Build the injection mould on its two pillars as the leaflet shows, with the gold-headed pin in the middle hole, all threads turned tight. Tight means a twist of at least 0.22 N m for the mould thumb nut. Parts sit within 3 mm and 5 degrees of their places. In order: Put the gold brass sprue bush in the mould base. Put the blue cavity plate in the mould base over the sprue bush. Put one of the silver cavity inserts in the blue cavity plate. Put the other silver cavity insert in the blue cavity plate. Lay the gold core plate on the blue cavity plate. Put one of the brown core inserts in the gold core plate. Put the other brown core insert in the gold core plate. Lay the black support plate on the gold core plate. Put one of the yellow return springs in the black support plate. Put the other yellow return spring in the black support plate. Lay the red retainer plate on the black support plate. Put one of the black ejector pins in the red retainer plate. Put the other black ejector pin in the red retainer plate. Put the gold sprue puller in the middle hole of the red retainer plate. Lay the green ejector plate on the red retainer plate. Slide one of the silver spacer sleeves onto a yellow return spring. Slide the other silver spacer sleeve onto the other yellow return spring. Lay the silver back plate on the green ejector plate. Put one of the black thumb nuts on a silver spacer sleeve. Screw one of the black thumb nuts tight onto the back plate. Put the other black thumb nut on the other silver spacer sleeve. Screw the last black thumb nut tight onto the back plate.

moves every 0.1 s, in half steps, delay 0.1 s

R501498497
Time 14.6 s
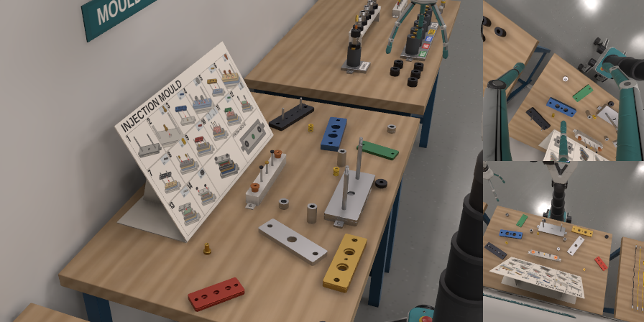C532 R631684702500600500472500404175t500404700i583548700m417548700e720618699

B500503500
B500511500
B500523500
B500536500
B500547500
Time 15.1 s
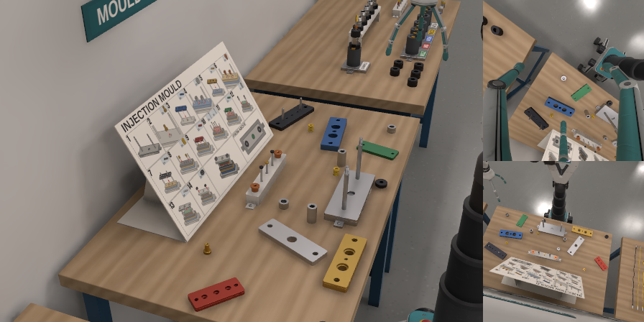C532 R630684698500600499472499404175t500404700i583548700m417548700e719617695

B499556500
B499562500
B500566500
B500569500
B500569500
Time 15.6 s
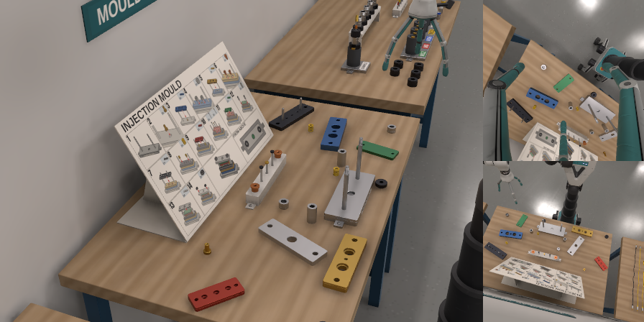C532 R621683667500600500472500404175t500404700i583548700m417548700e710618668

B499568500
B500564499
B500559499
B500551500
R500500504 B499541500
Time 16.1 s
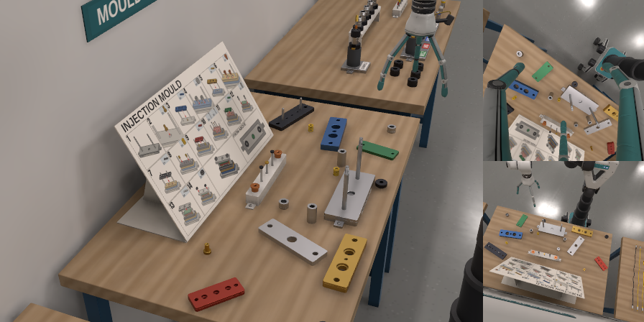C532 R612683635500600500472500404175t500404700i583548700m417548700e702617635

B500530500
B500518500
hold
hold
hold
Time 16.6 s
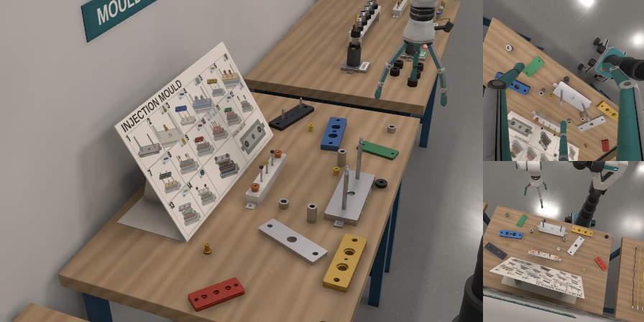C532 R609683625500600500472500404175t500404700i583548700m417548700e698617621

hold
hold
hold
hold
hold
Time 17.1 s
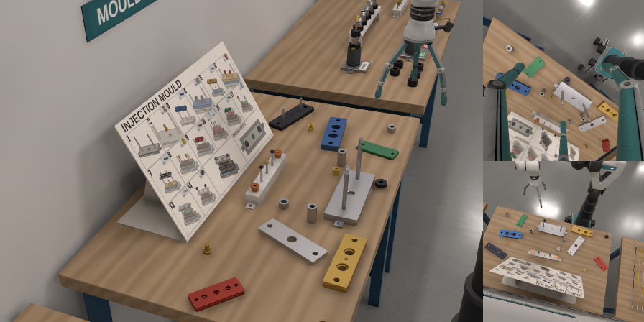C532 R609684626500600500472500404175t500404700i583548700m417548700e698617622

hold
hold
R481502487500494500500t500501500i499500500m501500500
R459508472500488500500t500507500i494497500m506497500
R427516454500478500500t500512500i490494500m510494500
R404522442500472500500t500511500i490494500m510494500
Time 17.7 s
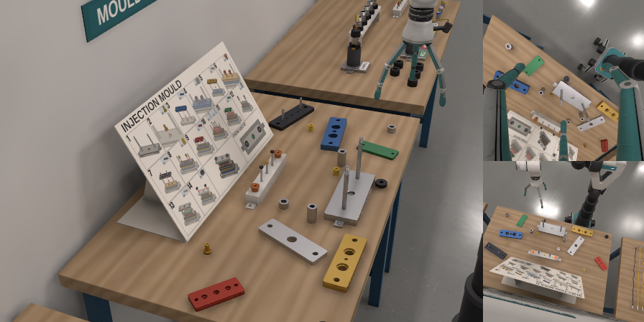C532 R607684624500600500474500403174t500407700i581547700m419547700e696618624

R388526431500466500500t500511500i491494500m509494500
R381528428500464500500t500511500i491495500m509495500
R377528426500464500500t500511500i491495500m509495500
R376528424500464500500t500511500i490495500m509495500
R378528423501462502500t500511500i490495500m509495500
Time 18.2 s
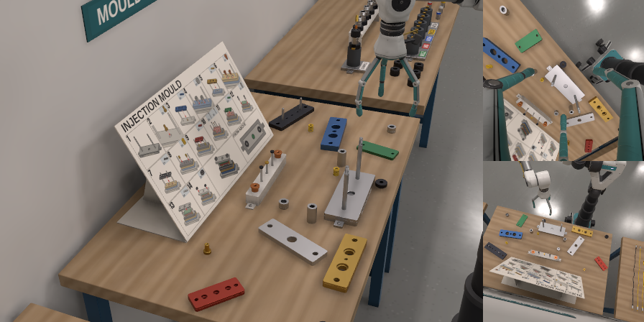C532 R587689613500600500496500400135t500427700i564537700m436537700e670627637

R378528423501462502500t500511500i491494500m510494500
R380528422501462502500t500511500i491494500m510494500e345556506
R380526422501464502500t500511500i490494500m510494500
R378526423501464502500t500511500i490495500m510494500
R379526425501464502500t500512500i490494500m510494500
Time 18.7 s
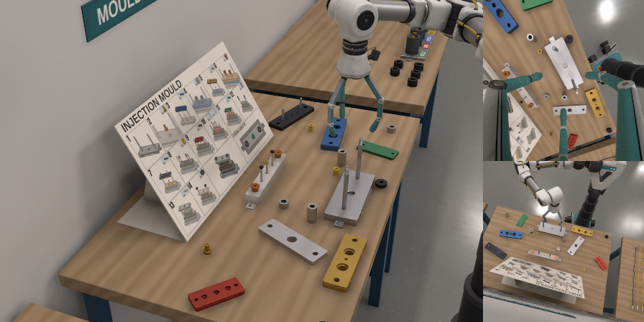C532 R562695599500600500521500402099t500445700i549528700m451528700e637640642

R381528424501462502500t500512500i490494500m510494500
R381528424501462502500t500512500i490494500m510494500
R381528424501462502500t500512500i489494500m511494500
R379528425501464502500t500512500i489494500m511494500
R379528425501464502500t500513500i489494500m511494500
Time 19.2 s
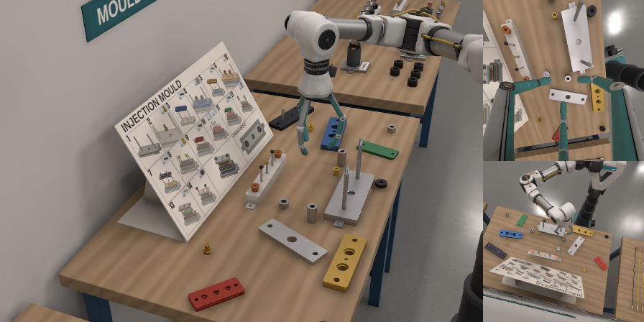C532 R538701585500600500545500411060t500465700i533519700m467519700e608648635

R381528424501464502500t500511500i489494500m511494500
R381528424501462502500t500506500i495497500m505497500
R382528426501462502500t500503500i495497500m505497500
R380528427499462503500t500505499i495497499m505497499
R380530427499464503500t500509497i490494496m511494496
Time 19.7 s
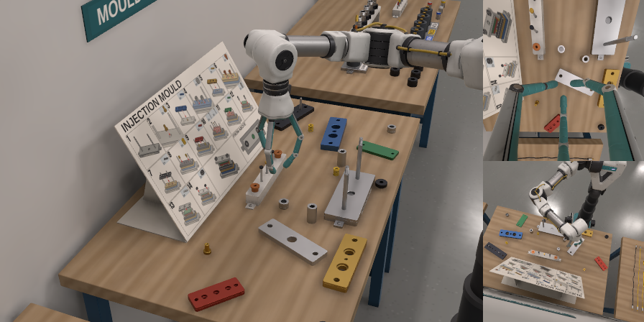C532 R514707571501600500566500425030t500480700i519511700m481511700e584651621

R380530427499464503500t500499500i499499500m501500500
R382532426501464502500t500496501
R383536425501462502500
R384542427502462504500
R394558433500462504500i501501500m499500500
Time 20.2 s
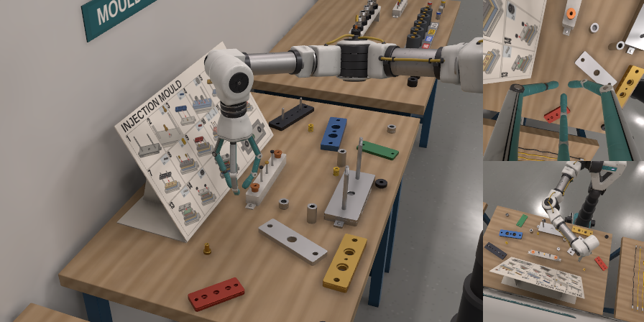C532 R490714557502600500582499443024t500481699i516509699m484510700e565651602

R409576442500466504500
R439600461501474502500
R469614479
R490608493502494504500
R499590498
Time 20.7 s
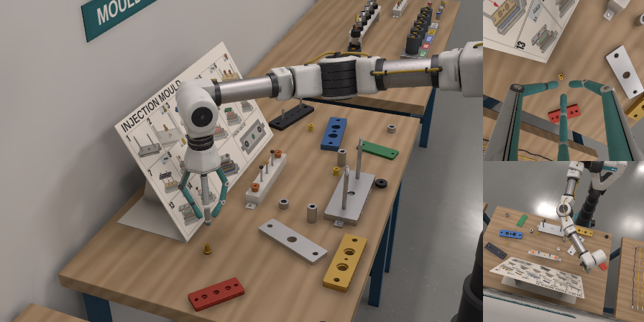C532 R473729547502600500592499462026t500481699i517510700m483510700e554654582

R502558499
hold
hold
R503500497
hold
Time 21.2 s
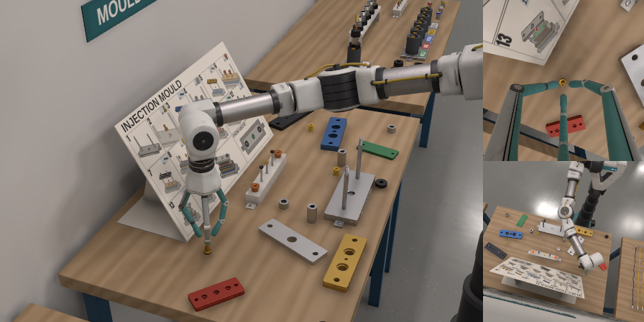C532 R472742547500600500593500462026t500481699i517510700m483510700e555660581

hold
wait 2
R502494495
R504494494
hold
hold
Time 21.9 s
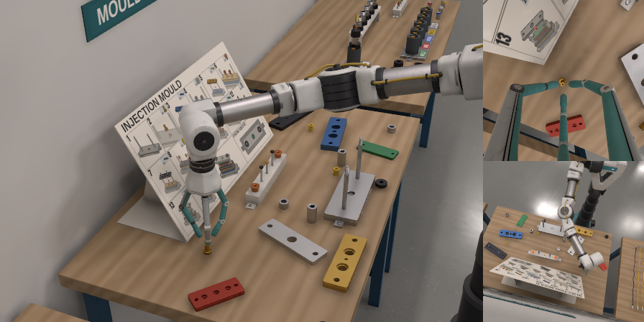C532 R473741546500600500593500462026t500481699i517510700m483510700e555660581

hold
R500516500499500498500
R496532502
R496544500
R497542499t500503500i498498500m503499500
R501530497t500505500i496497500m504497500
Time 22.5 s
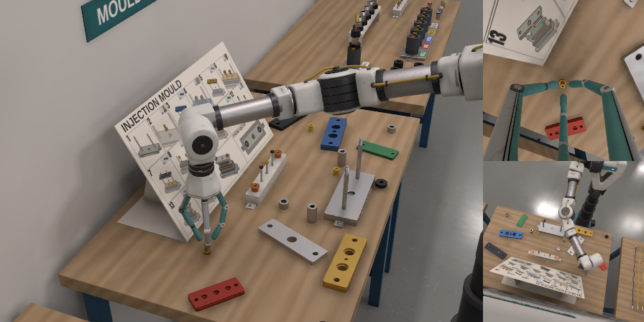C532 R472745547501600500593499462026t500481699i517510700m483510700e555661579

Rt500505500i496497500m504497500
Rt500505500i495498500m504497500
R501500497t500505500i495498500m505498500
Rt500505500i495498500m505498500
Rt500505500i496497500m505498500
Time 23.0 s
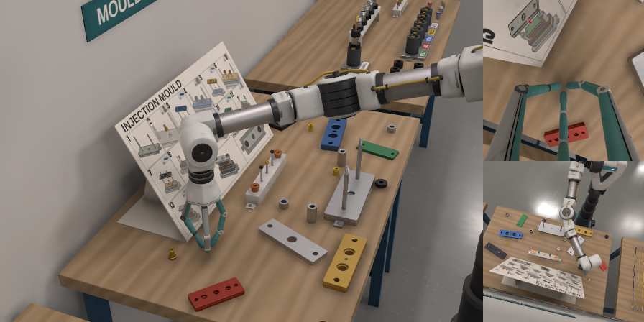C532 R472749547501600500593499462011t500489699i510506700m490506700e555663578

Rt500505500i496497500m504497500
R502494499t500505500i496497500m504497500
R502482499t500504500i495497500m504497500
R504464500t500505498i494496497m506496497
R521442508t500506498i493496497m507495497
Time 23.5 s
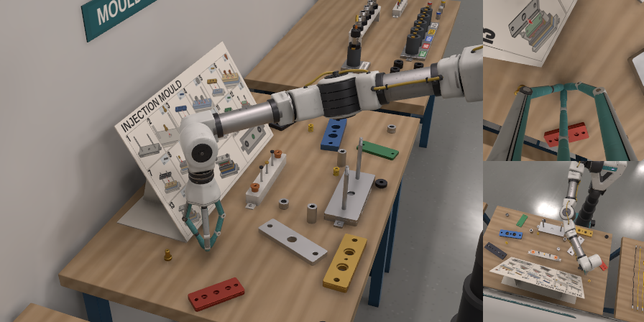C532 R472749547501600500593499462000t500495700i506503700m494503700e555662578

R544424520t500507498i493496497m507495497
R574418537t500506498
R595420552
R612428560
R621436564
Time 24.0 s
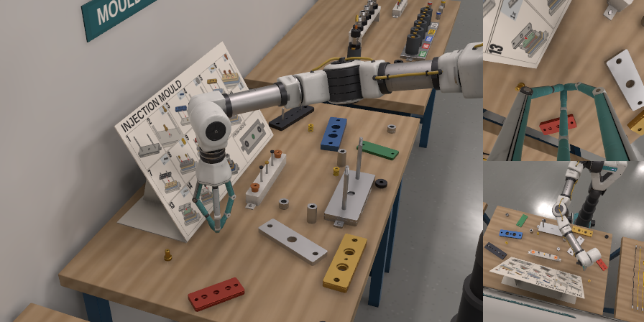C532 R481736551500600500593500462000t500495700i505503700m495503700e561659592

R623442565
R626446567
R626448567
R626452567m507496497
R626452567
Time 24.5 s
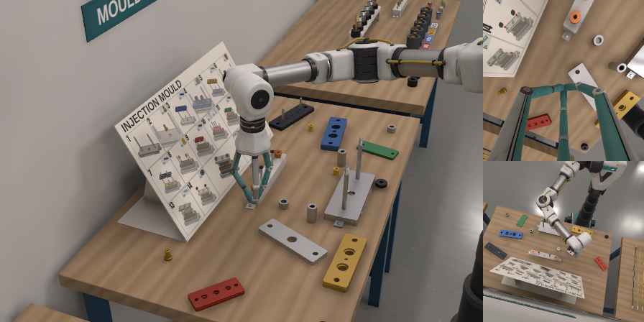C532 R504725565499600500593501462000t500495700i505503700m495503700e578656615

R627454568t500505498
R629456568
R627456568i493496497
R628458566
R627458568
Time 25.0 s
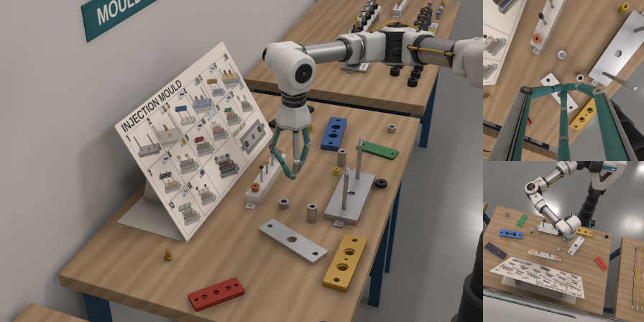C532 R529716578499600500593501462000t500495700i505503700m495504700e600652631

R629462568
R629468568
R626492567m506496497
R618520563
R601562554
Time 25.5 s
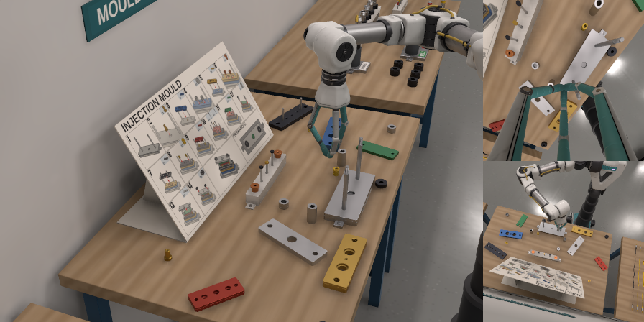C532 R554710592499600500593500462000t500495700i505503700m495504700e628645640

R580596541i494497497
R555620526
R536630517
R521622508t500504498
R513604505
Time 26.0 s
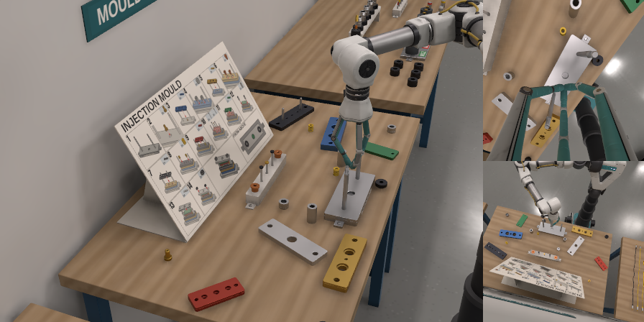C532 R569728600500600500593499462000t500495700i505504700m495504700e646643641

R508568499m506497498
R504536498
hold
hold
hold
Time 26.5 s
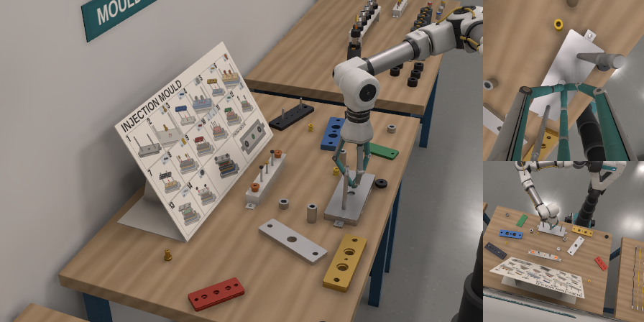C532 R571742601501600500593499462000t500495699i505504699m495504700e646646641

hold
R501488497t500503499i496497498m504497498
R501474497t500495499i502501499m497501499
R501450497t500487500i510506500m490506500
R502428495t500485500i512507500m488507500
R501406497t500490501
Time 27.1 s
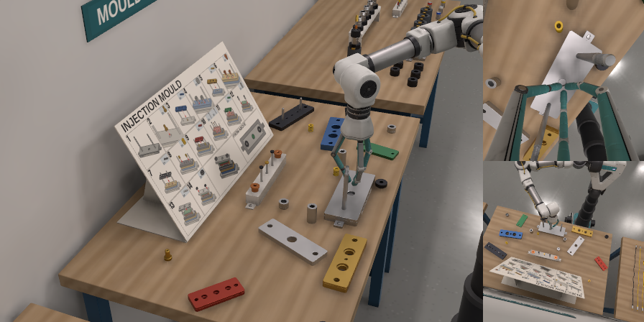C532 R570738601500600500593500462014t500486699i511507699m489507699e647645641

R501388497t500497500i504502500
R501380497
R501380497
R503396497t500501500i499499500m501499500
R503416497
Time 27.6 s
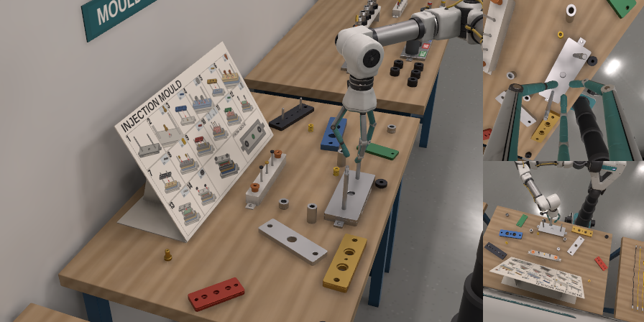C532 R570716601500600500593500462027t500480699i517510699m483511699e649640641

R503446497
R500470496
hold
hold
hold
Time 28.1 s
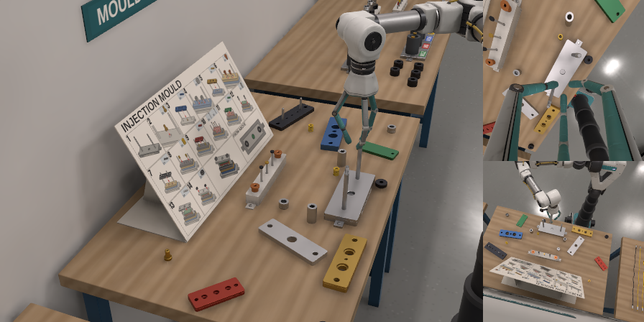C532 R571708601500600500593500462025t500481699i516509699m484510699e649638642

B500501500
B502509500
R501498497 B505522500
B508538499
B510550499
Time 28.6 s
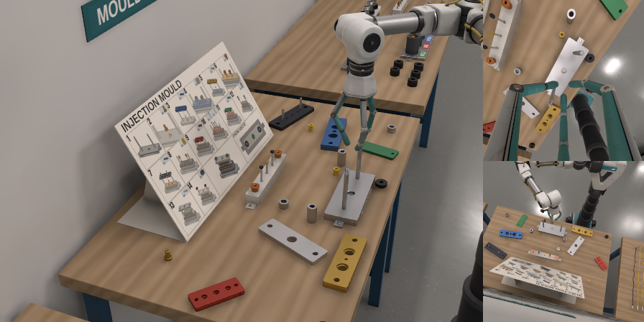C532 R569709598500600499593500462025t500481699i516509699m484510699e647639638

B512558500
B513561500
B513558499
B511549499
R506502508498500501500 B508536500
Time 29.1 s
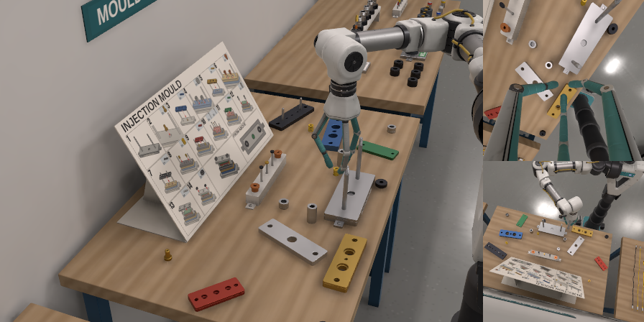C532 R553707569501600501593500462025t500481699i516509699m484510699e632639613

B505522500
hold
hold
hold
hold
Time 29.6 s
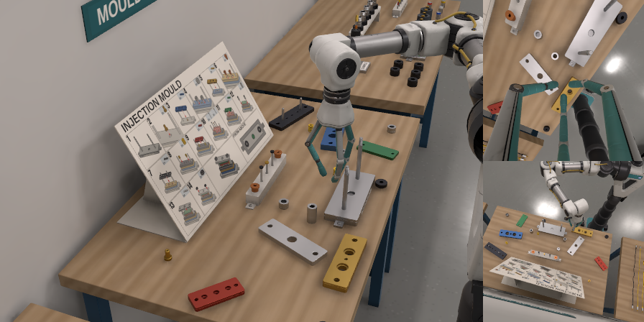C532 R550708563500600500593500462025t500481699i516509699m484510699e630638603

hold
hold
hold
hold
hold
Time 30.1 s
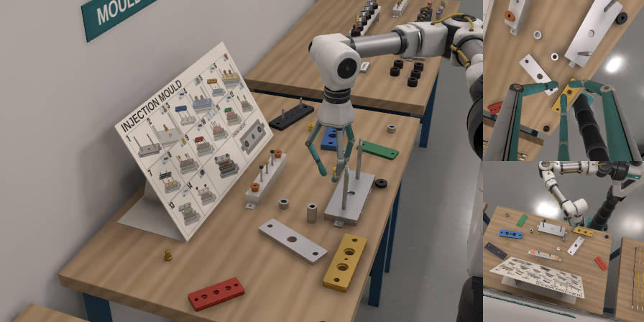C532 R550708563500600500593500462025t500481699i516509699m484510699e629638603

hold
R474508492 B500500500
R442518484500502500500
R407530474
R383536469500504500500
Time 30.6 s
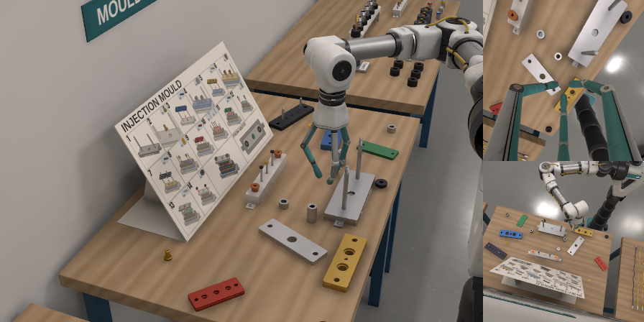C532 R545710562500600499592500462025t500481699i516509699m484510699e625640603

R372540468
R366542466501504502500
R364544465503504501500
R364544465503504501500
R362544466503504501500
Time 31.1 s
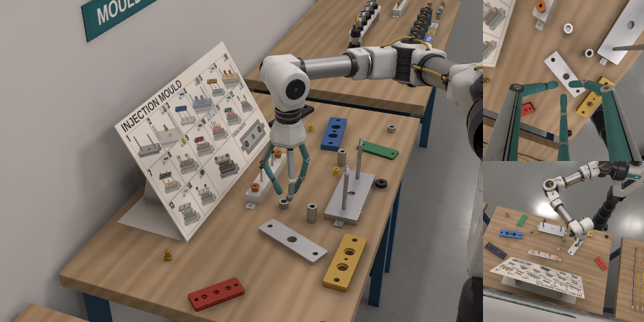C532 R520718557501600499591499460025t500481699i516509699m484510699e600651600

R364544465501504502500
R364544465502504504500
R364544465502504504500
R362544466502504504500
R362544466501504502500
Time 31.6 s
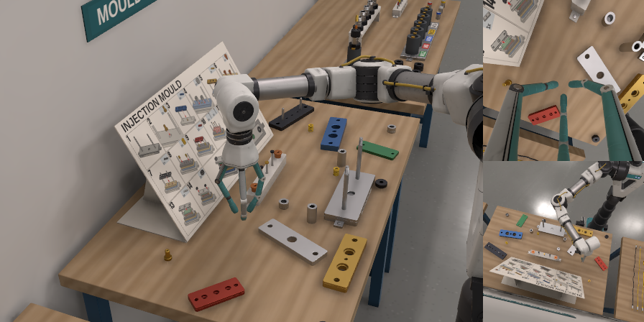C532 R492727551501600499590499457025t500481699i516509699m484510699e575658588

R363544467501504502500
R364544467502504504500
R364542467502504504500
R369542467502504504500
R379536471502504504500
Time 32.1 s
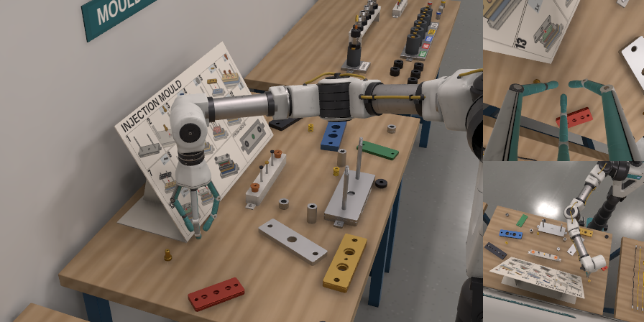C532 R465737545501600499589498455025t500481699i516509699m484510699e553661570

R396532474502504504500
R433520482
hold
hold
R498498501
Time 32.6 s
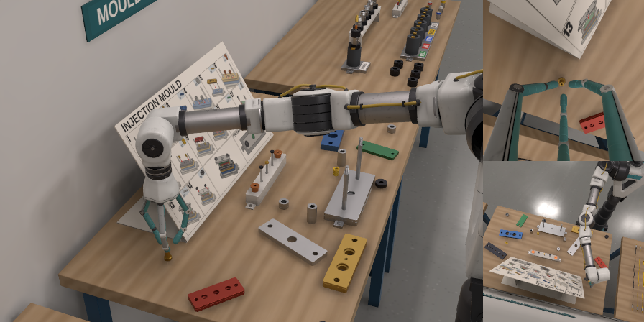C532 R449742541501600499588499453025t500481699i516509699m484510699e537658549

hold
hold
hold
R500506496503512501500
R498518496502522499500
R498534496502522499500
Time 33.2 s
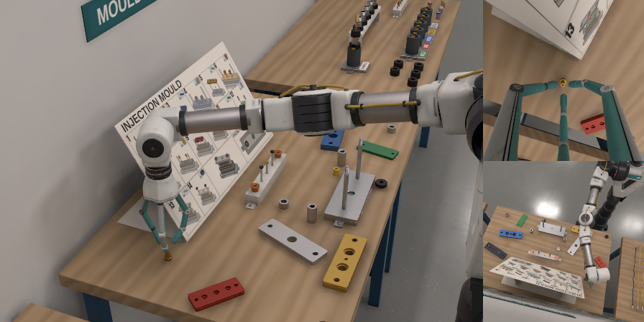C532 R448742541500600500588500452025t500481699i516509699m484510699e537658549

R498540496t500502500i498499500m502498500
R501532497t500504500i496498500m504497500
R503518497t500504500
R504506498t500504500i496498500m504498500
Rt500504500i496498500m504498500
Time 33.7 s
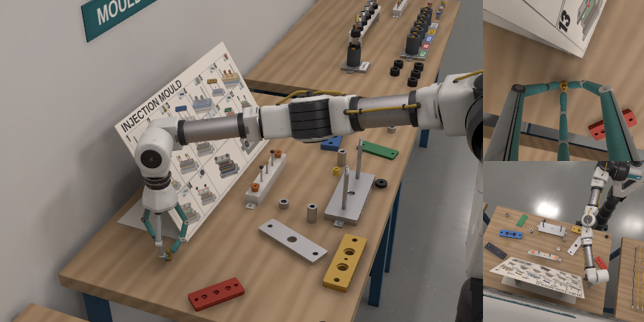C532 R447749541501600500583500444018t500485699i513508699m487507699e536660545

Rt500504500m504498500
Rt500504500i496498500m504498500
Rt500504500i501500500m504498500
R504494498t500501500i498498499m503498499
R504482498t500505498i492495497m508495497
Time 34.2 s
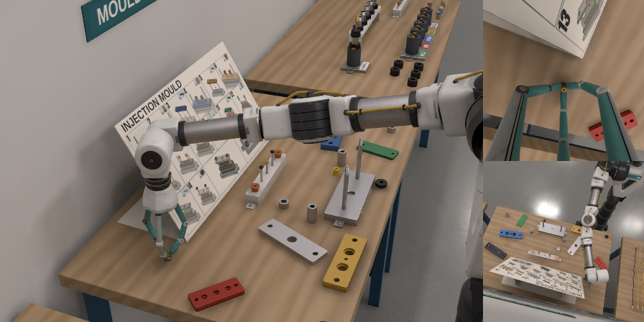C532 R447749541500600500583500444009t500490700i511506700m491505700e536660545

R506464499t500506497i489494495m509494495
R514434502t500507497i490495496m509495496
R528410509500498500500m509496496
R554398522t500506498m509497497
R580398536i491494497
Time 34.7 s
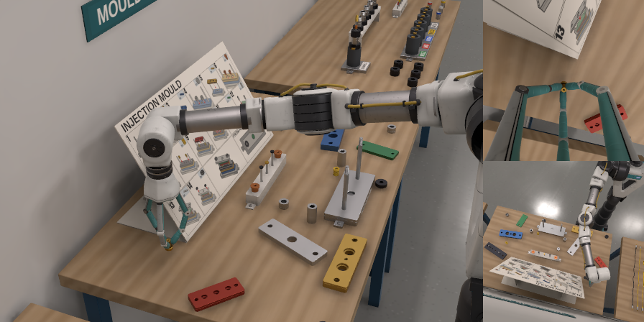C532 R450740542500600501583500444007t500490699i509506699m492504699e538658550

R603410548500498500500m510496496
R617422555t500507498i489493496m511495496
R625436558499496498500t500508497i487492495m513495495
R627446559t500509497i486492494m513494495
R630454560498496496500
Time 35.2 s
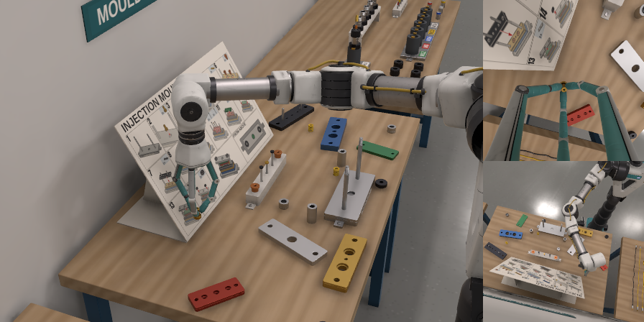C532 R469724552499600501584502446006t500491698i509505699m492504699e554655574

R632458559
R634464560
R633468563499498498500
R633470563499496498500
R633474563
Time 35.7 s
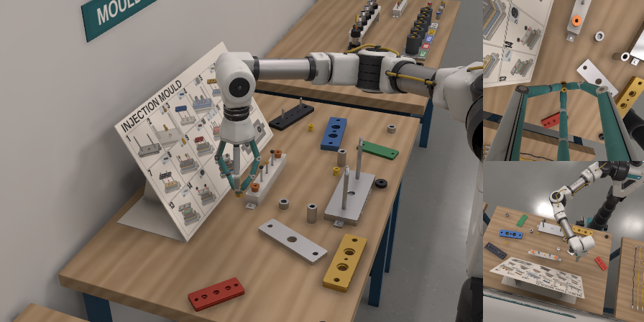C532 R495717565499600501585501447006t500491698i509506699m492504699e577653591

R635476562499496498500
R635478562m513495495
R635478562499498498500
R633480563499498498500
R633482563
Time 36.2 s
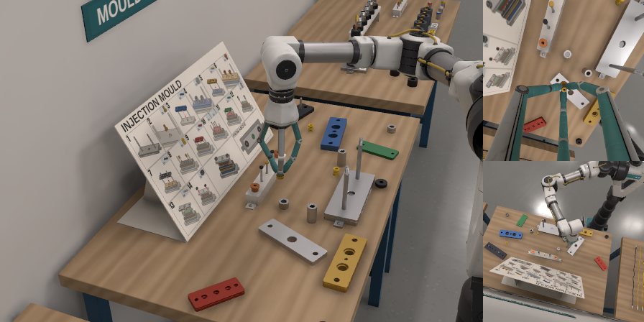C532 R521713577499600501586501449006t500491698i509506699m492504699e604648601

R634484565499496498500
R635488562
R635494562
R633508561499498498500
R627528559
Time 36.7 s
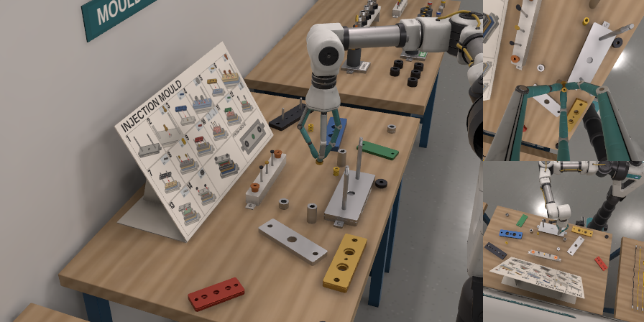C532 R548711590500600500587501450006t500491698i509506699m492504699e633637603

R613558552499496498500
R595586545
R572610533
R552622523500498500500m514496495
R533616514
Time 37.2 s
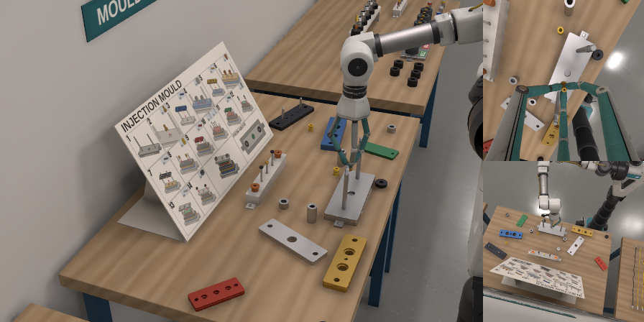C532 R567725599500600500588499452006t500491698i509506699m493504699e652626598

R518600505501498502500
R509566500
R505534498
hold
hold
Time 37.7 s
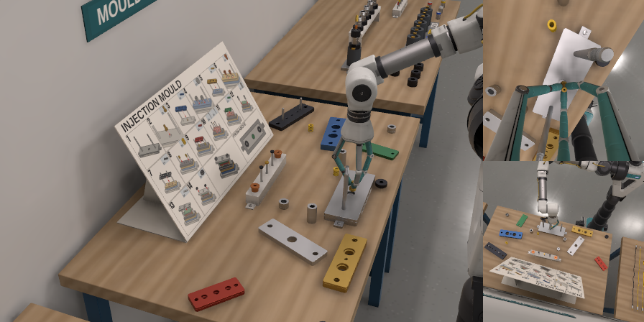C532 R571741601500600500588500453006t500491698i510506699m493505699e650628599

hold
hold
hold
R499496498
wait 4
R497504497
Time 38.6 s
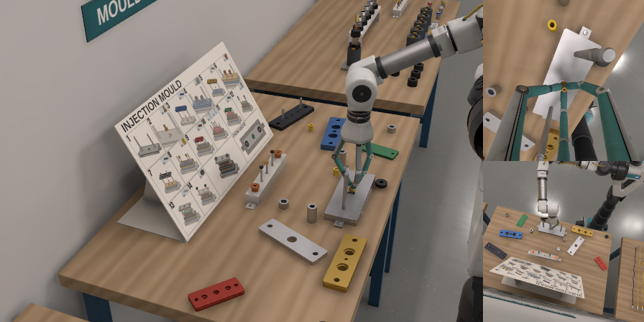C532 R570742601500600500588500453006t500491698i510505699m493505699e650628599

R494512496502500499500
R493518494t501507498i485493494m513494495
R496520495
R498516496
R501512497
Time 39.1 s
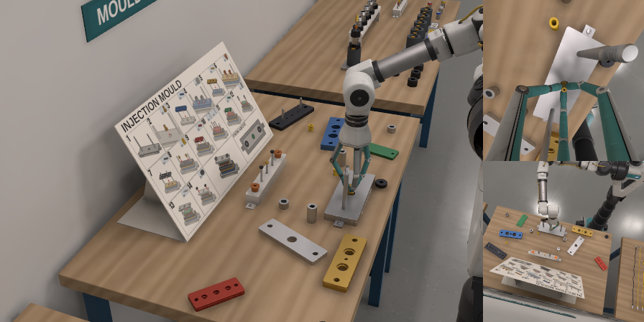C532 R569744601500600500588500453006t500491699i509506699m493504699e648629600

R501508497
R501504497
hold
hold
R501498497t500504499i493496497m507498498
Rt500501500i500500501m501500500
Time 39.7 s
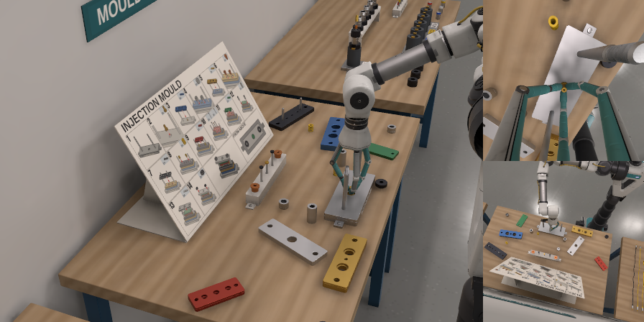C532 R569746601500600501588500453006t500491699i509506699m492504699e647630600

R501496497t500499500i501501500m499500500
R501494497i499500500m500500499
R501480497i500500499m500500499
R501462497t500499500i501500500m499501500
R501434497t500492500i507503500m493505500
R503412497t500486500i512506500m488507500e533480490
R501390497t500483500i515508500m485509500
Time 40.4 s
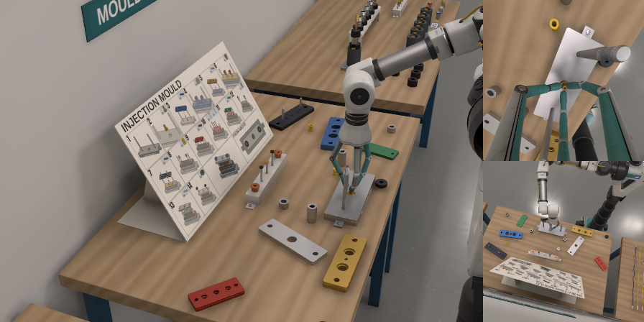C532 R569742601500600501588500453014t500487699i513508700m489507699e649628599

R500378496t500483500i515508500m485509500
R501372497t500483500i515508500m485509500
R502376495t500483500i515508500m485508500
R501392497t500483500i515509500m485508500
R502412495i509506500
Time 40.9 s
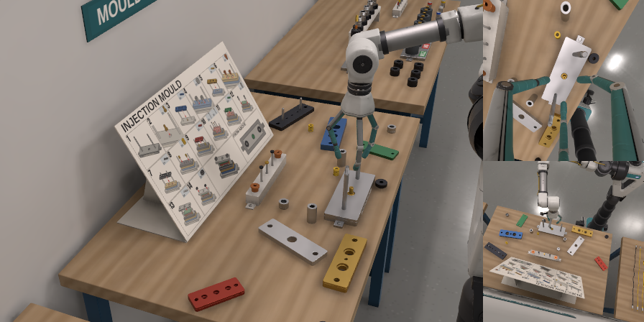C532 R569719601500600501588501453070t500458699i537521700m465521699e656624597

R501442497
Rm498501500
hold
hold
hold
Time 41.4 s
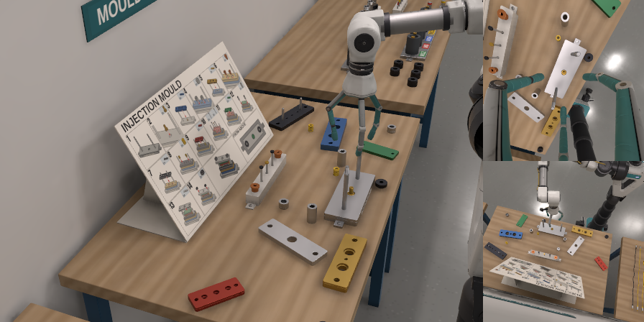C532 R569708601500600501588500453092t500447699i545526700m455526699e657622596

hold
B500496500
B499490500
B498481500
B496474500
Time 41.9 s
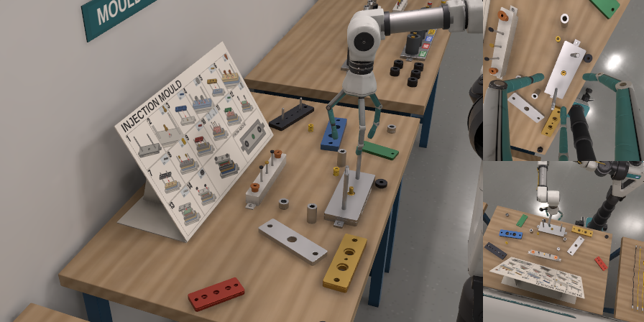C532 R570708602500600501588500453092t500447699i545526700m455526699e658622597

B496466500
B495460500
B495453500
B493449499
B493445499
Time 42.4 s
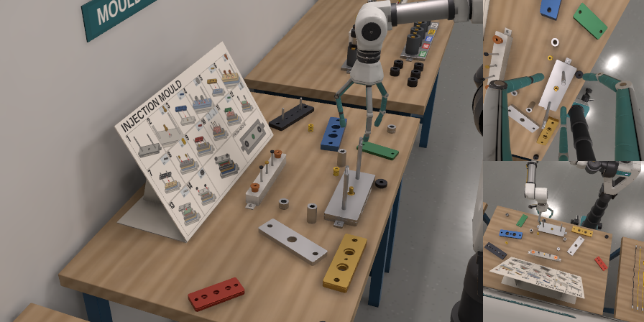C532 R578708622500600501588500453092t500447699i545526700m455526699e665622614

B492441500
B493438500
B492436500
B492435499
B492435499
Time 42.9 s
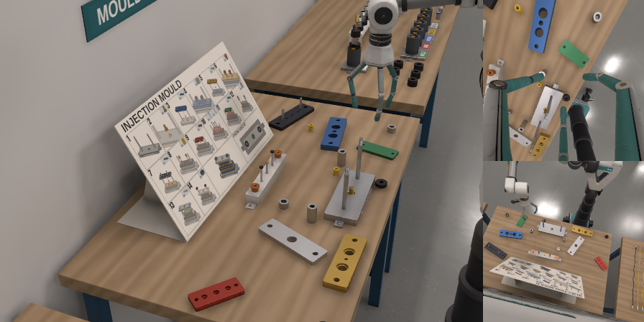C532 R591708650500600501588500453092t500447699i545526700m455526699e678622641

R502496495 B492437499
B492439500
B493442500
R501496493500500500500 B494446500
R499496494 B494451500
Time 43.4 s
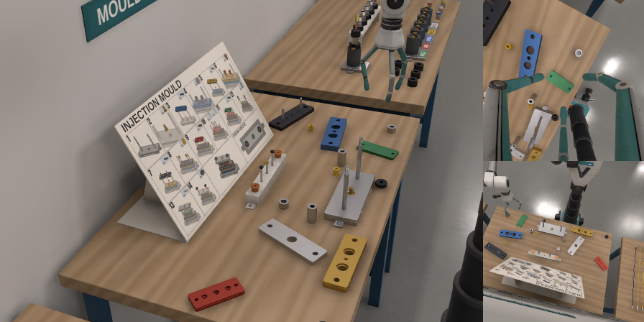C532 R604708679500600500588500453092t500447699i545526700m455526699e691622671

B494457500
B495463499
B497470499
B498477500
B498485500
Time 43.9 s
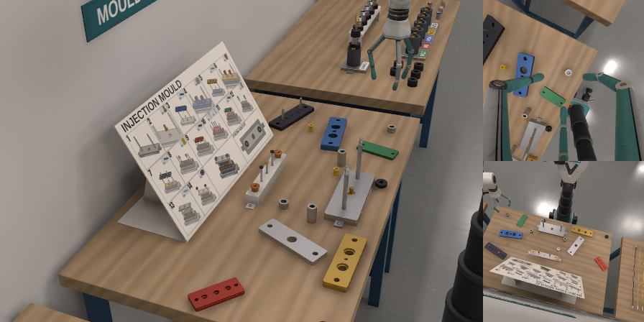C532 R612708697500600500588500452092t500447699i545526700m455526699e700622690

hold
hold
hold
hold
hold
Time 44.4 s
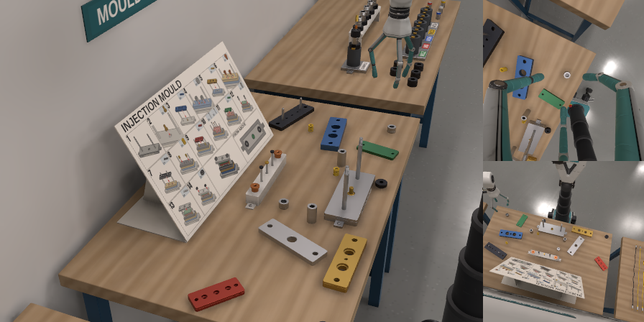C532 R613708699500600501588500452092t500447699i545526700m455526699e701622694

hold
hold
hold
hold
hold
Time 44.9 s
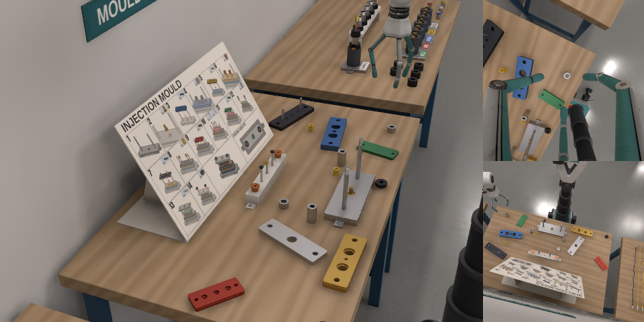C532 R613708700500600500588500452092t500447699i545526700m455526699e701622694

R483514492500498500500
R464532488500494500500
R436554481500490500500
R419568477500488500500
R408578472500486500500
R401584470501484502500
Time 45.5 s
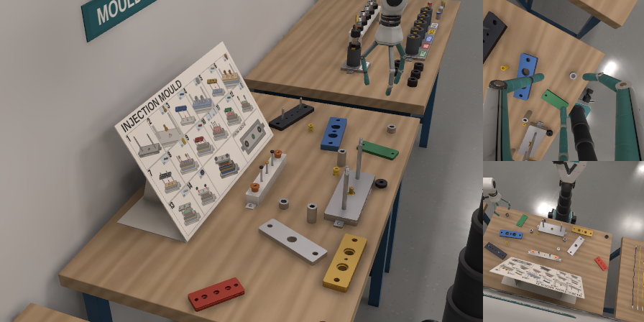C532 R606715698500600500590500456092t500447699i545526700m455526699e693628697

R398588469501484502500
R398590469501484502500
R400588469501484502500
R405584471503484501500
R416574475503486501500
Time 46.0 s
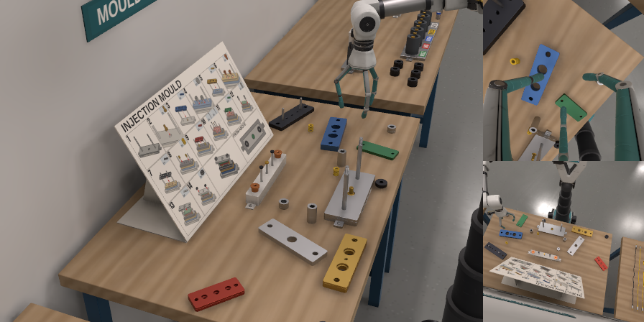C532 R586732693500600499594499466092t500447699i545526700m455526699e673643701

R430560477503488501500
R455538483
hold
hold
hold
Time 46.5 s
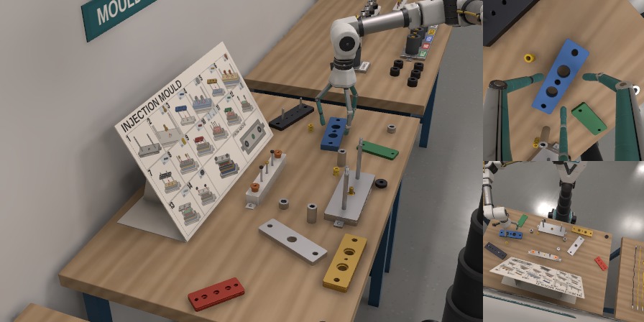C532 R573744689500600500596500473092t500447699i545526700m455526699e659652700

R501498497
hold
R499506498
R497520499498500501500
R497534499
R500542500
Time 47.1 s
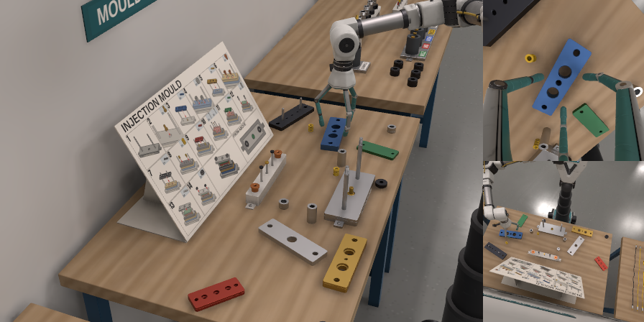C532 R572745689500600500596500473092t500447699i545526700m455526699e659653700

R500536500500500500500
R501522497
hold
hold
Rt500505500i496497500m505498500
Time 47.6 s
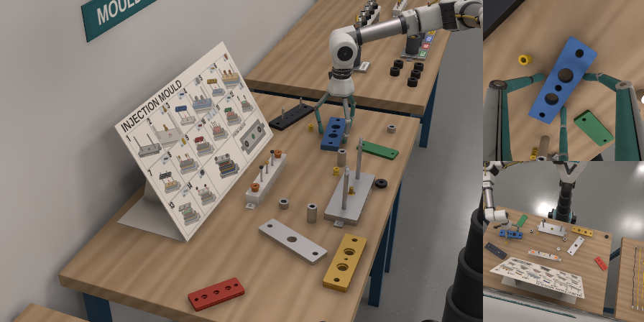C532 R572752689500600500596500473092t500447699i545526700m455526699e657655699

hold
Rt500505500i496497500m504497500
Rt500505500i496498500m504497500
Rt500505500i496498500m504497500
Rt500505500i496498500m504498500
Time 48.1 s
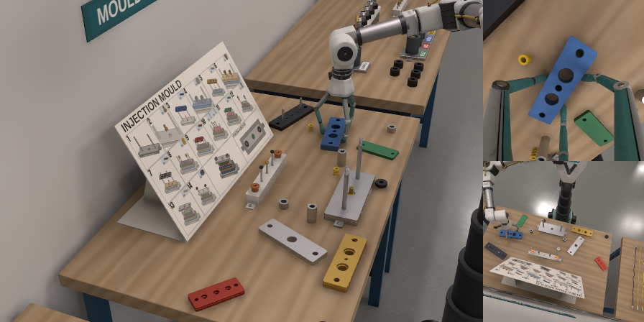C532 R572752689500600500596500473081t500453699i541523700m460523699e657655699

Rt500499500i496497500m499500500
Rt500499500i496497500m499500500
Ri496497500
Ri496497499
Rt500501500i499499499m501499500
Rt500507499i493495498m508495499
Rt500512499i486491498m515491498
Rt500515498i482488497m517489497
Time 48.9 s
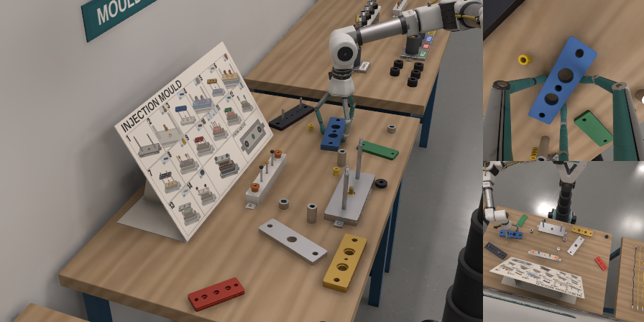C532 R572752689500600500596500473073t500455699i534522699m464522699e657655699

R501488497t500515498i487488497m512490498
R501474497t500519497i489486497m509488498
R500448496t500518498i492486497m507487498
R500418491i493485498
R502390481500502500500
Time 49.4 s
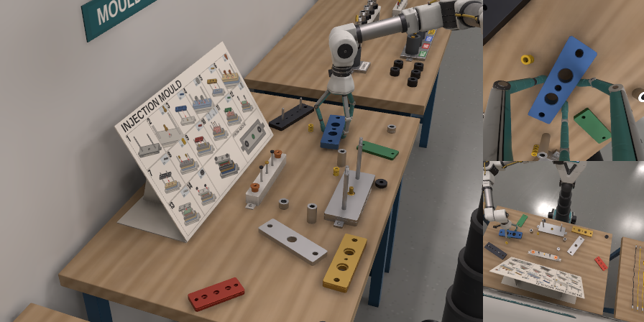C532 R572748689500600500596500473063t500455699i527520699m471520699e658654699

R503374468500504500500i494485498m505487498e510460508
R502368451e503460507
R502374431500504500500i494485497m504487498
R502386413500504500500
R505400399500504500500i496485497m503487498
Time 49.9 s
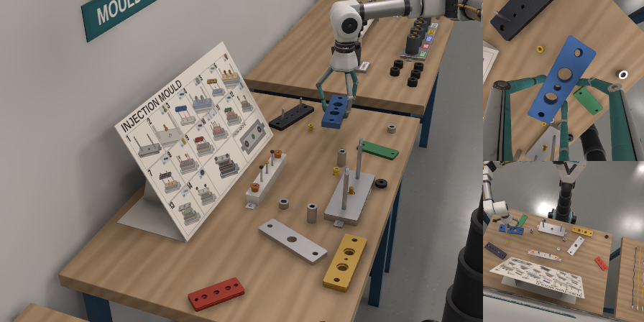C532 R572726682500600500596500471063t500454699i527519699m471519699e659647701

R505414386500504500500
R505428377
R504440369500504500500i497485497m502487498
R504450364
R505460361499504498500
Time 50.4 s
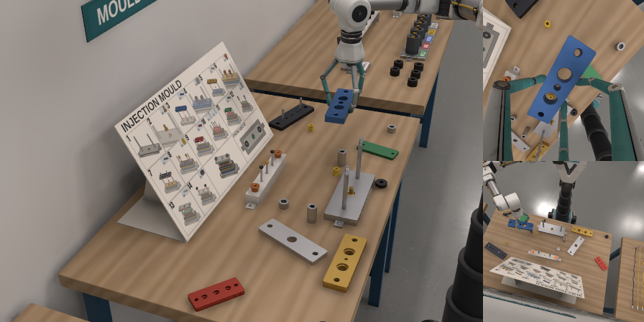C532 R572711659500600500595500468064t500453700i527518699m470518699e652647700

R504468360499504498500
R506476359
R505482357500504500500e409518469
R505486357e404516462
R505490357500504500500e399504458
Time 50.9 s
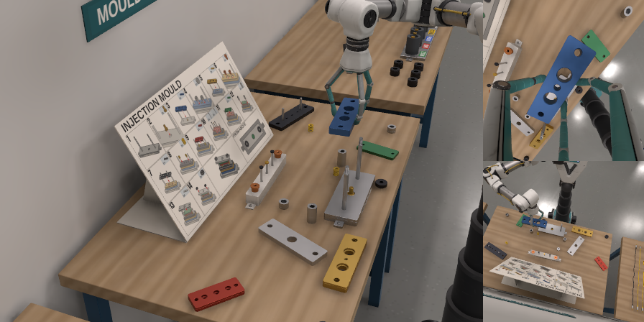C532 R572706632500600500594500466064t500453700i527518699m470518699e634651695

R506496359500504500500e400500453
R506500363498504501500e403496447
R505506377e413486449
R505514401498502501500e434490457
R504514432500502500500e456490472
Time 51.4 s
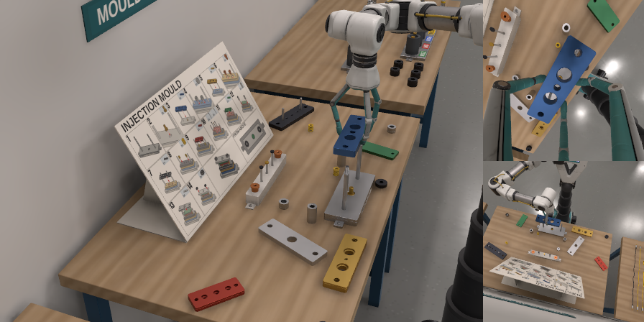C532 R573707606500600500593500464064t500453700i527518699m470518699e613651685

hold
R503502483
hold
hold
hold
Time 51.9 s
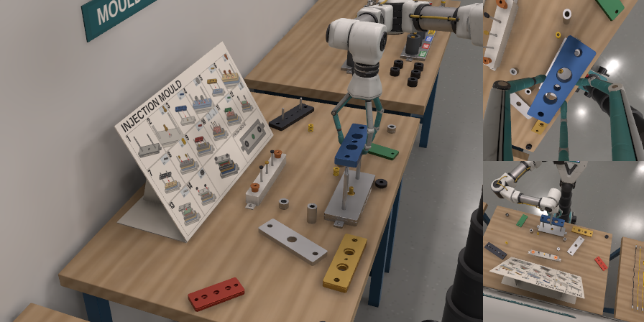C532 R573709600500600500593500463064t500453700i527518699m470518699e606650681

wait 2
R504506498499500503500
R504516500497500503500
R504522500
R503522501
R501532497
R501546497
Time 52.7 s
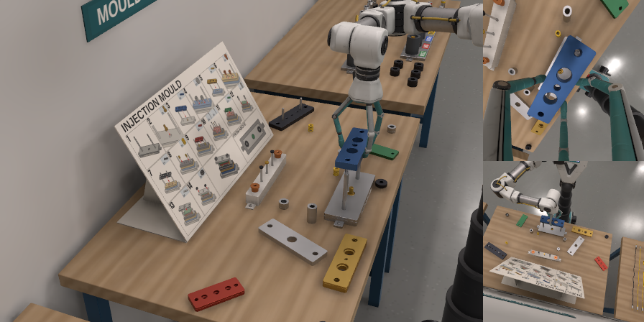C532 R573713600499600498593500463064t500453700i527518699m470518699e608652682

R503566497
R501578497
R501588497
R501592497
R502594499
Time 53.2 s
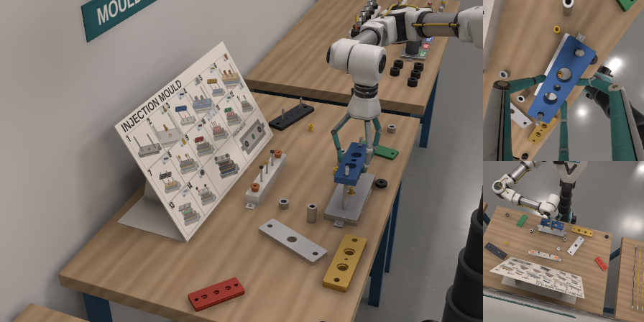C532 R573726600499600498593500463064t500453700i527518698m470518699e611658681

R502592499
R502582499
R501568497
R501542497
R501520497
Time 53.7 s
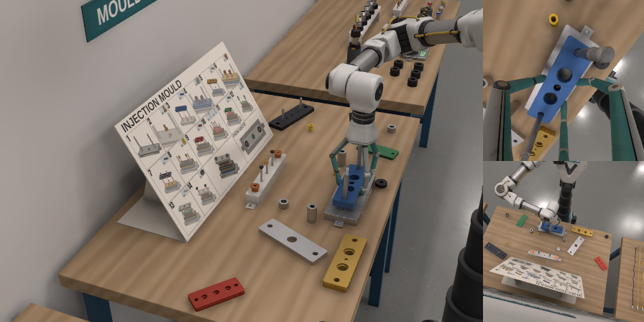C532 R573744600499600498593500463064t500453700i527518698m470518699e614667680

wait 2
R502502499t500515498i496492499m503493499
R502500499t500505500i499496500m501497500
Rt500499500i501500500m499500500
R501496497t500499500i502500500m498500500
R501480497t500498500i502500500m498500500
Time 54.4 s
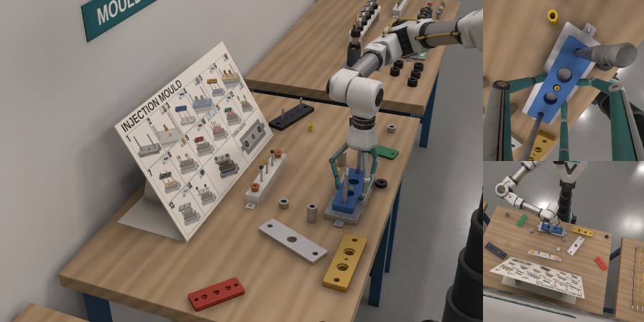C532 R573746600499600498593501463066t500451700i527520698m470519699e614668680

R501458497t500501500i500497501m499499501e498478510
R502426499t500501500i499496501m499499501e492460512
R503398501t500500499
R504376505t500499500i497497500m499500500
R508364512i496497500
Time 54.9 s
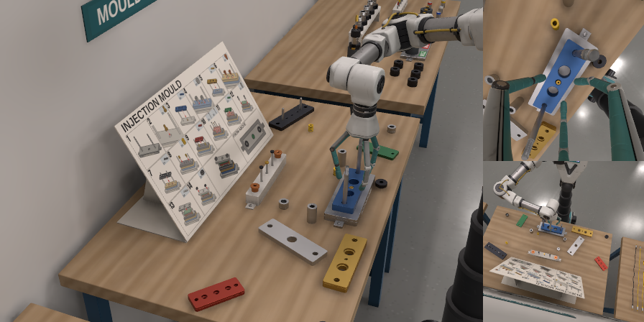C532 R573735601499600498593501463066t500451699i527516699m468519700e613663681

R514360522t500503500i497498499m504498499
R522366538t500509499i492495498m511493498
R532390565t500504500i499499500m504498500
R542420588501500497500t500506501m503498501
R551464607t500509500m502499501
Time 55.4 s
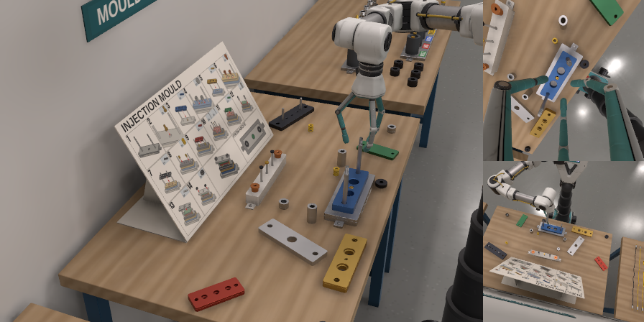C532 R577710608498600498593501463053t500456699i521512699m474515699e615651686

R558502617t500512500
R558532618t500512500
R557546621t500503499i494497499m507496498
R557552621t500501500i500501500m500499500
R557552621t500502500i499500500m501499500
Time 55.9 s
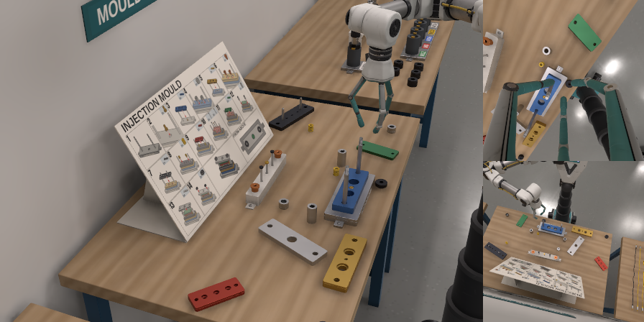C532 R587713631499600498593500463038t500470699i520512699m480512699e642646698

R557552621t500509499i494497499m506497499
R557552619t500502500i502501500m498501500
R557554619i504502501
R557554619503500501500t500497501
R557554621
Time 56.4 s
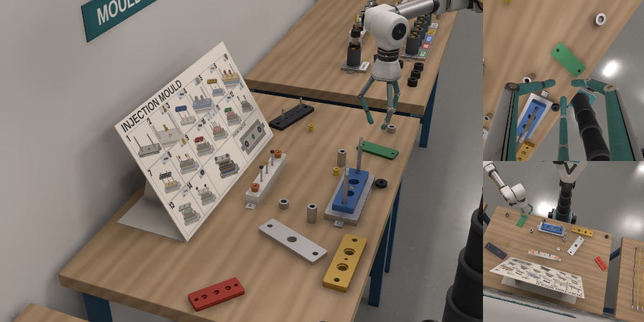C532 R598724655500600498593500463039t500473699i522513699m478513699e672640701

R557554621
R557554621
R557554621502500499500
R556556617
R553556612
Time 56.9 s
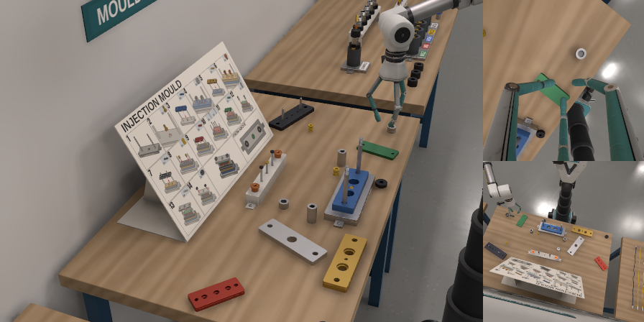C532 R610735679500600499593500463041t500473699i523514700m477513699e690632698

R546550596503500501500e531488490
R537542576e521496493
R523528545
hold
hold
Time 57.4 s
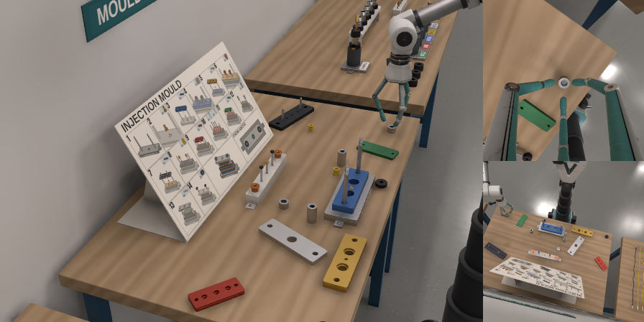C532 R617744696500600499593500463041t500473699i523514700m477513699e696629696

hold
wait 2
R500512496
R499524494
R499534494
R500530496t500503500i497498500m502499501
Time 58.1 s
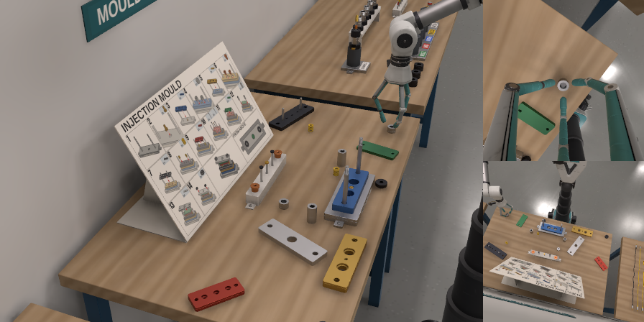C532 R617746696500600500593500463041t500473699i523514700m477513699e695629697

R500520496t500505500i496497500m504498501
R501512497502500499500t500505500i495497500m504498500
Rt500505500i495497500m505497500
Rt500505500i495497500m505497500
Rt500505500i495497500m505498500
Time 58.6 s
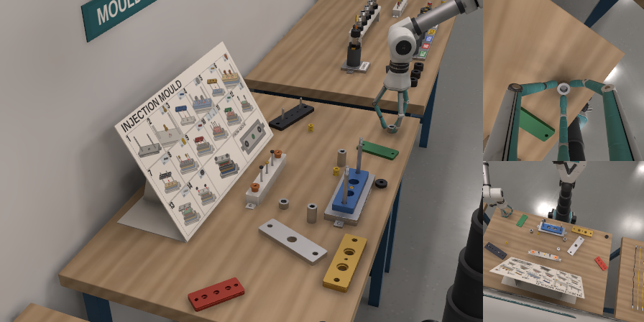C532 R617751696500600500593500463029t500479699i518510700m481511700e693631697

Rt500501500i499500500m505497500
Rt500503499i496497498m505498498
R501494497t500507497i490494496m509495496
R501482497t500509497i489493496m510494496
R499464494
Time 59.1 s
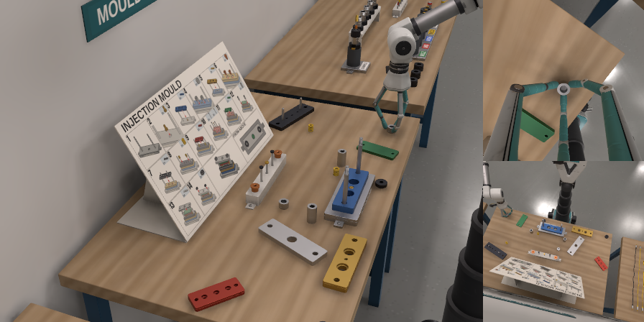C532 R617751696500600500593500463023t500482699i516509699m485509699e693631697

R491444476500502500500t500507498i489494496
R479430454
R466422425500504500500t500508498i488494496
R456420408500506500500t500509498i487493496m511493496
R449422393t500510497i486492495m513492495
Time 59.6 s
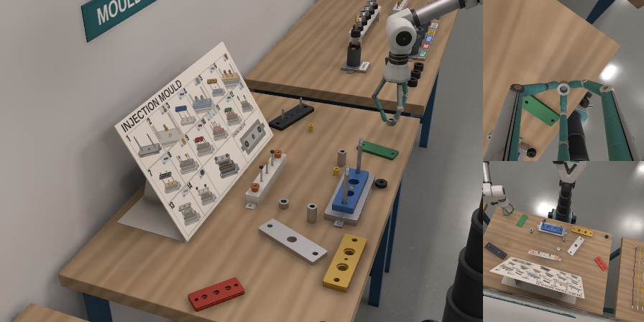C532 R614740689500600500592500462023t500482699i516509699m485509699e695629697

R447426388499506498500m514492495
R446428386499506498500i486492495
R445432384499506498500t500510497
R445432384500506500500
R444434383500506500500
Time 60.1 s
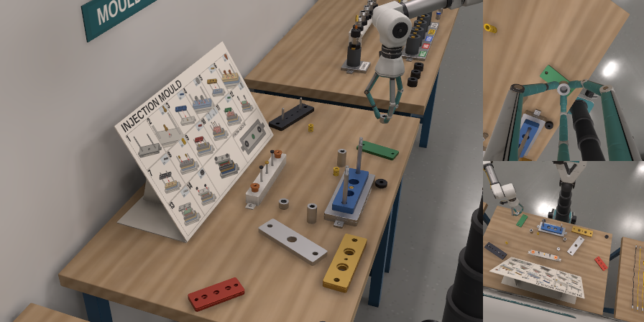C532 R603726668500600500591500458022t500483699i515509699m485509699e685634700

R444434383500506500500e395530511
R443436381500506500500
R444436383500506500500
R443438381500506500500
R443438381500506500500
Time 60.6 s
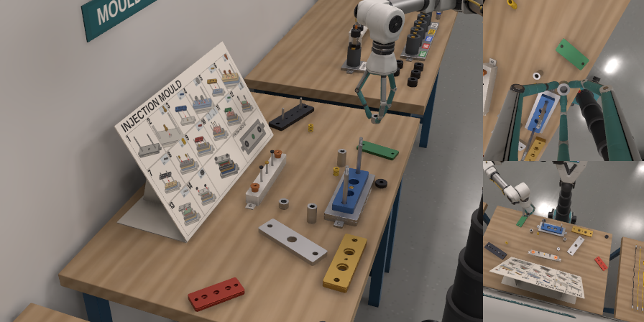C532 R591713645500600500589500454022t500483699i515509699m485509699e662641701

R443440381500508500500
R443446379
R444460378500506500500
R448498385500506500500
R454540398500506500500
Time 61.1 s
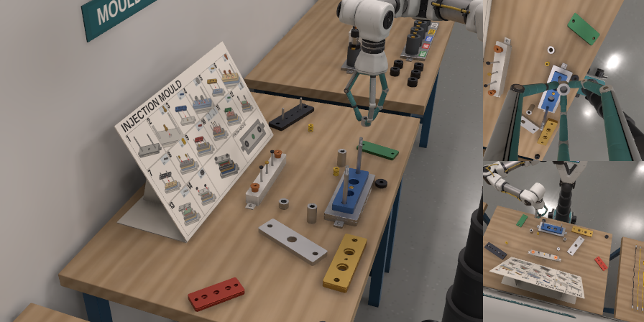C532 R579704622500600500587500450022t500483699i515509699m485509699e631645695

R465584419500506500500
R476612443498506501500e468552468
R485628463498506501500
R492632477499506503500
R498620486499506503500
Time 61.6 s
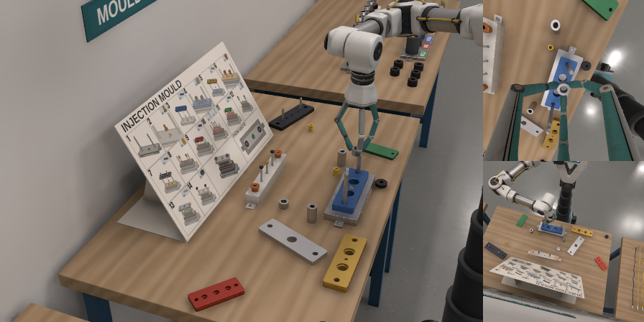C532 R573722609501600500585499447022t500483699i515509699m485509699e616654686

R500600491
R502564495
R501534497500502500500
hold
hold
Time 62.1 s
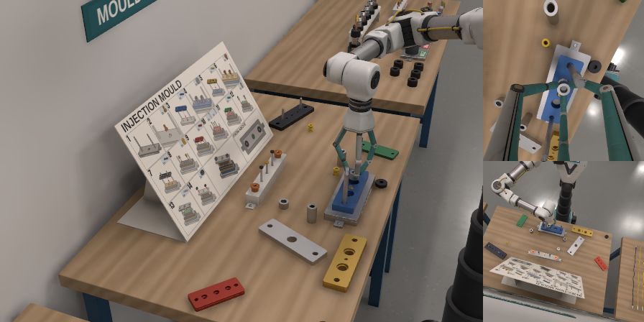C532 R573738608500600500583499444022t500483699i515509699m485509699e617662684

hold
R503498497501500502500
hold
hold
R501496497
R501500497
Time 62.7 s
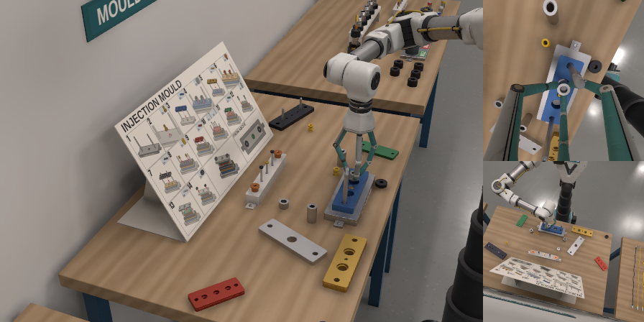C532 R573738608500600500583500444022t500483699i515509699m485509699e617663684

R499506498
R499514498
R501518497
R501518497
R502516499
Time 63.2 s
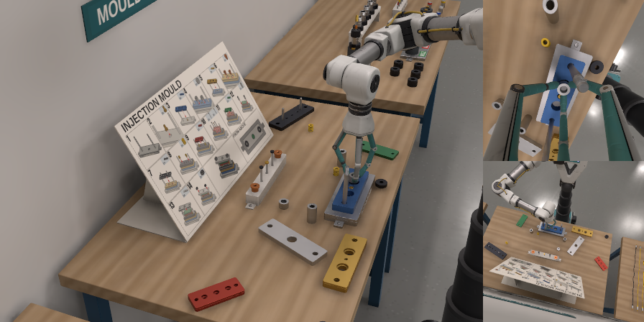C532 R572740608500600500583500444022t500483699i515509699m485509699e617663684

R502512499
hold
R501502497
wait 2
Rt500505499i493496498m507495498
R501500497t500499500i499500500m500500501
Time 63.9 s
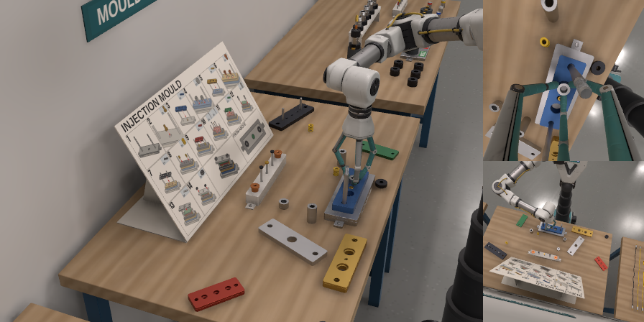C532 R572742608500600500583500444022t500483699i516509699m485509699e618664684

Ri501501500m499500500
R501496497i499500500
R501484497i501500500m499500500
R501464497t500499500i501501500m499501500
R497434497500498500500t500492500i507504500m493504500
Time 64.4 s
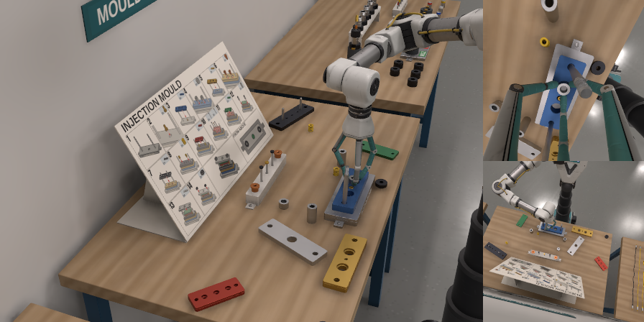C532 R572742608500600500583500444026t500481699i517510700m483509700e618664684

R489408494500496500500
R467394486500488500500t500495500i504502500
R442396478500478500500
R411428468502468499500e428460462
R388470461502460499500
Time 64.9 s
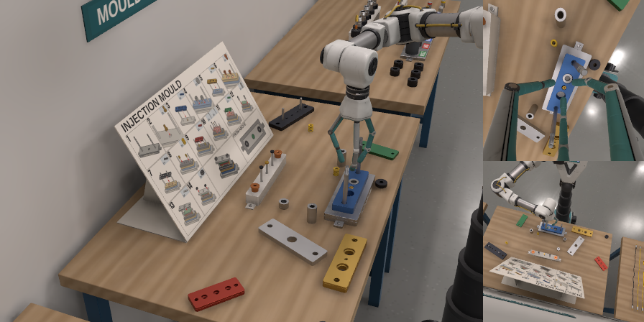C532 R568726607500600500586500448041t500473699i523513700m477513700e613658683

R375512458502456499500
R374542459500454500500
R376560460498454501500
R381570460499456503500
R383574461499458503500
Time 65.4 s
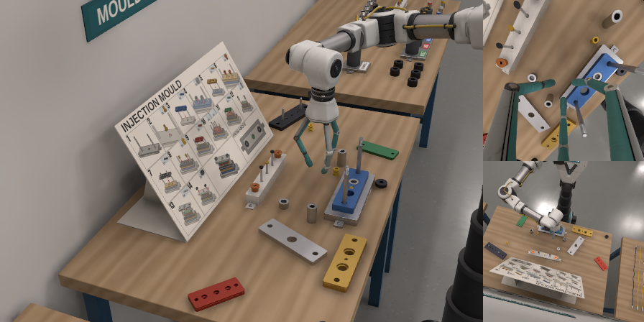C532 R545727600501600500597499475041t500473699i523513700m477513700e597656671

R391574464501460502500
R410570471501466502500
R432560476502474504500
R458540486500484504500
hold
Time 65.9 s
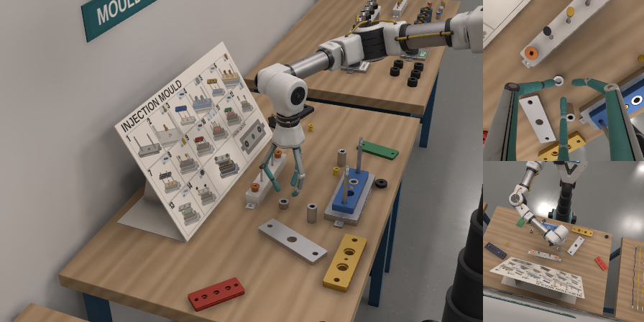C532 R525741594502600500600498500041t500473699i523513700m477513700e587661656

R494506496
hold
hold
hold
hold
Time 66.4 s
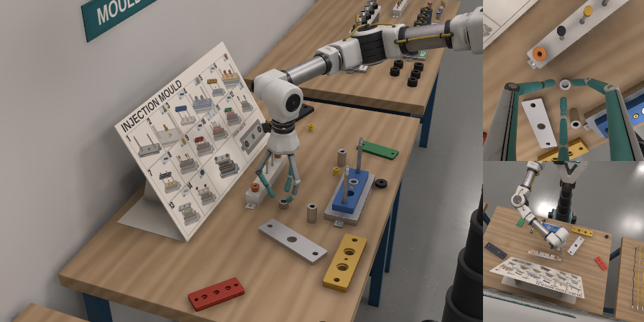C532 R522744593500600500600500504041t500473699i523513700m477513700e586662654

R502498499
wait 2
R506514499
R509528500
R509536500
R504532500t500502500i497499500m503499500
R502522499t500504500i495497500m505498500
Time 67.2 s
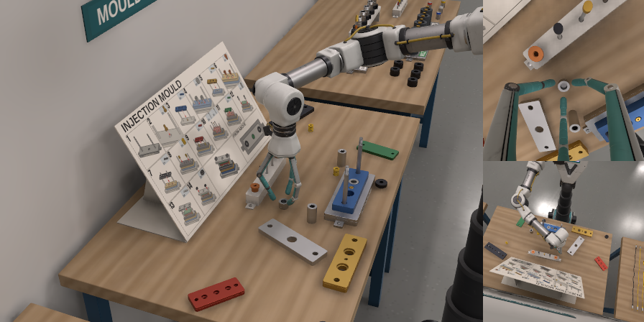C532 R523747594500600500600500504041t500473699i523513700m477513700e587663654

R501512497t500504500m504497500
Rt500504500i496497500m504497500
Rt500504500i496497500m504497500
Rt500504500i496498500m505498500
Rt500504500i495498500m501500500
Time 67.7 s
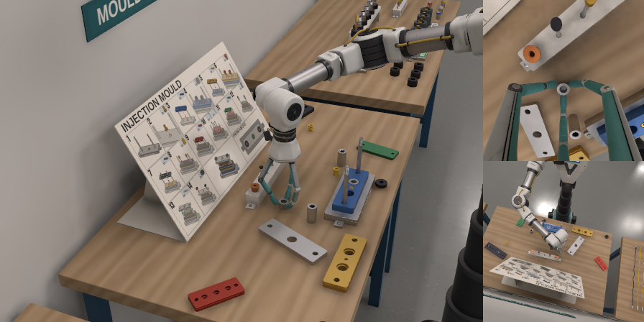C532 R523750594500600500600500504027t500479699i517509700m482510700e587665654

Rt500501500i497499499m503499499
R501496497t500505498i492495497m508495497
R501484497t500509497i487492495m514492495
R501464497t500507498i490494496m511494496
R505430498
R513402499
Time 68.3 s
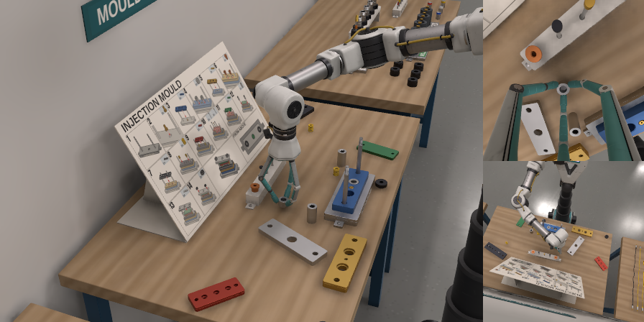C532 R523748594500600500600500504023t500481699i515508699m484509699e587664654

R525378497m510494497
R541366499t500508498i488495496m511493496
R565370499t500509497i487494495m513492495
R588380500t500510497i486493495m514491495
R610400500
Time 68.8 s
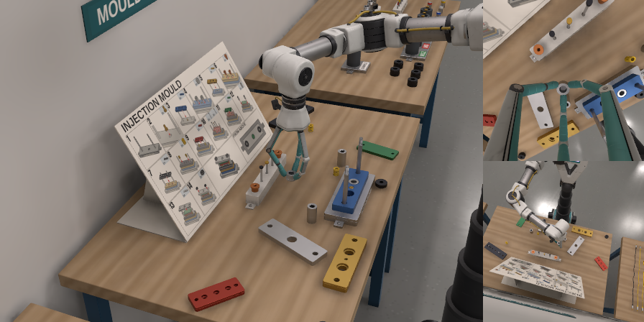C532 R529725594499600500600501504023t500482699i515508699m484509699e588655660

R626418502
R639440501
R643466501
R630510500
R607558499
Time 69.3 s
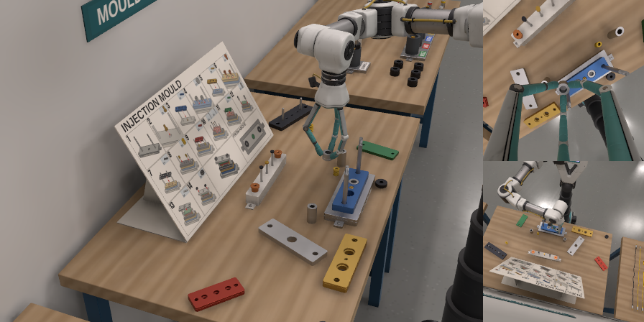C532 R554711594499600500600501504023t500482699i515508699m484509699e595649671

R576602498
R548622498
R527620497
R513602499
R505568498
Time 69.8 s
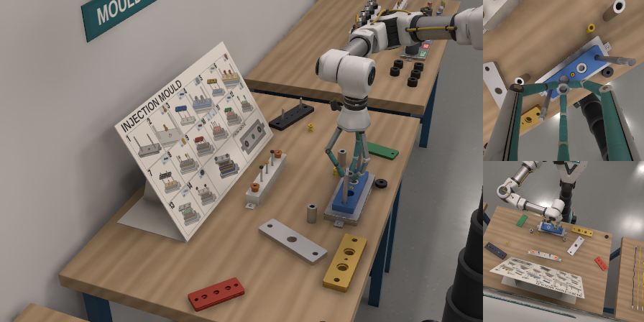C532 R567731594500600500600500504023t500482699i515508699m484509699e602659675

R504536498
R503512497500500500500
hold
R501498497
hold
R502500499
R502504499
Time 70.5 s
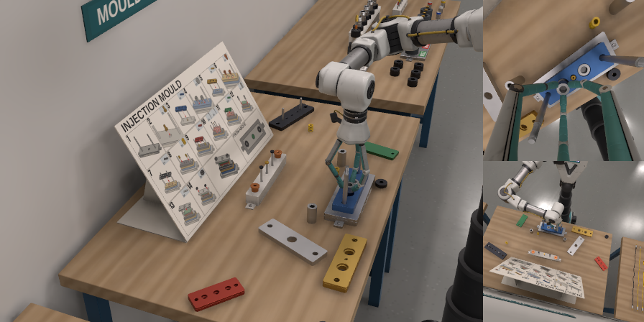C532 R567738594500600500600500504023t500482699i515508699m484509699e604663674

R502512499
R502516499
R501518497
R501518497
R501514497
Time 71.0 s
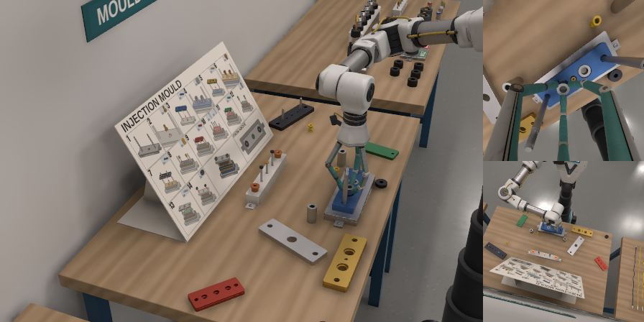C532 R567740594500600500600500504023t500482699i515508699m484509699e604664675

hold
hold
hold
hold
Rt500505499i493496498m507496498
Rt500499500i500500501m500500501
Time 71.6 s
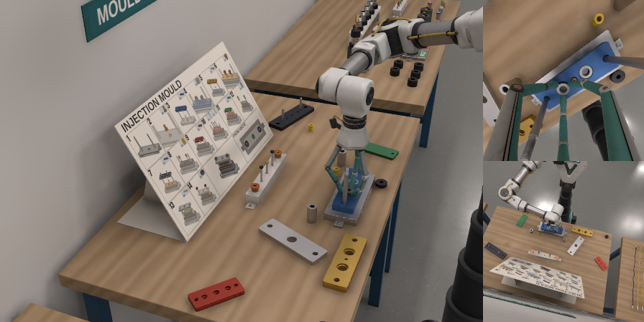C532 R567742594500600500600500504023t500482699i515508699m484509699e605665674

Ri501500500m499500500
R501494497i500500499m500500499
R501482497i500500499m500500499
R501462497500496500500t500499500i501501500m499500500
R501432497500476500500t500492500i507505500m493504500
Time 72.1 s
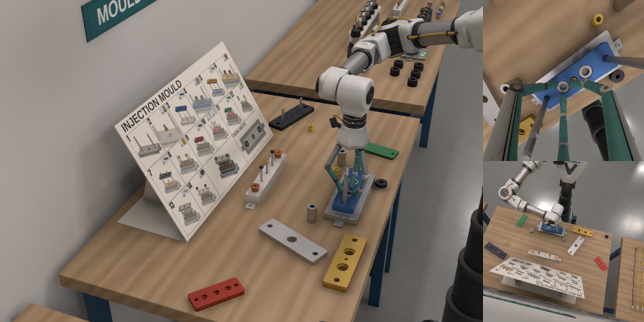C532 R567741594500600500600500504025t500480699i516509699m483509699e605665674

R501402497500452500500t500486500i512507500m489507500
R500376496500428500500t500483500i515509500m486509500
R501360493500414500500t500483500i516509500m485509500e477414508
R499352489500408500500t500483500i515509500m485509500
R499352483500406500500t500486500i513508500m487508500
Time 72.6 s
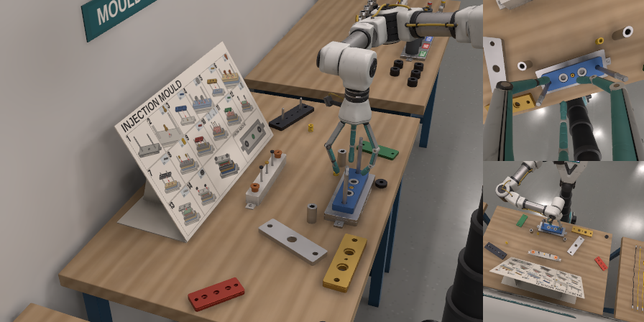C532 R567720594500600500591500540070t500458699i535520699m465520699e602655676

R496368467502406499500t500492500
R492392444502406499500i504502500m496502500
R484442413502404499500
R479490386501404497500
R475528368499404498500
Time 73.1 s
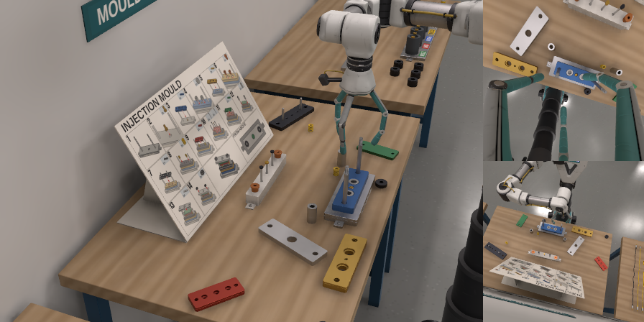C532 R565699585500600500549500587093t500447699i546526699m455526699e593641670

R474544360500406500500
R474552360498406501500
R475556362498406501500
R475568368498404501500
R478578374498404501500
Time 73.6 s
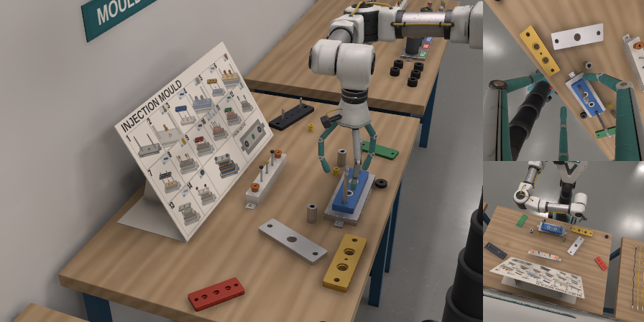C532 R559708559501600500486500599093t500447699i546526699m454526699e578644647

R479594386499404503500
R483606400499404503500
R487620423499406503500
R491624441498408501500
R496618462498418501500
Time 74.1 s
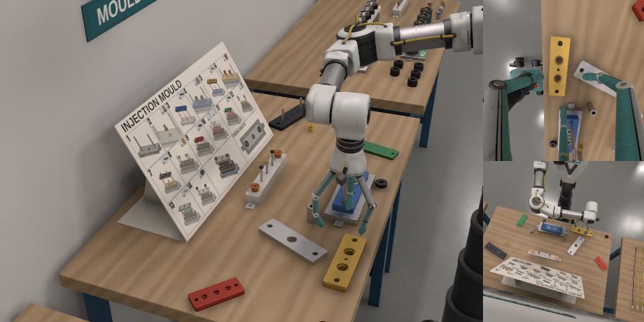C532 R555728539500600501429500571093t500447699i546526699m454526699e572651627

R498600477498432501500
R499566489498456501500
hold
R501512497
hold
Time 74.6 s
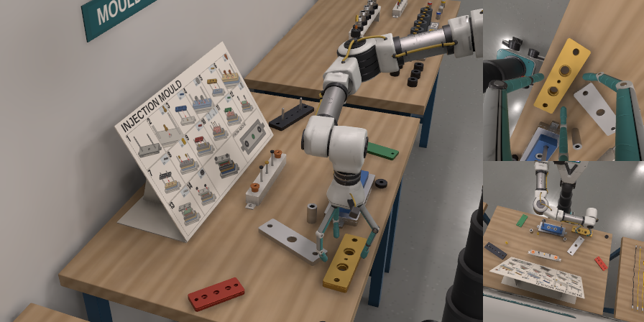C532 R555744535500600500409500541093t500447699i546526699m454526699e572659621

hold
hold
R502514495501500502500
R504528494
R504540494
R503542497
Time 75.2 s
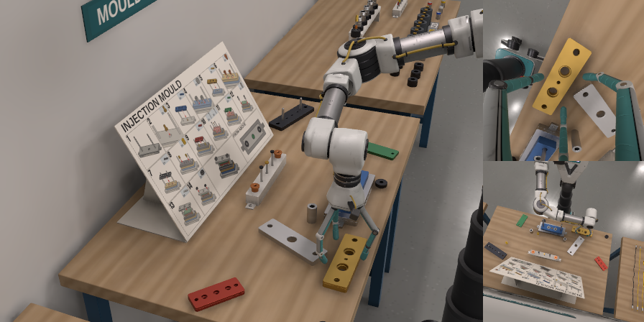C532 R554746535500600500408500540093t500447699i546526699m454526699e573660621

R504532498
hold
hold
R501500497t500503500i497499500m503499500
Rt500506500i495498500m504497500
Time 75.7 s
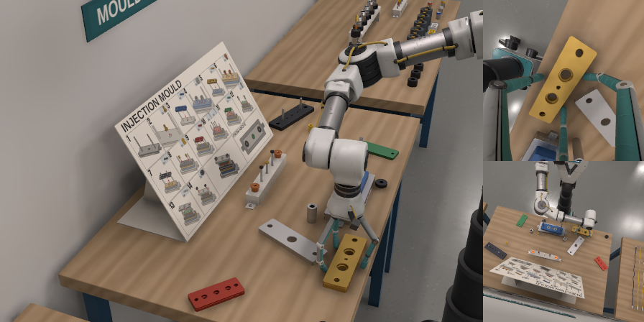C532 R555752535500600500408500540093t500447699i546526699m454526699e573663620

Ri496497500m504497500
Rt500505500i496497500m504497500
Rt500505500i496497500m505498500
Rt500505500i496498500m504498500
Rt500500501i496498500m504498500
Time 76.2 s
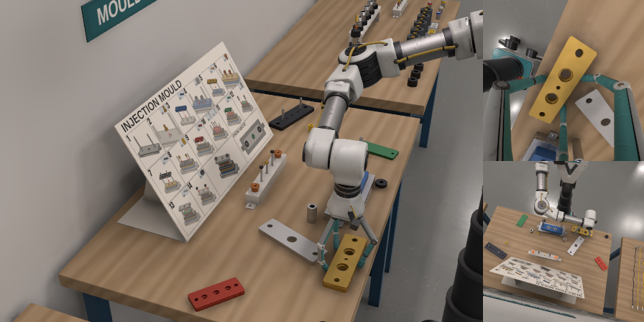C532 R555752535500600500408500540079t500454699i540523699m460523699e573663620

Rt500499500i501500500m504497500
Ri501500500
Rt500506499i494496499m504497499
Rt500512499i486492498m511493498
Rt500516498i481489497m517489497
R501496497t500516498i487490498m515489497
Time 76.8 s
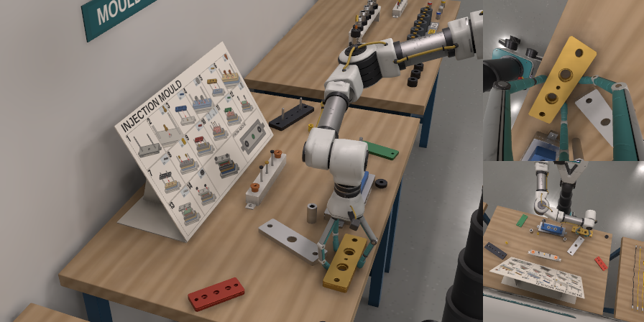C532 R555752535500600500408500540069t500455699i532521699m468522699e573663620

R501482497t500520497i491488498m512487497
R501464497t500518498i494487498m508487498
R502430499m507486498
R503398501i495486498m506485498
R504368509500498500500
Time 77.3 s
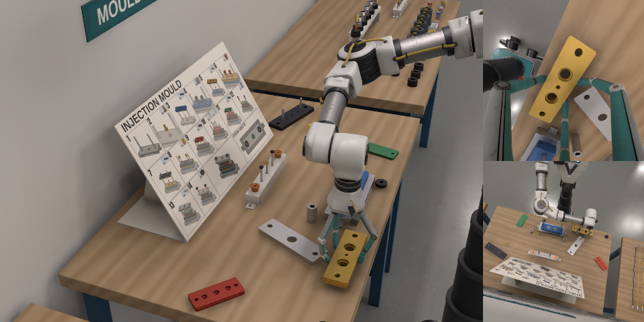C532 R554746535499600500408499540063t500455699i528520699m472520699e573661621

R506354517t500519497i495487498m505485497
R508350532
R510354546i496487498m504486497
R513364567
R517380587501498497500i498487498m503485498e518448588
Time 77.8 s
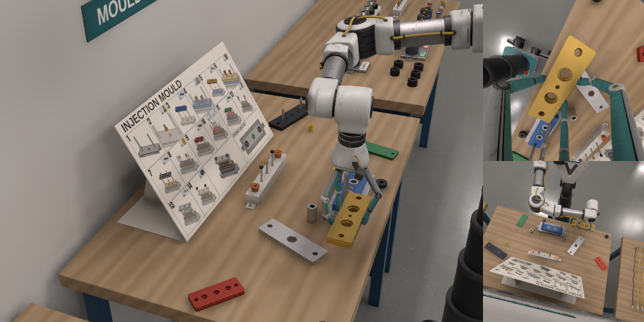C532 R555719540499600500408499539063t500454699i529519699m472519699e571646627

R522408611e532462609
R523436628
R524464641
R526486644
R527504646502498499500
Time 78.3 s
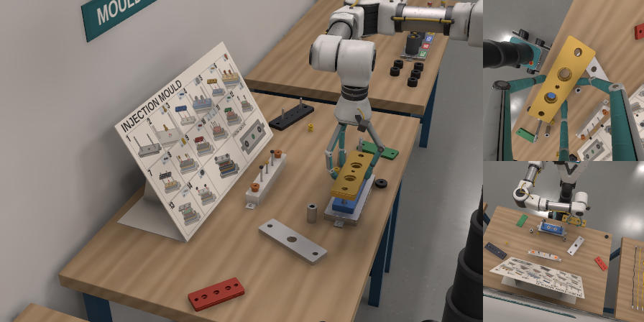C532 R559705564499600500408499539064t500453699i529519699m472519699e577638647

R527512646
R526516644i499487498m503486498
R526514640
R523512619
R519508595
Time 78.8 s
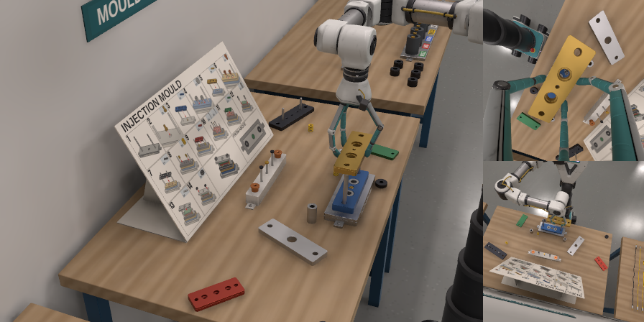C532 R564708593499600500407499538064t500453699i529518699m472519699e595640673

R513504558
hold
hold
R502496499
hold
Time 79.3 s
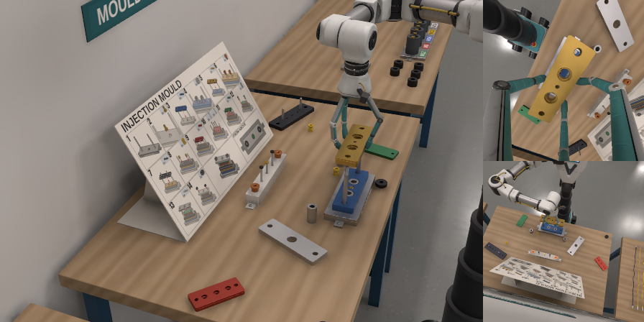C532 R566709603499600500407499538064t500453699i529518699m472519699e605640681

hold
R503504497499498498500
R503512497
R503518497
R504520498
R504528498
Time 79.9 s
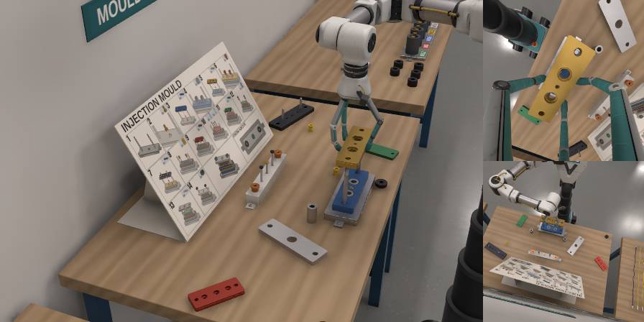C532 R567711603500600500407500537064t500453699i529518699m472519699e605641682

R503538497
R503554497
R501566497
R501576497
R502580499
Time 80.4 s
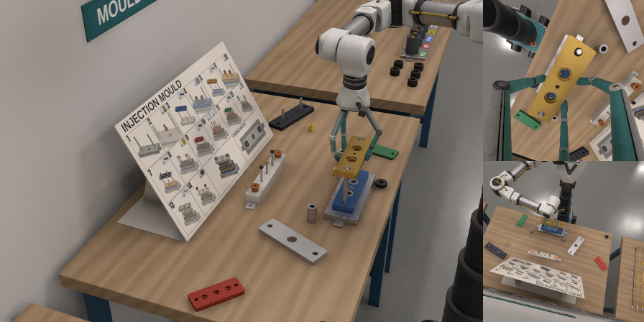C532 R567720603500600500407500537064t500453699i529518699m472518699e606646681

R502580499
R504578498
R504570498
R504556498
R502536499
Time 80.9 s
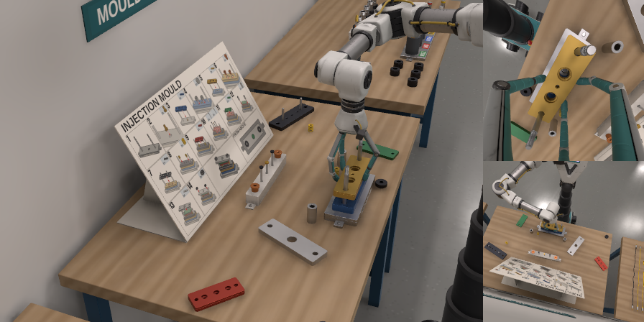C532 R567736603500600500407500537064t500453699i529518699m472518699e607654680

hold
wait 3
Rt500510499i499494500m501493499
Rt500499500i500500501m500500501
Ri501500500m499500500
R503494497t500499500i502500500m498501500
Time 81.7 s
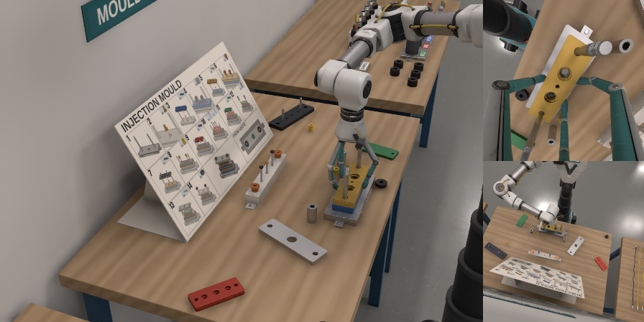C532 R567741603500600500407500537066t500451699i530519699m472519699e608656680

R503482497t500499500i502500499m497500499e500484504
R501462497500502500500i501499500m501496500
R496434502500514500500i501499501m506493501
R491410509500528500500t500503500i498497500m502497500
R470400527500540500500t500510499i490493498m507495498
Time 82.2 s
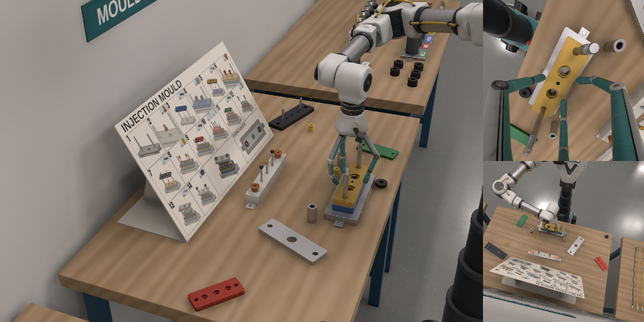C532 R566735603500600500408500540065t500450699i532519700m474515700e607653681

R450404545500546500500t500517498i482489496m513492496
R431428565500550500500t500501500i500500501m500500501
R417454578500552500500t500500501i502501502m498501502
R409480585500552500500t500503501i503502502
R405500590500552500500t500512500
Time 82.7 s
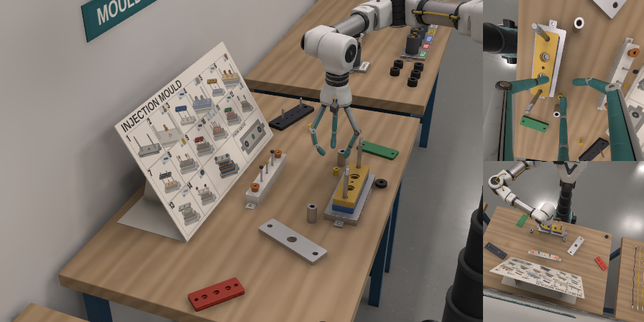C532 R555720614500600500426500567050t500460699i525514699m477513699e609646684

R403514590500552500500t500512500
R404524588503552501500t500502499i495497499m505497499
R406530587503552501500t500505498i488493497m511494497
R407536586503552501500t500500501i501500500m500501500
R411544584501552502500t500506500i498499500m502499500
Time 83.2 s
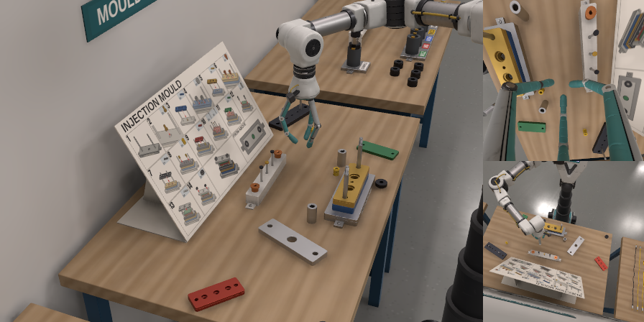C532 R536724632501600499453501589029t500473698i515509697m485509697e608646683

R417552579501550502500t500501501i507504502m493504502
R432556564502544504500
R453554546502536504500
R474540525
R489520509501512502500
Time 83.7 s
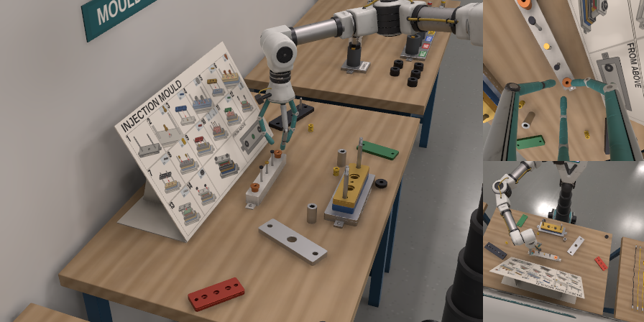C532 R522735646501600499482501598038t500474699i522512699m478513699e604650679

R496506502
hold
hold
hold
R500512496503500501500
R500524496
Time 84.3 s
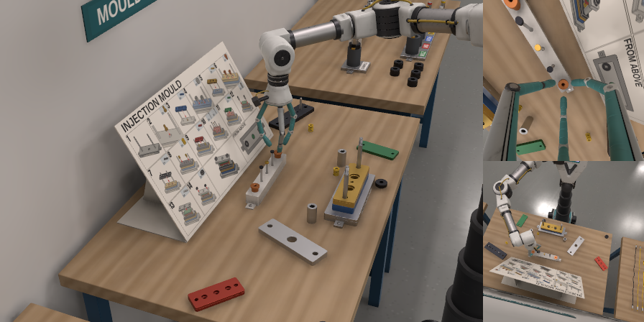C532 R521737647500600499486501599038t500474699i522513699m478513699e604652678

R499532494
R500528496t500502500i498499500m502499500
R503520497t500504500i496498500m504497500
Rt500504500i496498500
Rt500504500i496498500m504498500
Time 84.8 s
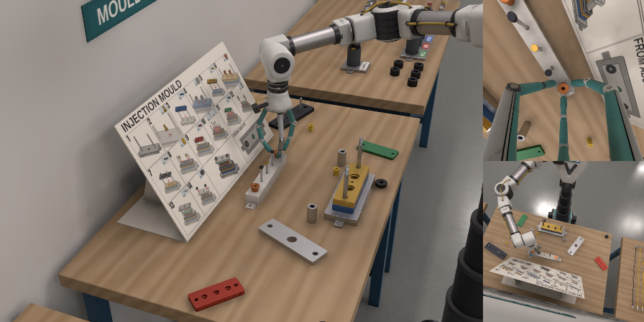C532 R520742646500600500486500599034t500476699i520512699m480512699e603654677

R501500497t500504500i496498500m504498500
Rt500504500i496498500m504498500
Rt500504500i496498500m504498500
Rt500501500i499499500m501499500
R501496497t500504499i494497498m507496498
R501490497t500508497i489494495m512493495
R501484497t500510496i486492494m515492494
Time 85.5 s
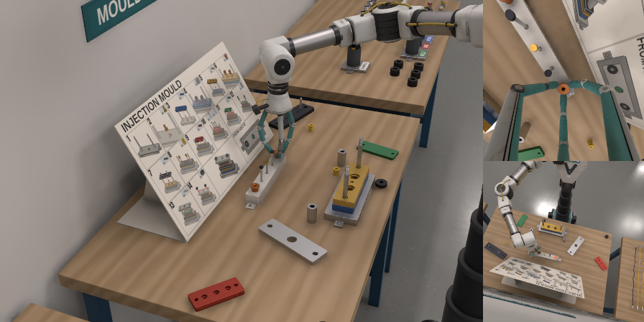C532 R521742646500600500486500599023t500482699i515509700m484509700e603654677

R501472497
R506462495t500506498i491496497m510494496
R525452482500502500500m509494497
R548446465500504500500
R574436444500508500500
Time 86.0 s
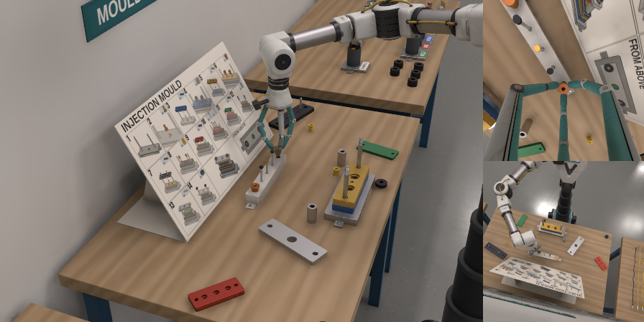C532 R521738646500600500486500599021t500483698i515508699m485509699e604652678

R590428433500510500500
R600420426500510500500e537468534
R606418423499510498500t500507498i489494496m511493496e534464531
R608420422499510498500t500508498i488494496m512493496e529468524
R609422420499510498500t500509498i486493496m513492495
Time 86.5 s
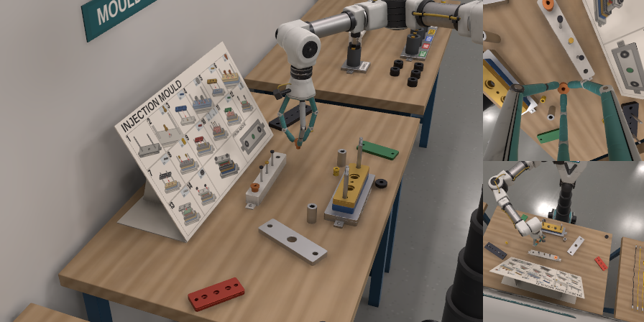C532 R537724634499600500492499600021t500483698i515508699m485509699e611647685

R610428419501510497500
R613440416501510497500
R615468415501512497500t500509497i487493495
R614502417499512498500
R596548432499510498500
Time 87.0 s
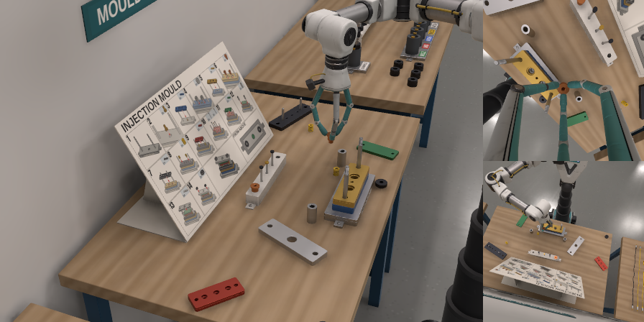C532 R559712618499600501499499600021t500483699i514508699m485508699e613642687

R573586447499510498500
R546602466499508498500t500507498i489494496m511493496
R526596479499508498500t500505499i491496497m509494497
R513566490t500506498i490495496m510494496
Rt500507498i489495496m512494496
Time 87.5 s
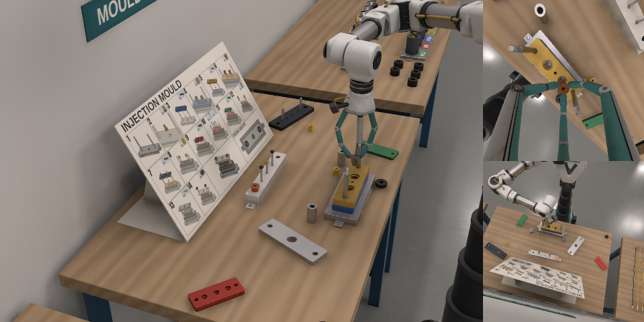C532 R572726608500600501505499600021t500483699i514508699m485508699e614651686

Rt500508498
hold
Rm511493496
hold
R501502497
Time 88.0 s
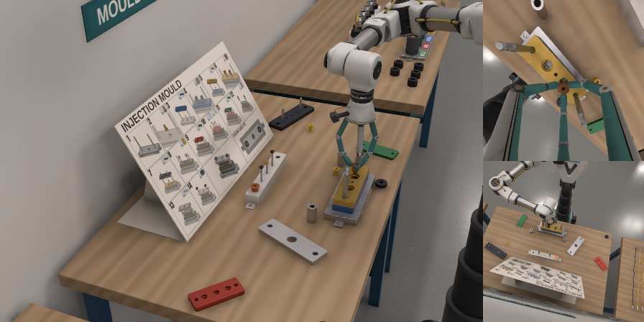C532 R573731608500600501507499600021t500483699i514508699m485509699e614653685

R499508498
R499514498e507502506
R499518498e508502507
R502522499e510506507
R502530499e508510503
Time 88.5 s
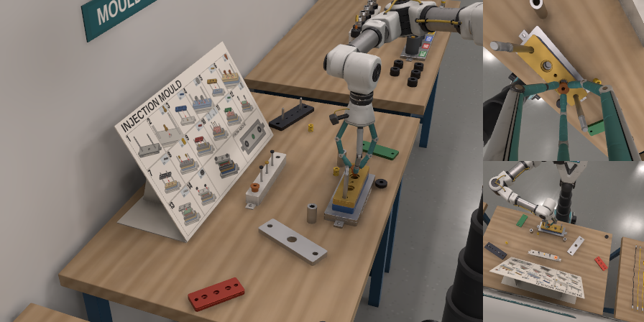C532 R573733608500600500506500600021t500483699i514508699m485508699e614654685

R501530497500500500500
R501522497
hold
hold
hold
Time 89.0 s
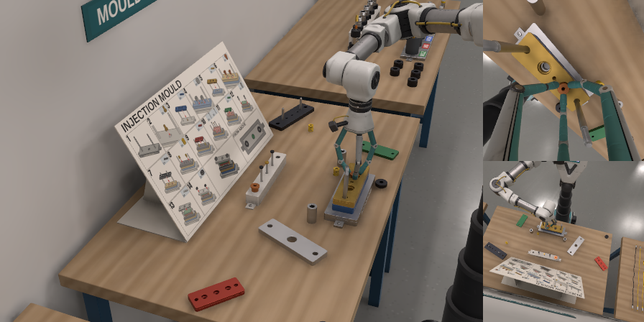C532 R573738608500600500506500600021t500483699i514508699m485508699e614655685

Rt500506498i492496497m509495497
R501496497t500502499i497499499m503498499
Rt500499500i501500500m499500500
R501494497
R501482497t500499500i501500500m499500500
R501464497t500499500i501501500m499501500
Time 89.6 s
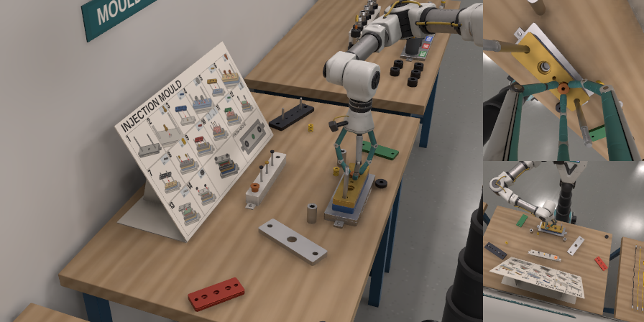C532 R573737608500600500506500600024t500481699i516509699m484509699e614655685

R494434496t500495500i504503500m496503500
R482410495t500494500i506504500m495504500
R450400492t500495500
R418408489m498501500
R389434487m499500500
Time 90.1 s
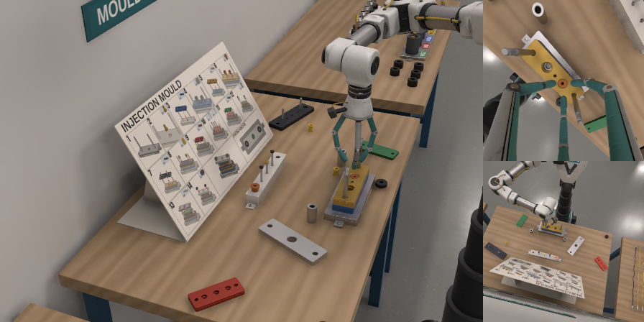C532 R570726608500600500506500600037t500475699i522512699m479513699e612650685

R368462485
R359490485
R356508484
R356524484
R356532484
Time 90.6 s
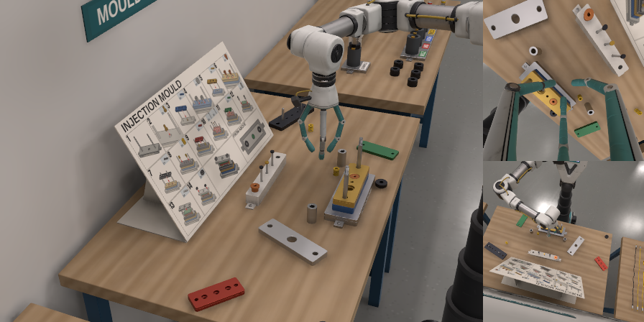C532 R545718606501600500506500600038t500475699i522513699m478513699e599647675

R359540485
R362544486
R368552485
R375558487
R403562489
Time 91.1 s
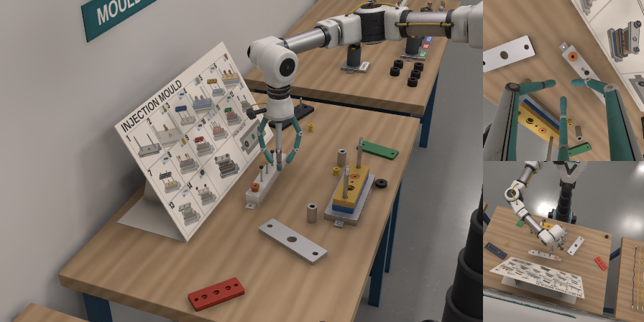C532 R517726604502600500507500600038t500475699i522513699m478513699e586649659

R430558492
R463542495
hold
hold
hold
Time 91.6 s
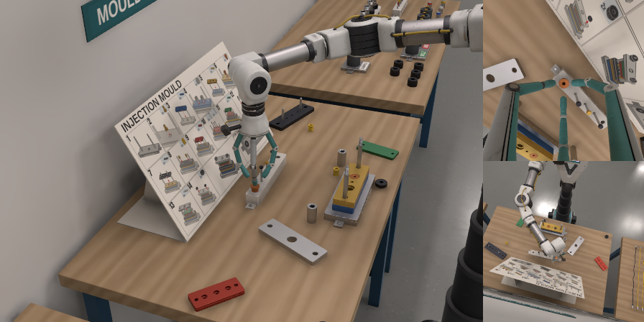C532 R503736602501600500507500600038t500475699i522513699m478513699e579653647

hold
R501514497
R501526497
R501534497
R501530497t500502500i498499500m502499500
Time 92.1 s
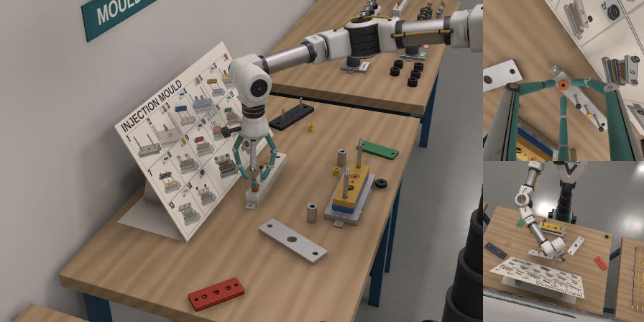C532 R503738602500600500506500600038t500475699i522513699m478513699e579654647

R501520497t500504500i496498500m504498500
Ri496498500m504498500
R501504497t500504500i496498500m504498500
Rt500504500i496498500m504498500
Rt500504500i496498500m504497500
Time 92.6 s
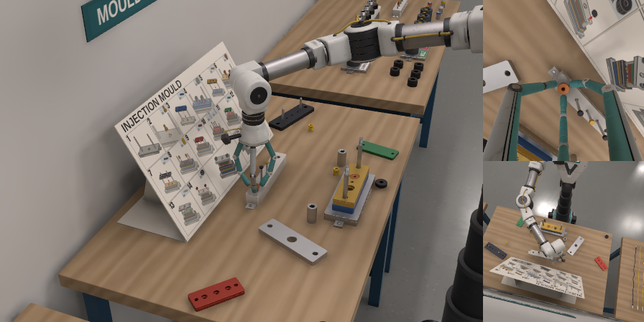C532 R503742602500600500506500600029t500479699i518511699m482510699e580656646

Rt500504500i496498500m504497500
Rt500499500i496497500m500499500
Rt500502500i497498499m504498499
R501490497t500506498i493495497m509495497
R503484497t500508498i492495497m511494496
R503472497
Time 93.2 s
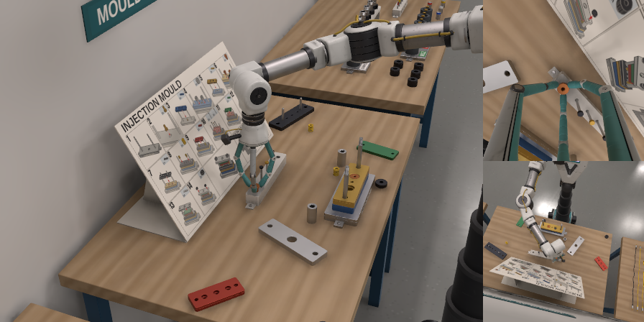C532 R503743602500600500506500600022t500482699i514508699m485509700e580656646

R505464498501502502500t500507498i491496497
R524456496501514502500
R549452493500526500500
R578456489500538500500
R600462488500546500500
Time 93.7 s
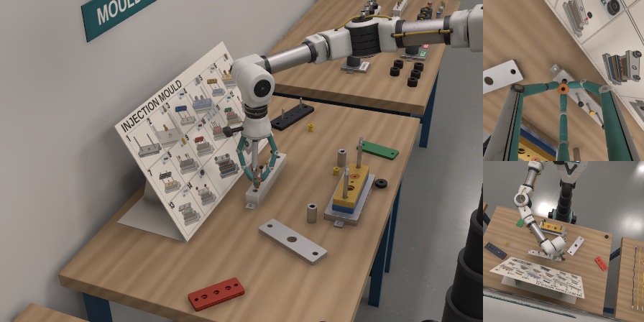C532 R505736602500600500512500599021t500483699i514508699m485508699e581653650

R610472485500550500500
R614476485499552498500i491495496m510494496
R616478485499552498500t500508497i489494496m511493496
R615480483499552498500t500510497i488493495m513492495
R615480483499552498500i487493495
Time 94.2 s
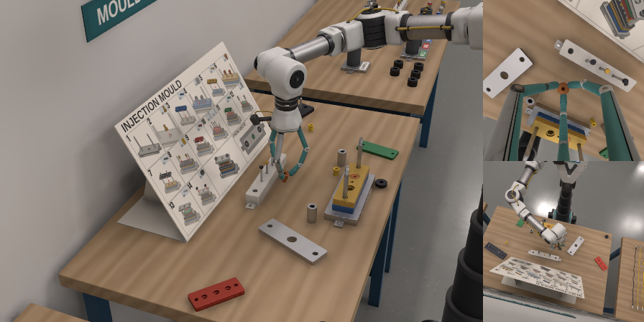C532 R525731599499600500543500590020t500483699i514508699m486508699e589653663

R615482483499552498500
R616484485499552498500t500508498i489494496m511493496
R616488485501552497500t500506498i492495497m509494497
R616494485501552497500
R613500484501550497500e533510529
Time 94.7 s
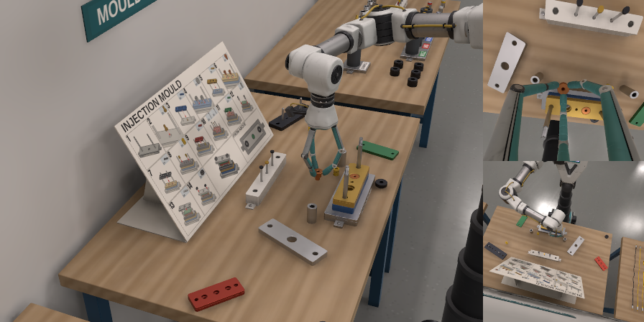C532 R548728597499600500572501570020t500483699i514508699m485508699e597654671

R599512486501546497500i491496497
R578522489499538498500
R550520490499526498500
hold
hold
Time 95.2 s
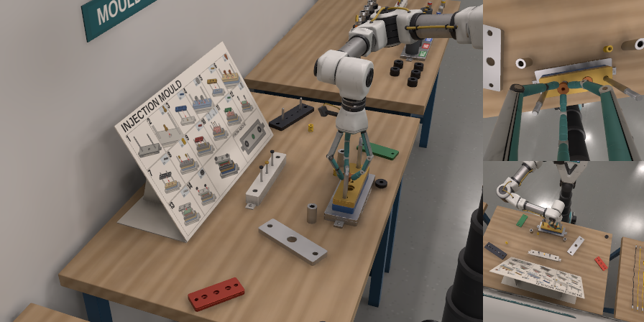C532 R566730594500600500589500546021t500483699i514509699m485508699e602657675

hold
hold
hold
R501504497
R502510499
R502518499
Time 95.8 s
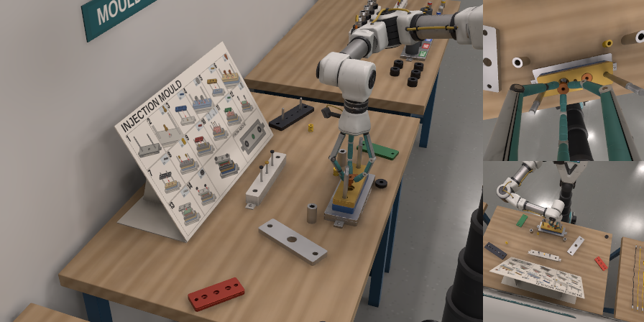C532 R567731594500600500590500544021t500483699i514509699m485508699e602658675

R502520499
R501528497i492495497
R501532497
R501526497
R501516497
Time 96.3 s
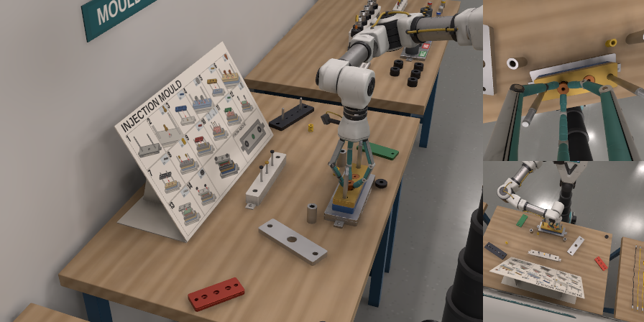C532 R567736594500600500590500544021t500483699i514508699m485508699e603660675

R501504497
hold
Rt500507498i491494497m510494496
hold
Rt500503499i496497498m505497498
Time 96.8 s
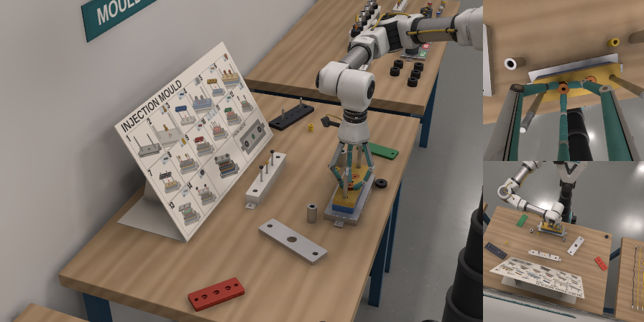C532 R567738594500600500590500544021t500483699i514508699m486508699e603661675

R501498497t500499500i500501500m500500501
Ri501501500m499500500
Rt500499500i501501500m498501500
R501490497
R501474497t500499500i501501500m498501500
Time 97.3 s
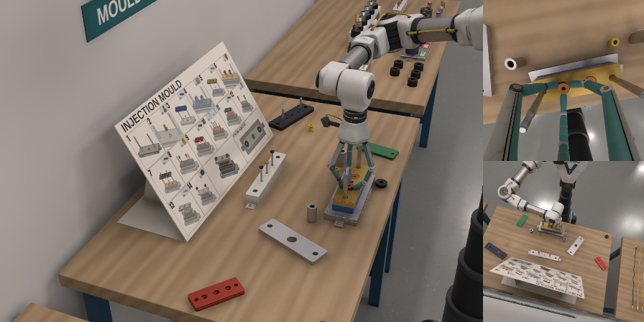C532 R567738594500600500590500544024t500481699i516509699m484509699e603661675

R499454512501506502500t500493500i506504500m493504500
R493438534500514500500t500486500i511507500m488507500
R487436568500524500500t500482500i515508500m485508500
R478444600500532500500t500482500i516509500m485509500
R471460625502536499500t500483500i516509500m485509500
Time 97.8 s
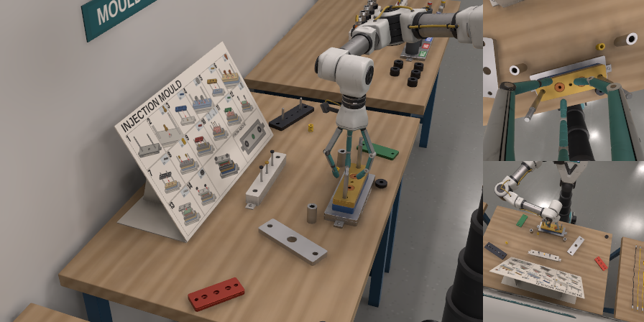C532 R566728600500600500593500537057t500464699i530517699m470517699e605657678

R468476638502538499500t500486500i514508500m487508500
R468488642502538499500t500492501
R467496645500538500500
R467500645500538500500
R467504645501538502500
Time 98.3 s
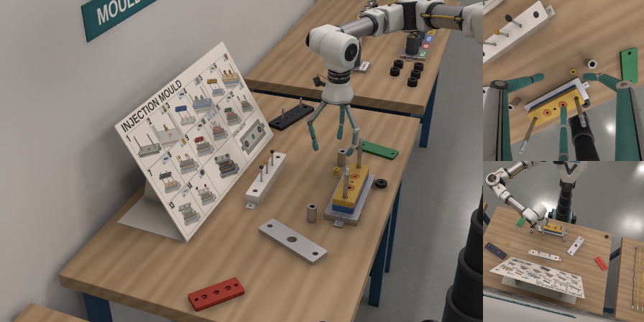C532 R559725628501600500599500512093t500447700i546526699m455526699e620652689

R467506645501538502500
R469508644503538501500e553486524
R469510644502538499500e541486519
R469510644502538499500e533490514
R467512645501538502500e525490511
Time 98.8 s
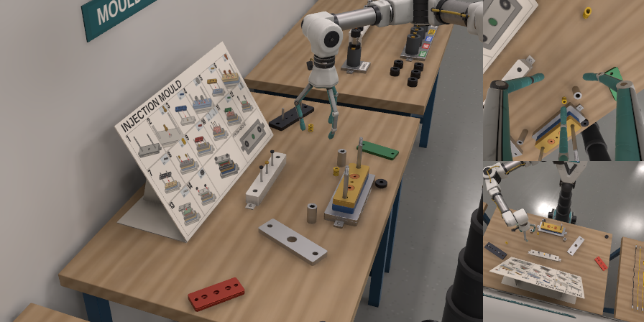C532 R553727657501600500599499486093t500447700i546526699m455526699e632649695

R467512645501538502500e519498507
R469512644503538501500e508498503
R469512644503538501500
R468514642503538501500
R468514642503538501500
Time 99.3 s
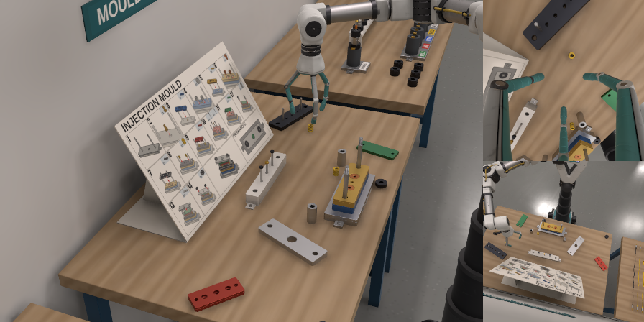C532 R547730685501600499592499461093t500447700i546526699m455526699e635648696

R468516642503538501500
R469518639503536501500
R472520627503534501500
R477520605503528501500
R485516573503520501500
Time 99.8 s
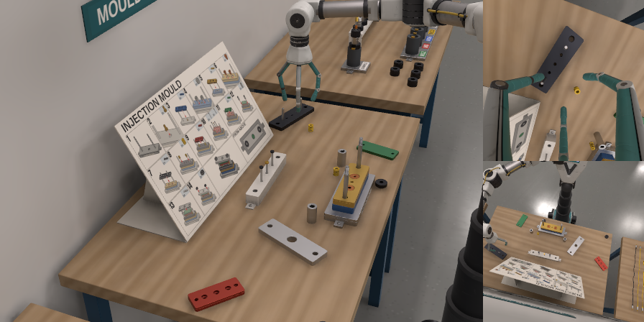C532 R540734713501600499580498440093t500447700i546526699m455526699e627649693

R491510539503512501500
hold
hold
hold
hold
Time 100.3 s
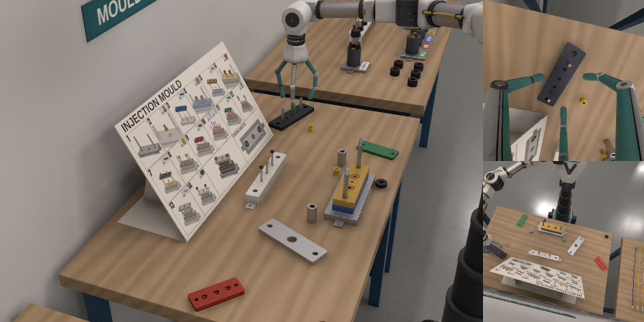C532 R539736721501600500575499434093t500447700i546526699m455526699e622650691

hold
R503496497
R503494497
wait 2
R503516497501500502500
R503538497
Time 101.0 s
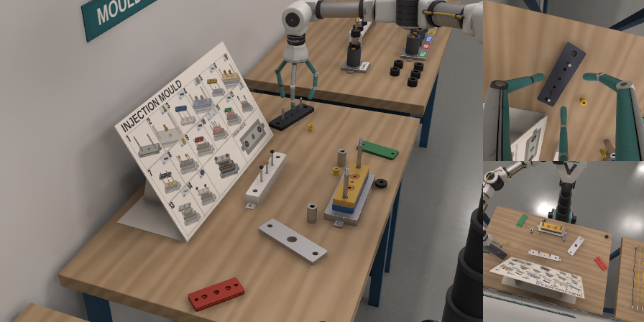C532 R539736720501600500575499434093t500447700i546526699m455526699e622650691

R503566497
R500578496
R500574496
R503556497
R503532497
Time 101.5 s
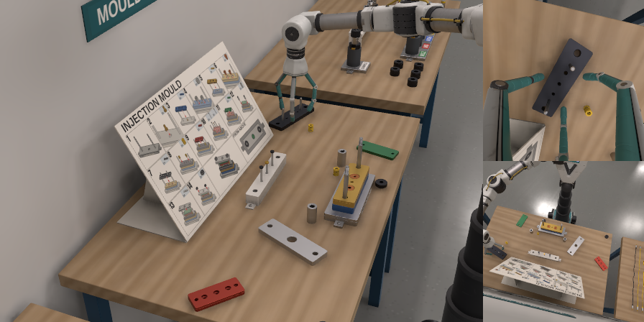C532 R538749720500600500575500434093t500447700i546526699m455526699e621655689

R503514497
hold
Rt500502499i497498500m502498500
Rt500505499i495497500m504497500
Rt500505500m504497500
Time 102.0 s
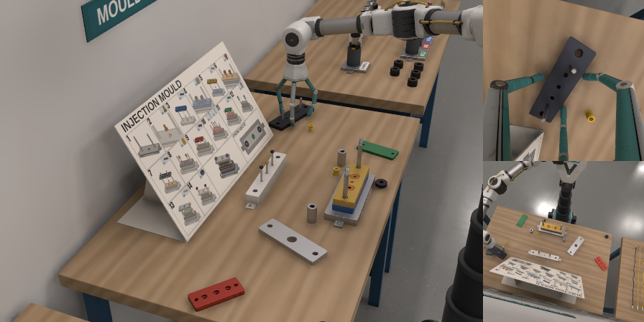C532 R538752720500600500575500434090t500449699i544526699m456526699e620657688

Rt500505500i496498500m504498500
Rt500505500i496498500m505498500
Rt500505500i496498500m504498500
Rt500500501i496497500m504497500
Rt500499500i500499500m504497500
Ri501500500
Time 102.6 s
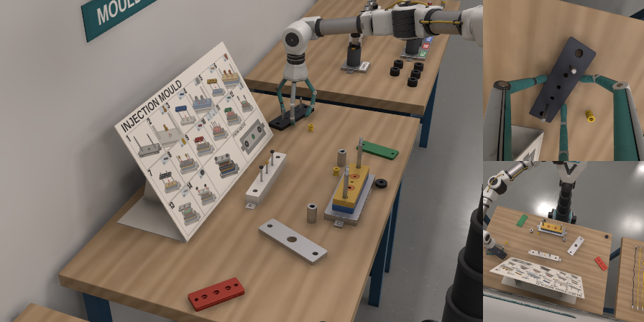C532 R539752720500600500575500434077t500453700i538522699m462522699e620657688

Rm504497500
Rm504497500
hold
Rm504496500
hold
Rt500503500i497498500m503497499
Rt500509499i490494499m509493498
Rt500514498i483490497m515489496
Rt500515498i485490497m516488496
R503494497t500519498i488489498m515486497
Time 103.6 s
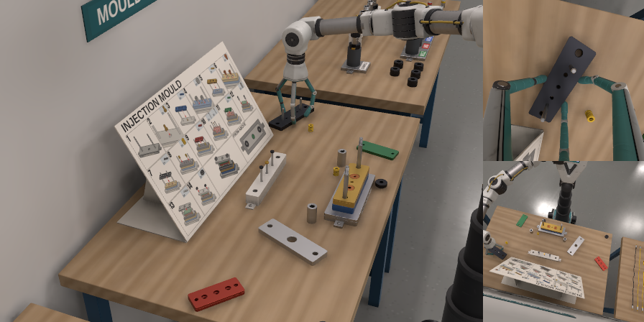C532 R539752720500600500575500434067t500455699i532521699m470521699e620657688

R503480497i493488498m510486497
R502462495t500517498m508485498
R506434484500498500500i495487498m507485497
R511410466500496500500
R518398439500492500500i496487498m506484497
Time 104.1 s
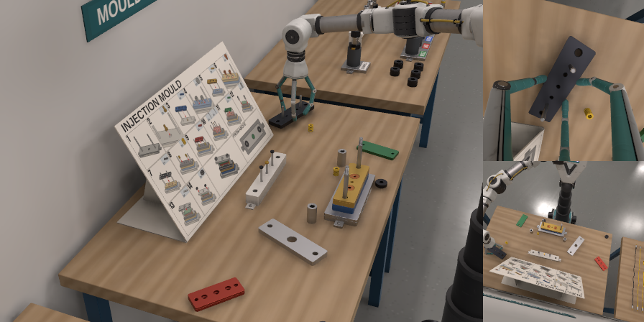C532 R539749720500600500575500434062t500454699i529520699m474520699e621656689

R526398413500490500500
R533408393500490500500i496488498m505484497
R537420380498490501500
R539430373498490501500i497488498m504484497
R541438369497490499500
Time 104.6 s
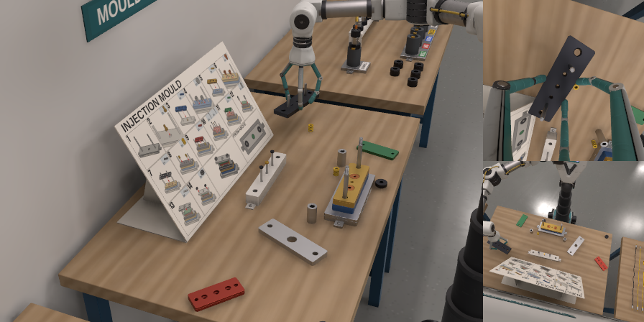C532 R543731705500600501579501439063t500453699i529519699m474518699e632648695

R541444367499490498500i498487498m503485497
R540448365499490498500
R542452365499490498500
R541454363498490501500e506486504
R543458362498490501500
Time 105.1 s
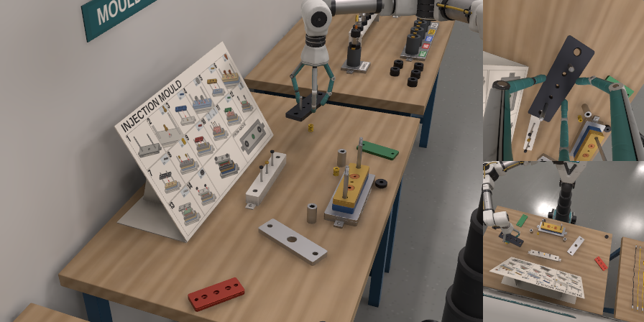C532 R550721679500600501583501444063t500452699i529518698m474518698e638646697

R541460363498490501500
R543464362499490498500
R543464362499490498500
R543466362499490498500
R543466362499490498500
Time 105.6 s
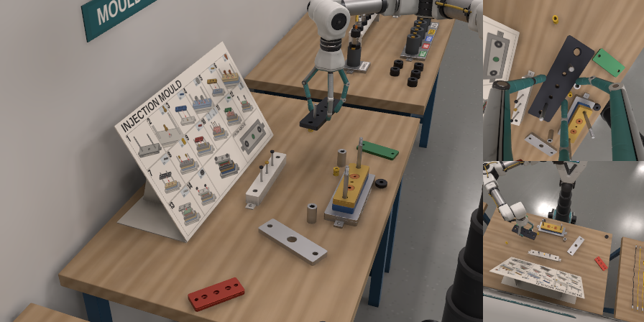C532 R558714653499600500587501450063t500452699i529518698m474518698e635644697

R543468362500490500500
R543468362500490500500
R543472362500490500500
R543474362499490498500e426500463
R541480363499490498500
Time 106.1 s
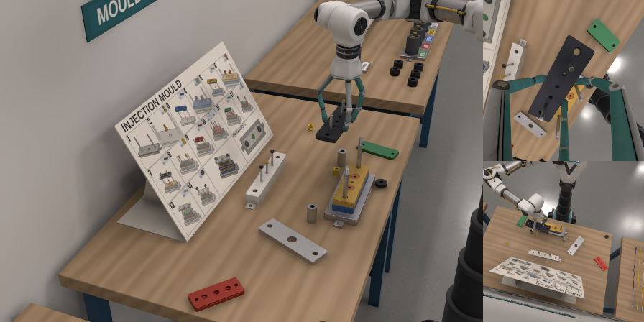C532 R566709626500600501590501456063t500452699i529518698m474518698e623645692

R539488368498490501500
R535502388498492501500
R527512415498494501500t500520497i499488499m503485498
R519514450500496500500
R511508475
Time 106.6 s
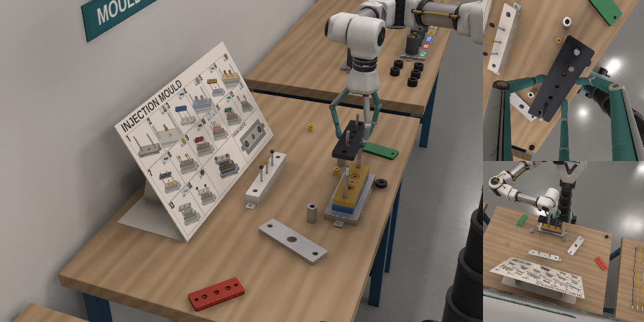C532 R572708602500600500592500462063t500452699i529518699m474518698e608647682

hold
hold
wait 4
R500496496
hold
R500498496
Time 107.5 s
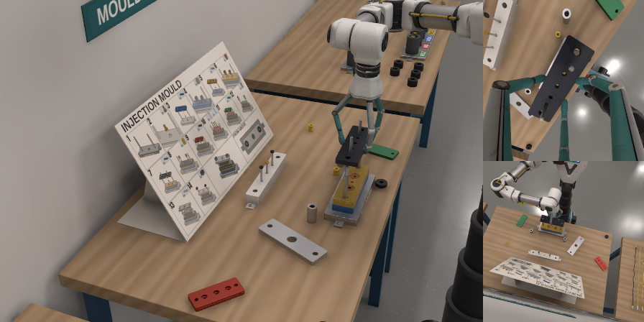C532 R573709600500600500593500463063t500452699i530518699m474518699e606648681

hold
hold
hold
R503502497
R504510498
R504516498
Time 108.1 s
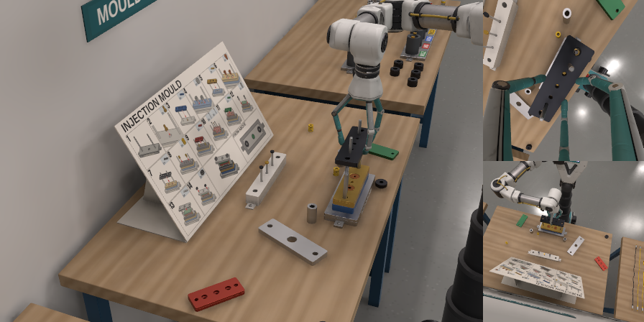C532 R573710600500600500593500463063t500452699i530518699m474518699e606648681

R504520498
R501530497500500500500
R501544497
R501560497
R503574497
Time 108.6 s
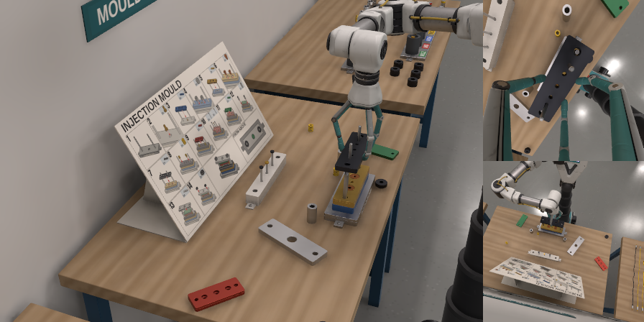C532 R573715600500600500593500463063t500452699i530517699m474518699e607651681

R501582497
R501584497
R502576499
R502562499
R503540497
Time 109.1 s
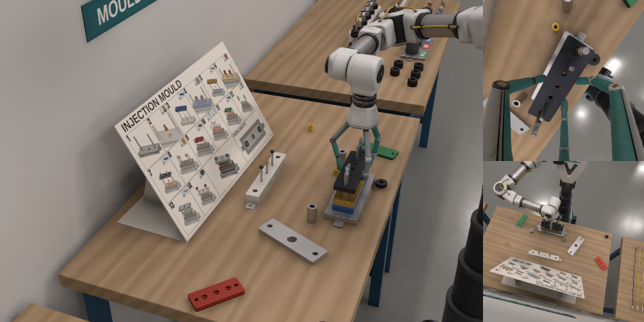C532 R573731600501600500593499462063t500452699i530518699m474518699e609659680

hold
R501504497
hold
hold
R501498497t500515498i498493499m504492499
R501496497t500505500i500497500m501496500
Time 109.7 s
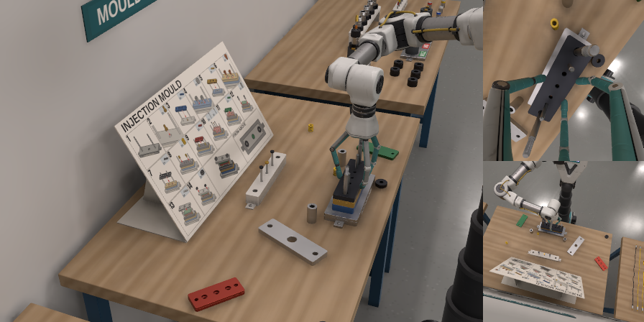C532 R573737600500600500593500463063t500452699i530518699m474518699e610662680

Rt500499500i501500500m499500500
R501494497t500499500
R501480497t500499500i502501500m498500500
R501462497500498500500i501499500m500496500
R502432499500480500500m506493500
R501406502500460500500i501500500m509493500e492444510
R500382509502438499500t500505500i495497500m502498500
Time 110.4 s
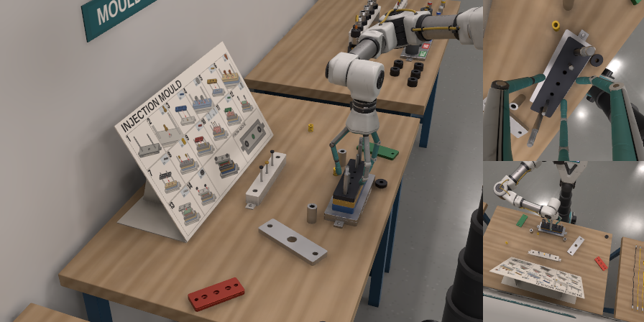C532 R573732600500600500593500464065t500450700i531518699m474515699e610660680

R496368515502426499500t500512499i487493498m506496498
R491364533502420499500t500504500i497498500m502499500
R486370550499418498500t500505500i497498501
R478390576499418498500t500507500i498499501
R472418598499418498500t500512500i497498501m500500501
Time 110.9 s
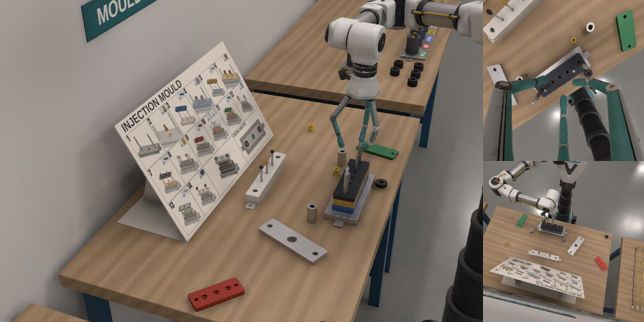C532 R572708604500600500599500511049t500458699i525514699m481511699e609645684

R468468609500418500500t500512500i496498500
R469516611500418500500t500511500i497498500
R472566594500418500500t500502500i495497499m504497499
R479602574500418500500t500506498i488493496m511494496
R486626550501418502500t500503500i500500501m499500500
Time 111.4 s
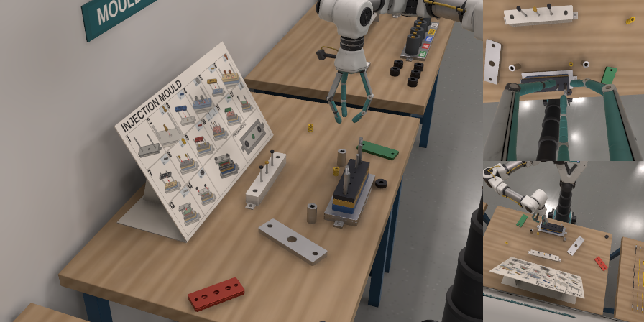C532 R566703625500600499579500561033t500475699i519511699m482510699e622641692

R491636533501418502500t500504500i498499500m502499500e532542507
R496640520501418502500t500501501i506504502m494504502e521540502
R499638512501420502500
R499626507501426502500
R501606502501438502500
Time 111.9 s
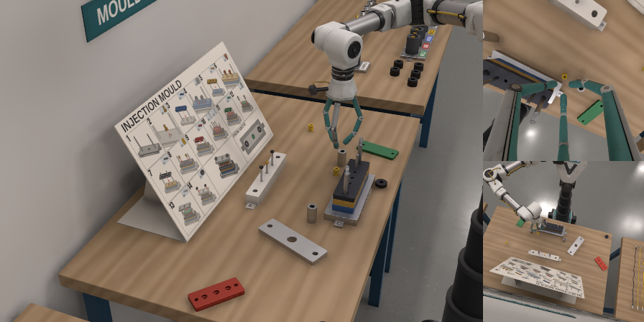C532 R564729632501600500535500594028t500478699i517510699m483510699e627650693

R502570499501458502500m499500500
hold
hold
hold
hold
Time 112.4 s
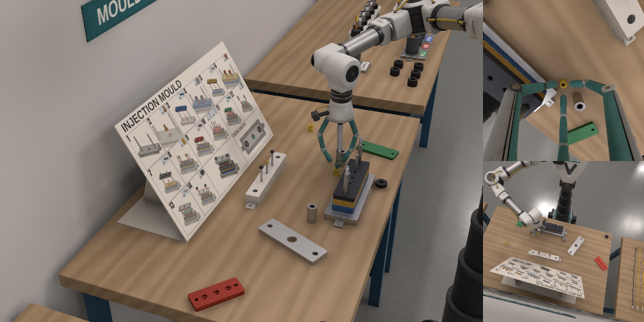C532 R564743633500600500507500600030t500479699i518511699m481511699e628655692

R501508497500488500500
R500520496500478500500
R500534496500478500500
R501538497t500502500i498498500m502499500
R501532497t500504500i496497500m504498500
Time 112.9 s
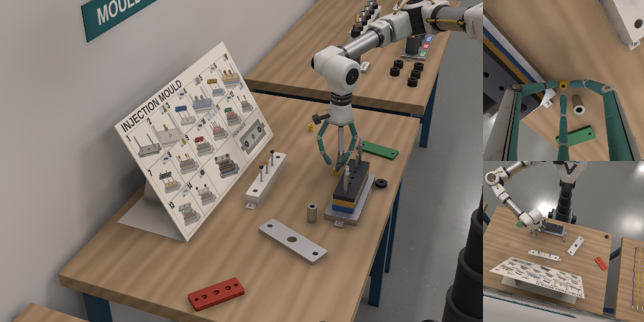C532 R564746633500600500499500600030t500479699i518511699m481511699e627656692

Rt500504500
R501508497t500504500i496498500m504498500
Rt500504500i496498500m504498500
Rt500504500i496498500m504498500
Rt500504500i496498500m504498500
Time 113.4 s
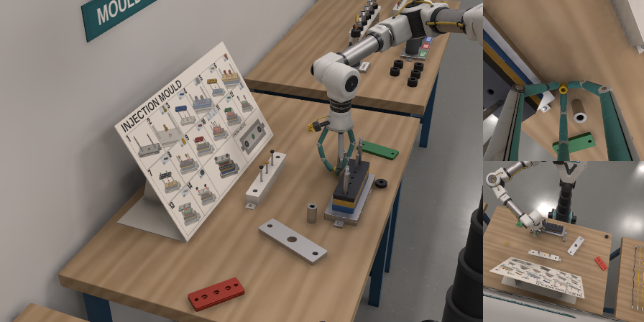C532 R564750633500600500497500600018t500485699i513508699m487508699e627657691

Rt500501500i499499500m501499500
R501494497t500504498i494496497m506496497
R501482497t500508497i488493495m511493495
R501464497500502500500t500510496i486492494m514492494
R501436497500506500500m513493495
R502412495500512500500
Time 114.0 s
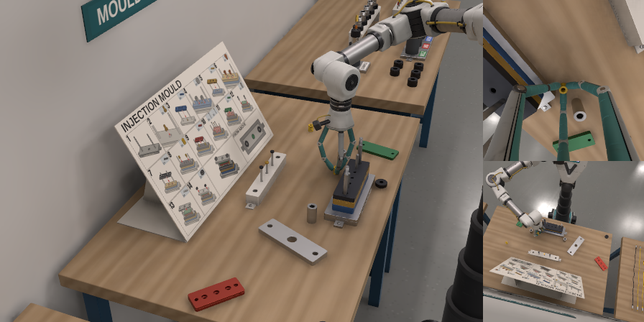C532 R564749633500600500497500600013t500487699i511506699m489506699e627657691

R504390494500518500500
R506376489500522500500
R510370482500524500500
R513368475502524499500e492450506
R520372462501524497500e486452502
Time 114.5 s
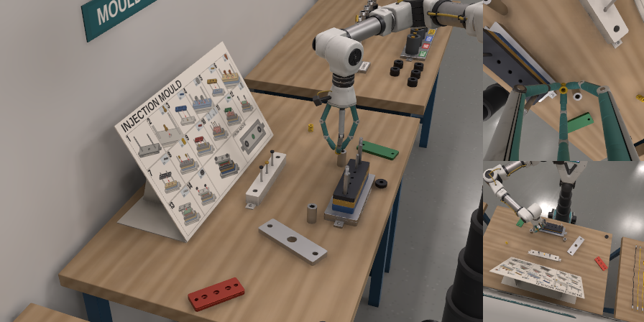C532 R564729632500600500508500600012t500487698i511506699m489507699e628650693

R528380450499524498500e478454495
R540402429499524498500
R549434414500524500500
R548490417502524499500
R539540432502522499500
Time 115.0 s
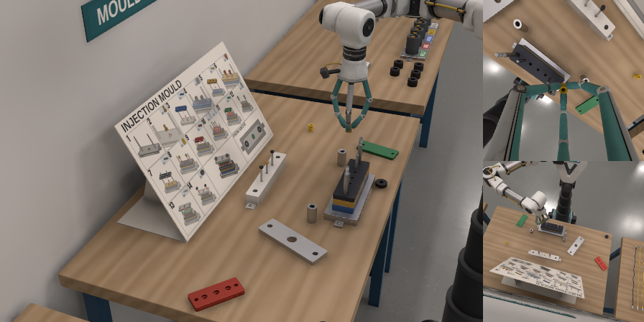C532 R570707622500600500524500597012t500487698i511506699m489507699e623642692

R526568455499520498500
R513570476499516498500
R508548490
R504526494
hold
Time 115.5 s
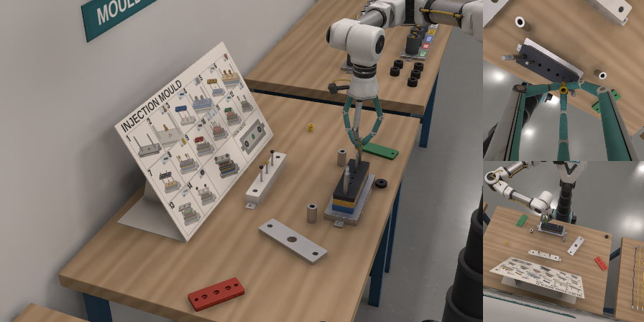C532 R575717613501600500537500593012t500487698i511506699m489507699e618647689

hold
R501498497
hold
R501500497
R499508498501500502500
R499514498
R499518498
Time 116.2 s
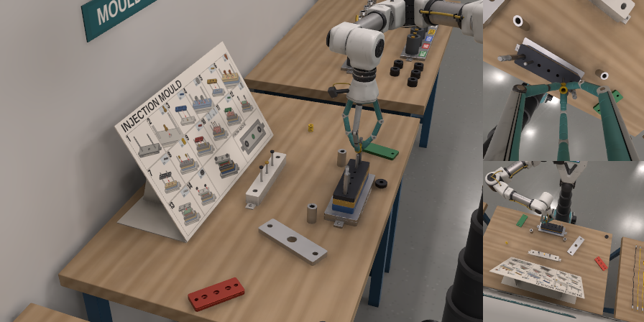C532 R574718613501600500537500593012t500487698i511506699m489507699e618648689

R501528497
R501542497
R501556497
R501562497
R501552497
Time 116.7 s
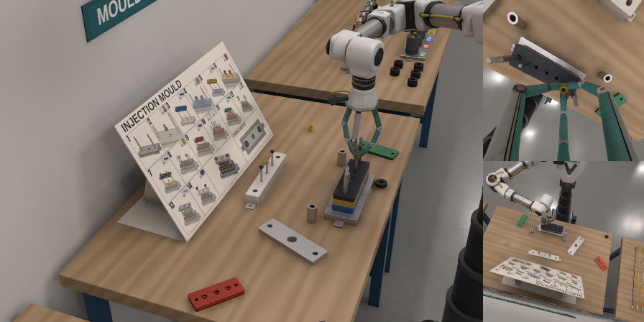C532 R574725613500600500537500593012t500487698i511506699m489507699e619651689

R501532497
hold
hold
R501500497
hold
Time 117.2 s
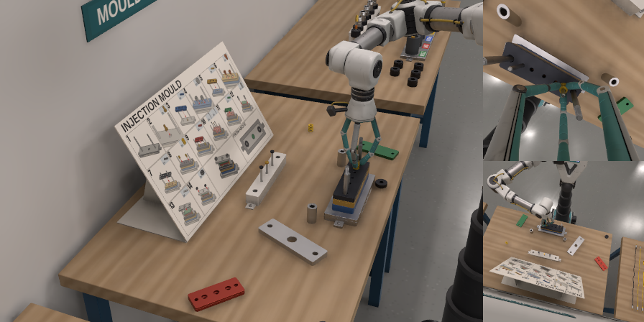C532 R574732613500600500537500593012t500487698i510506699m489507699e620654688

Rt500506498i490494496m510494496
Rt500502500i497498499m503498499
R501496497t500499500i501500500m499500500
Rt500499500i501501500m499501500
R501494497t500501500m501500500
R501480497t500500499m501500500
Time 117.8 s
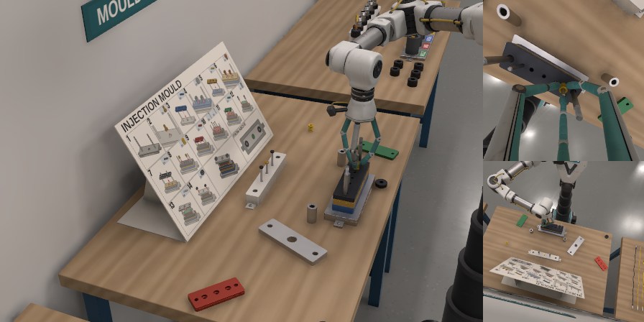C532 R574732613500600500537500593016t500485699i512507699m487507699e620654688

R501462497t500497500i503501500m497502500
R502434499500506500500t500492500i506503500m494504500
R501408502500510500500t500493501i506503500m494504500e503456512
R498384510500516500500t500497501m497502500e507446515
R496372520500518500500e513436518
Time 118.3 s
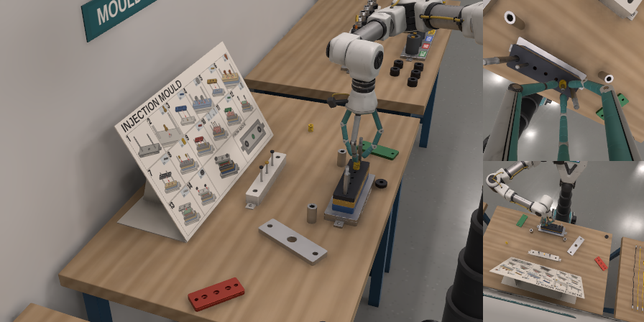C532 R574724613500600500539500592029t500479699i517510699m482511699e619651689

R488376541500520500500
R482392566500520500500
R476432592500520500500t500499500
R472474612499520498500
R468510622502520499500
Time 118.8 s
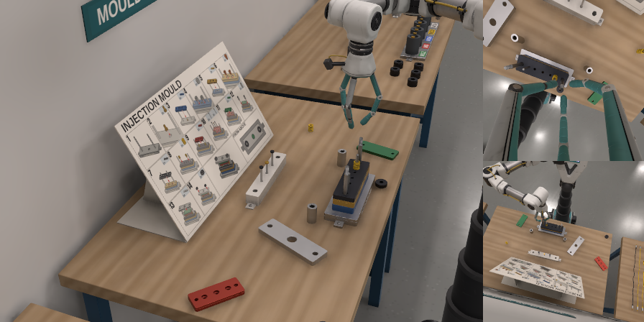C532 R571702622499600500551501586030t500479700i518510699m481511699e624640693

R465530626502522499500
R465542626502522499500
R465546626500520500500
R467550625501520502500
R467550625501520502500
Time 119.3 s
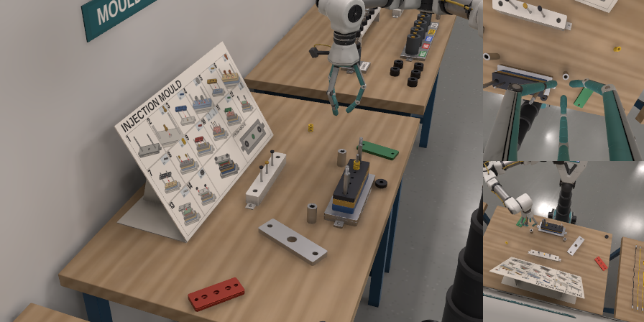C532 R565707647501600499562500578031t500478700i518511699m481511699e637641698

R469554624503520501500
R468554622503520501500
R469558620503520501500
R468560618501520502500
R469566615501520502500e499512498
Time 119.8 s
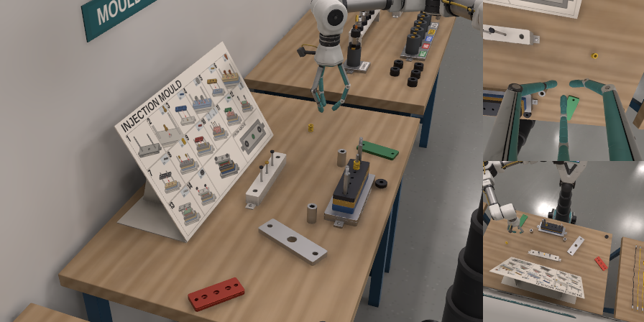C532 R558718672500600499572500569031t500478700i518511699m481511699e643643699

R470572613503520501500
R472580603503520501500
R476586592503520501500
R482584567503518501500
R489574544503514503500
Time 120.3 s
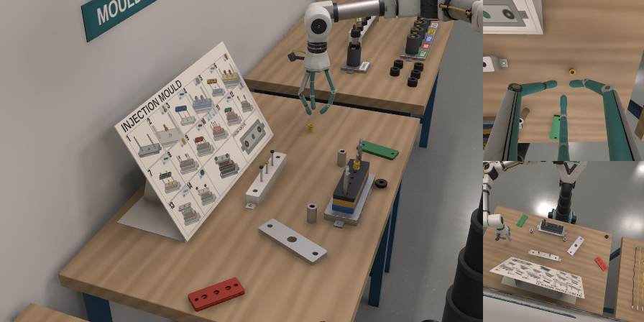C532 R552733694501600499581500558031t500478700i518511699m481511699e640647698

R495550522
R499526507
R501508502501502502500
hold
hold
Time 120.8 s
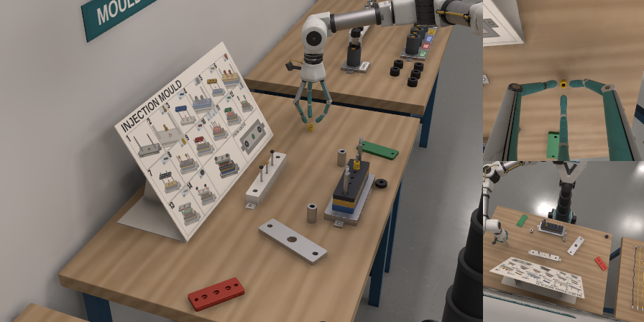C532 R551743700500600500585500553031t500478700i518511699m481511699e638651697

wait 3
R502494495
hold
hold
R501496497
hold
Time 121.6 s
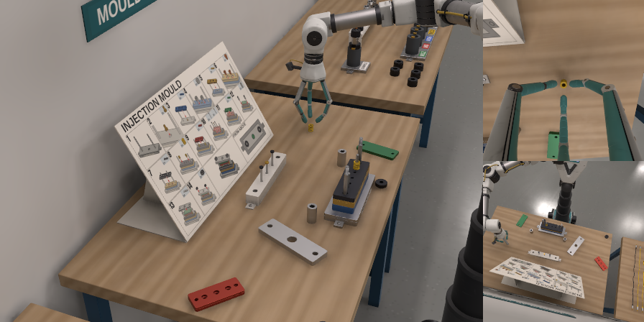C532 R550743700500600500585500553031t500478700i518511699m481511699e638650697

hold
R501512497
R503526497499500498500
R503538497
R503538497t500503500i498499500m502499500
R504528498t500505500i496498500m504497500
Rt500505500
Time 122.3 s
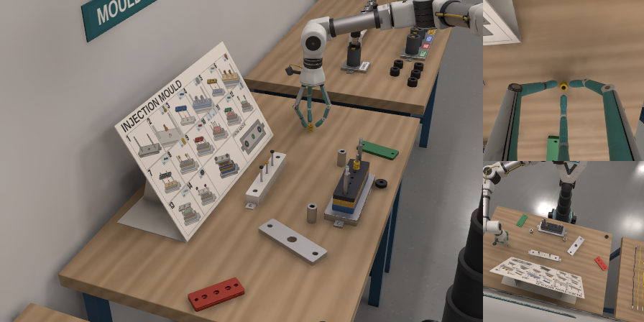C532 R551748700501600500585500553030t500479700i518510699m481511699e637652696

R501504497t500505500i496498500m504498500
Rt500505500i496498500m504498500
Rt500505500i496498500m504498500
Rt500505500i496498500m504498500
Rt500503499i497498499m503498499
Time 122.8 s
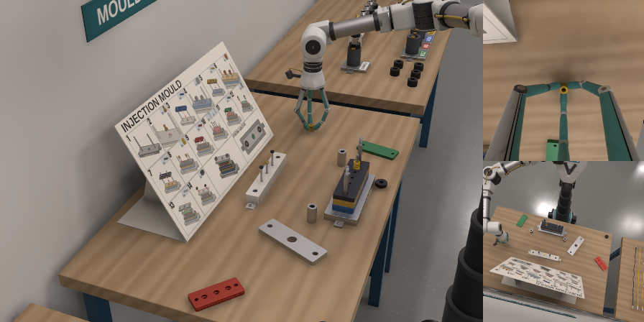C532 R551750700500600500585500553016t500487700i512507699m487508700e637653696

R501494497t500506497i492495496m508495496
R501482497t500510495i487492494m513492494
R501464493t500511496i487492494m513492494
R505446473501504502500t500510497m513492495
R510434445501506502500
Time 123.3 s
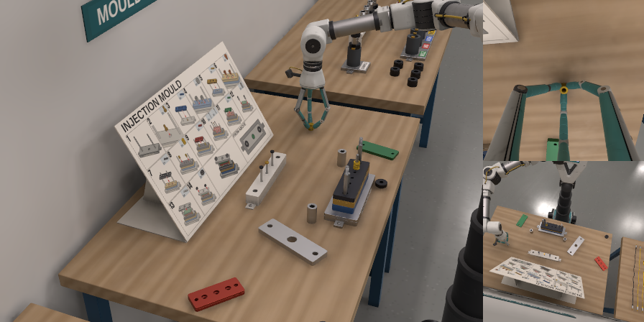C532 R551749700501600500585500553013t500488699i511507699m489507699e637653696

R515432412500512500500i487493495
R517436387500514500500
R517444369499514498500
R518450362499514498500
R521456358499514498500
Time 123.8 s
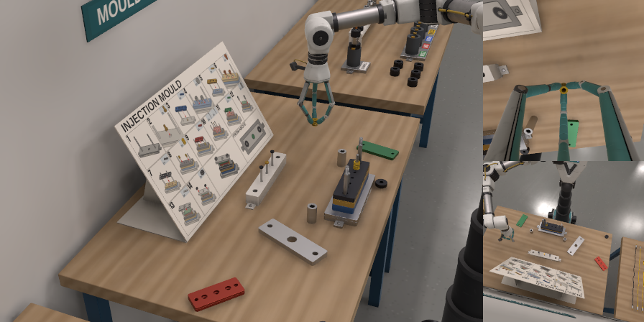C532 R552737684500600500588500547012t500488699i511507699m489507699e640649697

R521460358499516498500e478492495
R521462358500516500500
R521464358500514500500
R523466358500514500500
R522468356499514498500
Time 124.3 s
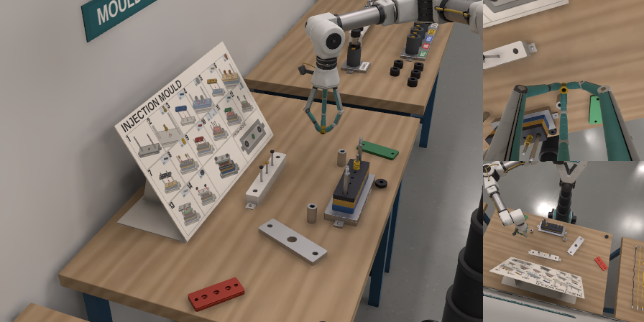C532 R556729657500600500593500538012t500488699i511507699m489507699e635648696

R522468356499516498500
R520468357499516498500
R520468357499514498500
R522470356500514500500
R522470356500514500500e419506453
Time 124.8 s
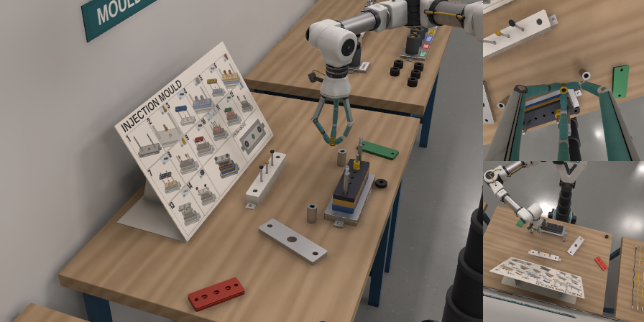C532 R560723629500600500596500528012t500488699i511507699m489507699e623650691

R522472356500514500500e417506448
R521474358497514499500e415506438
R521478363497514499500
R519486382499512498500
R514494406500510500500
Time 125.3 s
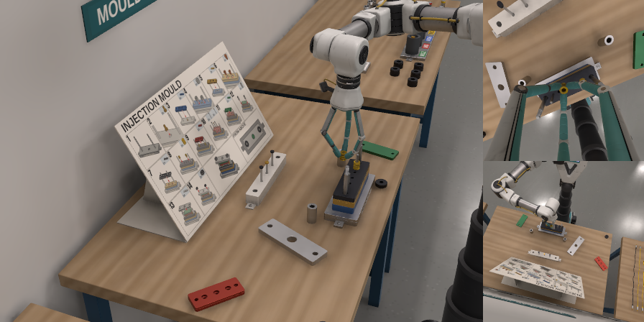C532 R563718602500600500598500519012t500488699i511507699m489507699e605651679

R510498440
hold
hold
hold
hold
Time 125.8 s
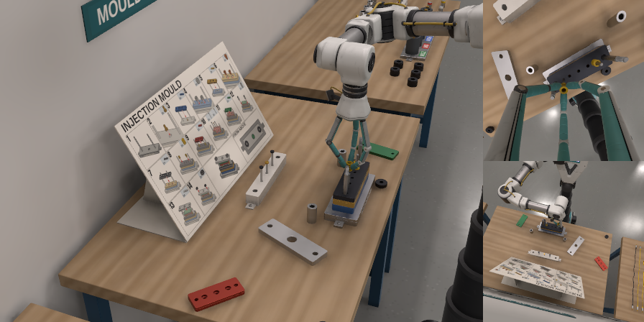C532 R565718590500600500599500515012t500488699i511507699m489507699e597653672

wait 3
R501500497
hold
hold
R503506497
R503512497
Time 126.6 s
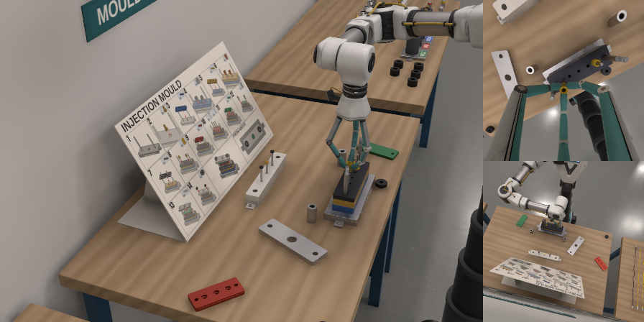C532 R565718590500600500599500515012t500488699i511507699m489507699e597653672

R503518497
R501522497
R501536497
R501550497
R501560497
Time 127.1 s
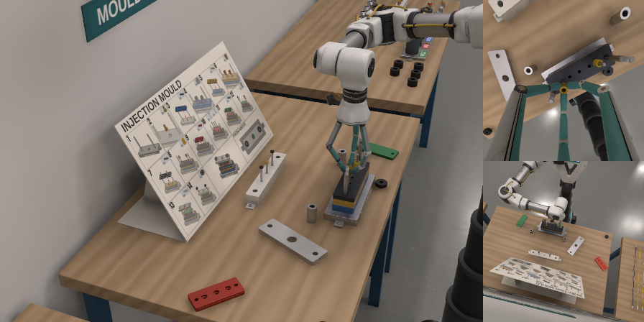C532 R565722590500600500599500515012t500488699i511507699m489507699e597655672

R501560497
R502542499i486494495m512491495
R501524497501500502500
hold
R501500497
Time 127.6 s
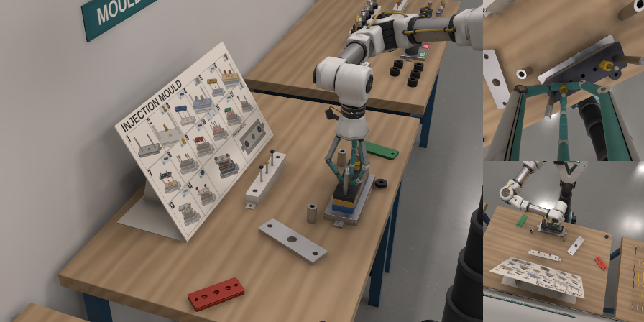C532 R565732590500600500599500515012t500488699i511507699m488506699e599660671

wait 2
Rt500505499i493496498m507496498
R501498497t500499500i500500501m501500500
Ri501500500m499500500
R501496497i499500500m500499500
R501482497i500500499m500500499
R501464497t500499500i501500500m499500500
R501440497t500491500i507504500m494504500
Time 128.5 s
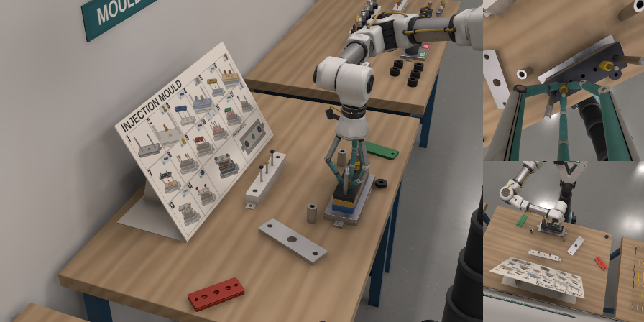C532 R565731590500600500599500514016t500487699i512508699m487508699e599659671

R503422497t500484500i512507500m488507500
R501408497t500482500i515508500m485509500
R503402497t500484500i515508500m485509500
R501410497t500485500i515508500m485509500
R501424497t500487500i512507500m488507500
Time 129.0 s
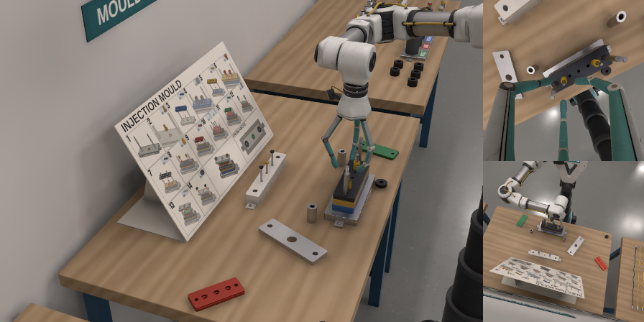C532 R565716590499600500599501515060t500463699i531518699m468518699e597653672

R501450497i508504500
hold
hold
hold
hold
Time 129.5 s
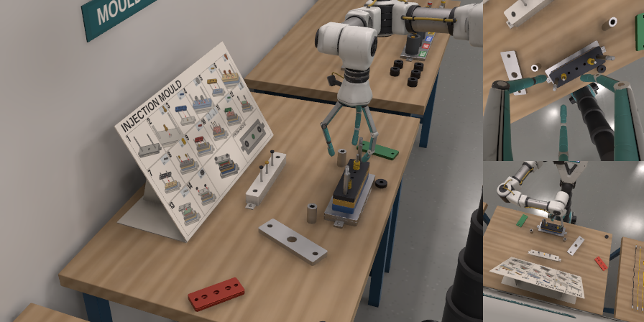C532 R565708590500600500599500515081t500453699i541524699m459524699e595648672

hold
B500506500
B500518500
B500532500
R498498486502500499500 B500545500
B500555500
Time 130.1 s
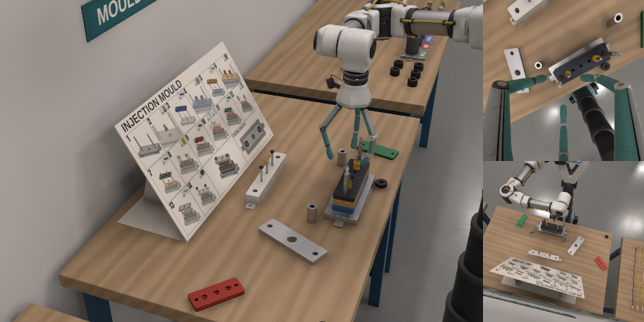C532 R563708583500600499599500514082t500453699i541524699m459524699e593648665

B499562500
B499566500
B499567499
B500566499
B500562500
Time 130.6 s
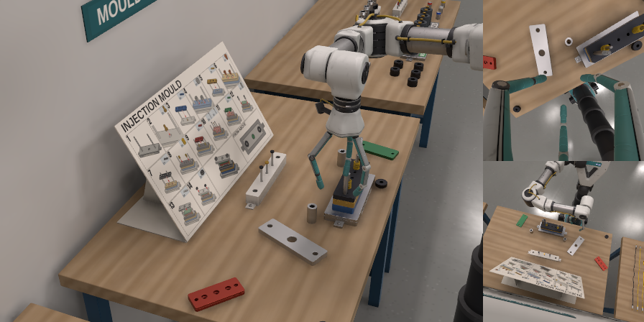C532 R553708549500600500599500514082t500453699i541524699m459524699e583648634

R504498505 B500555500
B500546500
B500535500
B500522500
hold
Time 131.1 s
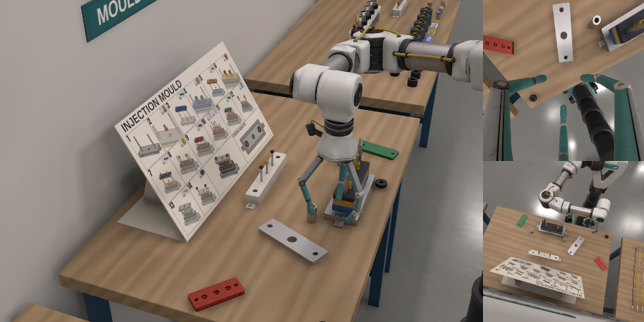C532 R546708526500600500599500514082t500453699i541524699m459524699e578648611

hold
hold
hold
hold
hold
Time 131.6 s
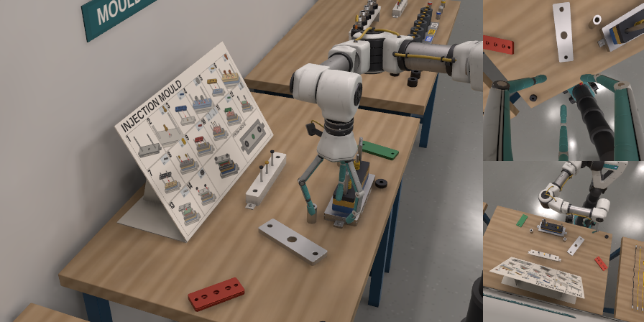C532 R546708527500600500599500514082t500453699i541524699m459524699e578648609

hold
hold
hold
hold
R498500496500496500500
R479510492500482500500
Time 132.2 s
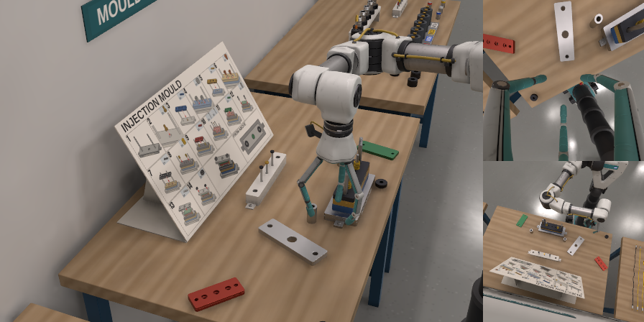C532 R546708526500600500599500514082t500453699i541524699m459524699e576648608

R454524486500462500500
R426540479500440500500
R407552474500424500500
R394560471501414502500
R387564470501408502500
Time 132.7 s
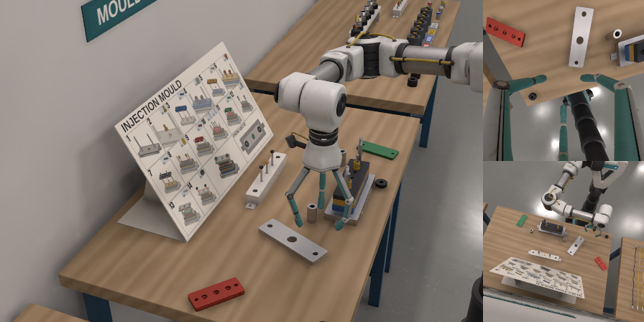C532 R537713524501600500592499540082t500453699i541524699m459524699e573650604

R383564470499404503500
R380566469499400503500
R378566470499400503500
R378566470499400503500
R378566470499400503500
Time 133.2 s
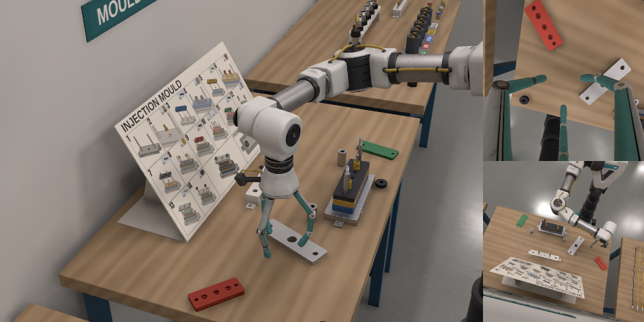C532 R514726519501600500549500587082t500453699i541524699m459524699e564652591

R380566469499400503500
R385564469499404503500
R389560469499408503500
R400554473500418504500
R415546477500430504500
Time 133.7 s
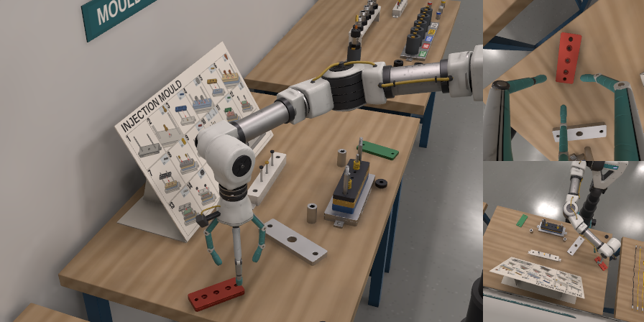C532 R490739513502600500486501599082t500453699i541524699m459524699e556655571

R445530486500452504500
R472514491
hold
R499500498501496502500
hold
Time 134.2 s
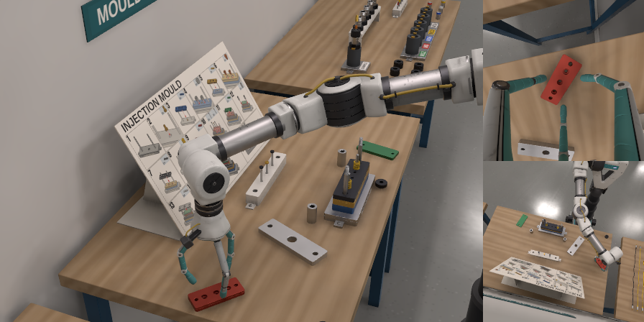C532 R478746511500600500455501589082t500453699i541524699m459524699e553657558

hold
hold
R502512495
R499526494
R501536493
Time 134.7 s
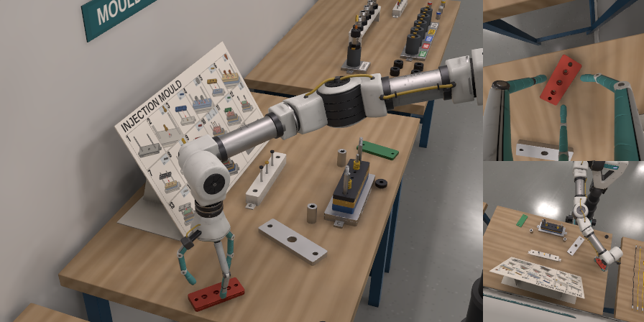C532 R478747511500600500455500589082t500453699i541524699m459524699e553657558

R500536496
R501526497
hold
hold
Rt500503500i498499500m502499500
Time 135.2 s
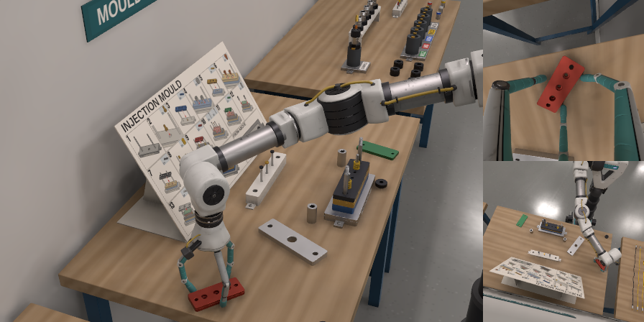C532 R478752510500600500455500589082t500453699i541524699m459524699e553660555

Rt500505500i496498500m504498500
hold
Rt500505500i496498500m504498500
Rt500505500i496498500m504498500
Ri496498500m504498500
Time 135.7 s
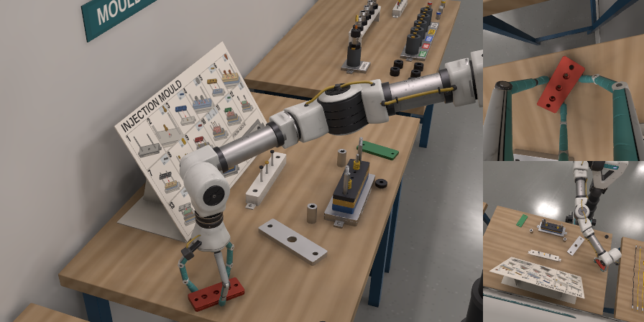C532 R478753510500600500455500589071t500459699i536521699m463521699e553660555

Rt500499500i496497500m504497500
Ri496497500m500499500
Ri496497500m499500500
Ri496497500
Rt500504499i496497499m505497499
Rt500510499i490493498m512493498
Rt500515498i485490496m518489497
Rt500515497i486489496m513490497
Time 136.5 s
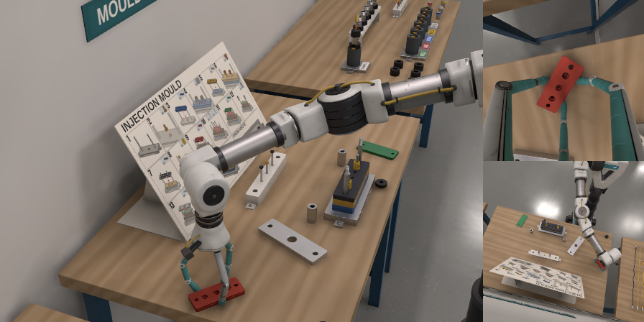C532 R478753510500600500455500589061t500460699i529519699m469519699e553660555

R504494498t500518497i488487497m510488498
R504482498t500517497i492487497m506488498
R504464498500502500500i493486498m506487498
R506434504500516500500
R513408509500532500500i494485497m505486497
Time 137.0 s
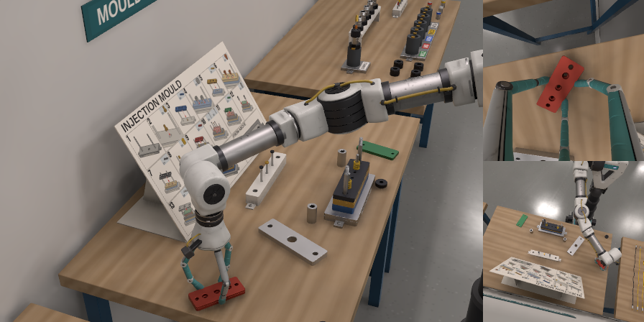C532 R478751510500600500455500589054t500460699i524518698m475518699e553659556

R523392520500544500500
R536388530500550500500i495485497
R548394542500552500500i496485497m504487498
R559404552499552498500
R567414560501552497500
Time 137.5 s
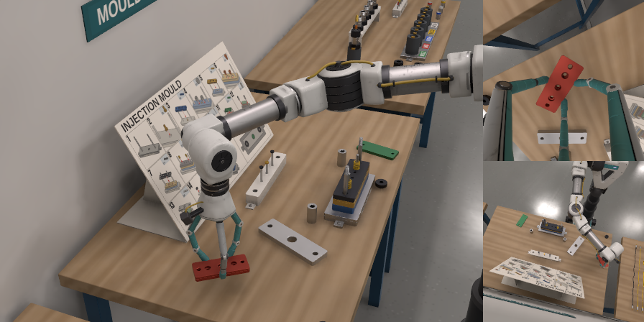C532 R483732515499600500480500598054t500459699i524516699m475516698e554650569

R572422566501552497500i497486497m503487498
R575430569501554497500
R581438571499554498500
R582444574499554498500
R583448576499552498500
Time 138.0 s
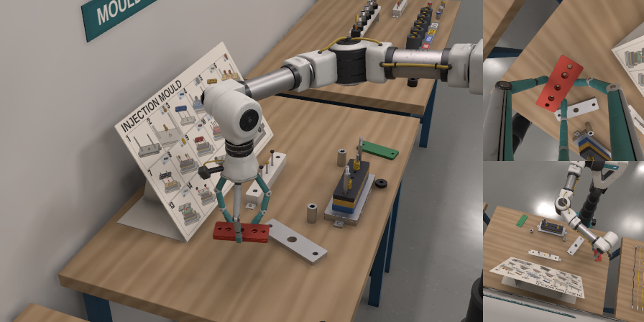C532 R496718528500600500516500599054t500459699i525516698m474516698e562645589

R586452577501552497500
R586456577501552497500
R588460576501554497500
R587462579502554499500
R587464579500552500500
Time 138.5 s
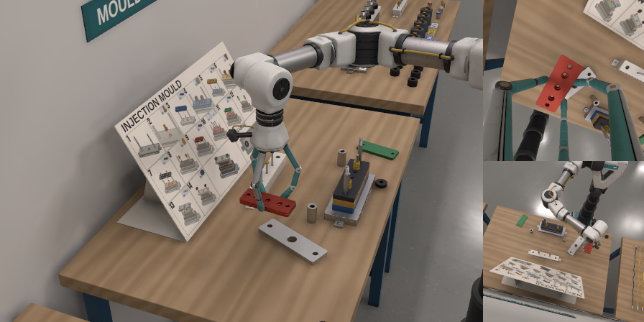C532 R513709543500600500549500587054t500459699i525516698m474516698e575642607

R588468581500552500500
R589470580499552498500
R589472580501552497500
R589472580501554497500
R589474580501554497500
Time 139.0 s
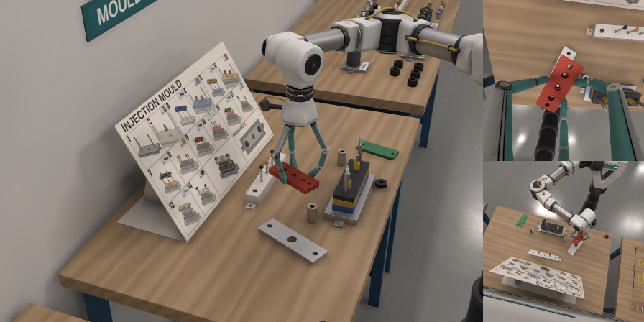C532 R530703559499600500577501564054t500459699i525516698m474516698e592640622

R589476580499554498500
R589478580500552500500
R589480580500552500500
R589482580502552499500i496487498m502487498
R590486582501552497500
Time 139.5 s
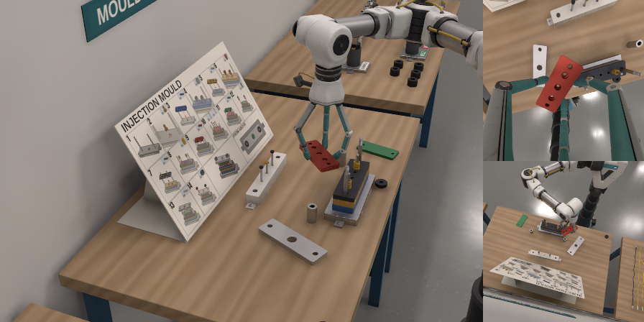C532 R547699576499600500595501532054t500459699i525516698m474516698e614638633

R589494580501552497500
R587510579499552498500
R583528576500554500500
R574554565500554500500
R562574553502552499500
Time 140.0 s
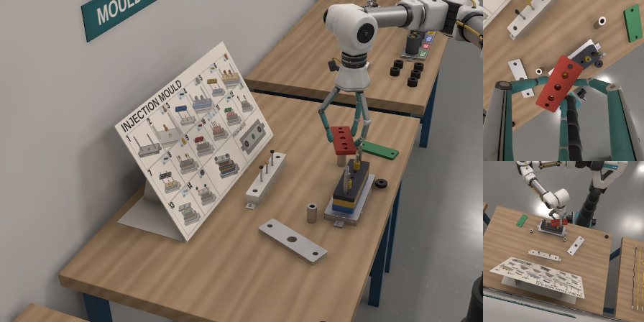C532 R564700592500600499600500497054t500458699i524516699m474516698e639636638

R543590535502550499500
R525592521502544499500
R513574509500532500500
R507548501
R504522498
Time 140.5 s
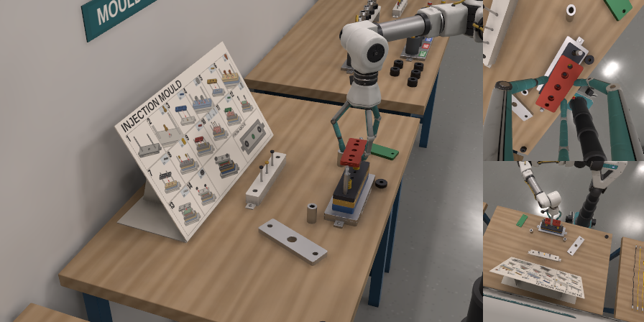C532 R573716600500600500594499465054t500458699i524516699m474516698e652637638

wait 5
R500496496
hold
hold
R499504498
R499512498503498501500
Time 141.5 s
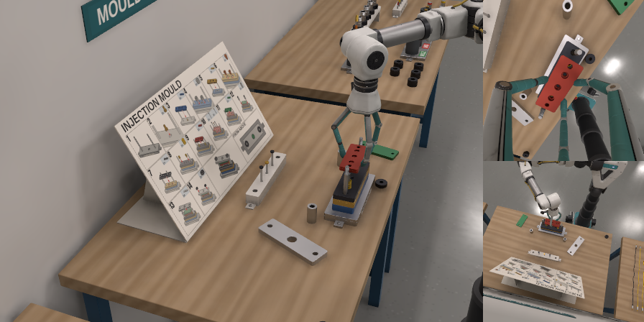C532 R573719600500600500593500463054t500458699i524516699m474516698e652638638

R500518500
R501520497
R501522497500500500500
R503526497
R501528497
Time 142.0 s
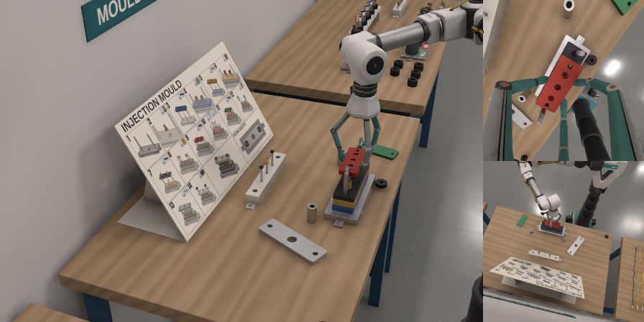C532 R573723600500600500593500463054t500458699i524516699m474516698e652639638

R501528497
hold
hold
R500500496
hold
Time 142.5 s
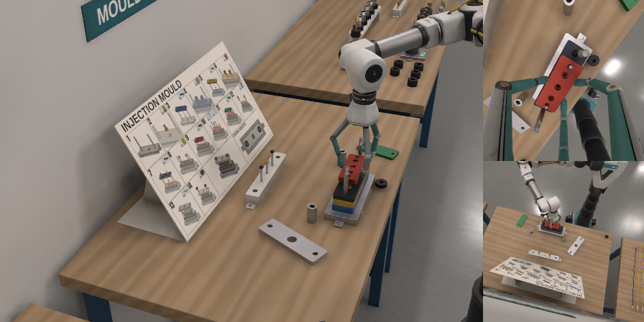C532 R573728600500600500593500463054t500458699i524516699m474516699e651640638

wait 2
Rt500514498i496492499m502493499
Rt500505500i499497500m500497500
Rt500499500i501500500m499500500
R501492497t500499500i501500500m499500500
R501480497t500498500i502500500m498500500
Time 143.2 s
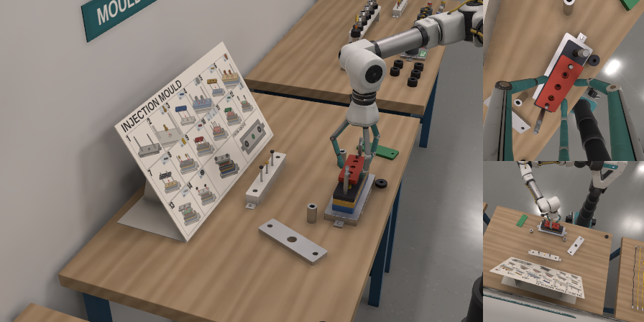C532 R573728600500600500593500463057t500457699i525517699m474517699e651640638

R501462497t500500501i499497500
R497434499i494494500
R489410505t500501500i491493501m499500501
R468396517t500504499i499499500m502498500
R443398530t500510498i494496497m511493498e469484503
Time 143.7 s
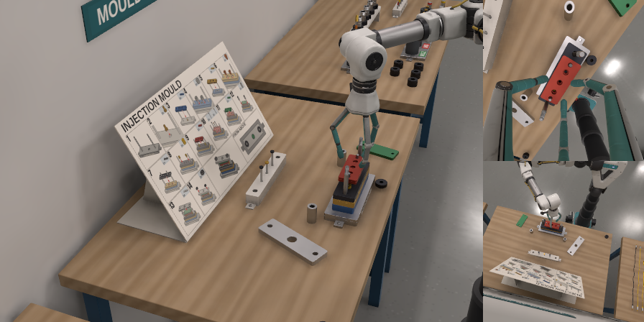C532 R572718601500600500593500463053t500457700i519511700m472517699e652638638

R416426547t500504500i497498500m503498500e444492502
R397462558t500506501m505497501e425498499
R387500565t500509501
R383526567t500512500
R385542566t500513500m504497500
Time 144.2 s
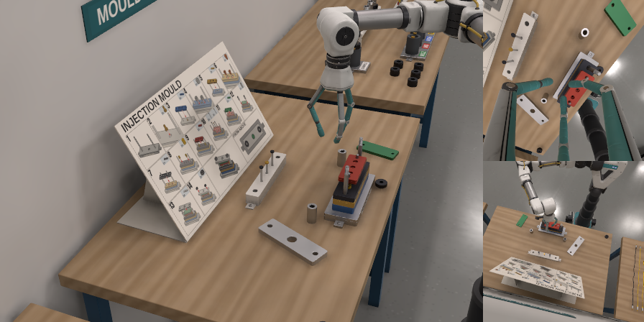C532 R554708611501600499593499463035t500470700i517510700m480512700e640637638

R388552567t500504498i495497498m506496498
R389558566t500507497i488493496m514492496
R389560566t500501500i499500500m501500500
R390560563t500506500i498499499m503499499
R395558559t500497502i508504503m493504503
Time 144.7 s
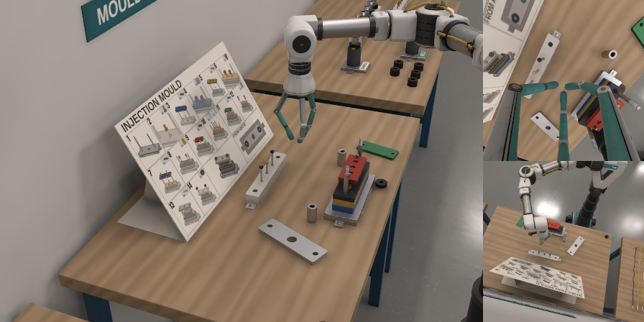C532 R532719625501600499593499463017t500481698i510506698m488507698e622642635

R411550552t500500501m496502502
R431540541i505503502
R457524526t500501500
hold
hold
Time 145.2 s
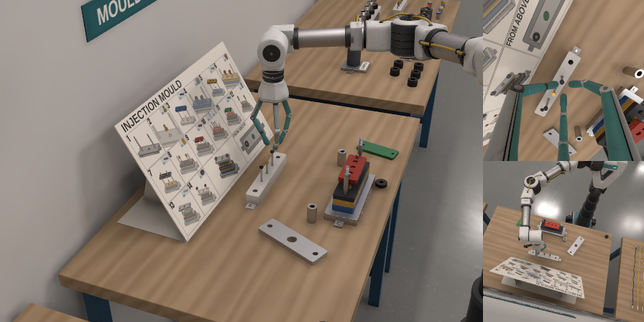C532 R517728634501600499593499463024t500481699i516509700m484509700e606647629

hold
hold
R501512497
R500526500
R500534500
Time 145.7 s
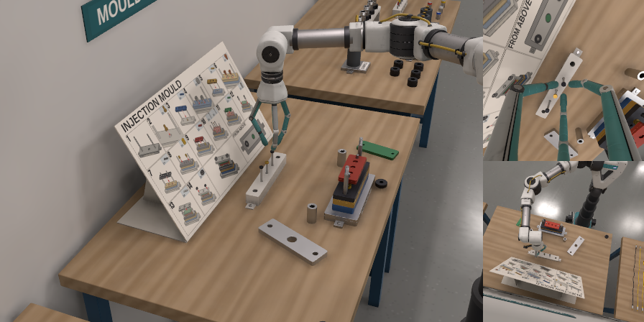C532 R516729635500600500593500463024t500481699i516509700m484509700e605647629

R500530500t500503500i497498500m503498500
R501520497t500505500i495497500m505497500
Rt500505500i495497499
Rt500505500i495497499m505497499
Rt500505500i495497500m505497500
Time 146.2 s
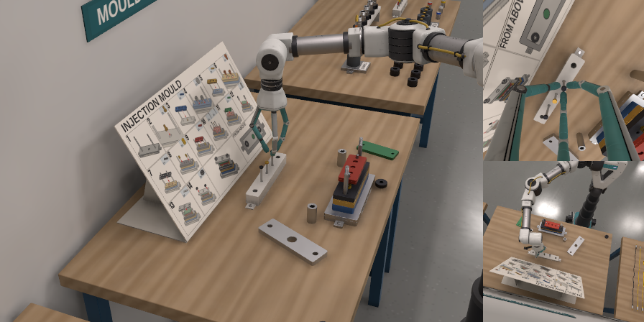C532 R516734635500600500593500463014t500486699i511507699m489506700e604649628

Rt500505500m505497500
Rt500501499i498499499m502499499
Rt500505497i493496496m507496496
Rt500507497i491495495m509495495
Ri492495497m508495497
Rt500506498
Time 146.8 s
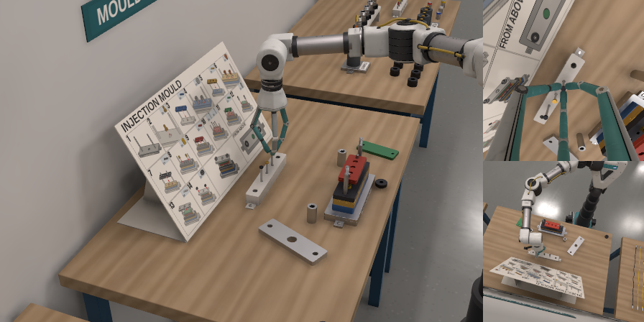C532 R516734635500600500593500463008t500489699i509505699m492505699e604649628

hold
hold
R501490497
R501480497
R501468497
R503460497
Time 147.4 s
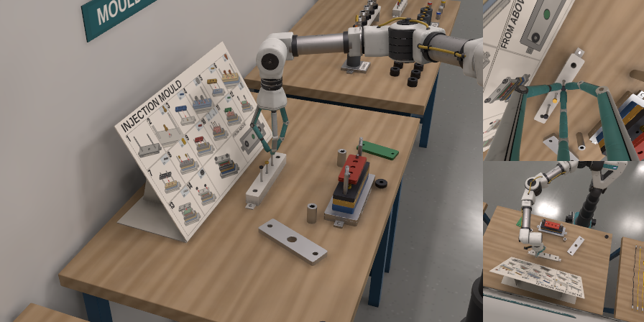C532 R516733635500600500593500463008t500489699i509505699m492505699e604649628

R503452497
R506450495
R526452486500502500500
R551454472500506500500
R581452461500508500500
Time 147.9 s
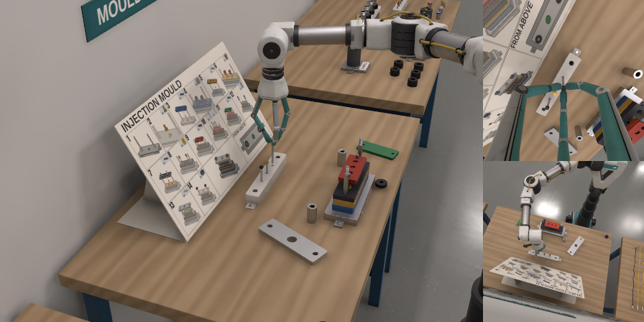C532 R517725634500600500593500463008t500489699i509505699m492505699e606646629

R600448450500510500500
R613444444500512500500e599472534
R618444440499514498500
R619444439499514498500
R621444438497512499500
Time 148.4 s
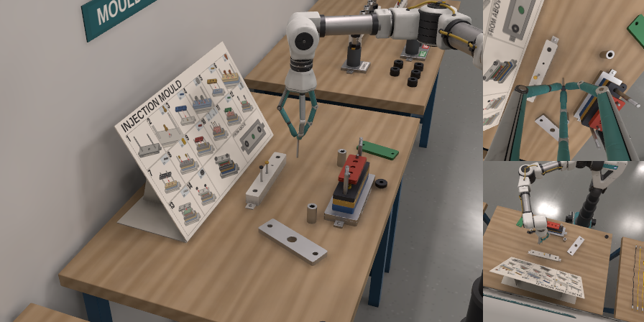C532 R537715625499600501590501456008t500490699i509505699m492505699e624641636

R619444439497512499500
R619446439497512499500
R618448441498512496500
R614452441498512496500
R598464449499510498500
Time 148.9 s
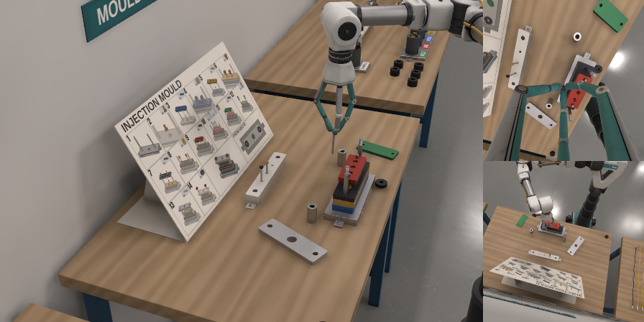C532 R560705613499600501586501449008t500490699i509505699m492505699e644637638

R580476459499510498500
R551488472
hold
hold
hold
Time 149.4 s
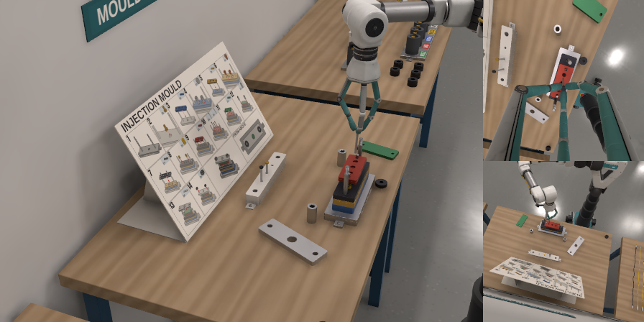C532 R572701607500600501583501444008t500490699i509505699m492505699e655634638

Rt500505499m508496497
hold
R502506499499500498500
R502520504498500496500
R501532506
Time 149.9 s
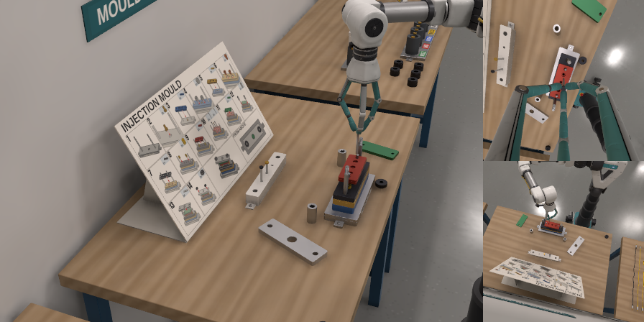C532 R572702607500600500583500444008t500489699i509505699m492505699e655634638

R502534504
R503530501
R501524497
R501520497
R501518497
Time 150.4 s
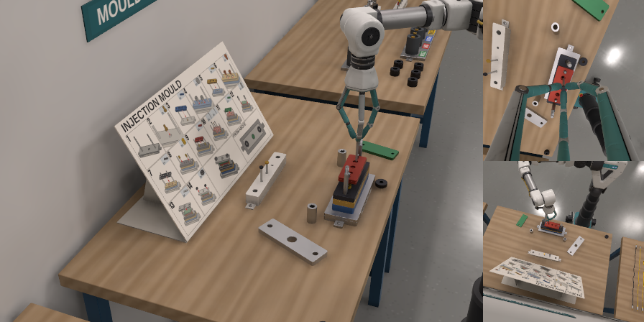C532 R572708608502600499583498444008t500489699i509505699m492505699e655635638

R501512497
hold
hold
hold
hold
R503512497
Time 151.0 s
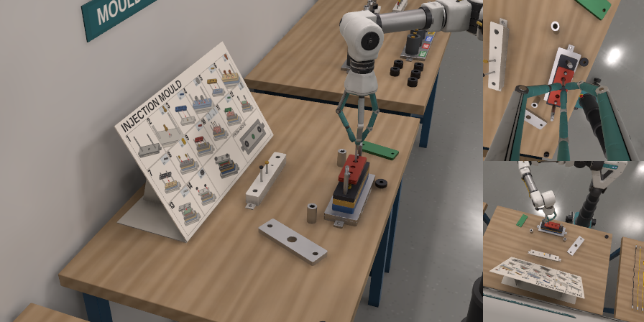C532 R572711608502600499583498444008t500489699i509505699m492505699e655636638

R503526497
R503538497
R501544497
R500546496
R500546496
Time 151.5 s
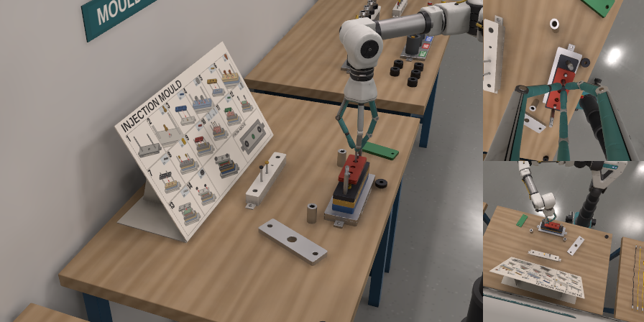C532 R572717608502600499583498444008t500489699i509505699m492505699e655637638

R501546497
R501540497
R501528497i492495496m508495496
hold
R501504497
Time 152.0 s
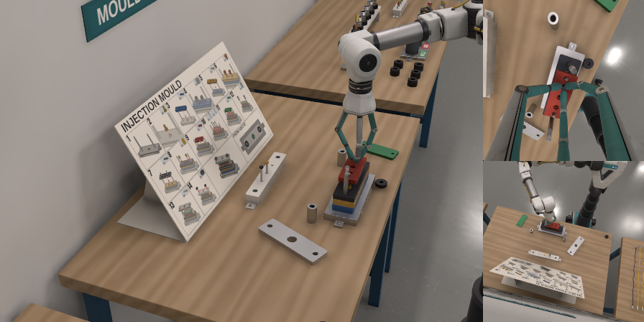C532 R572725608502600499583498444007t500489699i509505699m492505699e654639638

hold
hold
hold
Rt500503499i496497499m504498499
R501496497t500501500i500500501m500500501
Rt500499500i501501500m499500500
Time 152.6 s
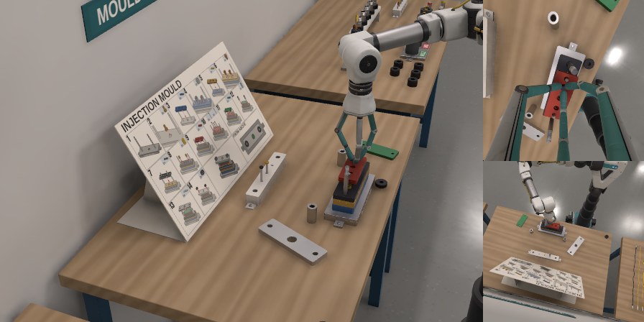C532 R572725608501600499583498444008t500489699i509505699m491505699e654639638

R501492497i499500499m500499499
R501480497t500499500i500500499m500500499
R497466497500498500500t500499500i501500500m499501500
R475454498500494500500t500493500i506503500m494504500
R447450500500488500500t500494500e455496503
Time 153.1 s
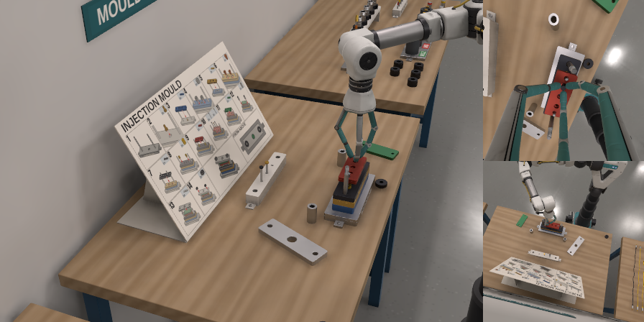C532 R572722608501600499583498445012t500487699i511506699m490506699e654638638

R411466503500482500500
R386484506502478499500
R372502508503476501500i501501501
R367514508501476502500
R365520509501476502500
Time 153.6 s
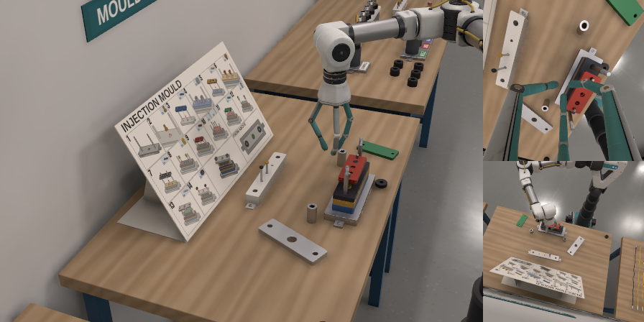C532 R553718610502600500590498456024t500481699i517509699m484509699e638640638

R365526509501476502500
R365528507502474504500
R367528508502474504500
R369528507502476504500
R375526506502478504500
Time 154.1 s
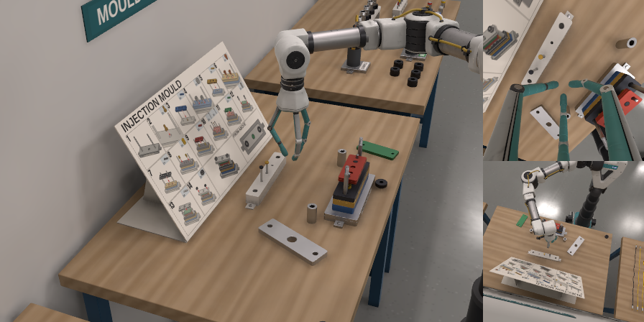C532 R527724612502600499596498471025t500481699i517510700m484509699e615645633

R392522505502480504500
R416516503502484504500
R448510502
hold
R493500499501498502500
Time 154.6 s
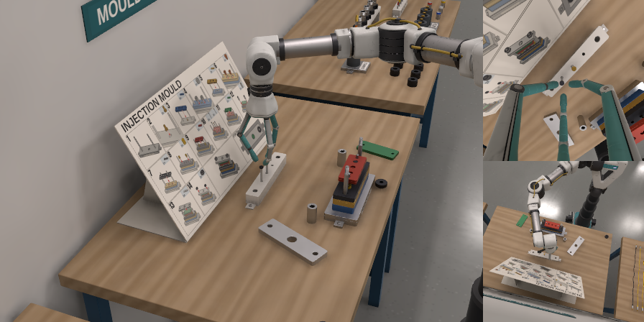C532 R508728614501600500598499482025t500481699i517510700m484509699e597648624

hold
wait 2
R502510499
R501524502
R501532502
R502528499t500503500i497498500m501499501
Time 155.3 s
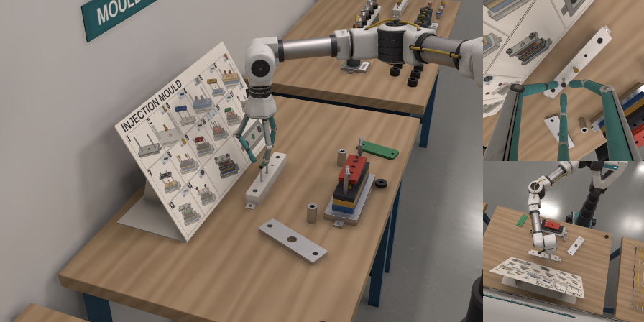C532 R507730614500600500599500483025t500481699i517510700m484509699e596649624

R502518499t500505500i495497500m503498501
R501510497t500505500i495497500m504498500
Rt500505500i495497500m505497500
R501500497t500505500i495497500m505497500
Rt500505500i495497500m504498500
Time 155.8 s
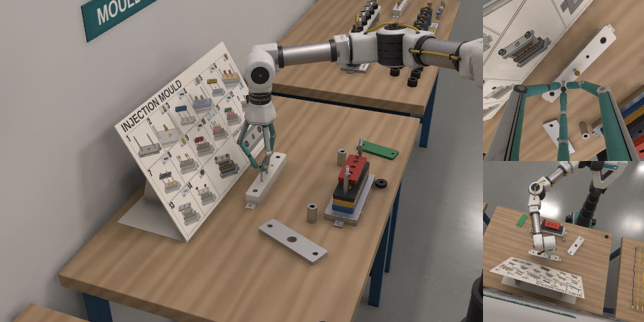C532 R507734614500600500599500483013t500487699i511506700m488507700e596650623

Rt500501500i498499500m501499500
Rt500504498i493496497m507496497
Rt500507497i490494495m510494495
Rm510495496
Ri491495496
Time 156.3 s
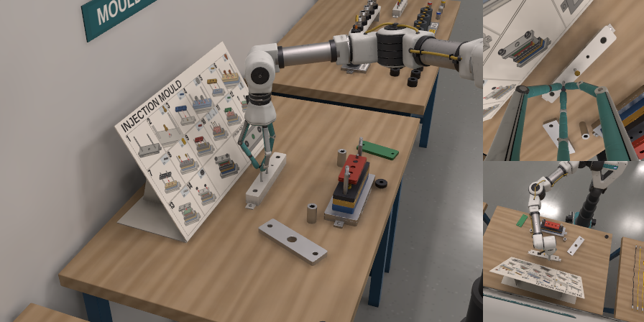C532 R507734614500600500599500483008t500490699i509505700m490505700e596651623

hold
R503494497t500506498
R503488497
R503480497
R501470497
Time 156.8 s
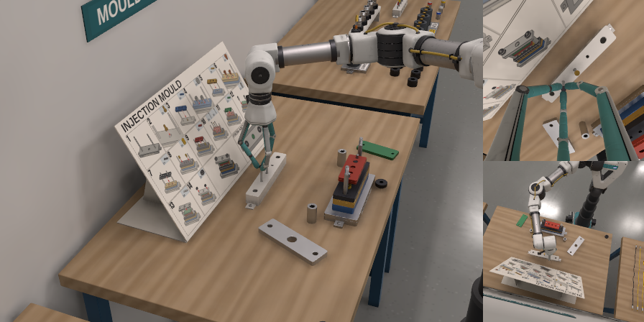C532 R508734614500600500599500483007t500490699i509505700m490505699e596650623

R501460497
R501454497
R505450496e505474506
R524446489
R549444482
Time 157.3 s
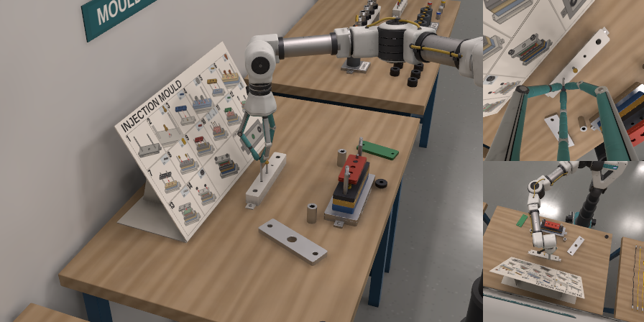C532 R508726614500600500599500483007t500490699i509505700m490505699e596647624

R579442471
R604440463
R619442457
R625442456
R629444454
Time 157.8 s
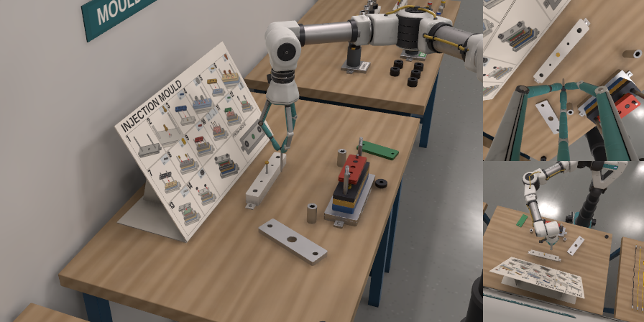C532 R524715609499600500599501483007t500490699i509505700m490505699e609642631

R629446454
R630448452
R630450452
R626452453
R622458455
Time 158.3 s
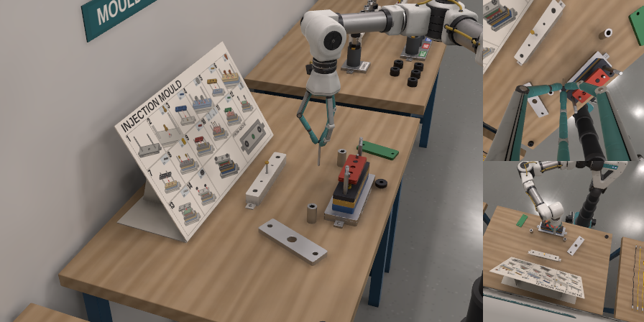C532 R549706600499600500599501483007t500490699i509505700m490505699e628639637

R605470461
R584482468
R554492480
Ri490496496
hold
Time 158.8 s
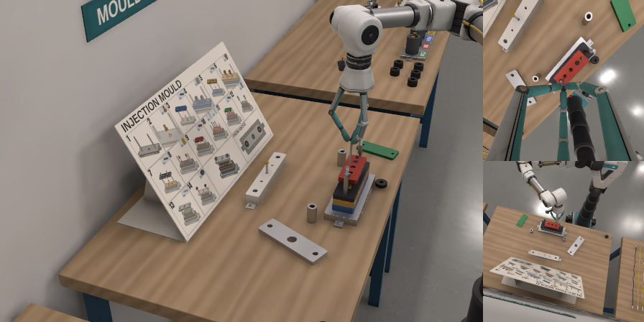C532 R567701594500600500599501483007t500490699i509505700m490505699e642636638

hold
hold
R500514500
R499528503502500499500
R499538503
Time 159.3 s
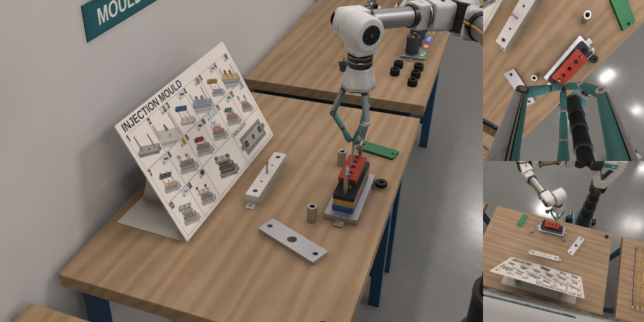C532 R567702594500600500599500483007t500490699i508505699m490505699e643636638

R500536500
R501528497
R501522497
R501518497
R501516497
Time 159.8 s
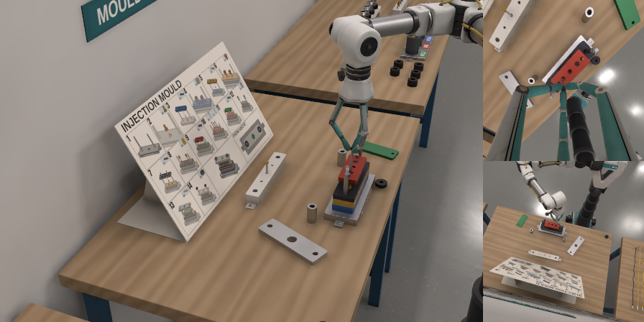C532 R567709594501600501599499483007t500490699i508505699m490505699e643638638

hold
hold
hold
hold
R501512497
R501524497
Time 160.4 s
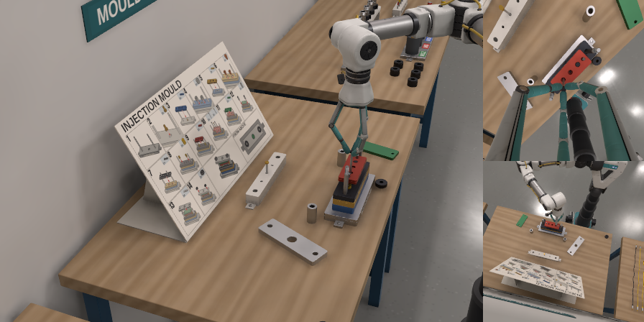C532 R567711594501600501599500483007t500490699i508505699m490505699e643638638

R501538497
R501544497e507500501
R501546497e507500501
R501546497e507502501
R501544497e506512499
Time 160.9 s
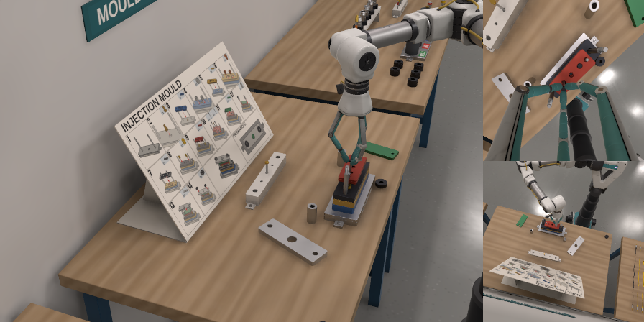C532 R567719594501600501599499483007t500490699i508505699m490505699e642639638

R501542497e504514498
R503530497e506510499
Re506504499
hold
hold
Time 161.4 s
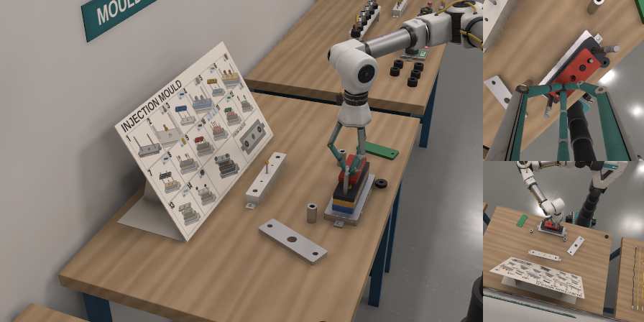C532 R567725594501600501599499483007t500490699i508505699m490505699e642641638

R501498497
hold
Rt500503499i496497498m505498498
R501496497t500499500i500499500m500499500
Ri501500500m499500500
Rt500499500i501501500m498501500
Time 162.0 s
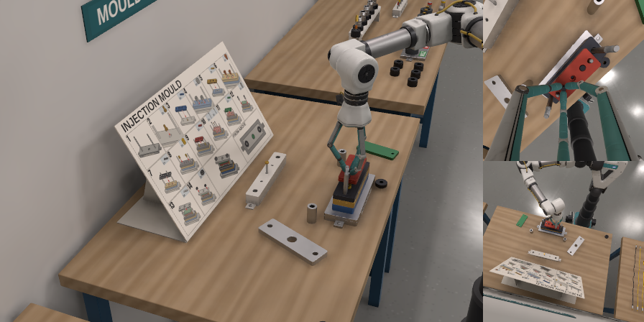C532 R567725594501600501599500483009t500489699i510505700m490505700e642641638

R501488497i500501500m500501500
R501474497t500499500i501501500m499501500
R490456502t500493500i506504500m495503500
R473444512
R443448528
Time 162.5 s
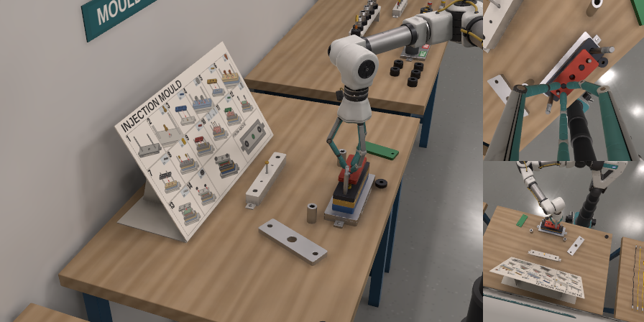C532 R566721595500600501599500483019t500484699i514508700m486508700e642640638

R414466544
R395490555t500499500
R386510559e425508490
R382524560
R384532560501500502500
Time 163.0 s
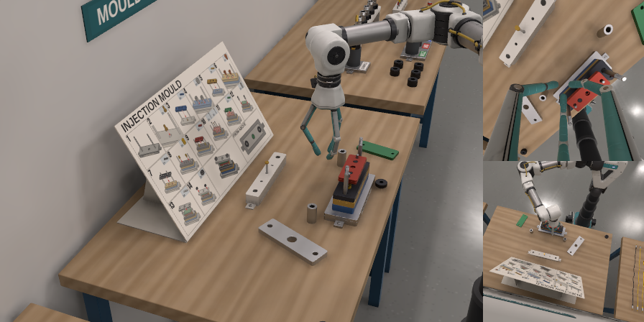C532 R549718604501600500599499483025t500481699i516510700m484509700e632641637

R384536560
R386538559
R388540558
R390542557
R402538551
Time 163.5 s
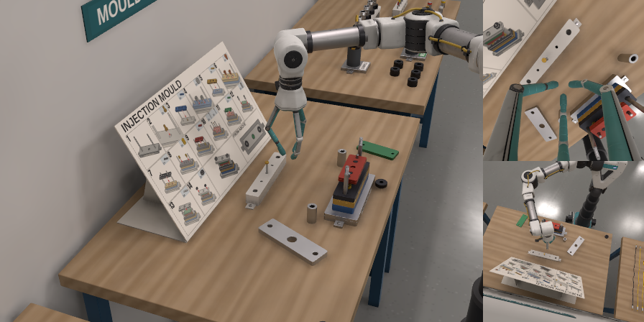C532 R526725617501600499599499483025t500481699i516510700m484509700e614644633

R418532542
R443522528
hold
hold
R498498501501500502500
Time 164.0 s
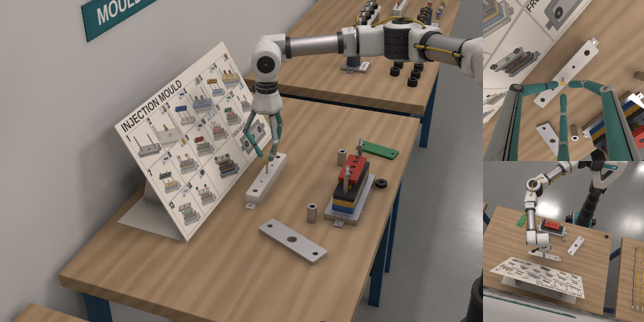C532 R512731624501600500599499483025t500481699i516510700m484509700e601648626

hold
hold
R499512498
R500524500
R502532499
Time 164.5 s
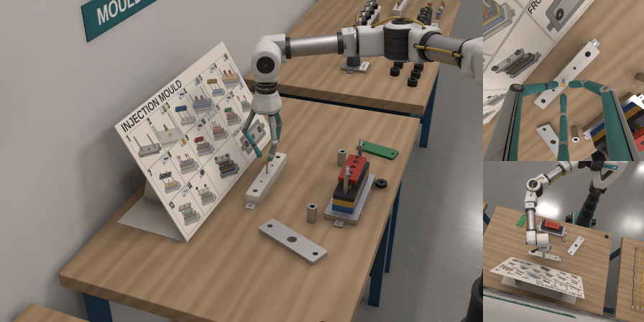C532 R512732624500600500599500483025t500481699i516510700m484509700e601648626

R502528499t500502500i497498500m503499500
R501520497t500504500i495497500m505498500
Rt500504500m505498500
Rt500504500i495497500m504497500
Rt500504500i495497500m504497500
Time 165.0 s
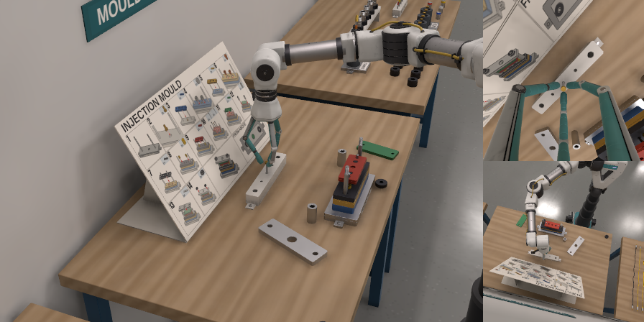C532 R512737625500600500599499483015t500485699i511507700m488507700e600650626

R503498497t500504500i495497500m504497500
Rt500504500i495497500m505497500
Rt500503499i495497498m505497498
Rt500506497i491494495m509495495
hold
Ri492495496m508495496
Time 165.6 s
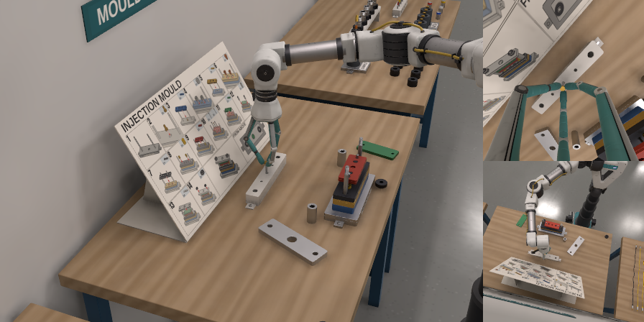C532 R512737625500600500599500483008t500488699i508505700m491505700e600650626

Rt500507498m507496497
R501494497
R501488497
R501480497
R501468497
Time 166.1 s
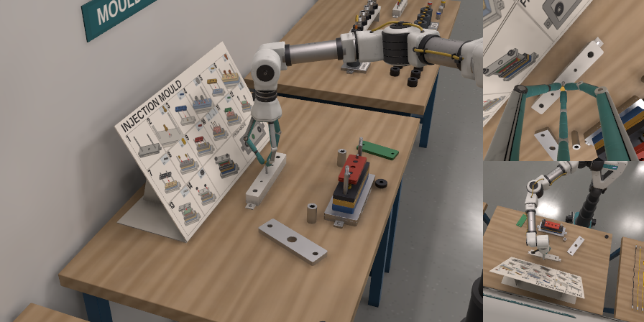C532 R512737625500600500599500483007t500488699i507505699m491505699e600650626

R501460497
R501454497
R506450495
R525446488
R547442478
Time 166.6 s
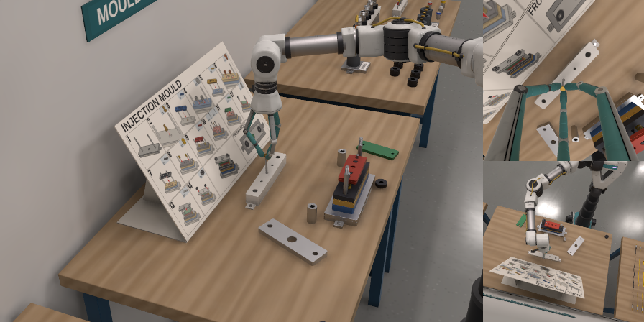C532 R512730625500600500599500483007t500488699i507505699m491505699e601648626

R577442467
R599440457t500506498i493494497m507494497
R614442452
R622442449e607472537
R625444447
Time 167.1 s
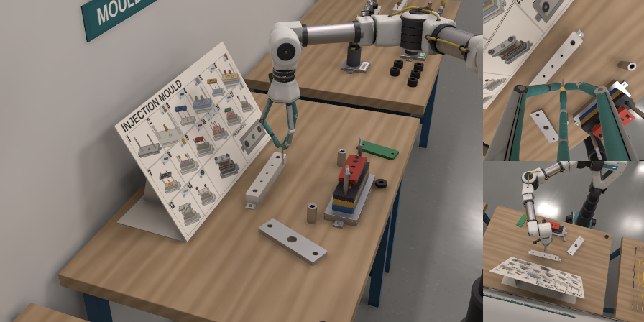C532 R525719619500600500599500483007t500488699i507504699m491504699e614643633

R627446446
R627448446
R627450446
R624454448
R619458448
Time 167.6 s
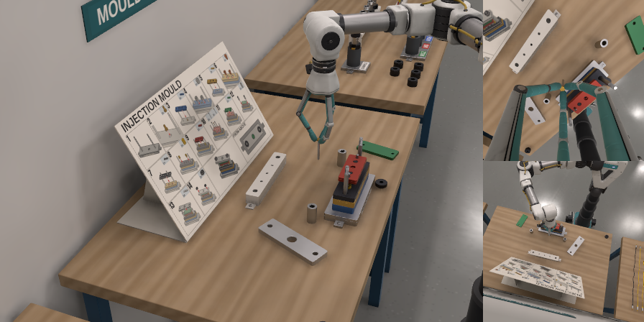C532 R550709609499600501599501483007t500488699i507504699m491504699e634638638

R603470455
R583482464
R553492476
hold
Rm508496498
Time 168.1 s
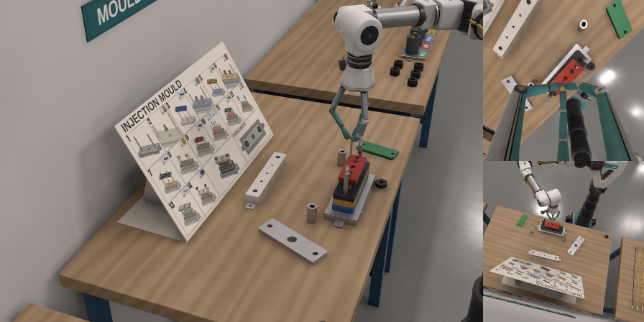C532 R569704601500600500599500483007t500488699i507504699m491504699e649635638

hold
hold
R504514500501500502500
R504528505502500504500
R506538504
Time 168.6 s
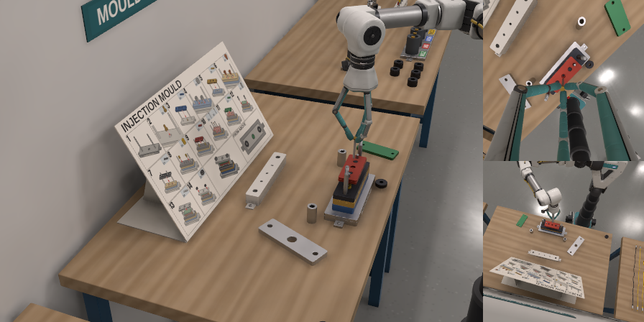C532 R570704600500600500599500483007t500488699i508504699m491505700e650635638

R503534503502500504500
R502528499
R501522497
R503518497
R503516497m507494497
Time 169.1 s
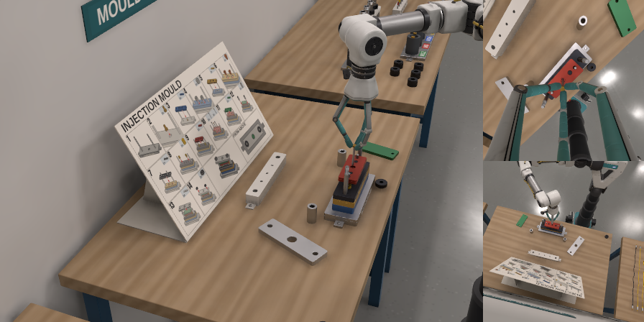C532 R570711602498600501599502483007t500488699i508504699m491505700e652636638

R501510497
hold
hold
R501490497
R501478497
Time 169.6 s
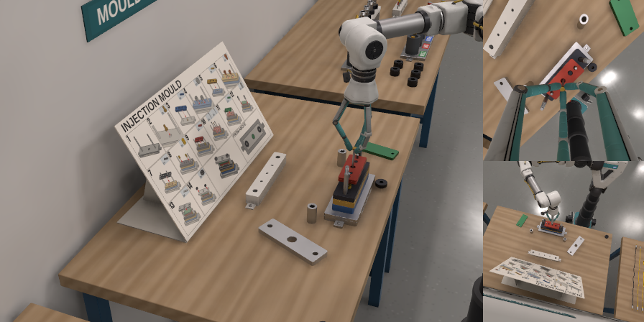C532 R570713601498600501599502483007t500488699i507504699m491504699e652636638

R504462494
R504452489
R504452489
R503462492
R500476496
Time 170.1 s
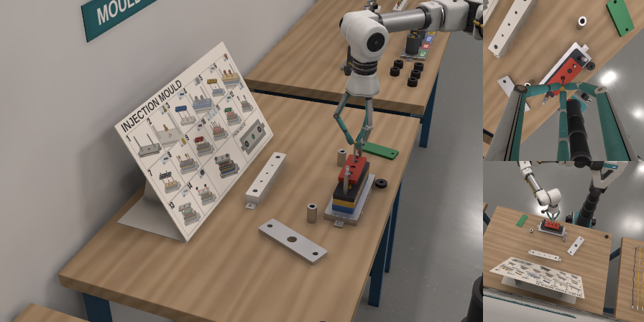C532 R571707601498600501599502483007t500488699i507504699m491504699e652635638

R501486497
hold
hold
hold
R498512501497500499500
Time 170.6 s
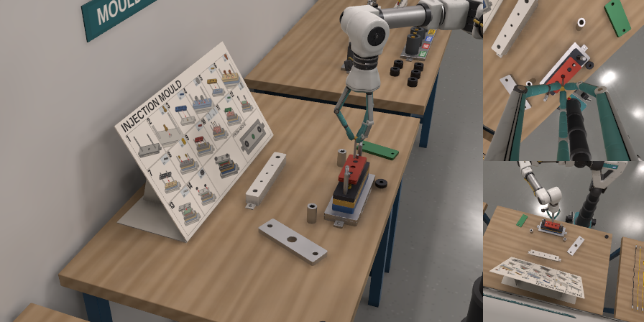C532 R571704601498600501599502483007t500488699i507504699m491504699e651635638

R497526503495500498500
R498536505m508495496
R499534503
R502528499
R503522497
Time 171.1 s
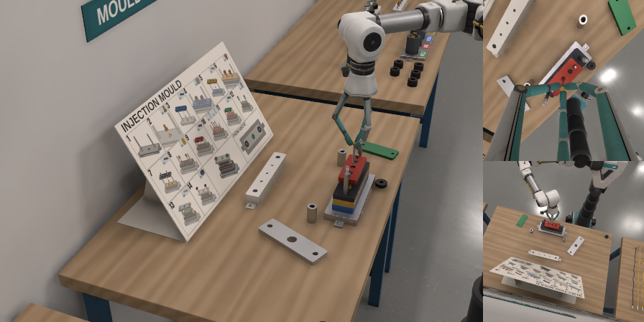C532 R570709602499600498599501483007t500488699i507504699m491504699e652636638

R501518497
R501516497
R501510497
hold
hold
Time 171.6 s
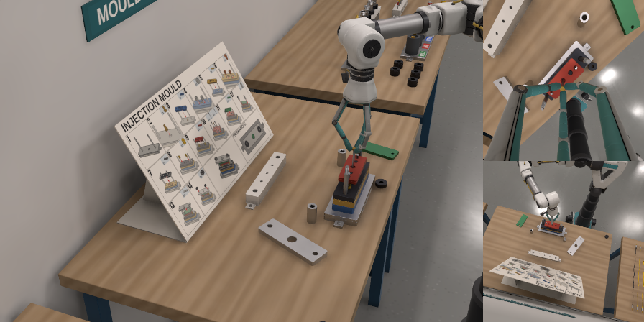C532 R570713602499600499599501483007t500488699i507504699m491504699e652637638

hold
R501514497
R501528497
R501542497
R500548496
R503550497
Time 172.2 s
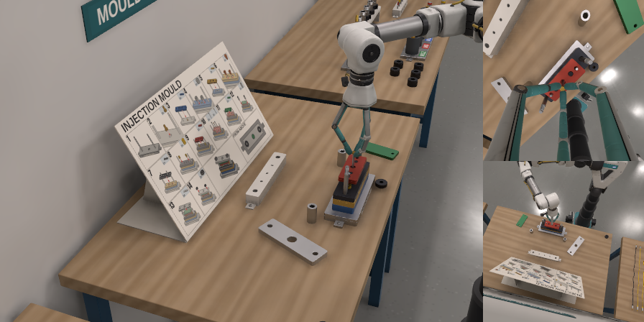C532 R570717602499600498599501483007t500488699i507504699m491504699e651638638

R502546495
R503532497
R501516497501500502500
hold
hold
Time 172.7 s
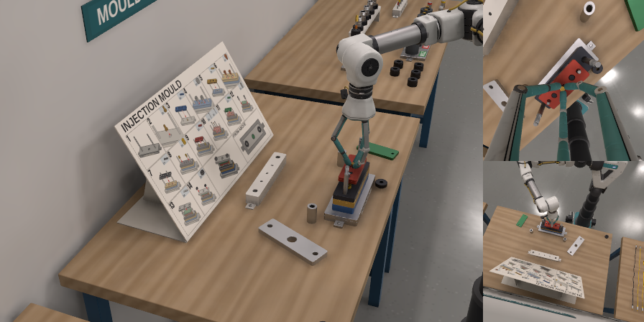C532 R570725601499600499599501483007t500488699i507504699m491504699e651639638

hold
Rt500503499i497497499m504498499
R501496497t500501500i500500501m500500501
Rt500499500i501501500m499500500
R501494497i500500499
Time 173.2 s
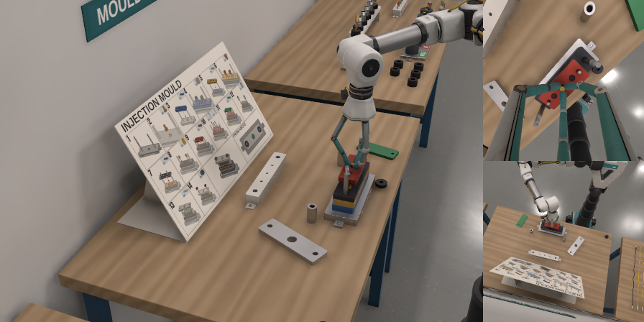C532 R570725601499600499599501483009t500487699i508505700m490505700e651639638

R501482497i501500499m500500499
R501462497500498500500t500499500i501500500m499501500
R503436503500490500500t500492500i509505500m493505500
R510414513500478500500t500486500i513508500m488507500
R522406538500468500500t500483500i516510500m485509500
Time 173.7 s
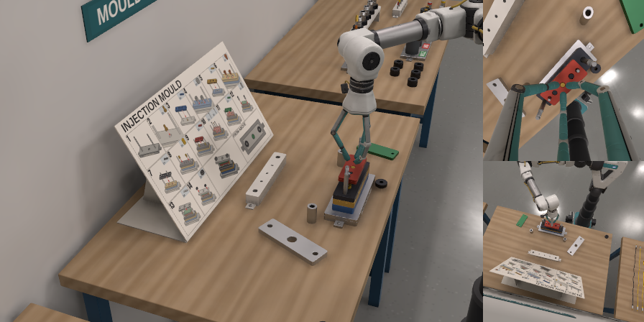C532 R570719602499600499599501485021t500481699i514508699m486508699e652638638

R534410566500460500500t500483500i516509500m485509500
R547434593502458499500t500483500i515509500m485509500
R554460609502456499500t500485500i514508500m486509500
R559486618502456499500t500492500e587480484
R559506620499454498500m495503500e580484483
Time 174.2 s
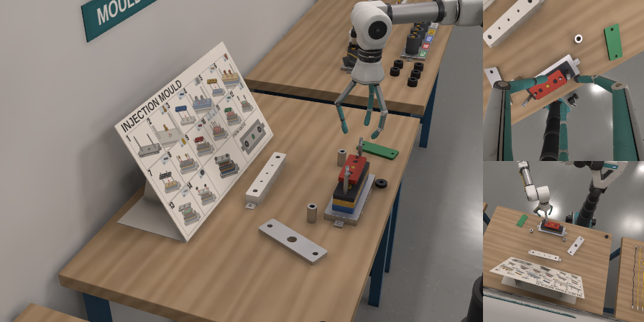C532 R578706617499600499599501512077t500453699i538522699m462522700e663633637

R560520622500454500500i502501500e569490484
R559530620502454499500e562492482
R559540618502454499500
R559550614502454499500
R555562611502456499500
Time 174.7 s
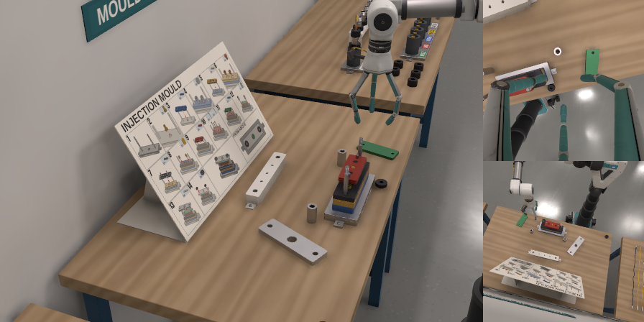C532 R589711641500600498591501542082t500452699i541524699m459524699e677630633

R552572604503456501500
R548584595503456501500
R542596582503454501500
R536608565503454501500
R527614549503456501500
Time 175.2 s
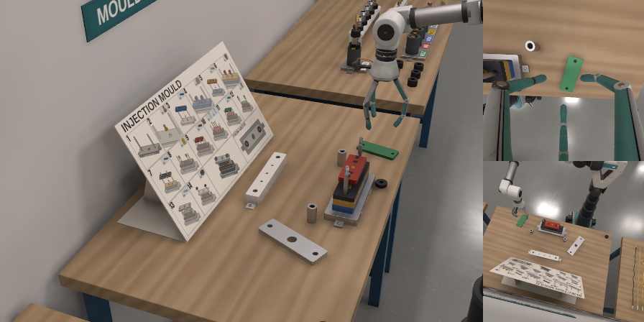C532 R599727661501600498574501567082t500452699i541524699m459524699e680630632

R519606531503462501500
R512588517503470501500
R507558506503480501500
hold
hold
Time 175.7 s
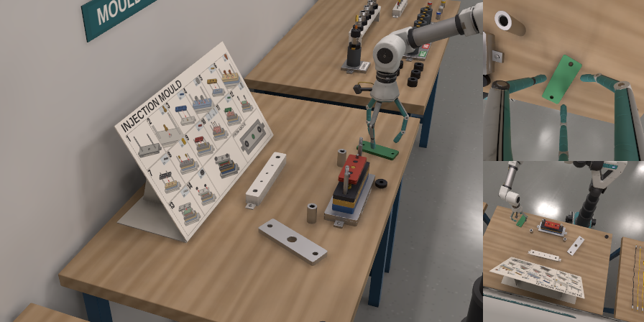C532 R602746667501600499557500582082t500452699i541524699m459524699e675632634

hold
hold
hold
R499512498
R498526501
R498534501
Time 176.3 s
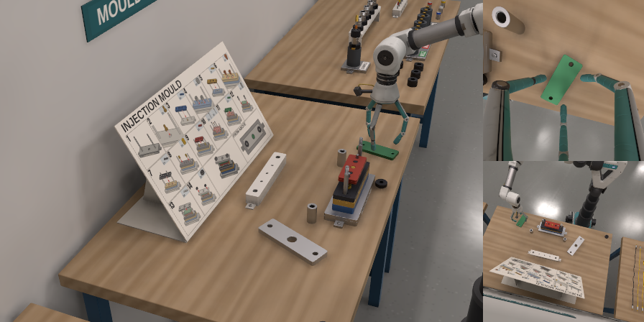C532 R602747667500600500557500582082t500452699i541524699m459524699e675633634

R500532500
R502520499
R503510497
hold
Rt500503500i498499500m502499500
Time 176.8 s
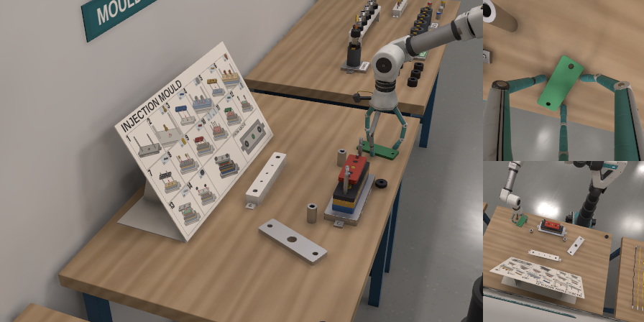C532 R601752667501600500557500582082t500452699i541524699m459524699e672634635

Rt500505500i496497500m504497500
Rt500505500
Rt500505500i496497500m504497500
Rt500505500i496498500m504498500
Rt500500501i496498500m504498500
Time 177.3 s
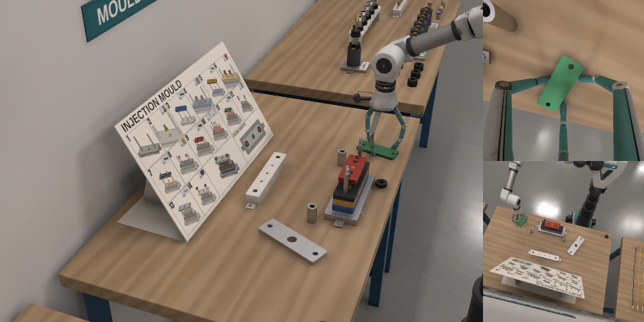C532 R601753667500600500557500582071t500459699i537521699m464521699e672634635

Rt500499500i496498500m504498500
Ri496498500m500499500
Ri496497500m499500500
hold
R500498496i496497500
Rt500503500i497498500m503498500
Rt500508499i491494498m510494498
Rt500513497i484490496m517490496
R501496497t500514497i483489496m516490496
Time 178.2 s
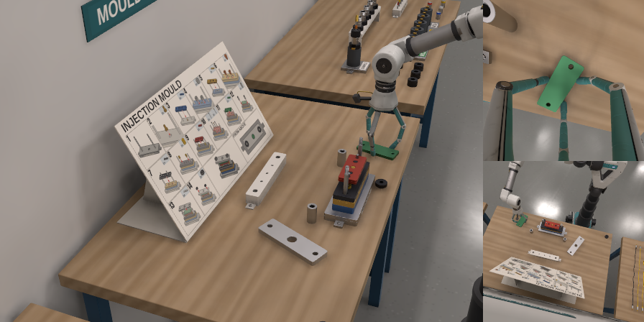C532 R601753667500600500557500582061t500460699i529518699m470519699e672634635

R501482497t500518497i487488497m512489497
R500462496500502500500i492488498m506489499
R499430494501514502500t500516498i495487498m504488499
R498400490501526502500i495486497
R496376482500540500500i496485498m504487498e541482488
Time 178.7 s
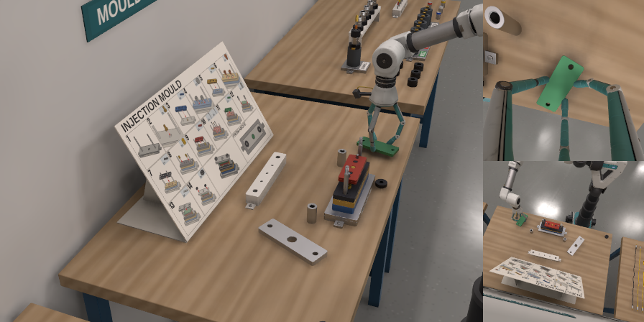C532 R601747667500600500559500581052t500459699i522517698m476517699e673633634

R491362471500546500500e536486488
R482360456500550500500t500518497i497486498m502488498e530490489
R477364440499552498500e523492492
R471376423499552498500e509494496
R465388408499552498500i498486497m501488498e500498500
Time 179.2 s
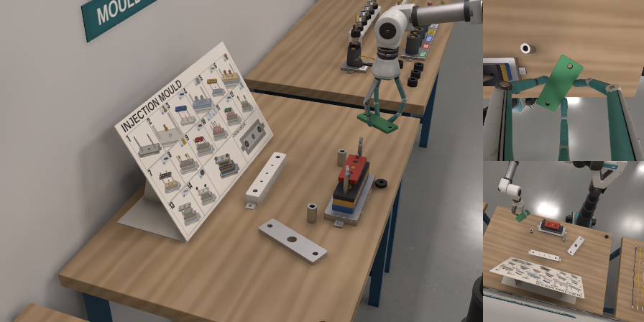C532 R598722660500600500581500558052t500458699i523516699m476516699e681630631

R458404394500552500500e491502504
R453418383500552500500m500488498
R449434374498552501500
R449448369497552499500
R447462364497552499500
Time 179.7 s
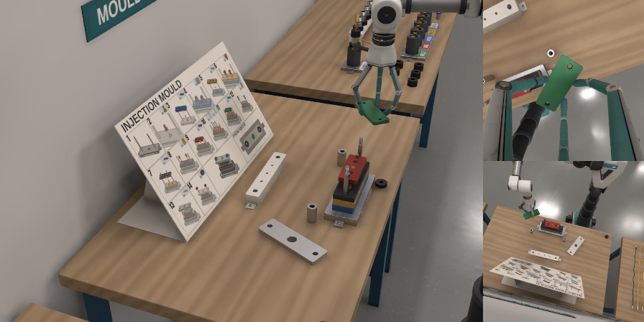C532 R589705639500600500596500526053t500458699i523515698m476515698e679630632

R447474364499552498500
R446488362500552500500
R447506364500552500500
R451534373500552500500
R457562388498552501500
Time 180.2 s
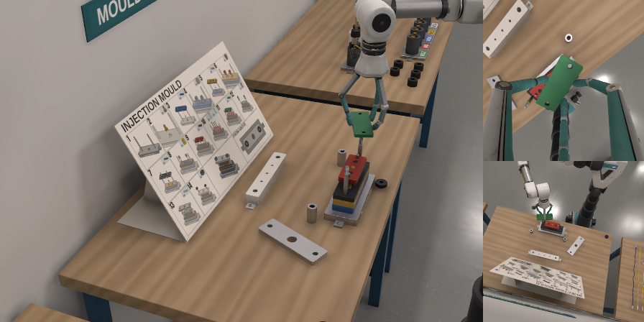C532 R578702613500600500600500492053t500458699i523515698m476515698e665632636

R471582417498548501500
R483588448498542501500i489492497m511492497
R494572472498528501500
R499548487
R502524495501506502500i492488497m508490497
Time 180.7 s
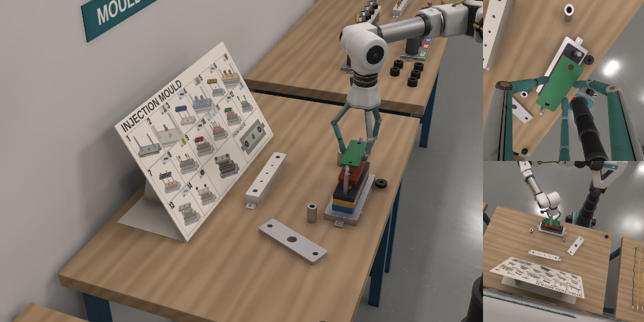C532 R573717600501600500593499464050t500459699i520517698m479517698e652637638

hold
Ri493487497m507489497
hold
hold
R500504500498498501500i494487497m506488497
R499512503496496502500
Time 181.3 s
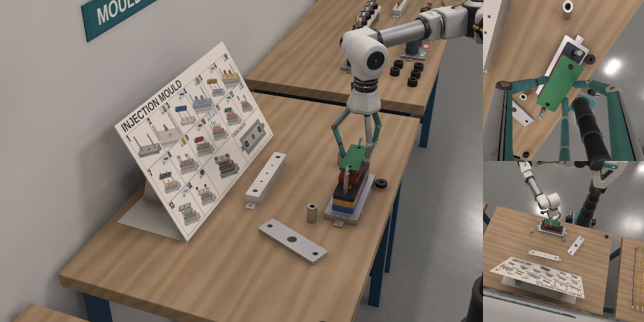C532 R573720600500600500593500463050t500459699i521517698m479517698e652638638

R499520503
R500520500
R501520497i494487497m505488497
R501518497
R501514497
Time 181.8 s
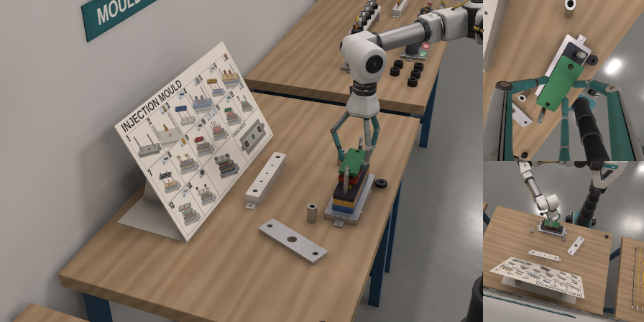C532 R573723601499600498593500464050t500459699i521517698m479516698e653638638

hold
Ri496486497m504488498
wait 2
Rt500509499i498493499m502494499
R501494497t500499500i499500500m501500500
Ri501500500m499500500
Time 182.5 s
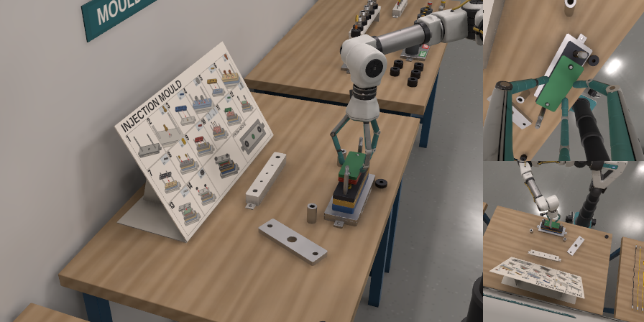C532 R573725601499600498593500464051t500459699i521517698m478517698e653639638

R501492497t500499500i502500500m498500500
R501480497t500498500i502500500m498500500
R501462497t500500501i502495501m496497501
R500434504500494500500t500503500m500495501
R499410516502488499500t500509499i493492499m508493499
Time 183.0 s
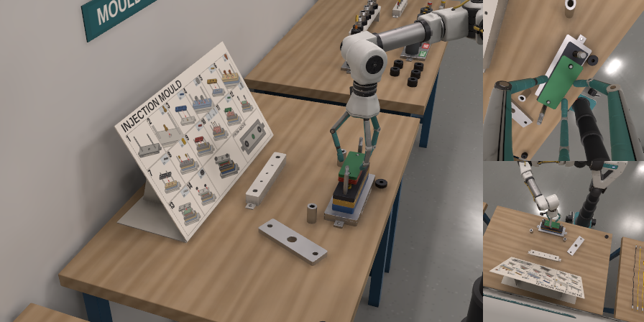C532 R572722601499600498593500464055t500457700i524516699m474516699e653638638

R497402547502482499500t500515497i485491495m517490495
R495410579502478499500t500503501i500500501m500500501
R492436613500476500500t500503501
R490464632500476500500t500502501
R490496641502476499500t500505500
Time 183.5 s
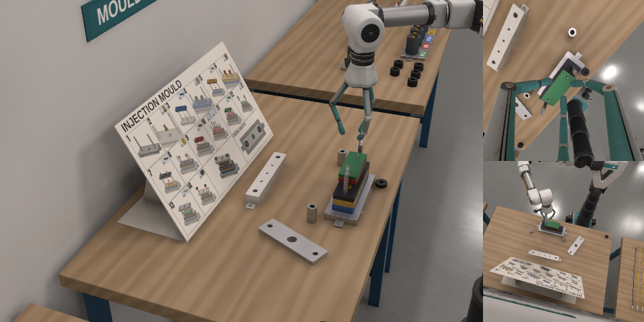C532 R571706614500600499597500477041t500467699i521512699m479512700e657635638

R491524638502476499500t500505500
R491558625502476499500t500502500i497498499m503498499
R494586606503476501500t500507498i491494497m510494497
R495612581503476501500t500501500i501501500m499500500
R497624556503478501500m496502501
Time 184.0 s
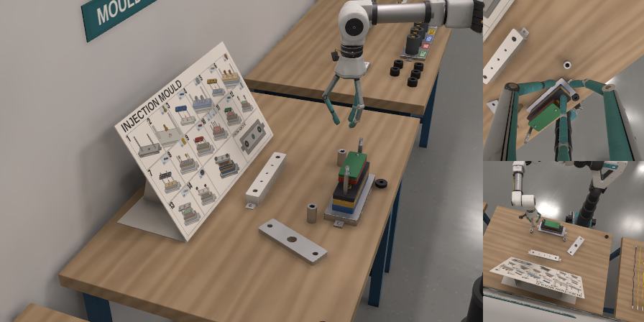C532 R569715639500600498600499493028t500476698i516509698m484509698e658635638

R500620533503480501500e484516503
R500602515503482501500
R502568505i501500500
hold
hold
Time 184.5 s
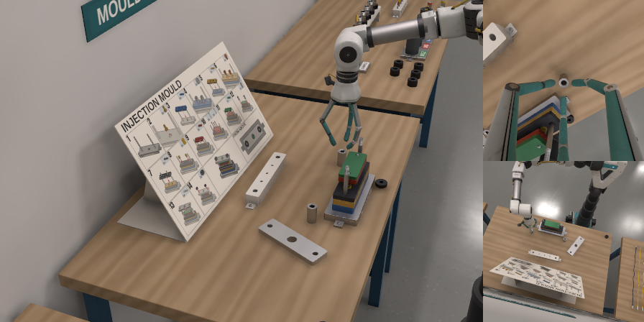C532 R569735646501600499600499505039t500474699i522513699m478512699e655639638

hold
R501498497
hold
R499504498
R500518500503500501500
R500528500
R500532500
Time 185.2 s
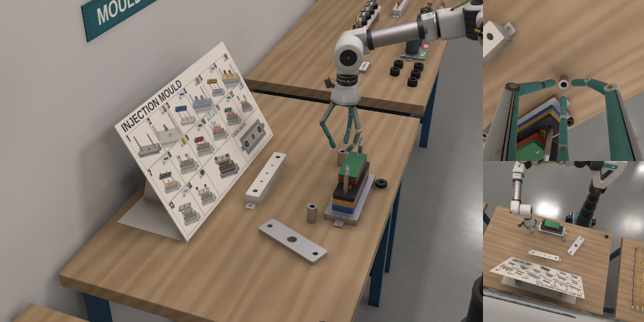C532 R569737646500600500600500505039t500474699i522513699m478512699e654639638

R502526499t500504500i496498500m504498500
R501516497
R501508497t500504500i496498500m504498500
Rt500504500i496498500m504498500
Rt500504500i496498500m504498500
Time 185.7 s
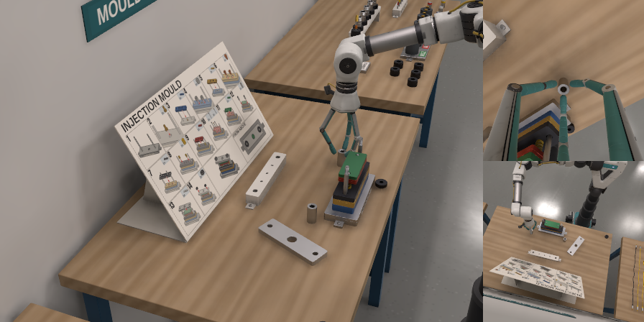C532 R569743646500600500600500505030t500478699i519511699m481510699e653640638

Rt500504500i496498500m504498500
Rt500504500i496498500m500501500
Rt500501500i501500500
R501488497t500503499i495497498m507496498
R503474497t500507497i490494496m513492495
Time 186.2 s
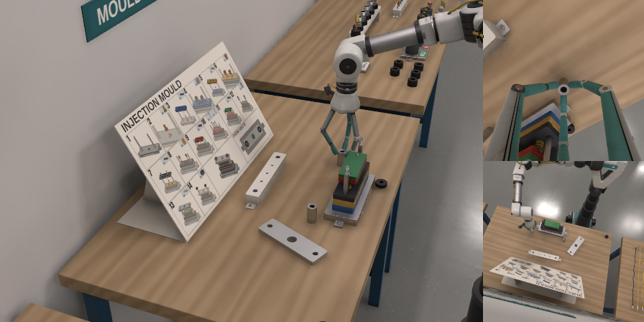C532 R569743646500600500600500505024t500483700i515509700m483510700e653640638

R503448497t500504499i493496498m508494498
R502418495500498500500t500505498i492496497m508495497
R502392490500496500500t500506498i491495497m509495497
R503374483500494500500t500508498i490495497m511494496
R508364474500494500500i489494496m513493495
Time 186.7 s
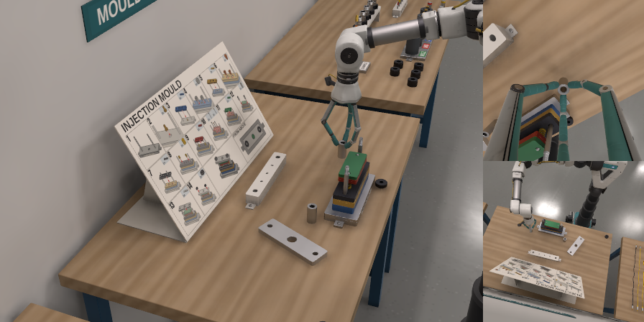C532 R569733646500600500600500506021t500483699i514509699m484509700e656638638

R512364464500494500500t500509497i488493496m514492495
R517370446499494498500t500510497i487492495m515492495
R522382428499494498500
R528402408499494498500t500509497
R533426395500494500500
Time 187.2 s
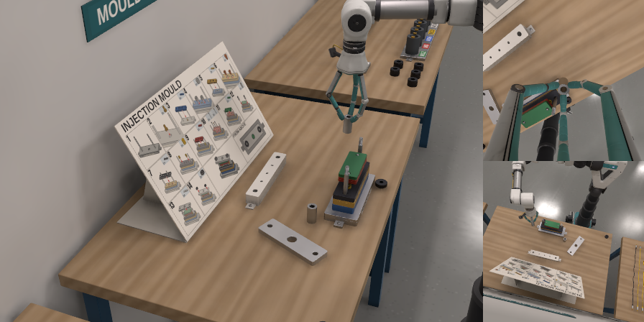C532 R571708639500600500599500510021t500484699i514509699m485509699e661634637

R534456396500494500500
R527488411
R519506436497496499500
hold
hold
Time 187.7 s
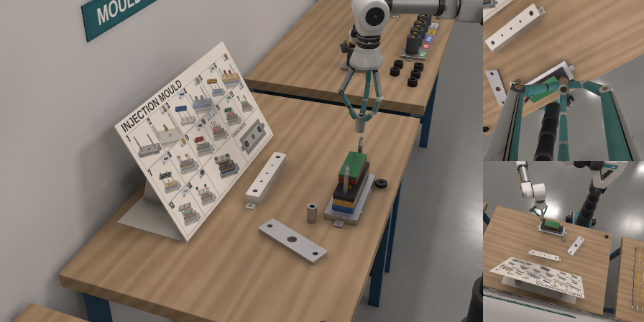C532 R576700621499600501599501514021t500484699i514509699m485509699e664632637

hold
hold
hold
R499502498500500496500
R497508497501500493500
R497514497
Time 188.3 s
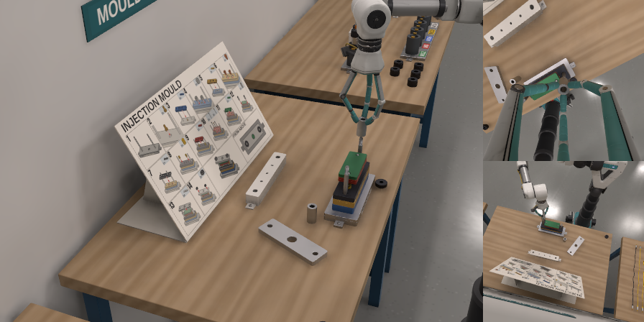C532 R577701619500600500599500514021t500484699i514509699m485509699e664633637

R498518496
R501526497
R503536497
R503552497
R501564497
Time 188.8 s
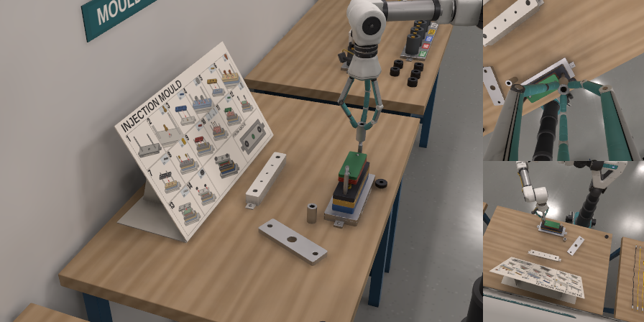C532 R577706619503600500599497514021t500484699i514509699m485509699e661634637

R501572497
R501572497
R501564497
R501552497
R501532497m515493494
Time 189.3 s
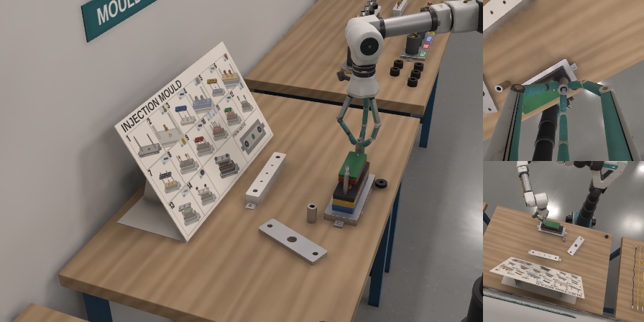C532 R577719619503600500599497514021t500484699i514509699m485509700e661635637

hold
hold
hold
hold
Rt500506498i490494496m512494496
Rt500502500i497498499m504498499
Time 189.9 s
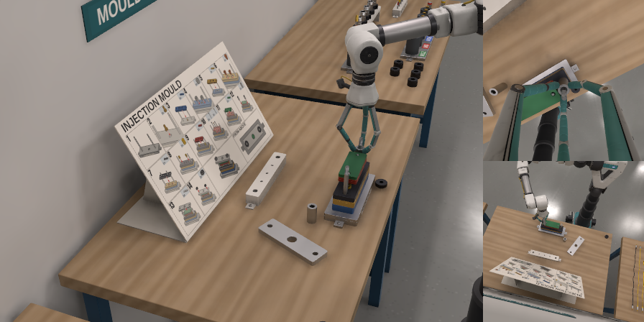C532 R577724619503600500599497514021t500484698i514509699m485509699e660636637

Rt500499500i501500500m499500500
R501492497
R501480497t500499500i501500500m500500499
R500462496t500499500i501501500m499501500
R496434491502494499500t500495500i504503500m496503500
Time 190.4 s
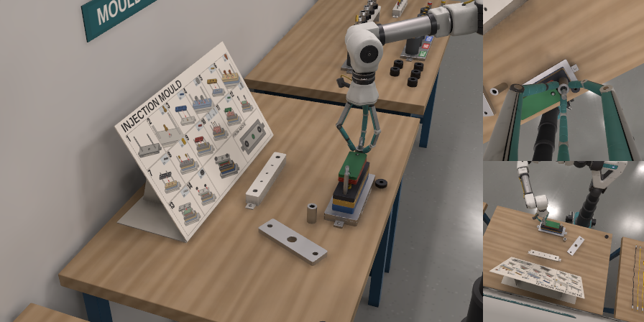C532 R577723620503600500599497514024t500482699i516510699m483510699e660636637

R489412481500490500500t500493500i506503500m495503500
R467404458500484500500m496502500
R447414432500482500500t500497501i503501500
R427438408501480502500e402504507
R414462394501480502500e383506503
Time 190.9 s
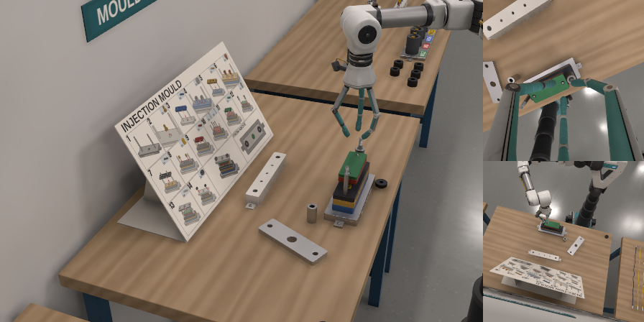C532 R571707613502600500597498522038t500475699i522513699m478513699e656636638

R409484388501478502500e373508496
R409500388500478500500e371514491
R412522389500478500500
R416542393498480501500
R425566403499480503500t500499500
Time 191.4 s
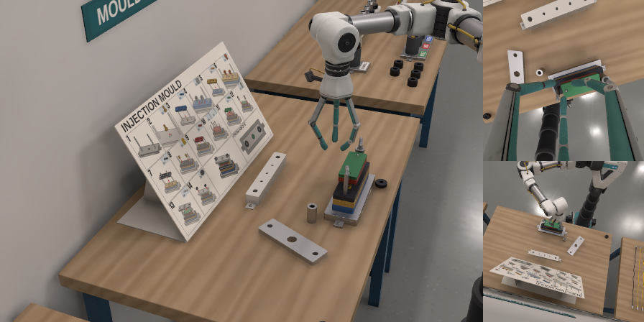C532 R553706593502600501593498536038t500475700i522513699m478513699e630638637

R435588415499480503500
R450608435499480503500
R465620452499480503500
R480616470499482503500
R490600483499484503500
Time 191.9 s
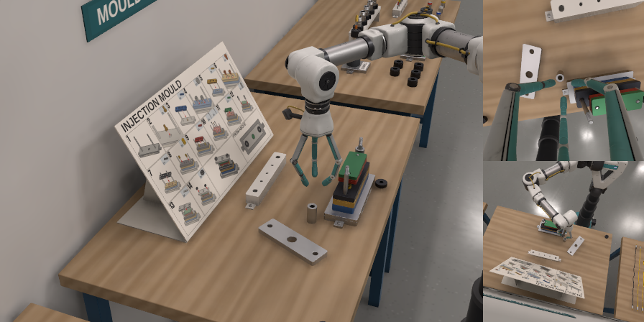C532 R541725579502600500588498548039t500474700i522513699m478513699e612646632

R496566491
hold
hold
hold
hold
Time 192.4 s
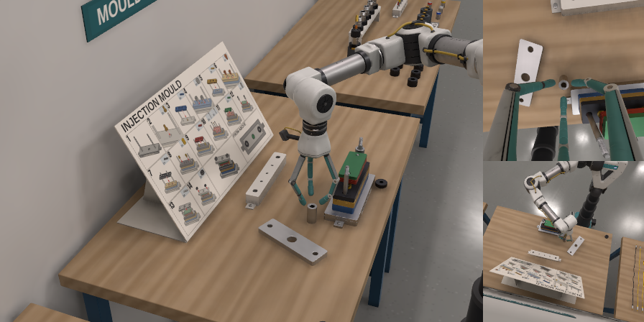C532 R540736577501600500585499553039t500474700i522513699m478513699e610652630

R504512498501500502500
R504526498
R504534498
R502532499t500503500i498499500m502499500
R501522497t500506500i496497500m504497500
R501512497
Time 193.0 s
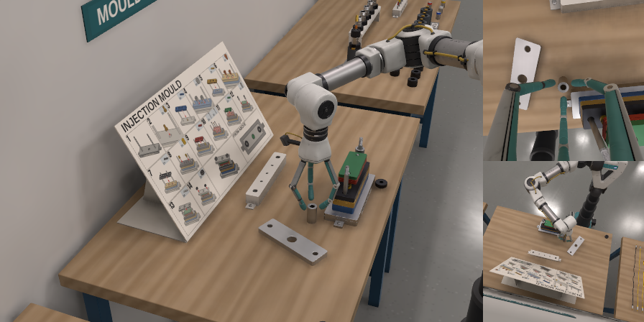C532 R540741577500600500585500553038t500474700i522513699m478513699e611654630

Rt500506500i496498500m504497500
Rt500506500i496498500m504498500
Rt500506500i496498500m504498500
Rt500500499i496498500m501500500
Rt500503499i498499499m503498499
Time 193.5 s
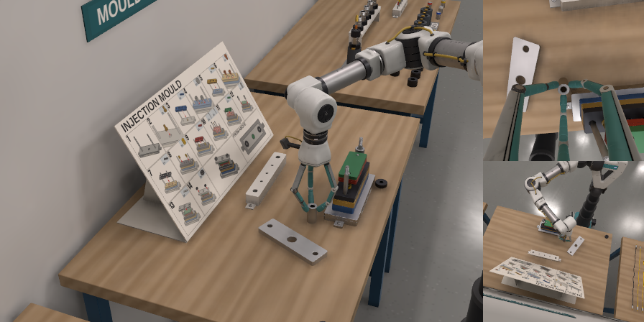C532 R540743577500600500585500553023t500483700i516509699m484509700e611654629

R501496497t500508497i493496497m508495497
R501484497t500512496i489493495m513492495
R501464497500498500500t500512496i487492495m515491495
R501434497500488500500e507468510
R504408498500478500500m514491495
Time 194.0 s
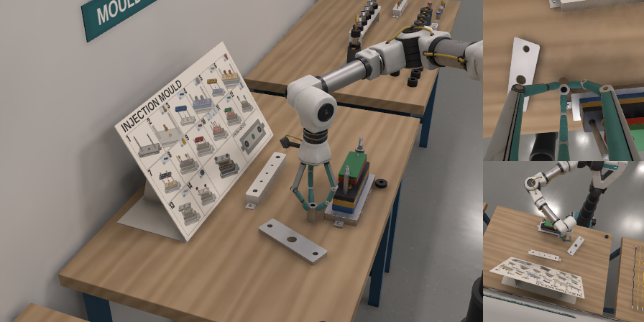C532 R540741577500600500585500553020t500485699i515509699m485509699e611654630

R505386498500468500500i487492495
R510372498500462500500
R515366500500458500500
R523364503500456500500
R539370509500456500500
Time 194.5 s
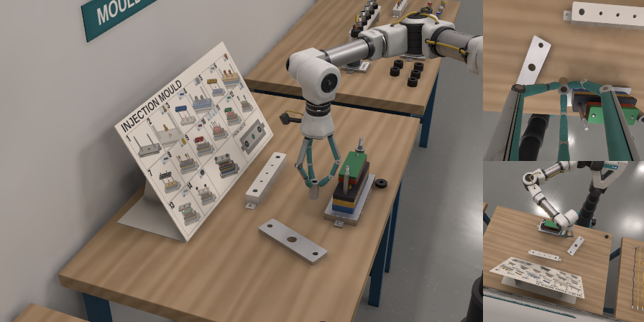C532 R541721578499600500572500569020t500485699i515509699m485509699e612645632

R558382511499456498500
R581412518501456497500
R596444522501458497500
R591478522502464499500
R576500518500472500500
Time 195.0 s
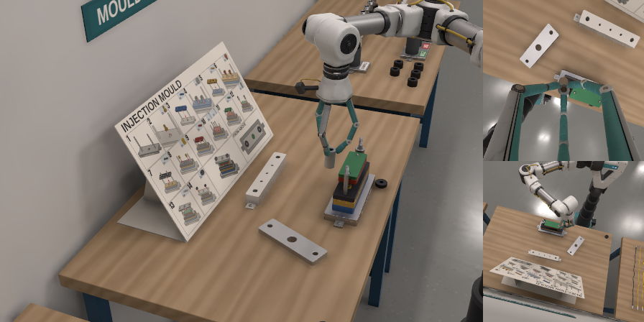C532 R553700581499600500549500587020t500485699i515509699m485509699e622637635

R548508509
R523506503499492498500
hold
hold
hold
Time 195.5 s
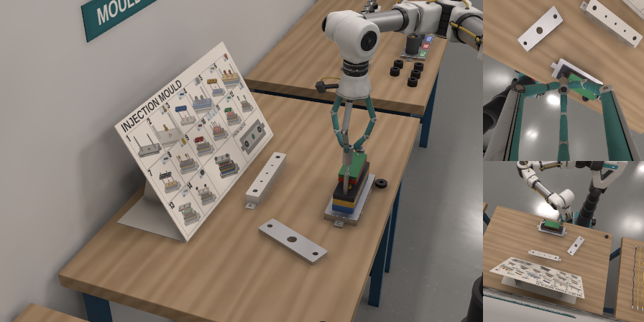C532 R562701583499600500537500593020t500485699i515509699m485509699e632637637

hold
R502502495504500498500t500510497i486493495m513490494
R499508494506500495500
R498514492
R499518494
R500528496
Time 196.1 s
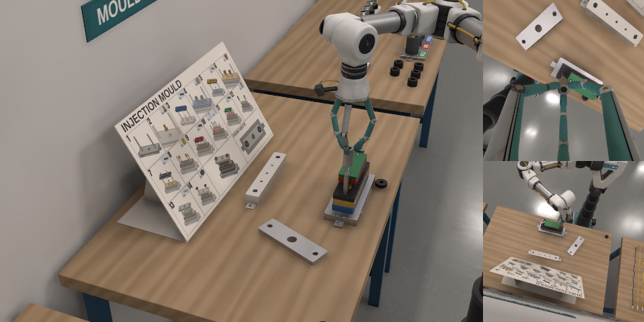C532 R562702583502600502537498593020t500485699i514509699m485509699e629637637

R503538497e512502503
R504552498e514508502
R501562497501500502500
R503570497
R501572497
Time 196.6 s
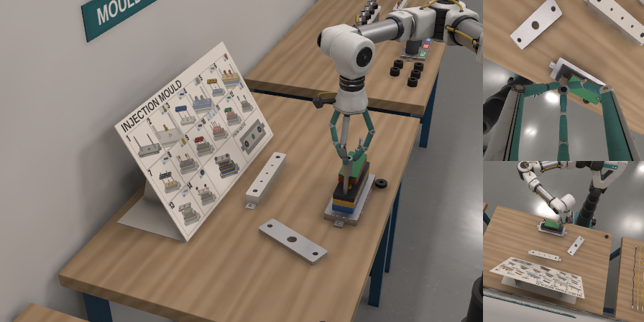C532 R562711583502600503537497593020t500485699i514509699m485509699e629639637

R503564497
R501552497
R501532497
hold
Ri487491495m515491494
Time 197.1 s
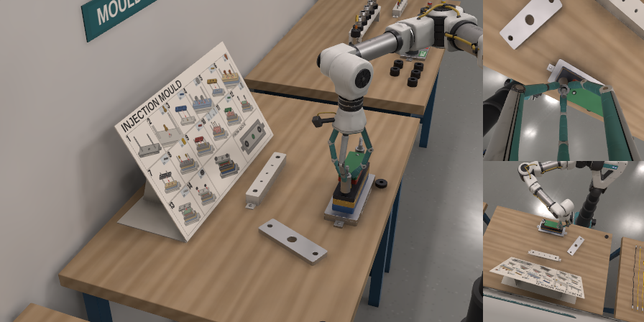C532 R562723583502600503537497593020t500485699i514509699m485509699e629643637

hold
hold
Rt500508498i490494496m511493496
Rt500503499i496498499m503498499
Rt500499500i500501500m499500500
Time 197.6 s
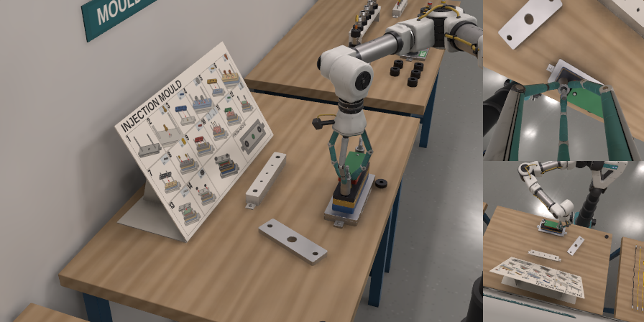C532 R562724583502600503537497593020t500484699i515508699m485509699e629643637

R501492497
R501480497i501500500
R500462496t500499500i501500500m499501500
R497434493500506500500t500495500i504502500m496502500
R489414485500512500500t500489500i509505500m491505500
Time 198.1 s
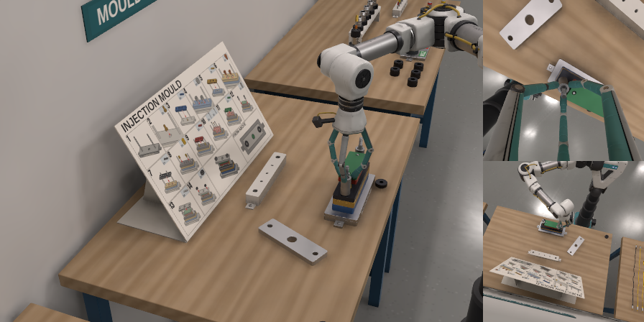C532 R562722583502600503537497593024t500483699i516509699m483509699e629643637

R464416468500518500500t500484500i513508500m487507500
R438438447498522501500t500483500i515509500m485509500
R416484431498524501500t500483500i516509500m485509500e396504470
R406528424498524501500t500483500i516509500m485509500
R409564425500524500500t500488500m489506500
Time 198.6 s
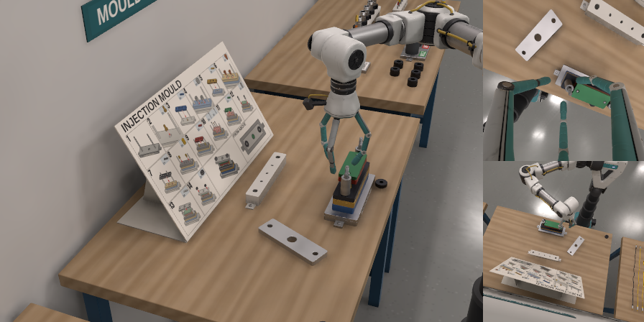C532 R554709577501600502548498588068t500460699i535520699m465520699e618641634

R412584428499524503500t500493500
R418596432499524503500i502501500m498501500
R424602436499524503500
R432608443499524503500
R443610451500522504500
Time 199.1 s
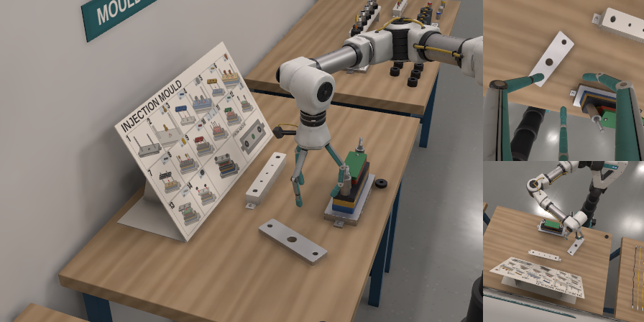C532 R537725563502600501561498579092t500447699i545526699m454526699e598649625

R459604464500520504500
R476586476500516504500
R490556487
hold
R501510497
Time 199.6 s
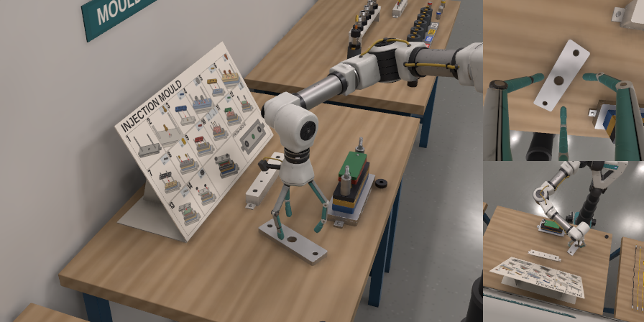C532 R528744557501600500571499571093t500447699i545526699m454526699e591659617

hold
hold
hold
R501512497500502500500
R501526497
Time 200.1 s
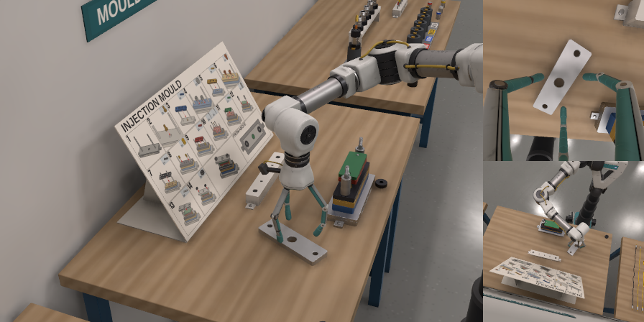C532 R528745557500600500571500570093t500447699i545526699m454526699e591659617

R501538497
R501538497
R501528497
R503514497
hold
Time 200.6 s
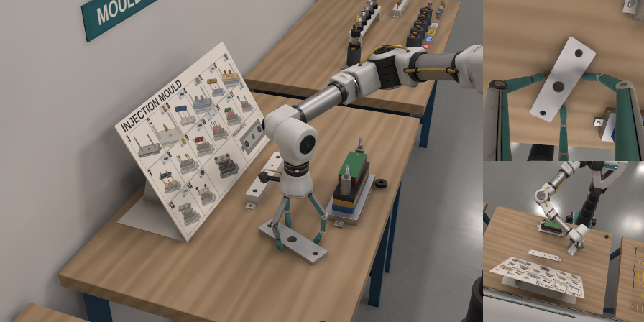C532 R528752557500600500572500569093t500447699i545526699m454526699e591662616

Rt500503500i498498500m503499500
Rt500505500i496497500m504498500
Rt500505500m504498500
Rt500505500i495498500m504497500
Rt500505500i495498500m504497500
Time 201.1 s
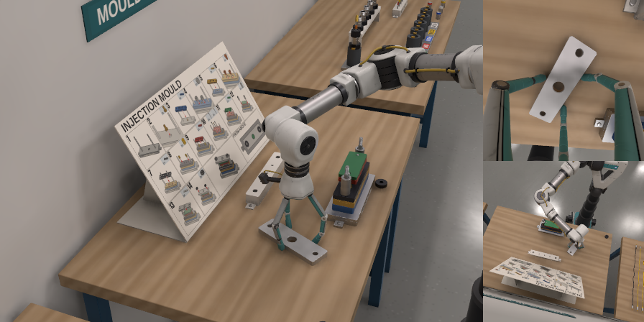C532 R528752556500600500572500569083t500452699i542524699m458524699e591662616

Rt500505500i496498500m504497500
Rt500500501i496497500m504498500
Rt500499500i500499500m504497500
Rm504497500
Ri501500500m504497500
Rm504497500
Rm504497500
Rm504496500
Rm504496500
Rt500504500i495497500m504496499
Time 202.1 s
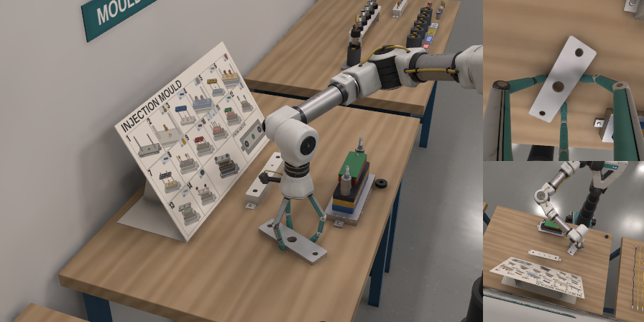C532 R528752557500600500572500569075t500453700i539523700m466521700e591662616

Rt500510499i488493498m511493497
Rt500516498i482489497m517489496
Ri486490497m515488496
R501496497t500519497i490488498m512486497
R501482497t500518497i494488498m509486497
R501464497500502500500i494487498m508485498
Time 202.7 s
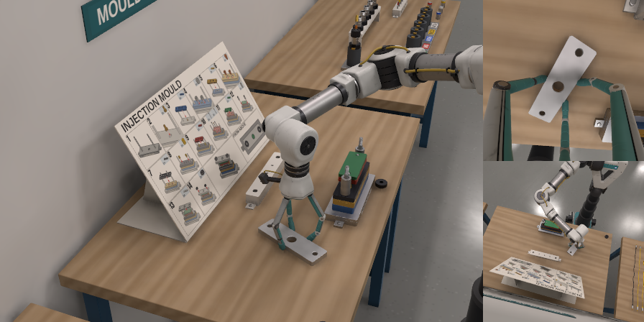C532 R528752557500600500572500569062t500455699i528520699m474520698e591662616

R502432499500514500500i495487498m507484498
R505402502500528500500
R510378508500540500500i495487498m506484497e512450525
R517368514500546500500e515442528
R528366522500548500500i496488498m505484497
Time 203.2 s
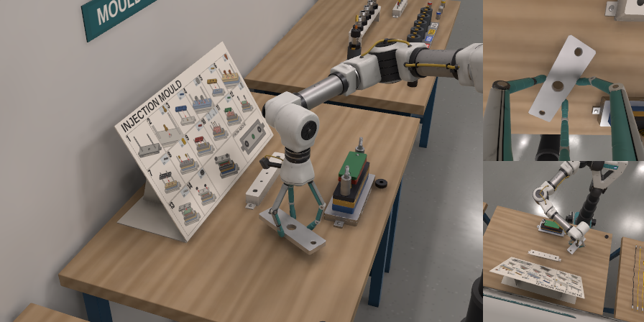C532 R528740557500600500579500561062t500453699i529519699m474519699e592658618

R538372531500550500500
R551382545500550500500i497488498m504484497
R563396557500550500500
R575414569499550498500i498487498
R584430578499550498500
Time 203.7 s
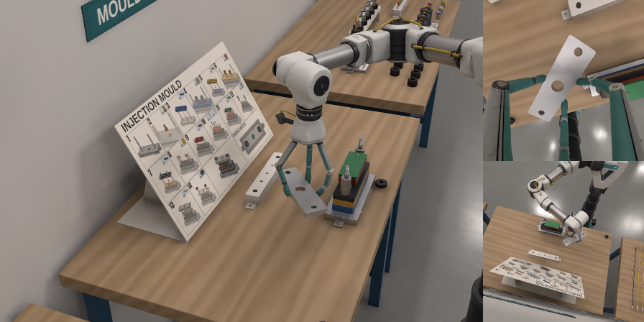C532 R536717564500600500595501531063t500453699i529518699m473518699e600647626

R591450584501550497500
R595466588502550499500
R598480589502550499500
R598492589500550500500
R598502589500550500500
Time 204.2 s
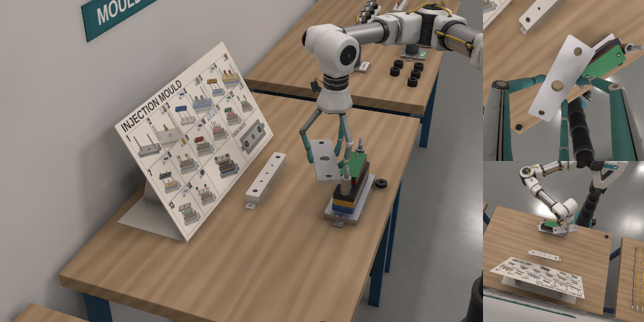C532 R553707581500600500600500498063t500452699i529518699m474518699e623642635

R594508585500548500500
R582510574501542497500
R566508558501534497500
R541502536502522499500
hold
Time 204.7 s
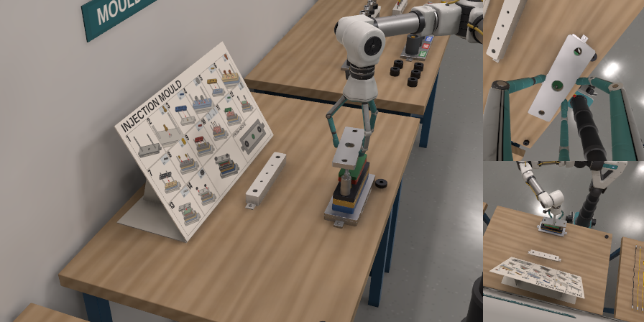C532 R570709597500600499595500467063t500452699i529518699m474518699e649638638

R509496505
hold
hold
R501494497500500500500
R500500496
R502508495
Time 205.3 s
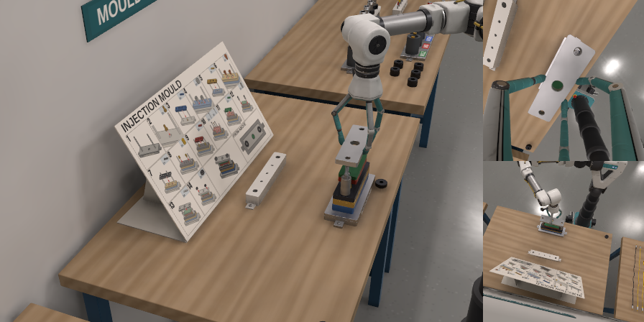C532 R573710600500600500593500463063t500452699i529518699m474518699e653637638

R502514495
R503518497
R503522497
R503532497
R503538497
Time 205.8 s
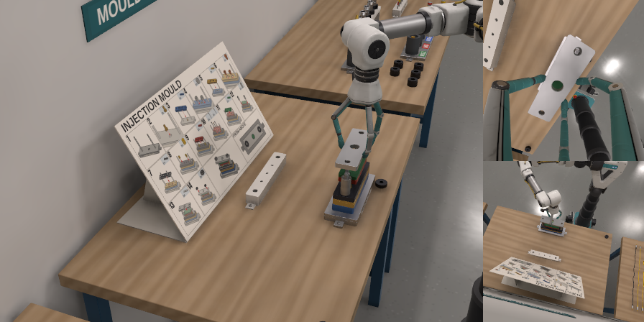C532 R573713600500600500593500463063t500452699i529518699m474518699e653637638

R501542497
R501534497
R500520496499500503500
hold
hold
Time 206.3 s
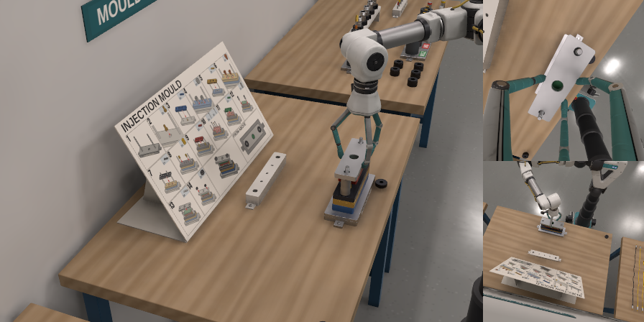C532 R573721600500600500593499463063t500452699i529518699m474518699e652639638

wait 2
R501496497t500510499i499494499m502493499
Rt500499500i500499500m500499500
Ri501500500m499500500
R501492497t500499500i502501500m498500500
R501480497t500499500i503501500m497501500
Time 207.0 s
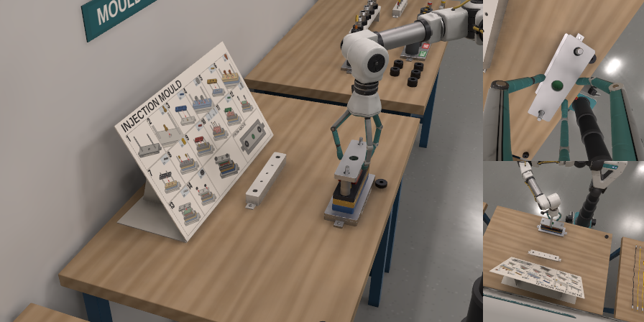C532 R573721600500600499593500463065t500450699i529519699m473519699e653639638

R502462495t500500501i502499500m501496500
R497438484500498500500t500504500i497496500m503495499
R493420466500496500500t500510499i489493498m510492497
R483424433501492497500t500515498i482490496m516490496e449496504
R475442402501492497500t500501500i501501501m498501501e414502500
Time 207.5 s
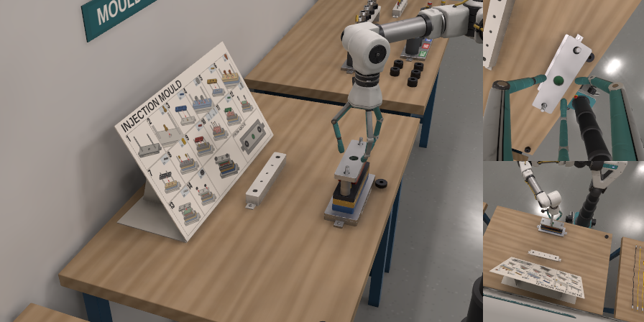C532 R573713598499600499593501463057t500455699i527516698m476514698e652638638

R466468377501490497500t500501501i505503503m493504503
R463492367500490500500t500505501
R464510363500490500500t500511501
R464522363500490500500t500502500i495497499m504498499
R464532363500490500500t500506498i488493497m511494497
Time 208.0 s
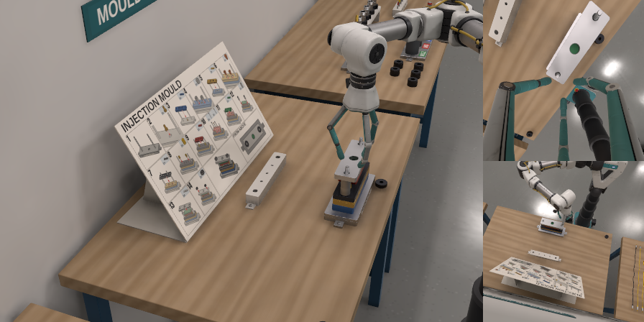C532 R566707577500600500595500469049t500467700i526515700m475515699e630641637

R464538365500492500500t500502500i499499500m500499500e368536452
R465544366500492500500t500508499i497498499m503498499e373536444
R465544366500492500500t500500501i507504502m493504502
R466548368498490501500i505503501
R466550368498490501500
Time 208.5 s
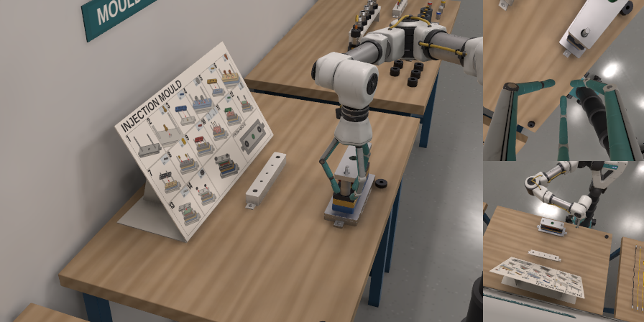C532 R559715551501600500597499475036t500473699i520512698m480512698e602648627

R467552370499490503500
R465552371501490502500
R465552371501490502500
R464552369500490500500
R466552368498490501500
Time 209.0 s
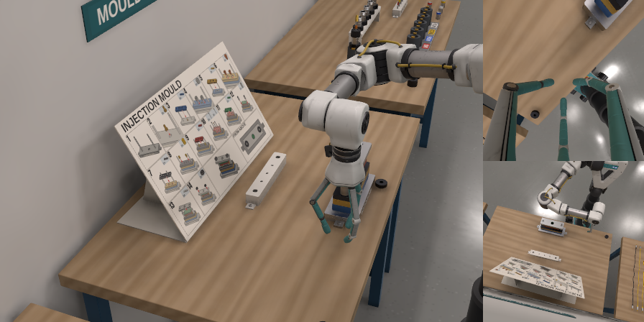C532 R551725526501600500598499481045t500471699i525515700m475514700e580657609

R467552370499492503500e431532393
R467552370499492503500
R465552371499492503500
R466550373498490501500
R468548378499490503500
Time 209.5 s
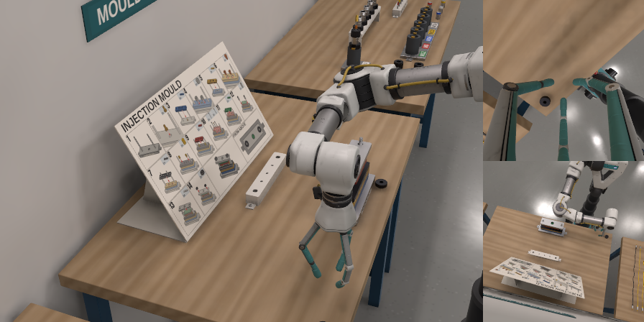C532 R544736501501600500599499487045t500471699i525515700m475514700e565664586

R473542393499492503500
R479532415499494503500
R487520447
R494510472
hold
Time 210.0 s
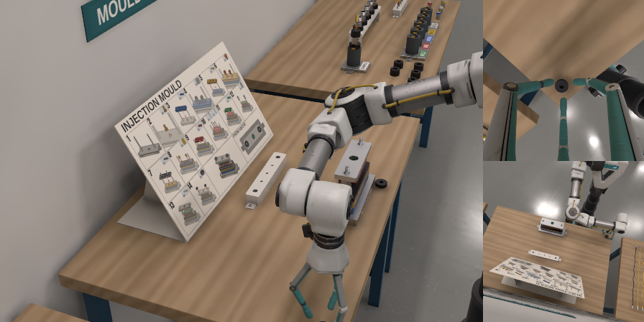C532 R538744481500600500600500493045t500471699i525515700m475514700e559669568

hold
R501498497500500500500
hold
hold
R502514499
R504528498
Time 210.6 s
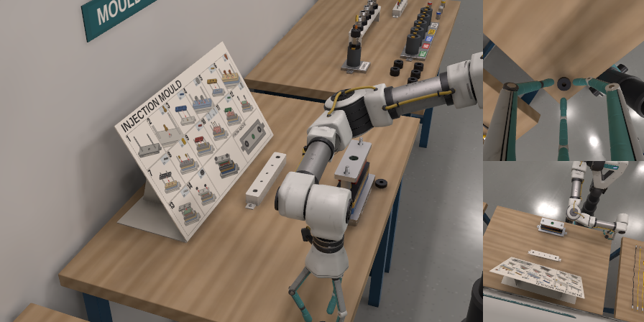C532 R538745480500600499600500493045t500471699i525515700m475514700e559669567

R504540498
R502538499t500503500i498499500m502499500
R501528497t500505500i496497500m504497500
Rt500505500m504497500
R501508497t500505500i496498500m504498500
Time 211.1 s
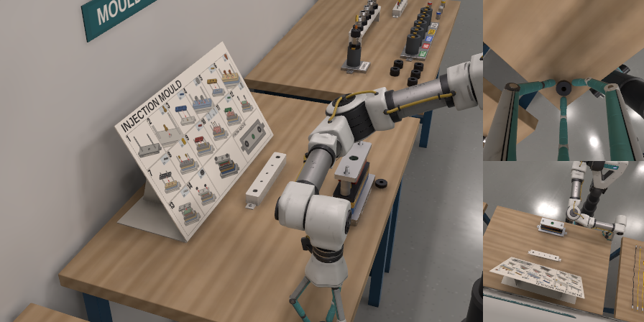C532 R538751480500600499600500493038t500474699i523513699m478513699e560672566

R501502497t500505500i496498500m504498500
Rt500505500i496498500m504498500
Rt500499500i499500500m504498500
Rt500503499i495498499m504498499
R502496499t500508498i490494497m509495497
R502484499t500512497i485491495m514492495
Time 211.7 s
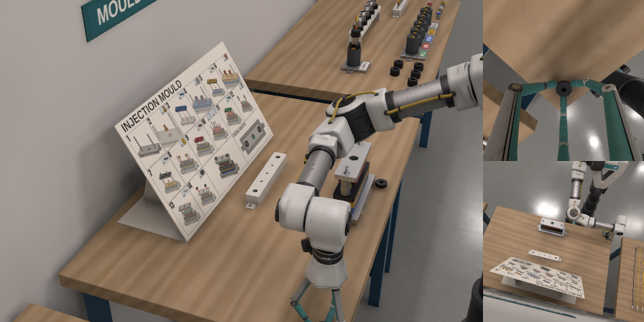C532 R538752480500600499600500493030t500479699i520511700m482511700e560672566

R502464499502496499500
R502432505502474499500t500510497
R505406515502446499500
R511386539500420500500
R517382565500406500500
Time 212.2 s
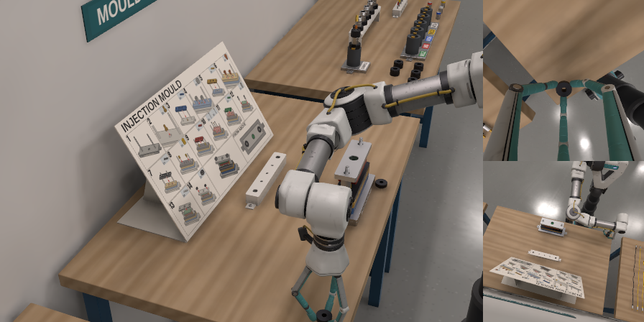C532 R538742482500600500600500509028t500480699i519511700m482510699e559668567

R523390588500400500500
R528402608500396500500
R531418620502396499500
R532430628501394497500
R534442632501396497500
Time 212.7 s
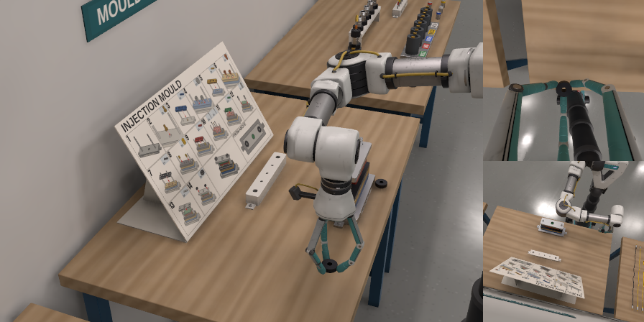C532 R543722501499600500572501570028t500480699i518511700m482510699e561653585

R534450636501394497500
R535458638502396499500
R535462640502394499500
R535468640502394499500
R534472643502394499500
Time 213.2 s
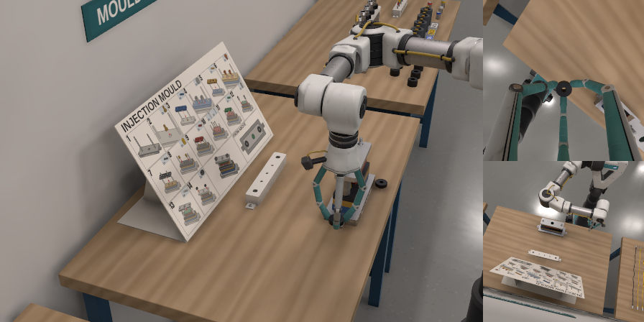C532 R549713528499600500509500600028t500480699i518511700m482510699e577644609

R534476643502394499500
R534478643502394499500
R534480643502394499500
R536484642502396499500
R536488642501396497500
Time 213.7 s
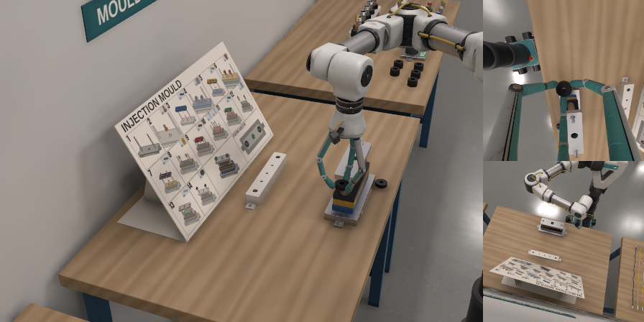C532 R556709557499600500441500581028t500480699i518511700m482510699e603639629

R536492635501400497500e647480547
R529502616502412499500
R524508590502430499500
R513510553502454499500
R507506525
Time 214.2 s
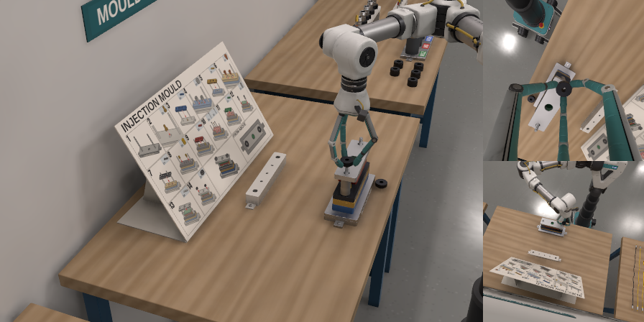C532 R562709581500600500406500534028t500480699i518511700m482510699e629636637

hold
hold
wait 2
R503498497
R503496497500496500500
R504496498500470500500
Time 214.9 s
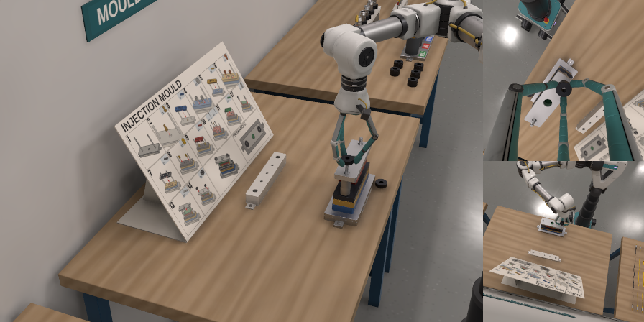C532 R562710583500600500404500527028t500480699i518511700m482510699e632636637

R504496498500440500500i487490495m514493495
R503498497500416500500
R501498497500408500500
R501504497500430500500
R501508497
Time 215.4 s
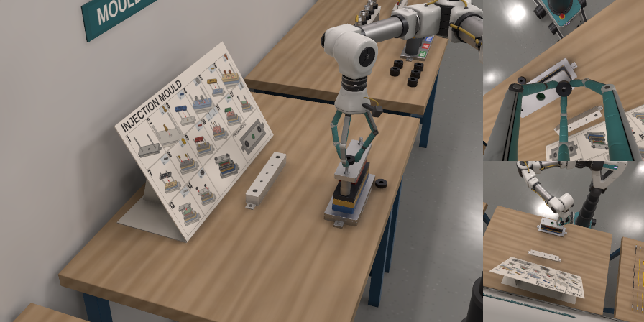C532 R563710583500600500401500485028t500480699i519510700m483511699e632636638

R501514497
R501518497
R501524497i485492494m513492495
R503526497500508500500
R503522497500544500500
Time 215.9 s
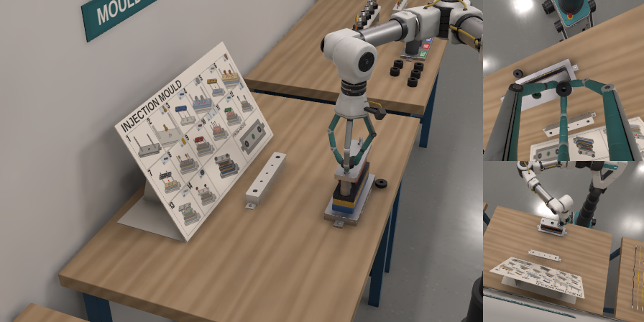C532 R563714583500600500404500473028t500480699i519510699m483510699e632637637

R503512497501588502500e509502500
R503504497501624502500i487491495e509498500
R503500497501642502500
R502500495500648500500
R502500495500650500500m512491495
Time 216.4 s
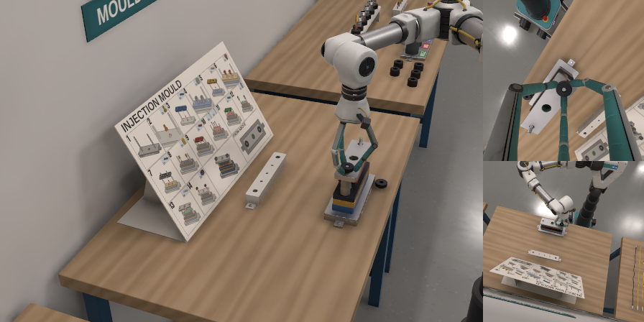C532 R563716583500600500407500537028t500480699i519510699m483511699e632638637

R500500496500652500500
R500498496500652500500i485493495e504500500
R500498496500652500500
R500498496501650502500
R501500497501650502500
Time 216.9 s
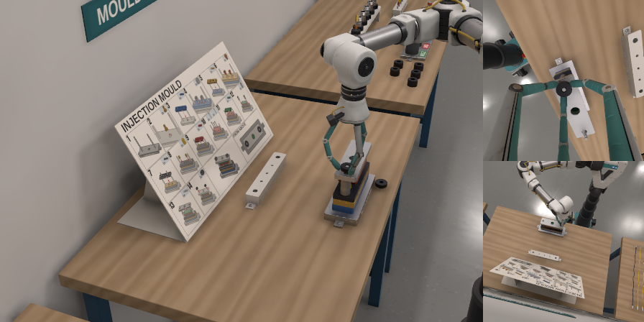C532 R563716583500600500483500598028t500480699i519511699m482511699e632639637

R501500497501650502500
R501498497500652500500e510500502
R501498497500652500500
R501498497500652500500
R501500497500650500500
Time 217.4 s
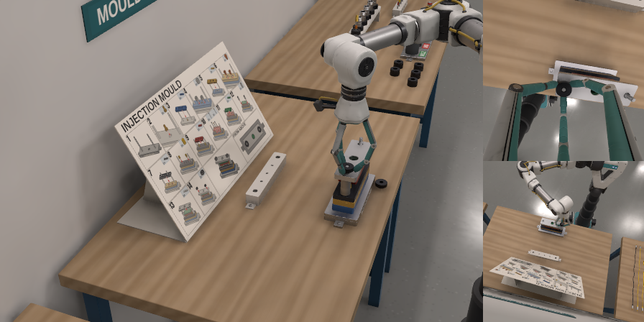C532 R563716583500600500575500566028t500480699i519511699m482510699e632639637

R501500497500650500500
R501498497500650500500e504502498
R501498497502652499500
R501498497502652499500
R501500497500652500500e507498501
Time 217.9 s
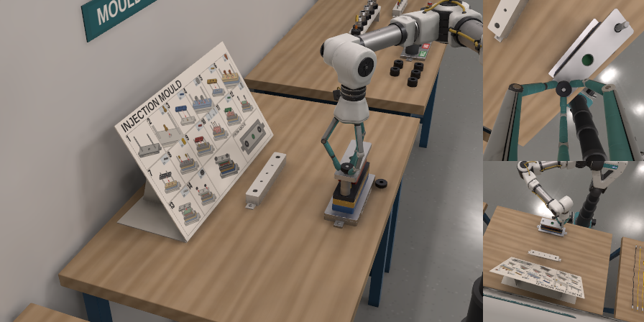C532 R562716583500600500596500471028t500480699i519511699m482510699e632640637

R502498499500650500500
R502498499500650500500
R502498499500650500500
R502500499500652500500
R504498498500652500500
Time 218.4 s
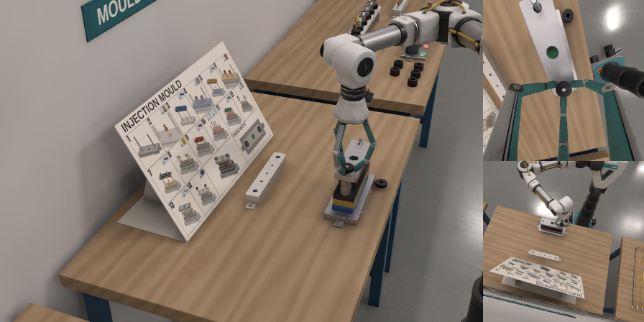C532 R562716583500600500526500403028t500480699i518511699m482510699e632640637

R503498497500652500500e510498502
R503498497500642500500i487491496m513491496
R501498497500606500500
hold
hold
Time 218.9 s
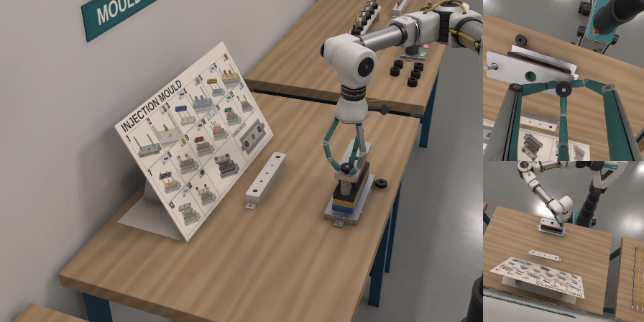C532 R562716583500600500439500420028t500480699i519510699m482510699e632641637

hold
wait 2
R503500497500502500500t500505499i493496498m506496498
R503500497500496500500t500501500i500500501m500500501
R503500497500460500500t500499500i501500500m499500500
R501500497500414500500t500498500i501501500m499501500
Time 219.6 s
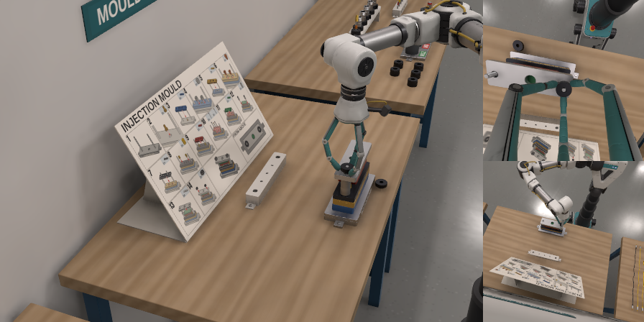C532 R563717583500600500435500424030t500479699i520511700m481511700e633641637

R500498496500376500500t500498499i502501499m499501499
R500498496500356500500t500497500i503501500m498501500e505492502
R500496496500350500500m498501500
R501498497500348500500t500498500i501500500
R501498497500348500500t500498500i500501500m499501500
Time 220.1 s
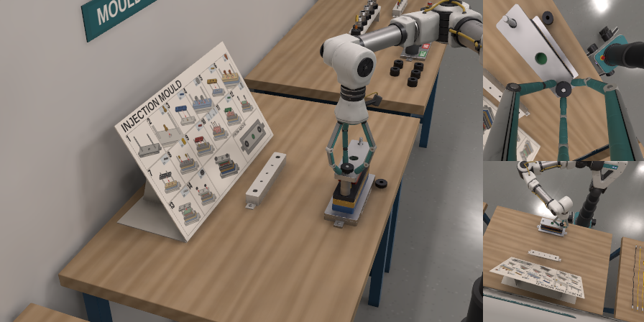C532 R562717583500600500513500401037t500476699i522512699m478512699e632640637

R501498497500348500500i500501500m499501500
R502496495500348500500
R502496495500348500500
R503498497500348500500e504494500
R501498497500348500500
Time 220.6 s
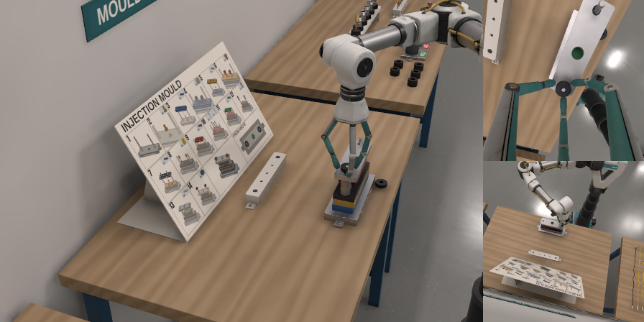C532 R563717583501600500592499460039t500474699i522513699m477513699e632640637

R501498497500348500500
R501496497498348501500
R503498497498348501500
R503498497498348501500e509494500
R503498497500348500500
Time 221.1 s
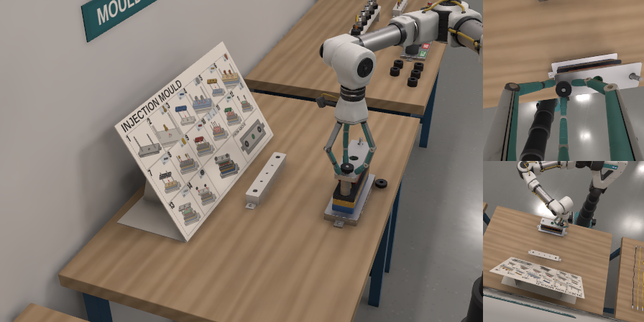C532 R563717583500600500582500558039t500474699i522513699m477513699e632640637

R501498497500348500500
R501498497500348500500
R502498499500348500500
R502496499500348500500
R504498498500348500500e512492503
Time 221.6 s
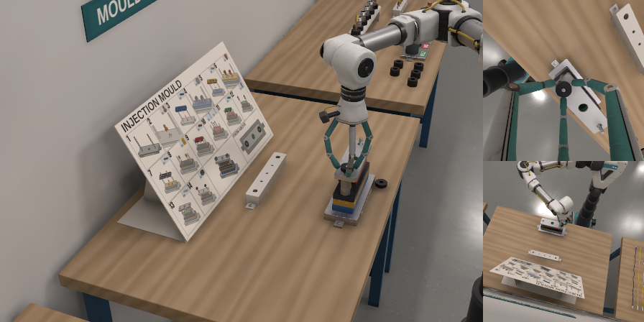C532 R563717583500600500493500600039t500474699i522513699m477513699e632639637

R501498497500348500500
R501498497500348500500
R500496496500350500500
R501498497500350500500t500502500i498499500m502499500
R501498497500348500500t500504500i496498500m504498500
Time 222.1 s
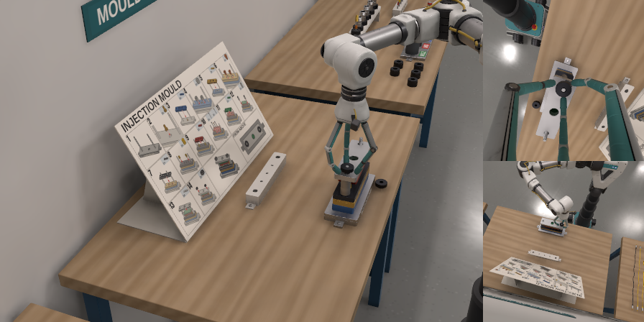C532 R563717583500600500411500546039t500474699i522513699m477513699e632638637

R501498497500362500500e510494502
R501498497500438500500t500504500i496498500m504498500
R501498497500528500500t500504500i501500500m504498500
R503498497500602500500t500499500i500499500m501500500
R501498497500636500500t500503499i494496498m505496498
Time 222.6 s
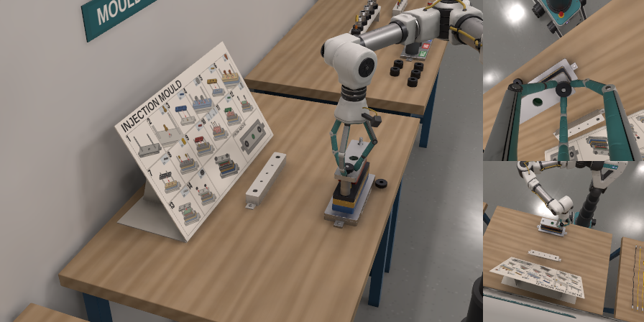C532 R563717583500600500400500498031t500479699i520512700m482511700e632638637

R502498495500648500500t500507498i489494497m509493497
R502498495500650500500t500509497i488494496m510493496e504498500
R501498497500652500500t500507498i490495497m509494497
R501498497500652500500
R501498497500652500500t500506499
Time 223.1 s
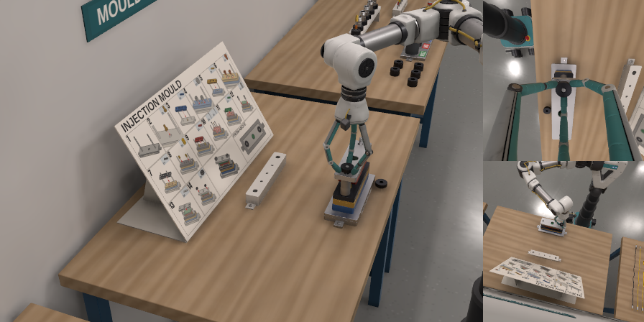C532 R563717583500600500443500582029t500479699i519510699m483511699e632639637

R501498497500652500500i490496497
R501496497500652500500
R501498497502652499500e505498502
R501498497502652499500
R501498497502652499500
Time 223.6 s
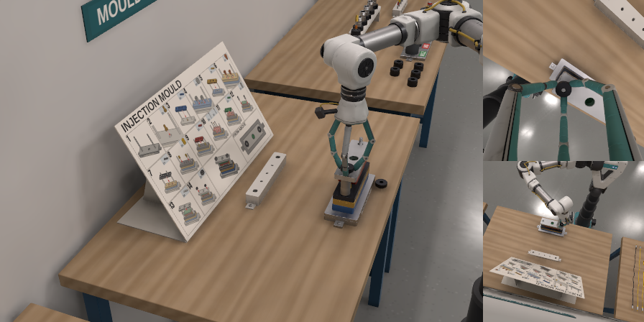C532 R563717583500600500541500591029t500479699i519510699m483511699e632639637

R501498497500652500500
R501498497501652502500
R501498497500652500500
R503498497502652499500e504498500
R501498497502652499500
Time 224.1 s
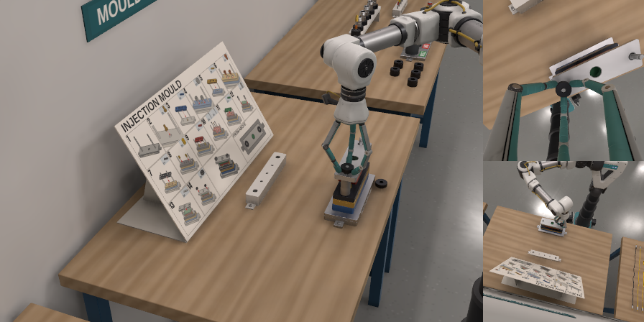C532 R563717583500600500599500512029t500479699i518510699m483511699e632640637

R501498497502652499500
R501498497500652500500
R503498497500652500500
R503498497500652500500
R503498497500652500500e509500500
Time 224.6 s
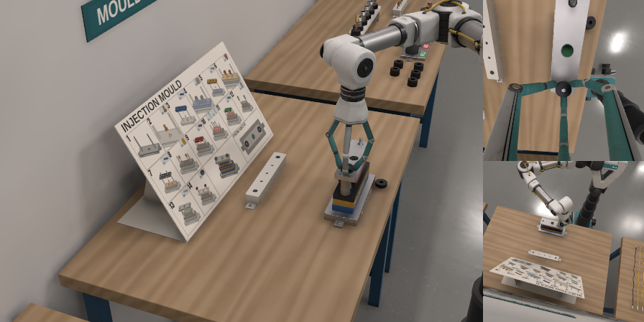C532 R562717583500600499562499421029t500479699i518510699m482511699e632640637

R503498497500652500500
R503498497500652500500
R503498497500652500500
R501498497502644499500
R501498497502606499500
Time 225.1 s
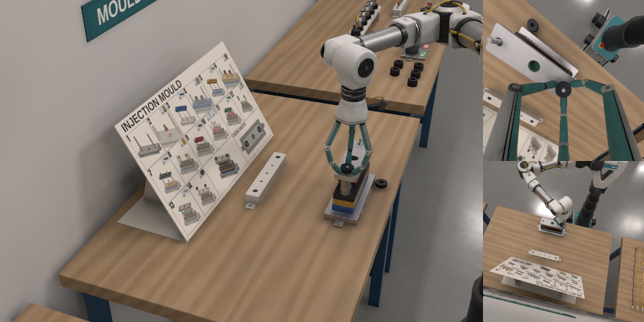C532 R563717583500600499465499406029t500479699i518510699m482511699e633641637

R501498497500562500500
hold
hold
hold
hold
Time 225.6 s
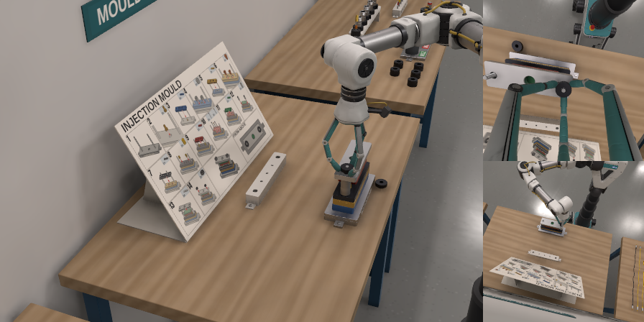C532 R562717583500600499434499425029t500479699i518510699m482511699e633642637

R503496497500502500500t500503499i495498499m505497499
R503496497500496500500t500501500i499500500m500500501e504492500
R503496497500458500500t500499500i501500500m499500500e504492500
R501498497500412500500t500498500i501501500m499501500
R501498497500374500500t500497500i502501500m499501499
R501498497500356500500t500497500i503501500m498502499
R501498497500350500500i502501500
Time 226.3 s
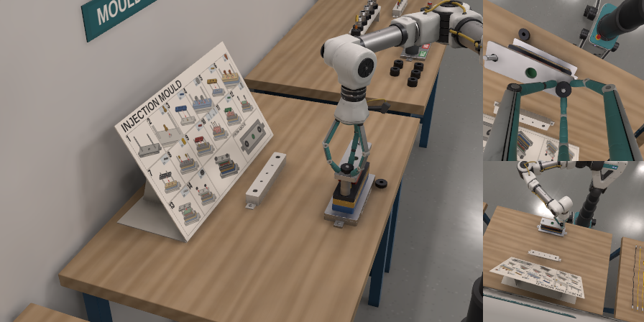C532 R563717583500600499463499407034t500477699i520512699m480512700e633641637

R501498497500350500500e505490502
R501498497500348500500
R501498497501348502500t500499500i501500500
R502498495500348500500m499500500
R503496497500348500500
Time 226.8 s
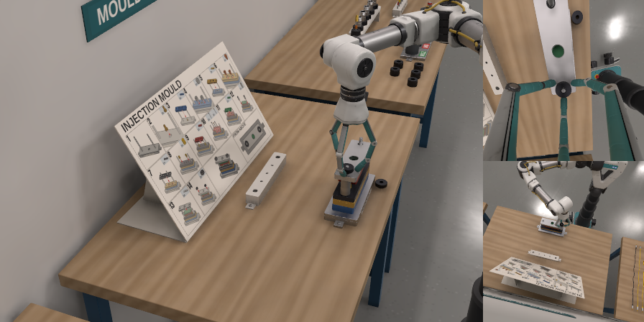C532 R563717583501600500559499420038t500474699i522513699m478514699e632640637

R501496497500348500500
R501498497500348500500i500501500
R501498497500348500500e508492503
R501498497500348500500
R501496497500348500500
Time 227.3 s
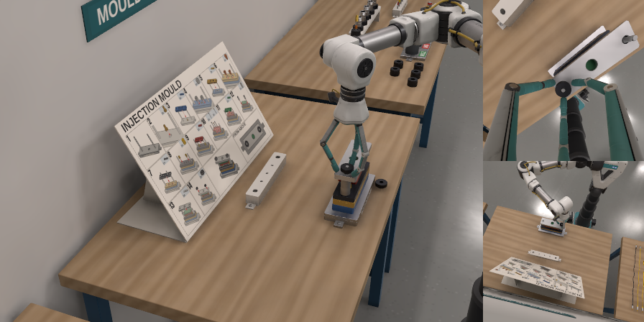C532 R563717583501600500600499509039t500474699i522513699m477514699e632640637

R503498497500348500500
R503498497500348500500
R501498497498348501500
R501498497500348500500
R501498497500348500500e510492502
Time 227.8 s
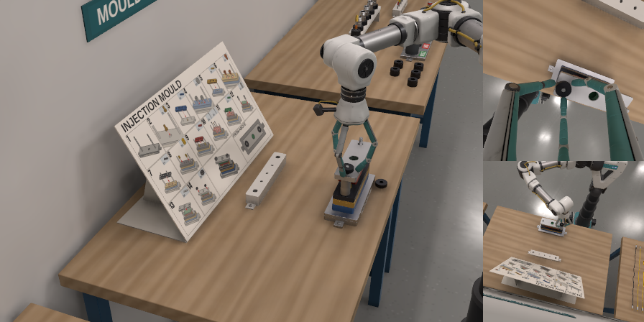C532 R563717583500600500544499590039t500474699i522513699m477514699e632639637

R501498497500348500500
R501498497500346500500
R501496497500346500500
R503498497500348500500
R501498497500348500500
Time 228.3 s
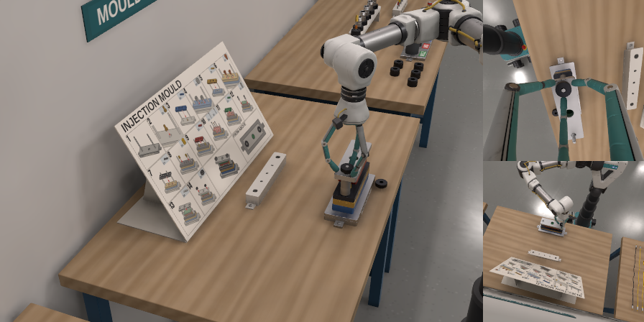C532 R563717583500600500445500584039t500474699i522513699m477514699e632639637

R501498497500348500500t500502500i498498500m501499500e510494502
R501498497500348500500t500504500i496497500m503498500
R501496497500362500500t500504500
R503498497500438500500t500504500i496498500m503498500
R501498497500528500500t500504500i499500500m503498500
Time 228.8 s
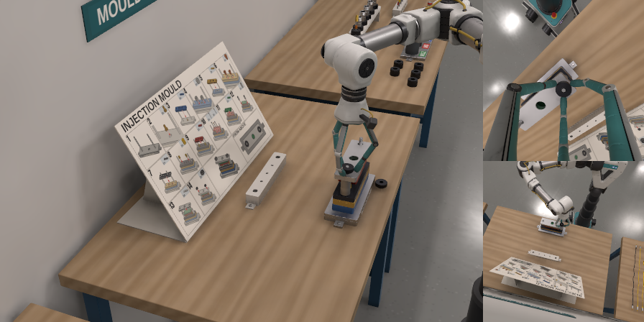C532 R563717583499600500400499497033t500477699i520511700m480512699e632638637

R501498497500600500500t500499500m503498501
R501498497500636500500t500501500i497498499m501499500e504498500
R500498496500648500500t500506498i490495497m505496498
R500498496500650500500t500511497i486492496m511493496
R503498497500652500500t500508498i489495497m509494497
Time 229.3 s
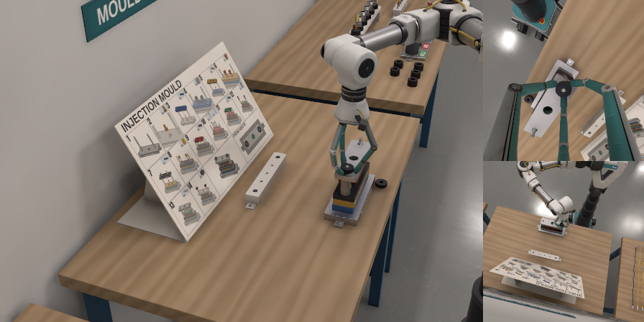C532 R563717583500600500410500544030t500478700i519510700m482511699e632638637

R501498497500652500500
R501498497500652500500
R501498497500652500500e507498501
R501496497500652500500
R503496497500652500500
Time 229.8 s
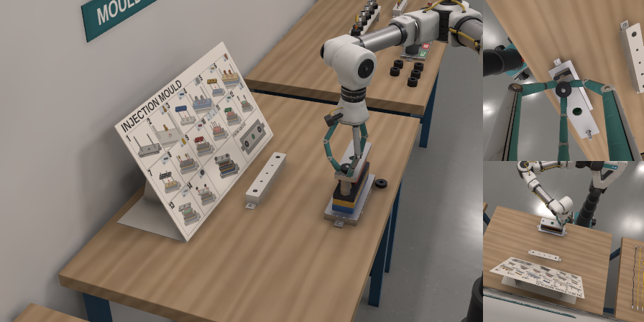C532 R562717583500600500491500600029t500479699i518510700m482511699e632639637

R503498497502652499500
R503498497502652499500
R503498497502652499500
R501498497500652500500e510498502
R501496497500652500500
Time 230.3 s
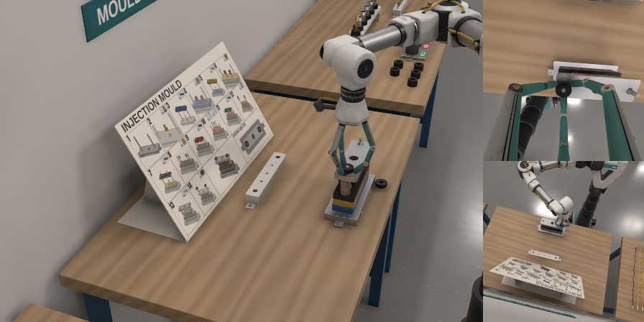C532 R563717583500600500580500560029t500479699i519510700m482511699e632640637

R501496497500652500500
R503498497500652500500
R503498497502652499500
R503498497502652499500
R503498497502652499500e504498500
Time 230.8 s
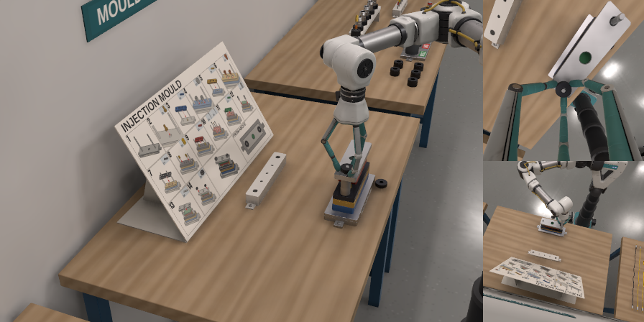C532 R563717583500600499593500462029t500479699i518510700m482511699e632640637

R501498497500652500500
R501496497500652500500
R503498497500652500500
R503498497500652500500t500508498i489496497m508495497
R501498497500652500500
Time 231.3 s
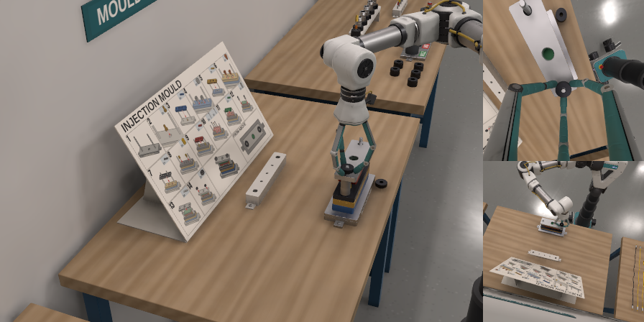C532 R563717583500600499516499401029t500479699i518510700m482511699e632641637

R501496497500644500500e506500499
R501498497500606500500
R501496497500562500500
hold
hold
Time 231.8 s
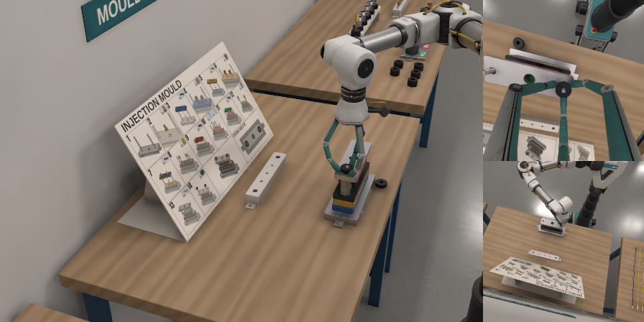C532 R563718583500600499437499423029t500479699i518511700m482511699e633641637

hold
hold
R501498497502502499500t500504499i495497499m505497499
R501498497502496499500t500501500i499500500m500500501
R500498496500458500500t500499500i501500500m499500500
R500498496500414500500t500498500i501501500m499501500
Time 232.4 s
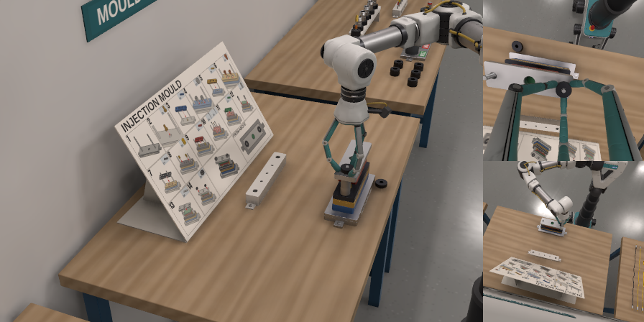C532 R563717583500600500434500425030t500479699i518511700m481512700e632641637

R501498497500376500500t500498500i502501500m498501500
R501498497500358500500t500497500i503501500m497502500e508494503
R501498497500350500500i502501500m498501500
R503496497500348500500t500498500i502501500
R501496497500348500500
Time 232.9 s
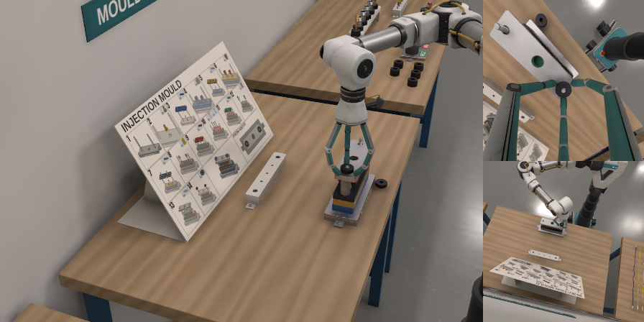C532 R563718583500600500502500400037t500475700i521513700m478513700e632641637

R503498497500348500500
R501498497500348500500e508492503
R501498497500348500500
R501496497500348500500
R503498497500348500500
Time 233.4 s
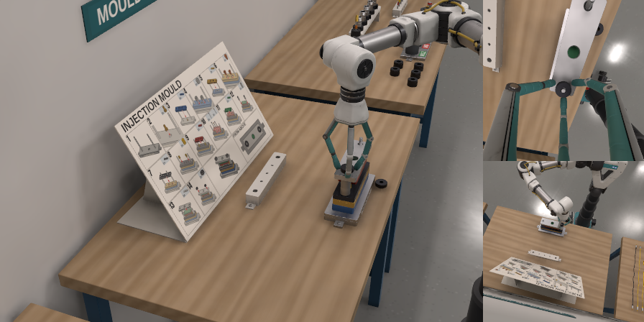C532 R563717583501600500587499450039t500474700i523513700m478513700e632640637

R503498497500348500500
R503498497498348501500
R501498497498348501500
R501498497500348500500e507492501
R501498497500348500500
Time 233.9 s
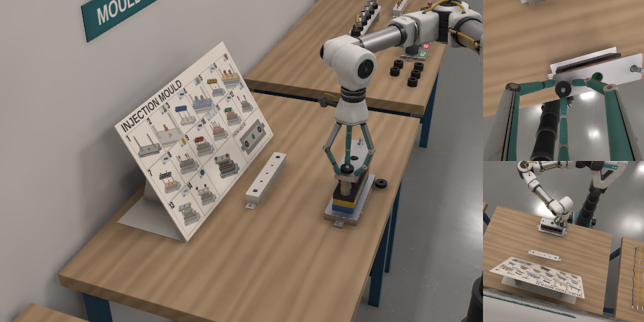C532 R563717583500600500588500548039t500474700i523513700m478513700e632640637

R501496497500348500500
R501498497500348500500
R501498497500348500500
R501498497500348500500
R503498497500348500500e510494502
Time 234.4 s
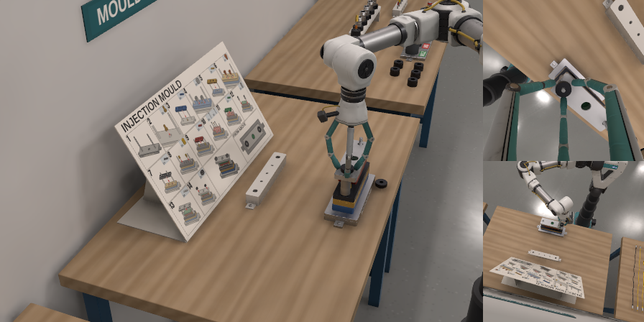C532 R563717583500600500504500600039t500474700i523514700m478513700e632639637

R503498497500348500500
R501498497500348500500
R501496497500348500500
R501498497500348500500t500503500i497497500m503498500
R501498497500348500500t500505500i495496500m505497500e510494502
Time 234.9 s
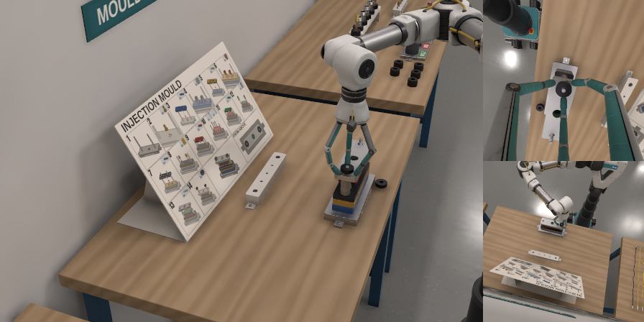C532 R563717583500600500417499555039t500474700i523514700m478513700e632639637

R501498497500362500500t500505500i494497500m505497500
R501496497500438500500t500505500i494497499m505497500
R501496497500528500500t500502499i496497498m503498499
R501498497500600500500t500506498i492493497m509496497
R501498497500636500500t500510497i487491495m514493495
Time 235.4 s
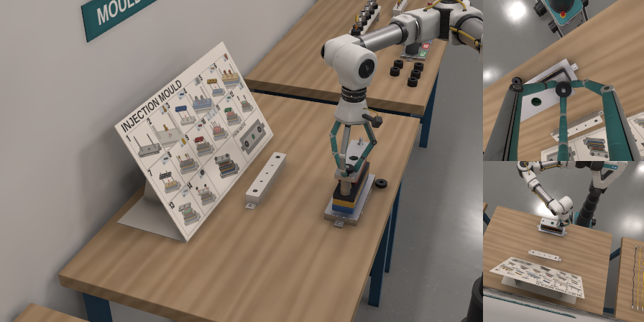C532 R563717583499600500400499491030t500479700i518511700m481510700e632638637

R502498495500646500500t500512496i483491494m514491494e504500500
R502496495500650500500i483492494
R500496496500652500500t500511497m512490495
R501496497500652500500t500507498i488495496m508492497
R501496497500652500500
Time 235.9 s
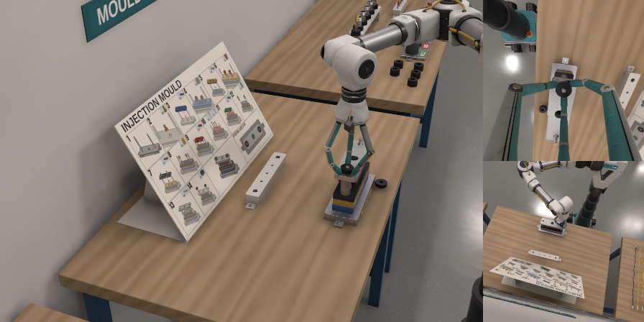C532 R563718583500600500435500576028t500480699i518510700m483511699e632639637

R501496497500652500500m509493497e510498502
R501496497500652500500
R501496497502652499500
R501496497502652499500
R501496497502652499500
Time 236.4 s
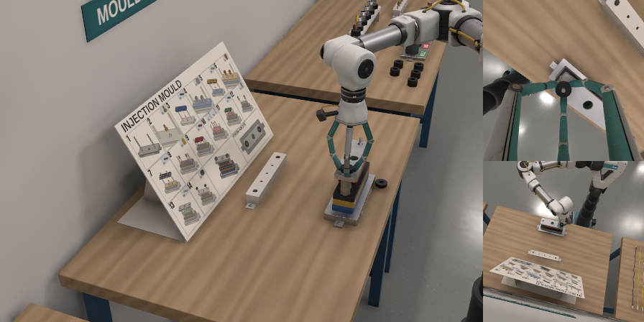C532 R563718583500600500531500595028t500479699i518510700m483510699e632639637

R501498497500652500500
R503498497501652502500e509500500
R503496497501652502500
R503496497502652499500
R501496497500652500500
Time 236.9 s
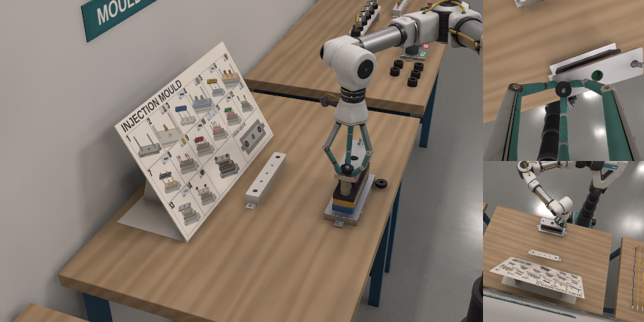C532 R563718583500600500597500522028t500479699i518510700m482510700e632640637

R501496497500652500500e507496501
R501496497500652500500
R503496497500652500500
R501496497500652500500
R501496497500652500500
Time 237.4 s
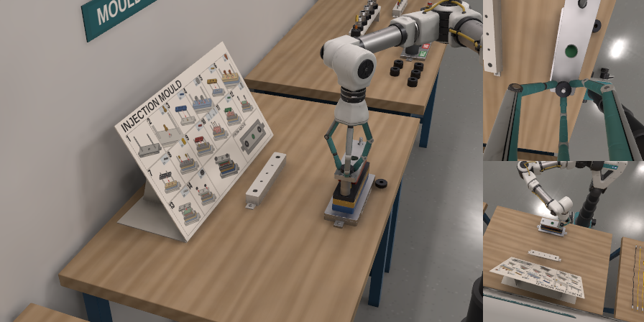C532 R563718583500600499570500428028t500479699i518510700m482510700e632640637

R501496497502652499500
R503498497502652499500
R503498497500652500500e506500499
R503496497500644500500
R503496497500606500500
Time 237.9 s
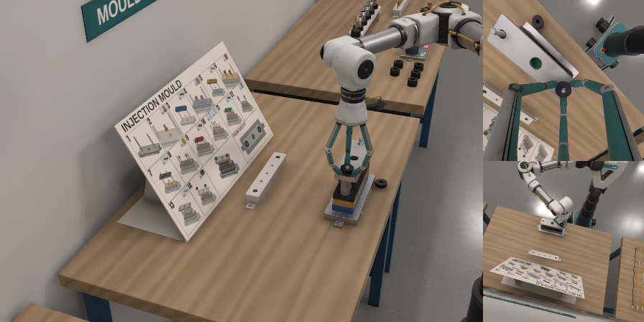C532 R562718583500600500475500403028t500479699i518510700m482510700e632641637

R501496497500562500500
hold
hold
hold
hold
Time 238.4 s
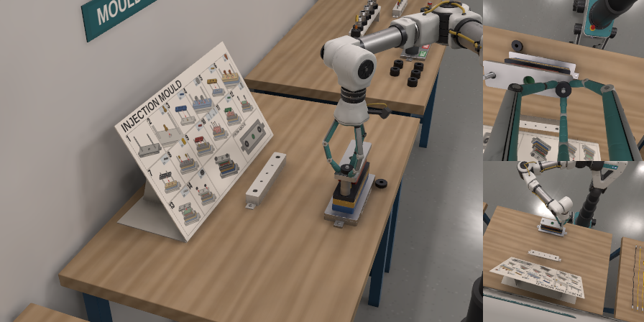C532 R563718583500600500434500425028t500479699i518510700m482510700e632641637

R503496497500502500500t500504499i495497498m505496498
R503496497500498500500t500501500i499500500m500500501
R503496497500460500500t500499500i501501500m499500500
R501496497500414500500t500498500i501501500m499501500
R501498497500376500500t500498500i502501500m498501500
R501498497500358500500t500497500i502501500m498502500e504494500
R501498497500352500500i503501500
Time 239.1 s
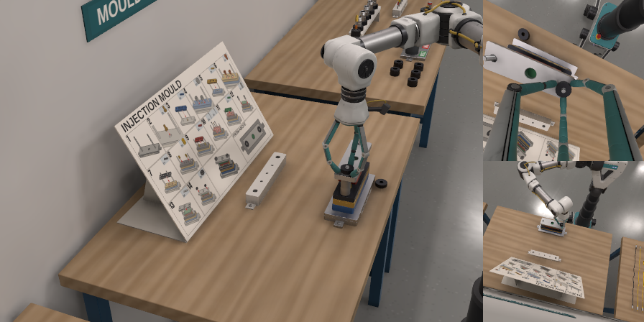C532 R563718583500600499462499407033t500477699i520512700m480512700e633641637

R501498497500350500500m498501499
R501498497500350500500t500499500
R503498497500350500500
R501498497500350500500e505492502
R501498497500350500500
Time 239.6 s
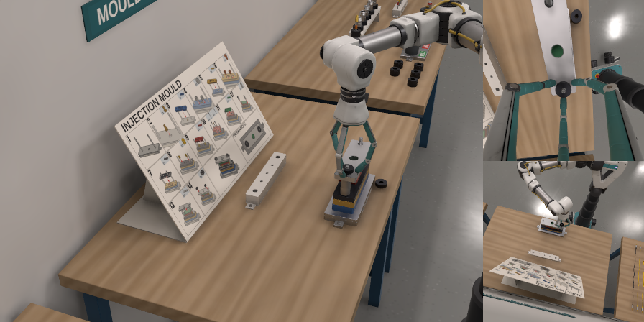C532 R563718583501600499558499418039t500474699i523513700m477513699e632641637

R501498497501350502500
R501498497500350500500
R503496497500350500500
R503496497500350500500
R501498497500350500500e507496501
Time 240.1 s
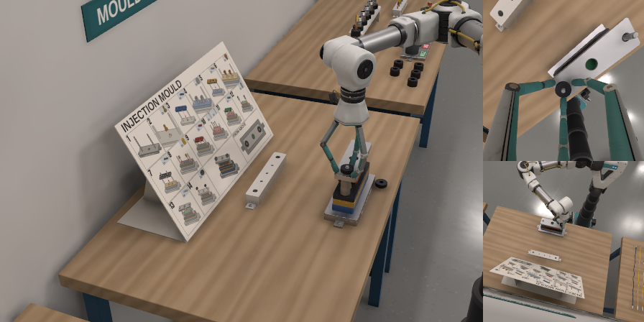C532 R563718583501600500600499506039t500474699i523513700m477513699e632640637

R501498497500350500500
R501498497500348500500
R501498497500348500500
R503498497500350500500
R501498497498350501500e509494500
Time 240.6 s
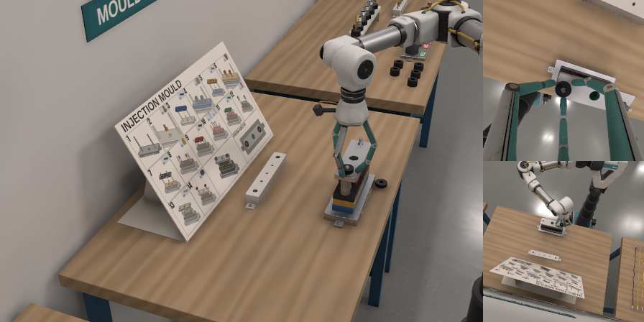C532 R563718583500600501547499588039t500474699i523513700m477513699e632640637

R501498497500350500500
R501496497500350500500
R501498497500350500500
R501496497500350500500
R501498497500350500500e510494502
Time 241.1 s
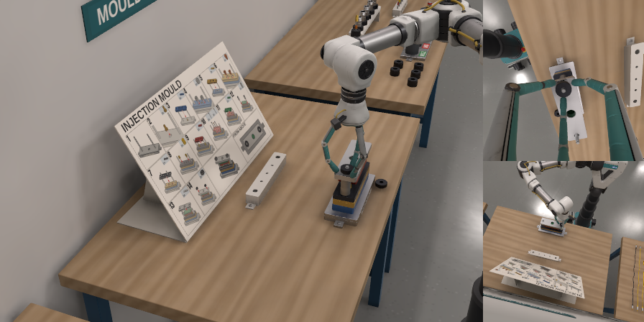C532 R563718583500600500450499587039t500474699i523513700m477513699e632639637

R501498497500350500500t500502500i497498499m502499500
R503498497500350500500t500504500i495497499m504498500
R503498497500364500500t500504500
R503498497500438500500t500504500i496498500m504498500
R501498497500526500500t500504500i501500500m504498500
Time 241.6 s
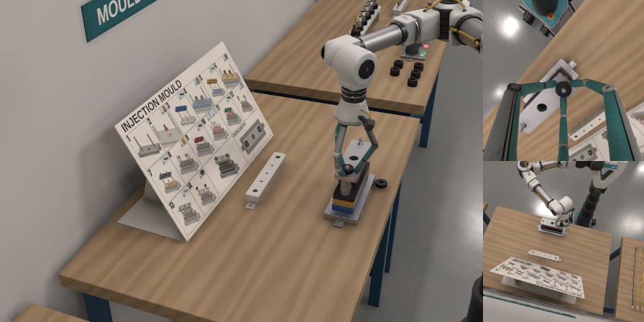C532 R563718583499600500400499504032t500478699i519511699m480511699e632639637

R501498497500598500500t500505499i494496498m506497498e504496500
R501498497500634500500t500514495i482488493m518490493
R500498496500644500500t500518493i474486490m523485490
R500496496500648500500
R500496496500648500500i475489490
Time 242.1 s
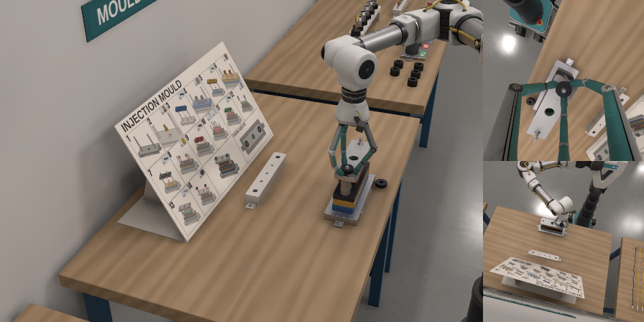C532 R563718583500600500413500549027t500480699i519509699m483511699e632638637

R501496497500650500500
R501496497500650500500e507498501
R501496497500650500500
R501496497500650500500
R501496497500650500500
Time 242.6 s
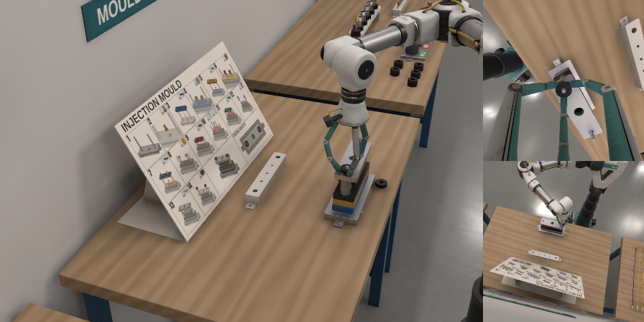C532 R563718583500600500495500600027t500480698i518510699m483510699e632639637

R501496497500650500500
R501496497502650499500
R501496497502650499500e505498502
R501496497502648499500
R504496498500648500500i475489491m521485491
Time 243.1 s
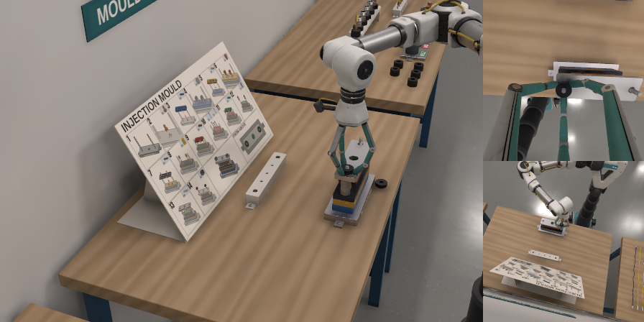C532 R562718583500600500582500557027t500480698i518510699m483510699e632640637

R504496498500648500500
R504496498500650500500
R503496497502650499500
R503496497502650499500e504498500
R503496497502650499500i477489491m523487491
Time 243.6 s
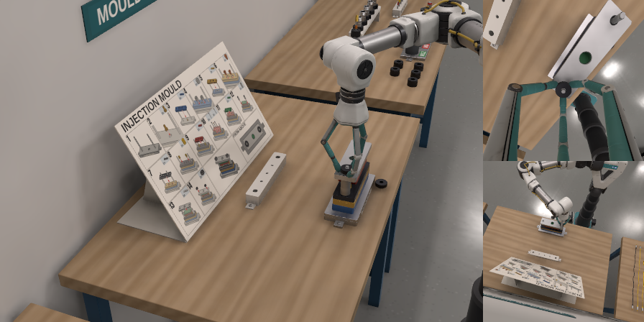C532 R563718583500600499592499462027t500480698i517510699m482509699e632641637

R503496497501650502500
R503496497501642502500
R503496497500604500500
R501496497500560500500
Rt500518494i473490490m523483490
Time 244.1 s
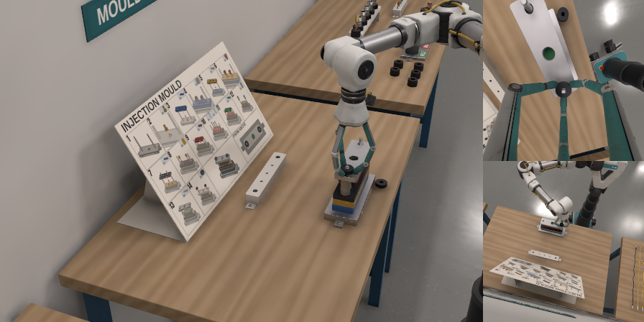C532 R563718583500600500522500402027t500480698i518509699m483511699e633641637

R503496497t500521493i469490488m525480488
Rt500523492i465488486m527477486
Rt500525491i463488485m529476485
hold
R503496497500526500500m529476485
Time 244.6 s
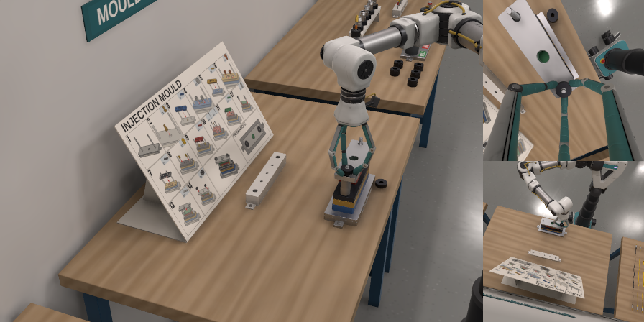C532 R562718583500600499512500401026t500481698i518508699m484512699e632641637

R503496497500568500500
R503496497500586500500i463489484m528475485
R503496497500568500500
hold
hold
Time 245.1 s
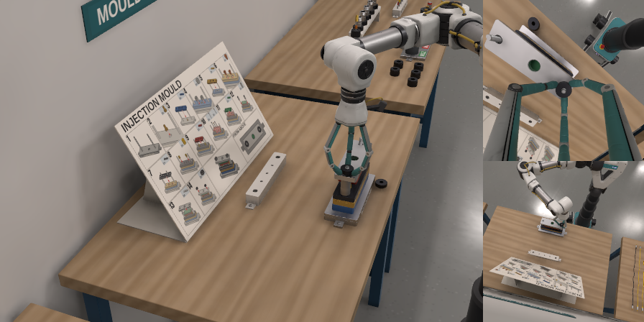C532 R563718583500600499475499403026t500481698i518509699m484512699e633642637

Ri462490484m528474484
hold
R502494495502506499500
R502494495502528499500e503494501
R502496495502550499500t501524491i462491484m528473484
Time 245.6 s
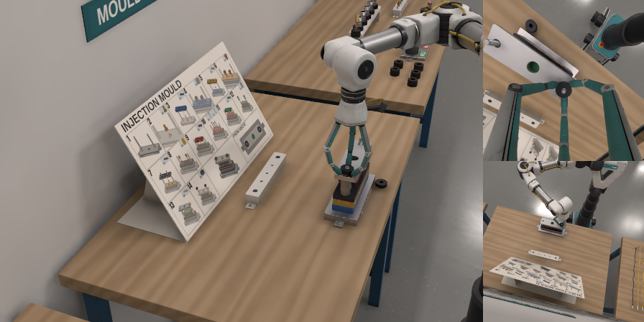C532 R563718583500600500471500404026t500481698i518509699m484512699e633642637

R503496497500548500500
Ri461492484m527472484
R503494497500516500500
hold
Rt501524492i460493484m526470484
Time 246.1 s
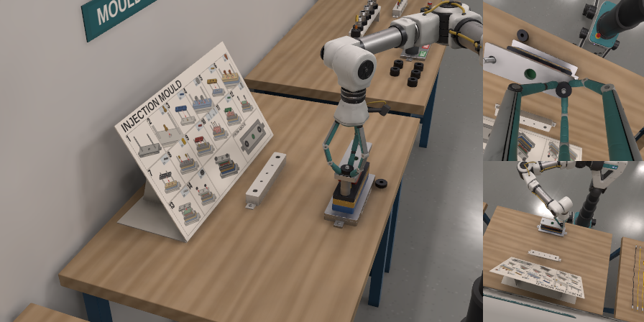C532 R563718583500600500451500413026t500481698i518509699m484512699e632641637

hold
hold
Rt500512497i481495494m515486494
R499494498t500500499i503497500m503503500
Rt500499500i504498500m502503500
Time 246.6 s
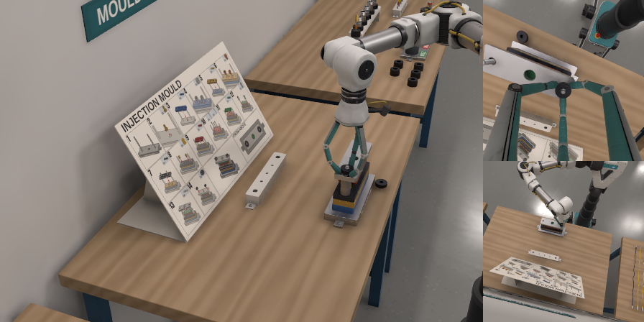C532 R563718583500600500450500413027t500480698i516511699m481510699e632641637

Rt500499500i503499500m501502500
Rt500499500i502500500m500502500
Rt500498500i502500500m499502500
Rt500497500i502501500m498502500
R501494497i502501500
R501480497t500495501i504504500m495501500
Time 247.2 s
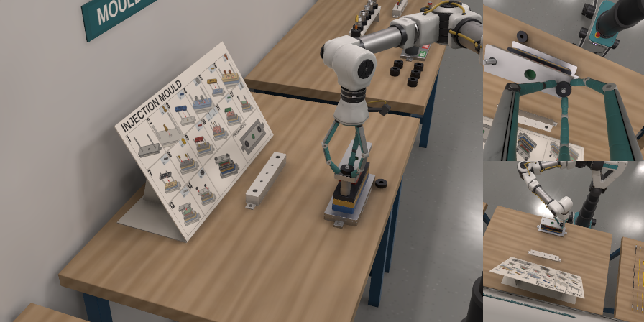C532 R563718583500600500450500414036t500476698i522511699m480515699e632641637

R504462498500498500500t500495501m495500500
R512438508500490500500i503503500
R527422521500482500500m498500500
R550426543500474500500t500499500
R574442565500468500500m499500500
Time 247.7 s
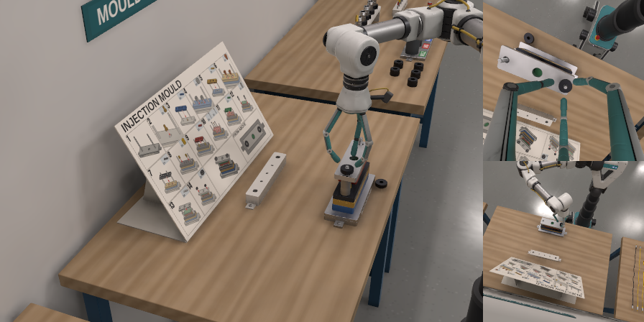C532 R565709585500600500455500411046t500471699i526515699m475515699e634639638

R591466584500466500500
R599488591500464500500
R599514591500464500500
R595538587500464500500
R585564575502464499500
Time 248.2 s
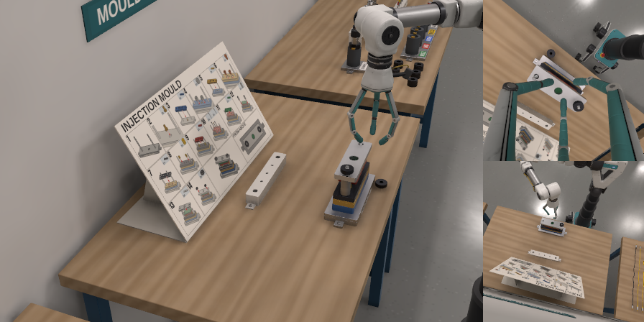C532 R582705602499600499476499403047t500470699i526515699m474515700e661633637

R574586565502464499500e598484473
R559606552502464499500e567492478
R545618541500464500500e540500486
R533626529500464500500
R524628520500464500500
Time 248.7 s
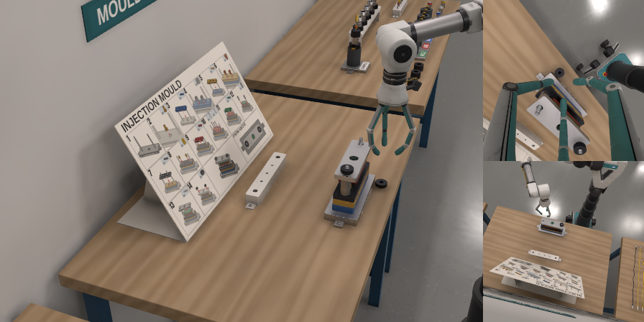C532 R594723613500600499501499400047t500470699i526515699m474515700e678630632

R516618510503468501500
R511600504503472501500
R504566500
R503534497
hold
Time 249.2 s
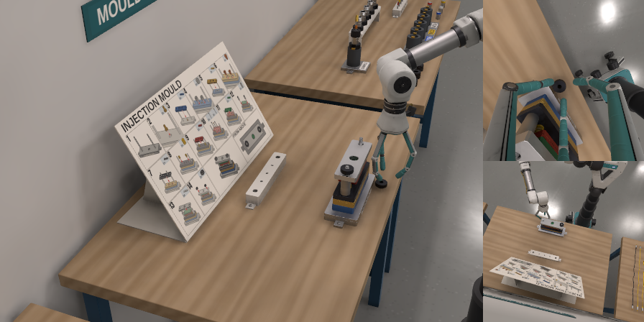C532 R597744616500600500520500402047t500470699i526515699m474515700e675632634

hold
hold
hold
R500512496
R500526496
R500534496
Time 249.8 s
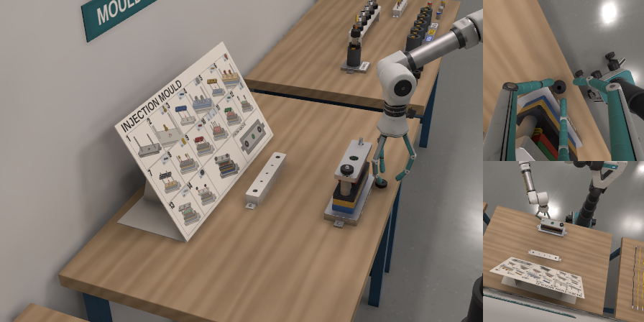C532 R597746616500600500520500402047t500470699i526515699m474515700e674633634

R501534497t500502500i498499500m502498500
R501522497t500505500i496498500m504497500
R503512497500500500500
Rt500505500i496498500m504498500
Rt500501500i498499500
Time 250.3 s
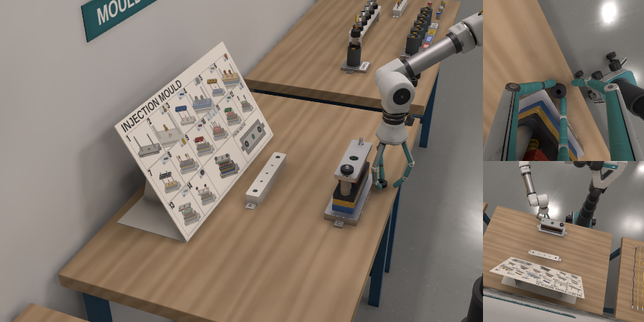C532 R597751615500600500520500402039t500474699i522513699m477513700e672634635

R501498497t500505498i494497498m508496497
Rt500509497i490494497m512493496
Rt500510497i489494497m513491496
R501496497t500511498i492495498m511489497
R501488497m509487497
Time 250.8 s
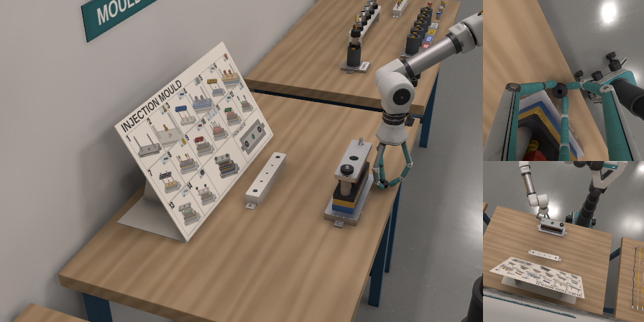C532 R597751615500600500520500402026t500477698i511506696m483514699e672634635

R501478497m509486496
R501464497t500508498i501500500m506487497
R501450497500498500500t500506499i504503502m504489498
R499420498500494500500t500504499i506504502m502492498
R498390496500486500500t500503500i505503502m502494499
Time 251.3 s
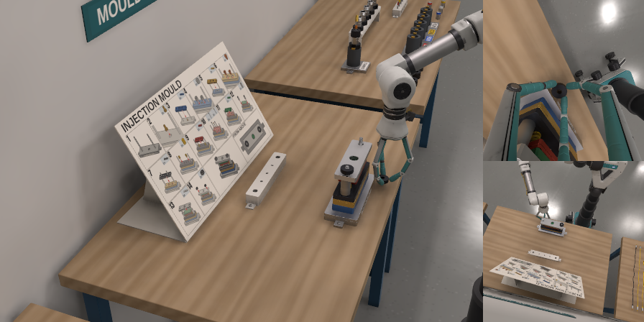C532 R597746616500600500521500402028t500476699i513508697m480513700e673633634

R494366496500470500500t500503500i504502501m502496499
R494356496500452500500t500504499i501500500m505494498e542486485
R488362497500430500500
R486378498499412498500m504495499
R483402497499400498500t500505499i499499500m506494498
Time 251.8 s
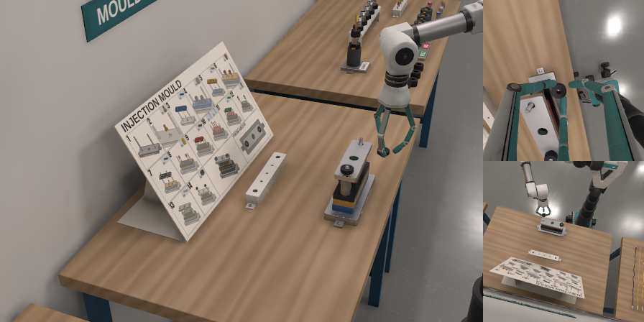C532 R595721616500600500547500412032t500476699i516510698m479512700e681630632

R481420498499394498500t500507498i496498499m509492497
R481438498500394500500
R481450498500394500500i498499499m508492497
R481462498500394500500t500505499i501500500m506492498
R481470498500394500500t500504499i502501501m504493498
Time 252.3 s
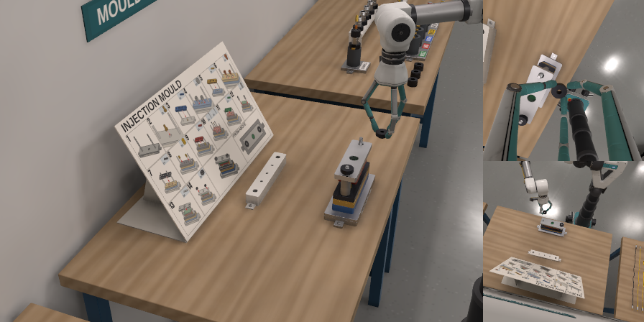C532 R592707616500600500593500463029t500477699i513508697m480513700e679629632

R482476499500394500500i503502501
R483480497500394500500t500504499m503494498
R483484497500392500500m504494498
R483488497500392500500t500506498i497498499m508492497
R482492499500394500500t500509498i494496498m512489496
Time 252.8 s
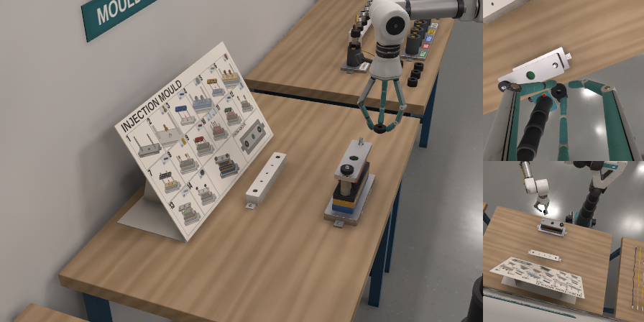C532 R588704616501600500594499534032t500477699i516509698m478513699e675630634

R482494499500394500500t500510497i493496497m513488495
R481498498500394500500m512488496
R481500498500394500500t500508498i500500501m509489497
R481502498500394500500t500506499i503502502m507490498
R483502497500394500500m506490497
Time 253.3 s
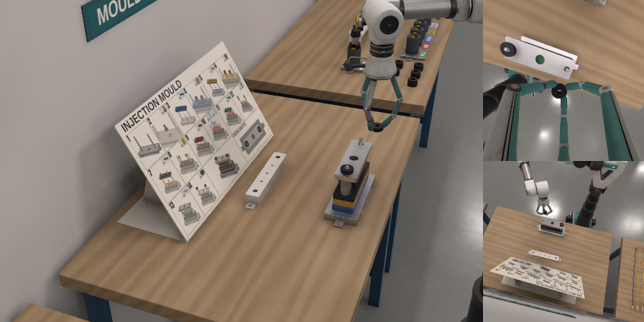C532 R584703616501600500548499588026t500477699i510506696m480513699e671631635

R484504499500392500500t500504499i504502501m505492498
R483506497498392501500t500503499i505503501m503494498
R481508498498392501500t500502500i505503501m503496499
R481510498498394501500t500504499i502501500m505495498
R482510499501394502500t500508498i495497499m510492497
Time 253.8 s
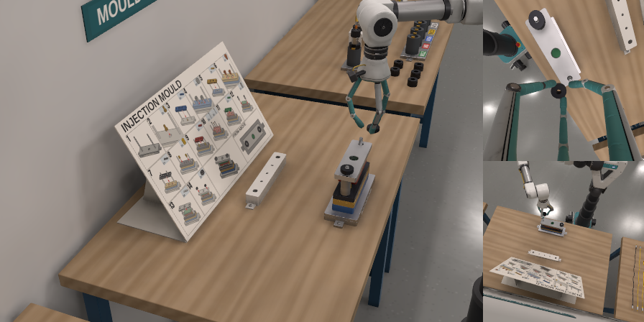C532 R581705616500600500478500597033t500476699i517510698m479512700e667632636

R484510499501394502500t500512497i491495497m513490495
R483512497501394502500i492495497m513489495
R483512497500394500500t500510498i497498499m511488496
R481514498500394500500t500507498i502502501m506489497
R482512499500398500500t500505499i505504502m504490498
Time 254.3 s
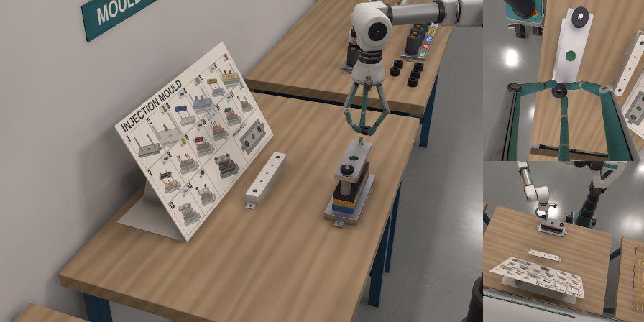C532 R577708617500600500419500559025t500477699i510506696m481514699e664633637

R488508499500424500500t500504499i505503502m503493499
R494502496t500503499i505502501m502494499
Ri503501501m503495499
hold
Rt500507499i496498499m509492497
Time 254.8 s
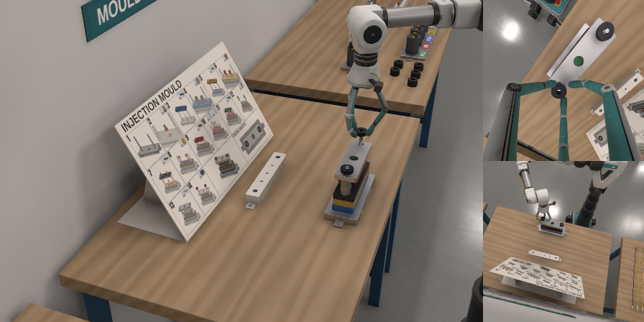C532 R575710617500600500403500522032t500476699i516510698m479513700e661634637

Rt500510498i492495498m513489496
R503500497
R504504498t500507498i499499499m508490497
R504510498502500499500t500505499i504503501m505491498
R504516498t500504499i505503501m503493498
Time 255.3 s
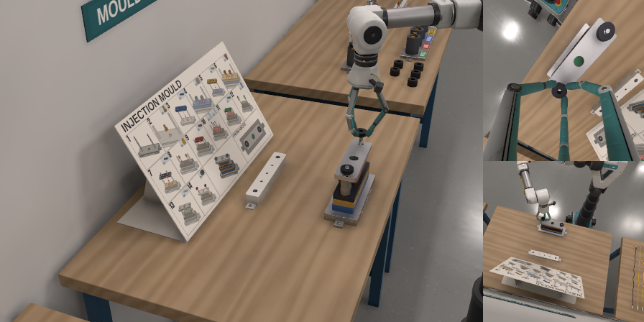C532 R575710617500600500402500522026t500477699i511506697m481513700e661634637

R503520497t500503500i505503502m502494499
R503526497i504502501m502495499
R503524497t500502499i503502501m503496499
Ri503501501m502497499
R501508497t500502499
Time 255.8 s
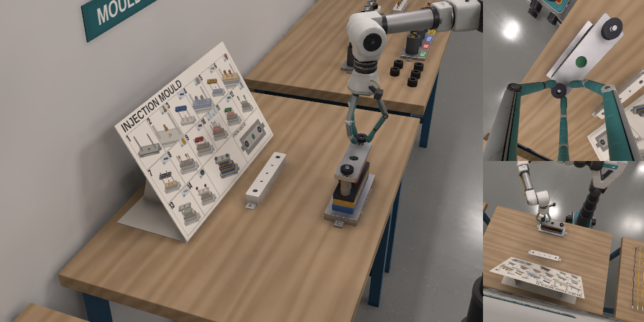C532 R575715617500600500402500522033t500476700i517510699m479513700e661635637

R501500497t500504499i499500499m504495498
Rt500508498i493496498m510492497
Rt500511498i490495497m513490496
Rt500508498i494496498m510492497
Rt500502499i502501500m502497499
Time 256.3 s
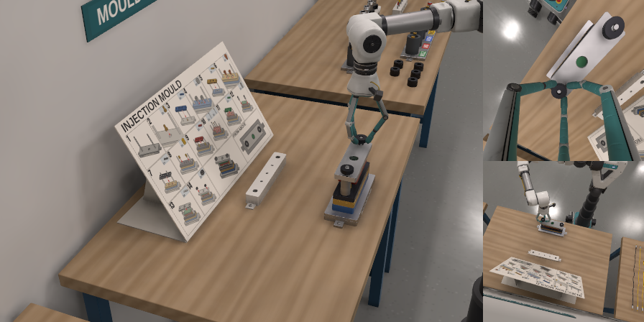C532 R575715617500600500402500522026t500477699i511506697m480513699e661635637

Rt500498500i508504502m498500500
Rt500498500i508505502m498500500
Rt500498500i506504501m498501500
Rt500497500i504502500m497501500
Rt500494500i507504500m495502500
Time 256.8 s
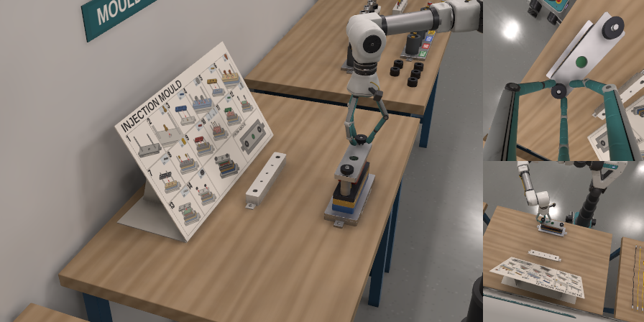C532 R575716617500600500402500522037t500474699i519511698m478514699e661635637

Rt500494500i507504501m495502500
Ri506504501
hold
R504498498
R509500505
R515500513t500502500i498499500m502498500
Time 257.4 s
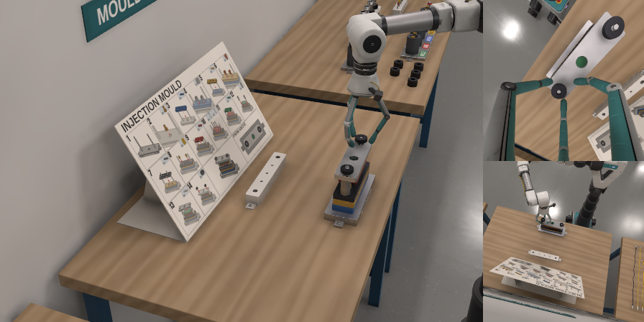C532 R575716617500600500402500522051t500468699i527516699m472516699e661635637

R515500513t500504500i496498500m504497500
hold
Rt500504500i496498500m504498500
Rt500504500i497498500m504498500
Rt500504500i497498500m504498500
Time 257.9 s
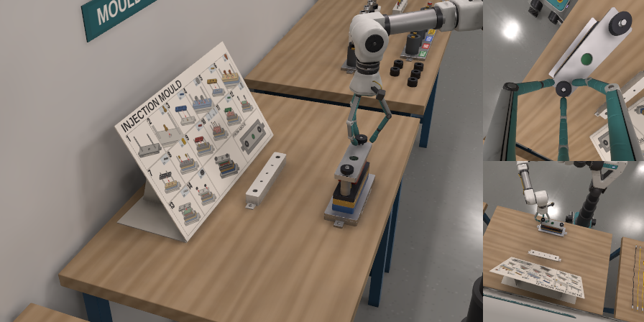C532 R577716619500600500402500522042t500472699i523514699m477514699e664634637

Rt500504500i497498500m504498500
Rt500504500i497498500m504498500
Rt500504500i497498500m504497500
Rt500504500i501500500m500499500
Rt500502500i497498499m504498499
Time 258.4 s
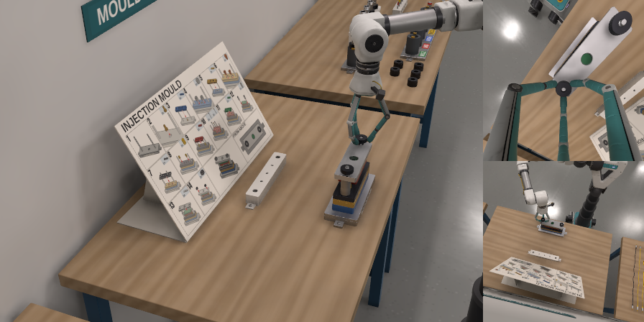C532 R577716619500600500402500522031t500479699i520511699m481511700e664634637

Rt500505498i491495497m509495497
Rt500509497i486492496m515491495
Rt500510497i486492496
hold
Ri487493496
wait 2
R501498497500544500500
R501498497500590500500
R500498496500628500500
R500498496500644500500
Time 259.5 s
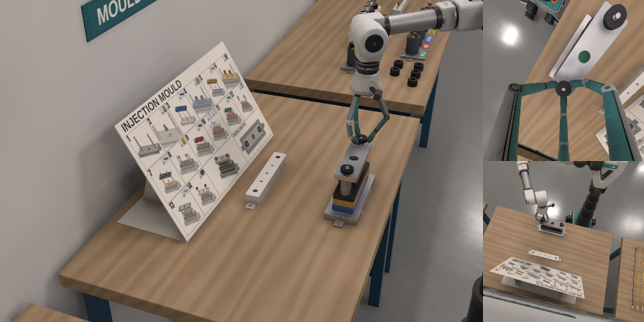C532 R577716619500600500408500538028t500479699i518510699m483510699e664634637

R500498496501648502500
R501498497501650502500
R501498497502650499500
R501498497500650500500
R501498497500650500500i486494496
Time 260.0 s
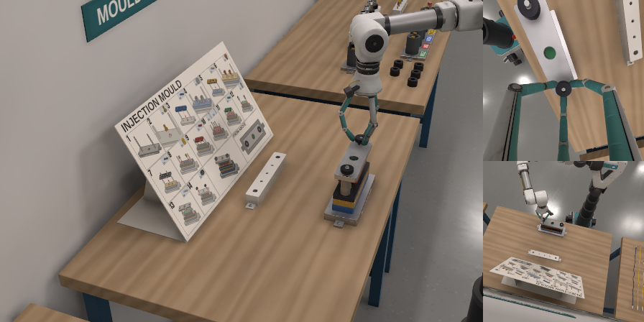C532 R577716619500600500481500598028t500479699i518510699m483510699e664634637

R501498497500650500500
R501498497500650500500
R501498497500650500500
R501498497502650499500
R501498497502650499500
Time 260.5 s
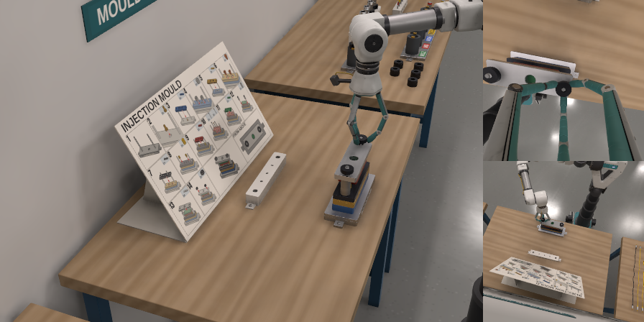C532 R577716619500600499573500568028t500480699i518510699m483510699e664634637

R501498497502648499500
R501498497500648500500
R501498497500650500500
R501498497500650500500
R501498497500650500500
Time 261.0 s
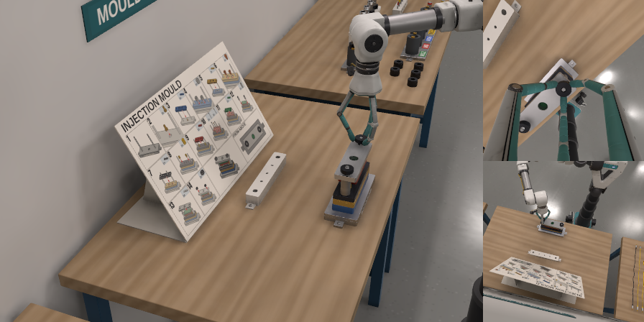C532 R577716619500600499597500475028t500480699i518510699m483510699e664635637

R501498497502650499500
R503498497502650499500
R503498497500650500500
R503498497500650500500
R503498497500650500500
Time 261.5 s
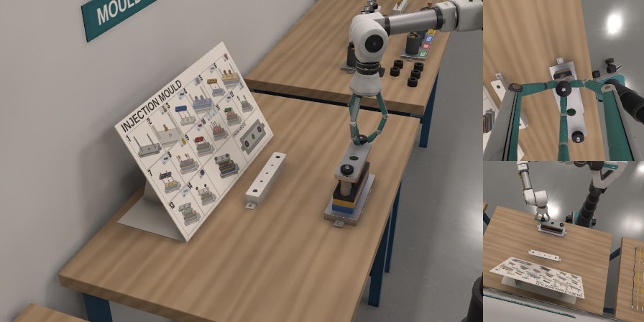C532 R577716619500600500530500405028t500480699i518510699m483510699e664634637

R501498497500650500500
R501498497500650500500
R501498497500650500500
R503498497500642500500
R501498497500604500500
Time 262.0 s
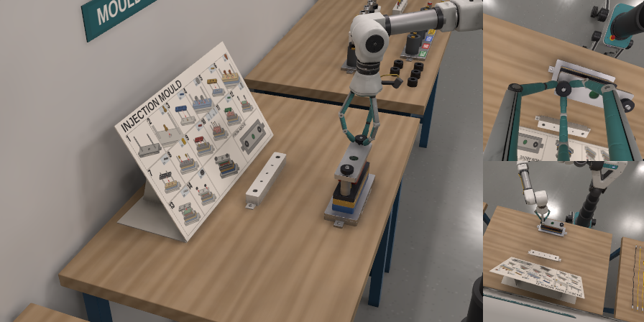C532 R577716619499600500435500424028t500480699i518510699m483510699e664634637

R501498497500562500500
hold
hold
hold
hold
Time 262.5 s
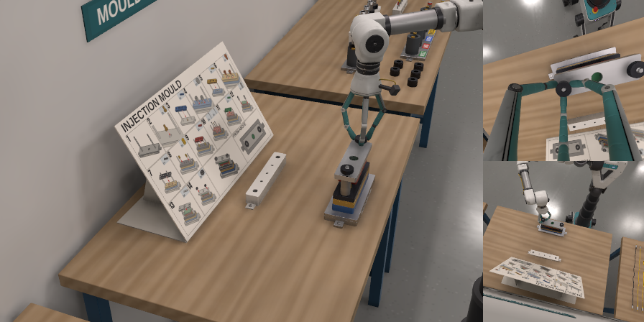C532 R577716619499600500408500461028t500480699i518510699m483510699e664634637

R501498497500502500500t500505499i493497498m507496498
R501498497500496500500t500501500i500500501m500500501
R501498497500458500500t500499500i501500500m499500500
R502498495500412500500t500498500i501501500m499501500
R500498496500374500500t500498499i502501499m499501499
R500496496500356500500t500497500m498502500
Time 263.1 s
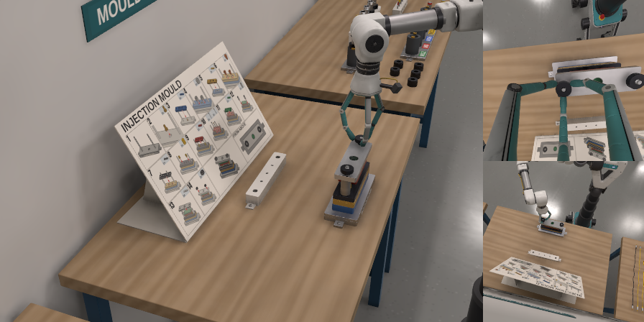C532 R577716619500600500420499440032t500477699i520512700m481511700e664634637

R501496497500350500500i502501500
R501496497500348500500m497501500
R501498497501348502500
R501498497501348502500t500499500
R501498497501348502500
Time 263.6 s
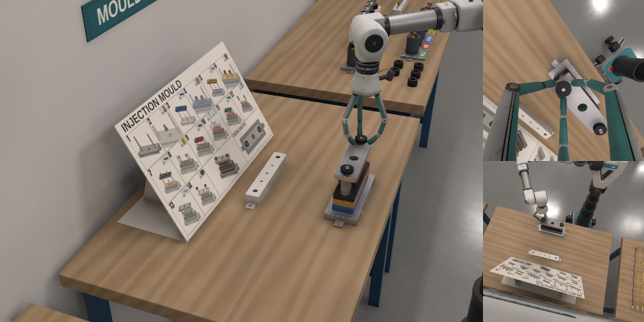C532 R577716619500600499509499400038t500475699i522513699m477513700e664635637

R503498497500348500500
R501498497500348500500
R501496497500348500500
R501496497500348500500
R501496497500348500500
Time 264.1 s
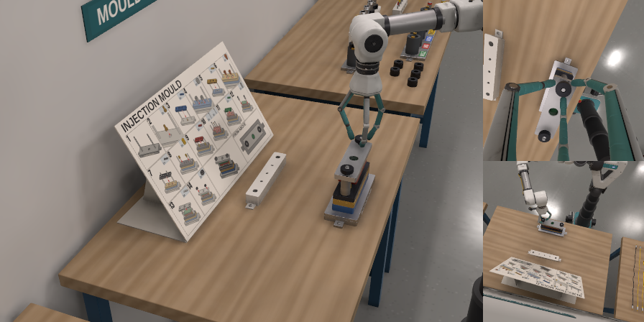C532 R577716619500600499590499456039t500474699i522513699m477513700e664635637

R500498496500348500500
R500498496500348500500
R502498495500348500500
R503496497500348500500
R501496497500348500500
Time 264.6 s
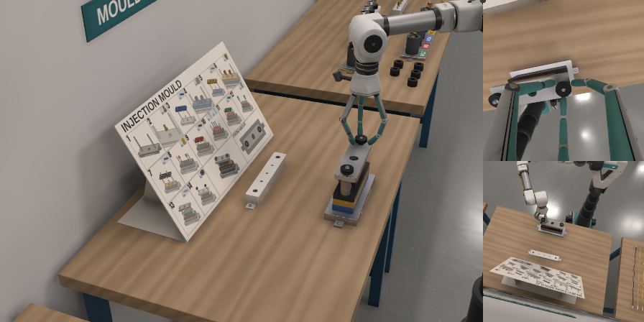C532 R577716619501600500584499554039t500474699i522513699m477513700e663635637

R501496497500348500500
R501498497498348501500
R501498497498348501500
R501498497500348500500
R501498497500348500500
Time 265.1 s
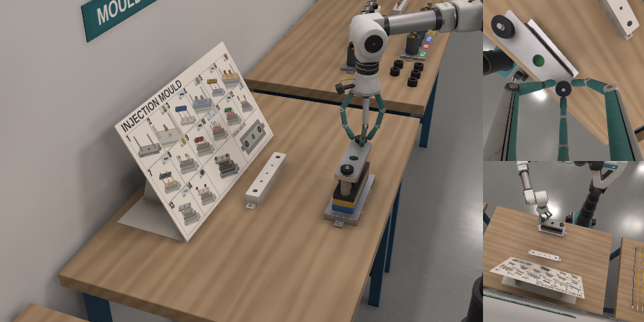C532 R577716619500600500497500600039t500474699i522513699m477513700e663635637

R500498496500348500500
R500498496500348500500t500502500i498499500m503499500
R501496497500348500500t500504500i496498500m505498500
R503496497500362500500m505497500
R503498497500438500500t500504500i496498500m504497500
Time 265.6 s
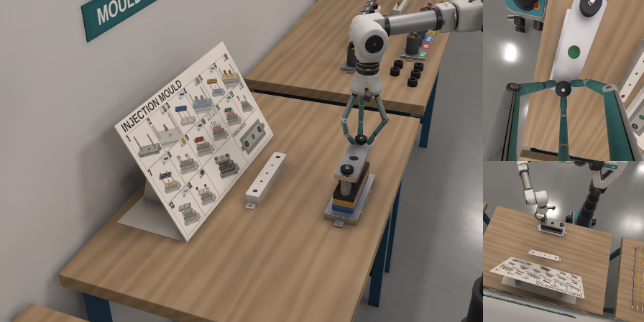C532 R577716619500600501413500549032t500477699i519511699m481511700e664635637

R503498497500528500500t500499500i500499500m501499500
R501498497500602500500t500503499i495495498m507498498
R501498497500636500500t500507498i489492496m513495496
R501498497500648500500t500510497i485492495m515491494
R501498497500650500500i485494495m513490495
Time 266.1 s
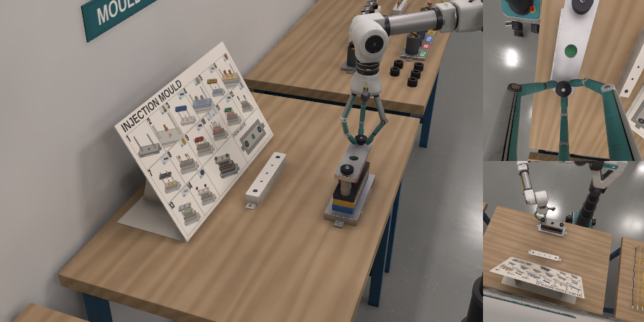C532 R577716619500600500431500572029t500479699i519508699m483512699e664635637

R501498497500652500500t500505499i489498497m507492497
R501496497500652500500
R501496497500652500500m508493497
R502498495502652499500t500506498
R502498495502652499500
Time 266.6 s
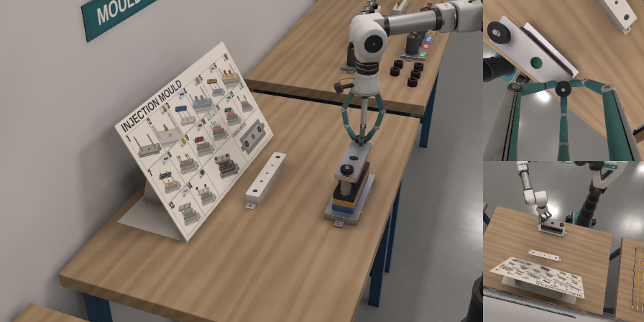C532 R577717619500600500526500597028t500479699i518509699m483511699e664635637

R500498496502652499500
R501496497500652500500
R501496497500652500500
R501496497500652500500
R501498497502652499500
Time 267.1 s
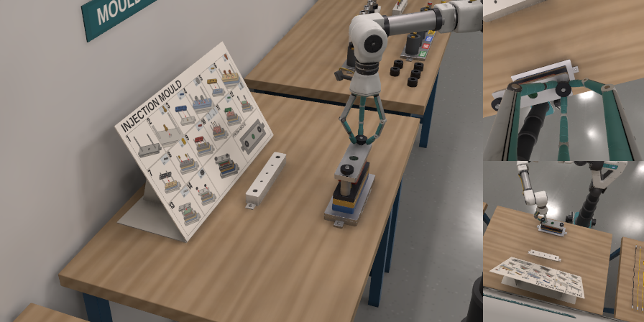C532 R577717619501600499596500528028t500479698i518509699m483511699e663636637

R501498497502652499500
R501498497502652499500
R501496497501652502500t500506499i489496497m510492497
R501496497501652502500
R501496497500652500500t500507498m511492496
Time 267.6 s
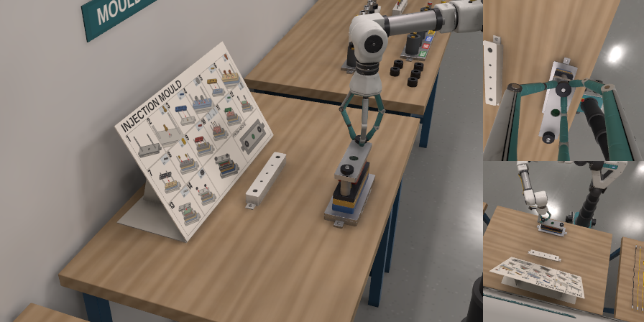C532 R577717619500600499574500433028t500479698i518509699m482511699e664635637

R501498497500652500500i488496497
R501498497500652500500
R500498496500652500500
R501496497500652500500
R501496497500652500500
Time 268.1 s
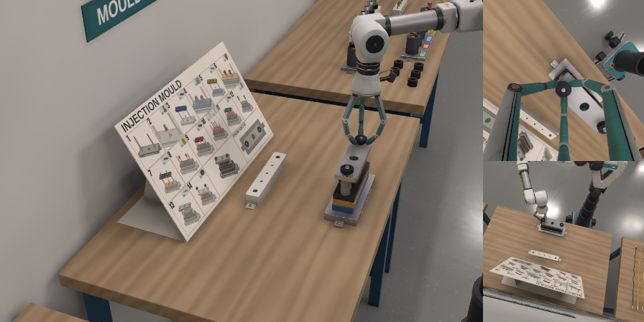C532 R577717619499600500481499402028t500479698i518509699m483511699e664635636

R501498497500652500500
R501498497500644500500
R501498497500606500500
R501496497500562500500
Rt500505499i490497497m508493497
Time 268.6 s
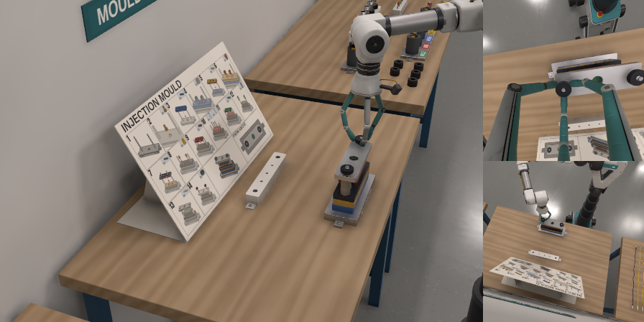C532 R577717619499600500410499456028t500479698i518509699m483511699e664635636

hold
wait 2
R501498497500502500500t500503500i495498499m504496499
R501498497500496500500t500501500i500500501m501500500
R501498497500458500500t500499500i501501500m499501500
R501498497500412500500t500498500i501501500m498501500
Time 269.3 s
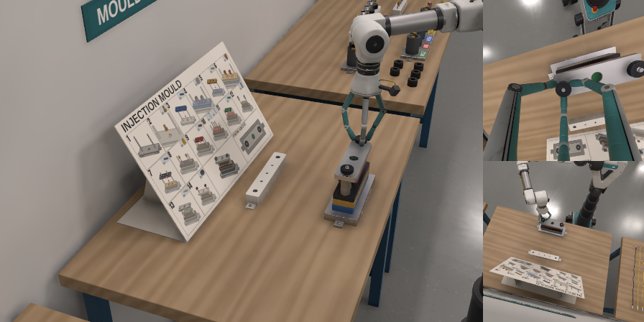C532 R577717619499600500408499462030t500479699i519509700m482512700e664635636

R501498497500374500500t500498499i502501499
R501498497500358500500t500498500m498501500
R501496497500352500500t500499500i502501500
R500496496500348500500t500499501m498501500
R500496496500348500500i501502500
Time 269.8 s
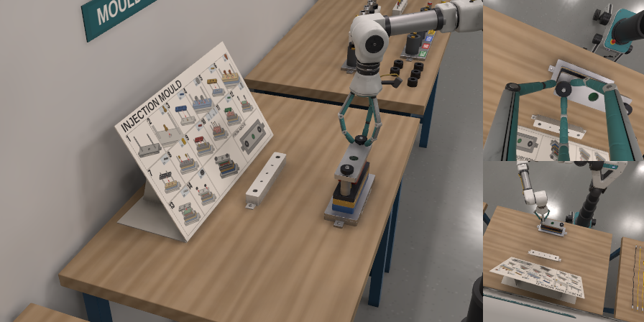C532 R577717619500600499458499409036t500476699i522511699m479513700e664635637

R500498496501348502500t500499501m498500500
R501498497501348502500t500499500
R501498497501348502500
R501496497500348500500
R501498497500348500500
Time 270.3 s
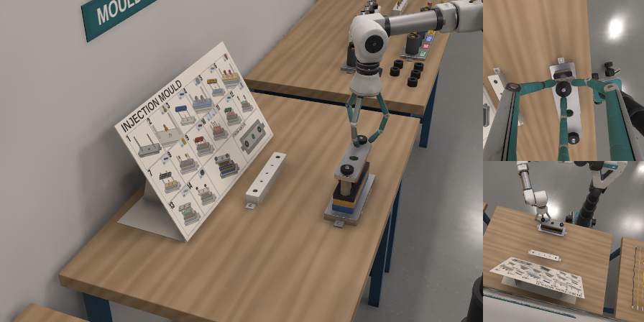C532 R577717619500600499556500417039t500474699i523513699m477513700e664635637

R500498496500348500500
R502498495500348500500
R502496495500348500500
R503496497500346500500
R501496497500346500500
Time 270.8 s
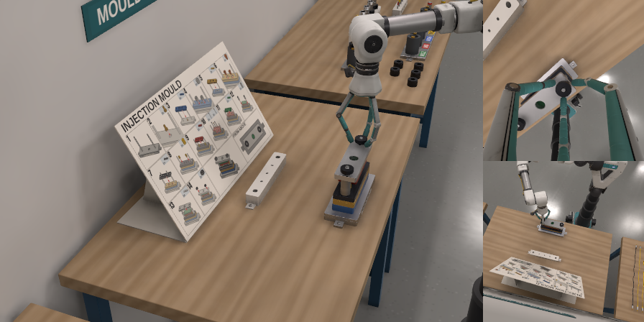C532 R577717619501600499600499505039t500474699i523513699m477513700e663636637

R501498497500348500500
R501498497500348500500
R501498497500348500500
R501498497500348500500
R501496497498348501500
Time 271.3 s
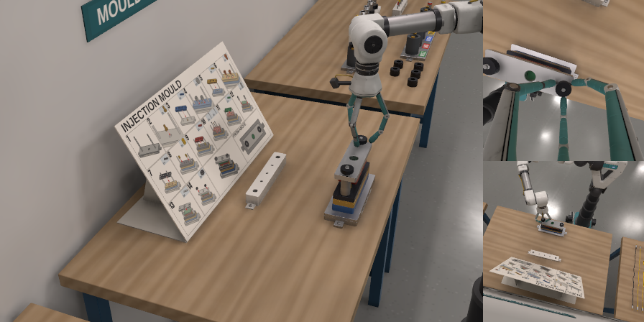C532 R577717619501600500547499588039t500474699i523513699m477513700e663636637

R501496497498348501500
R501496497500348500500
R501498497500348500500
R500498496500348500500t500502500i498499500m503498499
R500498496500348500500t500505500i496498500m505497499
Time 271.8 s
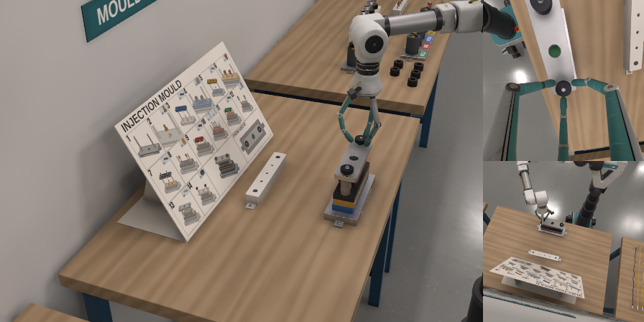C532 R577717619500600500449500586039t500474699i523513699m477513700e664636637

R501498497500362500500m504497500
R501498497500438500500t500505500i496498500m503498500
R501498497500528500500t500499500i501500500m499501500
R501498497500600500500t500504499i495496499m506498499
R500498496500636500500t500508497i489493496m511495496
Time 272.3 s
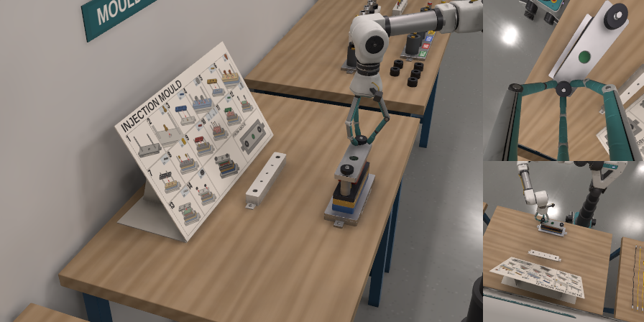C532 R577717619500600500406500535032t500478700i520512700m480511700e664636637

R501496497500648500500t500510497i487493496m513493496
R501496497500650500500t500508498i488496497m509493497
R501496497500652500500t500506498i490497497m507493497
R501496497502652499500
R501496497502652499500t500507498i490497497
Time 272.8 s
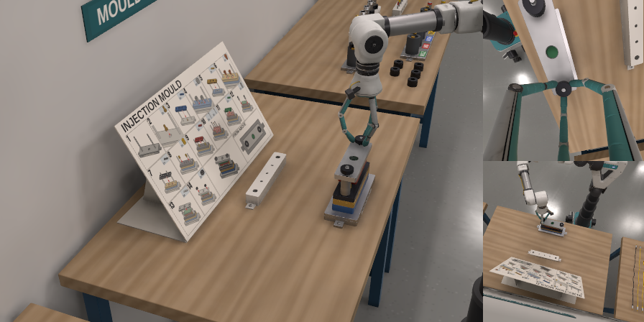C532 R577717619500600500475500597028t500479699i519510699m483511699e664636637

R501496497502652499500
R501496497500652500500
R501496497501652502500
R501496497501652502500
R501496497502652499500
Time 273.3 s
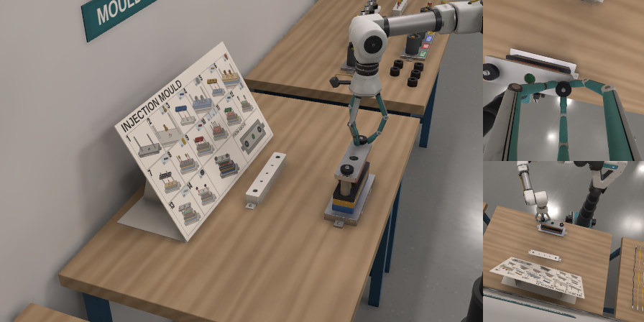C532 R577717619501600500570500572029t500479699i518510699m482510699e663636637

R501496497500652500500
R501496497500652500500
R503496497500652500500
R503496497500652500500i490496497m510493497
R503496497500652500500t500508498
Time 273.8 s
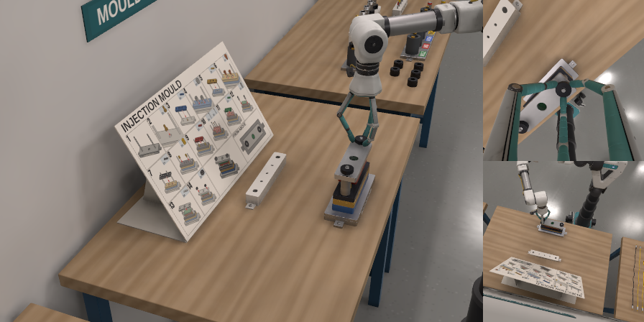C532 R577717619500600499597500478029t500479699i518510699m482510699e664636637

R501496497500652500500i489496497
R500496496502652499500m510492497
R500496496500652500500m511492496
R500496496500652500500t500508498i489495496
R501496497500652500500i488495496
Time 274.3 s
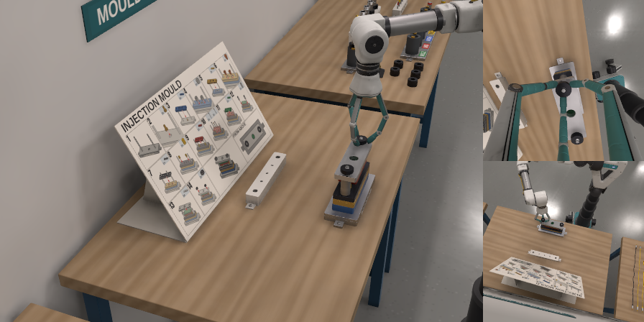C532 R577717619500600500531500405028t500480699i518511699m482510699e664636637

R501496497500652500500
R501496497500652500500
R500496496500652500500
R501496497500644500500
R501496497500606500500
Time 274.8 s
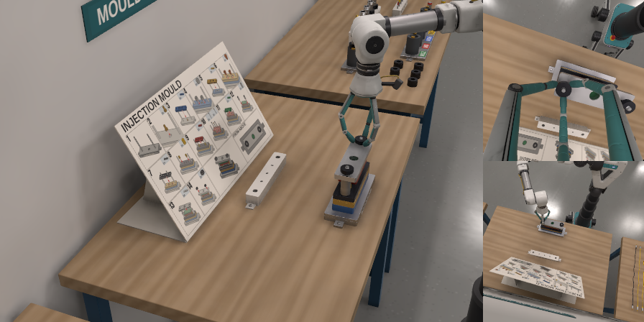C532 R577717619499600500435500424028t500480699i518511699m482510699e664635636

R501496497500562500500
hold
Rt500506498i491497497m508494497
hold
hold
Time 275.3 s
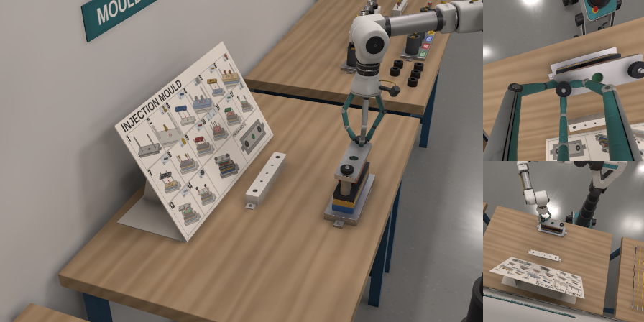C532 R577717619499600500408499461028t500480699i518511699m482510699e664636636

R501496497500502500500t500503500i495498499m504497499
R501496497500496500500t500500501i499500500m500499500
R501496497500458500500t500499500i501500500m499500500
R501498497500412500500t500499500i501501500m499501500
R501498497500376500500t500498499i502501499m498501499
R500498496500358500500t500498500m498501500
R500498496500352500500m498501500
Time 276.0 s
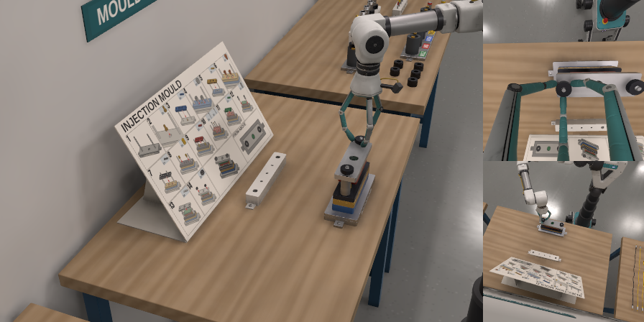C532 R577717619499600500426499433033t500477699i520512699m480511699e664635636

R500498496500348500500t500498500i501501500
R501498497500348500500i501501501m499501500
R501496497500348500500
R501496497500348500500
R500496496501348502500
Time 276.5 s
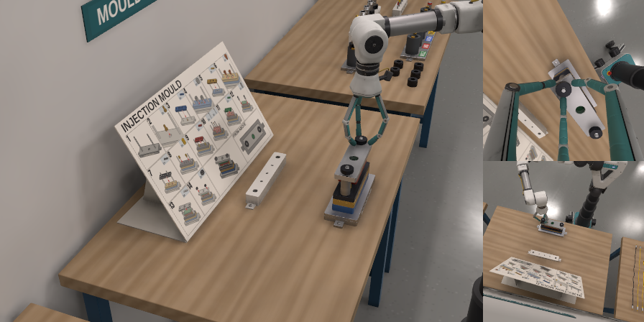C532 R577717619500600499518499402038t500475699i522513699m478512699e664636636

R500498496501348502500
R500498496501348502500
R501498497500348500500
R501496497500346500500
R501496497500348500500
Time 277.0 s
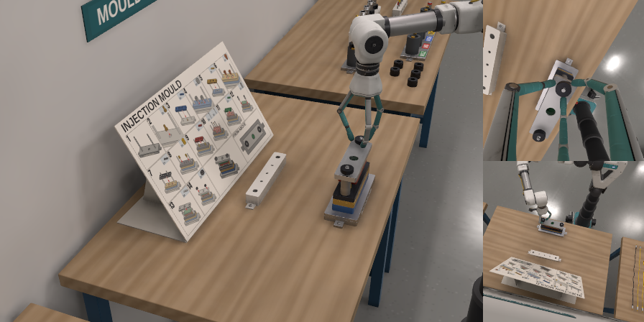C532 R577717619500600499593500465038t500475699i522513699m478513699e664636637

R501496497500348500500
R502498495500348500500
R501498497500348500500
R501498497500348500500
R501498497500348500500
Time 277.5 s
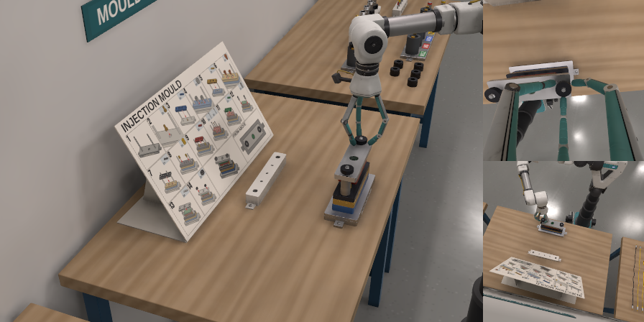C532 R577717619501600500579500562038t500475699i522513699m478513699e663637637

R501498497500348500500
R501498497500348500500
R501496497500348500500
R501496497500348500500
R501496497500348500500
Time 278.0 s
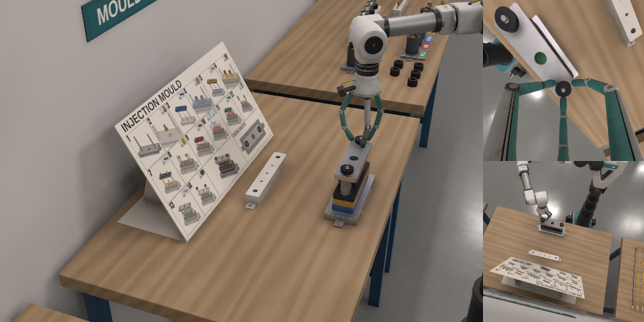C532 R577717619500600500488500599038t500475699i522513699m478513699e664637637

R500498496500348500500t500501500i498498500m502499500
R500498496500348500500t500504500i496497500m504498500
R502498495500362500500i496497500
R501498497500438500500t500504500i496498500m504498500
R501498497500526500500t500501500i498499499m502499499
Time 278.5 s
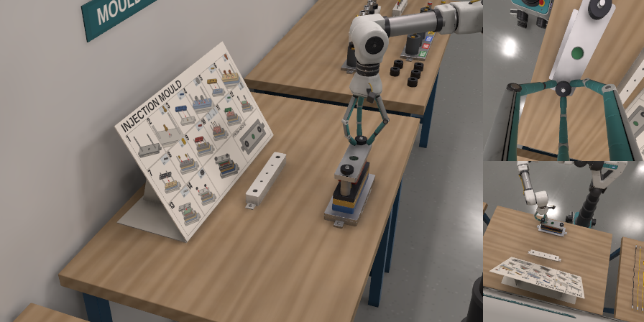C532 R577717619500600501409500542032t500477699i519511700m480511699e664636637

R501498497500600500500t500504499i493495498m507496498
R501498497500636500500t500508497i487493495m512493496
R501498497500648500500t500510497i485493495m513492496
R501496497500650500500
R501496497500652500500m512492496
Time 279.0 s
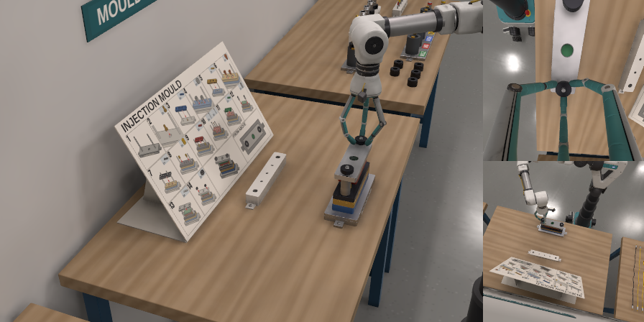C532 R577717619500600500439500579029t500479698i518510699m482511699e664637637

R501496497500652500500
R501496497500652500500
R501496497500652500500
R501496497502652499500
R501496497502652499500
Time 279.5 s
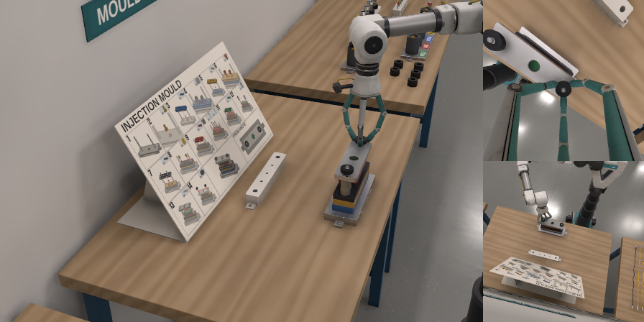C532 R577717619500600500535500594029t500479699i518510699m482510699e664637637

R501498497502652499500
R501498497500652500500
R501496497501652502500
R501496497500652500500
R501496497502652499500
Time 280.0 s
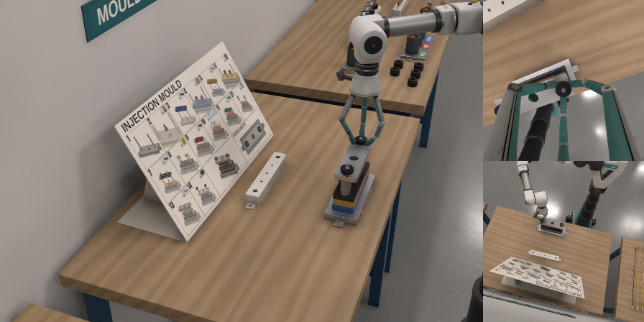C532 R577717619500600499598500518029t500479699i518510699m482510699e664637637

R501498497500652500500
R501498497500652500500
R501496497500652500500
R500496496500652500500
R501496497502652499500t500507498i488495496m510493496
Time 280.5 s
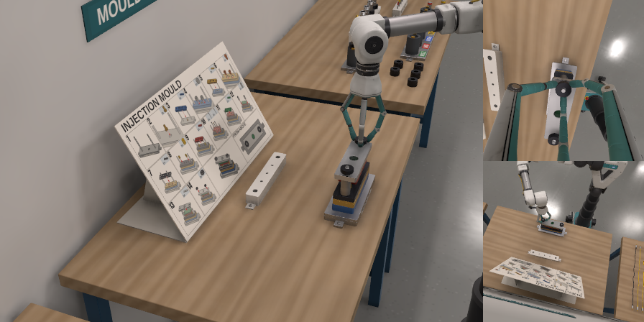C532 R577717619500600499567500425029t500479699i518510699m482510699e664636636

R501496497502652499500
R501496497500652500500
R500498496500652500500m511493496
R501496497500652500500
R501496497500652500500
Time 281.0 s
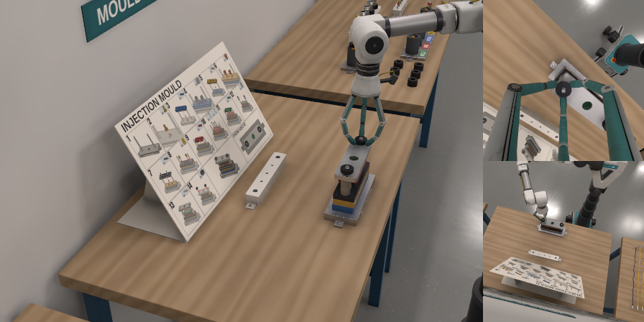C532 R577717619500600500471500404029t500479698i518511699m482510699e664636636

R501496497500644500500
R501496497500606500500
R501496497500562500500
Rt500508498i487493496m512493496
hold
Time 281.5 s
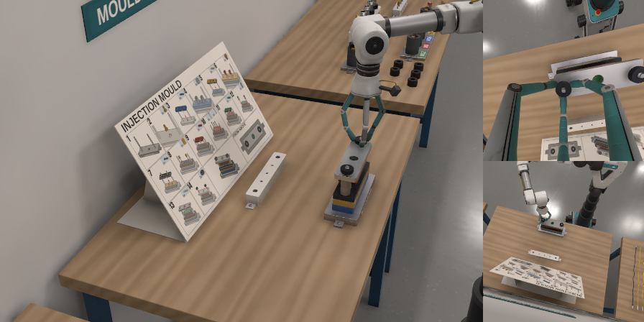C532 R577717619500600500409499458029t500479698i518511699m482510699e664636636

Ri486493496m513492496
hold
Rt500504499i493497498m506496498
R501496497500504500500t500501500i500500499m499500500
R501498497500480500500t500499500i501500500m499501500
R500498496500436500500t500498500i501501500m499501500
R500498496500392500500t500498500i501501500m498501500
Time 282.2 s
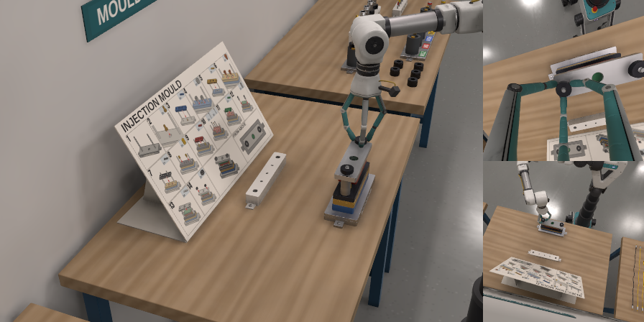C532 R577717619500600500408499461032t500478699i520511699m481511699e664636636

R500498496500364500500t500498500
R501498497500354500500i502501500m498501500
R501498497500350500500t500498500i502501500
R501496497500350500500
R500496496501348502500t500499501m499500500
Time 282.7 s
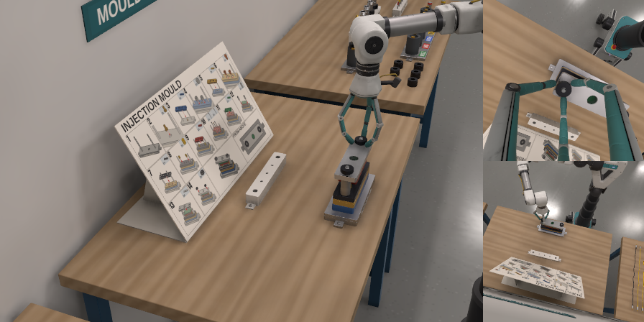C532 R577718619500600499467499406037t500475699i522513699m478513699e664636636

R500496496501348502500
R503498497501348502500
R503498497500348500500
R501498497500350500500
R500498496500350500500
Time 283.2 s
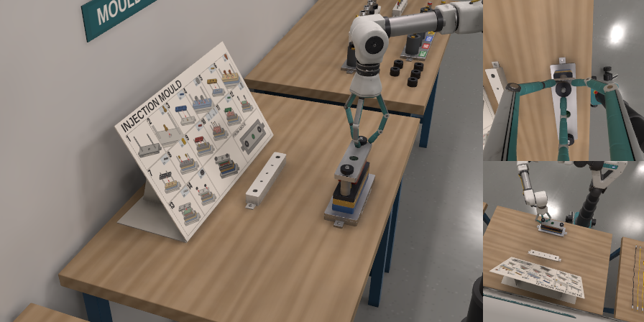C532 R577717619500600499563500423039t500474700i522513699m478513699e664636636

R498496496500350500500
R501496497500348500500
R501496497500348500500
R501498497500348500500
R501498497500348500500
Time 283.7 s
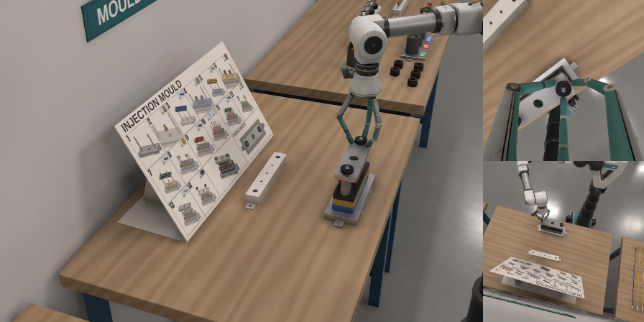C532 R577717619501600499599499514039t500474700i522513699m478513699e664637637

R501498497500348500500
R501496497500348500500
R500496496500350500500
R500496496498350501500
R500498496498350501500
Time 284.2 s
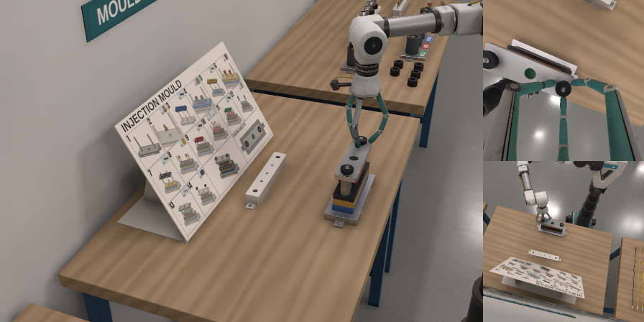C532 R577717619501600500540499592039t500474700i522513699m478513699e663638637

R501498497498348501500
R501498497500348500500
R501498497500348500500
R501498497500348500500t500506500i496497500m504498500
R501498497500350500500
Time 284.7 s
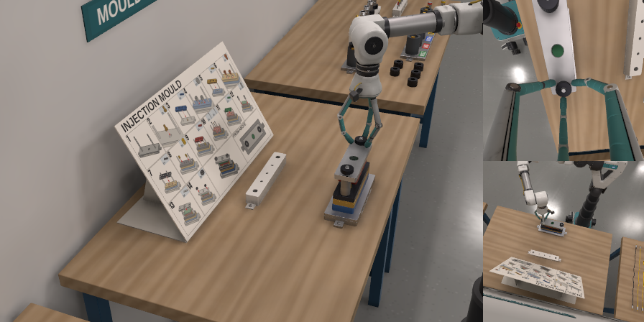C532 R577717619500600500443500582039t500474700i522513699m478513699e664637637

Rt500506500i496498500
R501496497500484500500t500500499i496498500m504498500
R501496497500568500500t500503499i498499499m501499500
R501498497500622500500t500513496i486491495m514493495
R501498497500642500500t500523492i473485488m525485489
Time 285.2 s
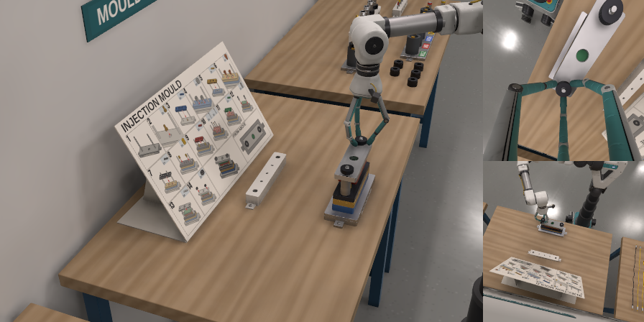C532 R577717619500600500411500545030t500479699i519511700m481511700e664637636

R501498497500648500500t500529489i465481483m533480484
R499496498502650499500t500527490i465481484m531479485
R499496498502650499500
R499496498502650499500i465482484
R499496498503650501500
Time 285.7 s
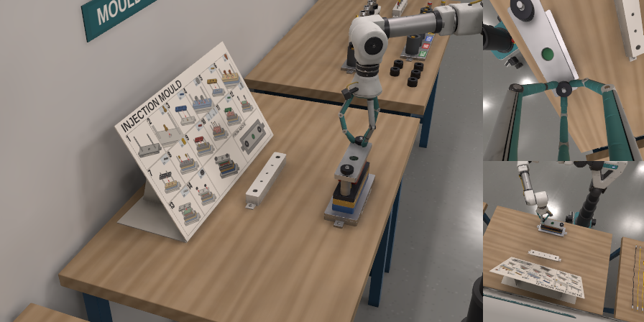C532 R577718619501600500487500599026t500481699i518509699m483511699e663638637

R502496499501650502500
R502496499501650502500
R502496499500652500500
R502496499500652500500
R502496499502652499500
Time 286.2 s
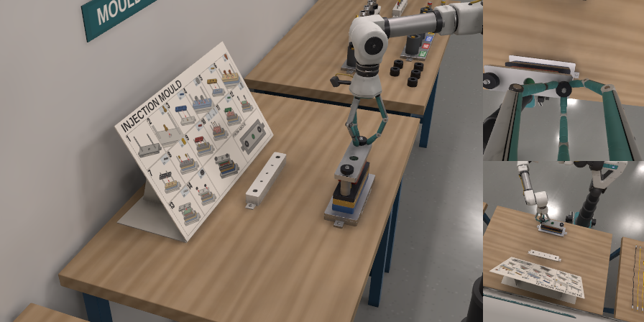C532 R577718619500600500577500563026t500481699i518510699m483510699e664637636

R504496498502650499500
R503496497502650499500
R503496497500650500500
R503496497500650500500
R503496497500650500500t500523492i470484487m528482487
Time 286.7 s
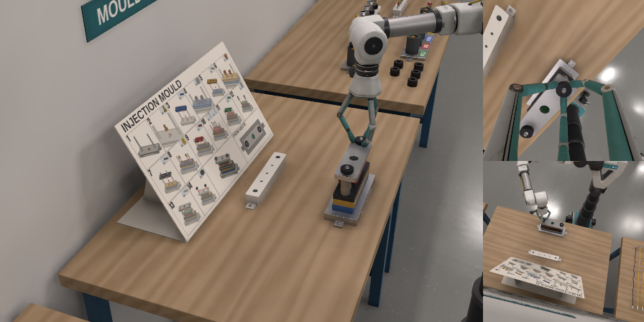C532 R577718619500600500594500467026t500481699i517510699m483510699e664637636

R503496497500650500500t500525491i467483486m530480486
R503496497500650500500t500527490i466482484m532479485
R502496495500652500500t500519494i475487490m523484490
R502496495500652500500t500518494i476487490m523485490
R502496495500626500500
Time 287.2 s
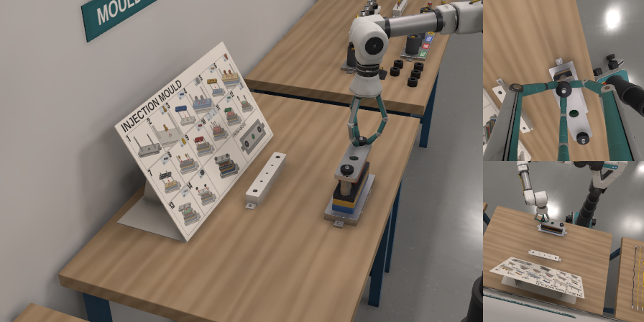C532 R577718619500600500522500402027t500481699i517510699m482510699e664636636

R500496496500584500500i475488490
Rt500522493i471487489m525482489
Rt500524492i467486486m527479487
Rt500527490i463485484m530476485
Rm529476485
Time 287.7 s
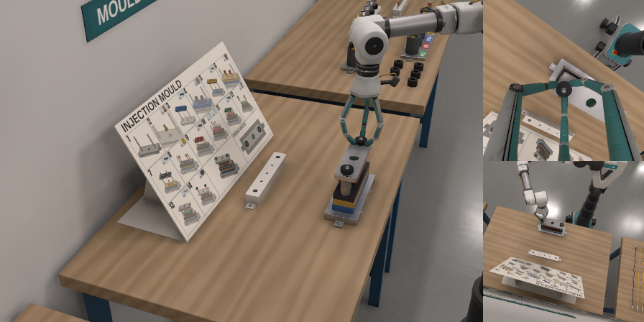C532 R577718619500600500466500406027t500481699i519508699m484512699e664637636

R502496495500504500500i463486484
R502496495500526500500m529475485
R502496495500550500500
R502496495500572500500
R502496495500578500500
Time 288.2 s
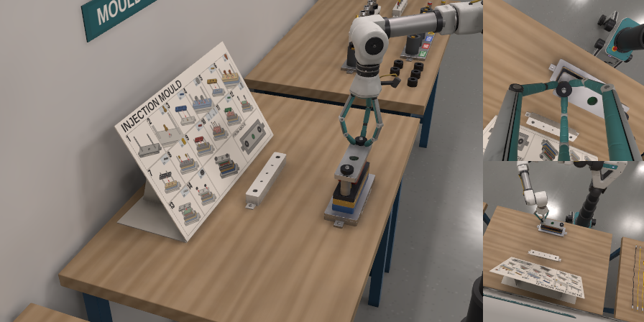C532 R577718619500600500457500410026t500481699i519509699m484512699e664637636

R502496495500560500500i462487484m528474485
R502496495500536500500i461489484m527472485
hold
Ri460491483m525469484
Ri461493484
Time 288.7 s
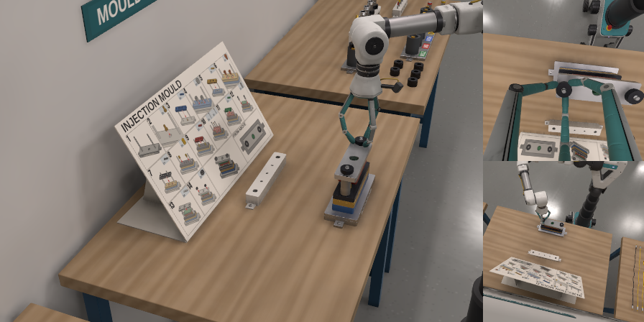C532 R577718619500600500428500430026t500481699i518506699m484514699e664637636

hold
Ri462494484m526467483
R499496498500506500500
R498496496500528500500i461495484m526466483
R499496498500554500500
R499496498500574500500t501526491i461497485m525464483
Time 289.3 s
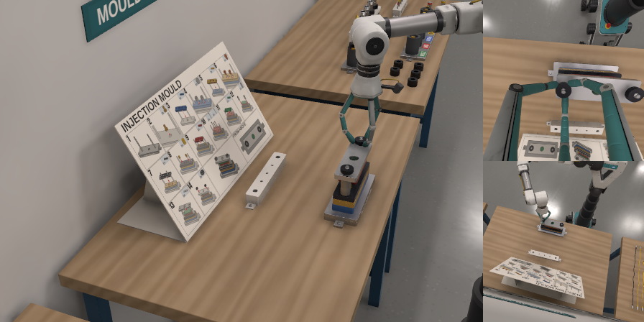C532 R578718619500600500424500435026t500481699i517506698m483514699e664637636

R497496499500580500500
R497496499500562500500i461500485m524461482
Rt501526490i461503485m523459482
Rt501526491i461505486
hold
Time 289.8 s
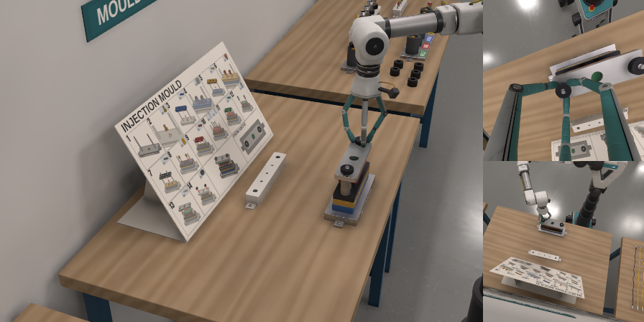C532 R578718619500600500405500469026t500481699i517503698m485517699e664637636

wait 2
R498494501t501513496i480500494m513479493
Rt500499500i500500501m500500501
R498492501i501501500m499500500
Rt500499500i500502500m497500500
Rt500499500i500503499m497500500
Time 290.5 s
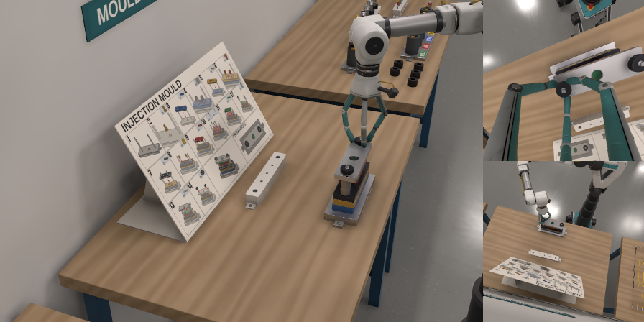C532 R577718619500600500404500471031t500479699i521502699m485518699e664637636

Rt500498500i500503499m497501500
Rt500495500i502508500m495499500
R500494496t500497500i501508500m496497500
R502476495t500492500i505509500m492499500
R502450495t500489500i509507500m490502500
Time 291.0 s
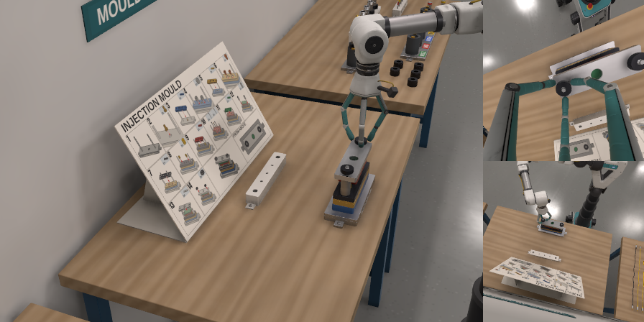C532 R577717619500600500404500471039t500474699i523511699m479516699e664637636

R501416497m491503500
R501394497m495501500
R501392497
R502406495i500501500
R500436496
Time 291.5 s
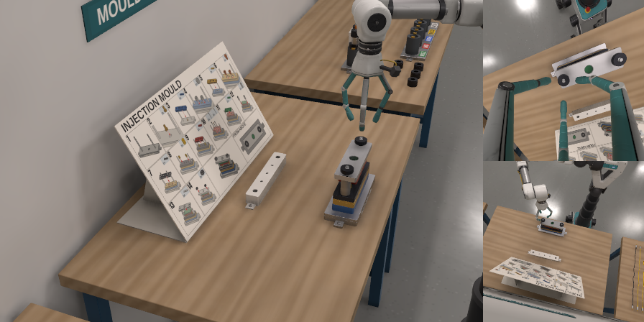C532 R577701619499600500404499471059t500464699i532517699m469518699e664634636

hold
hold
hold
hold
hold
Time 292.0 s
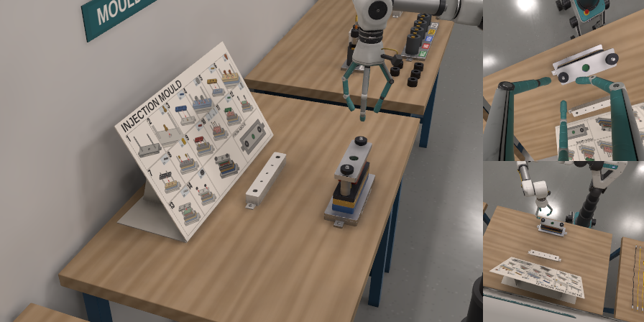C532 R577695619500600500404500471059t500464699i531518699m469518699e663635637

hold
hold
hold
hold
hold
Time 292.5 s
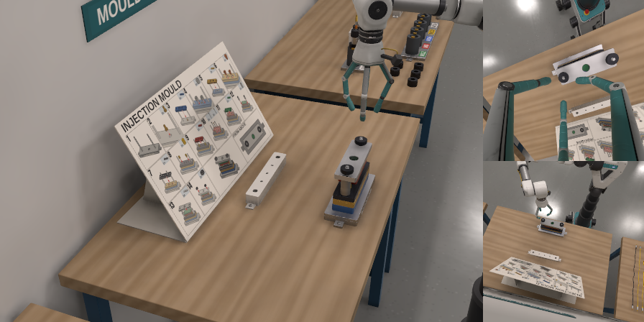C532 R577695619500600500404500471059t500464699i531518699m469518699e663636637

hold
hold
hold
hold
hold
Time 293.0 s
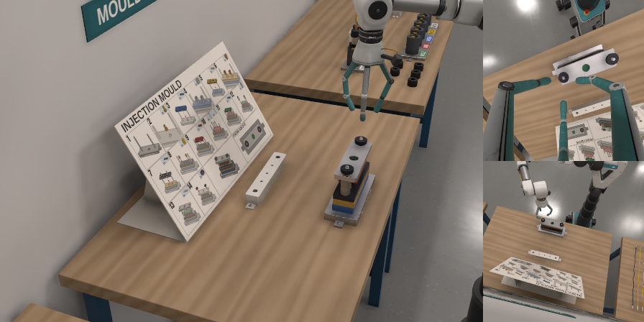C532 R577695619500600500404500471059t500464699i531518699m469518699e663636637

done
